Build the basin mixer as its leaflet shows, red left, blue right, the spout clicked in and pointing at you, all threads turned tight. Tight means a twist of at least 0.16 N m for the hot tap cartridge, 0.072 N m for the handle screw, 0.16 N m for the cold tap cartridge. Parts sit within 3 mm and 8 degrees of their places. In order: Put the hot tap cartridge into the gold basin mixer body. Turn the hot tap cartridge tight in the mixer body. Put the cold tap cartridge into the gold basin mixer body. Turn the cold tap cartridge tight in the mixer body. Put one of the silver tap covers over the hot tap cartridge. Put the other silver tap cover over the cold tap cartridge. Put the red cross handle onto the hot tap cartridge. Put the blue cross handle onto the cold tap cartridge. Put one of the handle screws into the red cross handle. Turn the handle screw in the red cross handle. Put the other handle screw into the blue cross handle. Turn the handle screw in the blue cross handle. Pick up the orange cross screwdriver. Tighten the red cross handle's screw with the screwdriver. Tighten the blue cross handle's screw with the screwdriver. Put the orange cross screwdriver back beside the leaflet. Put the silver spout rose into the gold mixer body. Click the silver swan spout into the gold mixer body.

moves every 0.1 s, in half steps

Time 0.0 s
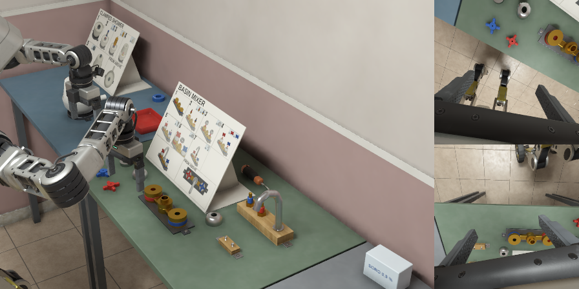C529 R434731612500600500426500567110e413689544 L394724686500600500574500433110e331678718

hold
hold
R503500504502500498500
R508502511505498495500
R515504518509498492500
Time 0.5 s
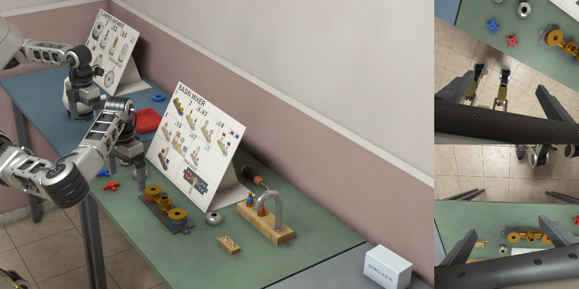C529 R435731614502600503426500567110e413690544 L394724686500600500574500433110e331678718

R521504525512498490500
R524502532516496487500
R529502539519494482500
R535500547523492480500
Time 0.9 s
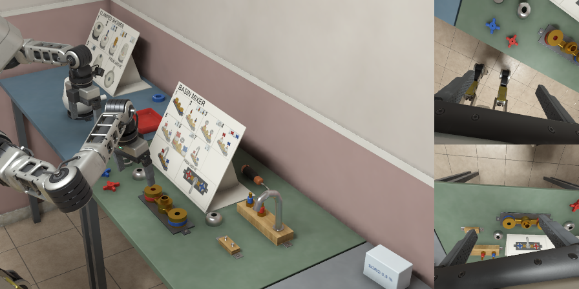C529 R441732621513598516423500564110e414693545 L394724686500600500574500433110e331678718

R538494554524490477500
R541488560528490473500
R542482566531488470500
R541472572535484465500
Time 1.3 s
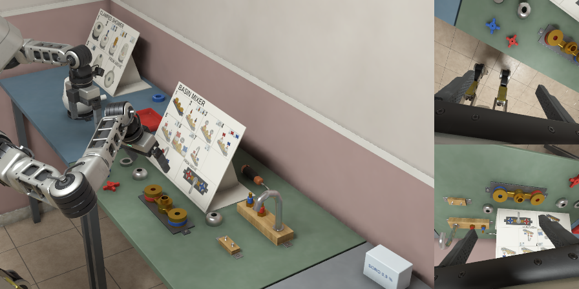C529 R450728635530587538418503557110e416697546 L394724686500600500574500433110e331678718

R538460579536480463500
R533450582538478461500
R525438585541476456500
R513426585543474454500
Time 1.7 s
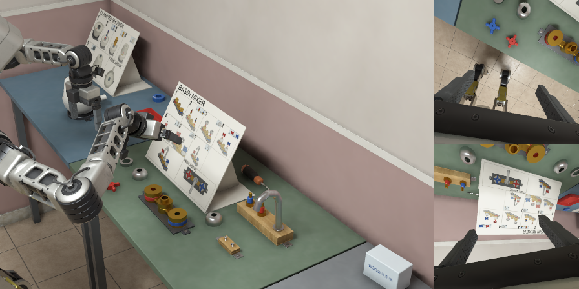C529 R456719651543564563412513547110e419702548 L394724686500600500574500433110e331678718

R501414583542470452500
R485406578544468448500
R468400571543466444500
R452400561542464442500e513522514
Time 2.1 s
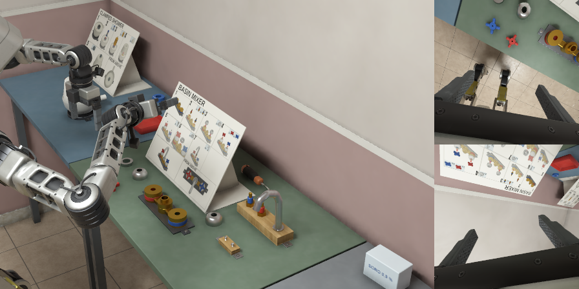C529 R452696669540517590413539531110e422708551 L394724685500600500574500433110e331678718

R441402547541464442500e510516512
R431412533539464442500e510510508
R422424520534462441500e507504507
R414442507530462440500
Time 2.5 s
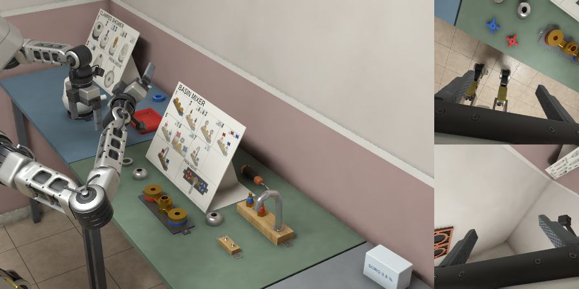C529 R436678676511478597430567523110e424711553 L394724686500600500574500433110e331678718

R410462496524462441500
R406486488518460440500
R403502479515460436500
R402522473512460433500
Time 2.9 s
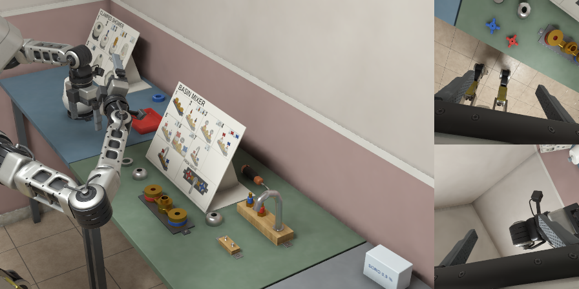C529 R415676672469470590462591517110e424710553 L394724686500600500574500433110e331678718

R400538465513458425500
R401552457518458416500
R406564452526458404500e508500509
R416574450536454392500e513498518 Le500498500
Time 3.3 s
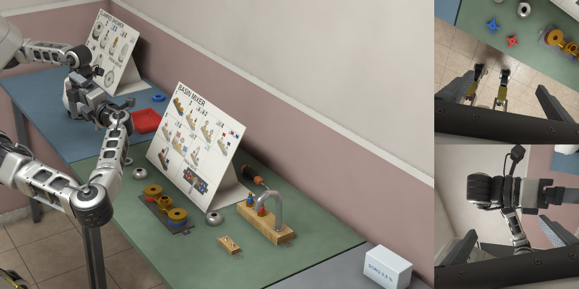C529 R396686664434488574513596526110e424710554 L394724685500600500574500433110e331678718

R437580454543454389500e519500525
R465582462544454395500e521500529
R488582468541452401500e519498529
R505578471539450408500e517490529 Le498498500
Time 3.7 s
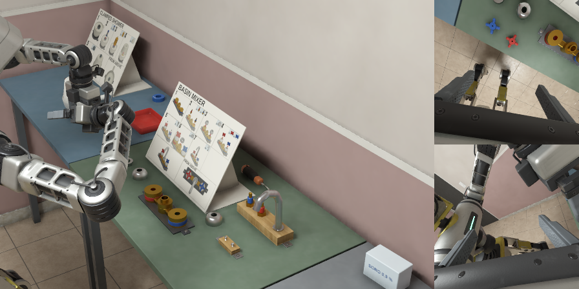C529 R387706654419536547559540570110e428710559 L394724685500600500574500433110e331678718

R522574474531450413500e517488527
R534568476526450418500e513484526 Le498500500
R545558478519450425500e512484524
R555548478512452431500e510482523
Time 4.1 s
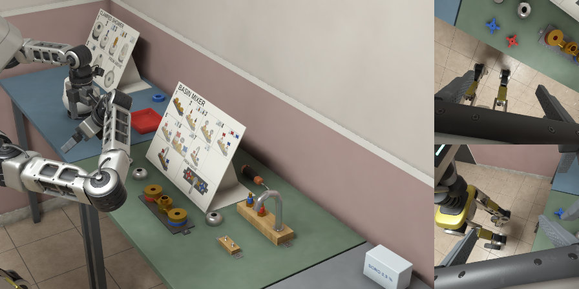C529 R396720649438573529536494593110e431706565 L394724686500600500574500433110e331678718

R559538477507454438500e508478521
R561526479504458442500e505476517
R561516479499462447500e505478517
R559510479496464454500e505482515
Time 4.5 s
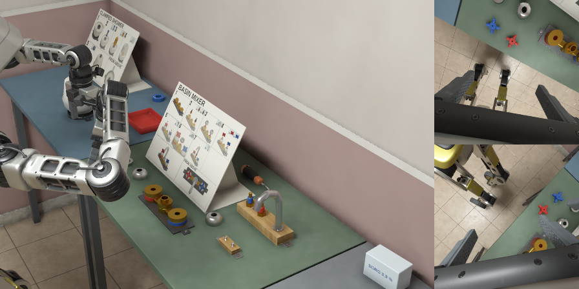C529 R409726644467593515500484599110e432702569 L394724685500600500574500433110e331678718

R556504482493468459500e504484513
R550498483492474465500e502482512
R542494484491478471500e501484508
R536492485492482475500e499482508
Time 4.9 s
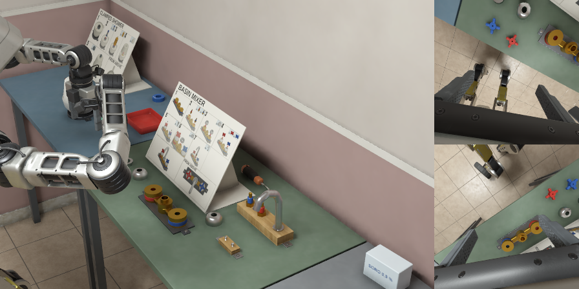C529 R420725640489599504477493597110e432698571 L394724686500600500574500433110e331677718

R528492489492486479500
R521492492493490485500
R515494493496492491500
R509498496
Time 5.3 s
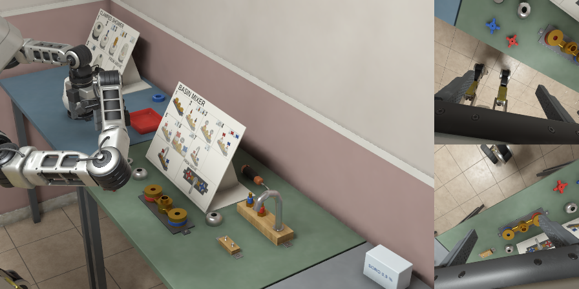C529 R424724639499600500470500595110e432696572 L394724686500600500574500433110e331678718

R502500500500500498500
R500500500
hold
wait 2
B500500496
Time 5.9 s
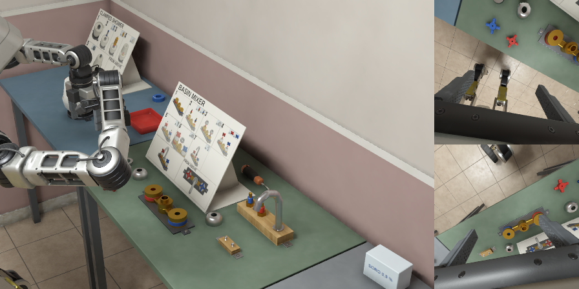C529 R424724639500600500470500595110e432696572 L394724685500600500574500433110e331678718

B501500488
B501500480
B502500473
B502500466
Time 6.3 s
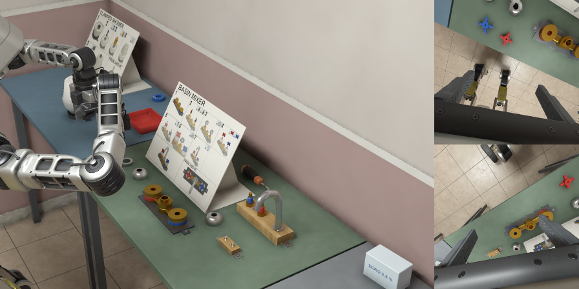C529 R425724633500600500476500597110e430696566 L398724681500600500570500429110e336678717

B502500459
R500500498 L502500498 B503500452
B503500446
B504500440
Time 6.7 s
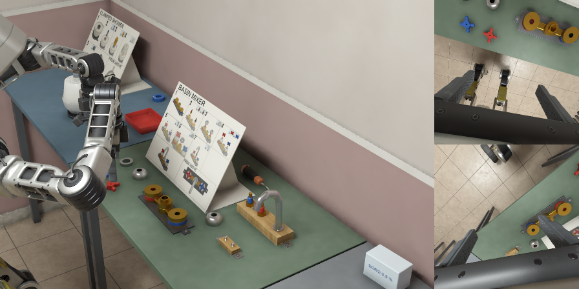C529 R426724615500600500492500600110e421696551 L407724667500600500557500418110e350678714

R500500498 B504500435
B504499431
B504499427
B504500424
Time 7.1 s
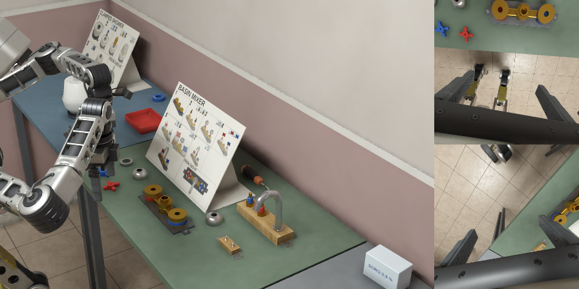C529 R423724591500600500514500599110e404696531 L416724647500600500538500407110e370678705

B505500422
B505500420
B505500418
L500500498 B505499418
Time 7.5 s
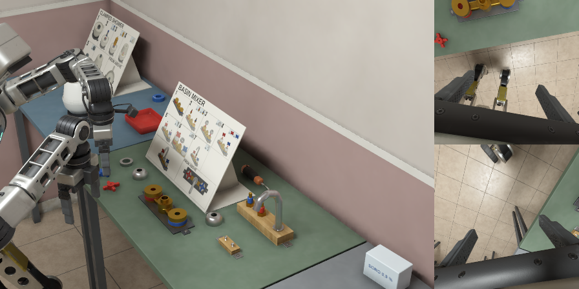C529 R412724567500600500538500592110e379696513 L420724622500600500514500401110e389678690

B505499419
B504500420
B504500422
B505500425
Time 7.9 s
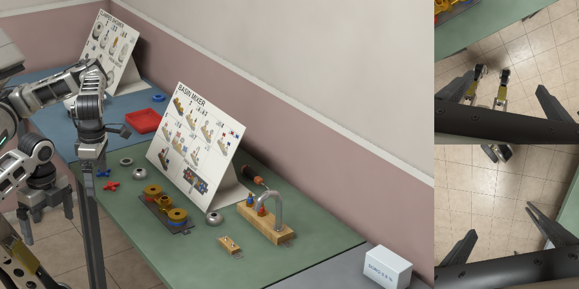C529 R397724546500600500559500580110e351696501 L417724598500600500489500401110e404678671

B505500428
B504500432
B503499437
B503499442
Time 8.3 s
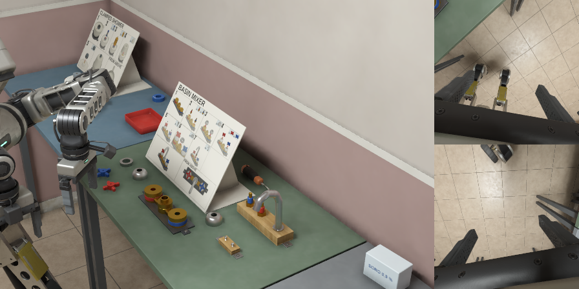C529 R380724532500600500575500567110e326696497 L411724578500600500469500405110e414678652

L500500502 B503500447
B503500454
B503500461
R502500500 B502500468
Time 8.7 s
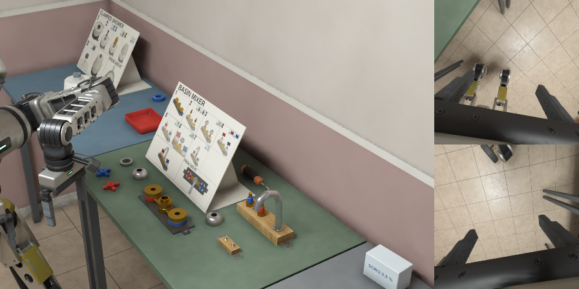C529 R368724524500600500583500556110e308696498 L404724566500600500457500410110e418678638

B501500474
B501500482
R500500502 L502500502 B501500490
hold
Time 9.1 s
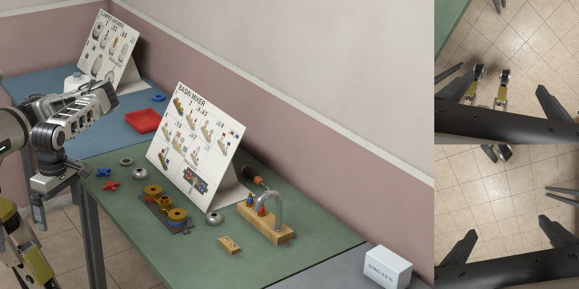C529 R364724522500600500586500552110e301696499 L402724562500600500452500412110e419678632

hold
R500500500 L498500500
hold
hold
L500500500
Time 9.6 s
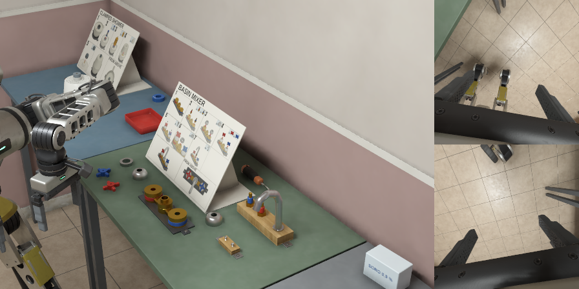C529 R364724522500600500586500552110e301696499 L402724563500600500452500412110e419678632

B505500500
B515500499
B528500497
B539500496
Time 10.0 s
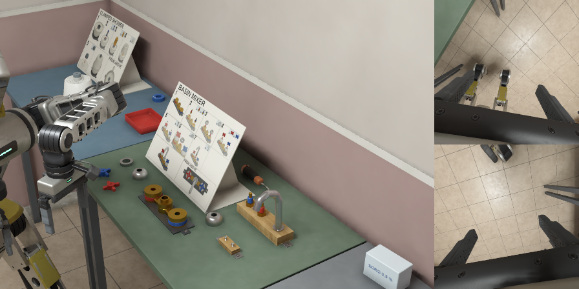C529 R370724518500600500586500551110e306696496 L409724558500600500452500412110e424678629

B549500496
B556500495
B560499494
B562499494
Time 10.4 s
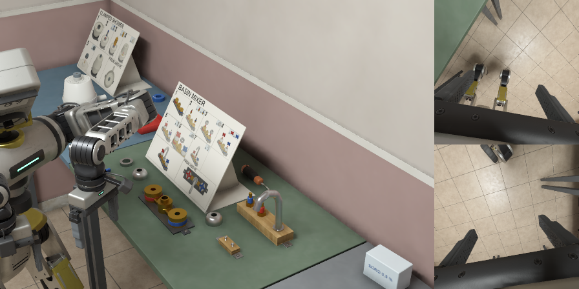C529 R391724505500600500587500550110e325696484 L430724544500600500450500413110e445678616

B562500495
B558500495
B552500495
B544500496
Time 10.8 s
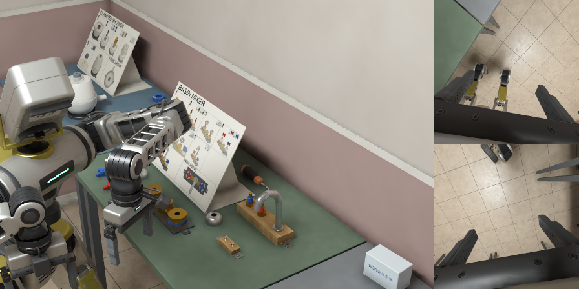C529 R411724492500600500587500549110e346696472 L451724531500600500449500414110e468678601

B535500497
B523500498
B511500499
hold
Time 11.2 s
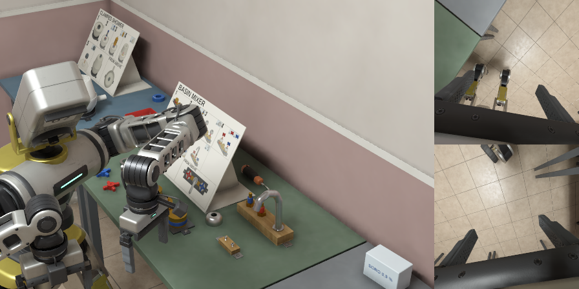C529 R418724487500600500588500548110e354696466 L458724526500600500449500414110e477678595

hold
hold
hold
hold
B500500502
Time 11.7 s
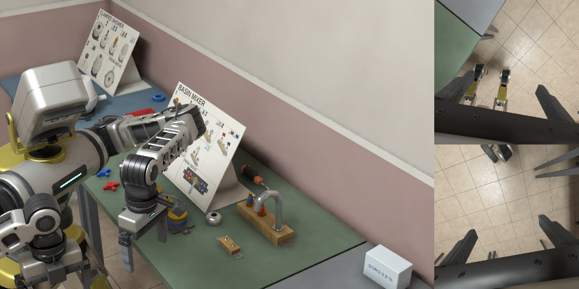C529 R418724487500600500588500548110e354696466 L458724526500600500449500414110e477678595

B501500508
B502500515
B503500522
B503500529
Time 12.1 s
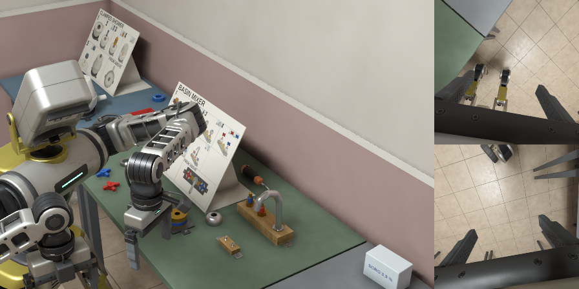C529 R423724489500600500586500552110e360696465 L461724529500600500452500412110e477678599

B504500536
R502500502 L500500502 B504500542
B505500548
B506501554
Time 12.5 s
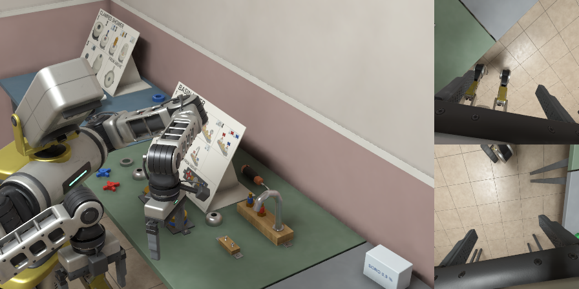C529 R437724494500600500578500562110e379696462 L470724539500600500464500407110e478678610

B506501559
B506500563
B507500568
R500500500 L500500500 B508500572
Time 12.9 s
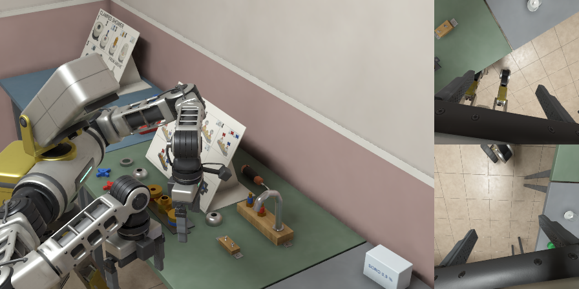C529 R455724503500600500567500574110e407696463 L480724553500600500480500402110e475678627

B508501575
B508501577
B509501579
B509500581
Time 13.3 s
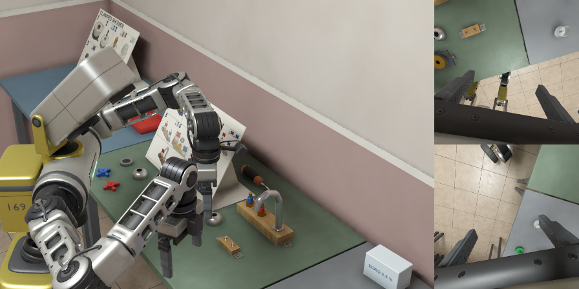C529 R480724525500600500545500589110e440696471 L491724579500600500507500400110e468678647

B508500582
B508501583
B509501582
L500500502 B509501581
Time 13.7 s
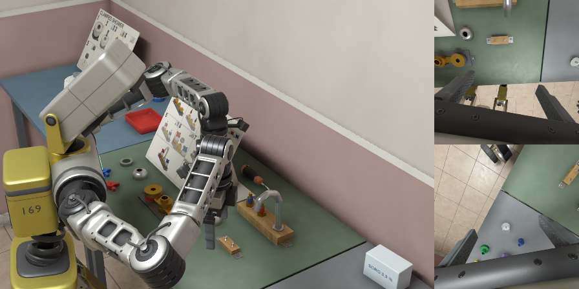C529 R498724550500600500521500598110e473696488 L495724606500600500532500405110e455678665

B508501579
B508500577
B508500574
B508500571
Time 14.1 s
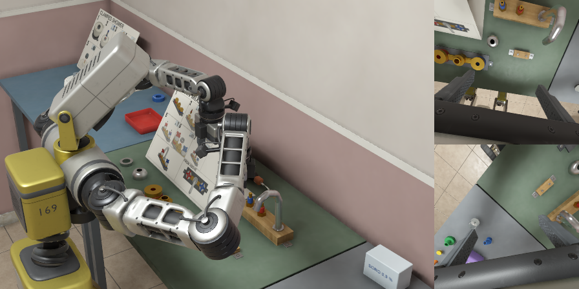C529 R509724577500600500497500600110e499696511 L492724631500600500553500415110e439678679

B507501567
B506501562
B506500557
B506500552
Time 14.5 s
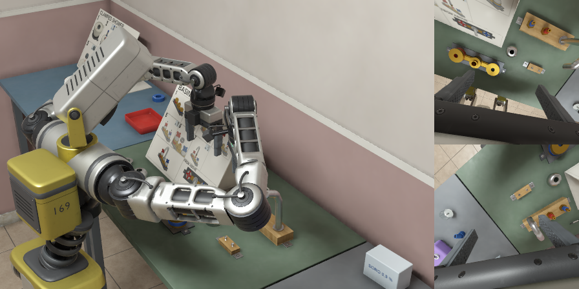C529 R512724601500600500477500597110e515696534 L485724650500600500569500427110e424678687

L502500498 B505500547
B504500541
B503500534
R502500498 B503500527
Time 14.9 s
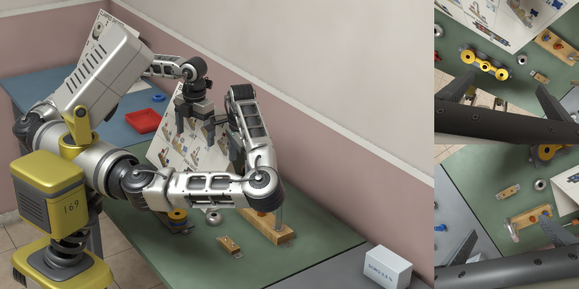C529 R511724617500600500465500594110e523696551 L479724662500600500578500437110e413678691

B503500520
B502500513
R500500498 L502500498 B500500506
L502500498
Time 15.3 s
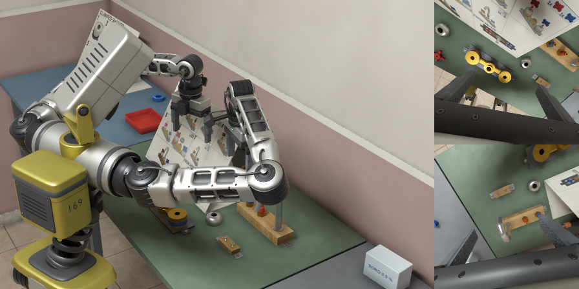C529 R511724622500600500461500592110e526696557 L477724666500600500580500440110e410678692

hold
hold
hold
hold
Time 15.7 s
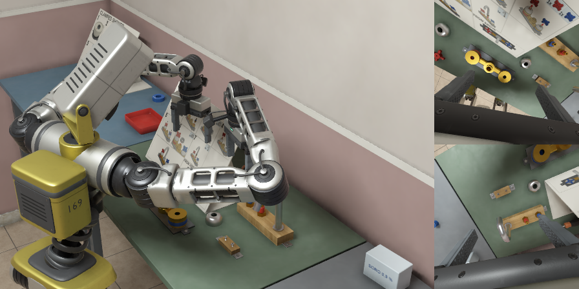C529 R511724622500600500461500592110e526696556 L477724665500600500580500440110e410678692

R511526516500536500489 L466520537500496500495
R524552532500570500478 L434538575500494500490
R528560542500582500500 L420546589500494500500
R527558540500584500489 L420546585500494500495
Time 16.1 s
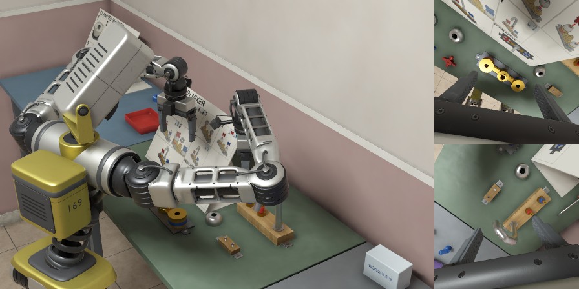C529 R516734629500600500511500599077e527698559 L463732680501600500583500443095e397681702

R529560536500582500500 L421546583500492500500
R529560538500582500489e504506522 L422544585500492502496e409526538
R527560538502584500500 L422544587500494502500e410524528
R527558538502584498489 L422544585500494500495e410528522
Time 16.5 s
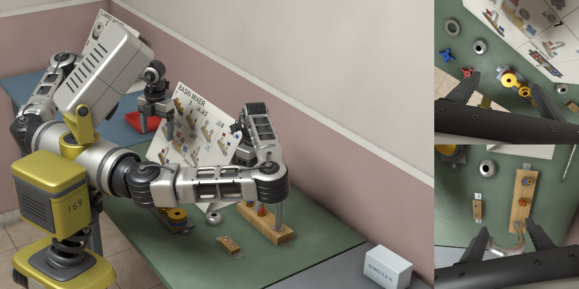C529 R522748637500600500568500573055e528700565 L445742699501600500585500448086e377688711

R529560538500582500500 L422546585500492500500e413530515
R527558538500582500489 L422546585500492502495
R527560538500582498500 L424544585500492502500
R527554536502576498500 L424544585500494500495
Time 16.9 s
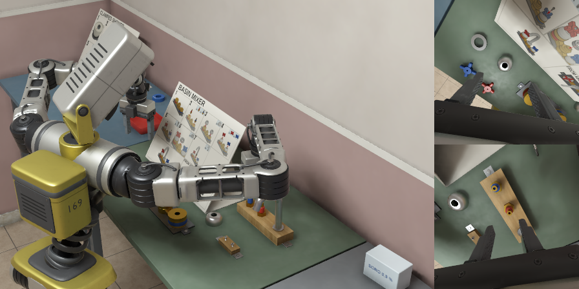C529 R528761645500600499598500520044e529704573 L428752718500600500588500453076e358695713

R516534522502548500500 L422546585500494500500
L426542578500492502500
L456524548
R500498500500500500500 L487508517
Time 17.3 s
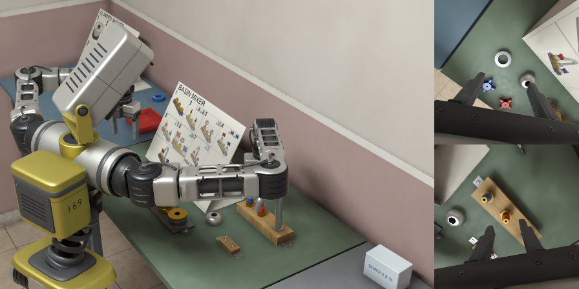C529 R529764647500600500600500506044e529705575 L415759731500600500590500457076e346700712

hold
hold
hold
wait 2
L502498500
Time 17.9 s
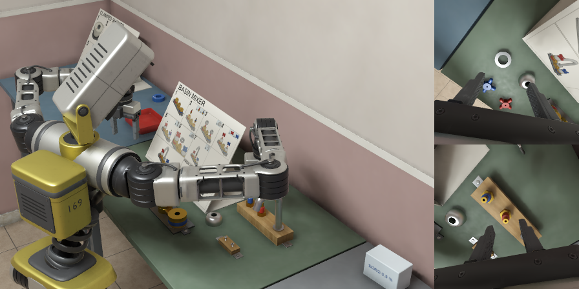C529 R529764647500600500600500506044e529705575 L416759731500600500590500457076e346700712

hold
hold
hold
R498532498500502500500
R495564497500504500500
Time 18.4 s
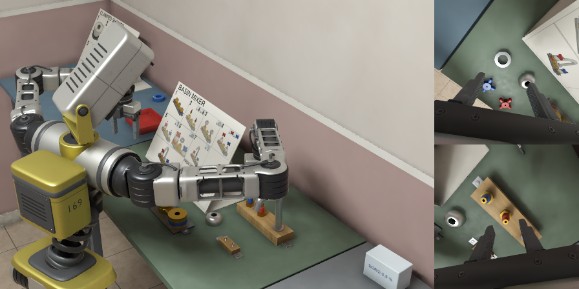C529 R529766647500600500600500505044e529706575 L416759731500600500590500457076e346700712

R497576496
R500568498
R500544500
R498518500
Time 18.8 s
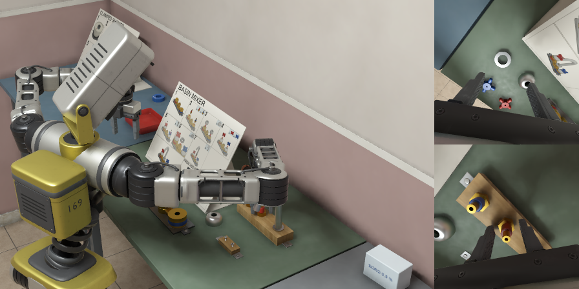C529 R529780647500600500600500504044e529711576 L416759731500600500590500457076e346700712

R500504500
hold
R500500500500500500460
R500500500500500500460
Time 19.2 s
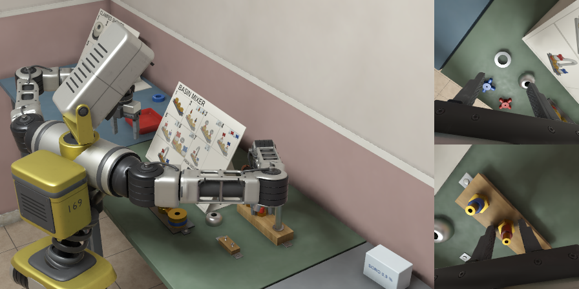C529 R529781647500600500600500504041e529712576 L416759731500600500590500457076e346700712

R500500500500500500473
hold
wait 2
R500484500
R498462500500494500500
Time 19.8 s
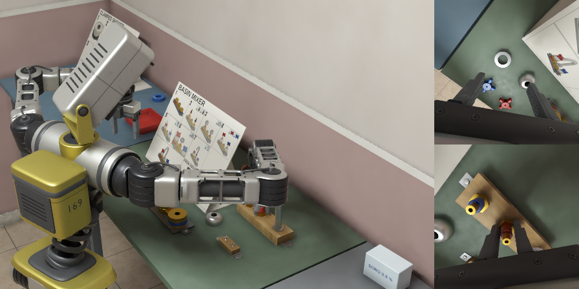C529 R529780647500600500600500504025e529711576 L416759731500600500590500457076e346700712

R488432500500460500500e501470494 Le500500500
R474414501500424500500e500462498
R454424502500410500500
R433446502500408500500
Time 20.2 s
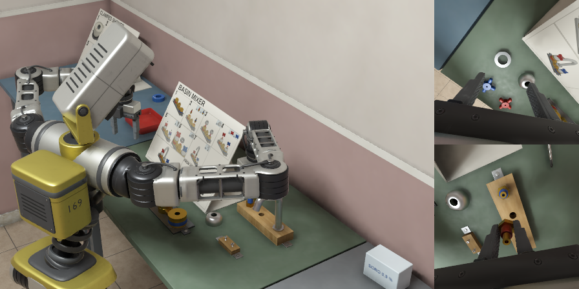C529 R523764647500600500587500549025e529705575 L416759731500600500590500457076e346700712

R415466503500406500500
R401482505498406500500
R390494509498406500500
R382502513500406500500e494490556
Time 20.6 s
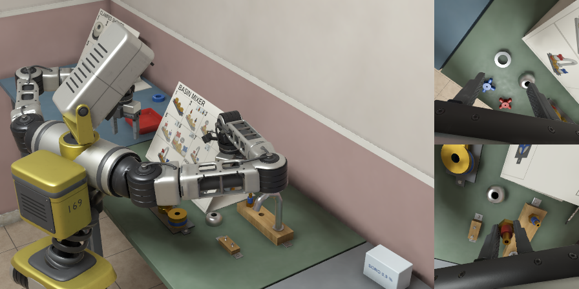C529 R502759648501600500532500595025e528703581 L416759731500600500590500457076e347700712

R384506523500408500500 Le498492498
R386506532500408502500
R390504544498406502500
R394504553500406500500
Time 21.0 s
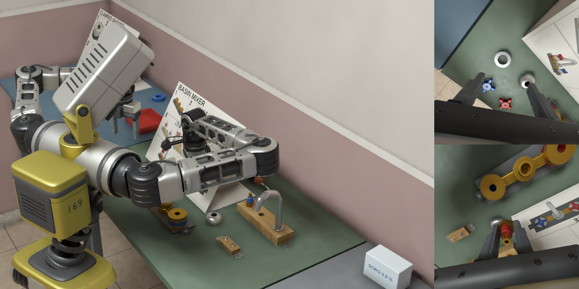C529 R476760655500600500461500592025e523702601 L416759731500600500590500457076e347699712

R399506563500408500500
R407506569500408502500
R416508566500406502500
R427514560502408500500
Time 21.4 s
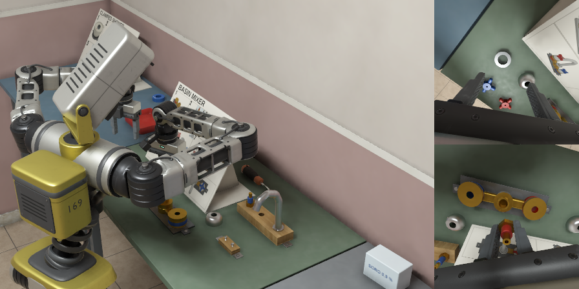C529 R455761669500600499410500544025e510704623 L416759731500600500590500457076e347699712

R436528552502418500500
R447538544500432500500
R470528526500460502500
R492508510
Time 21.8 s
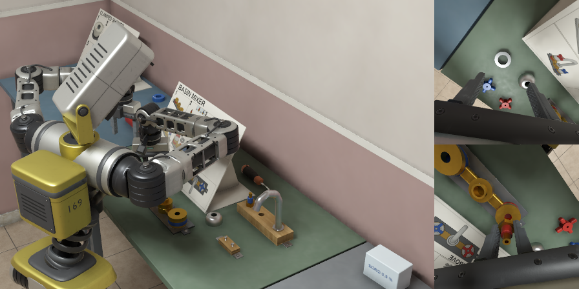C529 R444767678500600499400500497025e500708633 L416759731500600500590500457076e347699712

hold
hold
R500524500
R498546498
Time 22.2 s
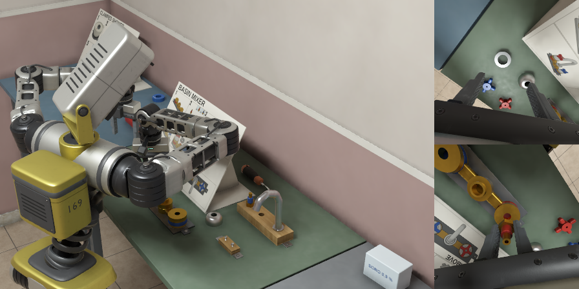C529 R444770678500600500400500495025e500709633 L416759731500600500590500457076e347699712

R498540498
R500522500
R502516500
R500514500
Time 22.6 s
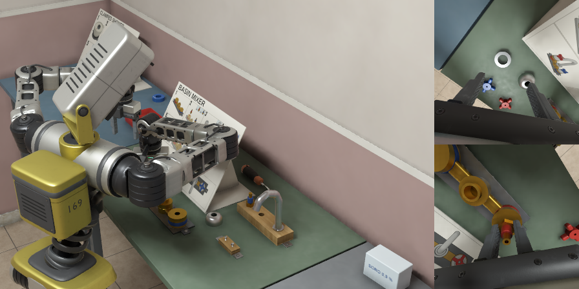C529 R444776678500600500400500496025e499713633 L416759731500600500590500457076e347699712

R500508500
hold
R502502500500500498500 L500500500
hold
R502502500500506498500
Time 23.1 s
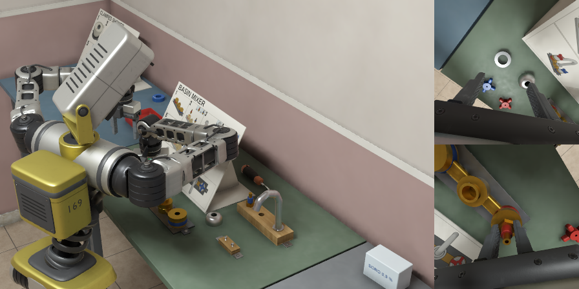C529 R443777678499600500400499495025e499713633 L416759731500600500590500457076e347699712

R502502500500542498500
R502502500500582498500
R502502500500600498500
R502502500500604498500
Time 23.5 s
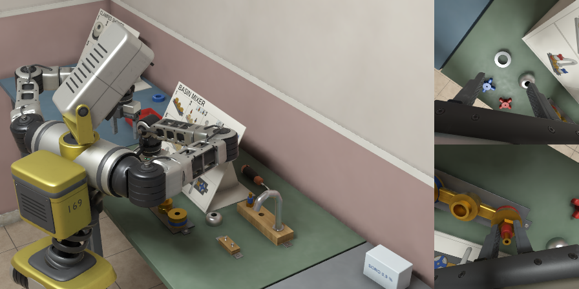C529 R443777678500600500407500536025e499714633 L416759731500600500590500457076e347699712

R502502500500604498500
R502502500500604500500e500498500
R502502500500604500500
R502502500500602500500
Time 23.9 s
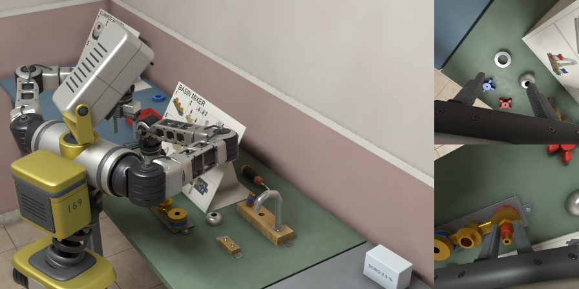C529 R443777678500600501468499595025e499714633 L416759731500600500590500457076e347699712

R502502500500602500500
R502502500500604500500
R502502500500604500500
R502502500500602500500
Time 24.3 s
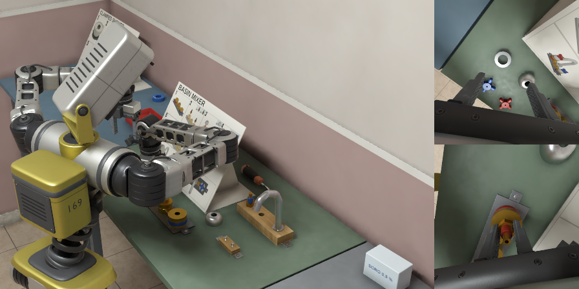C529 R443777678500600501535499594025e499715633 L416759731500600500590500457076e347699712

R502502500500602500500
R502502500500602500500
R502502500500602500500
R502502500500602500500
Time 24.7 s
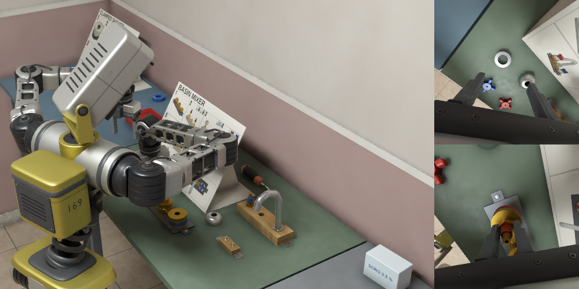C529 R443777678500600500591499542025e499717633 L416759731500600500590500457076e347699712

R502502500500602502500
R502502500500604502500
R502502500500604500500
R502502500500602500500
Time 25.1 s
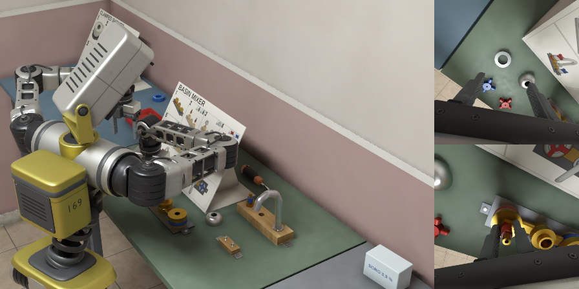C529 R443777678500600500590500456025e499719632 L416759731500600500590500457076e347699712

R502502500500602500500
R502502500500602500500
R502502500500602500500
R502502500500602500500
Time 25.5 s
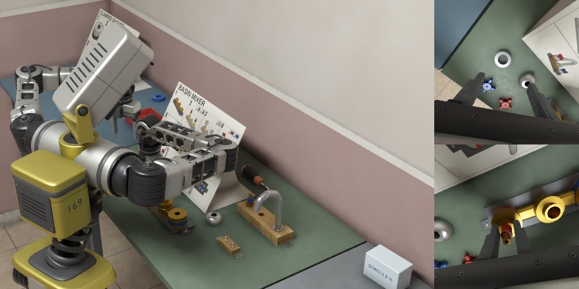C529 R444777678500600500533500406025e499722632 L416759731500600500590500457076e347699712

R502502500500602500500
R502502500500594500500
R502502500500558500500
R502500500500522500500
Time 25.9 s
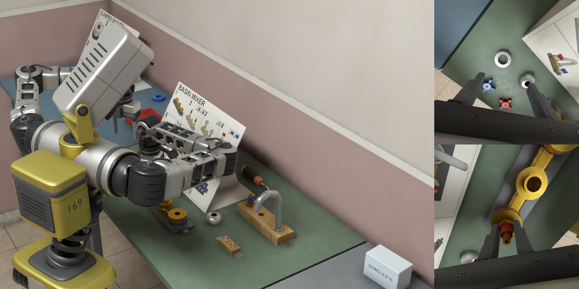C529 R444777678500600500471500404025e499724631 L416759731500600500590500457076e347699712

hold
hold
R502502500500498500513
hold
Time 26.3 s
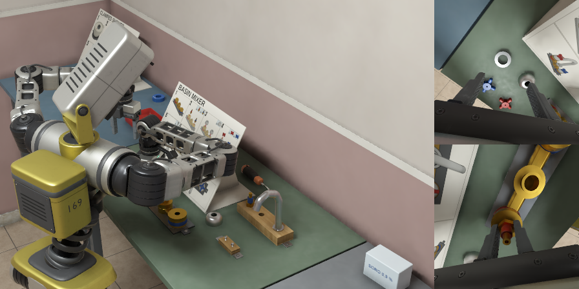C529 R444778678500600500469500405037e499724631 L416759731500600500590500457076e347699712

R500500500
hold
R498498500502492500500
R498500500500454500500
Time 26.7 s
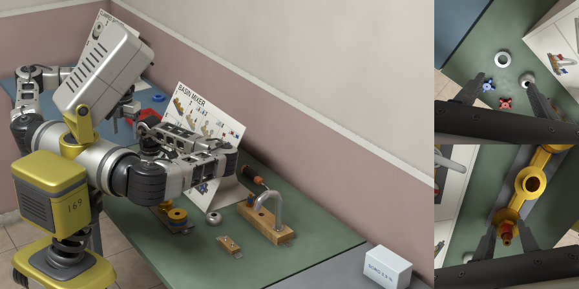C529 R444778678500600500471500404038e499724631 L416759731500600500590500457076e347699712

R500500500500416500500
R500500500500398500500
R500500500500394500500
R500500500500394500500
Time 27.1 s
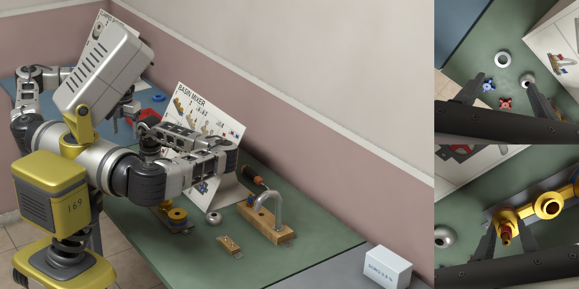C529 R444778678500600500541500409038e499722632 L416759731500600500590500457076e347699712

R500500500500396500500
R500500500500396500500
R500500500500394500500
R500500500500394500500
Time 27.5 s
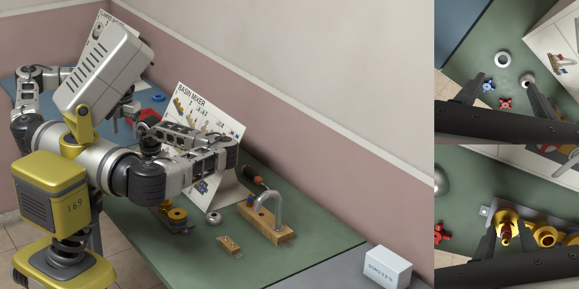C529 R444778678500600500594500466038e499719632 L416759731500600500590500457076e347699712

R500500500500396500500
R500500500500396500500
R500500500500394500500
R500500500500394500500
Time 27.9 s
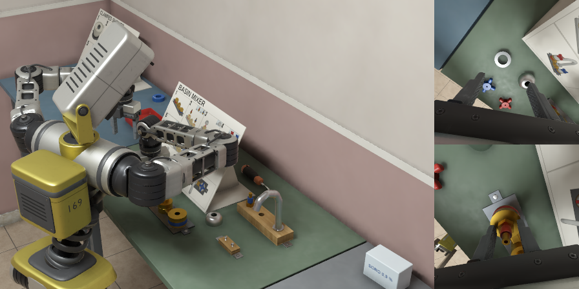C529 R444778678500600500590500545038e499717632 L416759731500600500590500457076e347699712

R500500500500394500500
R500500500500394500500
R500500500500396500500
R500500500500396500500
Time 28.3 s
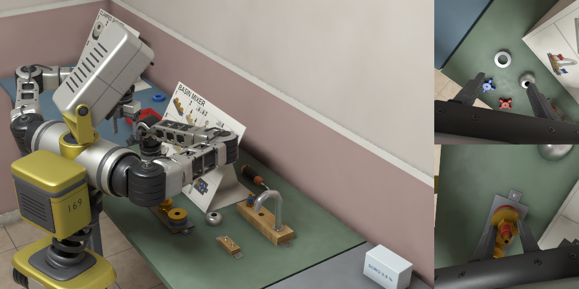C529 R444778678500600500539500592038e499715633 L416759731500600500590500457076e347699712

R500500500500394500500
R500500500500394500500
R500500500500394500500
R500500500500396500500
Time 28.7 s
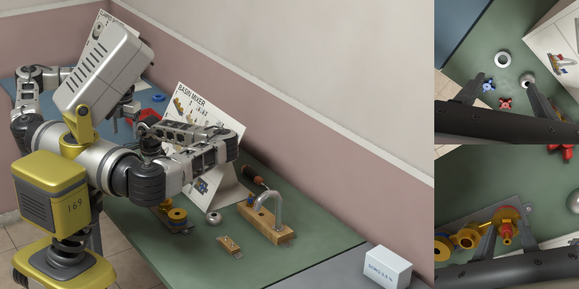C529 R444778678500600500452500587038e499714633 L416759731500600500590500457076e347699712

R500498500500396500500
R500498500500394500500
R500500500500394498500
R500502500500396498500
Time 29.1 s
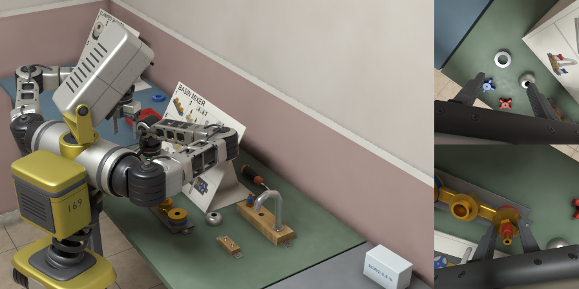C529 R444778678500600500403500526038e499713633 L416759731500600500590500457076e347699712

R500500500500402500500
R500500500500438500500
hold
hold
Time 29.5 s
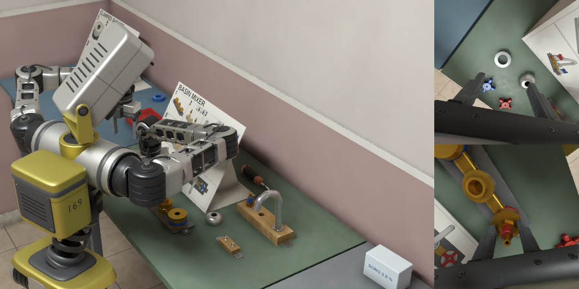C529 R444778678500600500402500479038e499712633 L416759731500600500590500457076e347699712

R500500502500500500462
hold
hold
hold
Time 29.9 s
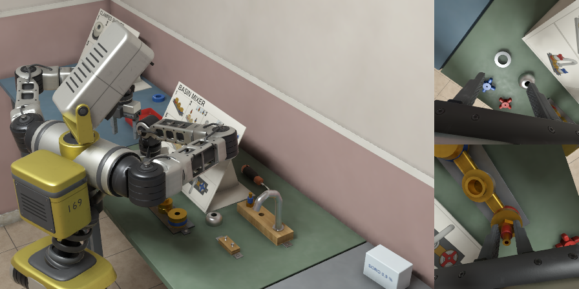C529 R443778678500600500402500479025e499712633 L416759731500600500590500457076e347699712

R502500500500508500500
R502500500500546500500
R502500500500586500500
R502500500500602500500
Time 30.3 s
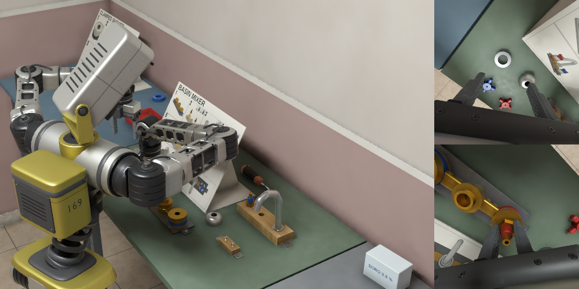C529 R443778678500600500401500512025e499713633 L416759731500600500590500457076e347699712

R502500500500606500500
R502500500500608500500
R502500500500608500500
R502500500500606500500
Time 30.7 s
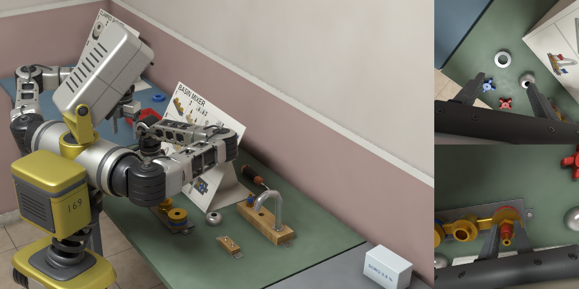C529 R443778678500600500448500585025e499714633 L416759731500600500590500457076e347699712

R502500500500606500500
R502500500500606500500
R502500500500608500500
R502500500502608500500
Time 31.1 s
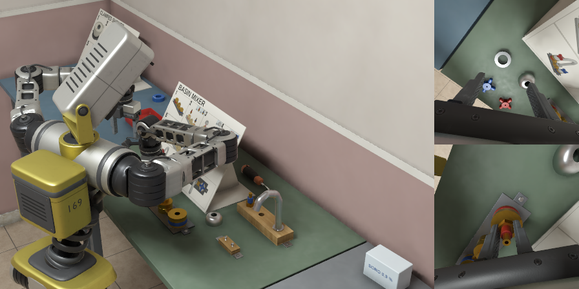C529 R443778678500600500526500597025e499715633 L416759731500600500590500457076e347699712

R502500500502606500500
R502500500500606500500
R502500500500606500500
R502500500502606500500
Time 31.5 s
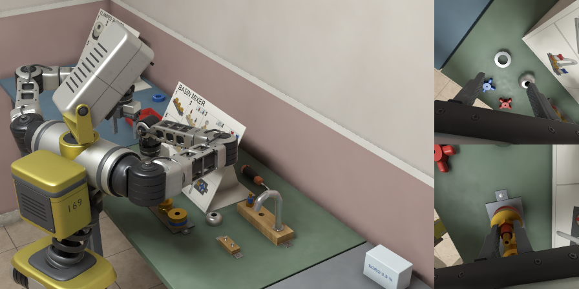C529 R443778678500600500588500548025e499717633 L416759731500600500590500457076e347699712

R502500500502606500500
R502500500500606500500
R502500500500604500500
R502500500500604500500
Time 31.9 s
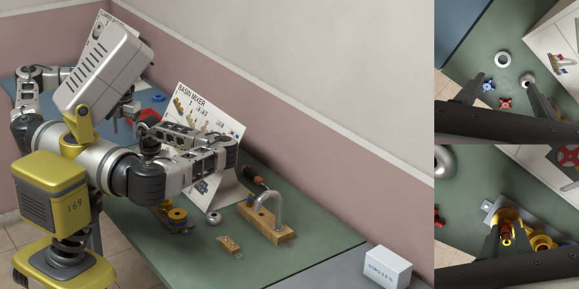C529 R443778678500600500596500471025e499719632 L416759731500600500590500457076e347699712

R502500500500606500500
R502500500500606500500
R502500500500606500500
R502500500500606500500
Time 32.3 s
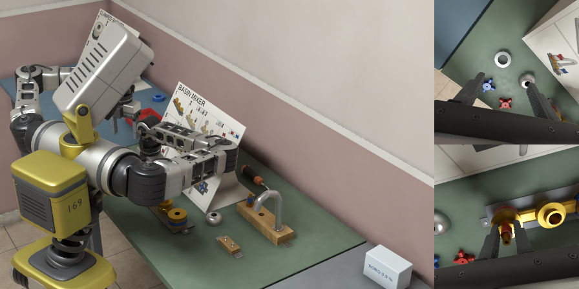C529 R444778678500600500553500415025e499722632 L416759731500600500590500457076e347699712

R502500500500606500500e500502500
R502500500500606500500
R502500500500598500500
R502500500500560500500
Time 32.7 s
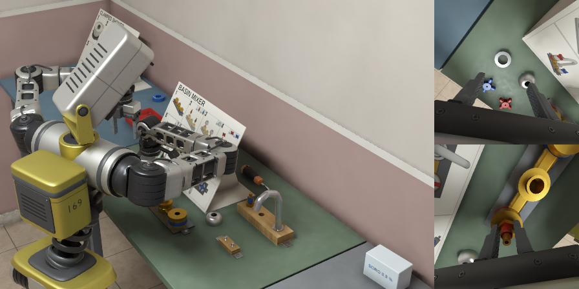C529 R444778678500600500473500404025e499723631 L416759731500600500590500457076e347699712

R502500500500520500500
hold
hold
R502500500500500500513
hold
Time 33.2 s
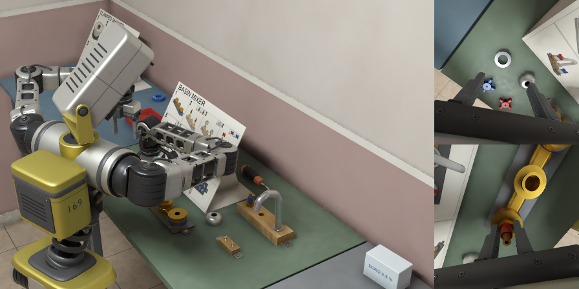C529 R444778678500600500469500405033e499724631 L416759731500600500590500457076e347699712

R500500500
hold
R498500500500474500500
R500500500500432500500
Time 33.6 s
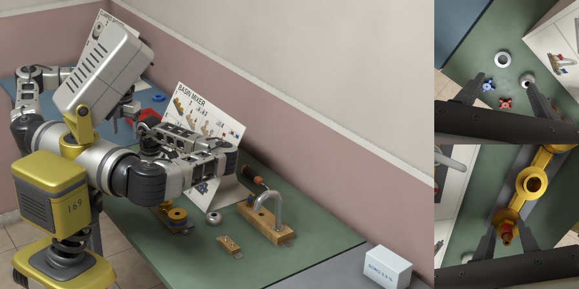C529 R444778678500600500471500404038e499723631 L416759731500600500590500457076e347699712

R500500500500404500500
R500500500500396500500
R500500500500396500500
R500500500500394500500
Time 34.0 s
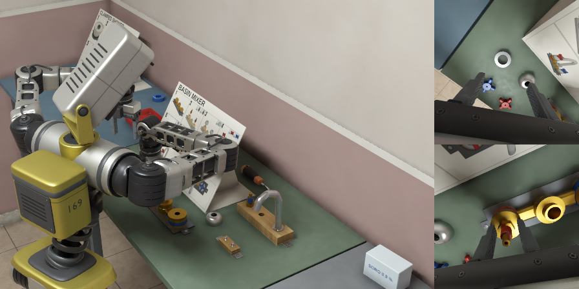C529 R444778678500600500550500413038e499721632 L416759731500600500590500457076e347699712

R498498500500394500500
R498500500500394500500
R500500500500394500500
R502500500500396500500
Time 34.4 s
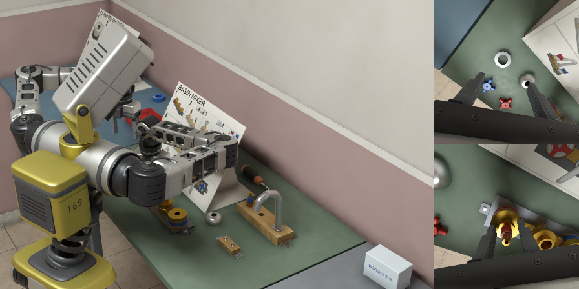C529 R444778678500600500597500476038e499718632 L416759731500600500590500457076e347699712

R500500500500396500500
R500500500500394500500
R500500500500394500500
R500500500500396500500
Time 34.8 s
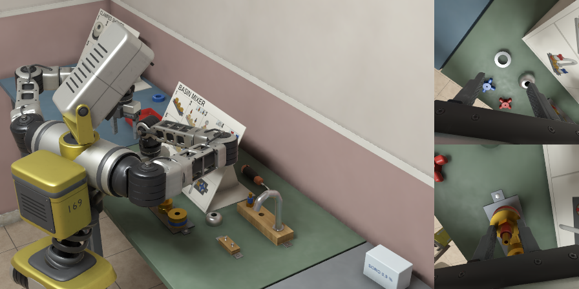C529 R444778678500600500584500554038e499717633 L416759731500600500590500457076e347699712

R500500500500396500500
R500500500500394500500
R500500500500394500500
R500500500500394500500
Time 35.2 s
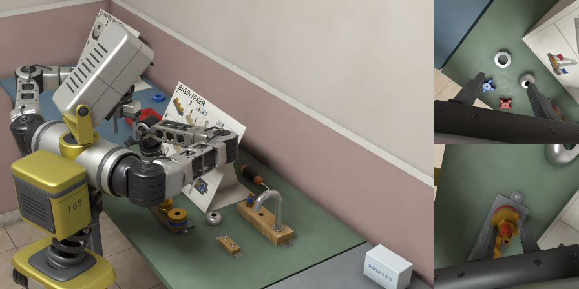C529 R444778678500600500530500595038e499715633 L416759731500600500590500457076e347699712

R500500500500394500500
R500500500500396500500
R500500500500396500500
R500500500500394500500
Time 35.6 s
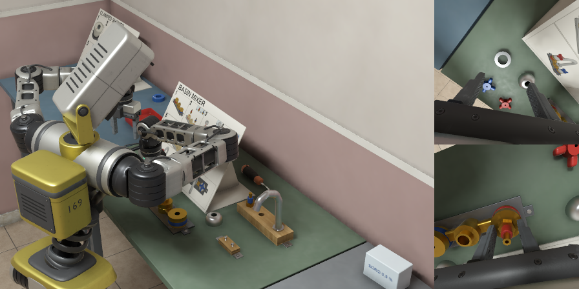C529 R444778678500600501443499582038e499714633 L416759731500600500590500457076e347699712

R500500500500394498500
R500500500500396498500
R500500500498396500500
R500500500498394500500
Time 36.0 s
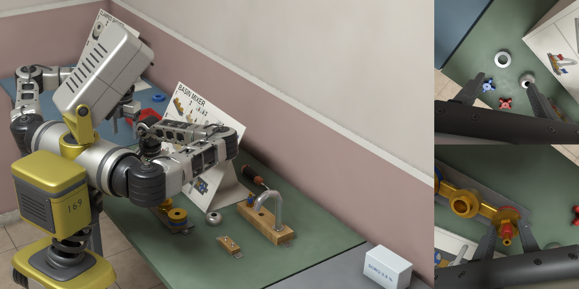C529 R444778678500600500403500526038e499713633 L416759731500600500590500457076e347699712

R500500500500418500500
R500500500500462500500
hold
hold
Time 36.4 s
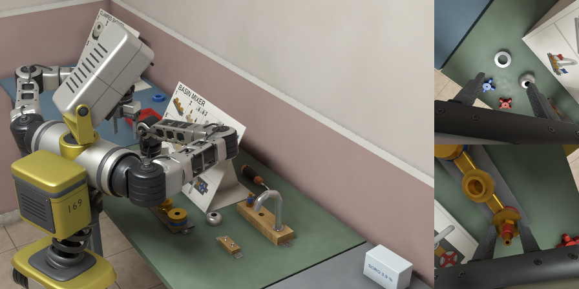C529 R444778678500600500402500479038e499712633 L416759731500600500590500457076e347699712

R500498500500500500462
hold
R500500500
hold
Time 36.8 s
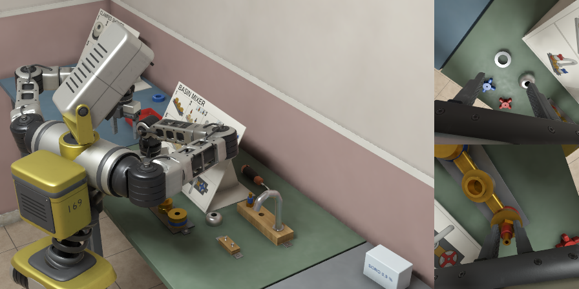C529 R443778678500600500402500479025e499712633 L416759731500600500590500457076e347699712

R502500500502524500500
R502500500502568500500
R502500500500596500500
R502500500500606500500
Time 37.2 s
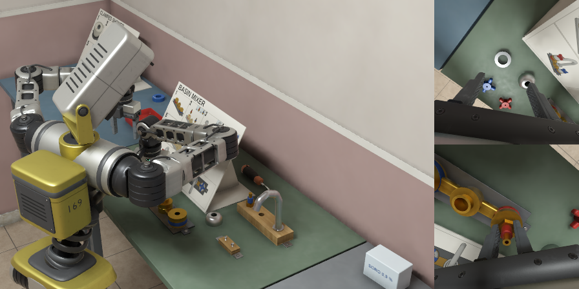C529 R443778678500600500405500531025e499713633 L416759731500600500590500457076e347699712

R502500500500608500500
R502500500500606500500
R502500500500606500500
R502500500500608500500
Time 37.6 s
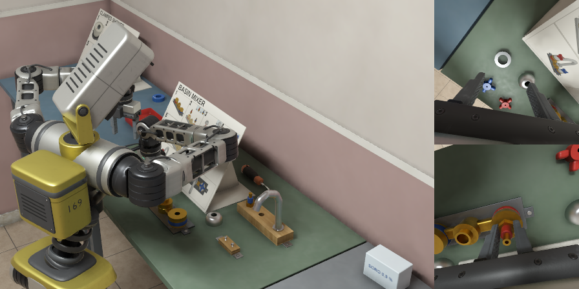C529 R443778678500600500457500590025e499714633 L416759731500600500590500457076e347699712

R502500500500608500500
R502500500500606500500
R502500500500606500500
R502500500500608500500
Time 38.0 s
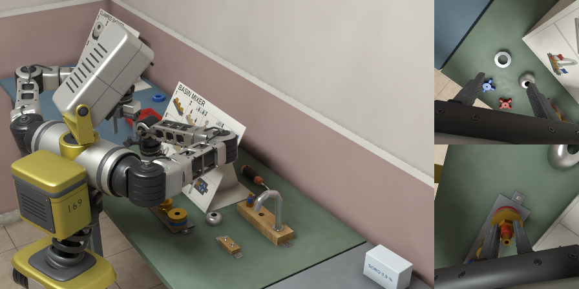C529 R443778678500600500525500597025e499715633 L416759731500600500590500457076e347699712

R502500500500608500500
R502500500500606500500
R502500500500604500500
R502500500500606500500
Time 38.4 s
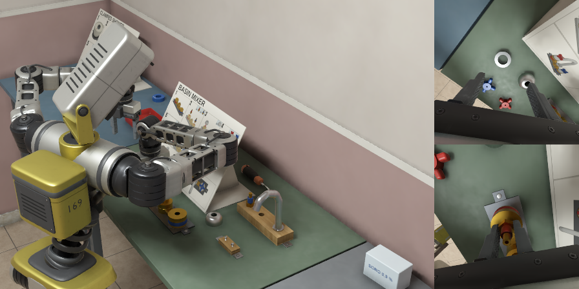C529 R443778678500600500592500539025e499717633 L416759731500600500590500457076e347699712

R502500500502606500500
R502500500502606500500
R502500500500606500500
R502500500500604500500
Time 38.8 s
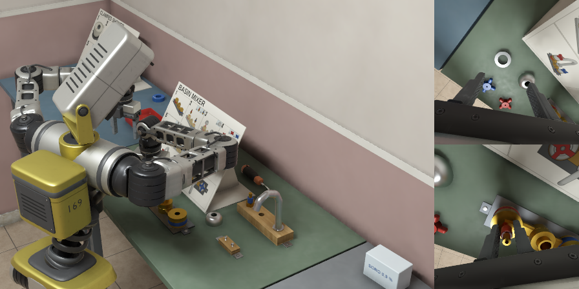C529 R444778678500600500592500461025e499719632 L416759731500600500590500457076e347699712

R502500500500604500500
R502500500500606500500
R502500500500606500500
R502500500500606500500
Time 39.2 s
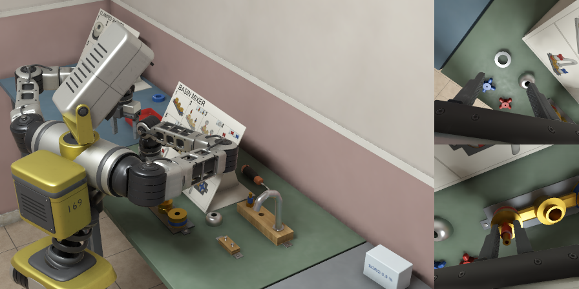C529 R444778678500600500535500406025e499722632 L416759731500600500590500457076e347699712

R502500500500606500500
R502500500500606500500
R500500500500582500500
R500500500500538500500
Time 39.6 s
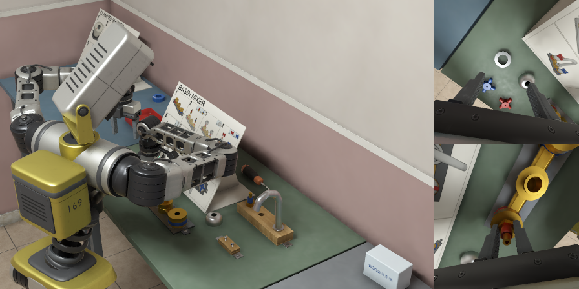C529 R444778678500600500473500404025e499724631 L416759731500600500590500457076e347699712

hold
hold
R502500500500500500513
hold
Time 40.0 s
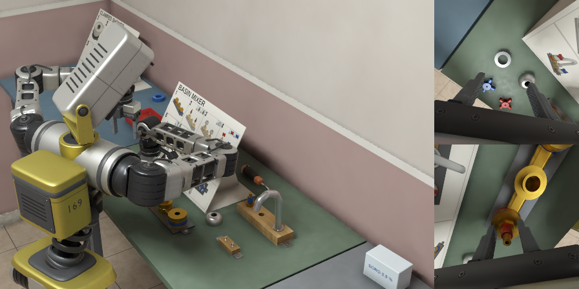C529 R444778678500600500469500405037e499725631 L416759731500600500590500457076e347699712

hold
hold
R498500500500492500500
R498500500500458500500
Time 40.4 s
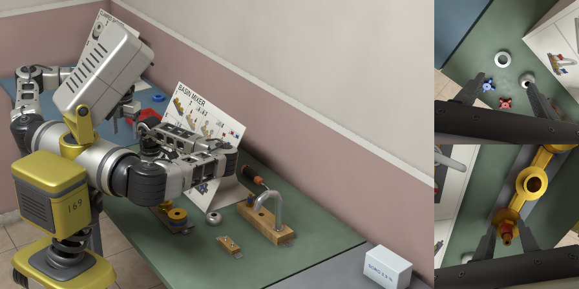C529 R444778678500600500476500403038e499724631 L416759731500600500590500457076e347699712

R500500500500420500500
R500500500500404500500
R500500500500402500500
R500500500500400500500
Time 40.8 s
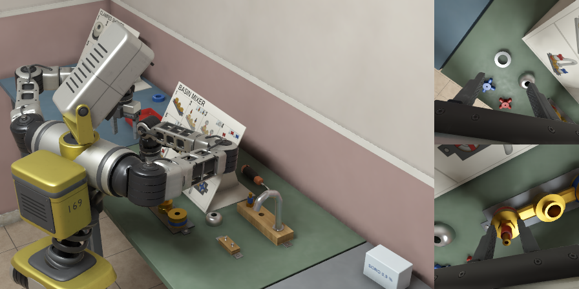C529 R444778678500600500546500411038e499722632 L416759731500600500590500457076e347699712

R500500500500400500500
R500500500500400500500
R500500500500400500500
R500500500500400500500
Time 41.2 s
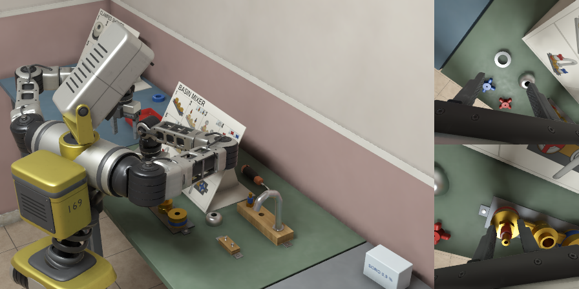C529 R444778678500600500591500459038e499720632 L416759731500600500590500457076e347699712

R500500500500400500500
R500498500500402500500
R500498500500402500500
R500500500500400500500
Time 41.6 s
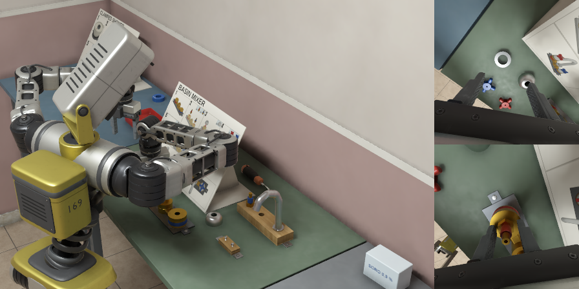C529 R444778678500600500591500541038e499717632 L416759731500600500590500457076e347699712

R500502500500400500500
R500500500500400500500
R500500500500400500500
R500500500500400500500
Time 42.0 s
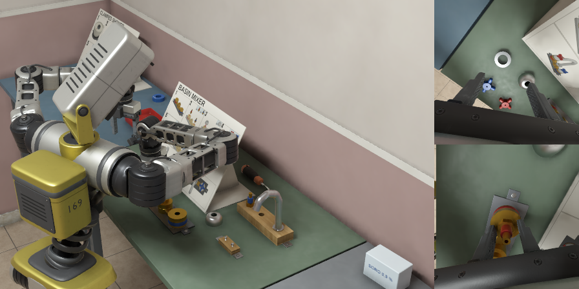C529 R444778678500600500537499593038e499716633 L416759731500600500590500457076e347699712

R500500500500402500500
R500500500500402500500
R500500500500400500500
R500500500500400500500
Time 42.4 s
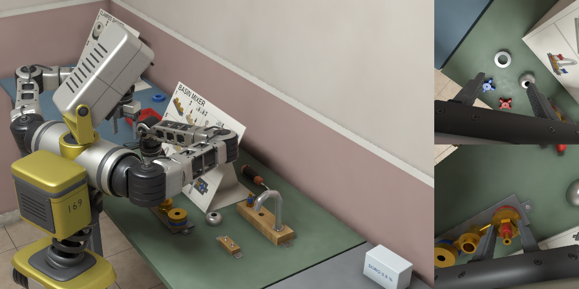C529 R444778678500600501463499593038e499715633 L416759731500600500590500457076e347699712

R500500500500408500500
R500500500500444500500
R500500500498480498500
hold
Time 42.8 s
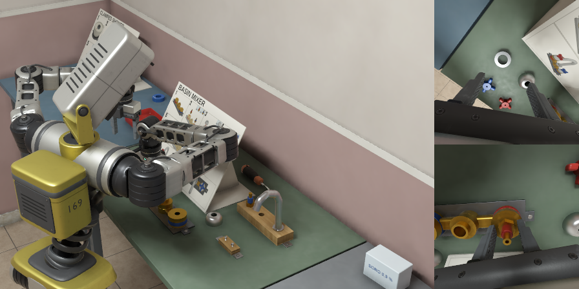C529 R444778678500600500433500574038e499714633 L416759731500600500590500457076e347699712

R500500500500500500462
hold
hold
hold
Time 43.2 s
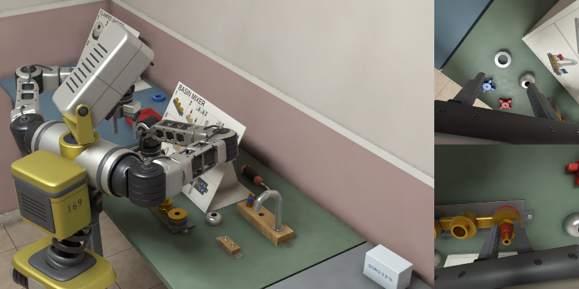C529 R444778678500600500433500574025e499714633 L416759731500600500590500457076e347699712

R502500500500508500500
R502500500500546500500
R502500500500586500500
R502500500500604500500
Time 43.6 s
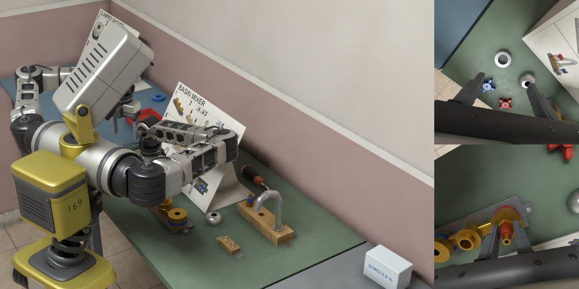C529 R444778678500600500471500596025e499714633 L416759731500600500590500457076e347699712

R502500500500606500500
R502500500500606500500
R502500500500608500500
R502500500500608500500
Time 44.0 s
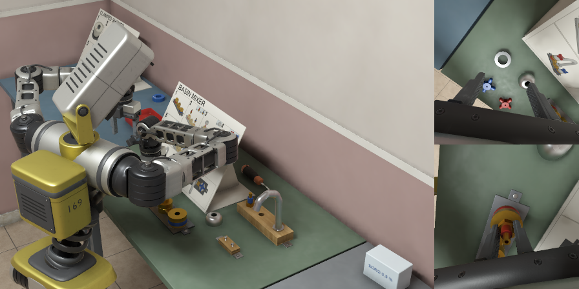C529 R444778678500600500550500587025e499716633 L416759731500600500590500457076e347699712

R502500500500606500500
R502500500500606500500
R502500500500606500500
R502500500500606500500
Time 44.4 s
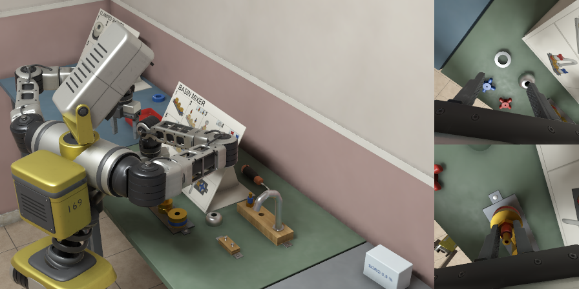C529 R443778678500600500597500524025e499718632 L416759731500600500590500457076e347699712

R502500500500606500500
R502500500500608500500
R502500500500608500500
R502500500500606500500
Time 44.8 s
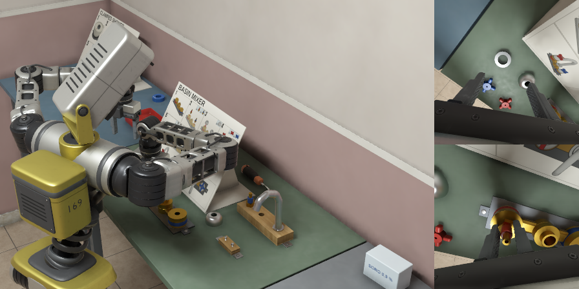C529 R443778678500600500584500446025e499720632 L416759731500600500590500457076e347699712

R502500500500600500500
R502500500500574500500
R502500500500544500500
R502500500500520500500
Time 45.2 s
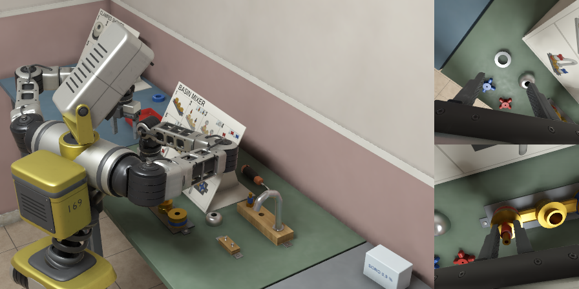C529 R443778678500600500552500414025e499722632 L416759731500600500590500457076e347699712

hold
hold
R502500500500504498517
hold
hold
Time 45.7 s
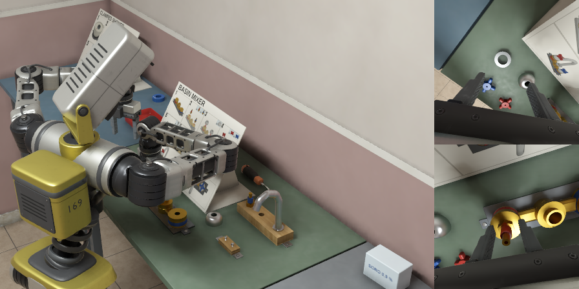C529 R444779678500600500550500414042e499722632 L416759731500600500590500457076e347699712

hold
R500494500
R500470500
R500442500500494500500
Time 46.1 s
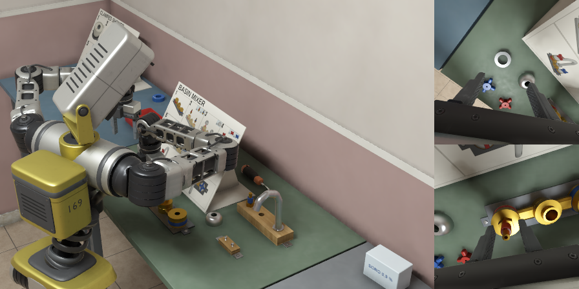C529 R444774678501600500550500414042e499720632 L416759731500600500590500457076e347699712

R505418493500460500500
R513410481500424500500
R534434449500408500500
R557468421500408500500
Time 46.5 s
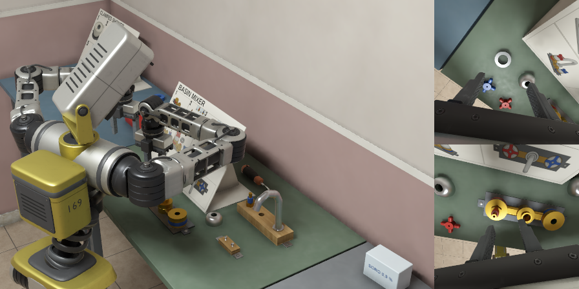C529 R449758670501600501589500454042e504711629 L416759731500600500590500457076e347699712

R576488415498414500500
R584496422498420500500
R584504434498418500500
R584508445498410500500
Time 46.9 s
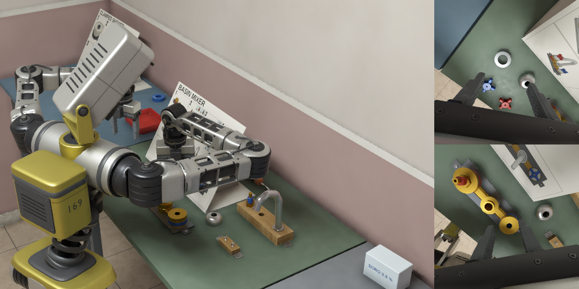C529 R467757654500600501599500516042e520711609 L416759731500600500590500457076e347699712

R590510447500406498500
R597510450500404498500
R598510458498406500500
R598512468498408500500e515496412
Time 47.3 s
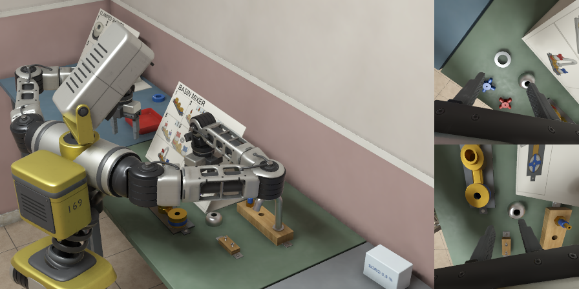C529 R488760644500600500564500577042e527713587 L416759731500600500590500457076e347699712

R595512485500408498500
R593512500500408498500
R590512517500406498500
R587510533500404500503
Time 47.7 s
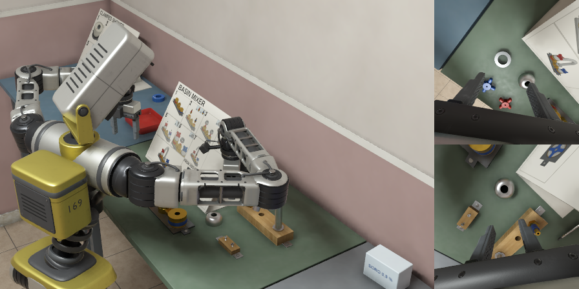C529 R509762646500600500498500600042e528712576 L416759731500600500590500457076e347699712

R584510552500404500500
R581510565500406498500
R553508547500436498500
R520502519502474498500
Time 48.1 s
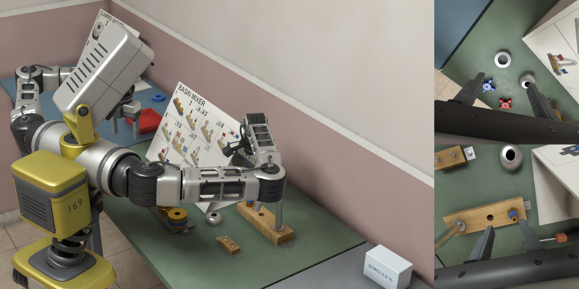C529 R523764656499600499447500585045e528713584 L416759731500600500590500457076e347699712

hold
hold
R498500502
hold
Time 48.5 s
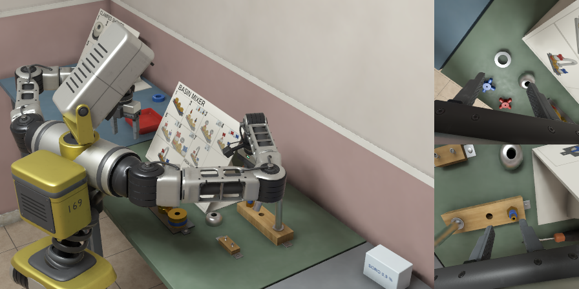C529 R523764656500600500445500584045e528713584 L416759731500600500590500457076e347699712

hold
R498500502
hold
hold
hold
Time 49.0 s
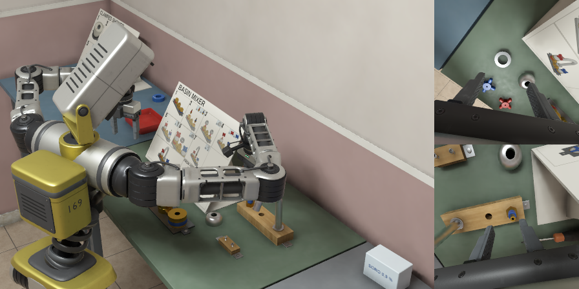C529 R523764656500600500445500584045e528713584 L416759731500600500590500457076e347699712

R494530511498502500500
R487560521
R491574516
R497570505e496522503
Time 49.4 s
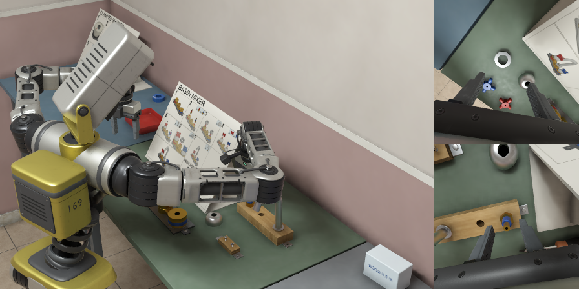C529 R521772659500600499446501584045e527718588 L416759731500600500590500457076e347699712

R500548498e498514500
R500520500e500504498
hold
hold
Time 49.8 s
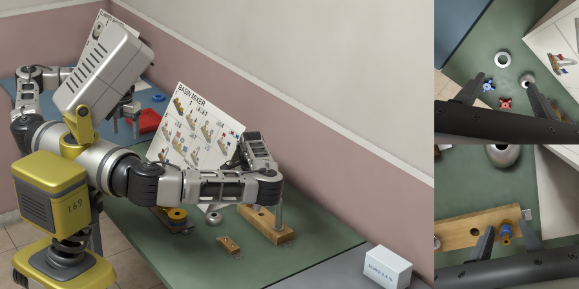C529 R521781659500600500446500584045e526719588 L416759731500600500590500457076e347699712

hold
R500500500500500500460
R500500500500500500460
R500500500500500500460
R500500500500500500490
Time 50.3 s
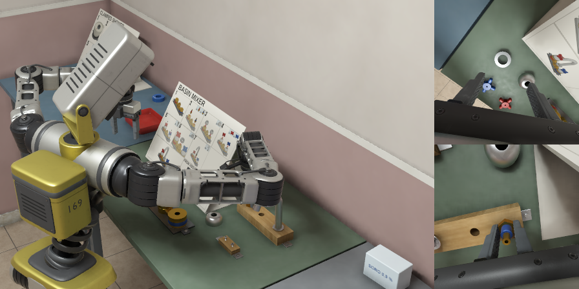C529 R521781659500600500446500584025e526719588 L416759731500600500590500457076e347699712

R500500500500500500490
R500500500500500500490
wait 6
R502500498
hold
hold
hold
R500484500
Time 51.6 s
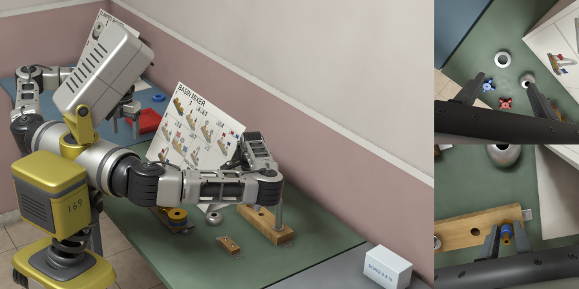C529 R521781659500600500446500584025e527719588 L416759731500600500590500457076e347699712

R497464496
R478438480
R454424459
R433446441
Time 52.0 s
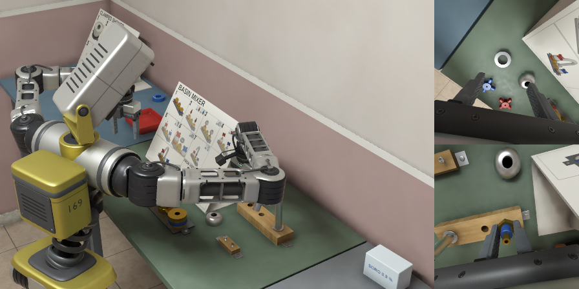C529 R516769655501600500446500584025e528715583 L416759731500600500590500457076e347699712

R412480430
R396500441
R386504461
R379506483
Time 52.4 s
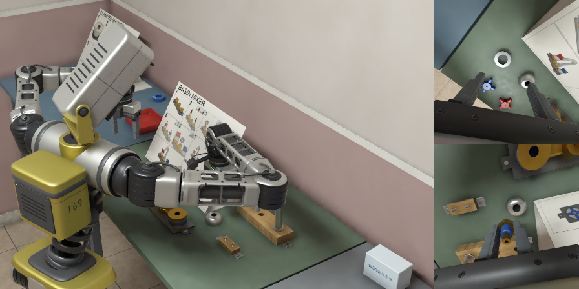C529 R495767642501600500446500584025e528715579 L416759731500600500590500457076e347699712

R378506497
R377506507e479508597
R385504514500500502500e475504598
R429502513e481504562
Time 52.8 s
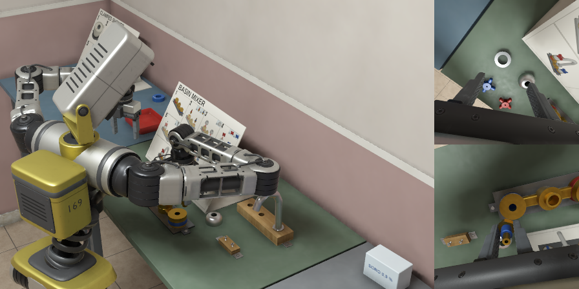C529 R468768643501600500446501584025e524717598 L416759731500600500590500457076e347699712

Re491506520
R500500500
hold
R500504500
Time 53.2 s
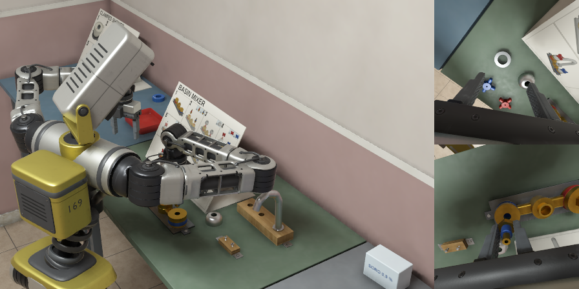C529 R465768644500600500446500584025e523717601 L416759731500600500590500457076e347699712

R500524500
R500544500
R500538500
R500522502
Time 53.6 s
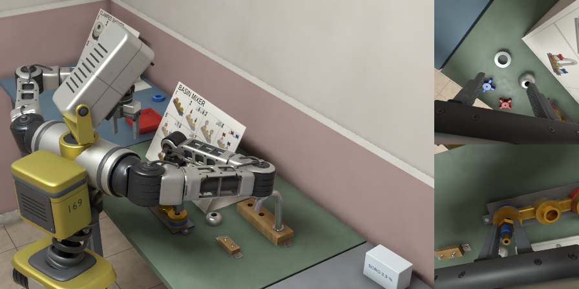C529 R465775644500600500446500584025e523721600 L416759731500600500590500457076e347699712

R500516500
R500514500
R500508500
hold
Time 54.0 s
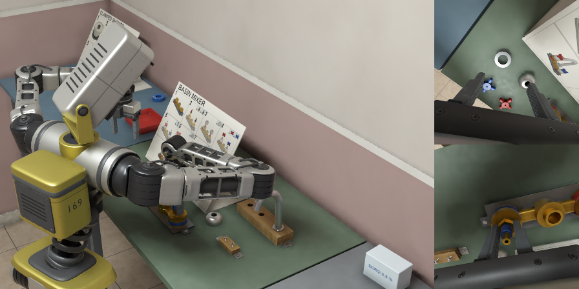C529 R465777644500600500446500584025e522722600 L416759731500600500590500457076e347699712

hold
R502502500500544500500
R502502500500590500500
R502502500500604500500
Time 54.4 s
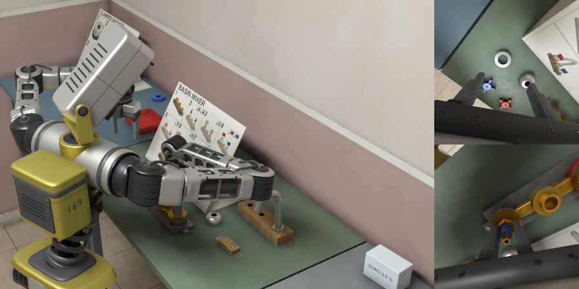C529 R465777644500600500486500599025e522724600 L416759731500600500590500457076e347699712

R502502500500606500500
R502502500500606500500 L500500500
R502502500500606500500
R502502500500606500500e499510496
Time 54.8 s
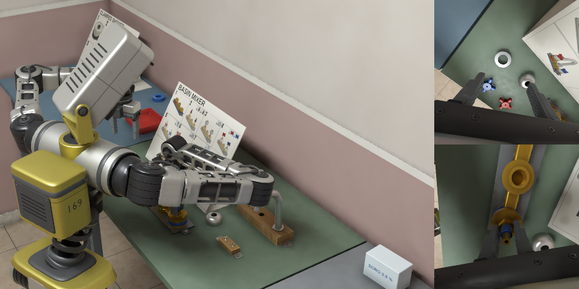C529 R465777644500600500561500579025e521727599 L416759731500600500590500457076e346699712

R502502500500606500500
R502502500500606500500
R502502500500608500500
R502502500500608500500
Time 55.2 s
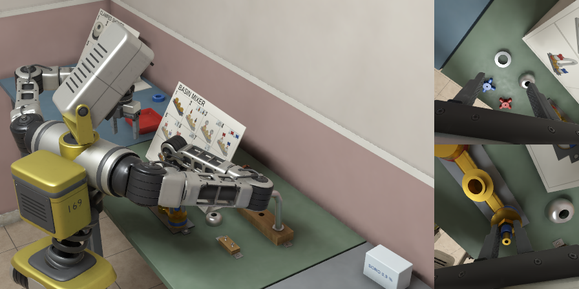C529 R465777644500600500598500521025e521730599 L416759731500600500590500457076e346699712

R502502500500606500500
R502502500500606500500
R502502500500606500500
R502502500500606500500e500502498
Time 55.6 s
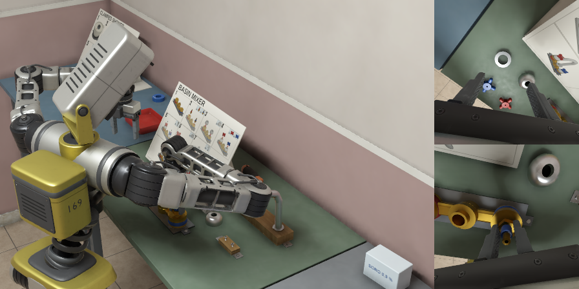C529 R465777644500600500577500437025e519735598 L416759731500600500590500457076e346699712

R502502500500606500500e504490499
R502502500500606500500
R502502500500608500500
R502502500500608500500
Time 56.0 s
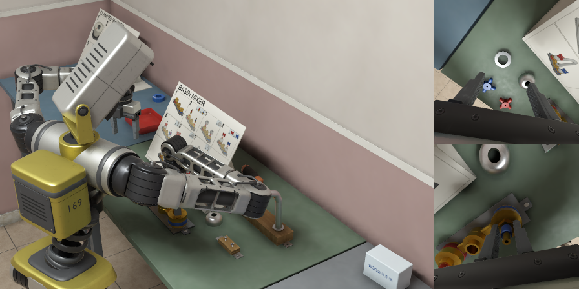C529 R465778644500600500508500400025e519735598 L416759731500600500590500457076e346699712

R504502499500598500500
R504502499500562500500
hold
hold
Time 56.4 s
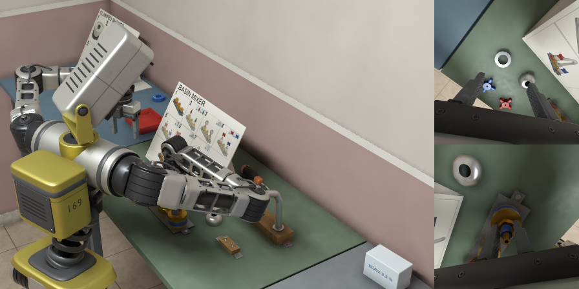C529 R465778644500600500471500404025e518738598 L416759731500600500590500457076e346699712

hold
R500500500
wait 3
R500500500500500500513
hold
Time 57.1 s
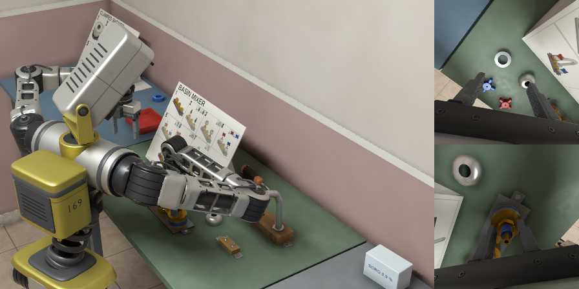C529 R465778644500600500471500404037e518738598 L416759731500600500590500457076e347699712

hold
hold
R502500500500484500500
R502500500500444500500
R502502500500408500500
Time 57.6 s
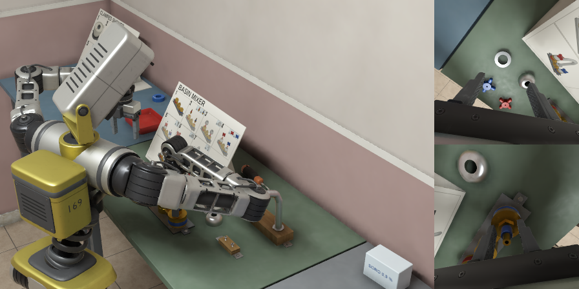C529 R465778644500600500482500402038e518737598 L416759731500600500590500457076e346699712

R502500500500396500500
R500500500500396500500
R498500500500394500500
R500500500500394500500
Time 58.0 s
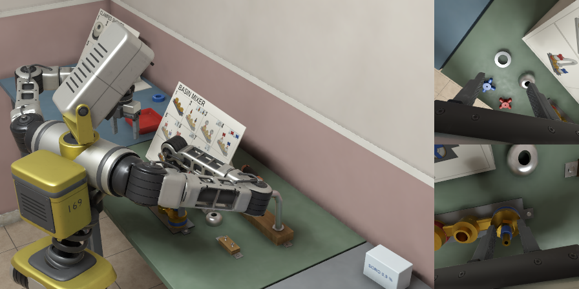C529 R465778644500600500565500424038e520733598 L416759731500600500590500457076e346699712

R500500500500396500500
R500500500500396500500
R500500500500394502500
R500500500500394502500
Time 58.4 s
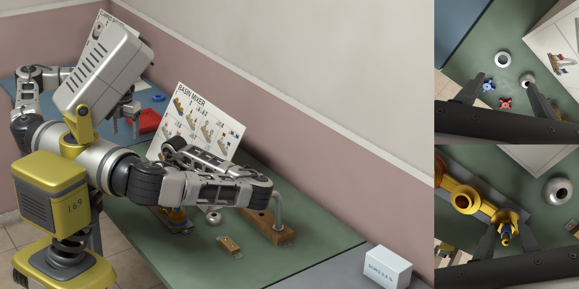C529 R465778644500600500600500494038e521730599 L416759731500600500590500457076e346699712

R502500500500394500500e507476503
R500500500500396500500
R500500500500396500500
R500500500500394500500
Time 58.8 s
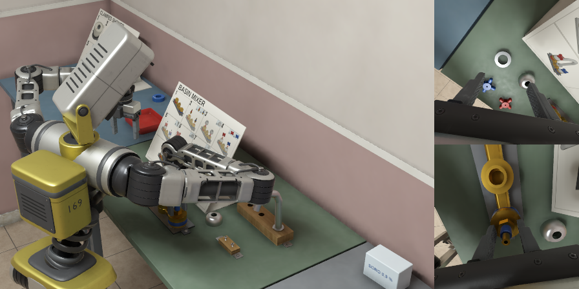C529 R465778644500600500580500560038e522725600 L416759731500600500590500457076e346699712

R500500500500394500500
R500498500500394500500
R500500500500396500500
R500500500500396500500
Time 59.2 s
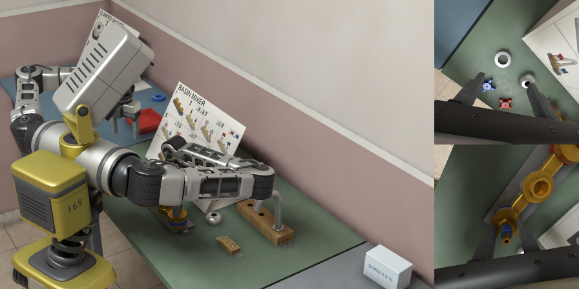C529 R465778644500600500512500599038e522723600 L416759731500600500590500457076e346699712

R500500500500394500500
R500500500500394500500
R500500500500396500500
R500500500500396500500
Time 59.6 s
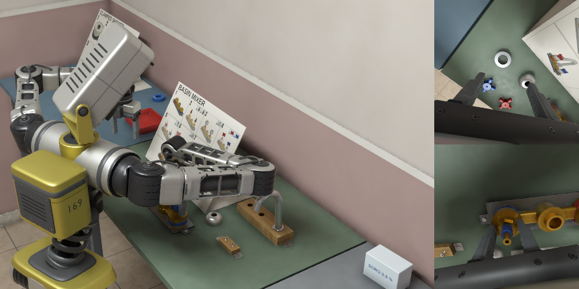C529 R465778644500600500430500571038e523720601 L416759731500600500590500457076e346699712

R500500500500394500500e502482502
R500500500500394500500
R500500500500394500500
R500500500500412500500
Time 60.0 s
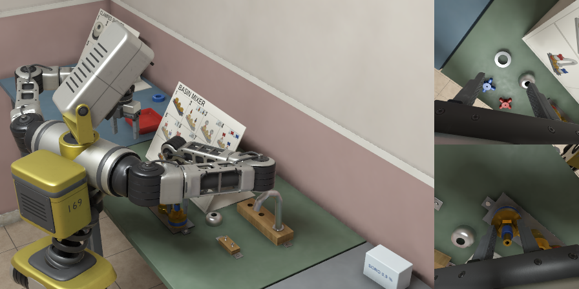C529 R465778644500600500400500498038e523717601 L416759731500600500590500457076e346699712

R500500500500454500500
R500500500498486500500
hold
R500500500500500500462
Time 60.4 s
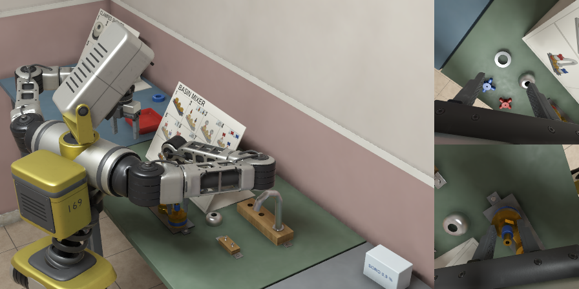C529 R465778644500600500403500477038e523716601 L416759731500600500590500457076e346699712

hold
hold
hold
R502500500500518498500
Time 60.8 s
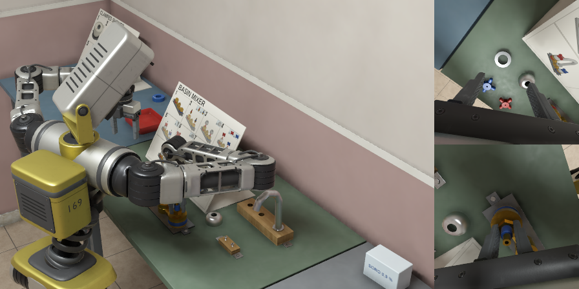C529 R465778644500600500402499478025e523716601 L416759731500600500590500457076e346699712

R502500500500560498500
R502500500500592500500
R502500500500604500500
R502500500500606498500
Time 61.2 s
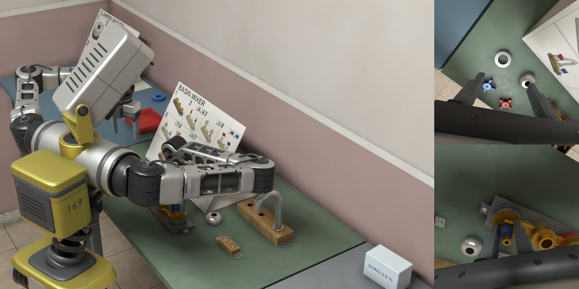C529 R465778644500600500411500545025e523719601 L416759731500600500590500457076e346699712

R502500500500606500500e500506498
R502500500500606500500
R502500500500606498500
R502500500500606500500
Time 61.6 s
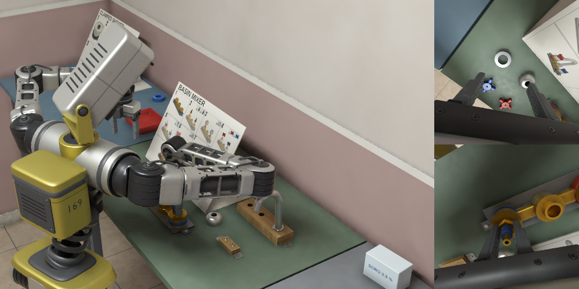C529 R465778644500600500461500592025e523721600 L416759731500600500590500457076e346699712

R502500500500604500500
R504500499498604500500
R504500499498606500500
R504500499500606498500
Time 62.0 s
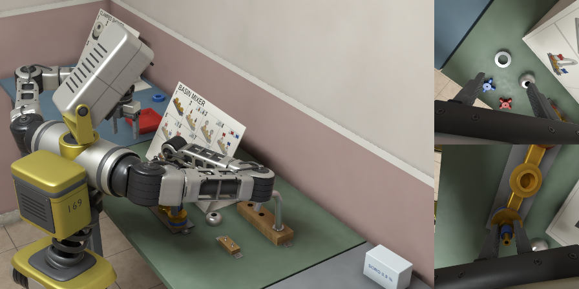C529 R465778644499600500548500588025e522724600 L416759731500600500590500457076e346699712

R502500500500606498500
R502500500498606500500e498510498
R502500500498606500500
R502500498498606500500
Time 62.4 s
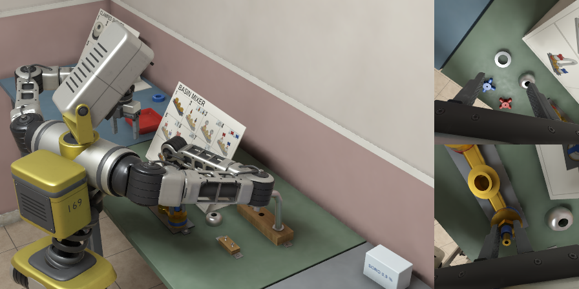C529 R465778644500600500597500525025e521727599 L416759731500600500590500457076e346699712

R502500498498604500500
R502500498498604500500
R502500498498606500500
R502500498498606500500
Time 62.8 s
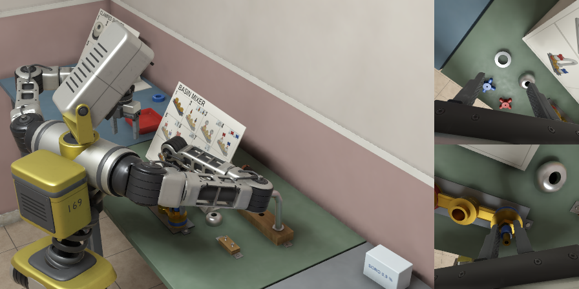C529 R465778644500600500585500448025e520731598 L416759731500600500590500457076e346699712

R502500498498606500500
R502500498500606500500
R502500498500604500500e495512497
R502500500498604500500
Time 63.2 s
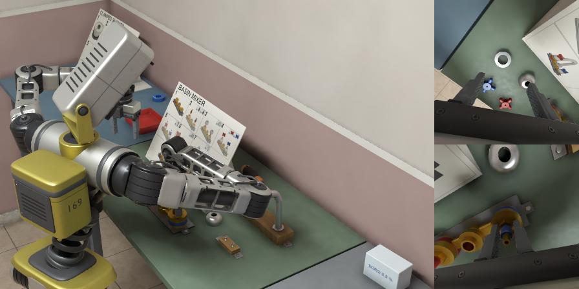C529 R465778644500600500522500402025e519735598 L416759731500600500590500457076e346699712

R502500500498606500500
R502500500500590500500
R502500500500548500500
hold
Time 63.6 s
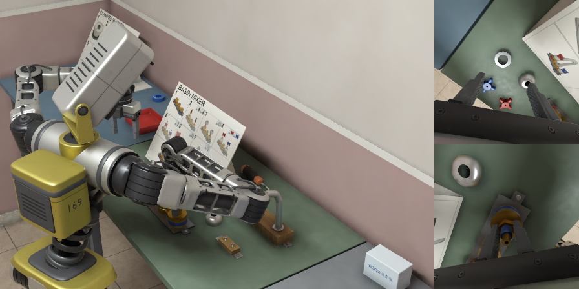C529 R465778644500600500471500404025e518738597 L416759731500600500590500457076e347699712

hold
R502500500500500500513
hold
hold
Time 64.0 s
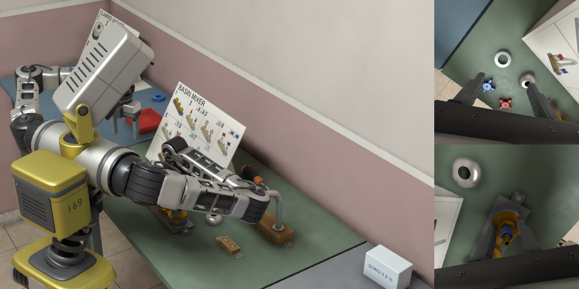C529 R466778644500600500470500405038e518738597 L416759731500600500590500457076e347699712

hold
R498500500500496500500
R500500500500462500500
R500500500500420500500
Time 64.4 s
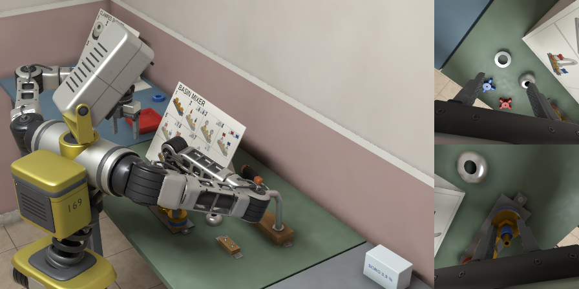C529 R466778644500600500491500400038e518738597 L416759731500600500590500457076e347699712

R500500500500400500500
R500500500500396500500
R500500500500394500500
R500500500500394500500
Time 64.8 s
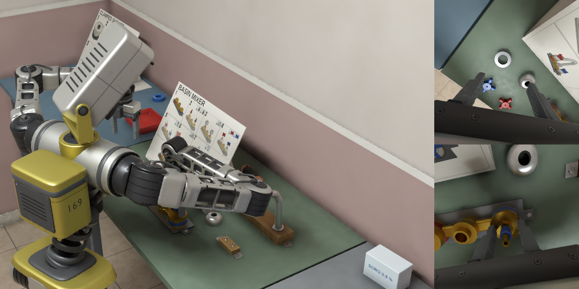C529 R465778644500600500565500424038e520734598 L416759731500600500590500457076e347699712

R498500500500396500500
R500500500500396500500
R500498500500394500500
R500500500500394500500
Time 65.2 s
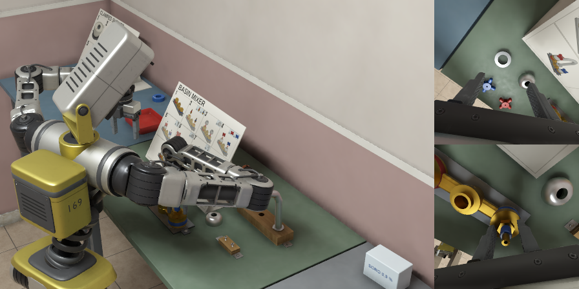C529 R465778644500600500600500494038e521730599 L416759731500600500590500457076e347699712

R500500500500394500500e507478503
R500500500500396500500
R500500500500396500500
R500500500500394500500
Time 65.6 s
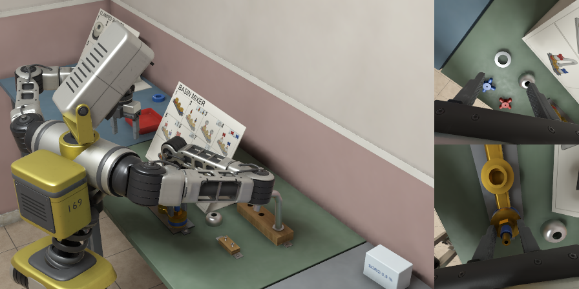C529 R465778644500600500574500568038e522726599 L416759731500600500590500457076e347699712

R500500500500394500500
R500500500500394500500
R500500500500396500500
R500498500500396500500
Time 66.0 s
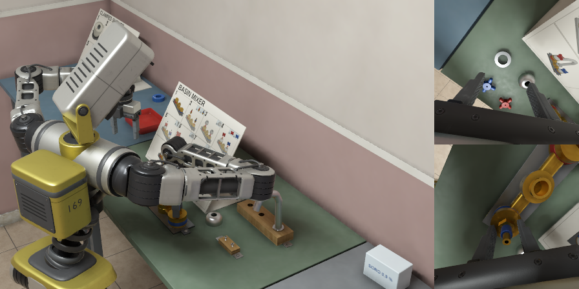C529 R465778644500600500502500600038e522723600 L416759731500600500590500457076e347699712

R500500500498394500500
R500500500500394500500
R500500500500394500500
R500500500500396500500
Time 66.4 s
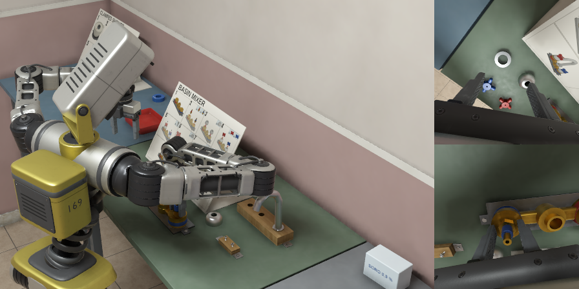C529 R465778644500600500429500571038e523720600 L416759731500600500590500457076e347699712

R500500500500396500500e503478504
R500500500500394500500
R500500500500394500500
R500500500500398500500
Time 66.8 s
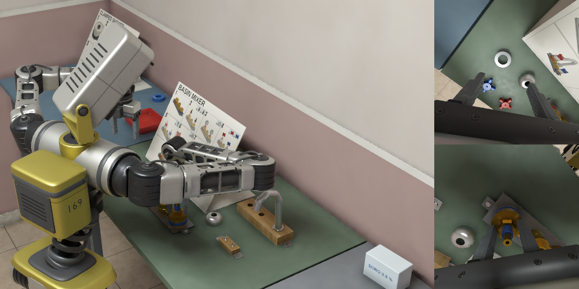C529 R465778644500600500400500498038e523717601 L416759731500600500590500457076e346699712

R500500500500432500500
R500500500500474500500
hold
R500500500500500500462
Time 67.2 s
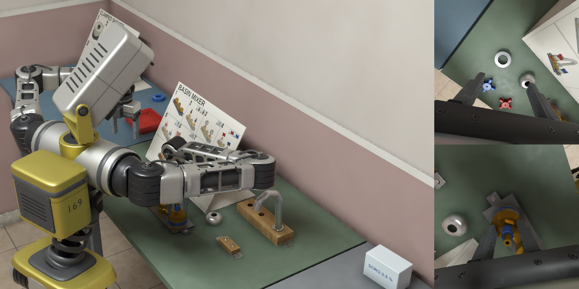C529 R465778644500600500403500477038e523716601 L416759731500600500590500457076e346699712

hold
hold
hold
R502500500500504500500
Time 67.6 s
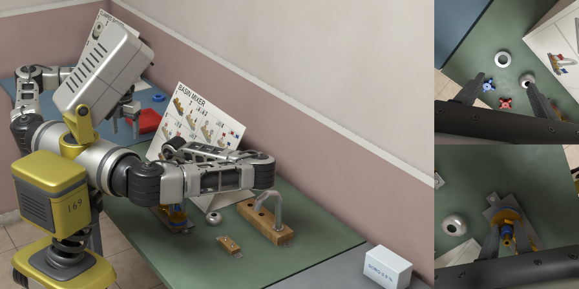C529 R465778644499600500403500477025e523716601 L416759731500600500590500457076e346699712

R502500500500536498500
R502500500500578498500
R502500500500600500500
R502500500500606500500
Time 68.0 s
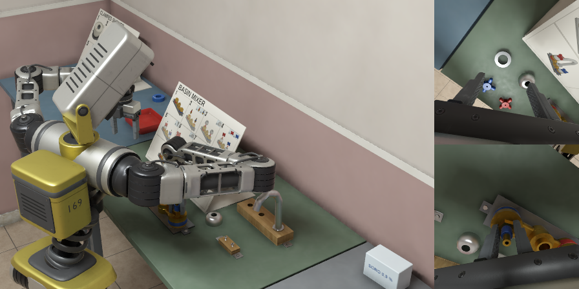C529 R465778644500600500406500535025e523718601 L416759731500600500590500457076e346699712

R502500500500606500500
R502500500500606500500
R502500500500606500500
R504500499500606500500e498508498
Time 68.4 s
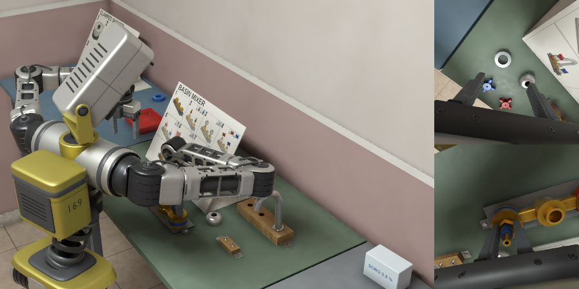C529 R465778644500600500461500592025e523721600 L416759731500600500590500457076e346699712

R504500499500606500500
R504500499500606500500
R504500499500606500500
R504500499500606500500
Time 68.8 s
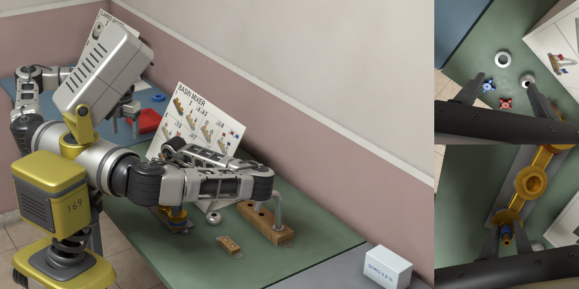C529 R465778644500600500539500592025e522724600 L416759731500600500590500457076e346699712

R504500499500606500500
R504500499500606500500
R504500497500606500500e499508496
R504500497500606500500
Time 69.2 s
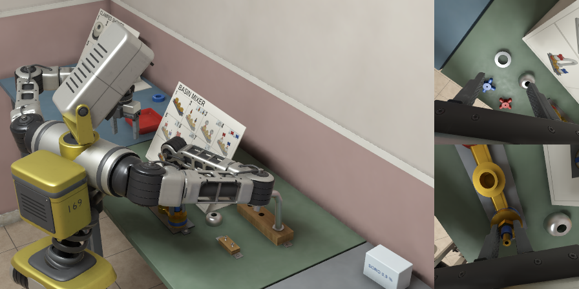C529 R465778644500600500593500536025e522727599 L416759731500600500590500457076e346699712

R504500497498606500500
R502500498498606500500
R502500498500606500500
R502500498500606500500
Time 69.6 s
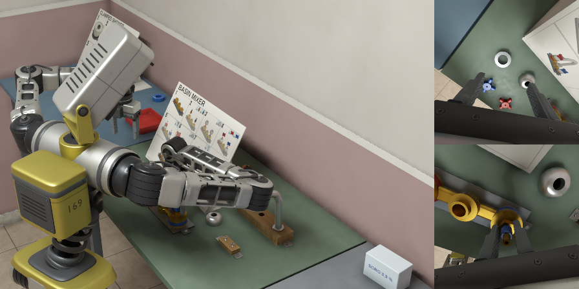C529 R465778644500600500591500457025e521731599 L416759731500600500590500457076e346699712

R502500498498606500500
R502498498498606500500
R502498498500606500500
R502498498500606500500
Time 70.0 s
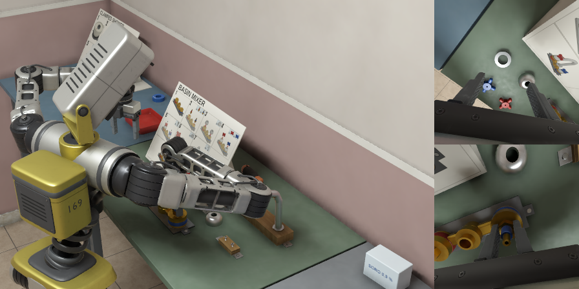C529 R465778644500600500532500405025e519735598 L416759731500600500590500457076e346699712

R502498498500606500500
R502498500500604500500e495514497
R502498500500570500500
R502498500500528500500
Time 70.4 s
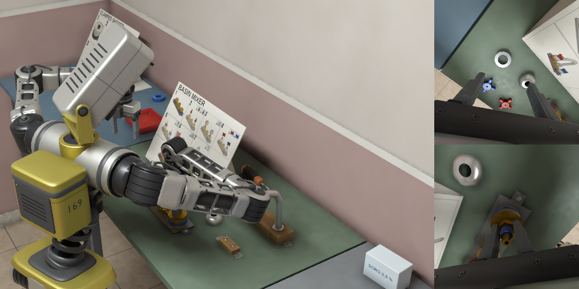C529 R465778644500600500472500404025e518738597 L416759731500600500590500457076e346699712

hold
hold
R500500500
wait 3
R500500500500500500513
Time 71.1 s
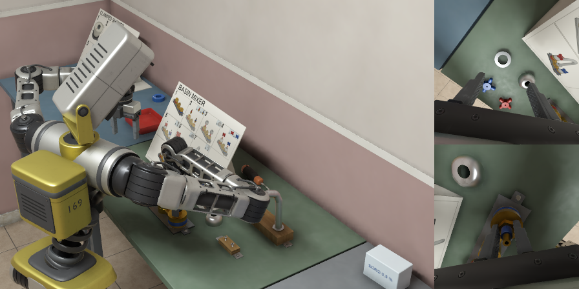C529 R465778644500600500471500404025e518738597 L416759731500600500590500457076e346699712

hold
hold
hold
R500500500500490500500
R500500500500450500500
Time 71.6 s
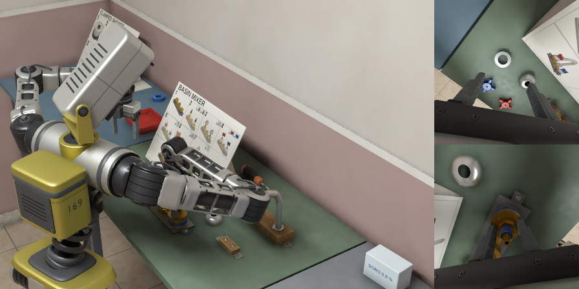C529 R465778644500600500474500404038e518738598 L416759731500600500590500457076e346699712

R500498500500412500500
R500498500500398500500
R500500500500396500500
R500500500500394500500
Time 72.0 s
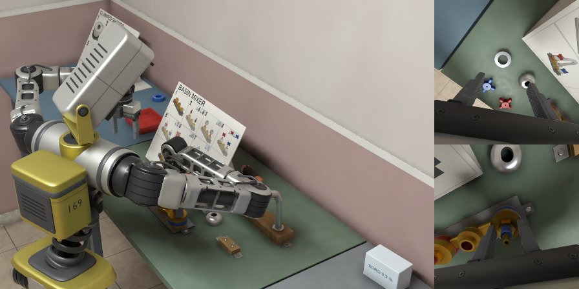C529 R465778644500600500544500410038e519735598 L416759731500600500590500457076e346699712

R502500500500394500500
R500500500500394500500
R500500500500394500500
R500500500500396500500
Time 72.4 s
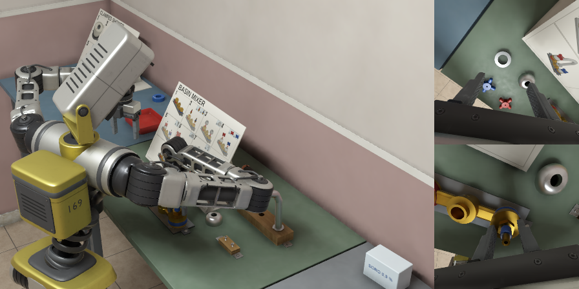C529 R465778644500600500592500461038e521731599 L416759731500600500590500457076e346699712

R500500500500396500500
R500500500500394500500
R500500500500394500500
R500500500500396500500e505478503
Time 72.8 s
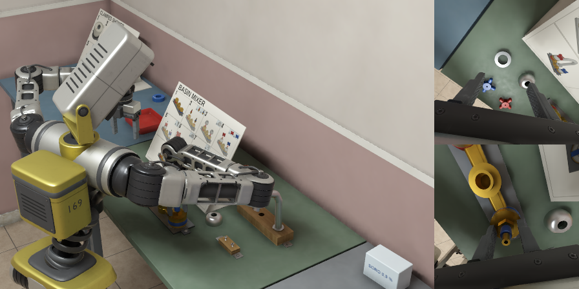C529 R465778644500600500588500548038e521728599 L416759731500600500590500457076e346699712

R500500500500396500500
R502500500500394500500
R500500500500394500500
R500498500500394500500
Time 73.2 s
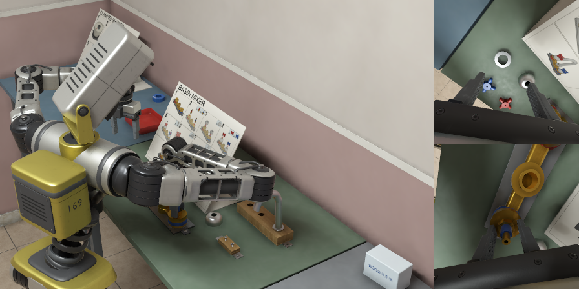C529 R465778644500600500526500597038e522724600 L416759731500600500590500457076e346699712

R498498500500394500500
R500500500500396500500
R500500500500396500500
R500500500500394500500
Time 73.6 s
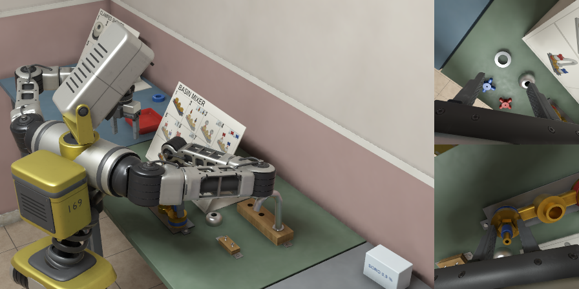C529 R465778644500600500449500586038e523721600 L416759731500600500590500457076e346699712

R500500500500394500500
R500500500500396500500
R500500500500396500500
R500500500500394498500e501482506
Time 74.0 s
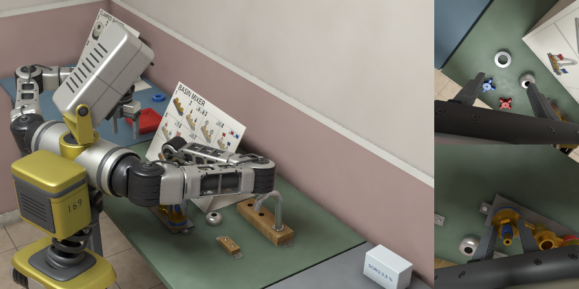C529 R465778644499600500403499522038e523718601 L416759731500600500590500457076e346699712

R500500500500404498500
R500500500500444500500
hold
R500500500500498500500
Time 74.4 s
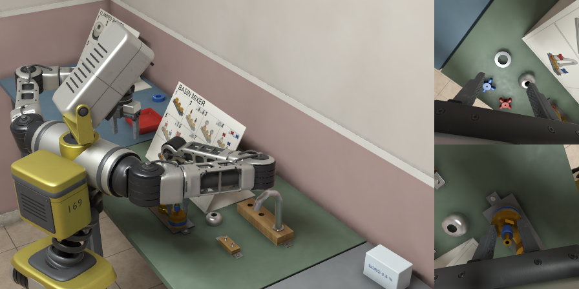C529 R465778644500600500403500477038e523716601 L416759731500600500590500457076e346699712

R500500500500500500462
hold
hold
hold
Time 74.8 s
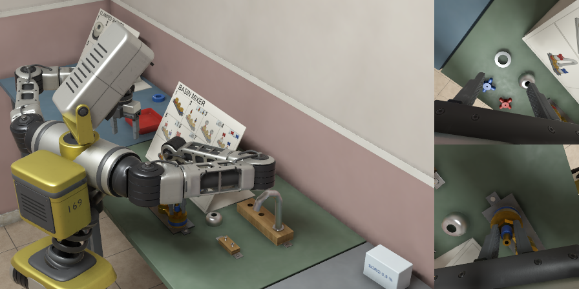C529 R465778644500600500403500477025e523716601 L416759731500600500590500457076e346699712

R502500500500510500500
R502500500500548500500
R502500500500586500500
R502500500500602500500
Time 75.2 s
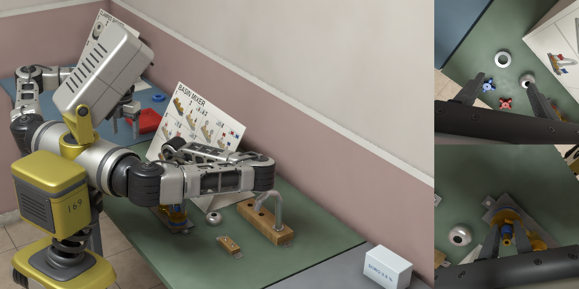C529 R465778644500600500400500502025e523718601 L416759731500600500590500457076e346699712

R502500500500604500500
R502500500500604500500
R502500500500604500500e500506498
R502500500500604500500
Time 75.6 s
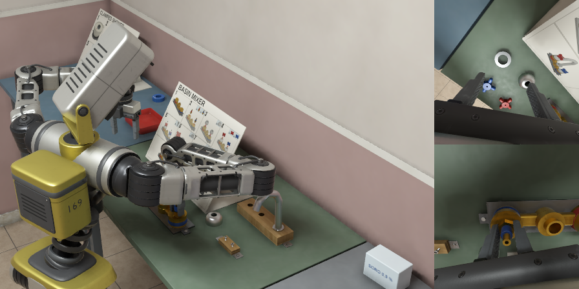C529 R465778644500600500438500578025e523720601 L416759731500600500590500457076e346699712

R502500500500604500500
R502500500500604500500
R502500500500604500500
R502500500500604500500
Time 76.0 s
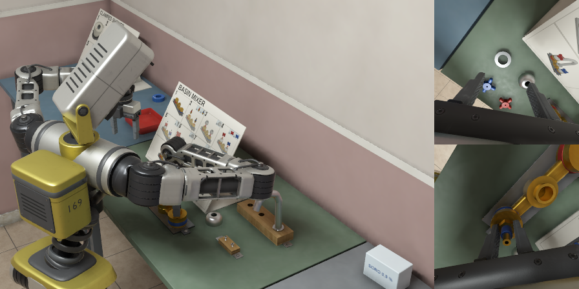C529 R465778644500600500511500599025e522723600 L416759731500600500590500457076e346699712

R502500500500604500500
R502500500500604500500e501508496
R502500500500604500500
R502500500500604500500
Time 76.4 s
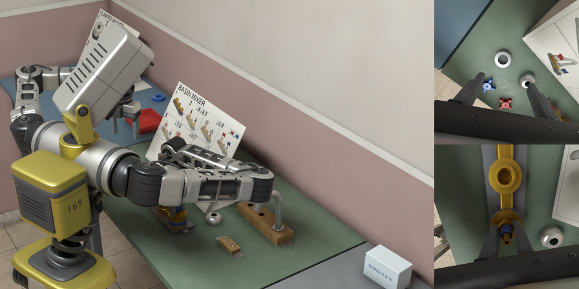C529 R465778644500600500578500563025e522726600 L416759731500600500590500457076e346699712

R502500500500604500500
R502500500500604500500
R502498498500604500500
R502498498500602500500
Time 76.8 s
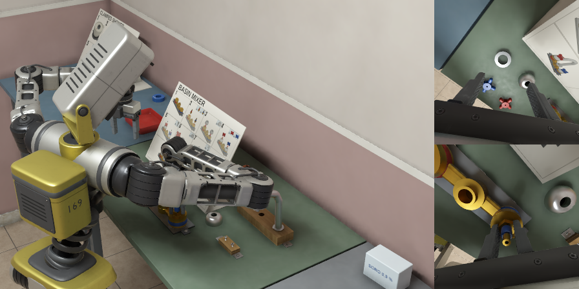C529 R465779644500600500599500488025e521730599 L416759731500600500590500457076e346699712

R502498498500602500500
R502498500500602500500
R502498500500596500500
R502498500500570500500
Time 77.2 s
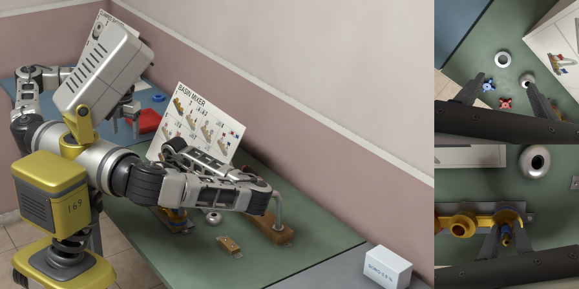C529 R465779644500600500564500423025e520734598 L416759731500600500590500457076e346699712

R502498500500540500500
R502498500500518500500
hold
hold
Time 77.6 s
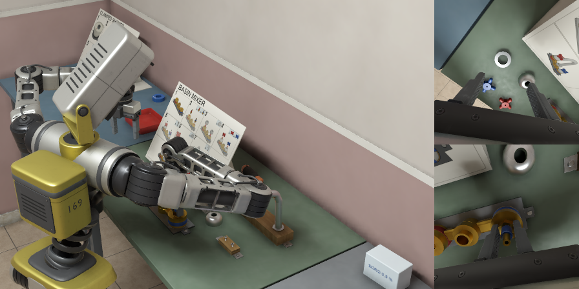C529 R465779644499600500551500414025e519735598 L416759731500600500590500457076e346699712

R502498498500504500517
hold
hold
hold
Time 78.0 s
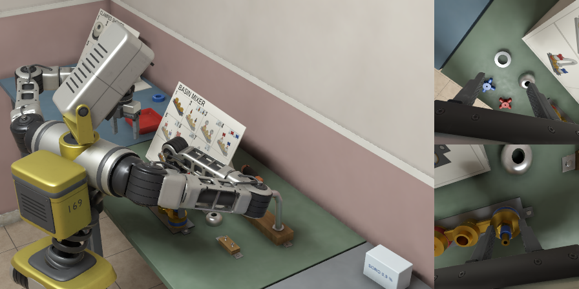C529 R465778644499600500550500413042e520735597 L416759731500600500590500457076e347699712

R498494500 L505506493
R500468500e506470511 L528532463500502500500
R502440500500500500509e515440516 L551556434500504500500
R511416496e521418506 L559566422
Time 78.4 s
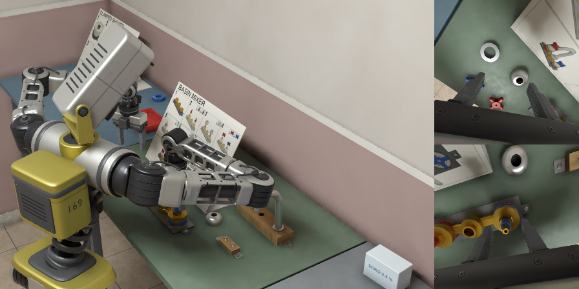C529 R466769644500600500549500413051e521728599 L423767722499600500589501455076e351701713

R524406488500500500509e522416488 L552560428500502498500
R550418473 L529536456500502498500
R572442461500500500508e526456416
R589472454e522474393 L502500500
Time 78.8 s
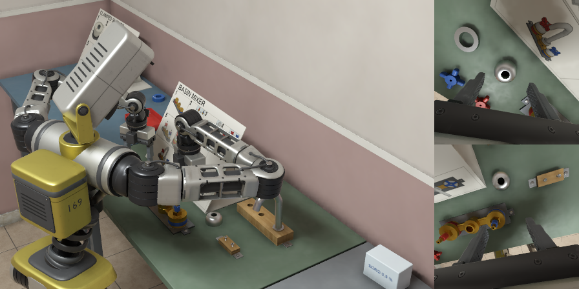C529 R478753637500600501549501413067e527714589 L429774714500600500589500454076e358704715

R593500453500500500508e514488382
R588530456e501506392
R573544463498500498500
R541530479
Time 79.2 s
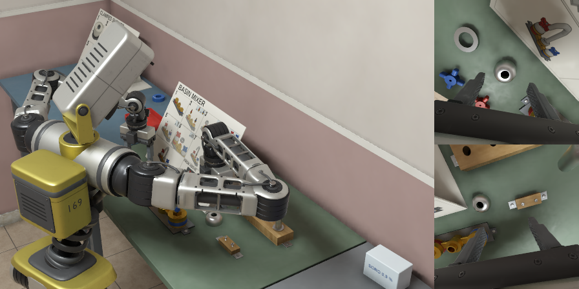C529 R496759628500600500549500413075e528714566 L429774714500600500589500454076e358704715

R513508494
hold
hold
L496528499
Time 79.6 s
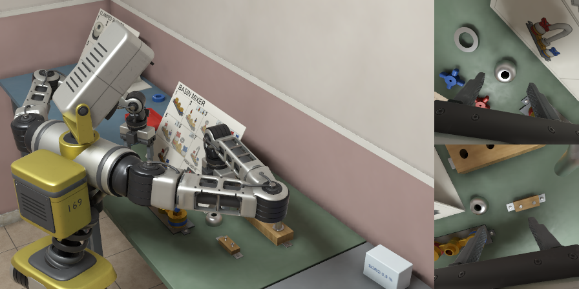C529 R496759628500600500549500413075e528714564 L429774714500600500589500454076e358704715

L494554499
L496566501
L498560500
L500540500
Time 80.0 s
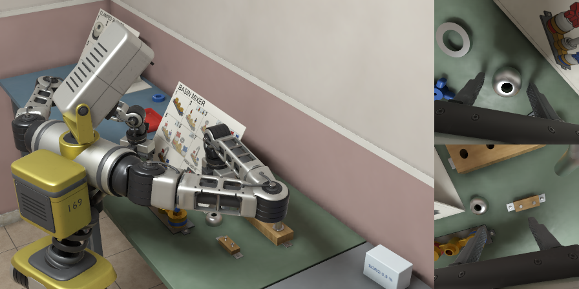C529 R496759628500600500549500413075e528714564 L428787714500600500589500454076e359710715

L500516500
L500504500
hold
hold
L500500500500500500470
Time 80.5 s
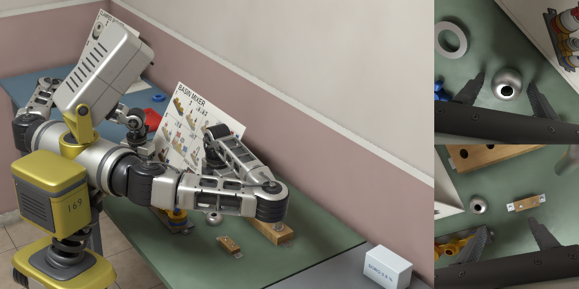C529 R496759628500600500549500413075e528714564 L428789714500600500589500454076e360711715

hold
hold
hold
hold
hold
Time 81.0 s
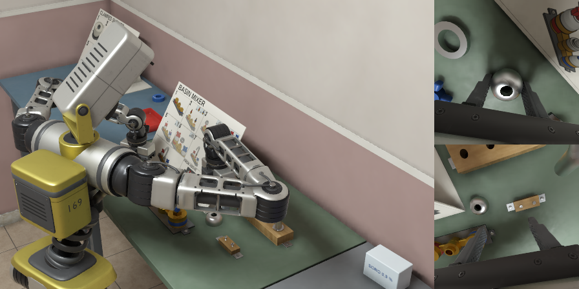C529 R496759628500600500549500413075e528714564 L428789714500600500589500454053e360711715

L506448487500500500490
L513398471
L523392447
L531414423e534454498
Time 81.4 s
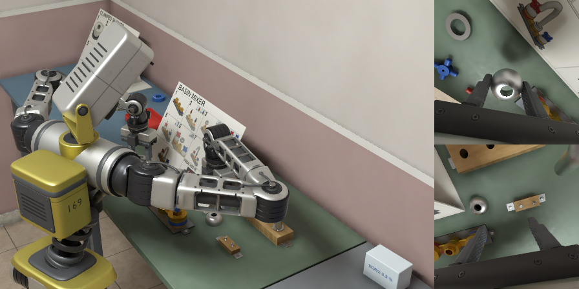C529 R496759628500600500549500413075e528714564 L431773707501600500589500454053e360704715

L540436406
L544456395
L544486395
L540510406
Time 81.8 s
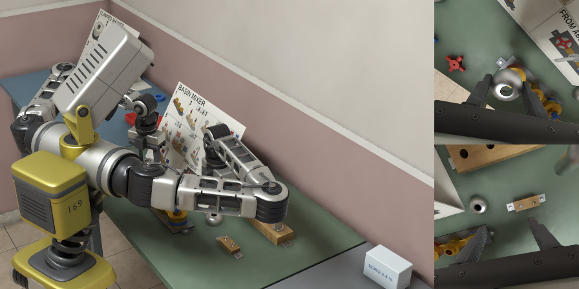C529 R496759628500600500549500413075e528714564 L441763683500600500589500454053e375698714

L524512441
L509504480
hold
hold
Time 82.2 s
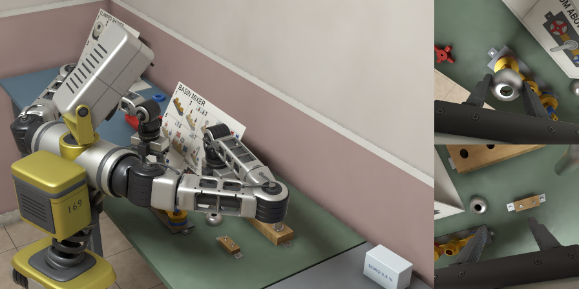C529 R496759628500600500549500413075e528714564 L443765678500600500589500454053e381698712

hold
hold
L498500502
hold
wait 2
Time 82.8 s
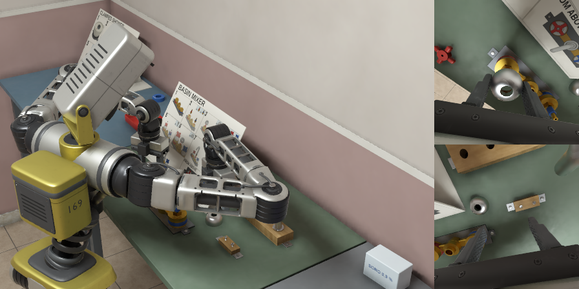C529 R496759628500600500549500413075e528714564 L443765678500600500589500454053e381699713

L500518502
L503534504
L502536502
L502532500
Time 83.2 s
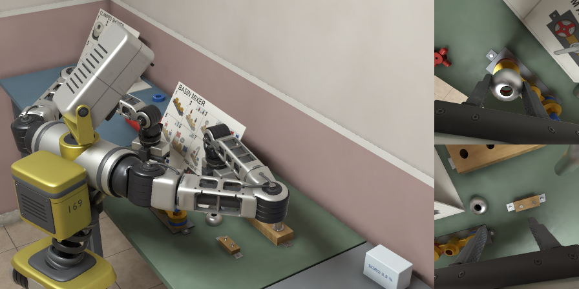C529 R496759628500600500549500413075e528714564 L444770678500600500589500454053e382702713

L500530500
L500530500
L500530500
L500528500
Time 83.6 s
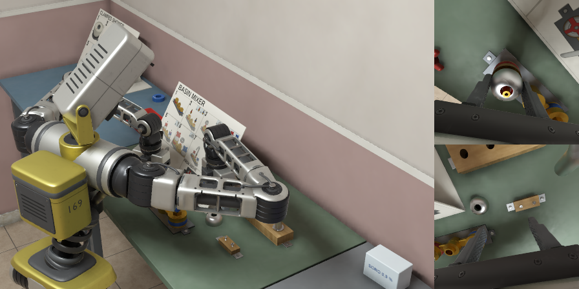C529 R496759628500600500549500413075e528714564 L444777678500600500589500454053e382705713

L500518500
hold
hold
L500500500
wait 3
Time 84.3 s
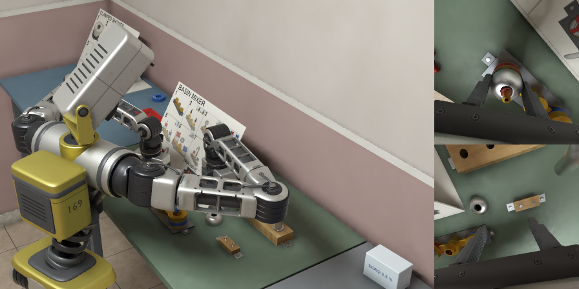C529 R496759628500600500549500413075e528714564 L444779678500600500589500454053e383706713

L500500500500500500519
hold
hold
hold
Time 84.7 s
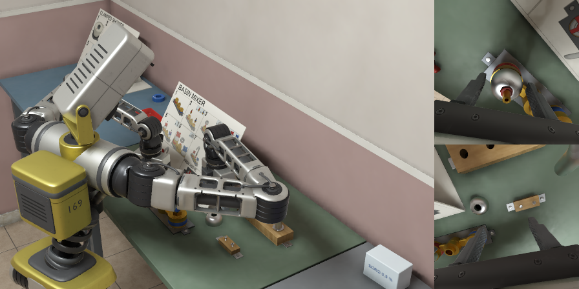C529 R496759628500600500549500413075e528714564 L444779678500600500589500454072e383706713

R499496504500486500500 L500492500
R497488517500452500500 L500476500
R495488527500426500500 L494452503500498500495
R495504529500420500500 L479420510500492502500
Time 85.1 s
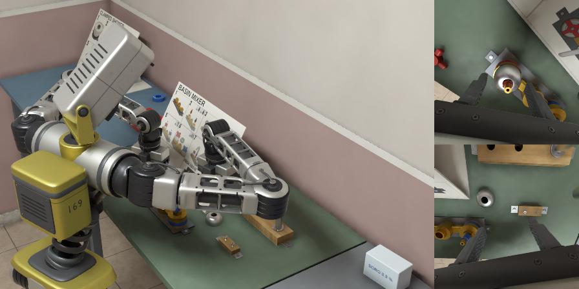C529 R495758632500600500579500439075e528714568 L443771679500600500590500455067e381704713

R495518529500422500500 L455414522500486502495
R495528529500418500500 L423448538500484500500
R493532532502414500500 L401490548500484500496
R492538536500414500500e498510533 L393520551500484500500e373512494
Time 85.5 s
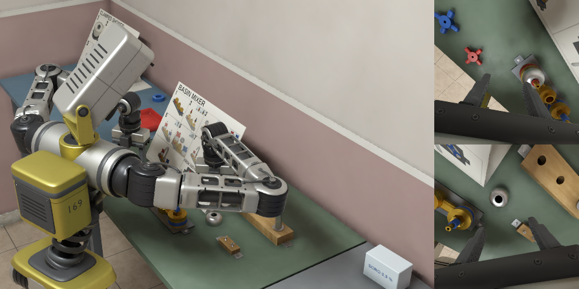C529 R494764639500600500600500498075e528718575 L425763687500600500594500467058e362699714

R492544538500414500500 L399544548500486500496
R493550542502412500500 L410564544500488502500
R494546536502426500500 L431562533500490502500
R497524519500462500500 L464534516
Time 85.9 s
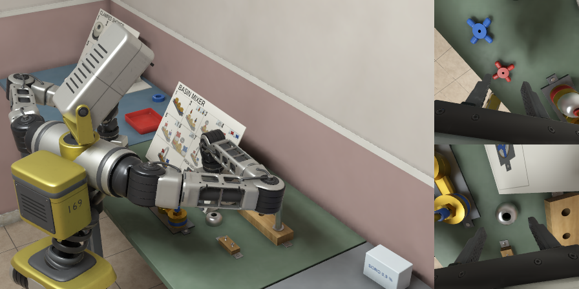C529 R493774647500600500585500553075e527721583 L407775696500600500597500475054e339705710

R499506504500490500500
L500500500
hold
R500508500
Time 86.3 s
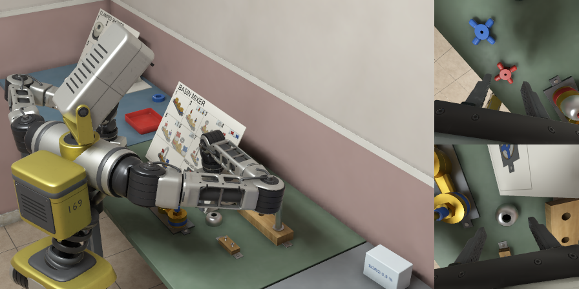C529 R493774647500600500584500554075e527722584 L407775696500600500597500475054e338706710

R500534500
R500556500
R500564500
R500554500
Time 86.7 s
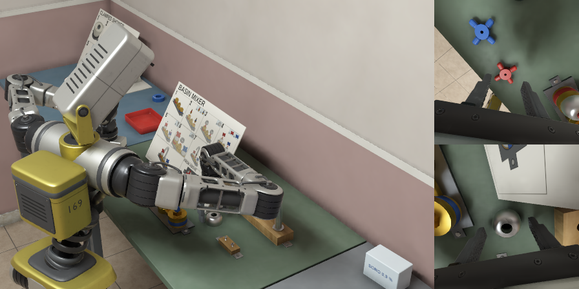C529 R493786647500600500584500554075e526726584 L407775696500600500597500475054e338706710

R500532500
R500512502
hold
hold
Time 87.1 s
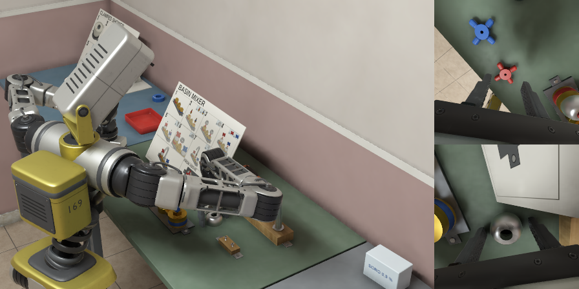C529 R493789648500600500584500554075e525728584 L407775696500600500597500475054e338706710

R500500498500500500470
hold
R500500500
hold
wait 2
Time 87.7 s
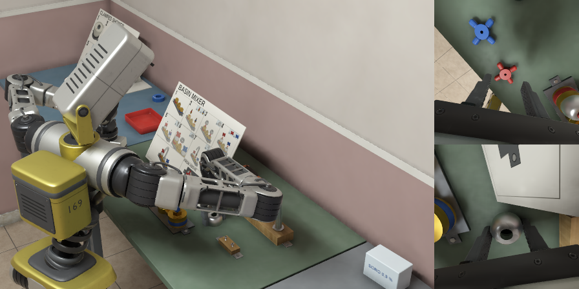C529 R493789647500600500584500554053e525728584 L407775696500600500597500475054e338706710

R481454495500500500490
R462410492500498500500
R454398492500484500500
R446408493500466500500
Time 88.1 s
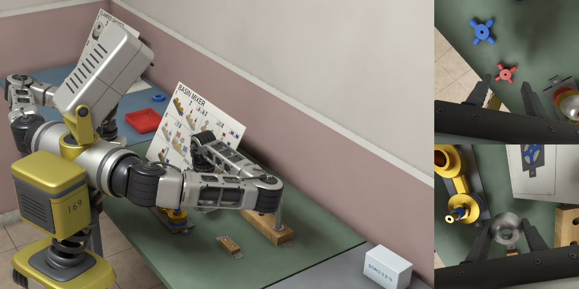C529 R485771646500600501579500561053e526723586 L407775696500600500597500475054e338706710

R436428495500444500500
R428452496498426500500e491474554
R426484495498418500500
R432506492500422500500
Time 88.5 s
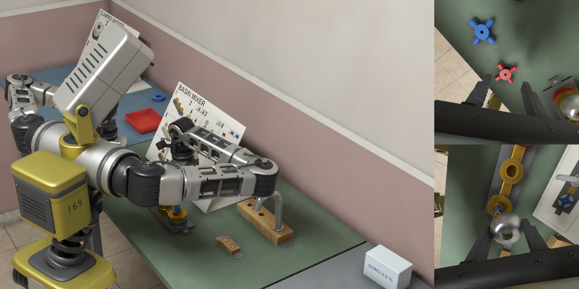C529 R469764645500600500535500594053e524718597 L407775696500600500597500475054e338705710

R458510493500452502500
R486504499
hold
R500500500500500500500
hold
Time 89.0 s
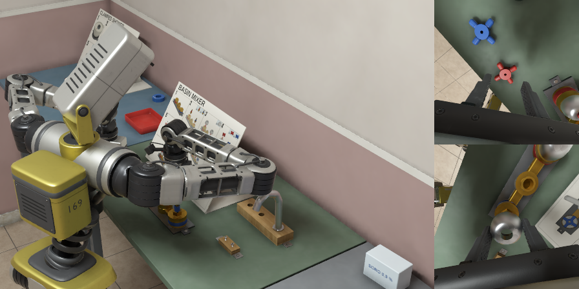C529 R465764644500600500521500598053e523719601 L407775696500600500597500475054e338706710

R502502500
R500516502
R500532502
R500536500
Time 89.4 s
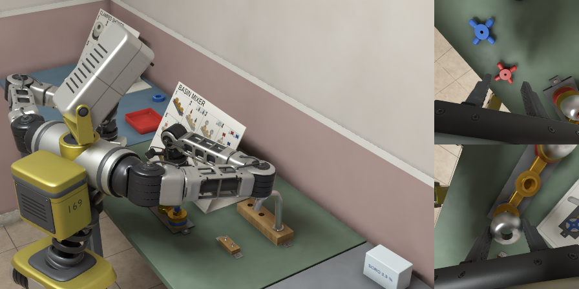C529 R465769644500600500521500598053e522721601 L407775696500600500597500475054e338706710

R500532500
R500530500
R500530500
R500530500
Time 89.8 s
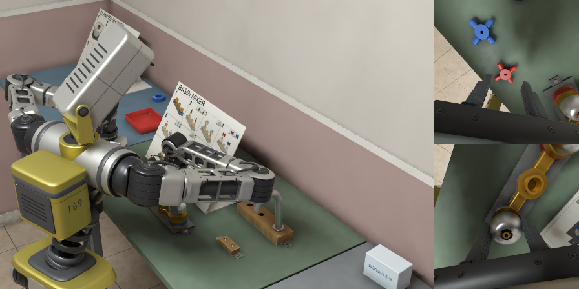C529 R465775644500600500521500598053e522725600 L407775696500600500597500475054e338706710

R500528500
R500518500
hold
hold
R500500500500500500519
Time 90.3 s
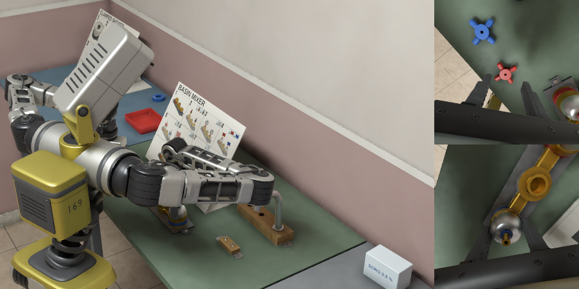C529 R465779644500600500521500598053e522727599 L407775696500600500597500475054e338706710

hold
hold
hold
R500496500 L500504500
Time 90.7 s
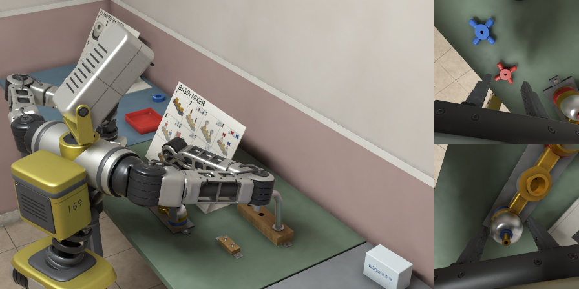C529 R465779644500600500521500598072e522727599 L407775696500600500597500475054e338706710

R500480500 L497524496500498500500
R504460497500500500493 L495548495
R518438485 L495558497
R535422469500500500490 L498556498
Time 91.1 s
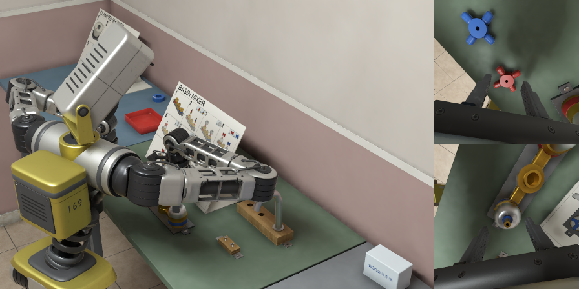C529 R468768642500600500521500598055e523722598 L406785695500600500597500475054e339709710

R552426452 L500536500
R567440441498500500491 L500514500
R574452434 L500504500
R575458432500500500492
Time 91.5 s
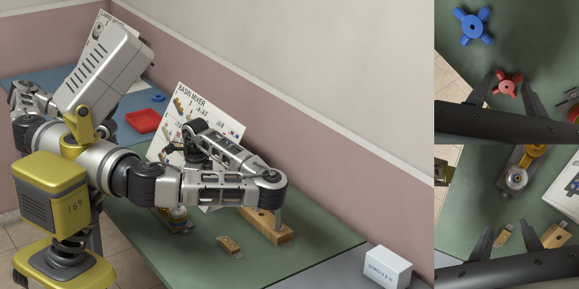C529 R483755629500600500521500598038e528714578 L406789695500600500597500475054e340711710

R575462432
R577466431498500498492
R579466431
R579466431498500500492
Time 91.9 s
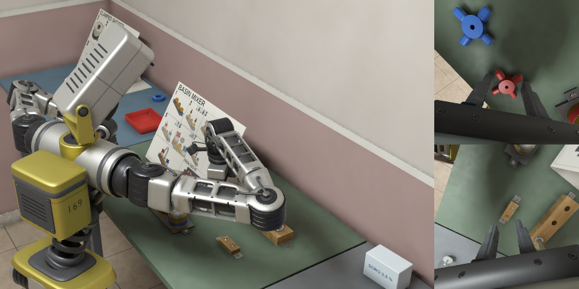C529 R500747614500600500521500598022e525709551 L406789695500600500597500475054e340711710

R577466431
R572468436
R544480462
R514494487
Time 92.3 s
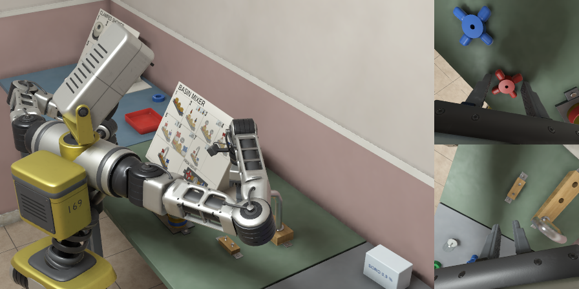C529 R512742603499600500521500598022e517707534 L406789695500600500597500475054e340711710

R502500500500500498500
L500500500500500500472
hold
hold
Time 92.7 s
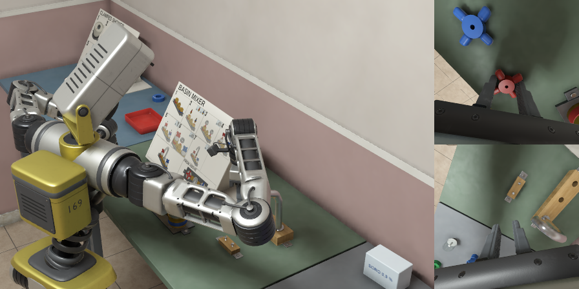C529 R512742603500600500521500598022e517707534 L406789695500600500597500475035e340711710

hold
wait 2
Re500502500 L513448496e507474503
L530398489500498500500e521452506
L557392478
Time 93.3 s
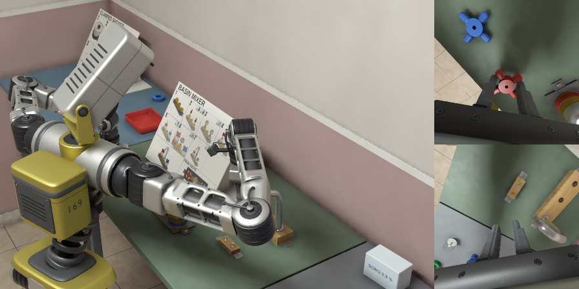C529 R512742603500600500521500598022e517707534 L410777694500600501597500476034e341706711

R500502500 L582414469498498500500
L601438464
L610458458500498500500
L610486458e629484495
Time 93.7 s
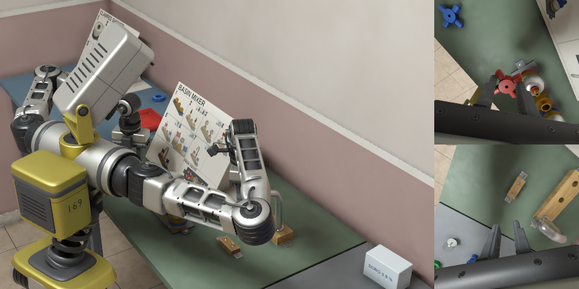C529 R512742603500600500521500598022e517706534 L431763687499600500597501478034e365699714

L599508462500498500500
L559510477
L519504493
hold
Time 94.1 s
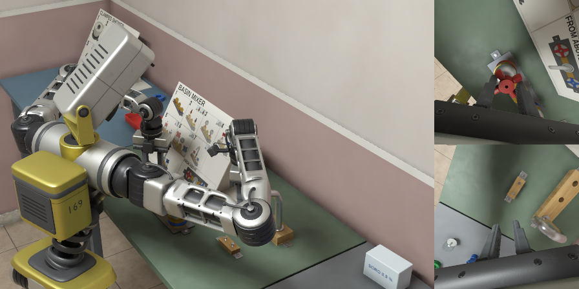C529 R512742603500600500521500598022e517707534 L444764681499600500598501478034e381699713

hold
L500502500
hold
hold
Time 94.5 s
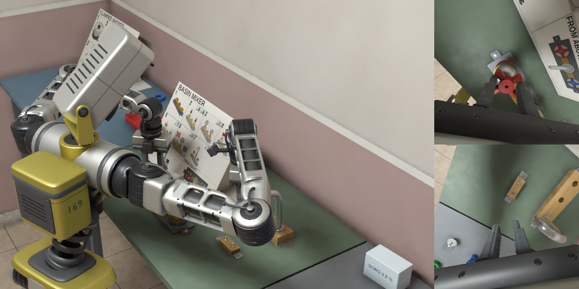C529 R512742603500600500521500598022e517707534 L444764681499600500598501478034e380699713

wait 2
L500502498
L499504494
L499506492
L496506491
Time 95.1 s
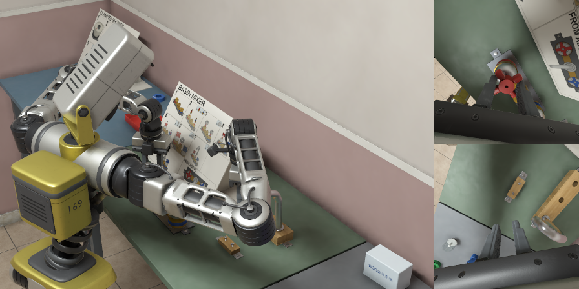C529 R512742603500600500521500598022e517707534 L444765680499600500598501479034e381699713

L496506491
L498506490
L499508492
L499510496
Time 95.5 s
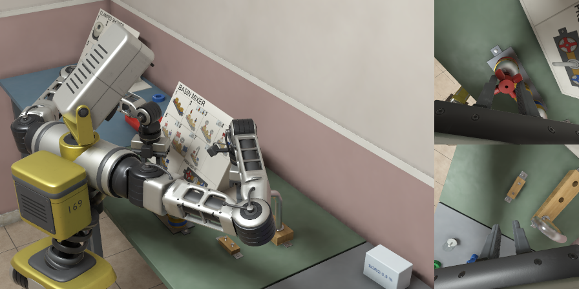C529 R512742603500600500521500598022e517707534 L444767678499600500598501478034e382700713

L500510500500500498500
L500510500
L500512500
L500512500
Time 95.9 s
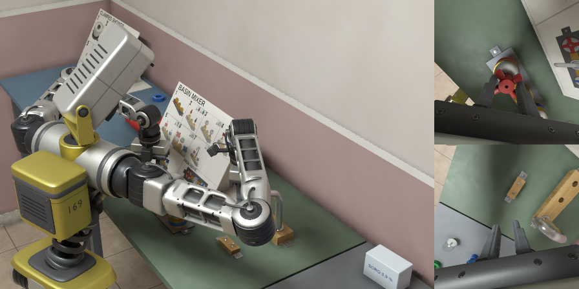C529 R512742603500600500521500598022e517707534 L444769678500600500598500478034e381701713

L500510500
L500510500
L500508500
L500504500
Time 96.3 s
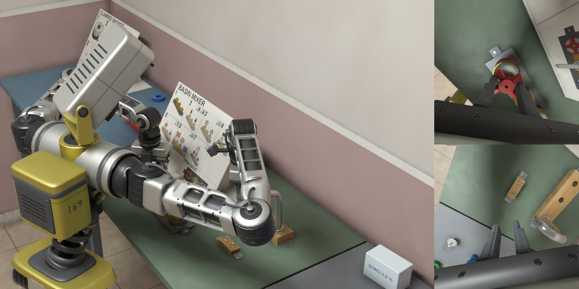C529 R512742603500600500521500598022e517707534 L443771678500600500598500478034e382702713

hold
hold
L500502500500500500516
hold
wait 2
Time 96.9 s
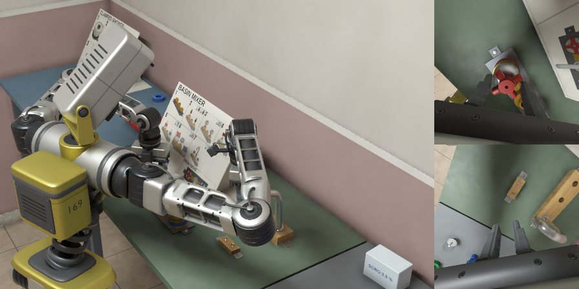C529 R512742603500600500521500598022e517707534 L444771678500600500598500478050e382703713

L500492500
L500478500
L484464513500496500500
L458452536500492500500
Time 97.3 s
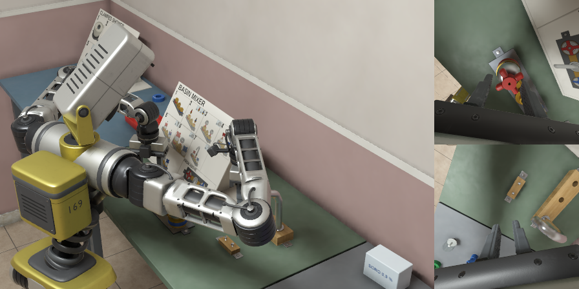C529 R512742603500600500521500598022e517707534 L441765680500600500598500481050e379700713

L433462559500488500500
L417492572500486500500
L412518575500488502503e388510498
L412530575500490502500e392514489
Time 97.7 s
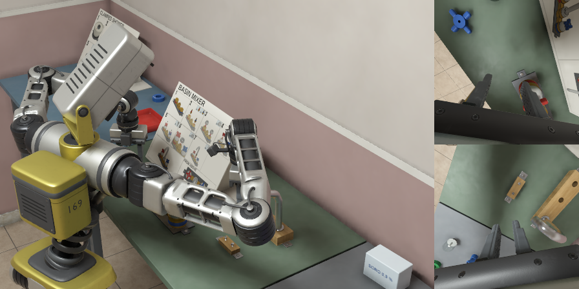C529 R512742603500600500521500598022e517707534 L423765696500600500599500490053e356700714

L413532572500490500500e395520480
L413534572500490500500e402522473
L414536574500490502500e411520469
L416534574500488502500e427518468
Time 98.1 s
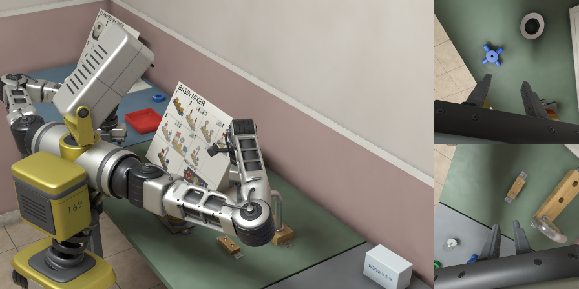C529 R512742603500600500521500598022e517707534 L403772712500600500600500498053e334705708

L435526556
L468512526
hold
L502500500
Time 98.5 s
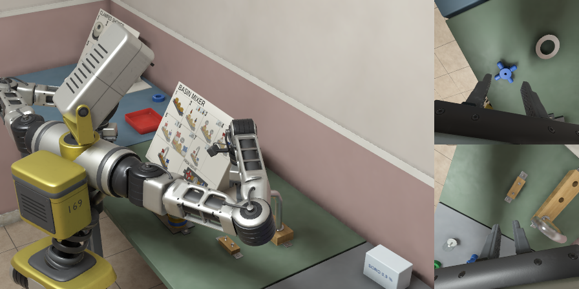C529 R512742603500600500521500598022e517707534 L397775717500600500600500500053e327706704

L502500500500498500500
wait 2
L500500500
hold
L500498500
hold
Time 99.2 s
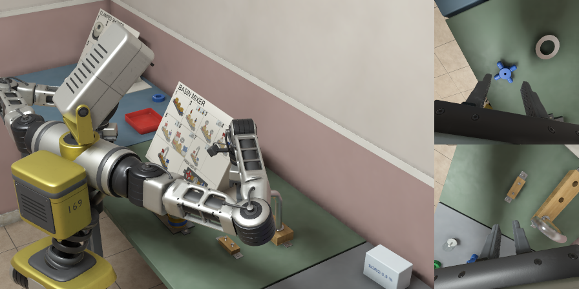C529 R512742603500600500521500598022e517707534 L397775717500600500600500501053e327706705

hold
hold
L498526498
L495550497
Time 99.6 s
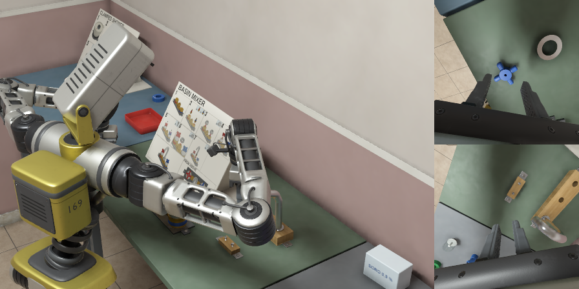C529 R512742603500600500521500598022e517707534 L397779717500600500600500501053e327707705

L496560499
L500554500
L500536500
L500516500
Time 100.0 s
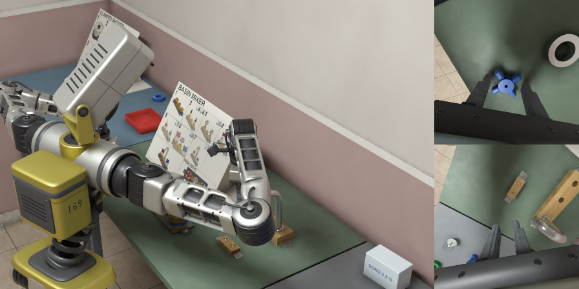C529 R512742603500600500521500598022e517707534 L396788717500600500600500501053e329710706

hold
hold
L500500500500500500473
hold
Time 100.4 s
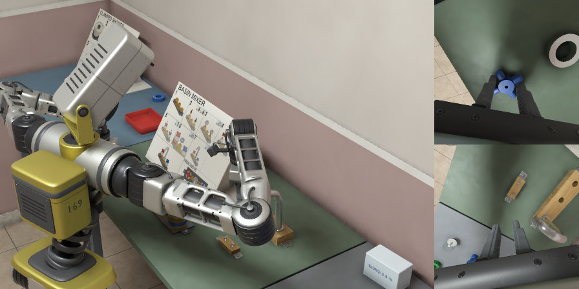C529 R512742603500600500521500598022e517707534 L396789717500600500600500501034e329710706

hold
hold
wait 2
L505450493500502500490
L514402485500506500500
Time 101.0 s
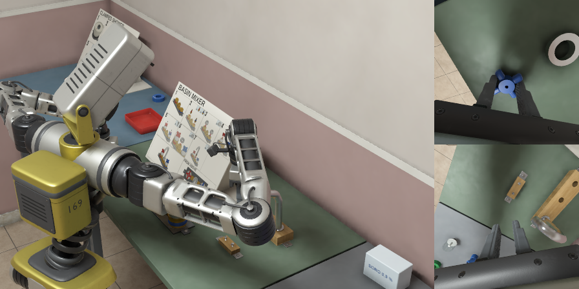C529 R512742603500600500521500598022e517707534 L397784716500600500600500500034e328709705

L529392470500508500500e511468504
L545406455500508500500e533462514
L563430440500508502500
L572452426500506502500
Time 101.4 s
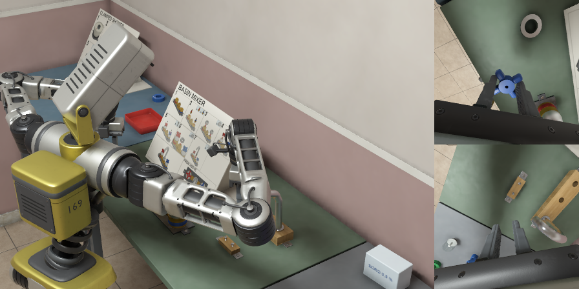C529 R512742603500600500521500598022e517707534 L404765709500600500600500495034e335702708

L579472421500506500500
L581486419498506498500
L583494416498506498500
L583494416500506498500e615480508
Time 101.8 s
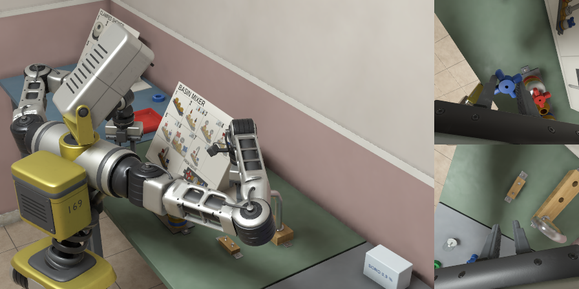C529 R512742603500600500521500598022e517707534 L424760689500600500599500490034e357698714

L583496418500506500500e621478497
L583496418500506500500
L583496416500506498500
L583496416500506498500
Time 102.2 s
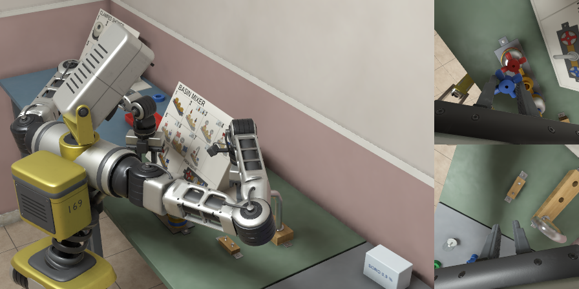C529 R512742603500600500521500598022e517707534 L443759671499600501599501485034e384695711

L583500418500506498500
L581506419500508498500
L576522424498508498500
L567534433500506498500
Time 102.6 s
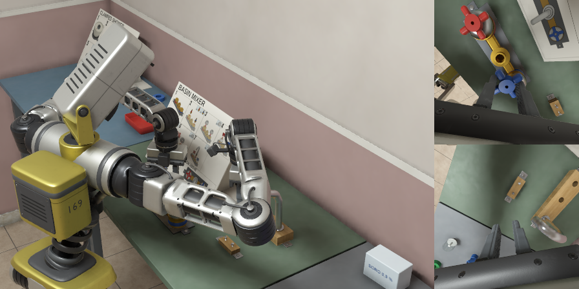C529 R512742603500600500521500598022e517707534 L461761653499600500598501480034e408696700

L542524460
L514508487
hold
hold
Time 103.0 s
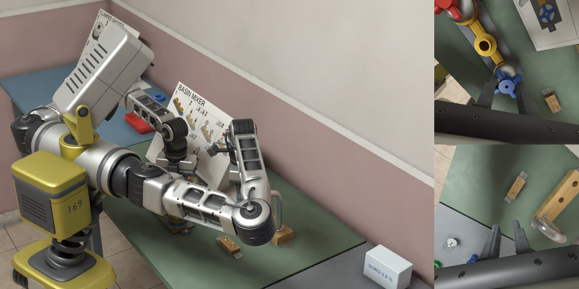C529 R512742603500600500521500598022e517707534 L466764647500600500598500479034e414698696

hold
hold
L498502500
L499504496
L499506492
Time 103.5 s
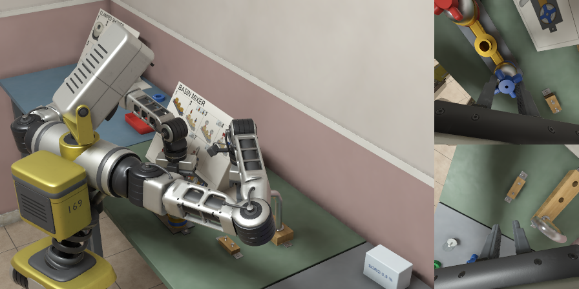C529 R512742603500600500521500598022e517707534 L466764647500600500598500479034e414699696

L498508490
L498508490
L499506492e505498495
L499506494e502494498
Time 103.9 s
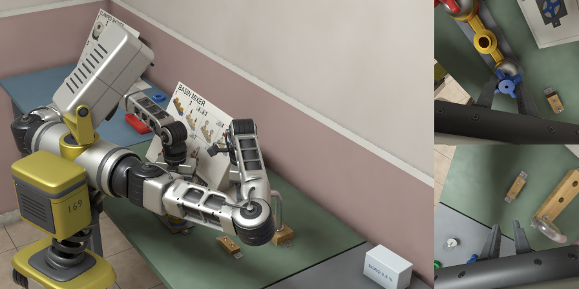C529 R512742603500600500521500598022e517707534 L465766645500600500598500479034e415699695

L499508496498500500500
L498510498
L500512500
L500512500
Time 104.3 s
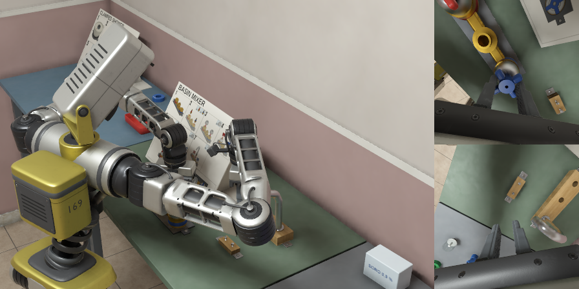C529 R512742603500600500521500598022e517707534 L465768645500600500598500479034e415700695

L500512500
L500510500
L500510500
L500508500
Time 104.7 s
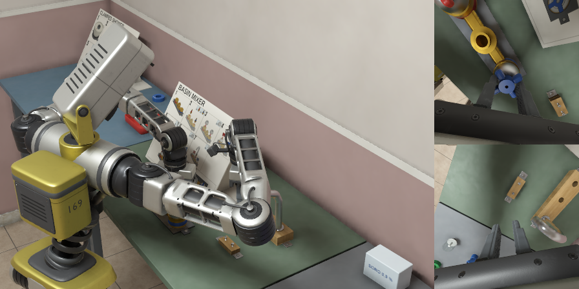C529 R512742603500600500521500598022e517707534 L465771645500600500598500479034e415701695

L500504500
hold
hold
L500502500500500500516
hold
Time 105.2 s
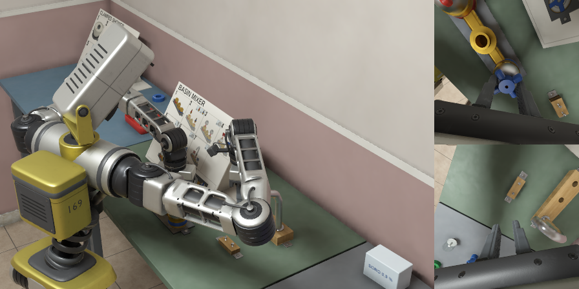C529 R512742603500600500521500598022e517707534 L465771645500600500598500479049e415701695

hold
hold
R492524512500484500500 L500492500
R479566532500456500500 L500478500
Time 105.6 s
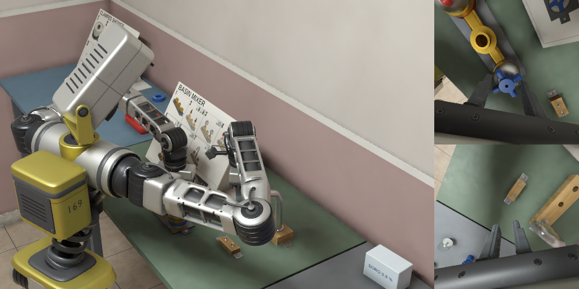C529 R512744604500600500517500599022e517707534 L465771644500600500598500479050e415701695

R470594546500438500500 L491460518
R466600551500432500500 L474440549500500500503
R466600551500432500500e527528558 L455446581500500502505
R466602549500432500500e523530563 L444474599
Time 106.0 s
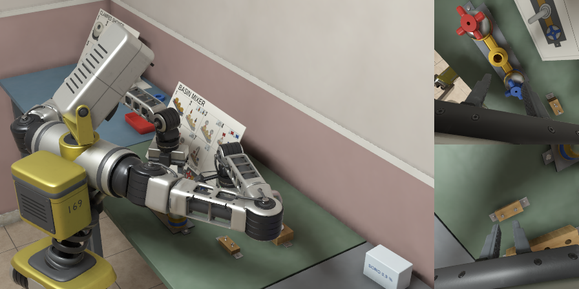C529 R504769616500600499461501592022e523712545 L458759657500600500598500479055e406695702

R474578537502448500500 L442498608
R487536519502476500500 L440508610500500500500
L440514608500500500504
L440514608
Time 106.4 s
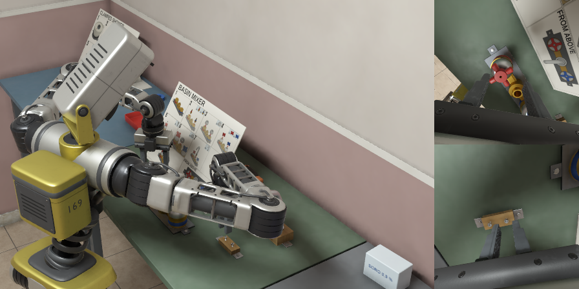C529 R501776620500600500446500584022e525716552 L445761682500600499598500479059e383697712

L440516608
L440516608
L440516608502500502505e415506503
L440514610
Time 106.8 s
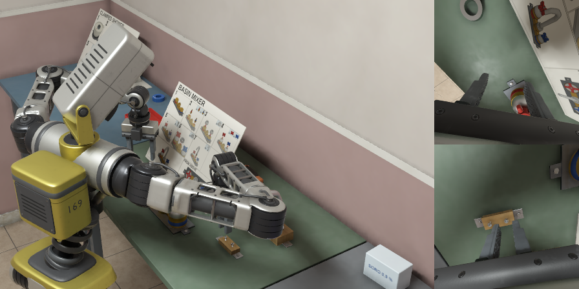C529 R501776620500600500446500584022e525716551 L431765706500600500598500479064e362700714

L442516610500500500500
L440520608
L443532603500500500504
L448546597
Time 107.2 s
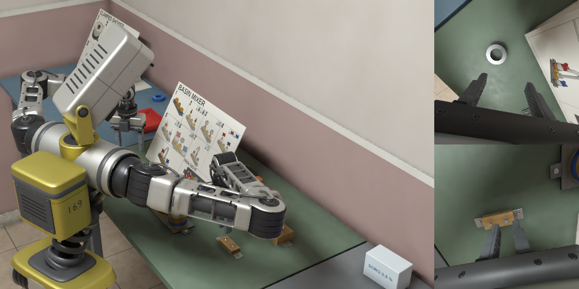C529 R501776620500600500446500584022e525716551 L418771729500600499598500479068e350704713

L462544570
L481522532
hold
hold
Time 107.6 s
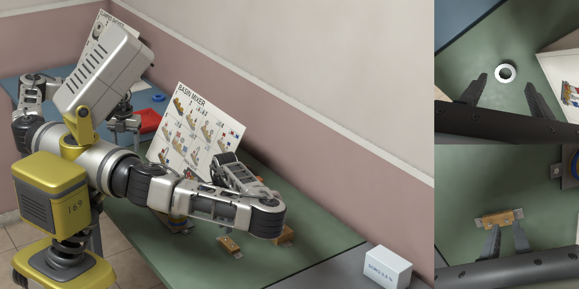C529 R501776619500600500446500584022e525716551 L414775736500600499598500479068e347707713

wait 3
L502500500
L502500500
hold
hold
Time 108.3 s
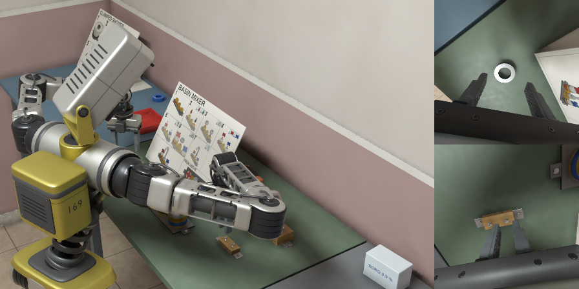C529 R501776620500600500446500584022e525716551 L415775736500600500598500479068e348707713

R502528500
R504552499
R504542499
R502516500
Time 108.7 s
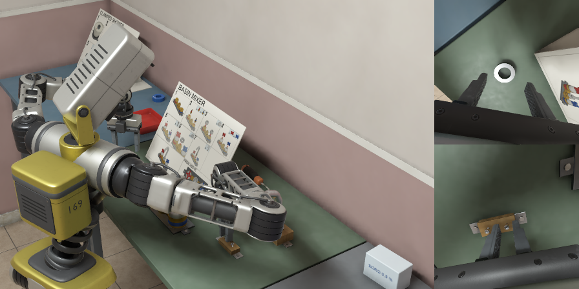C529 R502784620500600500446500584022e525719552 L415775736500600500598500479068e348707713

R500504500
hold
hold
R500500498500500500478
hold
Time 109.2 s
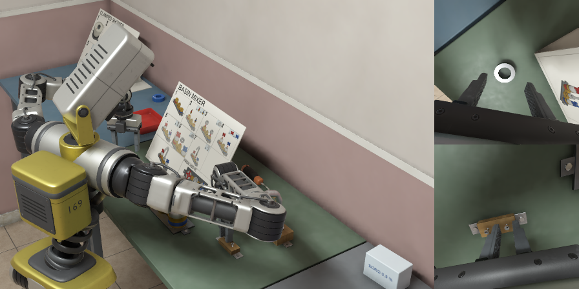C529 R502784619500600500446500584017e525719552 L415775736500600500598500479068e348707713

R500500500
hold
hold
hold
R500486500
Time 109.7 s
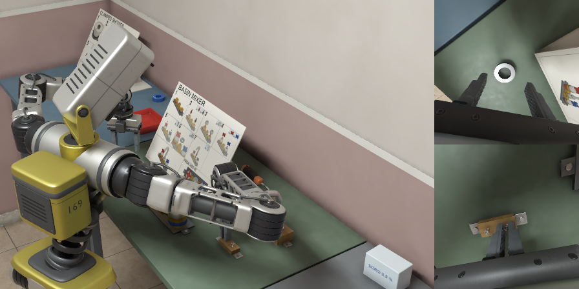C529 R502784619500600500446500584008e525719552 L415775736500600500598500479068e348707713

R497472507500496500500
R482456538500480500500
R468446573500462500500
R458452593498454500500e517504621 L500500500
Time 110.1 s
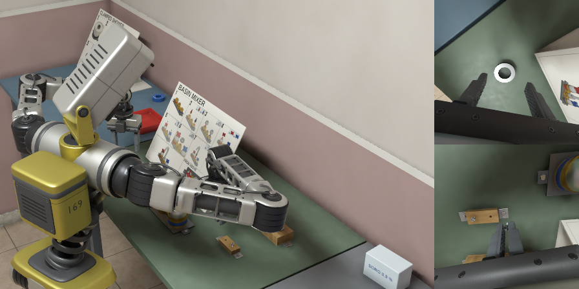C529 R497774630500600500431500572008e527719561 L415775736500600500598500479068e348707713

R453464600500450500500
R447470601500452500500
R440472598500454500500
R431472591502454500500
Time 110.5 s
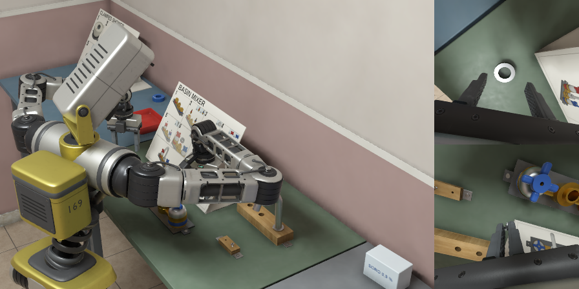C529 R484767652500600499409500542008e526719590 L415775736500600500598500479068e348706713

R424472585502454500500
R414472574500454500500
R406472565500454500500
R401474558502452500500
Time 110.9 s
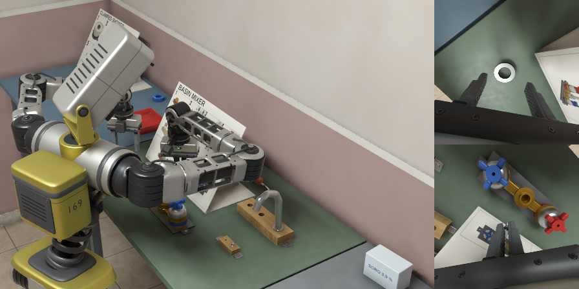C529 R465761668501600499400501508008e516717615 L415775736500600500598500479068e348706713

R398480553502450502500
R399500546500448502500
R412516540500452502500
R447516524502470500500
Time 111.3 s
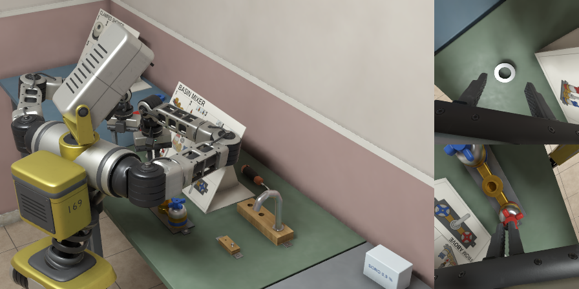C529 R446761677500600499403500474008e501715632 L415775736500600500598500479068e348706713

R483506509502490500500
hold
R502500500
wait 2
R502502500
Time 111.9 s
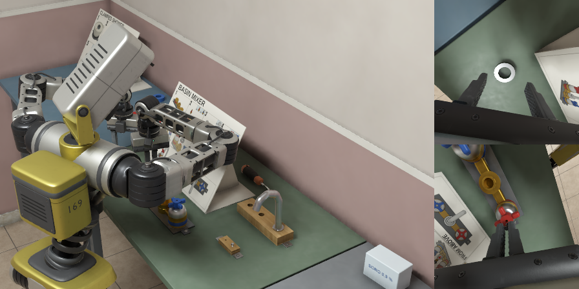C529 R444761678500600500405500470008e499715633 L415775735500600500598500479068e348706713

R500506500
R500510500
R500512500
R500512500
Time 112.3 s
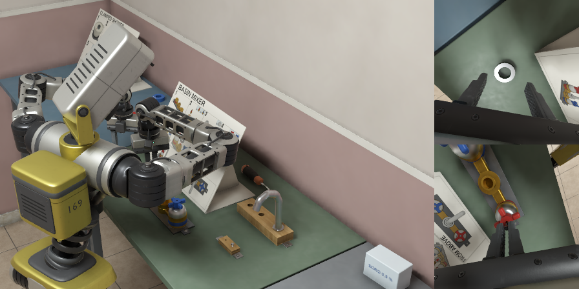C529 R444763678500600500405500470008e499716633 L415775735500600500598500479068e348706713

R500512500
R500510500
R500510500
R500512500
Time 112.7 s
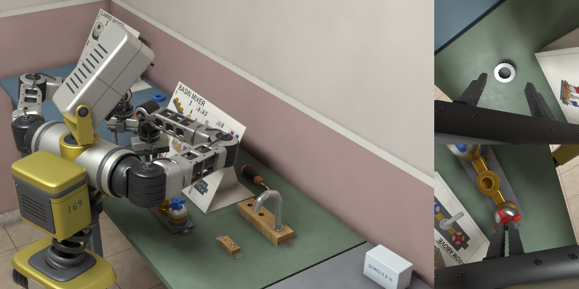C529 R444766678500600500405500470008e499718633 L415775735500600500598500479068e348706713

R500512500
R500508500
hold
hold
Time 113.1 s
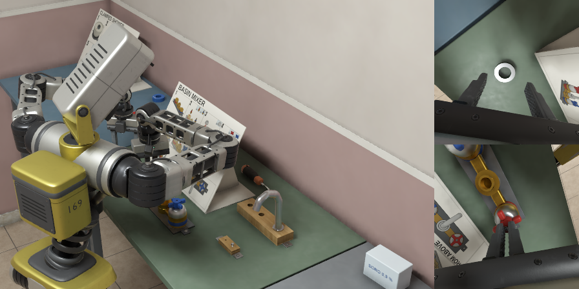C529 R443767678500600500405500470008e499718632 L415775735500600500598500479068e348706713

R500502500500546500500
R502502500500592500500
R502502500500608500500
R502502500500610500500
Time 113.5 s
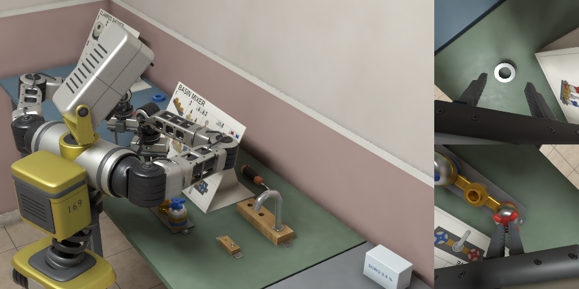C529 R443767678500600500403500524008e499719632 L415775735500600500598500479068e348706713

R500502500500610500500
R500502500500610500500
R502502500500610500500
R502502500500608500500e499518496
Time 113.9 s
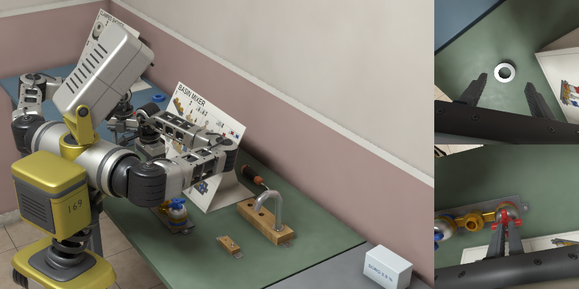C529 R443767678500600500452500588008e499721632 L415775735500600500598500479068e348706713

R502502500500608500500
R502502500500608500500e502494500
R502502500500608500500
R502500500500606500500
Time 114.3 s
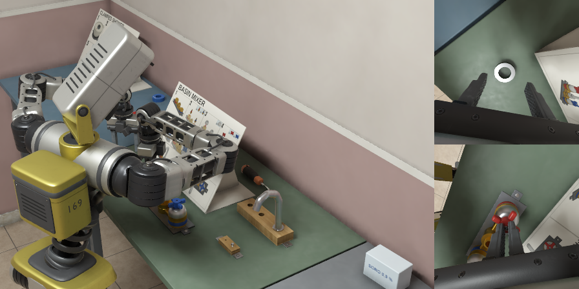C529 R443767678500600500532500595008e499722632 L415775735500600500598500479068e348706713

R502500500500606500500
R502500500500608498500
R502500500500608498500e500494502
R502500500500606500500e504484501
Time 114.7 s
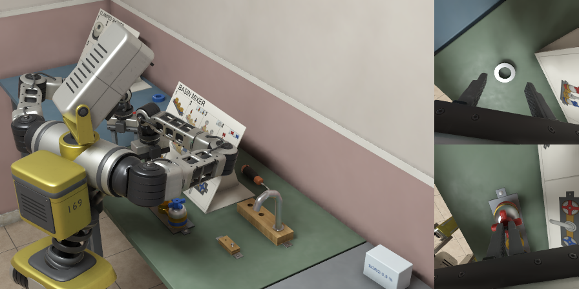C529 R443767678500600500591500541008e498723632 L415775736500600500598500479068e348706713

R502500500500606500500
R502500500500608498500
R502498500500608498500
R502498500500606500500e500498500
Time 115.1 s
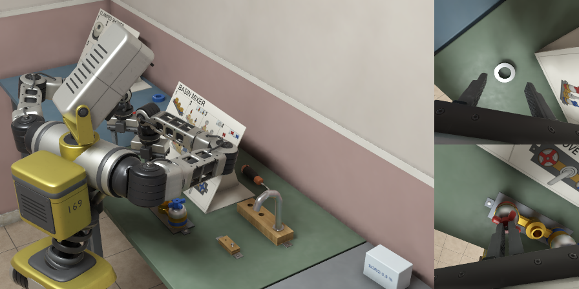C529 R443767678500600500592500462008e498723632 L415775735500600500598500479068e348707713

R502498500500606500500e502486502
R502498500500608500500
R502498500500608500500
R502498500500606500500
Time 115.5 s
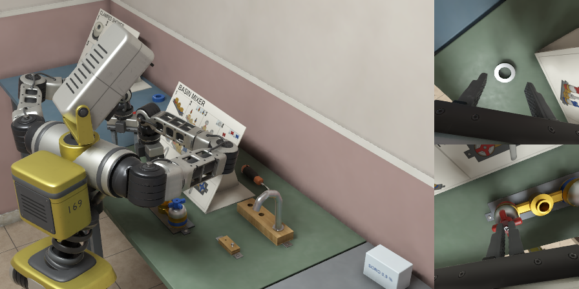C529 R443767678500600500535501407008e499723632 L415775736500600500598500479068e348707713

R500498500498606500500
R502496500498600500510
R502496500500562500508
R500498500500522500500
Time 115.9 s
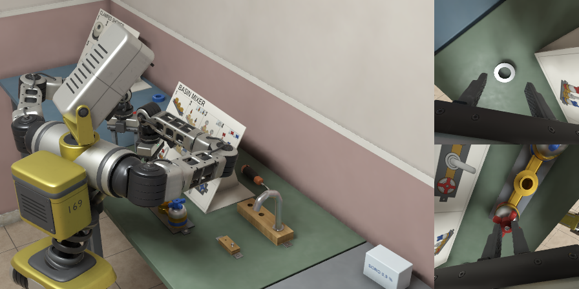C529 R444767678500600500470500405016e498725632 L415775735500600500598500479068e348707713

hold
R498500500500492500500
R500500500500452500500
R500500500500412500500
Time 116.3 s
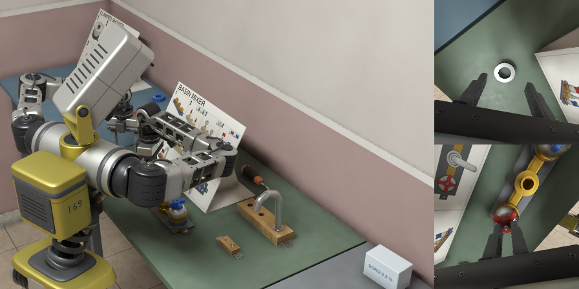C529 R444767678500600500483500401016e498724632 L415775735500600500598500479068e348707713

R500500500500398500500
R500500500500398500500
R500500500500400500500
R500500500500400500500
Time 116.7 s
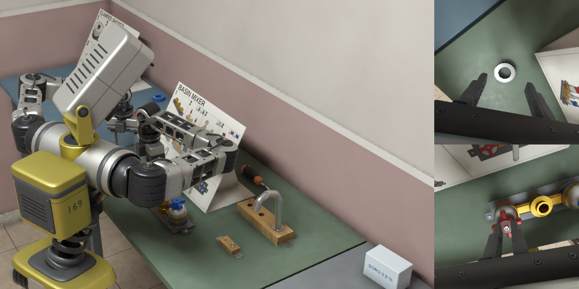C529 R444767678500600500557500418016e499721632 L415775735500600500598500479068e348707713

R500500500502398500500
R500498500502398500500
R500500500500400500500
R500500500500400500500
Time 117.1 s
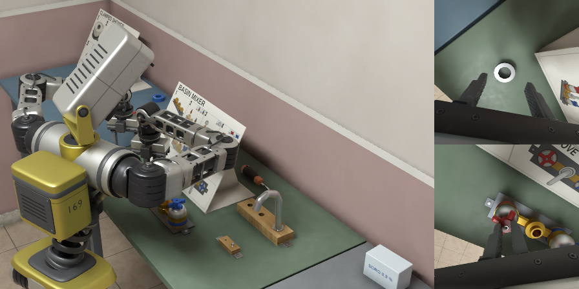C529 R444767678500600500596500472016e499719632 L415775735500600500598500479068e348707713

R500500500500400500500
R500500500500398500500
R500500500500398500500
R500500500500400500500
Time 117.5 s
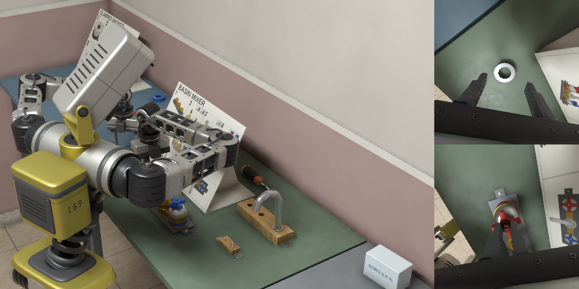C529 R444767678500600500584500555016e499717632 L415775735500600500598500479068e348707713

R500500500500400500500
R500500500500400500500
R500500500500400500500
R500500500500398500500
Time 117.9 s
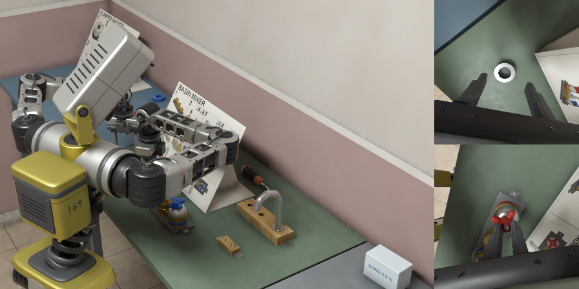C529 R444767678500600500522500597016e500715633 L415775735500600500598500479068e348707713

R500500500500398500500
R500500500500400500500
R500500500500400500500
R500500500500400500500
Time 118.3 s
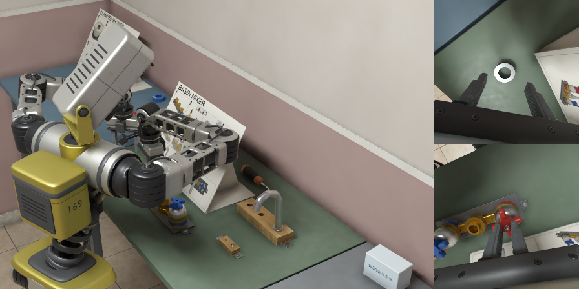C529 R444767678500600500456500590016e500714632 L415775735500600500598500479068e348707713

R500500500500400500500
R500500500500398500500
R500500500500398500500
R500500500500400500500
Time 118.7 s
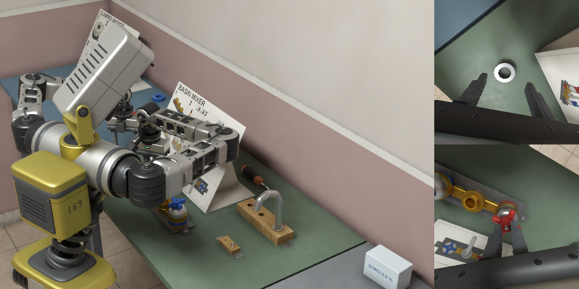C529 R444767678500600500403500524016e500713633 L415775735500600500598500479068e348707713

R500500500500400500500
R500500500500406500500
R500500500500442500500
R500500500500480500500
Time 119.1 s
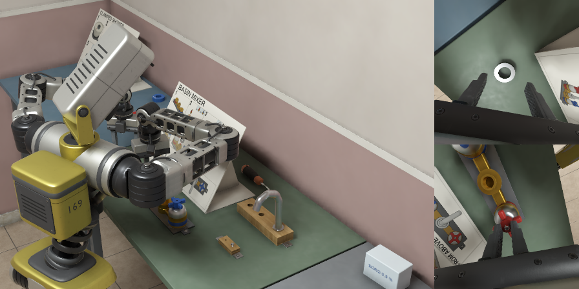C529 R444767678499600500407500463016e500712632 L415775735500600500598500479068e348707713

R500504500
R500508500
R500508500
hold
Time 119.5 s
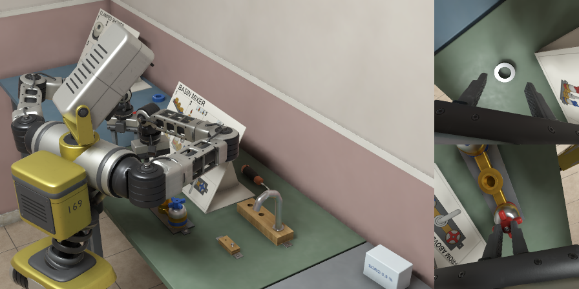C529 R444768678500600500408500461016e500713632 L415775735500600500598500479068e348707713

hold
R500500500
R500496500500500500484
R500494500
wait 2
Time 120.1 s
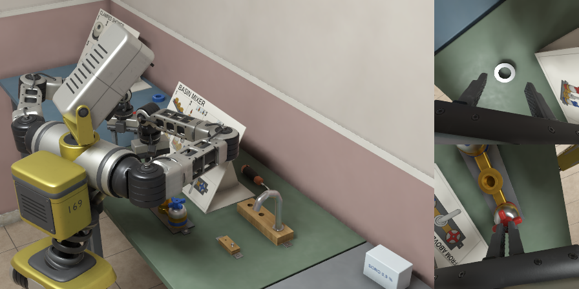C529 R444767678500600500408500461008e500712633 L415775736500600500598500479068e348707713

R500496500500508500500
R500496500500544500500
R500496500500582500500
R500496500500598500500
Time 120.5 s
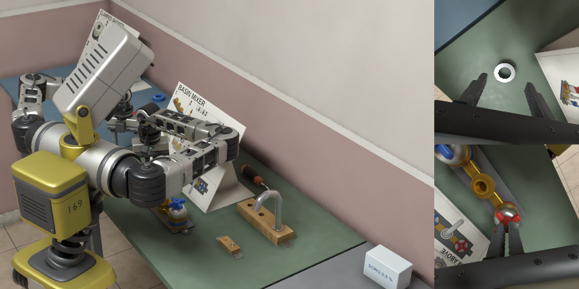C529 R443767678500600500401500484008e500713633 L415775736500600500598500479068e348707713

R500496500500600500500
R502496500500600500500
R502496500500602500500e502510498
R502496500500602500500
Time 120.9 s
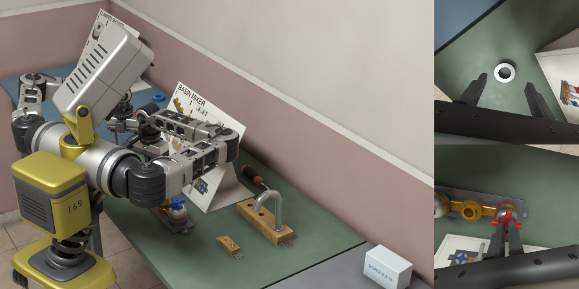C529 R443767678500600500424500564008e500714632 L415775736500600500598500479068e348706713

R502496500500602500500
R502496500500602500500
R502496500500602500500
R502496500500602498500
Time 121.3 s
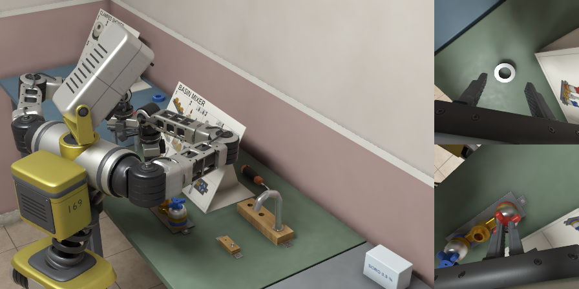C529 R443767678499600500481500598008e500716632 L415775736500600500598500479068e348706713

R502496500500600498500
R502496500500600500500
R502496500500602500500
R502496500500602500500
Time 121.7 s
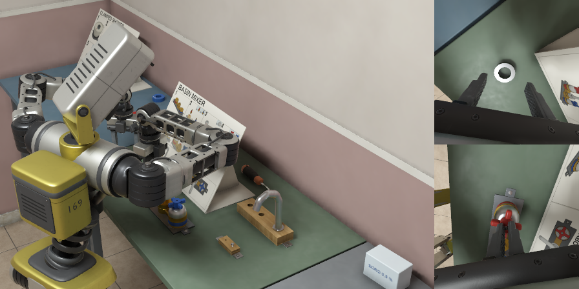C529 R443767678499600500563500578008e500717632 L415775736500600500598500479068e348706713

R502496500500602498500
R502496500500602498500
R502496500500602500500
R502496500500600500500
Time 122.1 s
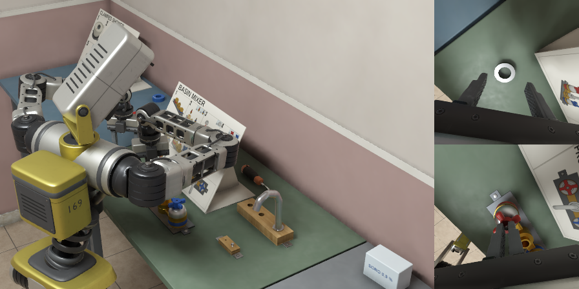C529 R443767678500600500598500521008e499718632 L415775736500600500598500479068e348706713

R502496500500600500500
R502496500500602498500
R502496500500602498500e496514501
R500496500500602500500
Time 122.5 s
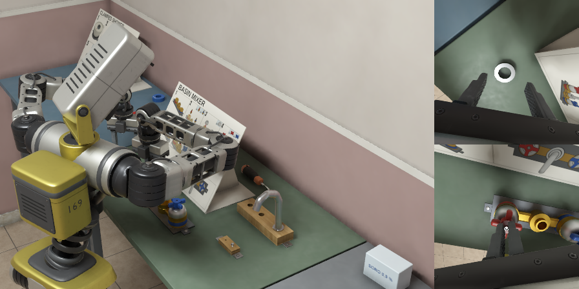C529 R444767678500600500579500439008e499720632 L415775736500600500598500479068e348707713

R500496500500602500500
R500496500500600500500
R500496500500600500500
R500496500500602500500
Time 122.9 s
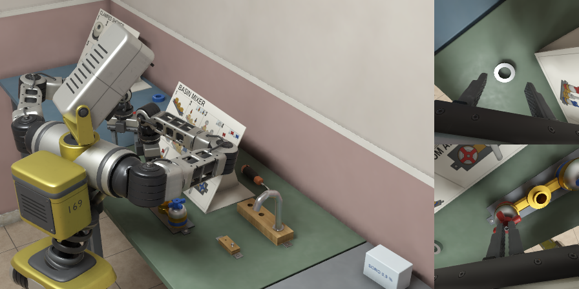C529 R444767678500600500514500401008e498723632 L415775736500600500598500479068e348707713

R500496500500594500510
R500496500500558500508
R500498500500520500500
hold
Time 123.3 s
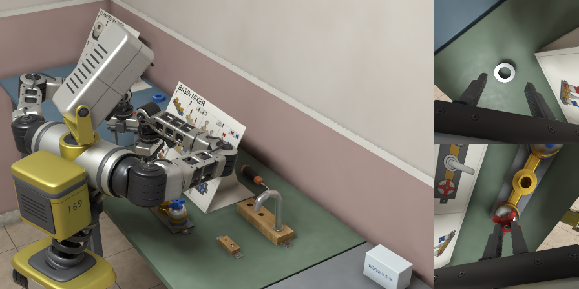C529 R444767678500600500468500405016e498724632 L415775735500600500598500479068e348707713

R500502498500492500500
R500500500500454500500
R500498500500414500500
R500500500500398500500
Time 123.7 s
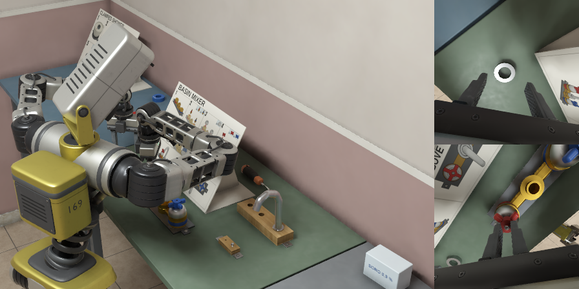C529 R444767678500600500502500400016e498723632 L415775735500600500598500479068e348707713

R500500500500398500500
R502500500500398500500
R500500500500398500500
R500500500500400500500
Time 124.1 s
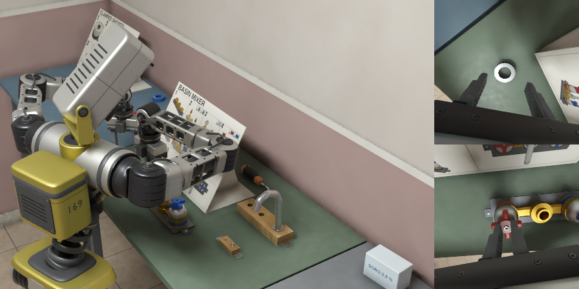C529 R444767678500600500572500430016e499720632 L415775735500600500598500479068e348707713

R500500500500400500500
R500500500500400500500
R500500500500400500500
R500498500500398500500
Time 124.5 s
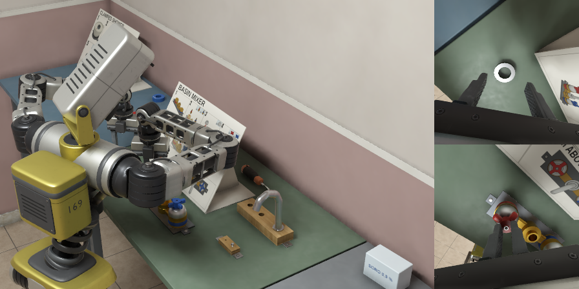C529 R444767678500600500599500490016e499718632 L415775735500600500598500479068e348707713

R500498500500398500500
R500500500500400500500
R500500500500400500500
R500500500500398502500
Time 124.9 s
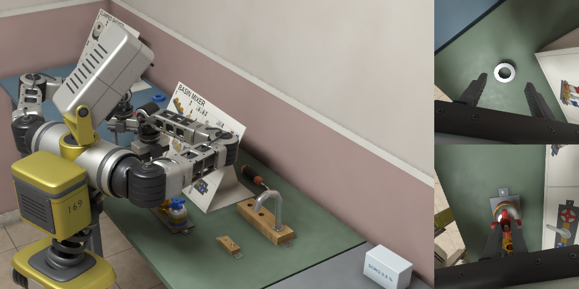C529 R444767678500600500572500570016e499716633 L415775735500600500598500479068e348707713

R500500500500398502500
R500500500500400500500
R500500500500400500500
R500500500500400500500
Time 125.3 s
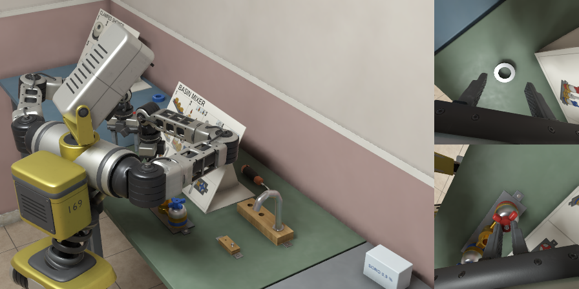C529 R444767678500600500503500600016e500715633 L415775735500600500598500479068e348707713

R500500500500400500500
R500500500500398500500
R500500500500398500500
R500500500500400500500
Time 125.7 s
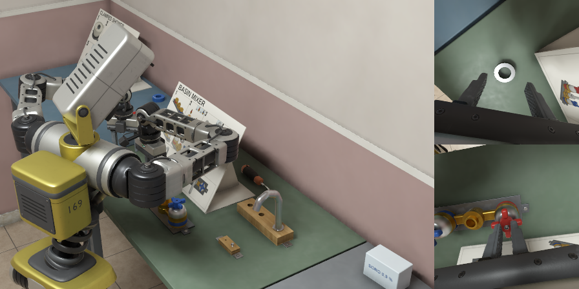C529 R444767678500600500432500573016e500714633 L415775735500600500598500479068e348707713

R500500500500400500500
R500500500500400500500
R500500500500400500500
R500500500500398500500
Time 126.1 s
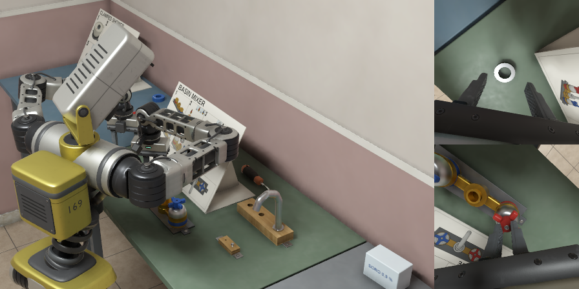C529 R444767678500600500400500506016e500713633 L415775735500600500598500479068e348707713

R500500500500406500500
R500500500500442500500
R500500500500480500500
hold
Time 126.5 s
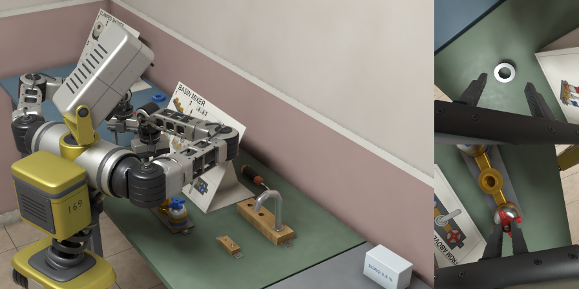C529 R444767678500600500408500461016e500712633 L415775735500600500598500479068e348707713

hold
hold
R500500500500500500484
hold
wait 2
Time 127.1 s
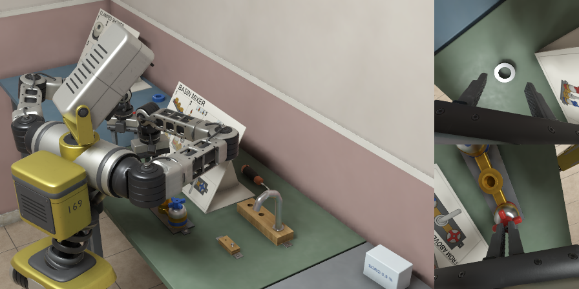C529 R444767678500600500408500461007e500712633 L415775735500600500598500479068e348707713

R500500500500508500500
R500500500500544500500
R500500500500582500500
R500500500500598500500
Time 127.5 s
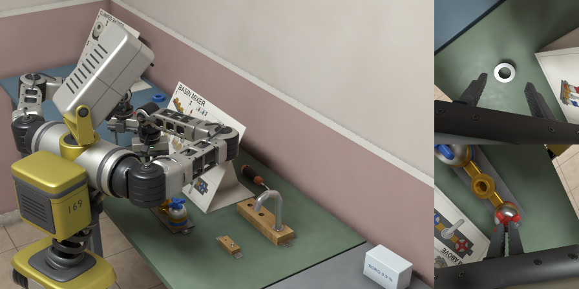C529 R443767678500600500401500484007e500712633 L415775735500600500598500479068e348707713

R502500500500600500500
R502500500500600500500
R502500500500602500500
R502500500500602500500e498512500
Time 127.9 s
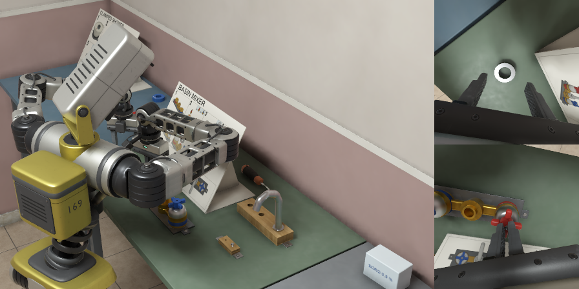C529 R443767678500600500418500557007e500713633 L415775736500600500598500479068e348707713

R502500500500602500500
R502500500500602500500
R502500500500602500500
R502500500500600498500
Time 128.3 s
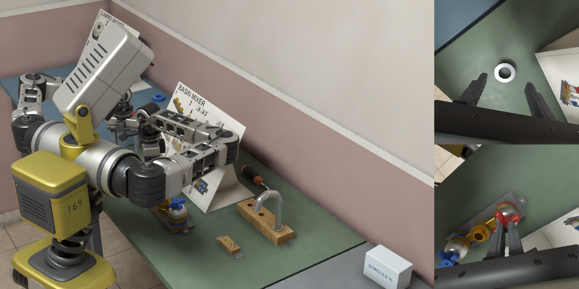C529 R443767678499600500491500600007e500715632 L415775736500600500598500479068e348706713

R502500500500600498500
R502500500500602500500
R502500500500602500500
R502500500500602500500
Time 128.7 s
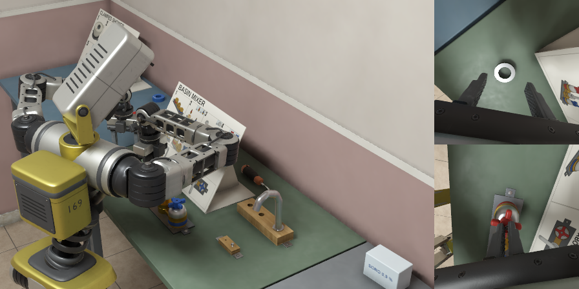C529 R443767678500600500563500578007e500716632 L415775735500600500598500479068e348706713

R502500500500602500500
R502500500500602500500
R502500500500600498500
R502500500498600498500
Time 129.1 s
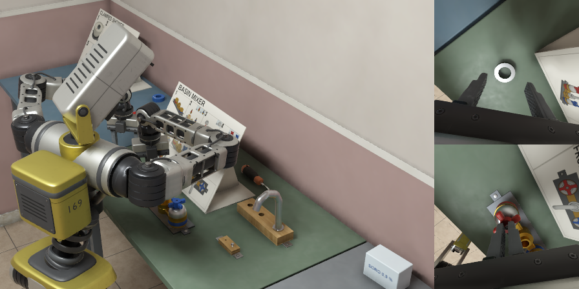C529 R443767678500600500599500512007e499718632 L415775735500600500598500479068e348706713

R502500500500602500500
R502500500500602500500
R502500500500602500500
R500500500500602500500
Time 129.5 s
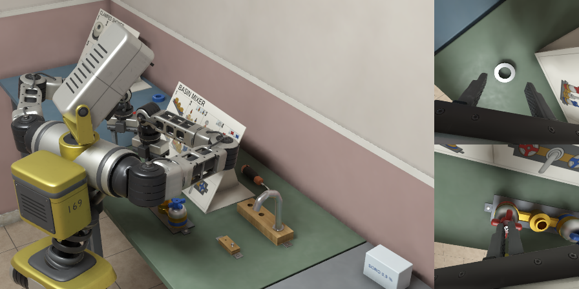C529 R444767678500600500579500438007e499720632 L415775736500600500598500479068e348706713

R500500500500600500500
R500500500500600500500
R500500500498602500500e494516501
R500500500498602500500
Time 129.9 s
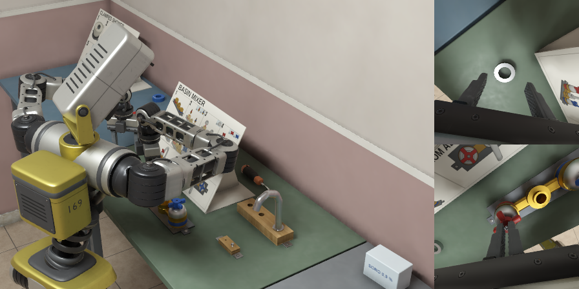C529 R444767678500600500523500403007e498722632 L415775735500600500598500479068e348706713

R500500500500594500510
R500500500500558500509
R500500500500520500500
R500500500
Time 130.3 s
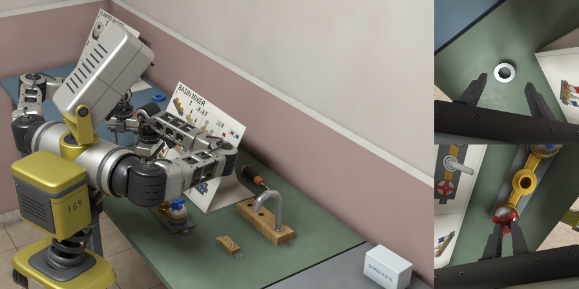C529 R444767678500600500468500405016e498724632 L415775735500600500598500479068e348706713

R500500500500492500500
R500500500500454500500
R500498500500412500500
R500498500500398500500
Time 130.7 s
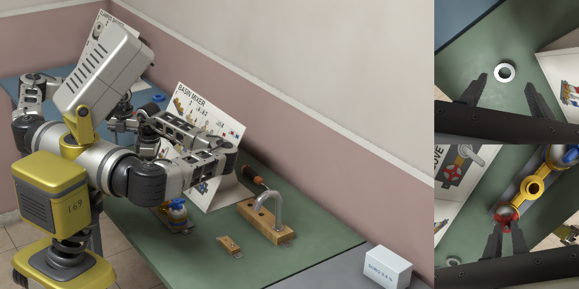C529 R444767678500600500502500400016e498722632 L415775736500600500598500479068e348706713

R500500500500398500500
R500500500500398500500
R500500500500400500500
R500500500500400500500
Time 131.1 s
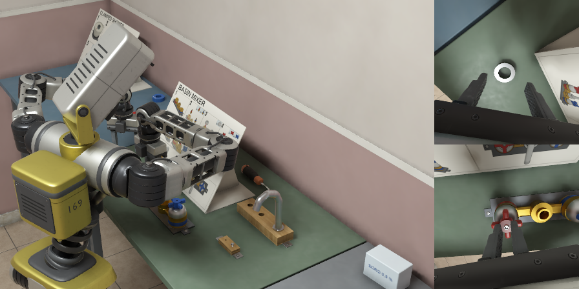C529 R444767678500600500565500424016e499720632 L415775735500600500598500479068e348706713

R500500500500398500500
R500500500500398500500
R500500500500400500500
R500500500500400500500
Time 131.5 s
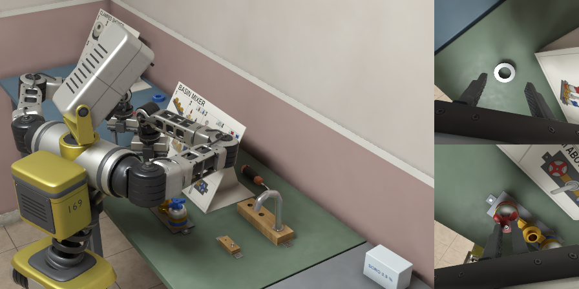C529 R444767678500600500600500500016e499718633 L415775735500600500598500479068e348706713

R500500500500400500500
R500500500500400502500
R500500500500400502500
R500500500500398500500
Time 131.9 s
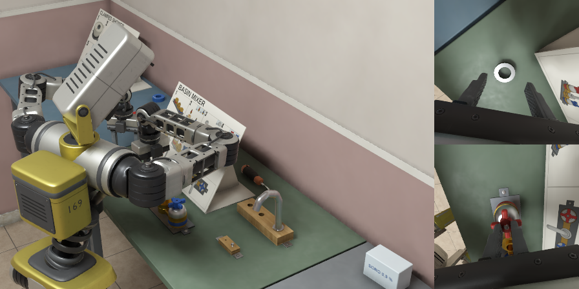C529 R444767678500600500578500562016e499716632 L415775735500600500598500479068e348706713

R500500500500398500500
R500500500500400500500
R502500500500400500500
R500500500500398500500
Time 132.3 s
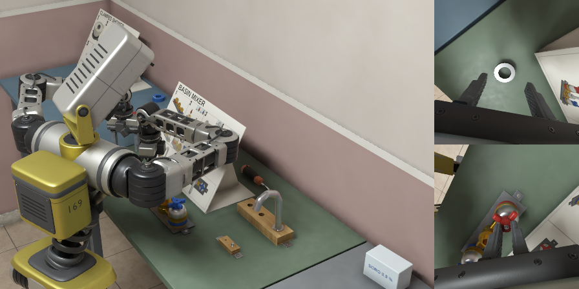C529 R444767678500600500503500600016e500715633 L415775735500600500598500479068e348706713

R500500500500400500500
R500500500500400500500
R500500500500398500500
R500500500500398500500
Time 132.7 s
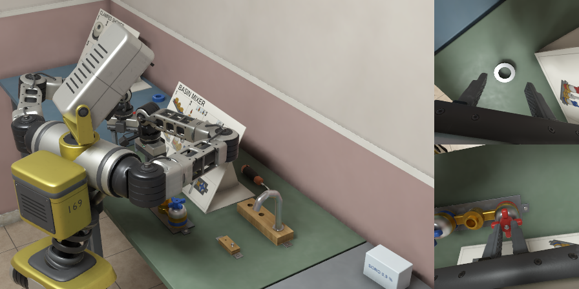C529 R444767678500600500432500574016e500713633 L415775735500600500598500479068e348706713

R500500500500400500500
R500500500500400500500
R500500500500400500500
R500500500500400500500
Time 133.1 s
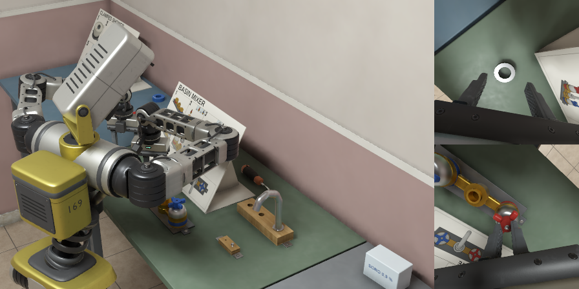C529 R444767678500600500400500506016e500712633 L415775735500600500598500479068e348706713

R500500500500406500500
R500500500500442500500
R500500500500480500500
hold
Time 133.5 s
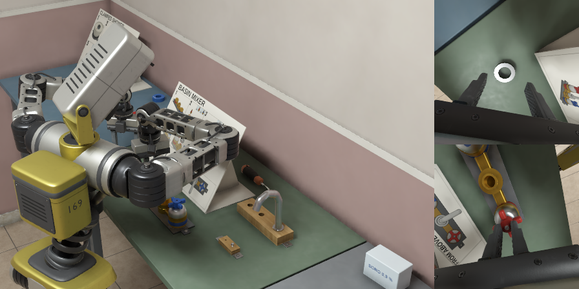C529 R444767678500600500408500461016e500712633 L415775735500600500598500479068e348706713

hold
hold
R500500500500500500484
hold
hold
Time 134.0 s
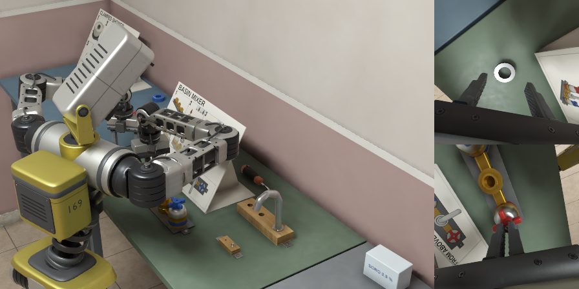C529 R444767678500600500408500461008e500712633 L415775735500600500598500479068e348706713

hold
R500500500500508500500
R500500500500544500500
R500500500500582500500
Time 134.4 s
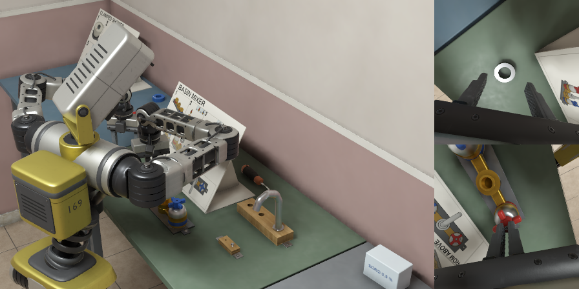C529 R444767678500600500403500475007e500712633 L415775735500600500598500479068e348706713

R500500500500598500500
R500500500500600500500
R502500500500600500500e502512498
R502500500500602500500
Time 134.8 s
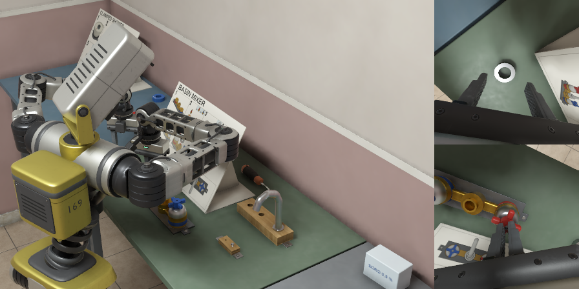C529 R443767678500600500412500548007e500713633 L415775736500600500598500479068e348706713

R502500500500602500500
R502500500500602500500
R502500500500602500500
R502500500500600500500
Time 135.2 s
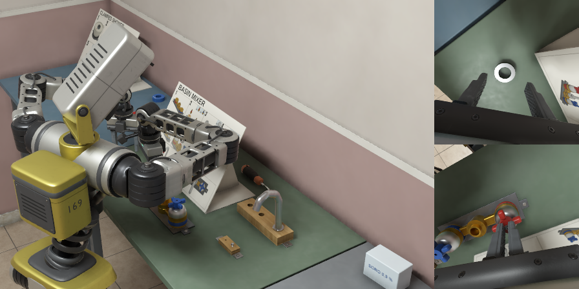C529 R443767678500600500472500596007e500715632 L415775736500600500598500479068e348706713

R502500500500600500500
R502500500500602500500
R502500500500602500500
R502500500500602500500
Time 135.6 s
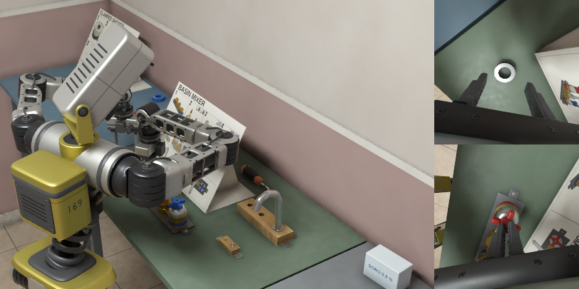C529 R443767678499600500547500588007e500716632 L415775735500600500598500479068e348706713

R502500500498602500500
R502500500498602498500
R502500500500600498500
R502500500500600500500
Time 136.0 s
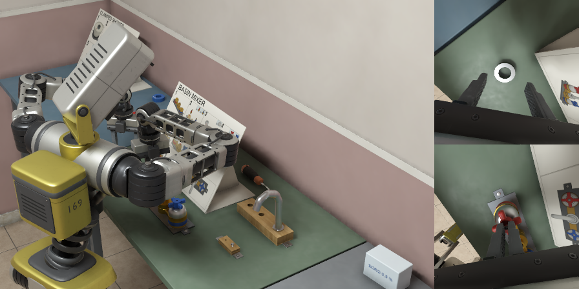C529 R443767678500600500595500531007e499717632 L415775736500600500598500479068e348706713

R502500500500602500500
R502500500500602500500
R502500500500602500500
R500500500500602500500
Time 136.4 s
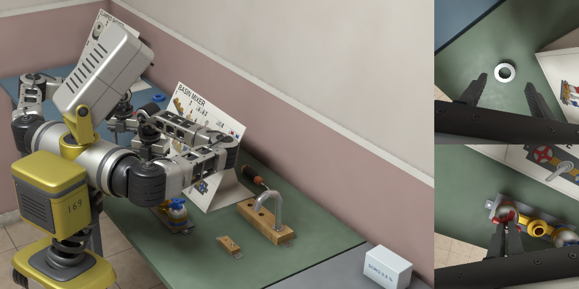C529 R444767678499600500593501464007e499719632 L415775735500600500598500479068e348706713

R500500500498602498500
R500500500498600500500
R500500500500600500500e498518498
R500500500500602500500
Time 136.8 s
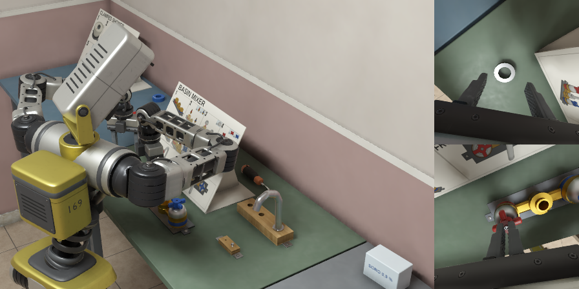C529 R444767678500600500532500405007e499722632 L415775735500600500598500479068e348706713

R500500500500602500500
R500500500500594500510
R500500500500558500508
R500500500500520500500
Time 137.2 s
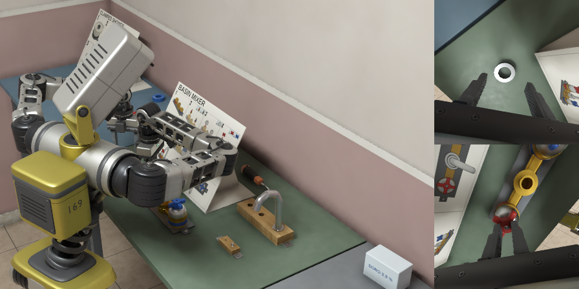C529 R444767678500600500472500404017e498724632 L415775735500600500598500479068e348707713

hold
R500500500500492500500
R500500500500452500500
R500500500500412500500
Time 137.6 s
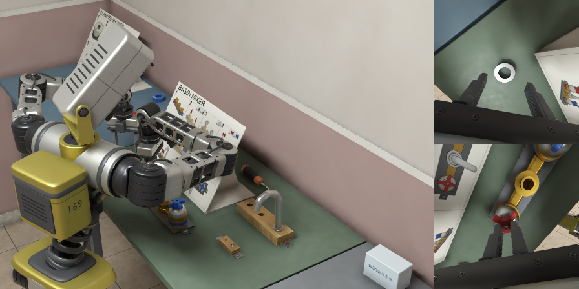C529 R444767678500600500483500401015e498723632 L415775735500600500598500479068e348707713

R500498500500398500500
R500498500500398500500
R500500500500400500500
R500500500500400500500
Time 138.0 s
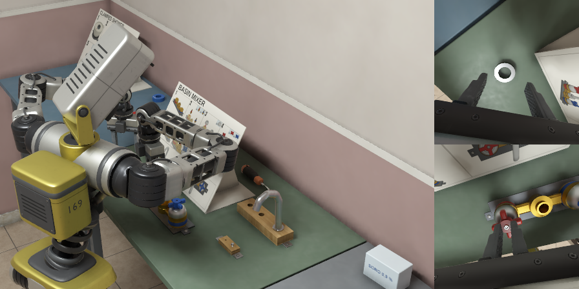C529 R444767678500600500557500418015e499721632 L415775735500600500598500479068e348707713

R500500500500400500500
R500500500500400500500
R500500500500398500500
R500500500500398500500
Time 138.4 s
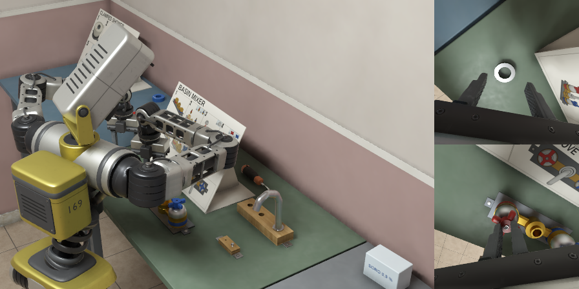C529 R444767678500600500598500481015e499718633 L415775735500600500598500479068e348707713

R500500500500400500500
R500500500500400500500
R500500500500400502500
R500500500500400502500
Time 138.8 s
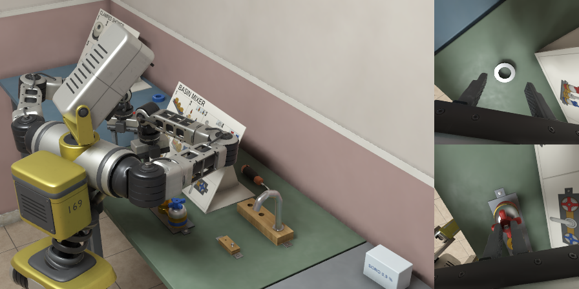C529 R444767678500600500584500554015e499717633 L415775735500600500598500479068e348707713

R500500500500398500500
R500500500500398500500
R500500500500400500500
R502500500500400500500
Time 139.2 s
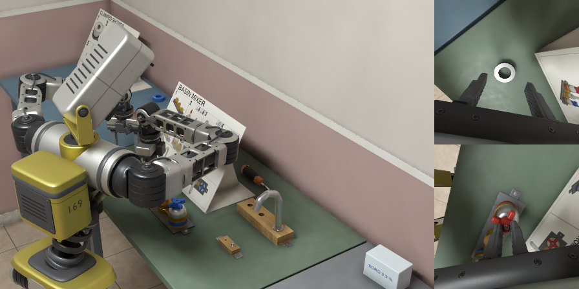C529 R444767678500600500522500598015e500715633 L415775735500600500598500479068e348707713

R500500500500398500500
R500500500500400500500
R500500500500400500500
R500500500500398500500
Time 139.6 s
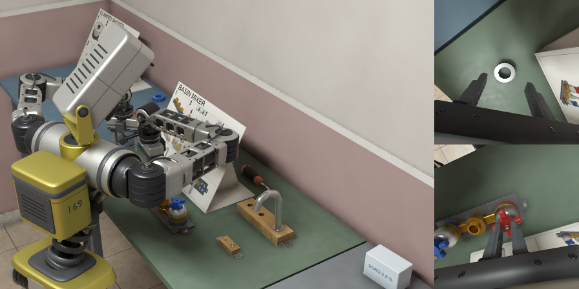C529 R444767678500600500448500585015e500714633 L415775735500600500598500479068e348707713

R500500500500398500500
R500500500500400500500
R500500500500400500500
R500500500500400500500
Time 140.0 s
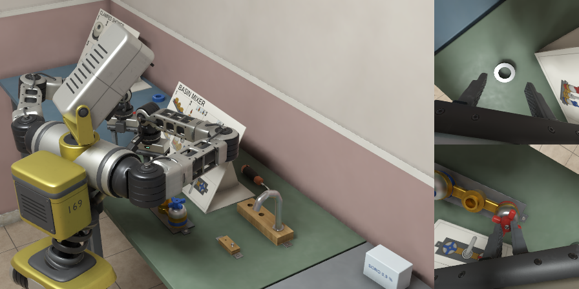C529 R444767678500600500403500525015e500713633 L415775735500600500598500479068e348707713

R500500500500400500500
R500500500500406500500
R500500500500442500500
R500500500500480500500
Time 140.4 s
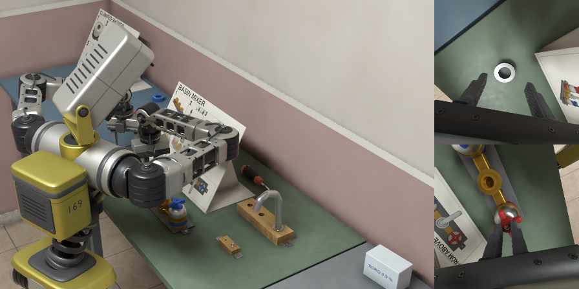C529 R444767678500600500407500463015e500712633 L415775735500600500598500479068e348707713

hold
hold
hold
R500502500500500500484
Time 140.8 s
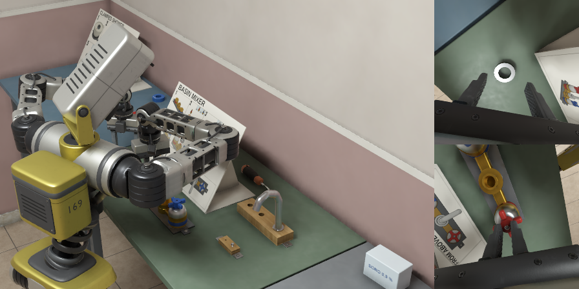C529 R444767678500600500408500461011e500712633 L415775735500600500598500479068e348707713

hold
hold
hold
R500502500500508500500
R500502500500544500500
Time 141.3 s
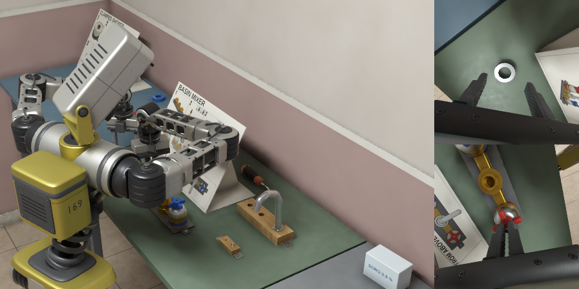C529 R444767678500600500407500462007e500712633 L415775735500600500598500479068e348707713

R500502500500582500500
R500502500500598500500
R500502500500602500500
R500502502500602500500
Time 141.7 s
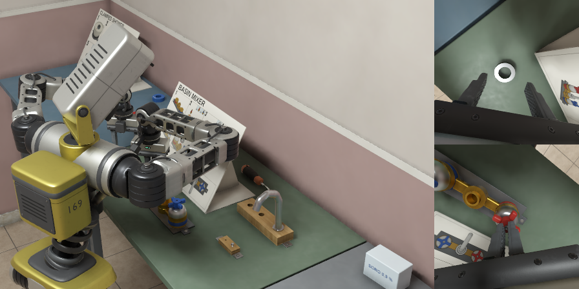C529 R443767678500600500405500531007e500713633 L415775735500600500598500479068e348707713

R502502502500602500500
R502502500500602500500e502512498
R502502500500602500500
R502502500500600500500
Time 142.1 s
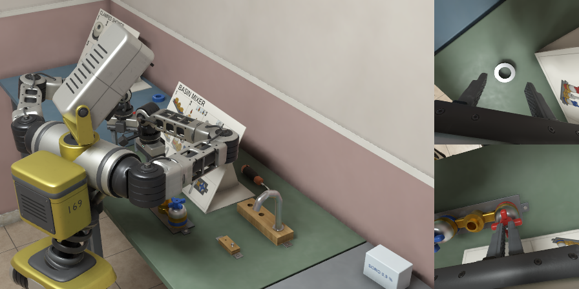C529 R443767678500600500454500589007e500714633 L415775736500600500598500479068e348707713

R502502500500600500500
R502502500500602500500
R502502500500602500500
R502502500500602500500
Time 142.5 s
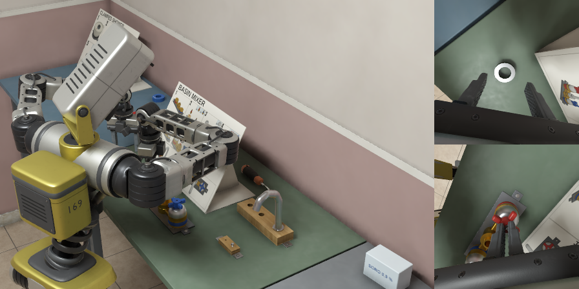C529 R443767678500600500529500596007e500716632 L415775735500600500598500479068e348707713

R502502500498602500500
R502502500498602500500
R502502500500602498500
R502502500500600498500
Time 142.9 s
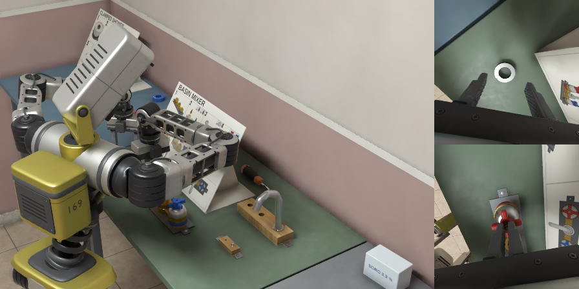C529 R443767678499600500583501556007e499717632 L415775735500600500598500479068e348707713

R502502500500600500500
R502502500500602500500
R502502500500602500500e498518498
R502502500498602500500
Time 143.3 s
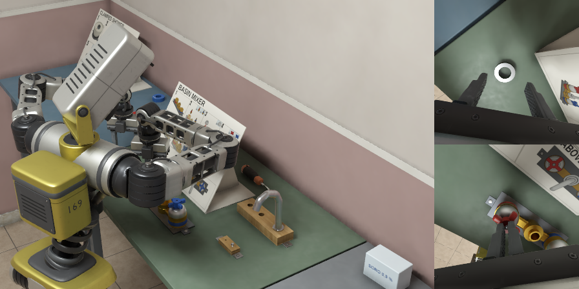C529 R443767678500600500596500473007e499719632 L415775735500600500598500479068e348706713

R502502500498602500500
R502502500500602498500
R500502500500602498500
R500502500500602500500
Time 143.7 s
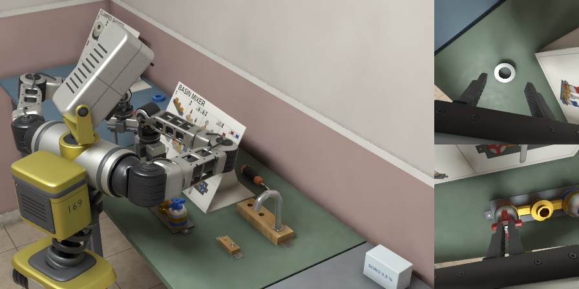C529 R444767678500600500558500419007e499721632 L415775736500600500598500479068e348706713

R500502500500602500500
R500502500500602500500
R500502500500594500500
R498500500500558502500
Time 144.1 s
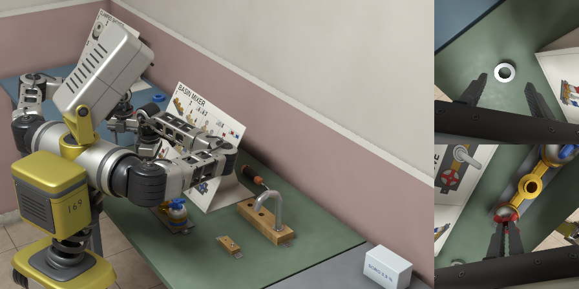C529 R444767678500600500477500403008e498724632 L415775735500600500598500479068e348706713

R498500500500520502500
hold
R498500500500500500500
R498500500500500500514
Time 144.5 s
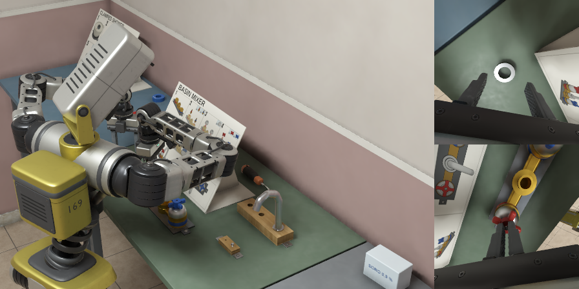C529 R444767678500600500468500405007e498724632 L415775735500600500598500479068e348706713

hold
R500500500
hold
hold
R500494500
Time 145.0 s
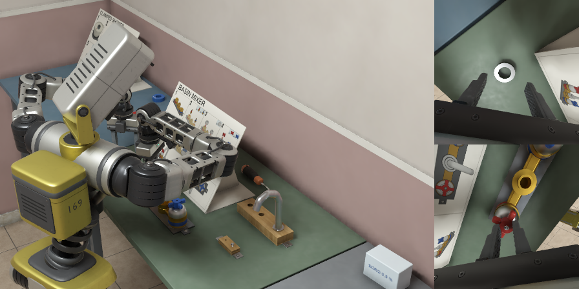C529 R444767678500600500468500405021e498724632 L415775735500600500598500479068e348706713

R504488497500496500500
R522478478500476500500
R543472456500452500500e553460464
R549476447500428500500
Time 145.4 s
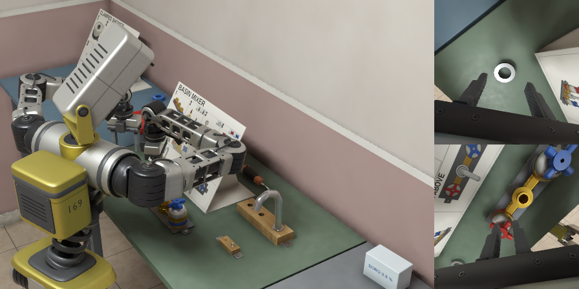C529 R448763673500600500487500401021e504720628 L415775736500600500598500479068e348706713

R547488447500412500500
R551494446500404500500
R558496439500402500500
R563498432500404498500
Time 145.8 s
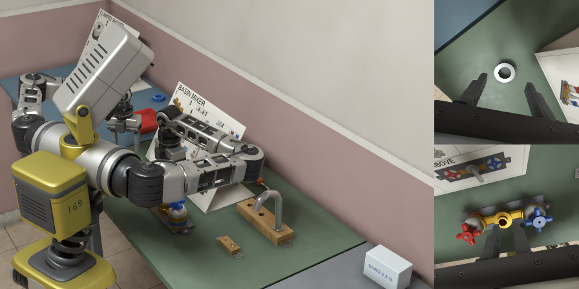C529 R460761660500600501554501416021e516717615 L415775736500600500598500479068e348706713

R568500427498404498500
R572500424498404500500
R572500424500404500500
R572500422500402498500
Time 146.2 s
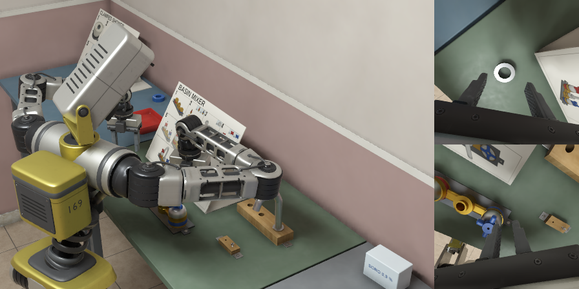C529 R478761642500600501599500483021e526717592 L415775735500600500598500479068e348706713

R570502425498402498500
R568504427498404500500
R567504431500404500500
R560508437500402500500
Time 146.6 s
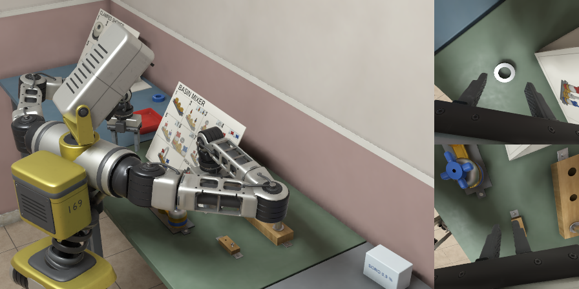C529 R493762626500600501584500554021e528715566 L415775735500600500598500479068e348706713

R553514444500402498500
R548522449500406498500
R545532454498410500500
R536554461498408500500
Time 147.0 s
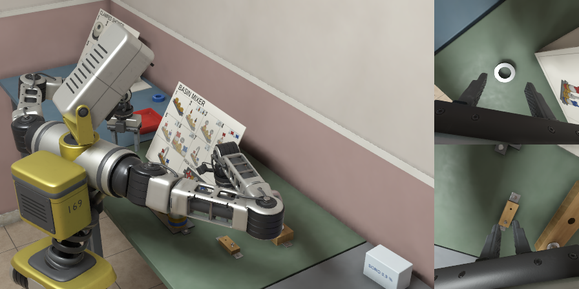C529 R502766616500600500537500593021e524713547 L415775735500600500598500479068e348706713

R529568470500412500500
R517546483500444500500
R505516495500480498500
hold
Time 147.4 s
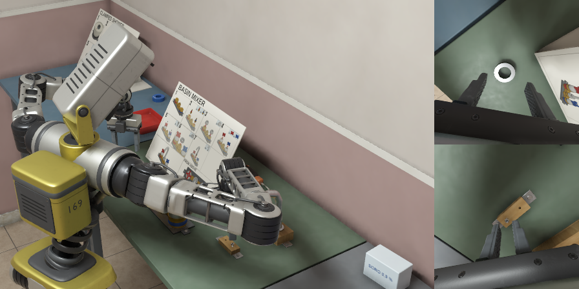C529 R506776612500600500495500600021e521714542 L415775735500600500598500479068e348706713

R500500500500500500500
hold
hold
R500526500
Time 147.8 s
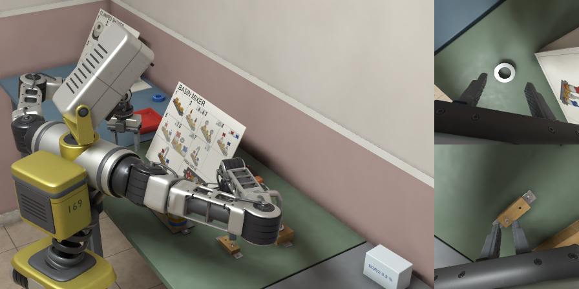C529 R506777612500600500495500600021e521714542 L415775735500600500598500479068e348706713

R502550500
R500542500
R500518500
hold
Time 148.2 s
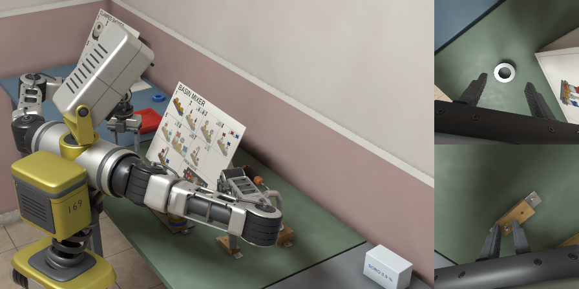C529 R506784612500600500495500600021e522715543 L415775735500600500598500479068e348706713

R500500500
R500500500500500500478
hold
hold
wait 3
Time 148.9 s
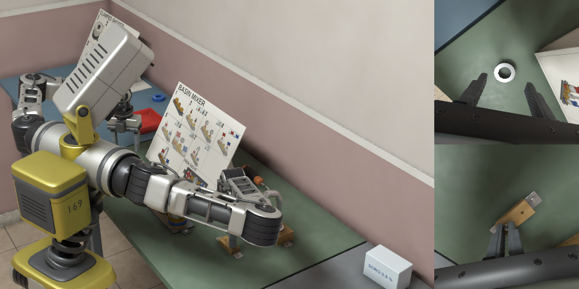C529 R506784612500600500495500600008e522715543 L415775735500600500598500479068e348706713

R500488500
R495472505500498500500
R473454521500482500500
R448442540500460500500
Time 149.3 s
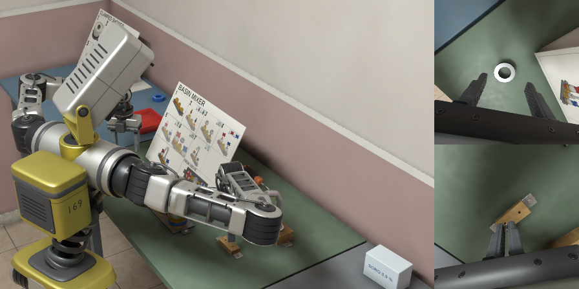C529 R504778614500600500490500599008e522715545 L415775735500600500598500479068e348706713

R434442552500438500500e527510583
R425450560500426500500e527506607
R420456565500424500500
R416458566500428500500
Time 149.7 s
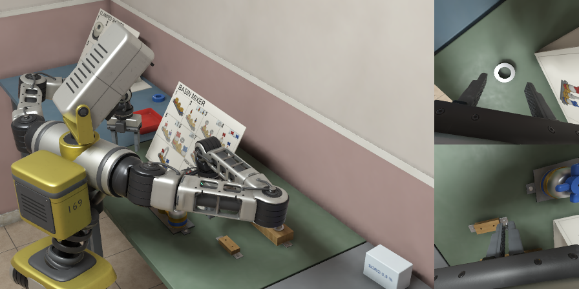C529 R488766627500600500441500581008e528717567 L415775735500600500598500479068e348706713

R416462566500426500500
R418470565500422502500
R425488560500428502500
R436504550500440500500
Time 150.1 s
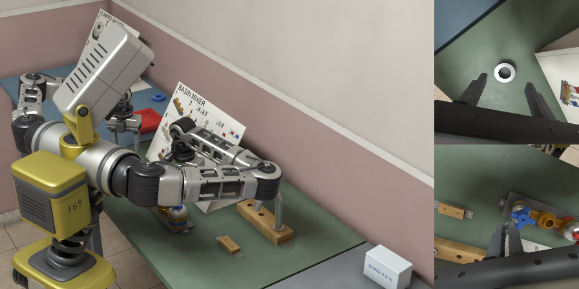C529 R470760641500600500407500536008e525718596 L415775736500600500598500479068e348706713

R462508529502466500500
R488504510
hold
hold
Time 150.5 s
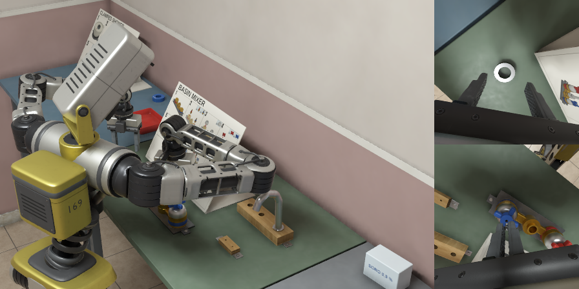C529 R465761644500600500402500522008e522718602 L415775735500600500598500479068e348706713

hold
R500504500
R502510500
R502512500
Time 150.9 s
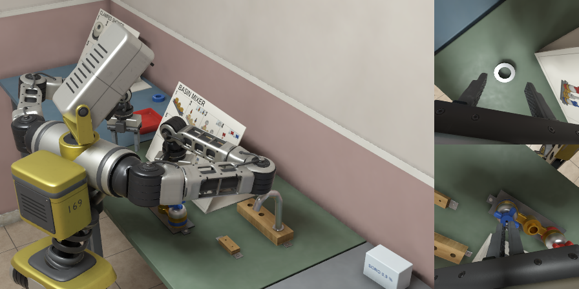C529 R465763644500600500402500522008e522719602 L415775735500600500598500479068e348706713

R500510500
R500510500
R500512500
R500512500
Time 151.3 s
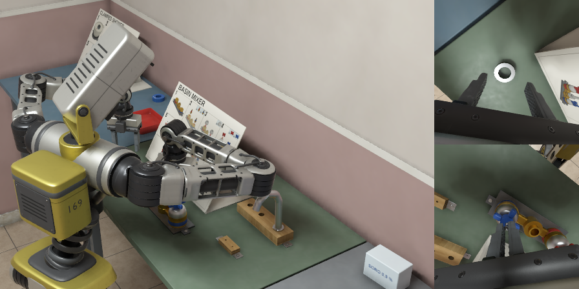C529 R465765644500600500402500522008e522720601 L415775735500600500598500479068e348706713

R500510500
R500510500
R500510500
R500508500
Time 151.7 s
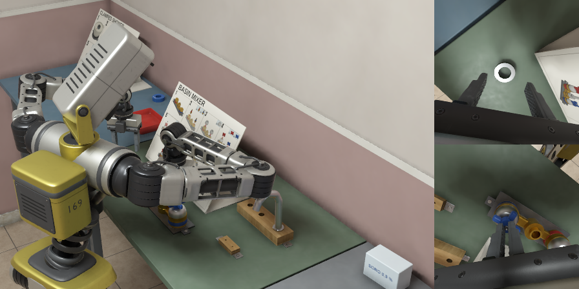C529 R465767644500600500402500522008e522722601 L415775735500600500598500479068e348706713

hold
hold
R500502502500546500500
R500502502500592500500e502500500
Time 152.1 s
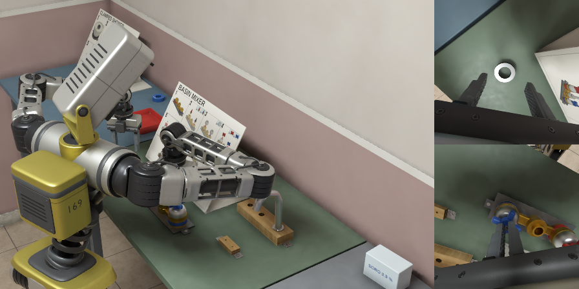C529 R465767644500600500410500544008e522722601 L415775735500600500598500479068e348706713

R500502502500608502500
R500502502500610502500
R500502502500610500500
R500502502500610500500
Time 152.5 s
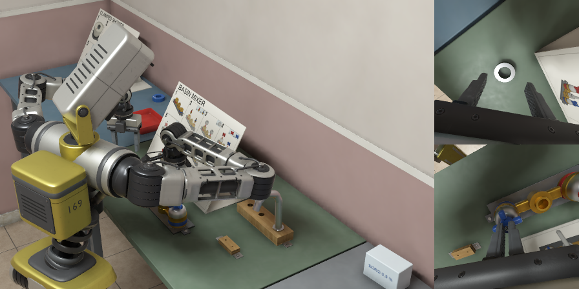C529 R465767644500600500472500596008e522723601 L415775735500600500598500479068e348707713

R500502502500608500500
R500502502500604500500
R500502502500604500500
R500502502502604500500e502488500
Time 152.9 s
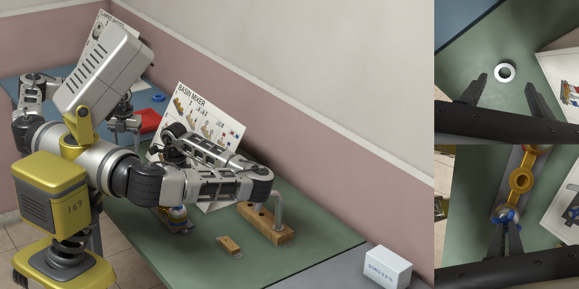C529 R465767644500600499540501592008e521725601 L415775735500600500598500479068e348706713

R502502502502604500500
R502500502500604500500e500496500
R500500502500604500500
R500500502500604500500
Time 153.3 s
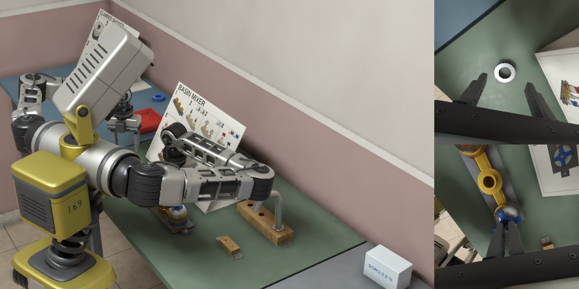C529 R465767644500600500596500528008e522724601 L415775735500600500598500479068e348707713

R500500502500604500500
R500500500500602498500
R500500500500602498500e502488502
R500500502500602500500e504476501
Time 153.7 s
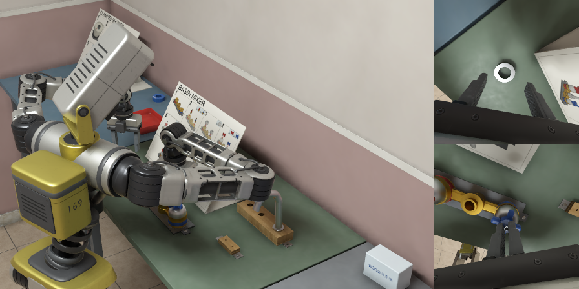C529 R465767644500600500592500460008e522724601 L415775736500600500598500479068e348706713

R500498502500602500500
R500498500500602500500
R500498500500602500500
R500498500500602500500
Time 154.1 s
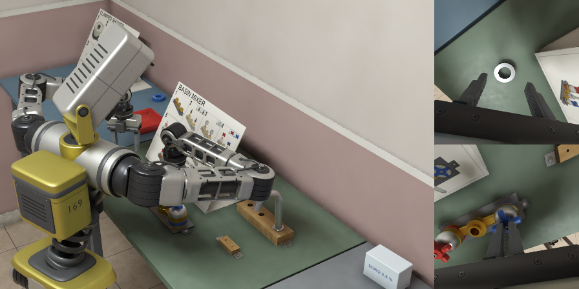C529 R465767644500600500537500407008e522724601 L415775735500600500598500479068e348706713

R500498502500602500500
R500498502500596500510
R500498502500560500508
hold
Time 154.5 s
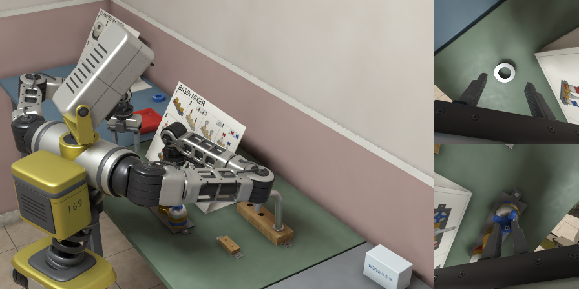C529 R465767645500600500473500404018e521725601 L415775736500600500598500479068e348706713

R500500498500502500500
R500500498500492500500
R500500500500454500500e502488502
R500500500500414500500
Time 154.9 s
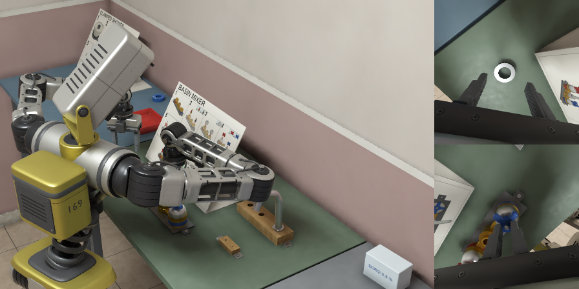C529 R465767644500600500497500400016e522724601 L415775735500600500598500479068e348707713

R500498500500396500500
R500498500500394500500
R500500500500396500500
R500500500500396500500
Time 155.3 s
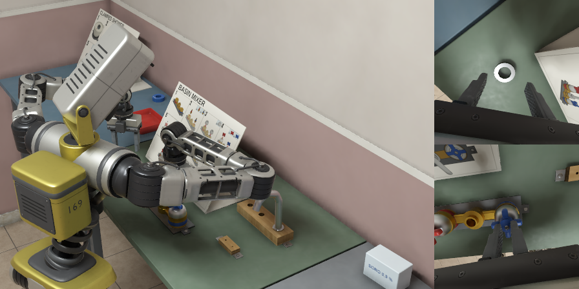C529 R465767644500600500569500428016e522723601 L415775735500600500598500479068e348707713

R500500500500396500500
R500500500500398500500
R500500500500398500500
R500500500502396500500e504488497
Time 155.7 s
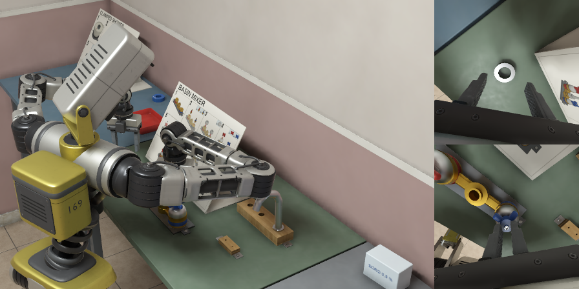C529 R465767644500600500599500489016e522722602 L415775735500600500598500479068e348707713

R500500500502396500500
R500500500500396500500
R500500500498396500500
R500500500500396500500
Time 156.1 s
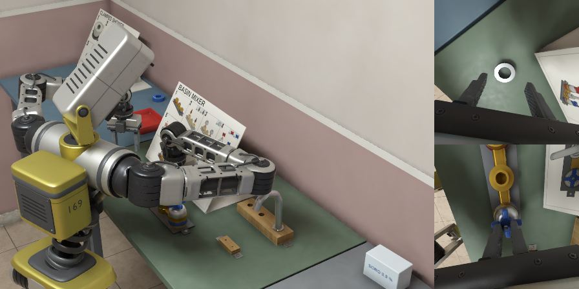C529 R465767644500600500571500570016e522720602 L415775736500600500598500479068e348707713

R500500500500396500500
R502500500500396500500
R500500500500396500500
R500500500500396500500
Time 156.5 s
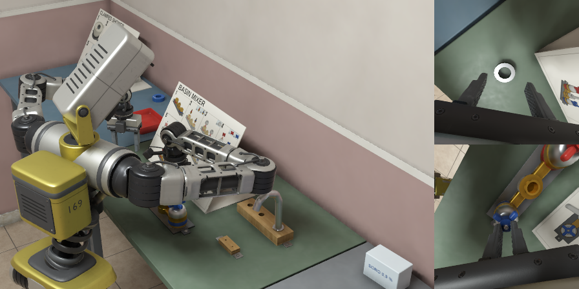C529 R465767644500600500499500600016e523719601 L415775735500600500598500479068e348707713

R500500500500396500500
R500500500500398500500e502486500
R500500500500398500500
R500500500500396500500
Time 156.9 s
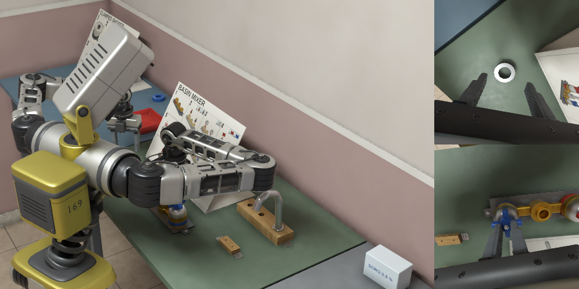C529 R465767644500600500429500570016e523717601 L415775735500600500598500479068e348706713

R500500500500396500500
R500500500500396500500
R500500500500396500500
R500500500500396500500
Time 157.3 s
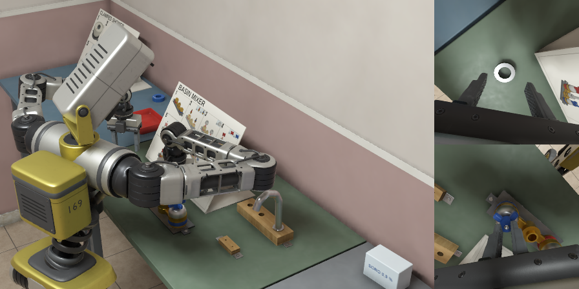C529 R465767644500600500400500508016e523716601 L415775735500600500598500479068e348706713

R500500500500396500500
R500500500500404500500
R500500500500442498500
R500500500500480498500
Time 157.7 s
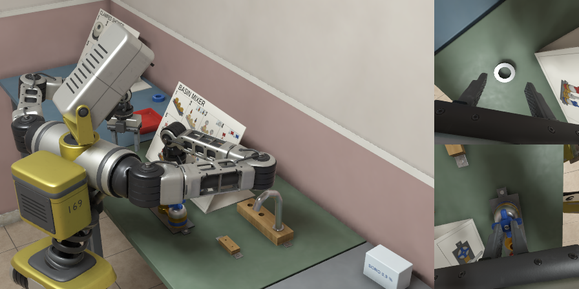C529 R465767644500600500416500445016e523715601 L415775735500600500598500479068e348706713

hold
hold
hold
R500502500500500500484
hold
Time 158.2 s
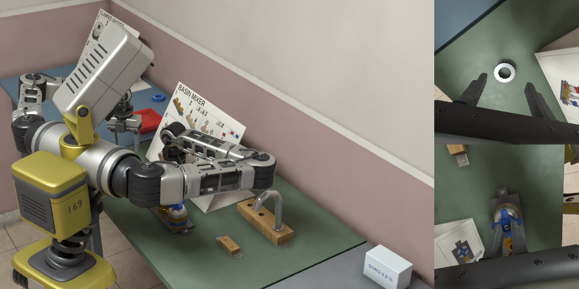C529 R465767644500600500417500445015e523715602 L415775735500600500598500479068e348706713

hold
hold
R502502500500508500500
R502502500500544500500
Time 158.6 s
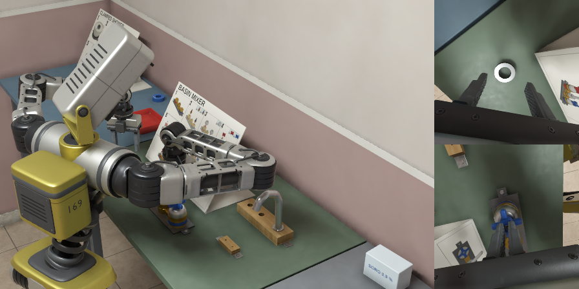C529 R465767644500600500413500450007e523715602 L415775735500600500598500479068e348706713

R502502500500584500500
R502502500500602500500e502500498
R500502500500604500500
R500502500500604500500
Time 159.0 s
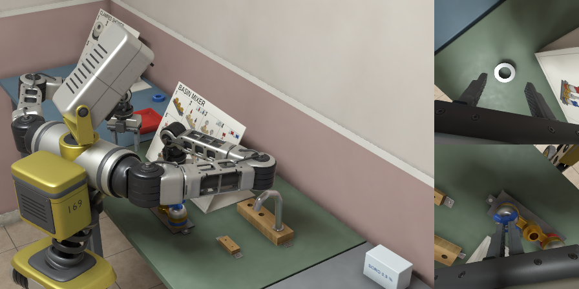C529 R465767644500600500403500524007e523716602 L415775735500600500598500479068e348707713

R500502500500604500500
R500502500500606502500
R500502500500604502500
R500502500500604500500
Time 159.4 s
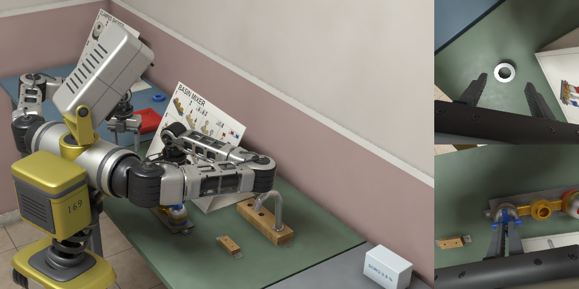C529 R465767644500600500449500586007e523718601 L415775735500600500598500479068e348707713

R500502500500604500500
R500502500500604500500e500502500
R500502500500604500500
R500502502500604500500
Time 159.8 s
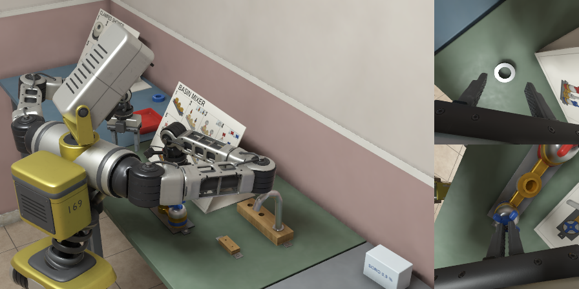C529 R465767644500600500526500597007e523718601 L415775735500600500598500479068e348707713

R500502502500606500500
R500502502502606500500
R500502502502604500500
R500502502500604500500
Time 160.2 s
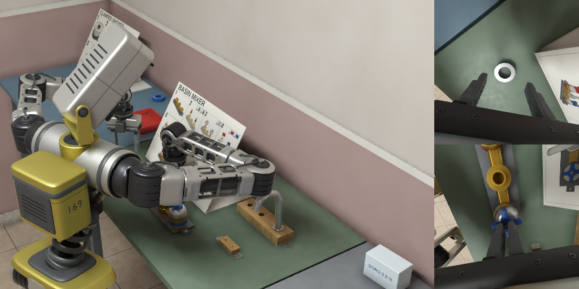C529 R465767644500600500587500549007e522720601 L415775735500600500598500479068e348707713

R500502502500604500500
R500502502502604500500e498502500
R500502502502604500500
R500502502500604500500
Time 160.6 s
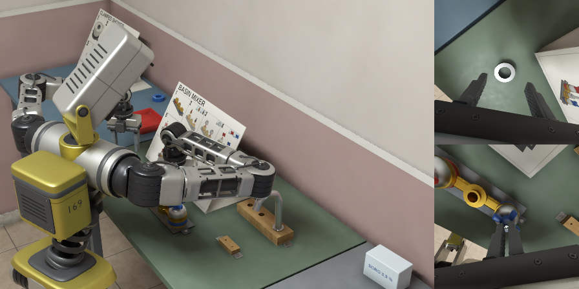C529 R465767644500600500596500472007e522721601 L415775735500600500598500479068e348706713

R500502502500604500500
R500502502500604500500
R502502502500604500500
R502502502500606500500
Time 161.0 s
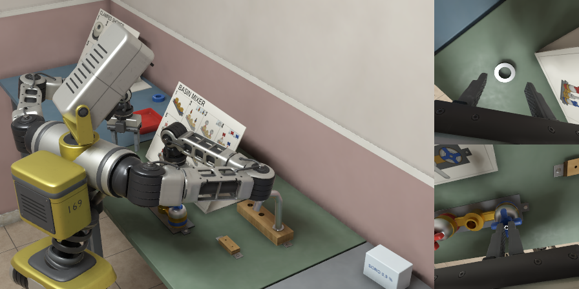C529 R465767644499600500548500412007e522723601 L415775735500600500598500479068e348706713

R502502502500606498500
R502502502500604498500e498502502
R502502502500596500510
R502502502500560500508
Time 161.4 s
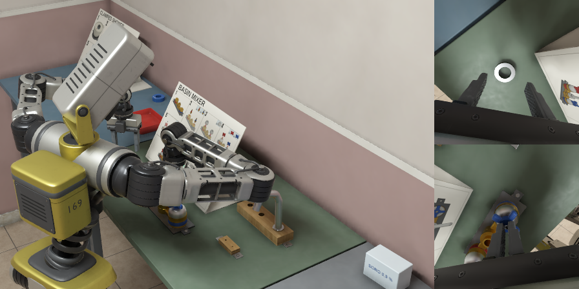C529 R465767644499600500477500403017e522725601 L415775735500600500598500479068e348706713

hold
hold
R498498500500492500500
R500498500500454500500
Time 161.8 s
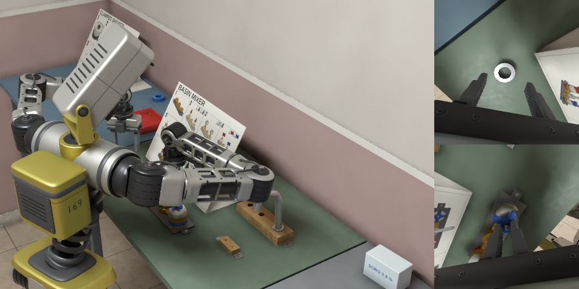C529 R465767644500600500480500402015e522725601 L415775735500600500598500479068e348706713

R500500500500414500500
R500500500500398500500
R500500500500396500500
R500500500502396500500
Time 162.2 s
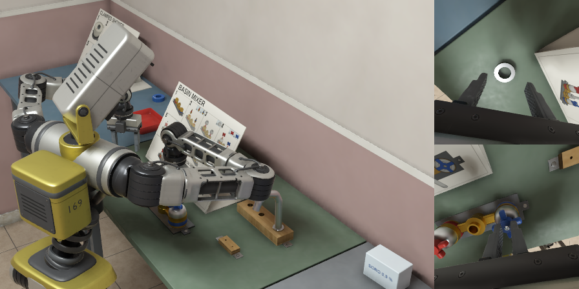C529 R465767644500600499545500411015e522724601 L415775735500600500598500479068e348706713

R500500500502396500500
R500500500500396500500
R500500500500396500500
R500500500500396500500
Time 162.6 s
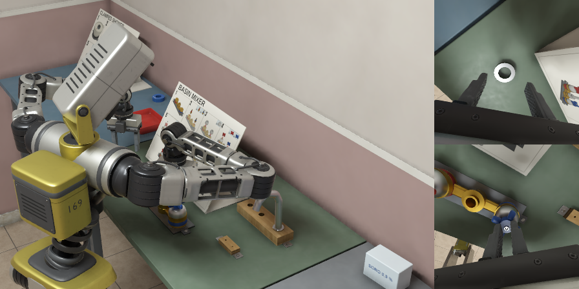C529 R465767644500600500598500479015e522722601 L415775735500600500598500479068e348706713

R500498498500396500500
R500498500500396500500
R500500500500396500500e504484499
R500502500500398500500
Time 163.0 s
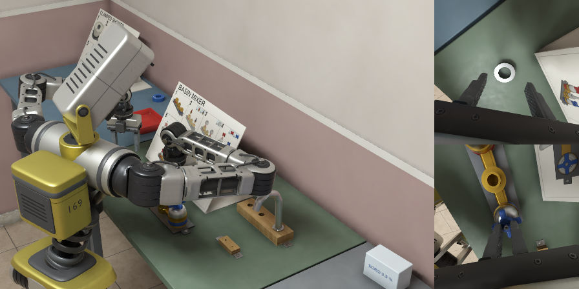C529 R465767644500600500588500547015e522720601 L415775735500600500598500479068e348706713

R500500500500398500500
R500500500500396500500
R500500500500396500500
R500500500500396500500
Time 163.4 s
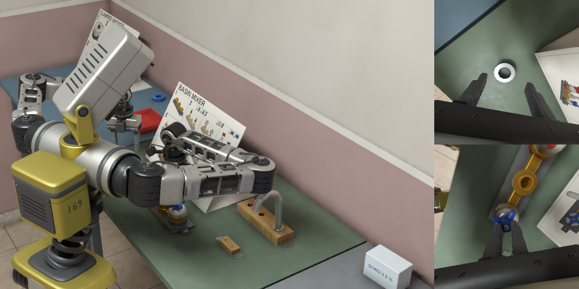C529 R465767644500600500519500598015e523719601 L415775735500600500598500479068e348706713

R500500500500396500500
R500500500500396500500
R500500500500396500500
R500500500500396500500
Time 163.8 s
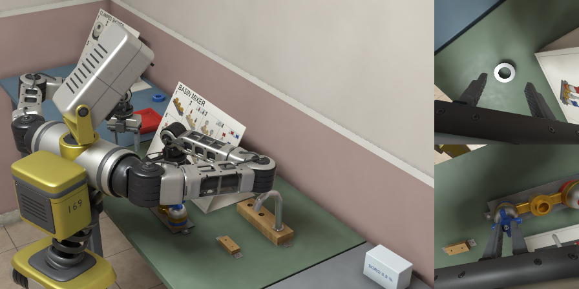C529 R465767644500600500443500582015e523718601 L415775735500600500598500479068e348706713

R500500500500396500500
R500500500500398500500
R500500500500398500500
R500500500500396500500
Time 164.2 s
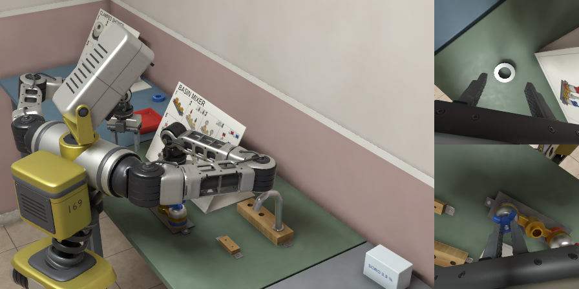C529 R465767644500600500402500518015e523717601 L415775735500600500598500479068e348706713

R500500500500396500500
R500500500500396500500e502488500
R500500500500404500500
R500500500500440498500
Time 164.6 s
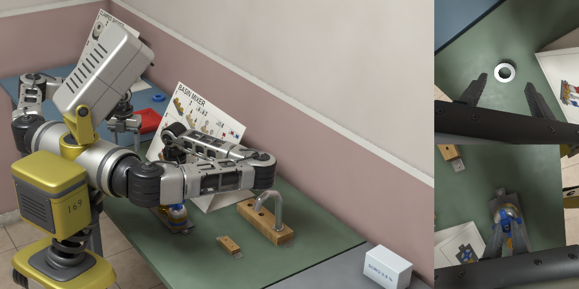C529 R465767644499600500412500453015e523715601 L415775735500600500598500479068e348706713

hold
hold
R500500500500500500500
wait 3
R500500500500500500484
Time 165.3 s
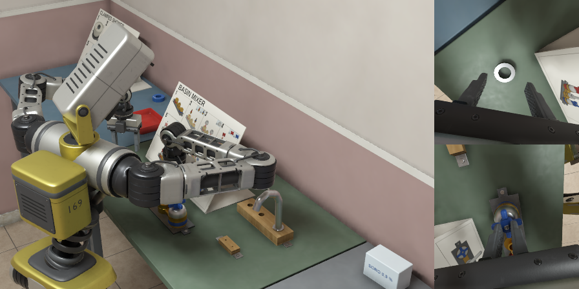C529 R465767644500600500417500445015e523715602 L415775735500600500598500479068e348706713

hold
hold
hold
R502500500500508500500
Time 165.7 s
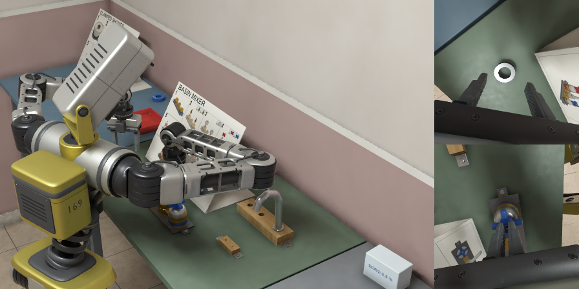C529 R465767644500600500417500445007e523715602 L415775735500600500598500479068e348706713

R502500500500544500500
R502500500500584500500
R500500500500602500500
R500500500500604500500
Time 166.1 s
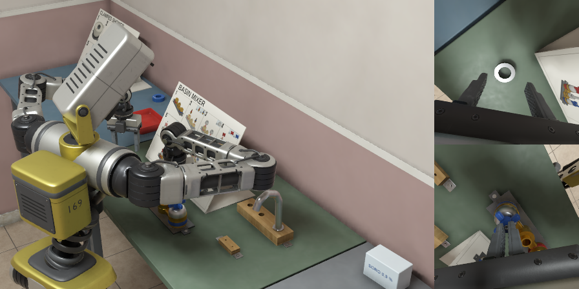C529 R465767644500600500400500495007e523716601 L415775735500600500598500479068e348706713

R500500500500604500500
R500500500500604500500
R500500500500604500500
R500500500500604500500e500500500
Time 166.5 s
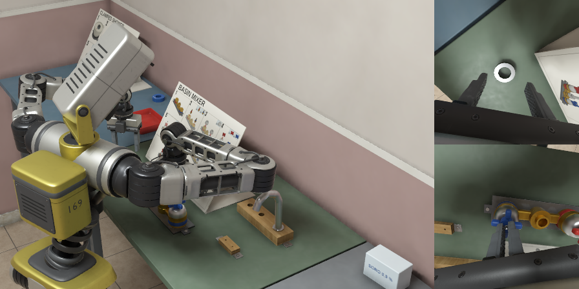C529 R465767644500600500426500568007e523718601 L415775735500600500598500479068e348706713

R500500500500604500500
R500500500500604500500
R500500500500604500500
R500500500500604500500
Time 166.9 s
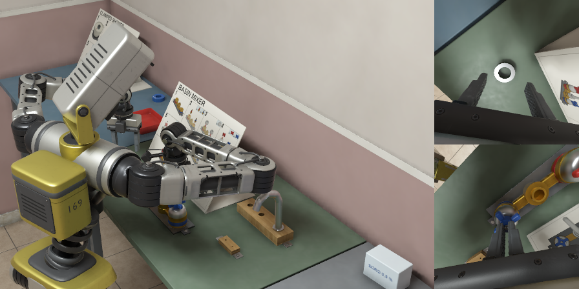C529 R465767644500600500497500600007e523718601 L415775735500600500598500479068e348706713

R500500502500604500500
R500500502500604500500
R500500502500604500500e500500500
R500500502502604500500
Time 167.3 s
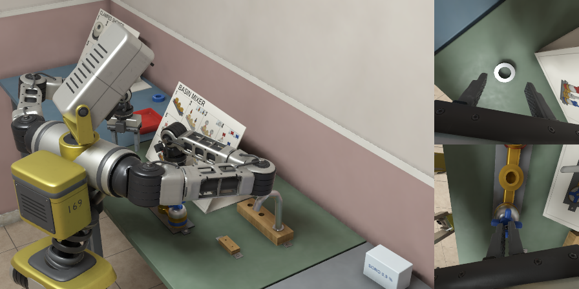C529 R465767644500600499569501572007e522720601 L415775735500600500598500479068e348706713

R500500502502604500500
R500500502500604500500
R500500502500604500500
R500500502500604498500
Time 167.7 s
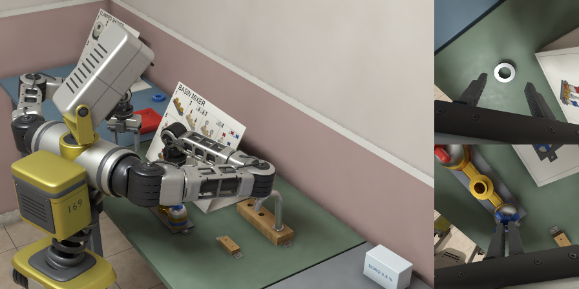C529 R465767644499600500600501501007e522721601 L415775735500600500598500479068e348706713

R500500502500604498500
R500500502500604500500
R500500502502604500500
R500500502502604500500e498504500
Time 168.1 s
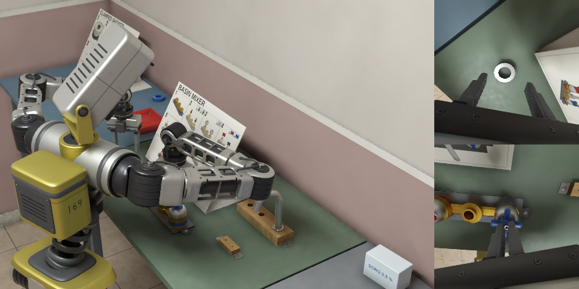C529 R465767644500600500578500437007e522723601 L415775735500600500598500479068e348706713

R502500502500604500500
R502500502500604500500
R502500502500604500500
R502500502500596500510
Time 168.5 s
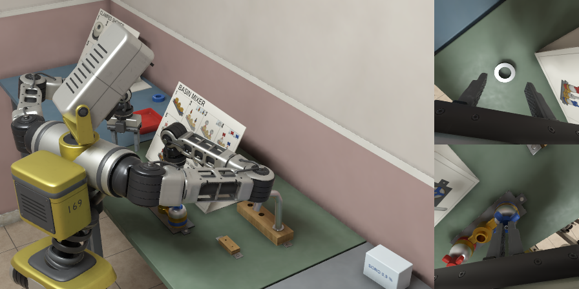C529 R465767644499600500499500400007e522725601 L415775735500600500598500479068e348706713

R502500502500560498508
R500500500500514498500
R498500500500456500500
R500500500500412500500e504486499
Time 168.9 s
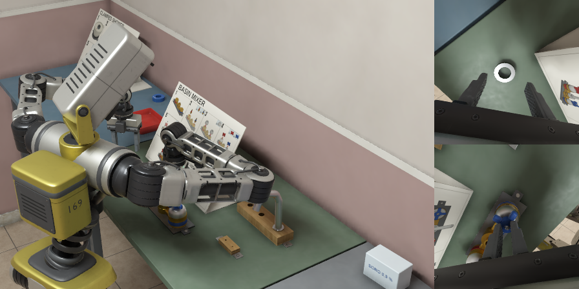C529 R465767644500600500488500401015e521725601 L415775736500600500598500479068e348706713

R500500500500396500500
R500500498500396500500
R500498500500396500500
R500500500500396500500
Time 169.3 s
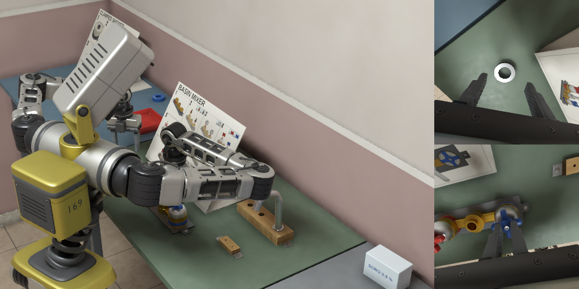C529 R465767644500600500562500421015e522723601 L415775735500600500598500479068e348706713

R500500500500396500500
R500500500500396500500
R500500500500396500500
R500500500500398500500
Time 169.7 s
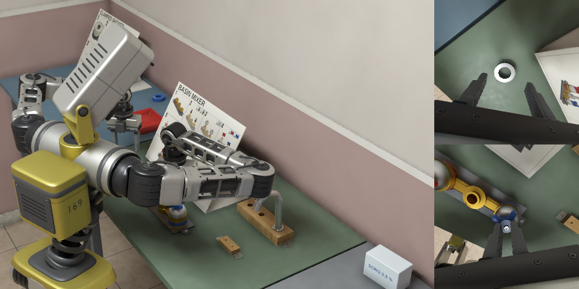C529 R465767644500600500599500489015e522722601 L415775735500600500598500479068e348706713

R500500500500398500500
R500500500500396500500
R500500500500396500500
R500500500500396500500
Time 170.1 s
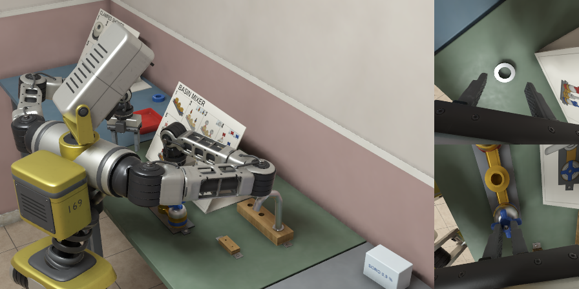C529 R465767644500600500578500563015e522720601 L415775735500600500598500479068e348706713

R500500500500396500500e500486502
R500500500500396500500
R500500500500396500500
R500500500500396500500
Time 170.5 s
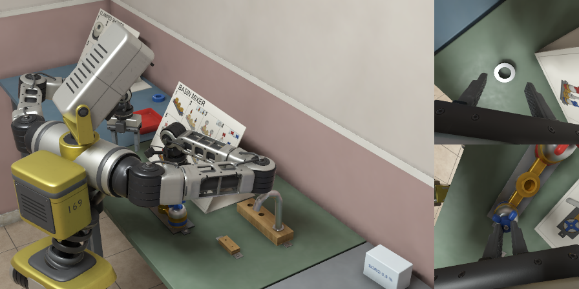C529 R465767644500600500519500598015e523718601 L415775735500600500598500479068e348706713

R500500500500396500500
R500500500498398500500
R500500498498398500500
R500500500500396500500
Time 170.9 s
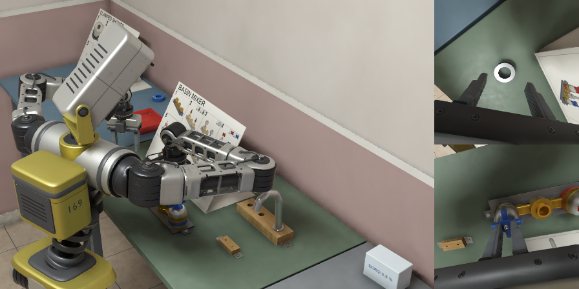C529 R465767644500600500436500577015e523717602 L415775736500600500598500479068e348706713

R500500500500396500500
R500500500500396500500
R500500500500396500500
R500500500500396500500
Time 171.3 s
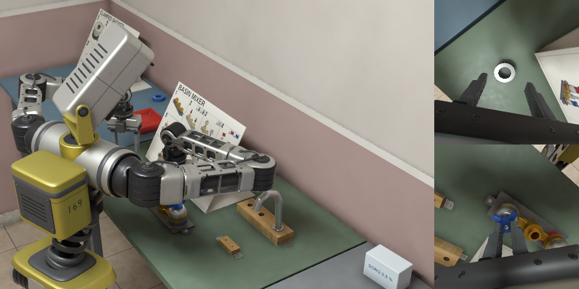C529 R465767644500600500400500508015e523717601 L415775735500600500598500479068e348706713

R500500500500396500500
R500500500500404500500e502488500
R500500500500440500500
hold
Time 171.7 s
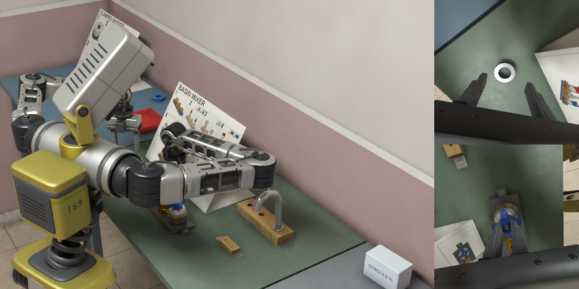C529 R465767644500600500415500448015e523715602 L415775735500600500598500479068e348706713

hold
hold
hold
R500500500500500500484
hold
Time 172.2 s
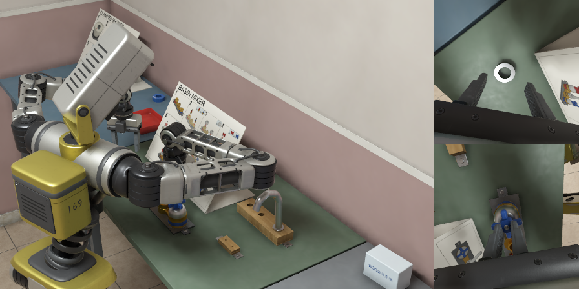C529 R465767644500600500417500445015e523715602 L415775735500600500598500479068e348706713

hold
hold
R502500500500508500500
R502500500500544500500
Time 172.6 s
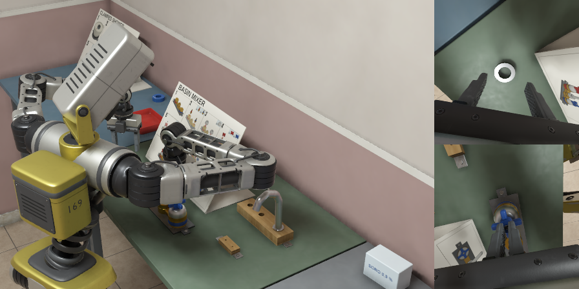C529 R465767644500600500415500447008e523715601 L415775735500600500598500479068e348706713

R500500500500584500500
R500500500500600500500
R500500500500602500500
R500500500500604500500
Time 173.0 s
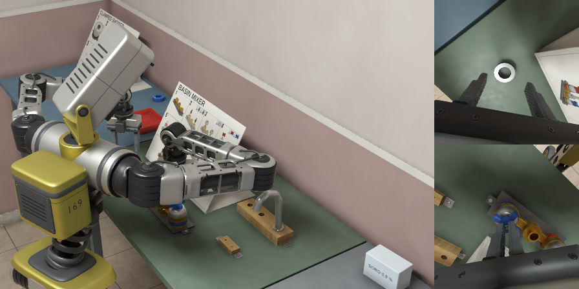C529 R465767644500600500401500514008e523716601 L415775735500600500598500479068e348706713

R500500500500604500500
R500500500500604500500
R500500500500604500500
R500500500500604500500e500500500
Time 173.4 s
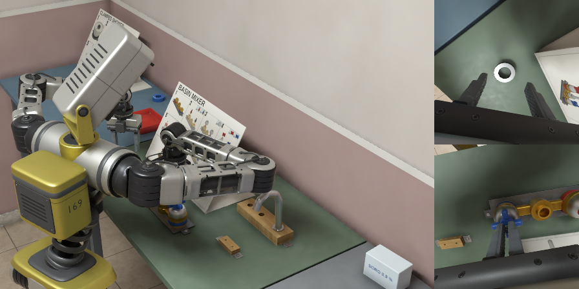C529 R465767644500600500449500586008e523718601 L415775735500600500598500479068e348706713

R500500500500604500500
R500500500500604500500
R500500500500604500500
R500500502500604500500
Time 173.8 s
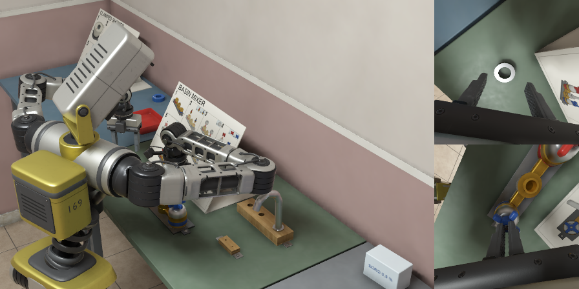C529 R465767644500600500516500599008e523719601 L415775736500600500598500479068e348706713

R500500502500604500500
R500500502502604500500
R500500502502604500500e502500498
R500500502500604500500
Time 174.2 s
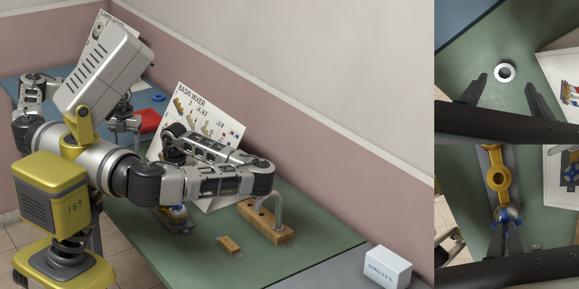C529 R465767644500600500587500549008e522720601 L415775735500600500598500479068e348706713

R500500502500604500500
R500500502500604500500
R500500502500604500500
R500500502500606498500
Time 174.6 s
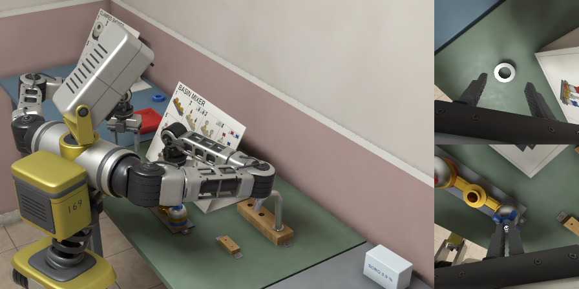C529 R465767644500600499596500472008e522722601 L415775735500600500598500479068e348706713

R500500502502606498500
R500500502502604500500
R502500502500604500500
R502500502500604500500
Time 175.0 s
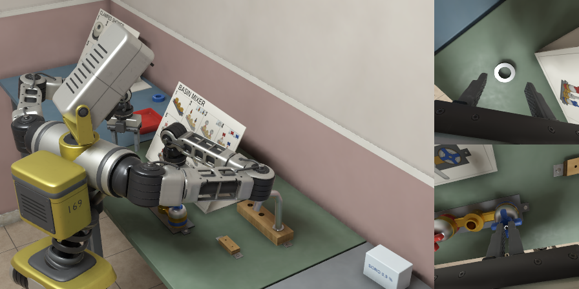C529 R465767644500600500547500412008e522724601 L415775735500600500598500479068e348706713

R502500502500604500500e498502500
R502500502500604500500
R502500502500596498510
R502500502500560498508
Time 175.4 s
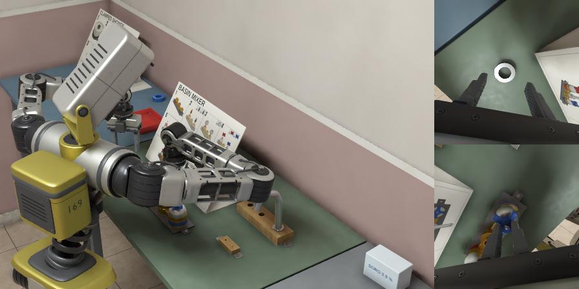C529 R465767644500600500477500403018e521725601 L415775736500600500598500479068e348706713

R500500500500520500500
hold
R500500498500492500500
R500500500500454500500
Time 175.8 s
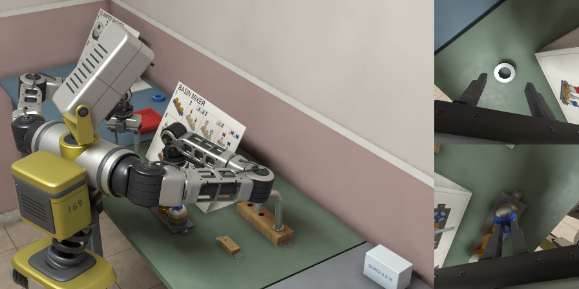C529 R465767644500600500480500402016e521725601 L415775735500600500598500479068e348706713

R500498500500414500500
R500498500500396500500
R500500500500394500500
R500500500500396500500
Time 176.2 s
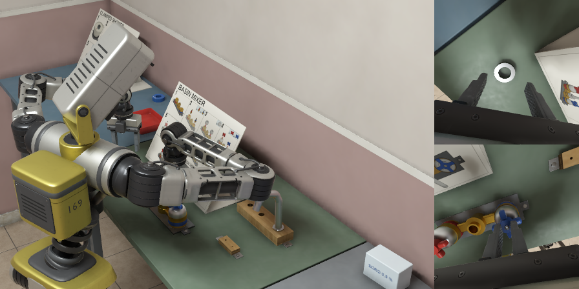C529 R465767644500600500554500416016e522724601 L415775735500600500598500479068e348706713

R500500500500398500500
R500500500500396500500
R500500500500396500500e504486499
R500500500500396500500
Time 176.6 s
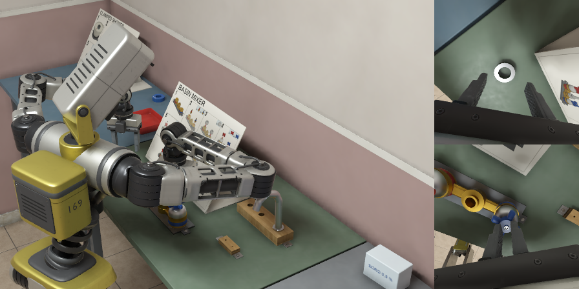C529 R465767644500600500598500479016e522722601 L415775735500600500598500479068e348706713

R500500500500396500500
R500500500500396502500
R500500500500396502500
R500500500500398500500
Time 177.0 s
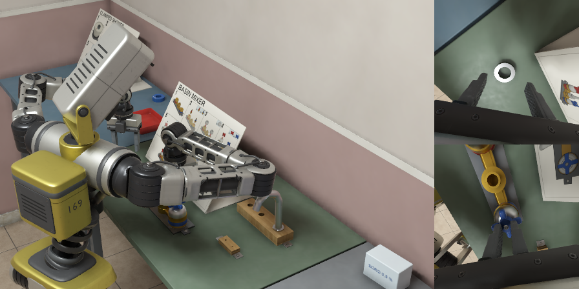C529 R465767644500600500583500555016e522720601 L415775735500600500598500479068e348706713

R500500500500398500500
R500500500500396500500
R500500500500396500500
R500500500500396500500
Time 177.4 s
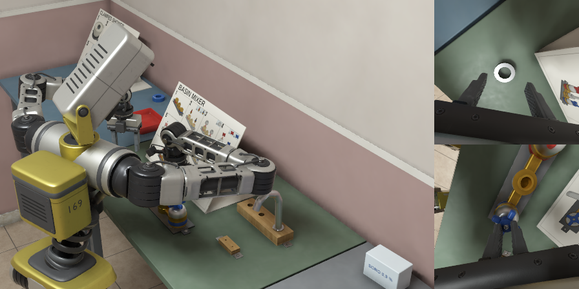C529 R465767644500600500519500598016e523719601 L415775735500600500598500479068e348706713

R500500500500396500500e502488500
R500500500500396500500
R500500500500396500500
R500500500500396500500
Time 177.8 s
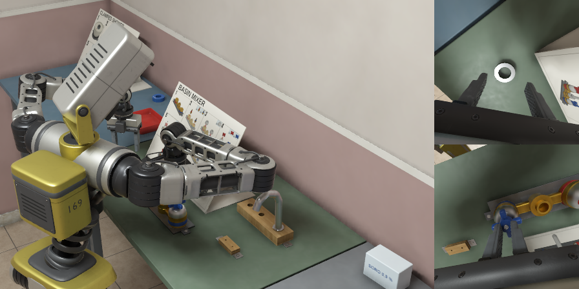C529 R465767644500600500443500582016e523717601 L415775736500600500598500479068e348706713

R500500500500398500500
R500500500500398500500
R500500500500396500500
R500500500500396500500
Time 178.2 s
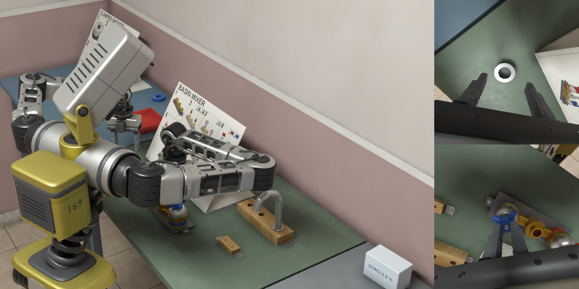C529 R465767644500600500404500528016e523717601 L415775735500600500598500479068e348706713

R500500500500396500500
R500500500500396500500
R500500500500404500500
R500500500500440500500
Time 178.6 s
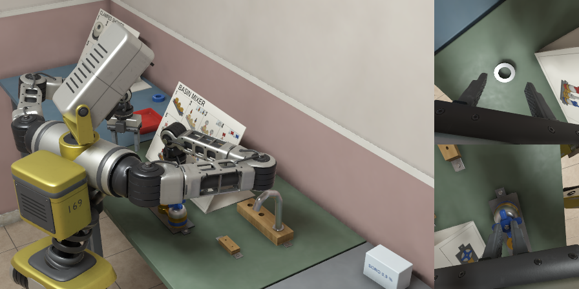C529 R465767644500600500415500448016e523716601 L415775735500600500598500479068e348706713

hold
hold
hold
hold
R500502500500500500484
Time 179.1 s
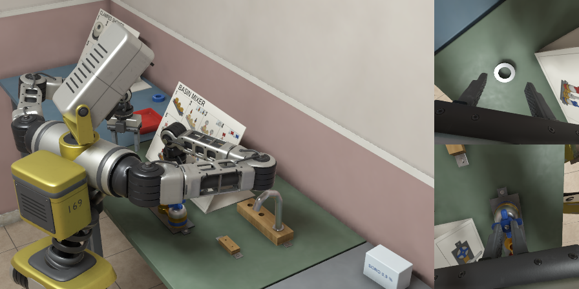C529 R465767644500600500416500445016e523716601 L415775735500600500598500479068e348706713

hold
hold
hold
R502500500500508500500
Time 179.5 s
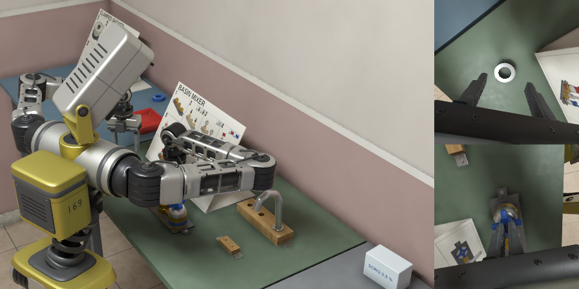C529 R465767644500600500416500446007e523716601 L415775735500600500598500479068e348706713

R502500500500544500500e500494500
R502500500500582498500
R502500500500600498500
R502500500500606500500
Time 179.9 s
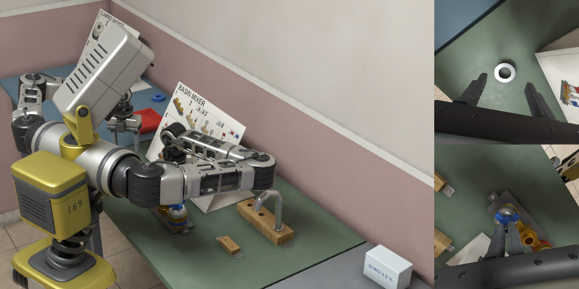C529 R465767644500600500400500504007e523716601 L415775735500600500598500479068e348707713

R500500500500606500500
R500500500500604500500
R500500500500602500500
R500500500500604500500
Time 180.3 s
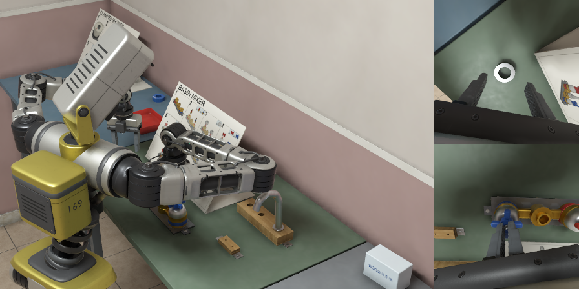C529 R465767644500600500426500567007e523717601 L415775735500600500598500479068e348707713

R500500500500604500500
R500500500500604500500
R500500500500604500500e500500500
R500500500500604500500
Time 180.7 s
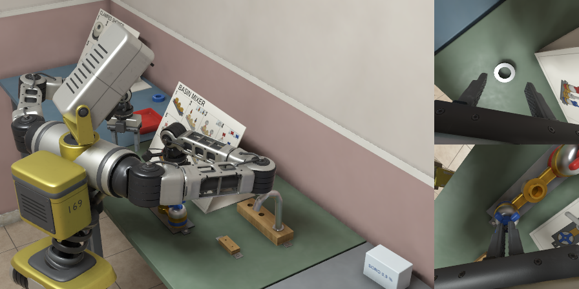C529 R465767644500600500506500600007e523719601 L415775735500600500598500479068e348706713

R500500502500604500500
R500500502500604500500
R500500502502604500500
R500500502502604500500
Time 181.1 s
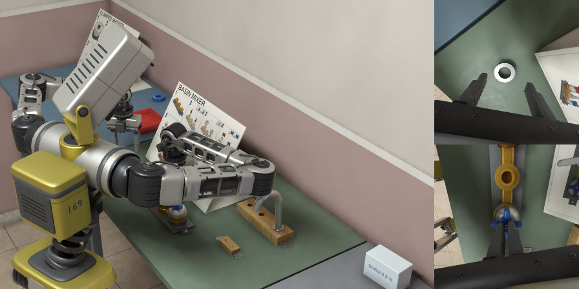C529 R465767644500600500576500565007e522720601 L415775735500600500598500479068e348706713

R500500502500604500500
R500500502500604500500
R500500502502604500500
R500500502502604500500
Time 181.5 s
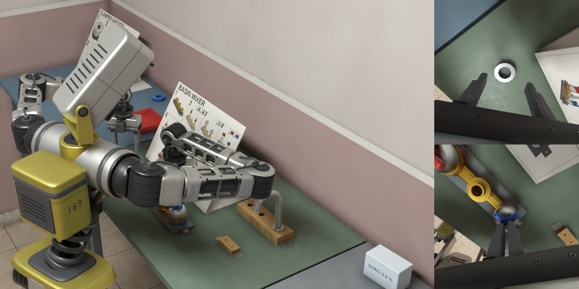C529 R465767644500600500600500492007e522722601 L415775735500600500598500479068e348706713

R500500502500604500500e500502500
R500500502500604500500
R502500502500604500500
R500500500500604500500
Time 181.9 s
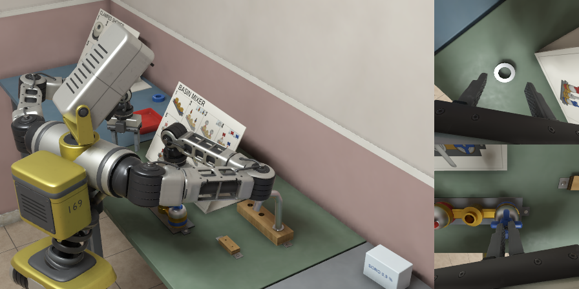C529 R465767644500600500571500430007e522723601 L415775735500600500598500479068e348707713

R500500500500606500500
R500500500500604500500
R500500500500604500500
R498500500500598500500
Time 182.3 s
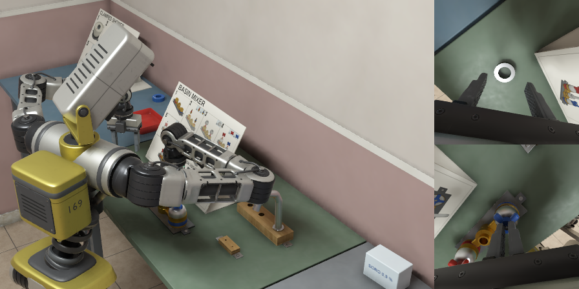C529 R465767644500600500490500400008e521726601 L415775735500600500598500479068e348706713

R498500500500560500500
R500500502500522500500
hold
hold
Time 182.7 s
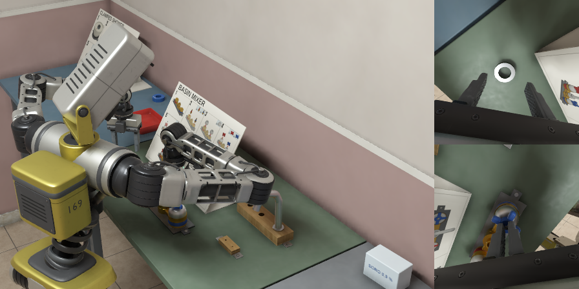C529 R465767644500600500472500404007e521726601 L415775735500600500598500479068e348706713

R500500502500498500514
hold
R500500500500500500500
hold
hold
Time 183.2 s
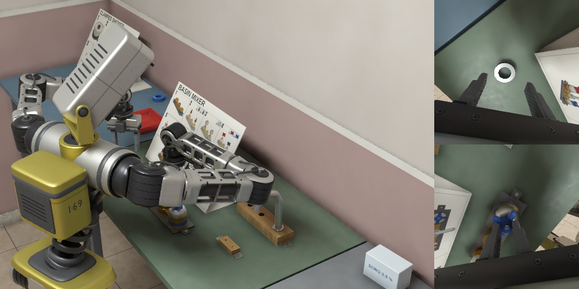C529 R465767644500600500473500404021e521726601 L415775735500600500598500479068e348707713

R500496500
R502488502500494500500
R517474505507472503500
R532466507513446506503
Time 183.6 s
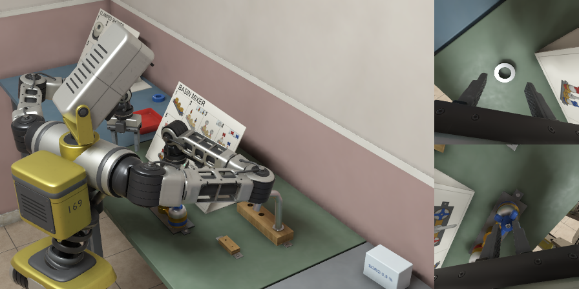C529 R466765645500600501477501403021e522725600 L415775736500600500598500479068e348707713

R532470509517426507500e521478448
R528480509521416504500
R528484509524412500500
R530484511526412497503
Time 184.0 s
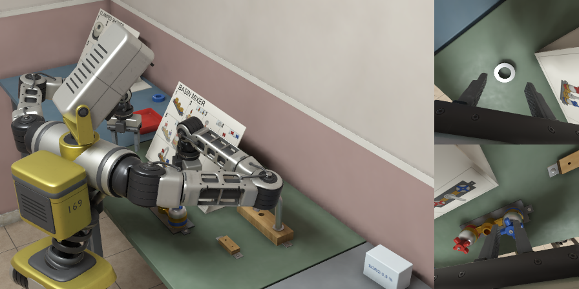C529 R473759647491599514541517410024e526722587 L415775736500600500598500479068e348706713

R535482512528412495500
R539482511531414492500
R543484511533414490500
R545484512534414486503
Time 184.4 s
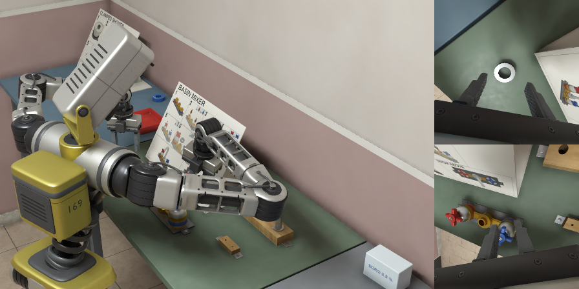C529 R482755649482594528587529460027e528721574 L415775735500600500598500479068e348706713

R545486512538416483500
R545490514539418481500
R543494515541420477500
R546498516541426477504
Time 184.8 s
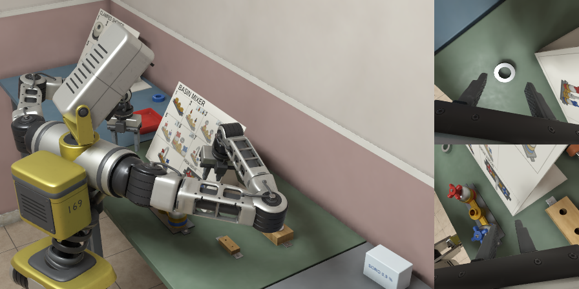C529 R492753653473587541595517526030e527721563 L415775735500600500598500479068e348706713

R556504517531444480500
R568514518522464486504e498498486
R586532525511482492500
R600546535504494497504
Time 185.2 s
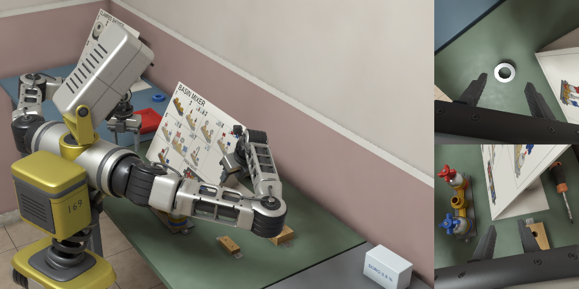C529 R507756657469583547584500555038e526722560 L415775735500600500598500479068e348706713

R596558548
R584560564500500500505
R562552588
R540542609500502498505
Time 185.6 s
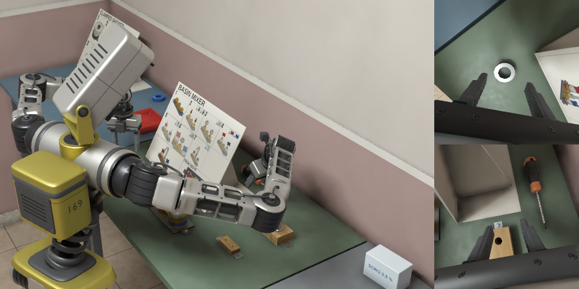C529 R526768671468582547583501556047e526728576 L415775735500600500598500479068e348706713

R515530619
R500518624500500498503
R489510620
R483506611
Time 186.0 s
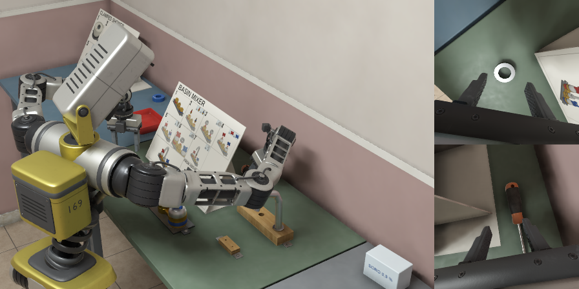C529 R527773697468583546583501556055e519729604 L415775736500600500598500479068e348706713

R486502580
R492498536
hold
hold
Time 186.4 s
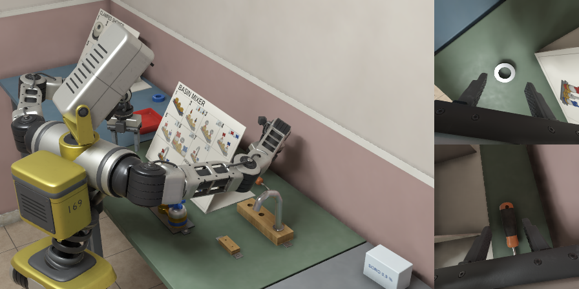C529 R526773707469583547583500556055e513726616 L415775735500600500598500479068e348706713

hold
hold
R498500500
hold
R498500502
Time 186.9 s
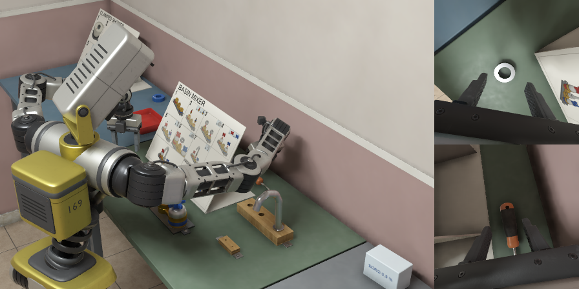C529 R525774708469583547583500555055e513727616 L415775735500600500598500479068e348706713

hold
hold
R500504500
R502524500500502500500
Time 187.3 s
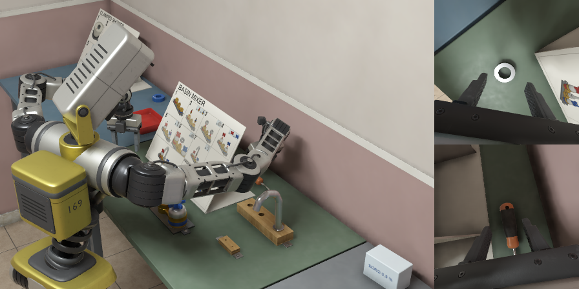C529 R525774708469583547583500555055e513727616 L415775735500600500598500479068e348706713

R502548502500504500500
R502558502
R500556500500502500500
R500536500
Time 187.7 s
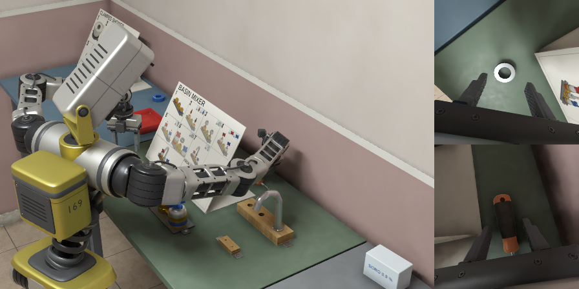C529 R525786708470583547584500554055e510731618 L415775735500600500598500479068e348706713

R500516500
R502504500
hold
hold
R500500500500500500460
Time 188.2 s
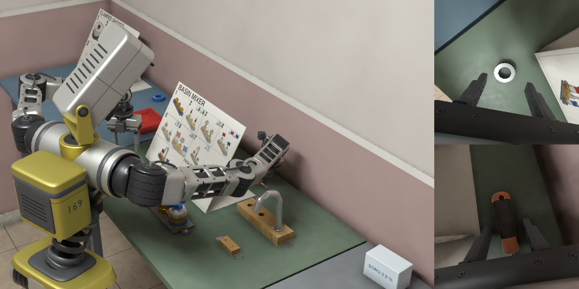C529 R526787708470583547584500554055e509732619 L415775735500600500598500479068e348706713

R500500500500500500460
R500500500500500500460
R500500500500500500468
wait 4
R500480500 L510478476492468491500
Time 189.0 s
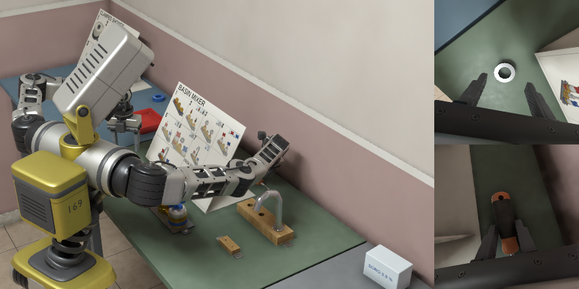C529 R526787708470583547585500553031e509732619 L415775735500600500598500479068e348706713

R500460500 L522456449483434483497e474486492
R500452500 L524446441476422482500e470486491
R501454494 L524446441471422483500e472492491
R512452463500498500500 L524448441467424486500e474492490
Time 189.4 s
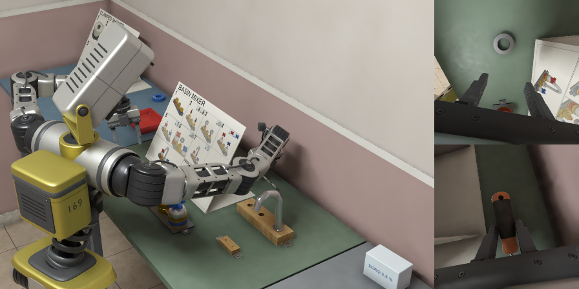C529 R526778708470583547585500553031e512728616 L420764724517598487593488534065e341704711

R522452431502496502500 L524446441464424490496e474494490
R525452414503494504500 L524444441460426493500e476490490
R521450413503494504500 L522446443459428495500e476494490
R517448414500494502500 L522446443455430498500e476496490
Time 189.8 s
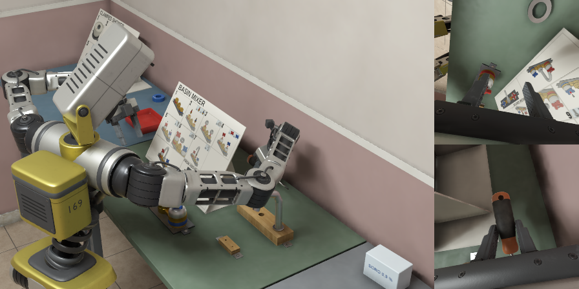C529 R531767691468582548583500556031e522727597 L425752711534591474559501580061e336702709

R513446414500492502500 L524444441451430499496
R505444414503486504500 L524444441447432501500
R499442415503482506500 L522444443444436504500
R493440416503480506500 L522442443442440506500
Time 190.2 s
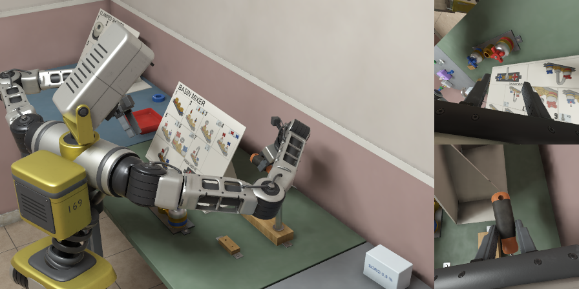C529 R532755672462580546577500563031e527724581 L430740698550578463513536592057e332702707

R488438419505478505500 L522442443439444509497
R478436421505476507500 L522444443437446509500
R467434427505476507500 L522444443435448512500
R450436446505480505500 L520442444431452514500e493486493
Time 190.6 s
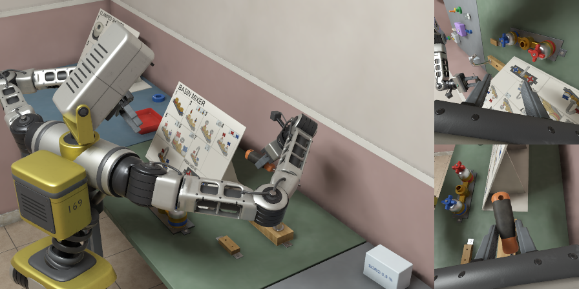C529 R529743656453577543568501574031e528720568 L435729687562564454479570568054e329701705

R432442471505486505500 L519446448435458513500
R418458504503492504500 L511466470459476509500
R410476528503496504500 L503490491484492503497
R405490537503498506500 L500500502498500500497
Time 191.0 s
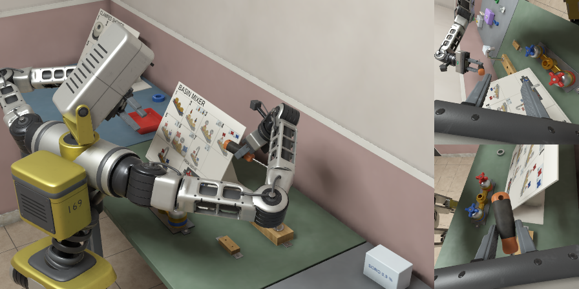C529 R510732654447575540561500580031e528718566 L438719678569550448460587529051e328699704

R402496532506500509500
R399498528508500513500e500508510
R399496526513498516500
R399496524513498516500
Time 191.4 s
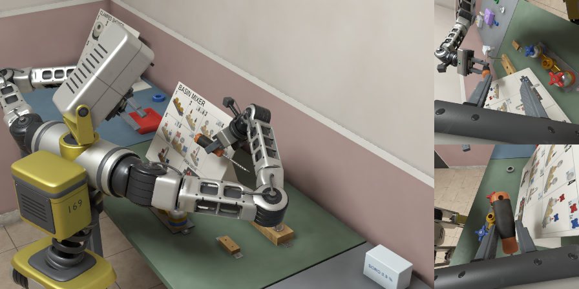C529 R488731660441567544560500580031e528721569 L438719678569550448460586530051e328699705

R398500520511500514500
R398502520511500514500
R400500520511500514500
R400500520511500514500
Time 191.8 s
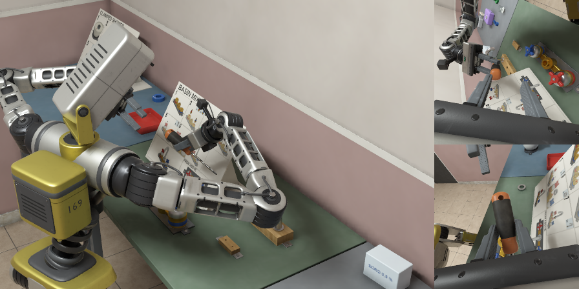C529 R465731665434557549560500580031e527725575 L438719678569550448460586530051e328699705

R406500519511500514500
R441500510508500509500
hold
hold
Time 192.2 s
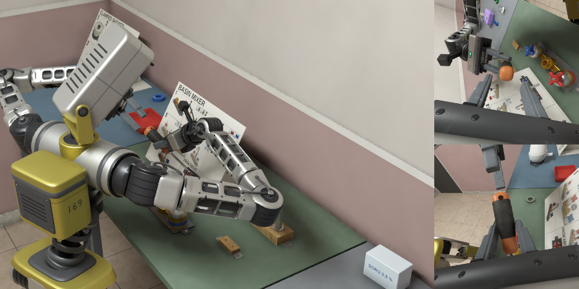C529 R452731667431550552560500580031e526729581 L438719678569550448460586530051e328699705

R502500502
L500500500
hold
R502500502
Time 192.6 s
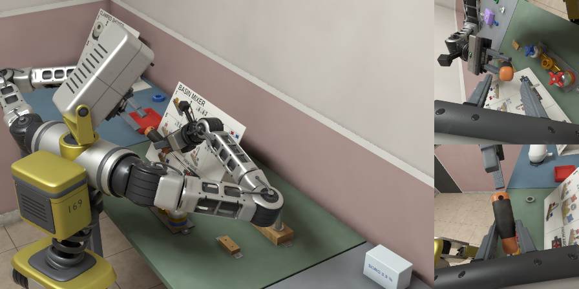C529 R452731667431550552560500580031e526729581 L438719678569550448460586530051e328699705

hold
hold
hold
L511508492
L525518483
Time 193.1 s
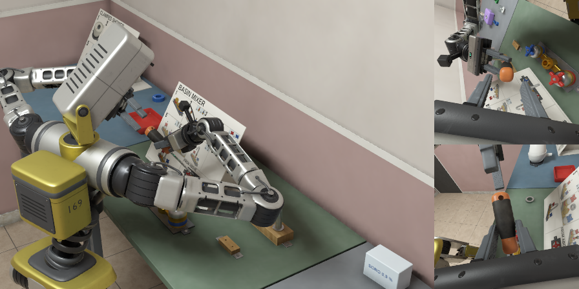C529 R453731667431550552560500580031e526729581 L439720677569550448460586530051e329699705

L541530470
L552538460
L550536463
L541530468
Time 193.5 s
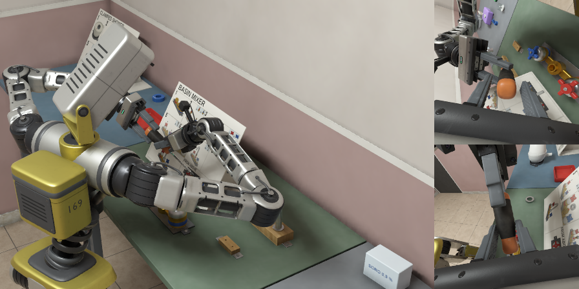C529 R453731667431550552560500580031e526729581 L449727670569550448460586530051e340698710

R500500500 L525518481500498498500
L511508492
L504502497
hold
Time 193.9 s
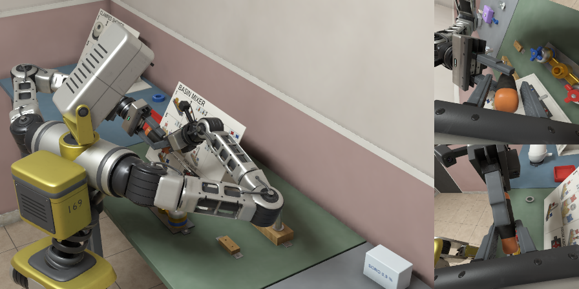C529 R453731667431550552560500580031e526729581 L453730667570550448460587530051e344698711

hold
L500500500500500500460
L500500500500500500460
L500500500500500500461
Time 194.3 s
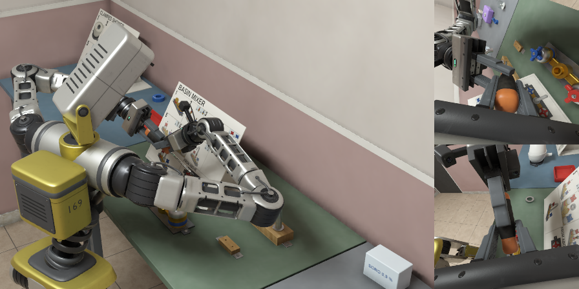C529 R453731667431550552560500580031e526729581 L453730667570550448460587530029e344697711

hold
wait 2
R500500500500500500524
hold
hold
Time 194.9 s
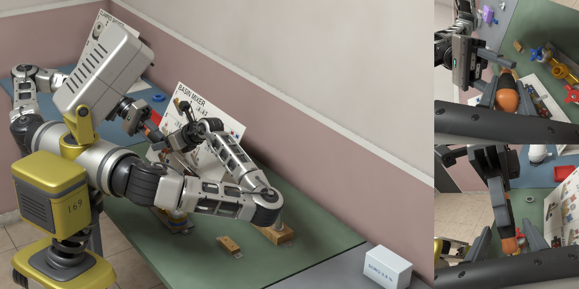C529 R453731667431550552560500580055e526729581 L453730667569550448460587530029e344697711

hold
R518488487
R552466460
R577462442
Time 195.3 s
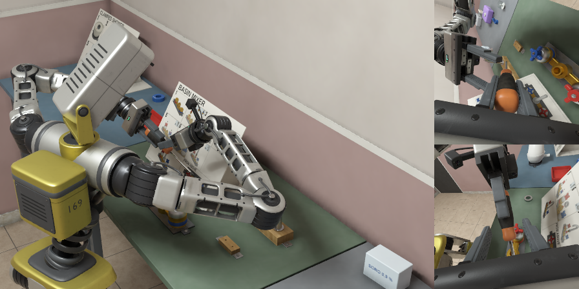C529 R458728663431550552560500580055e526727575 L453730667569550448460587530029e344697711

R584476434
R588490434 L495492505505500505500
R589498431e483462395 L486480515513500516500
R589500431 L479470520521500527500
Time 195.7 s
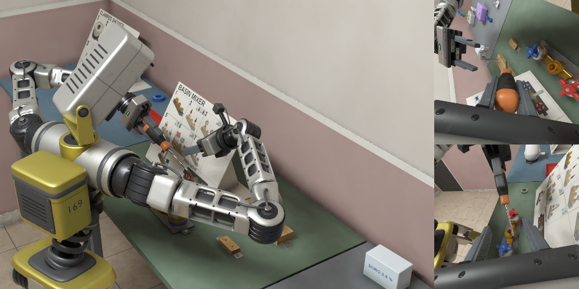C529 R480725647431550552560500580055e525720552 L451727669565559452453581535029e344694710

R591500431 L476468525524500534500e518428485
R591502431 L478470526529500539500
R589502431 L480476524532500543500
R570500447 L482486524532500545500
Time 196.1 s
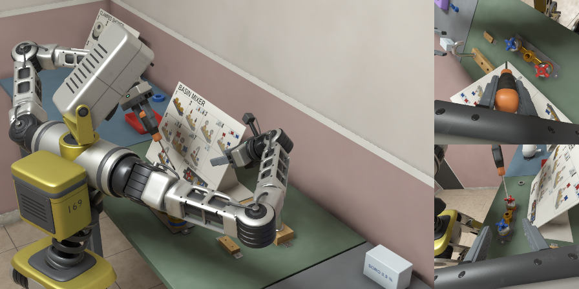C529 R499724632431550552560500580055e518710536 L446721674543585468432553551029e350678707

R534500476 L484496523534500545500
L485506521534500543500
R500502500 L487516519531500539500
L490522514527500536500
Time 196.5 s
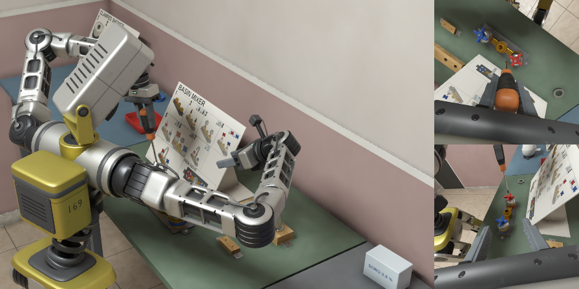C529 R501724631431550552560500580055e517709535 L443723679513599491421516559029e364666702

L494524511522500531500
L495518507516500522500
hold
hold
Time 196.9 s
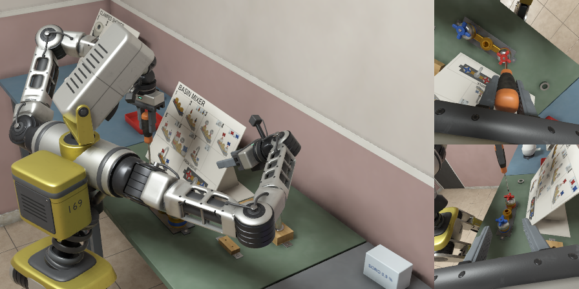C529 R501724631431550552560500580055e517709534 L442726680500600500420500560029e373662699

L500500500
hold
hold
L505502493
L510506486
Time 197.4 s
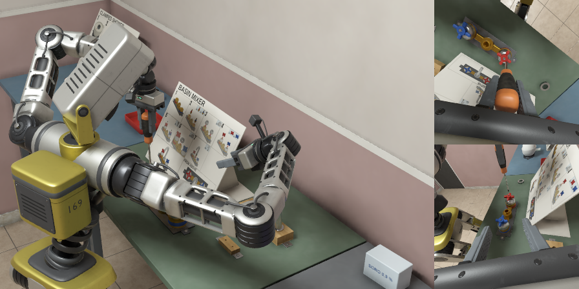C529 R501724631431550552560500580055e517709534 L442727680500600500420500560029e373663699

L508510488e511494494
L503510495
L498510500
L498514500
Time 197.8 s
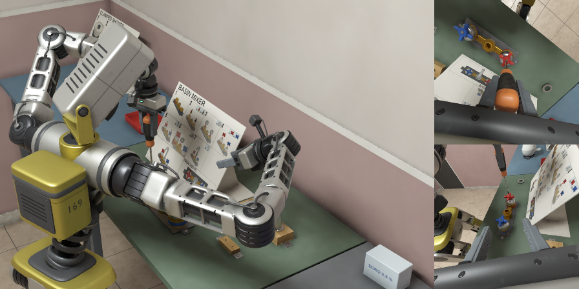C529 R501724631431550552560500580055e517709534 L443729678500600500420500560029e375662698

L500512500
L500510500500506500500
L500508502500534500500
L500508502500564500500
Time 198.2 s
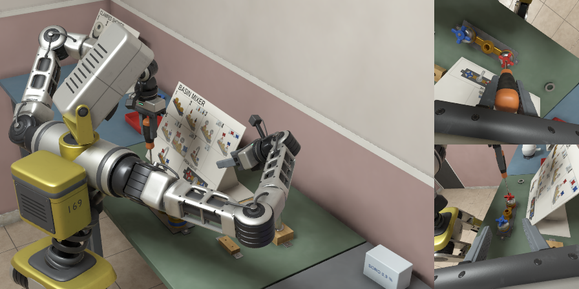C529 R501724631431550552560500580055e517709534 L443731678500600500427500568029e375664699

L502508502500578500500
L502508502500582500500
L502508502500582498500e502522514
L500508502500582498500e500520512
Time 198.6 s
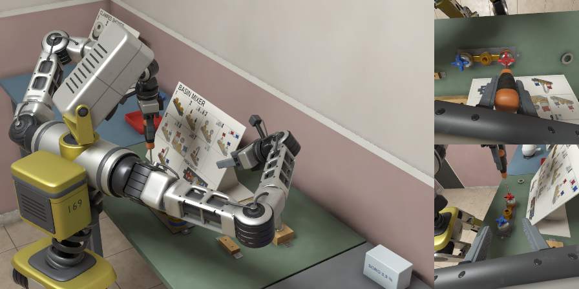C529 R501724631431550552560500580055e517709534 L443731678499600500471500596029e376668702

L502508502500582498500e502522512
L502508502500582500500e502524514
L502508500500582500500e504524513
L502506500498582498500e502522512
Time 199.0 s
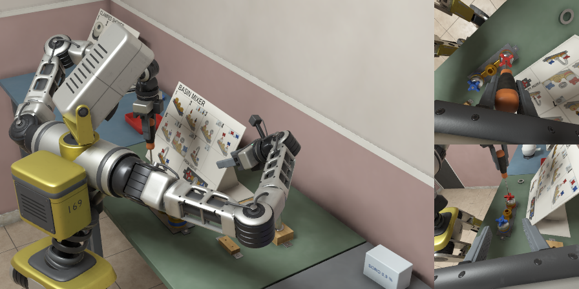C529 R501724631431550552560500580055e517709534 L444731678499600501539500592029e377673705

L502506500498582498500
L502506500498584498500
L502506498498584498500
L502506498498584498500
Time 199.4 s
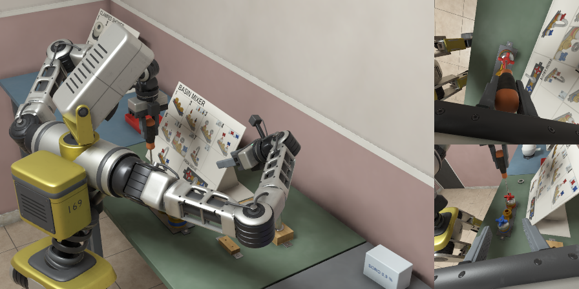C529 R501724631431550552560500580055e517709534 L444731678500600501585500552029e378677707

L502506498498584498500e503518508
L502506498498584500500
L502506498498584500500
L500506498498578500500
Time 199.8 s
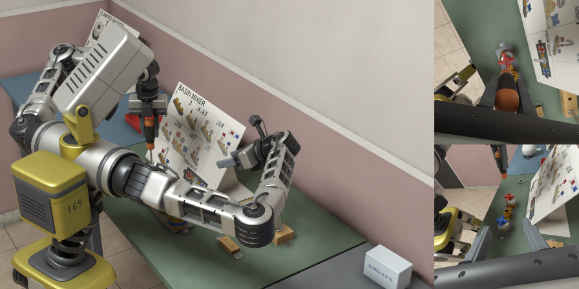C529 R501724631431550552560500580055e517709534 L444731678500600501600500493029e379681708

L500506498498548498500
L500506498498518498500
L502506498498506500500
hold
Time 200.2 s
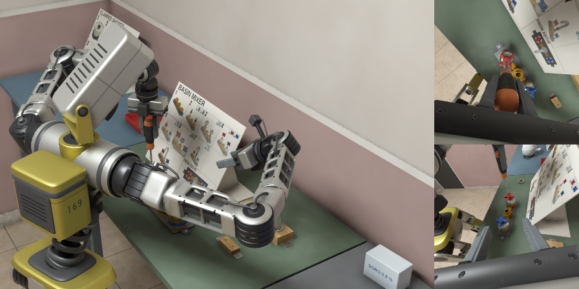C529 R501724631431550552560500580055e517709534 L444731678500600501596500472029e379682709

hold
L500504498498490498500
L500500498498480498500
L500484498498486500500
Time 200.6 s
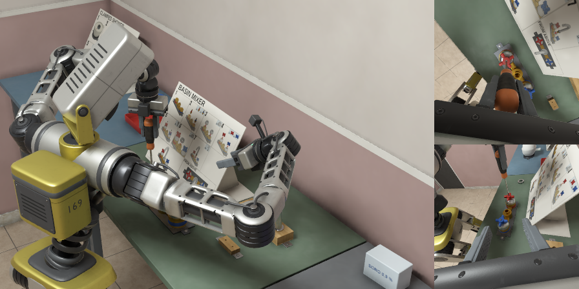C529 R501724631431550552560500580055e517709534 L444731678500600501597500477029e379682709

L501466496498490500500e498478490
L509472484500462500500e507470484
L519490472500428500500e521470482
L522500466500414500500e527472481
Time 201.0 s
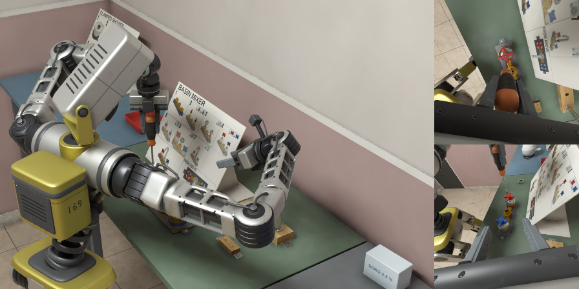C529 R501724631431550552560500580055e517709535 L446726675500600500600500509029e381676706

L522502464500414500500e526472477
L522500466500414500500e524470475
L522498466500412498500e524470473
L522500464500412498500e523470471
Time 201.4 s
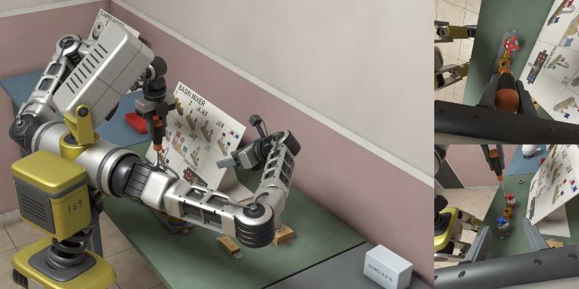C529 R501724631431550552560500580055e517709535 L451726667500600500572500569029e387670700

L520502464500412500500e525468467
L522500466500412500500
L522498466500412500500
L520500466500412500500
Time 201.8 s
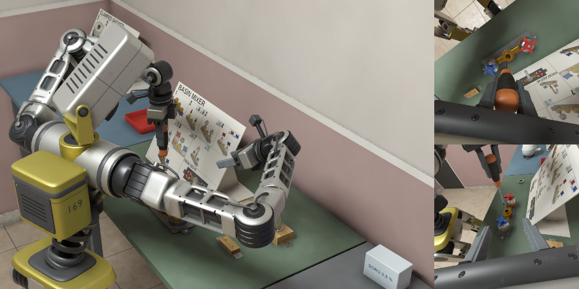C529 R501724631431550552560500580055e517709535 L456726659500600500513500599029e393663693

L522500466500412500500
L522500466500414500500
L522500466500414500500e522468449
L520500464500412500500
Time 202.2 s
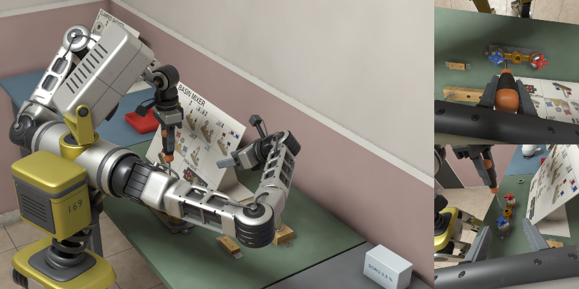C529 R501724631431550552560500580055e517709535 L461727651500600500449500586029e398657683

L520500466500418500500
L513500481500450500500
hold
L500500500500498500500
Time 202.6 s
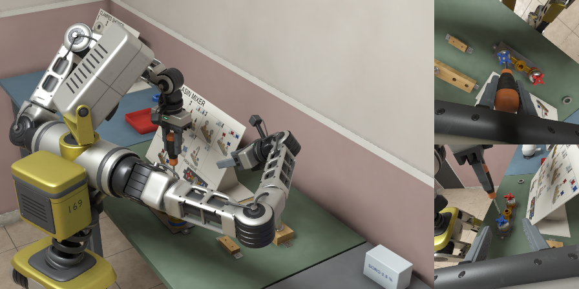C529 R501725631431550552560500580055e517709535 L464727647500600500420500560029e400654676

hold
hold
L505502493
L510506486
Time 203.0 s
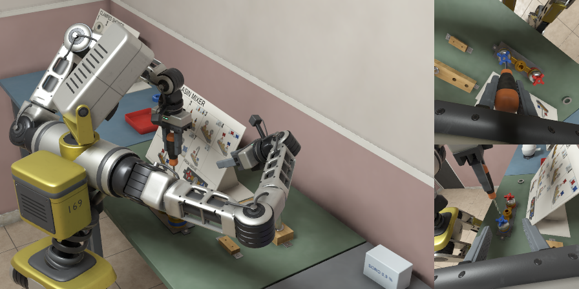C529 R501724631431550552560500580055e517709534 L464727646500600500420500560029e401654676

L508508488
L501508496
L498512500
L500514500
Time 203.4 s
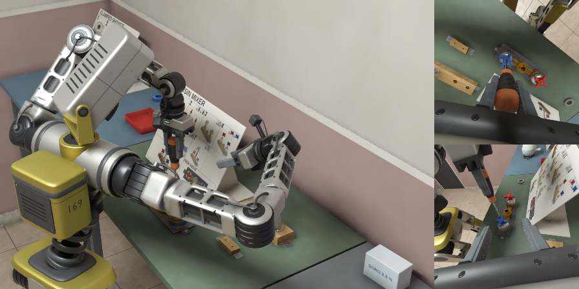C529 R501724631431550552560500580055e517709534 L465729645500600500420500560029e403654675

L502512500
L500510500500506500500
L500508502502534500500
L500508502502564500500
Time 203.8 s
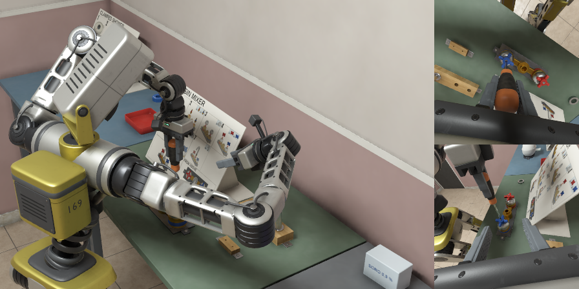C529 R501724631431550552560500580055e517709534 L465731644500600500427500568029e404656676

L500508502500578500500
L500508502500582500500
L502508502500582500500
L502508502500582500500e507524519
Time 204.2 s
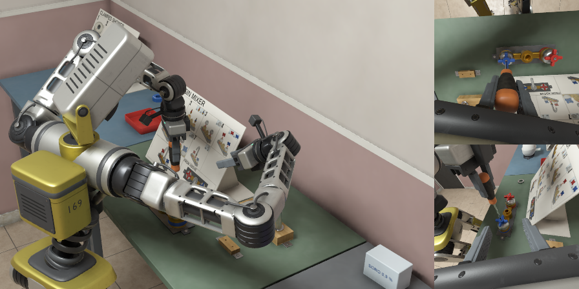C529 R501724631431550552560500580055e517709534 L465731644500600500471500596029e406661682

L502508502500582498500e505522517
L500508502500582498500e507524519
L502508500500584498500e508528521
L502506500500584500500e509528517
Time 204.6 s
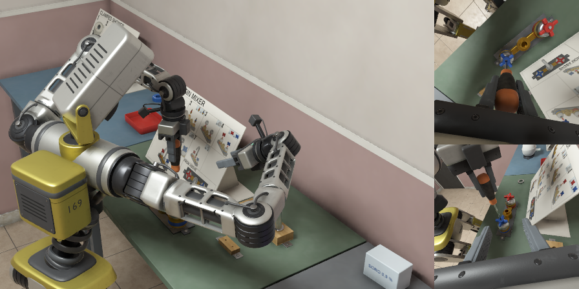C529 R501724631431550552560500580055e517709534 L465731645500600500532500595029e407666686

L502506500500582500500
R500500500 L502506500498582498500
L502506500498582498500
L502506500498584500500
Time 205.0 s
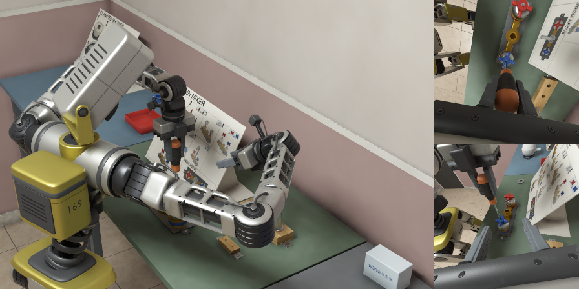C529 R501724631431550552560500580055e517709534 L465731645500600500585500552029e409672688

L502506498500584500500e506522511
L500506498500584498500
L500506500498584498500
L500506500498578500500
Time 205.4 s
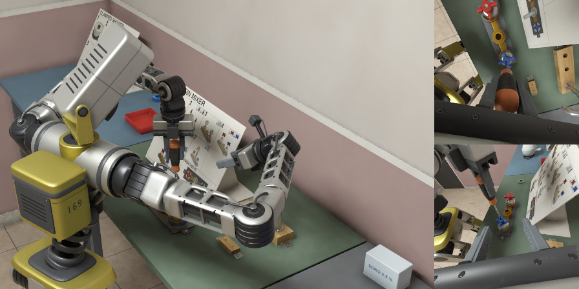C529 R501724631431550552560500580055e517709534 L465731644500600501600500493029e410676690

L502506500498548500500
L500506498498518500500
L500506498500506500500
hold
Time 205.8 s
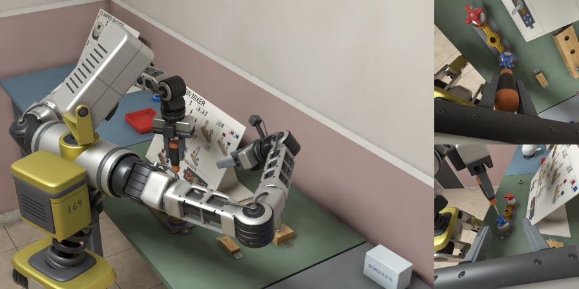C529 R501725631431550552560500580055e517709534 L465731644500600501596500472029e411678691

L500506500498500500500
L500504500498490500500
L500500500498482500500
L500482498500486500500
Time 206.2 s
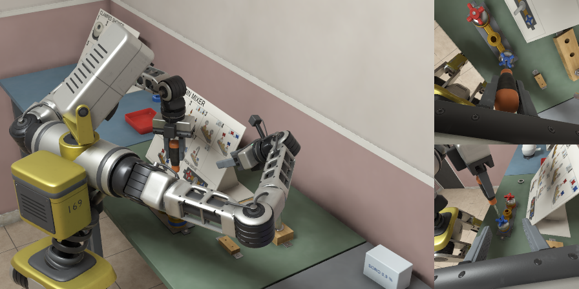C529 R501725631431550552560500580055e517709534 L465731644500600500598500479029e411678691

L500466500498492498500
L495468507495480495500e477480508
L490478514490462490500
L489482518485450486500
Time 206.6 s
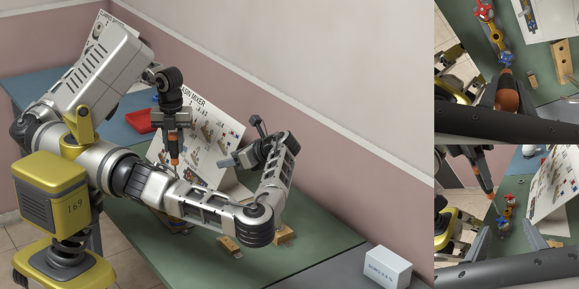C529 R501724631431550552560500580055e517709534 L464725646504600497600495496029e406674693

L487482521481442485500
L486484523475434486500
L484486525471430487500
L483490527466426490500e423506536
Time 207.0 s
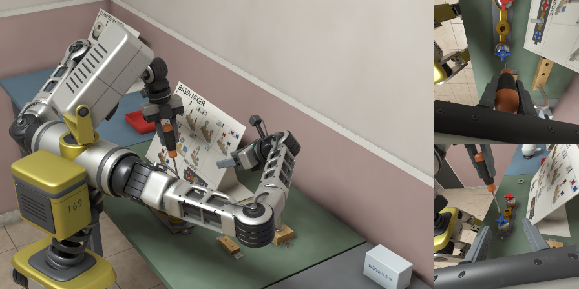C529 R501725631431550552560500580055e517709534 L461721651520597485589489545029e392675701

L483494527460422493500
L483496527456422494500
L483500527451424497500
L484504527447426499500
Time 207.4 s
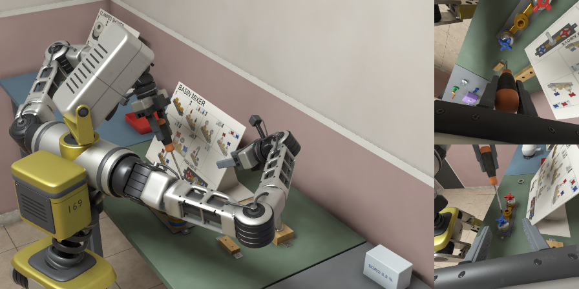C529 R501724631431550552560500580055e517709534 L457720657538588471547509588029e374679708

R495500505 L486508525444428504500
R462500529 L488512522440432507500e427530511
R429500555 L488516522438436507500e430534506
R414502566 L490518522439442509500
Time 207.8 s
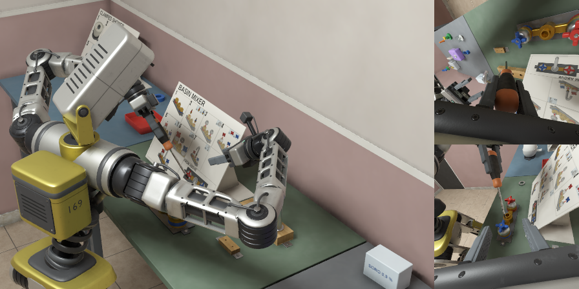C529 R493725637431550552560500580055e520713539 L455723662555573458498551586029e357687711

R412500566 L491520520441450510500
R412500566 L495520515443456510500
R412500566 L496520513447462511500
R410500567 L496518511453468510500
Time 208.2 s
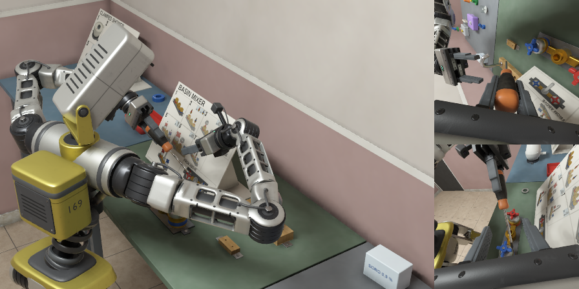C529 R476725650430550551560500580055e525722557 L453727665565559451470578555029e348696712

R414502564 L497516509461476509500
R432512553 L499510504476488504500
R450524539
R461528529 L500500500
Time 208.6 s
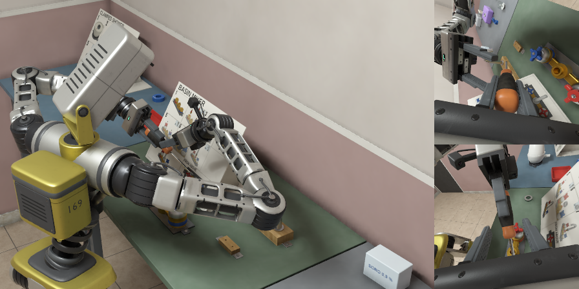C529 R458727663431550552560500580055e526727575 L453730667569550448460587530029e344700711

R464526527
R477518518 L500500500500500500500
R489510508500502500460e499498508
R498504502500500500460
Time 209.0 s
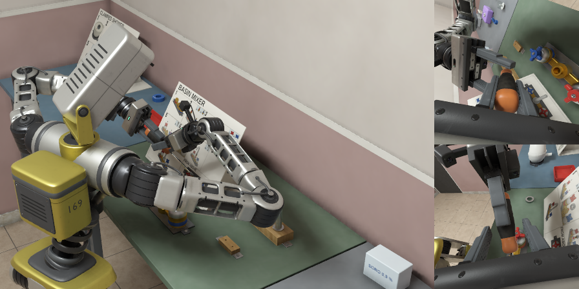C529 R453731667431550552560500580055e526729580 L453730667569550448460587530029e344700712

R500500500500500500460
R500500500500500500490
R500500500500500500490
R500500500500500500490
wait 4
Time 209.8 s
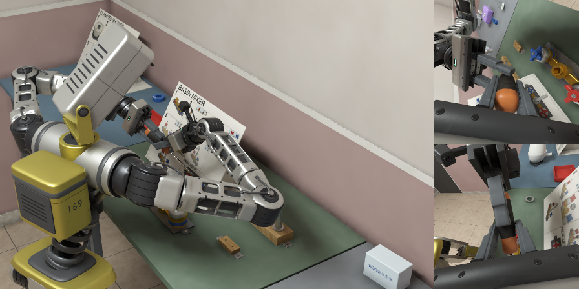C529 R453732667431550552560500580031e526728580 L453730667569550448460587530029e345700712

L500500500500500500523
hold
hold
hold
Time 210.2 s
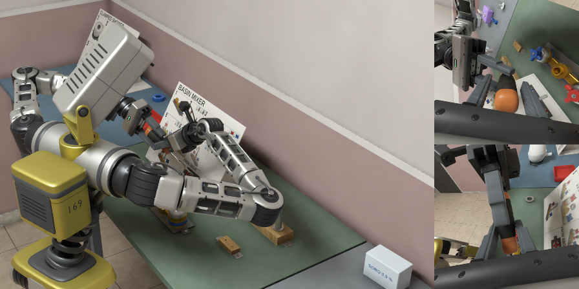C529 R453732667431550552560500580031e526728580 L453730667569550448460587530052e345700712

L486488511
L459470530
L441458543
L437456548
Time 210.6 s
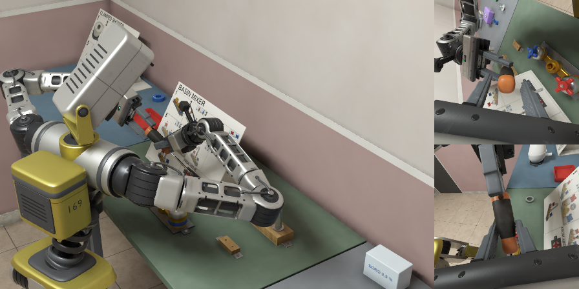C529 R453732667431550552560500580031e526729580 L445724673569550448460587530052e335701708

R511500492 L450470548510506498500
R529500479 L466496549529518493500
R541500468 L478520547549530489503
R545500468 L483534544561542487500e511490504
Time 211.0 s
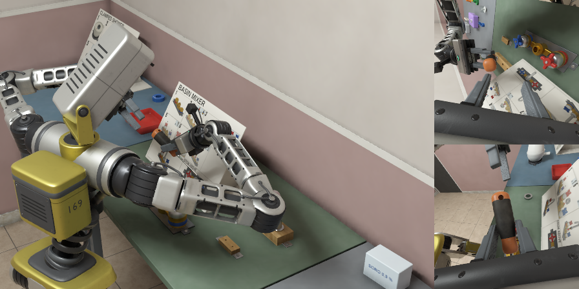C529 R459732662431550552560500580031e526728573 L436724684564560452472577558055e329702705

R558498469495500495500 L483540544567550488500e516492507
R584498471487502486500 L482546546567556488500e514500508
R605496471482504479500 L478552551565560490504
R611496472479506475500 L478558557562562493500
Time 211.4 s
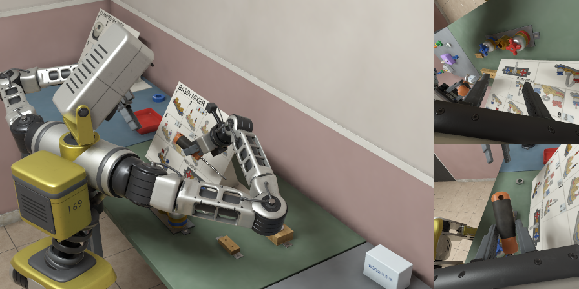C529 R479731656438562548562501578031e527723564 L432734695551577462512538592059e332701707

R611496474477506474500 L476562561558564496500
R612500476476506470500 L473566564555568498500
R612506478479506473500 L473568564553570499503
R612510480482508481500 L473566564549572501500
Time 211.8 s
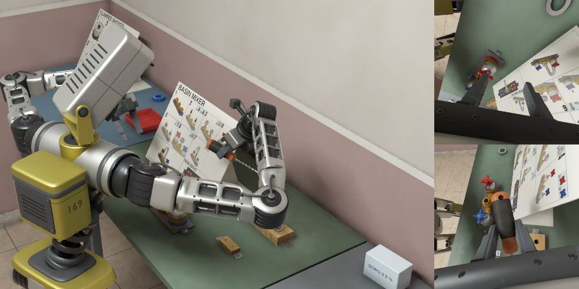C529 R500731651453578540565500576031e527717563 L426747707537589472553504585062e336704709

R612520488487510486500 L473564564546576506500e520506509
R607532497492512489500 L475564563542578509500e526500510
R594546516493514493500e503500516 L473566564537578512504
R578556541495516495500e502510536 L473564566533580512500
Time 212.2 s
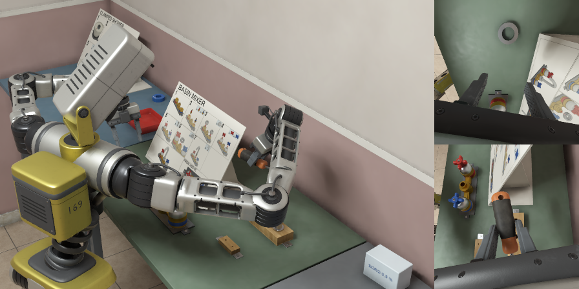C529 R525739652462584538572501569031e528717564 L420763723516598488594489532066e341705711

R556560565502516498500e500522549 L473564566529582515500
R527562585504514501500e498526559 L473564564526582520500
R509560594507512503500e496528568 L478548549519562517500
R497558598507510503500e492526570 L490520524510530508500
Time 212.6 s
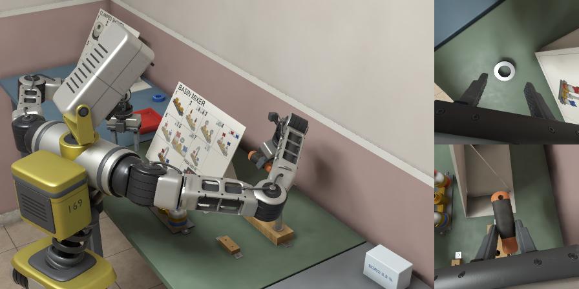C529 R531750667465583543578500563031e527722577 L415774735501600499598499482066e347708713

R491558597504508501500 L497504505502508502503
R489556597502508500500
R489556597500508498500
R487558596497508496500
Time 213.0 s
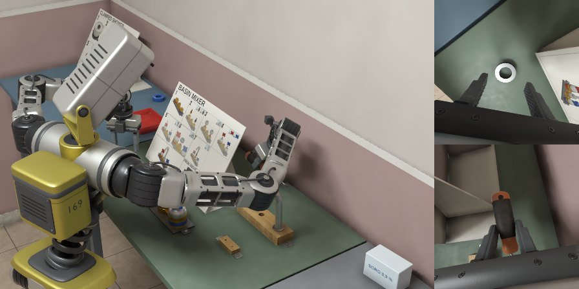C529 R528764691466582546582501558031e523727595 L414775735500600500598500478066e347708713

R487556596497508496500 L500500500500498500503
R487556598500508498500 L500500500500500500503
R489558575500506498500 L500500500500500500500
R492564536
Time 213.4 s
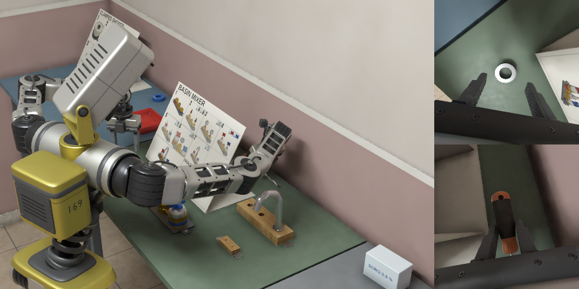C529 R526776707469583547584501554031e513728616 L414775736500600500598500479069e347708713

R497560509
R500548500
R498530502
R498518502
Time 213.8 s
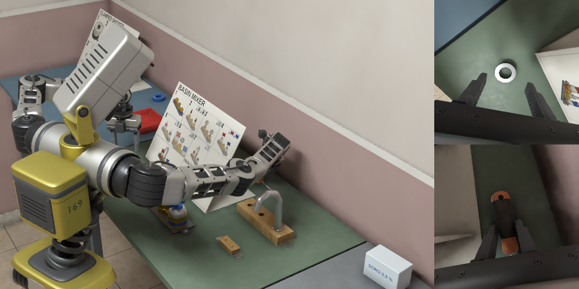C529 R526786708469583547584500554031e509731619 L414775735500600500598500479069e347708713

hold
R500502500
hold
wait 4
R500498498
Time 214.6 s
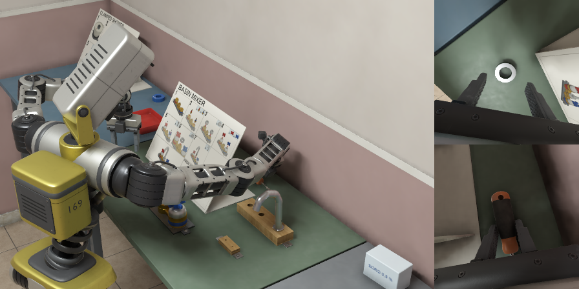C529 R526787708470583547584500554031e509731619 L414775735500600500598500479069e347708713

hold
R500500500
hold
R498498500500500500524
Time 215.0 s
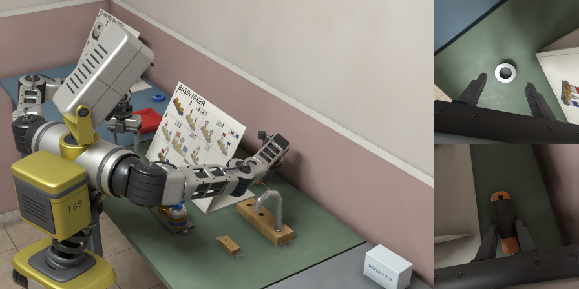C529 R526787708470583547584500554031e509732619 L414775735500600500598500479069e347708713

R500500500
hold
R500500500
R500494500 L500504500
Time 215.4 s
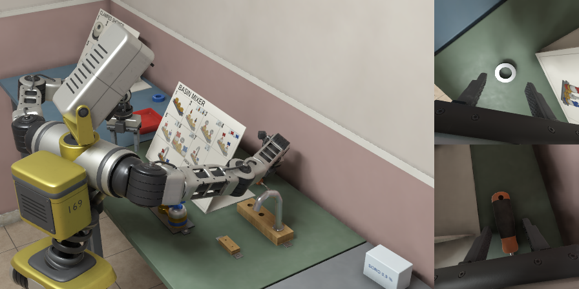C529 R526787708470583547584500554055e509732619 L414775735500600500598500479069e347708713

R500466500 L498524498
R501436494498504500500 L496548499
R510438464491516504500 L496558499
R520454429479530508497 L500554498
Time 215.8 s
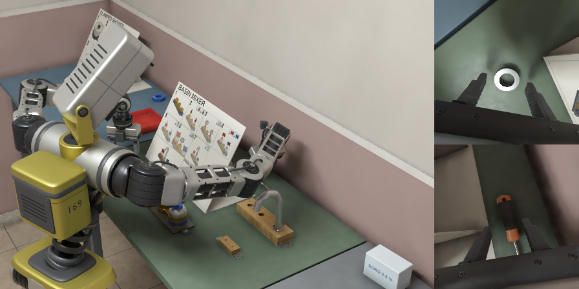C529 R527776705472584546587503549055e514729613 L414784735500600500598500479069e347711713

R526460406470546513500 L502536498
R526456396464558515497 L500516500
R527454390464564513500
R529454389465566510500
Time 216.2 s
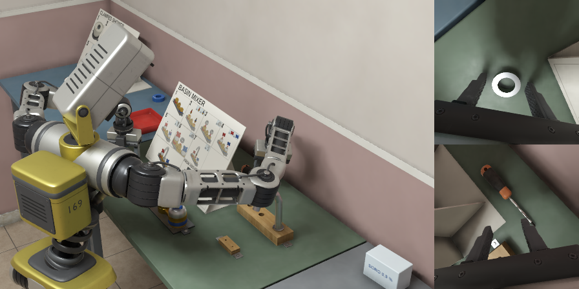C529 R533766680482593533598519500051e524723594 L414789735500600500598500479069e348713713

R529454391465568508500
R526452394467570506500
R522448397472562503500
R519442399478552502496
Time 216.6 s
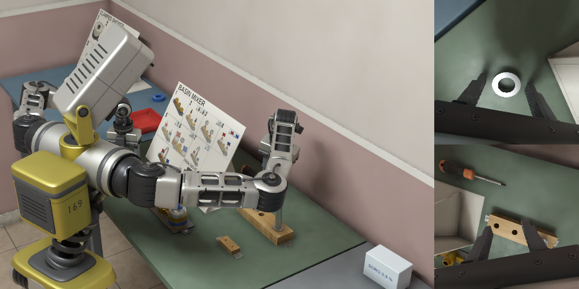C529 R539755656492598518585516450051e528716579 L414789735500600500598500479069e348713713

R509436401480552500500
R502434398479556498500
R499438392479564494500
R498448397480566491500
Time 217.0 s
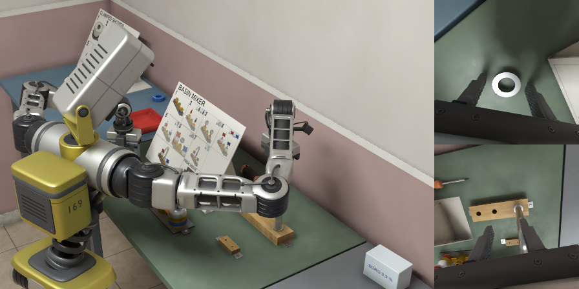C529 R539741633501600505555504416047e528710565 L414789735500600500598500479069e348713713

R499470435487542496500
R500490478 L500500500500500500460
R500500500498502500500 L500502502500500500460
R500500502 L500500500500500500460
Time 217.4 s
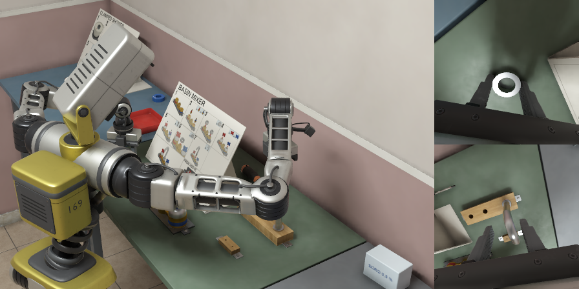C529 R539739628503600502544500410047e527709560 L414789735500600500598500479046e348713713

L500500500500500500490
L500500500500500500490
R500500500 L500500500500500500490
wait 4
L509470462
L519442424
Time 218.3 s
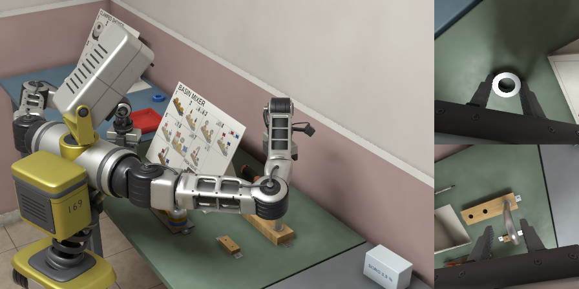C529 R539739628503600501544500410047e527709561 L414786732500600500598500479046e348712713

L524432408
L524436406
L526442406
L529448401
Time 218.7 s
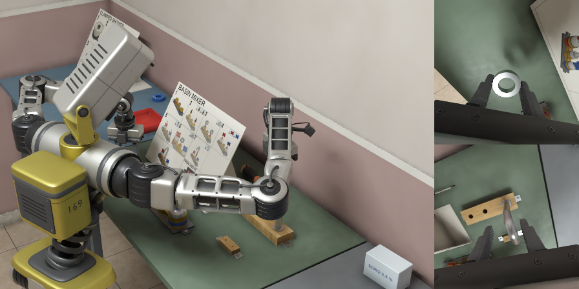C529 R539739628503600501544500410047e527709561 L420772712500600501598500479046e348707713

L533452399
L532458397e556474506
L534466396
L539474398
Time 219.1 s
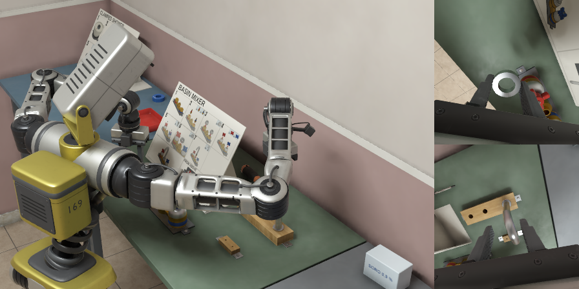C529 R539739628503600501544500410047e527709561 L427763689500600500598500479046e360702715

L550482402
L563494408
L575512422
L584530436
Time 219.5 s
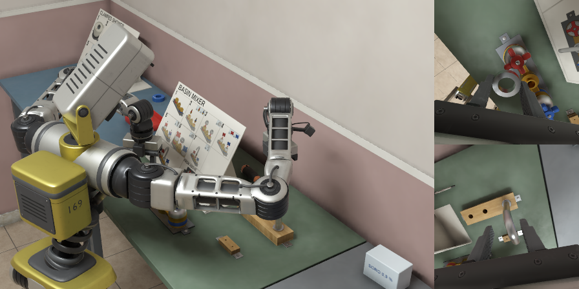C529 R539739628503600501544500410047e527709561 L441762669499600500598501479046e384701712

L577554452e592524469
L563570466
L536548484
L511516496
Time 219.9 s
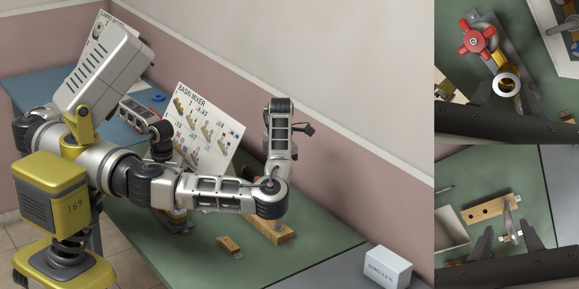C529 R539739628503600501544500410047e527709561 L454773661499600500598501479046e400707706

hold
hold
L500502502
hold
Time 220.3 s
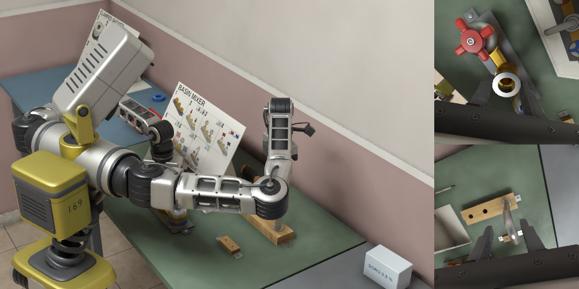C529 R539739628503600501544500410047e527709561 L454773661500600500598500479046e399707707

L500502502
L500506502
L500508502
L500510502
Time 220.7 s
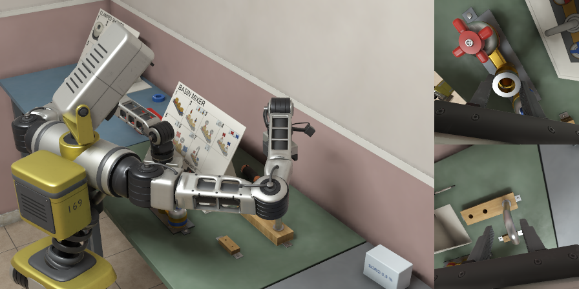C529 R539739628503600501544500410047e527709560 L454774661500600500598500479046e399708707

L500510502
L500510500
L500510500
L500514500
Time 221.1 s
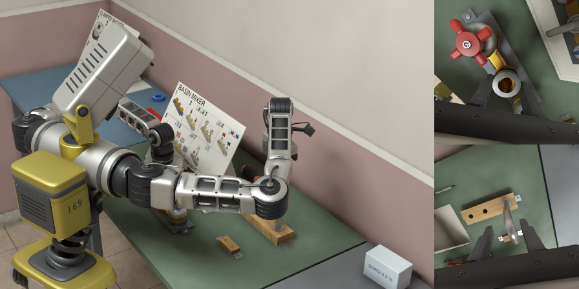C529 R539738628503600501544500410047e527709561 L454776662500600500598500479046e399709707

L500514500
L500510500
L500506500
hold
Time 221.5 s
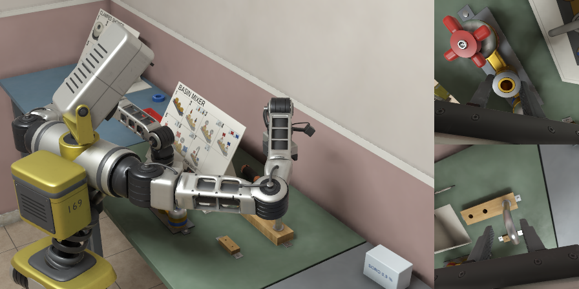C529 R539739628503600501544500410047e527709560 L454778661500600500598500479046e400710706

hold
L500504500500500500516
hold
hold
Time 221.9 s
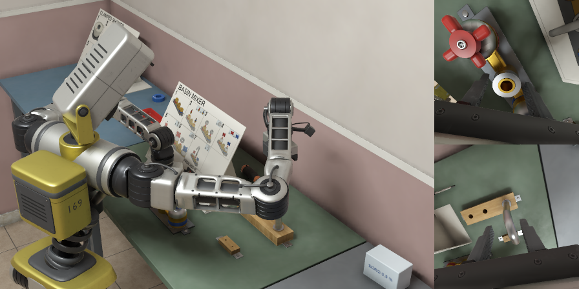C529 R539739628503600501544500410047e527709560 L454779661500600500598500479062e400710706

hold
R500516500500492500500 L500494500
R500546500500478500500 L500484500
R500566500500478500500 L495460509500500500503
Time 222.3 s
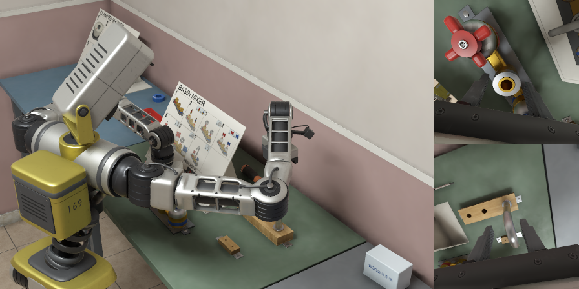C529 R539741628503600502548500412047e527710559 L454778661500600500598500479062e400710707

R502572500500490500500 L488426522
R502572502 L477416545500500500503
R502572502 L463432567
R500556500 L452456586500500502503
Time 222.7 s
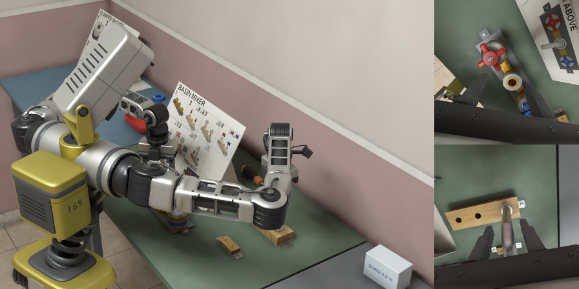C529 R540759628502600501555500416047e527714557 L449762671500600500598500479067e389701711

R500528500 L450476594
R500508502 L448490599
R500502500 L446500599500500500500
L446504599500500500504e418502504
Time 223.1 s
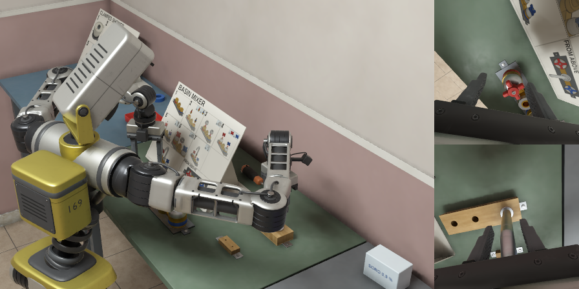C529 R540763628503600502555500416047e526715557 L438758692500600500598500479070e369702715

L446504599
L448502599
L446504599
L459504576
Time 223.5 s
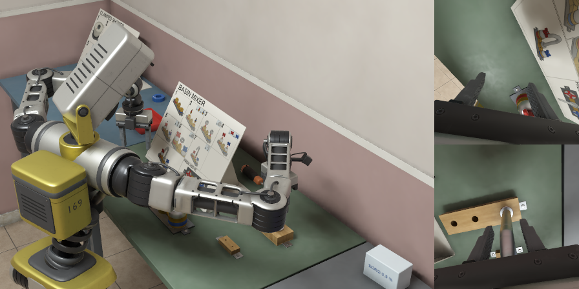C529 R540763628503600502554500416047e526715557 L426759714500600500598500479074e353703714

L482502534
R502500500500500500460 L497500507502500500503
R502500500500500500460
R500500500500498500460 L500500500500500500500
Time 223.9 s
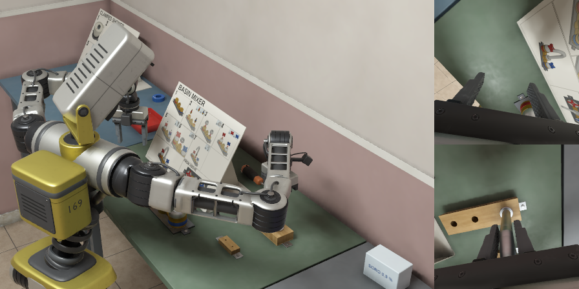C529 R540763628503600502554500416020e526715557 L423760719500600500598500479077e351703713

R498500500500500500480
hold
hold
hold
hold
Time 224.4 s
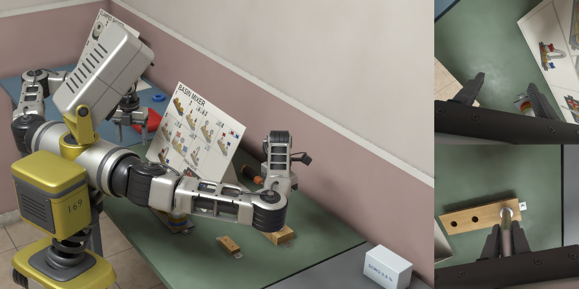C529 R540763628503600502554500416021e526715557 L423760719500600500598500479077e351703713

R500486500
R498472500
R498466500
R496460501
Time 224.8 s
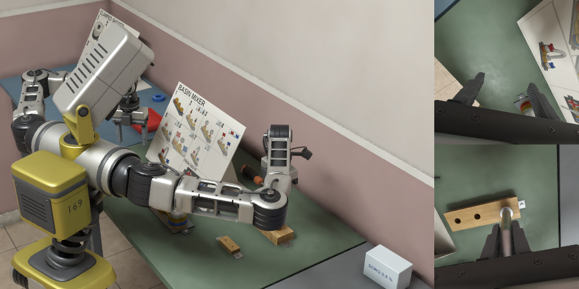C529 R540758628503600501554500416021e527714557 L423760719500600500598500479077e351703713

R485432507
R468404512
R441404523498500502500
R418420533e508460545 L500500500e502500500
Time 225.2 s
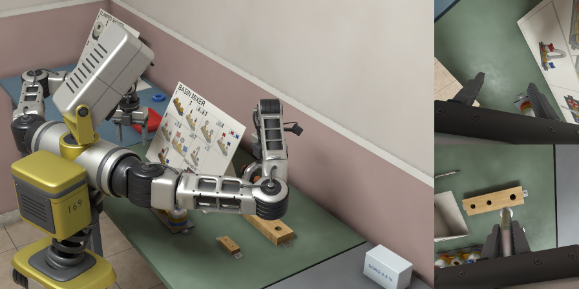C529 R530739632502600501554500416021e528710562 L423759719500600500598500479077e351703713

R403440539e504442544 Le500496500
R396454541e500436545
R392466542e496442556
R390472544e491442563
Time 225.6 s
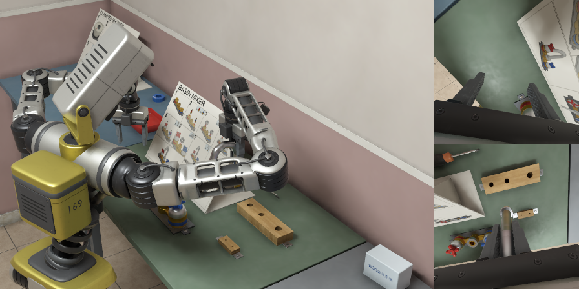C529 R507729641502600501554499416021e528697574 L423760719500600500598500479077e351703713

R388474544e486448571
R388472544e480458583
R388474544499500504500e473462588
R388478544
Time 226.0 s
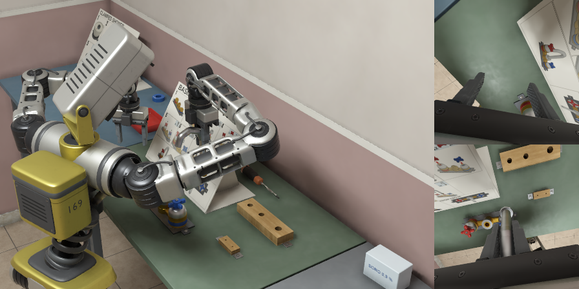C529 R485724649502600500554499416021e523687591 L423760719500600500598500479077e351703713

R388492544
R390510544
R405544537
R424576530500500502500
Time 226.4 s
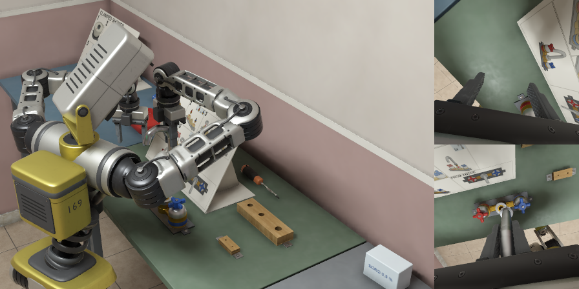C529 R460729659501600500554499416021e514683610 L423760719500600500598500479077e351703713

R451600519
R473606511
R491570504500500502500
hold
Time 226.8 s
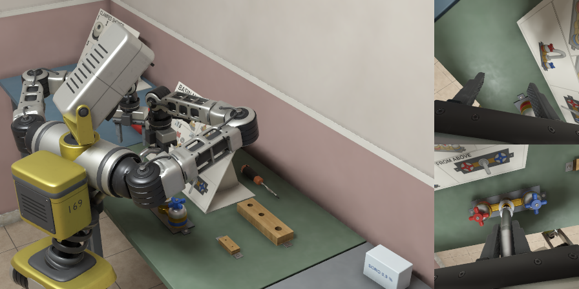C529 R454747661500600500554500416021e512691618 L423760719500600500598500479077e351703713

R500500500
hold
R500502502
R500516502
R500528500
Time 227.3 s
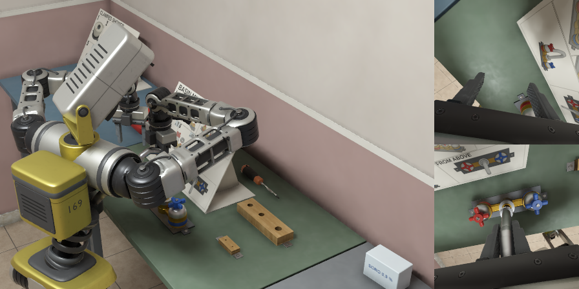C529 R454748661500600500554500416021e512692618 L423759719500600500598500479077e351703713

R500524498
R500516500
R500512500
R500510500
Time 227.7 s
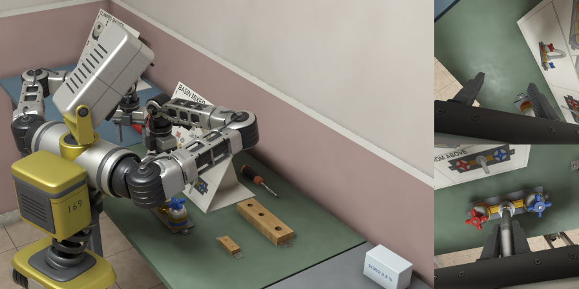C529 R454752661500600500554500416021e512694619 L423759719500600500598500479077e351703713

hold
hold
hold
R500512500
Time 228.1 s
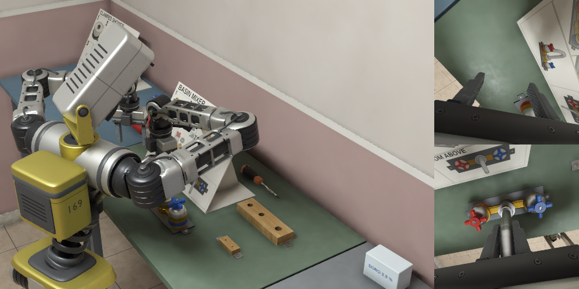C529 R454753661500600500554500416021e512695619 L423760719500600500598500479077e351703713

R500524500
R500526500
R500520500
R500516500
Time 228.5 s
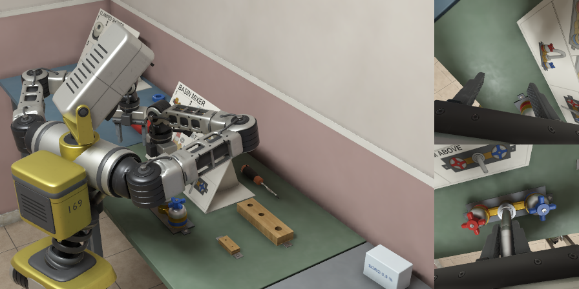C529 R454757661500600500554500416021e512697619 L423759719500600500598500479077e351703713

R500522500
R500524502
R500520500500500502500
R500512500
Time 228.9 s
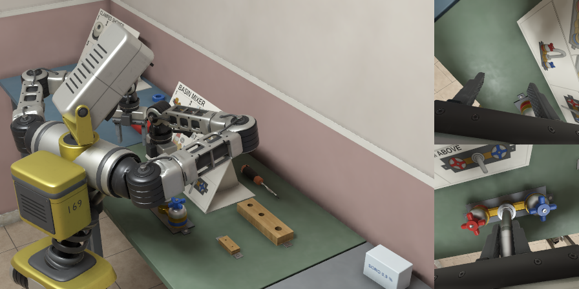C529 R454758661500600500554500416021e512698619 L423759719500600500598500479077e351703713

R500504500
R500496500
R500492500
R500490500
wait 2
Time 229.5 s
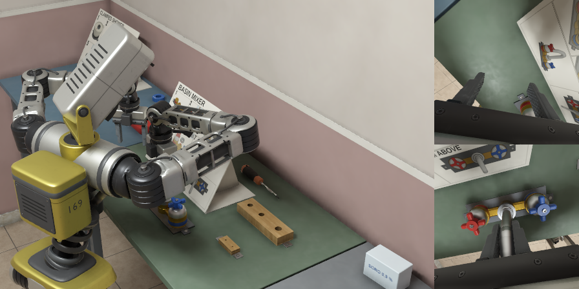C529 R454758661500600500554500416021e512697619 L423759719500600500598500479077e351703713

R500498500500500500500
hold
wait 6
R500500500500500500525
hold
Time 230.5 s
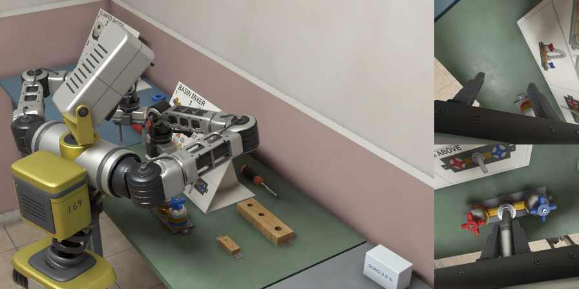C529 R454758661500600500554500416025e512697619 L423759719500600500598500479077e351703713

hold
hold
R500490500
R500454500
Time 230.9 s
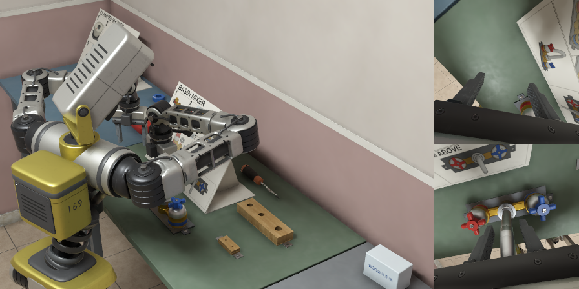C529 R454758661500600500554500416046e512697619 L423760719500600500598500479077e351703713

R500418500
R500404500
R505410493500500500520
R522424466
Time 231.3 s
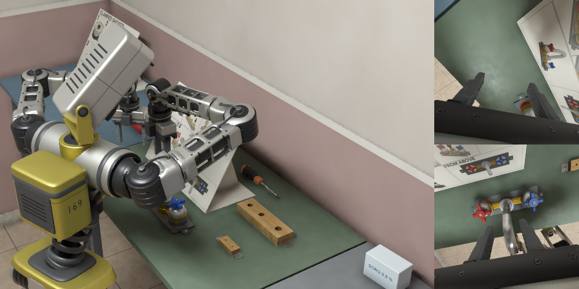C529 R455738661500600500554500416054e512688616 L423760719500600500598500479077e351703713

R541436436498500500536
R554448415
R554464415
R531482448500500500500
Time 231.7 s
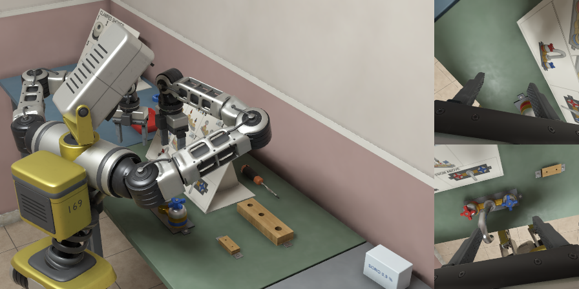C529 R465726644500600500554500416090e520685599 L423759719500600500598500479077e351703713

R509496484
hold
L500500500
hold
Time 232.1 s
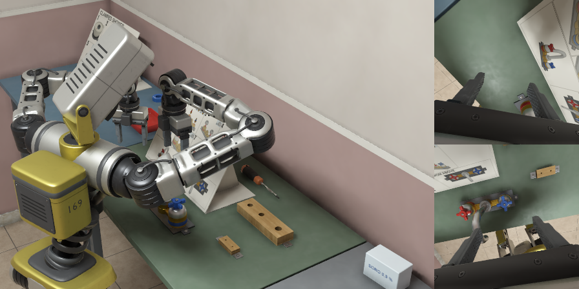C529 R466725642500600500554500416090e521685597 L423760719500600500598500479077e351703713

hold
R500500500
hold
hold
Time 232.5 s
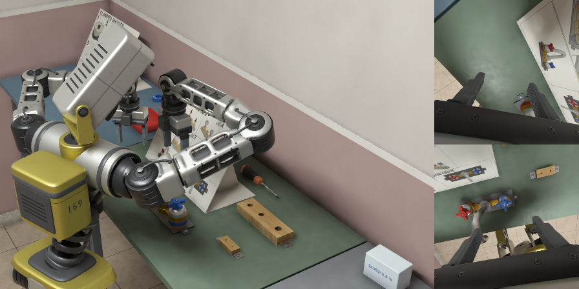C529 R466726642500600500554500416090e521685597 L423759719500600500598500479077e351703713

hold
hold
hold
hold
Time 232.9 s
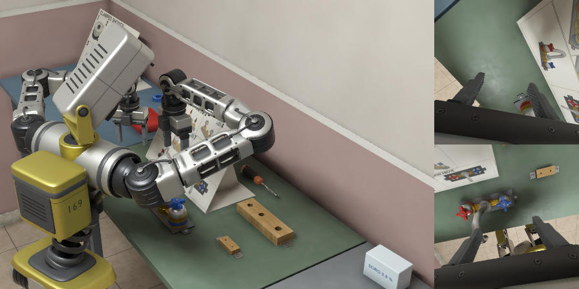C529 R466726642500600500554500416090e521685597 L423759719500600500598500479077e351703713

done
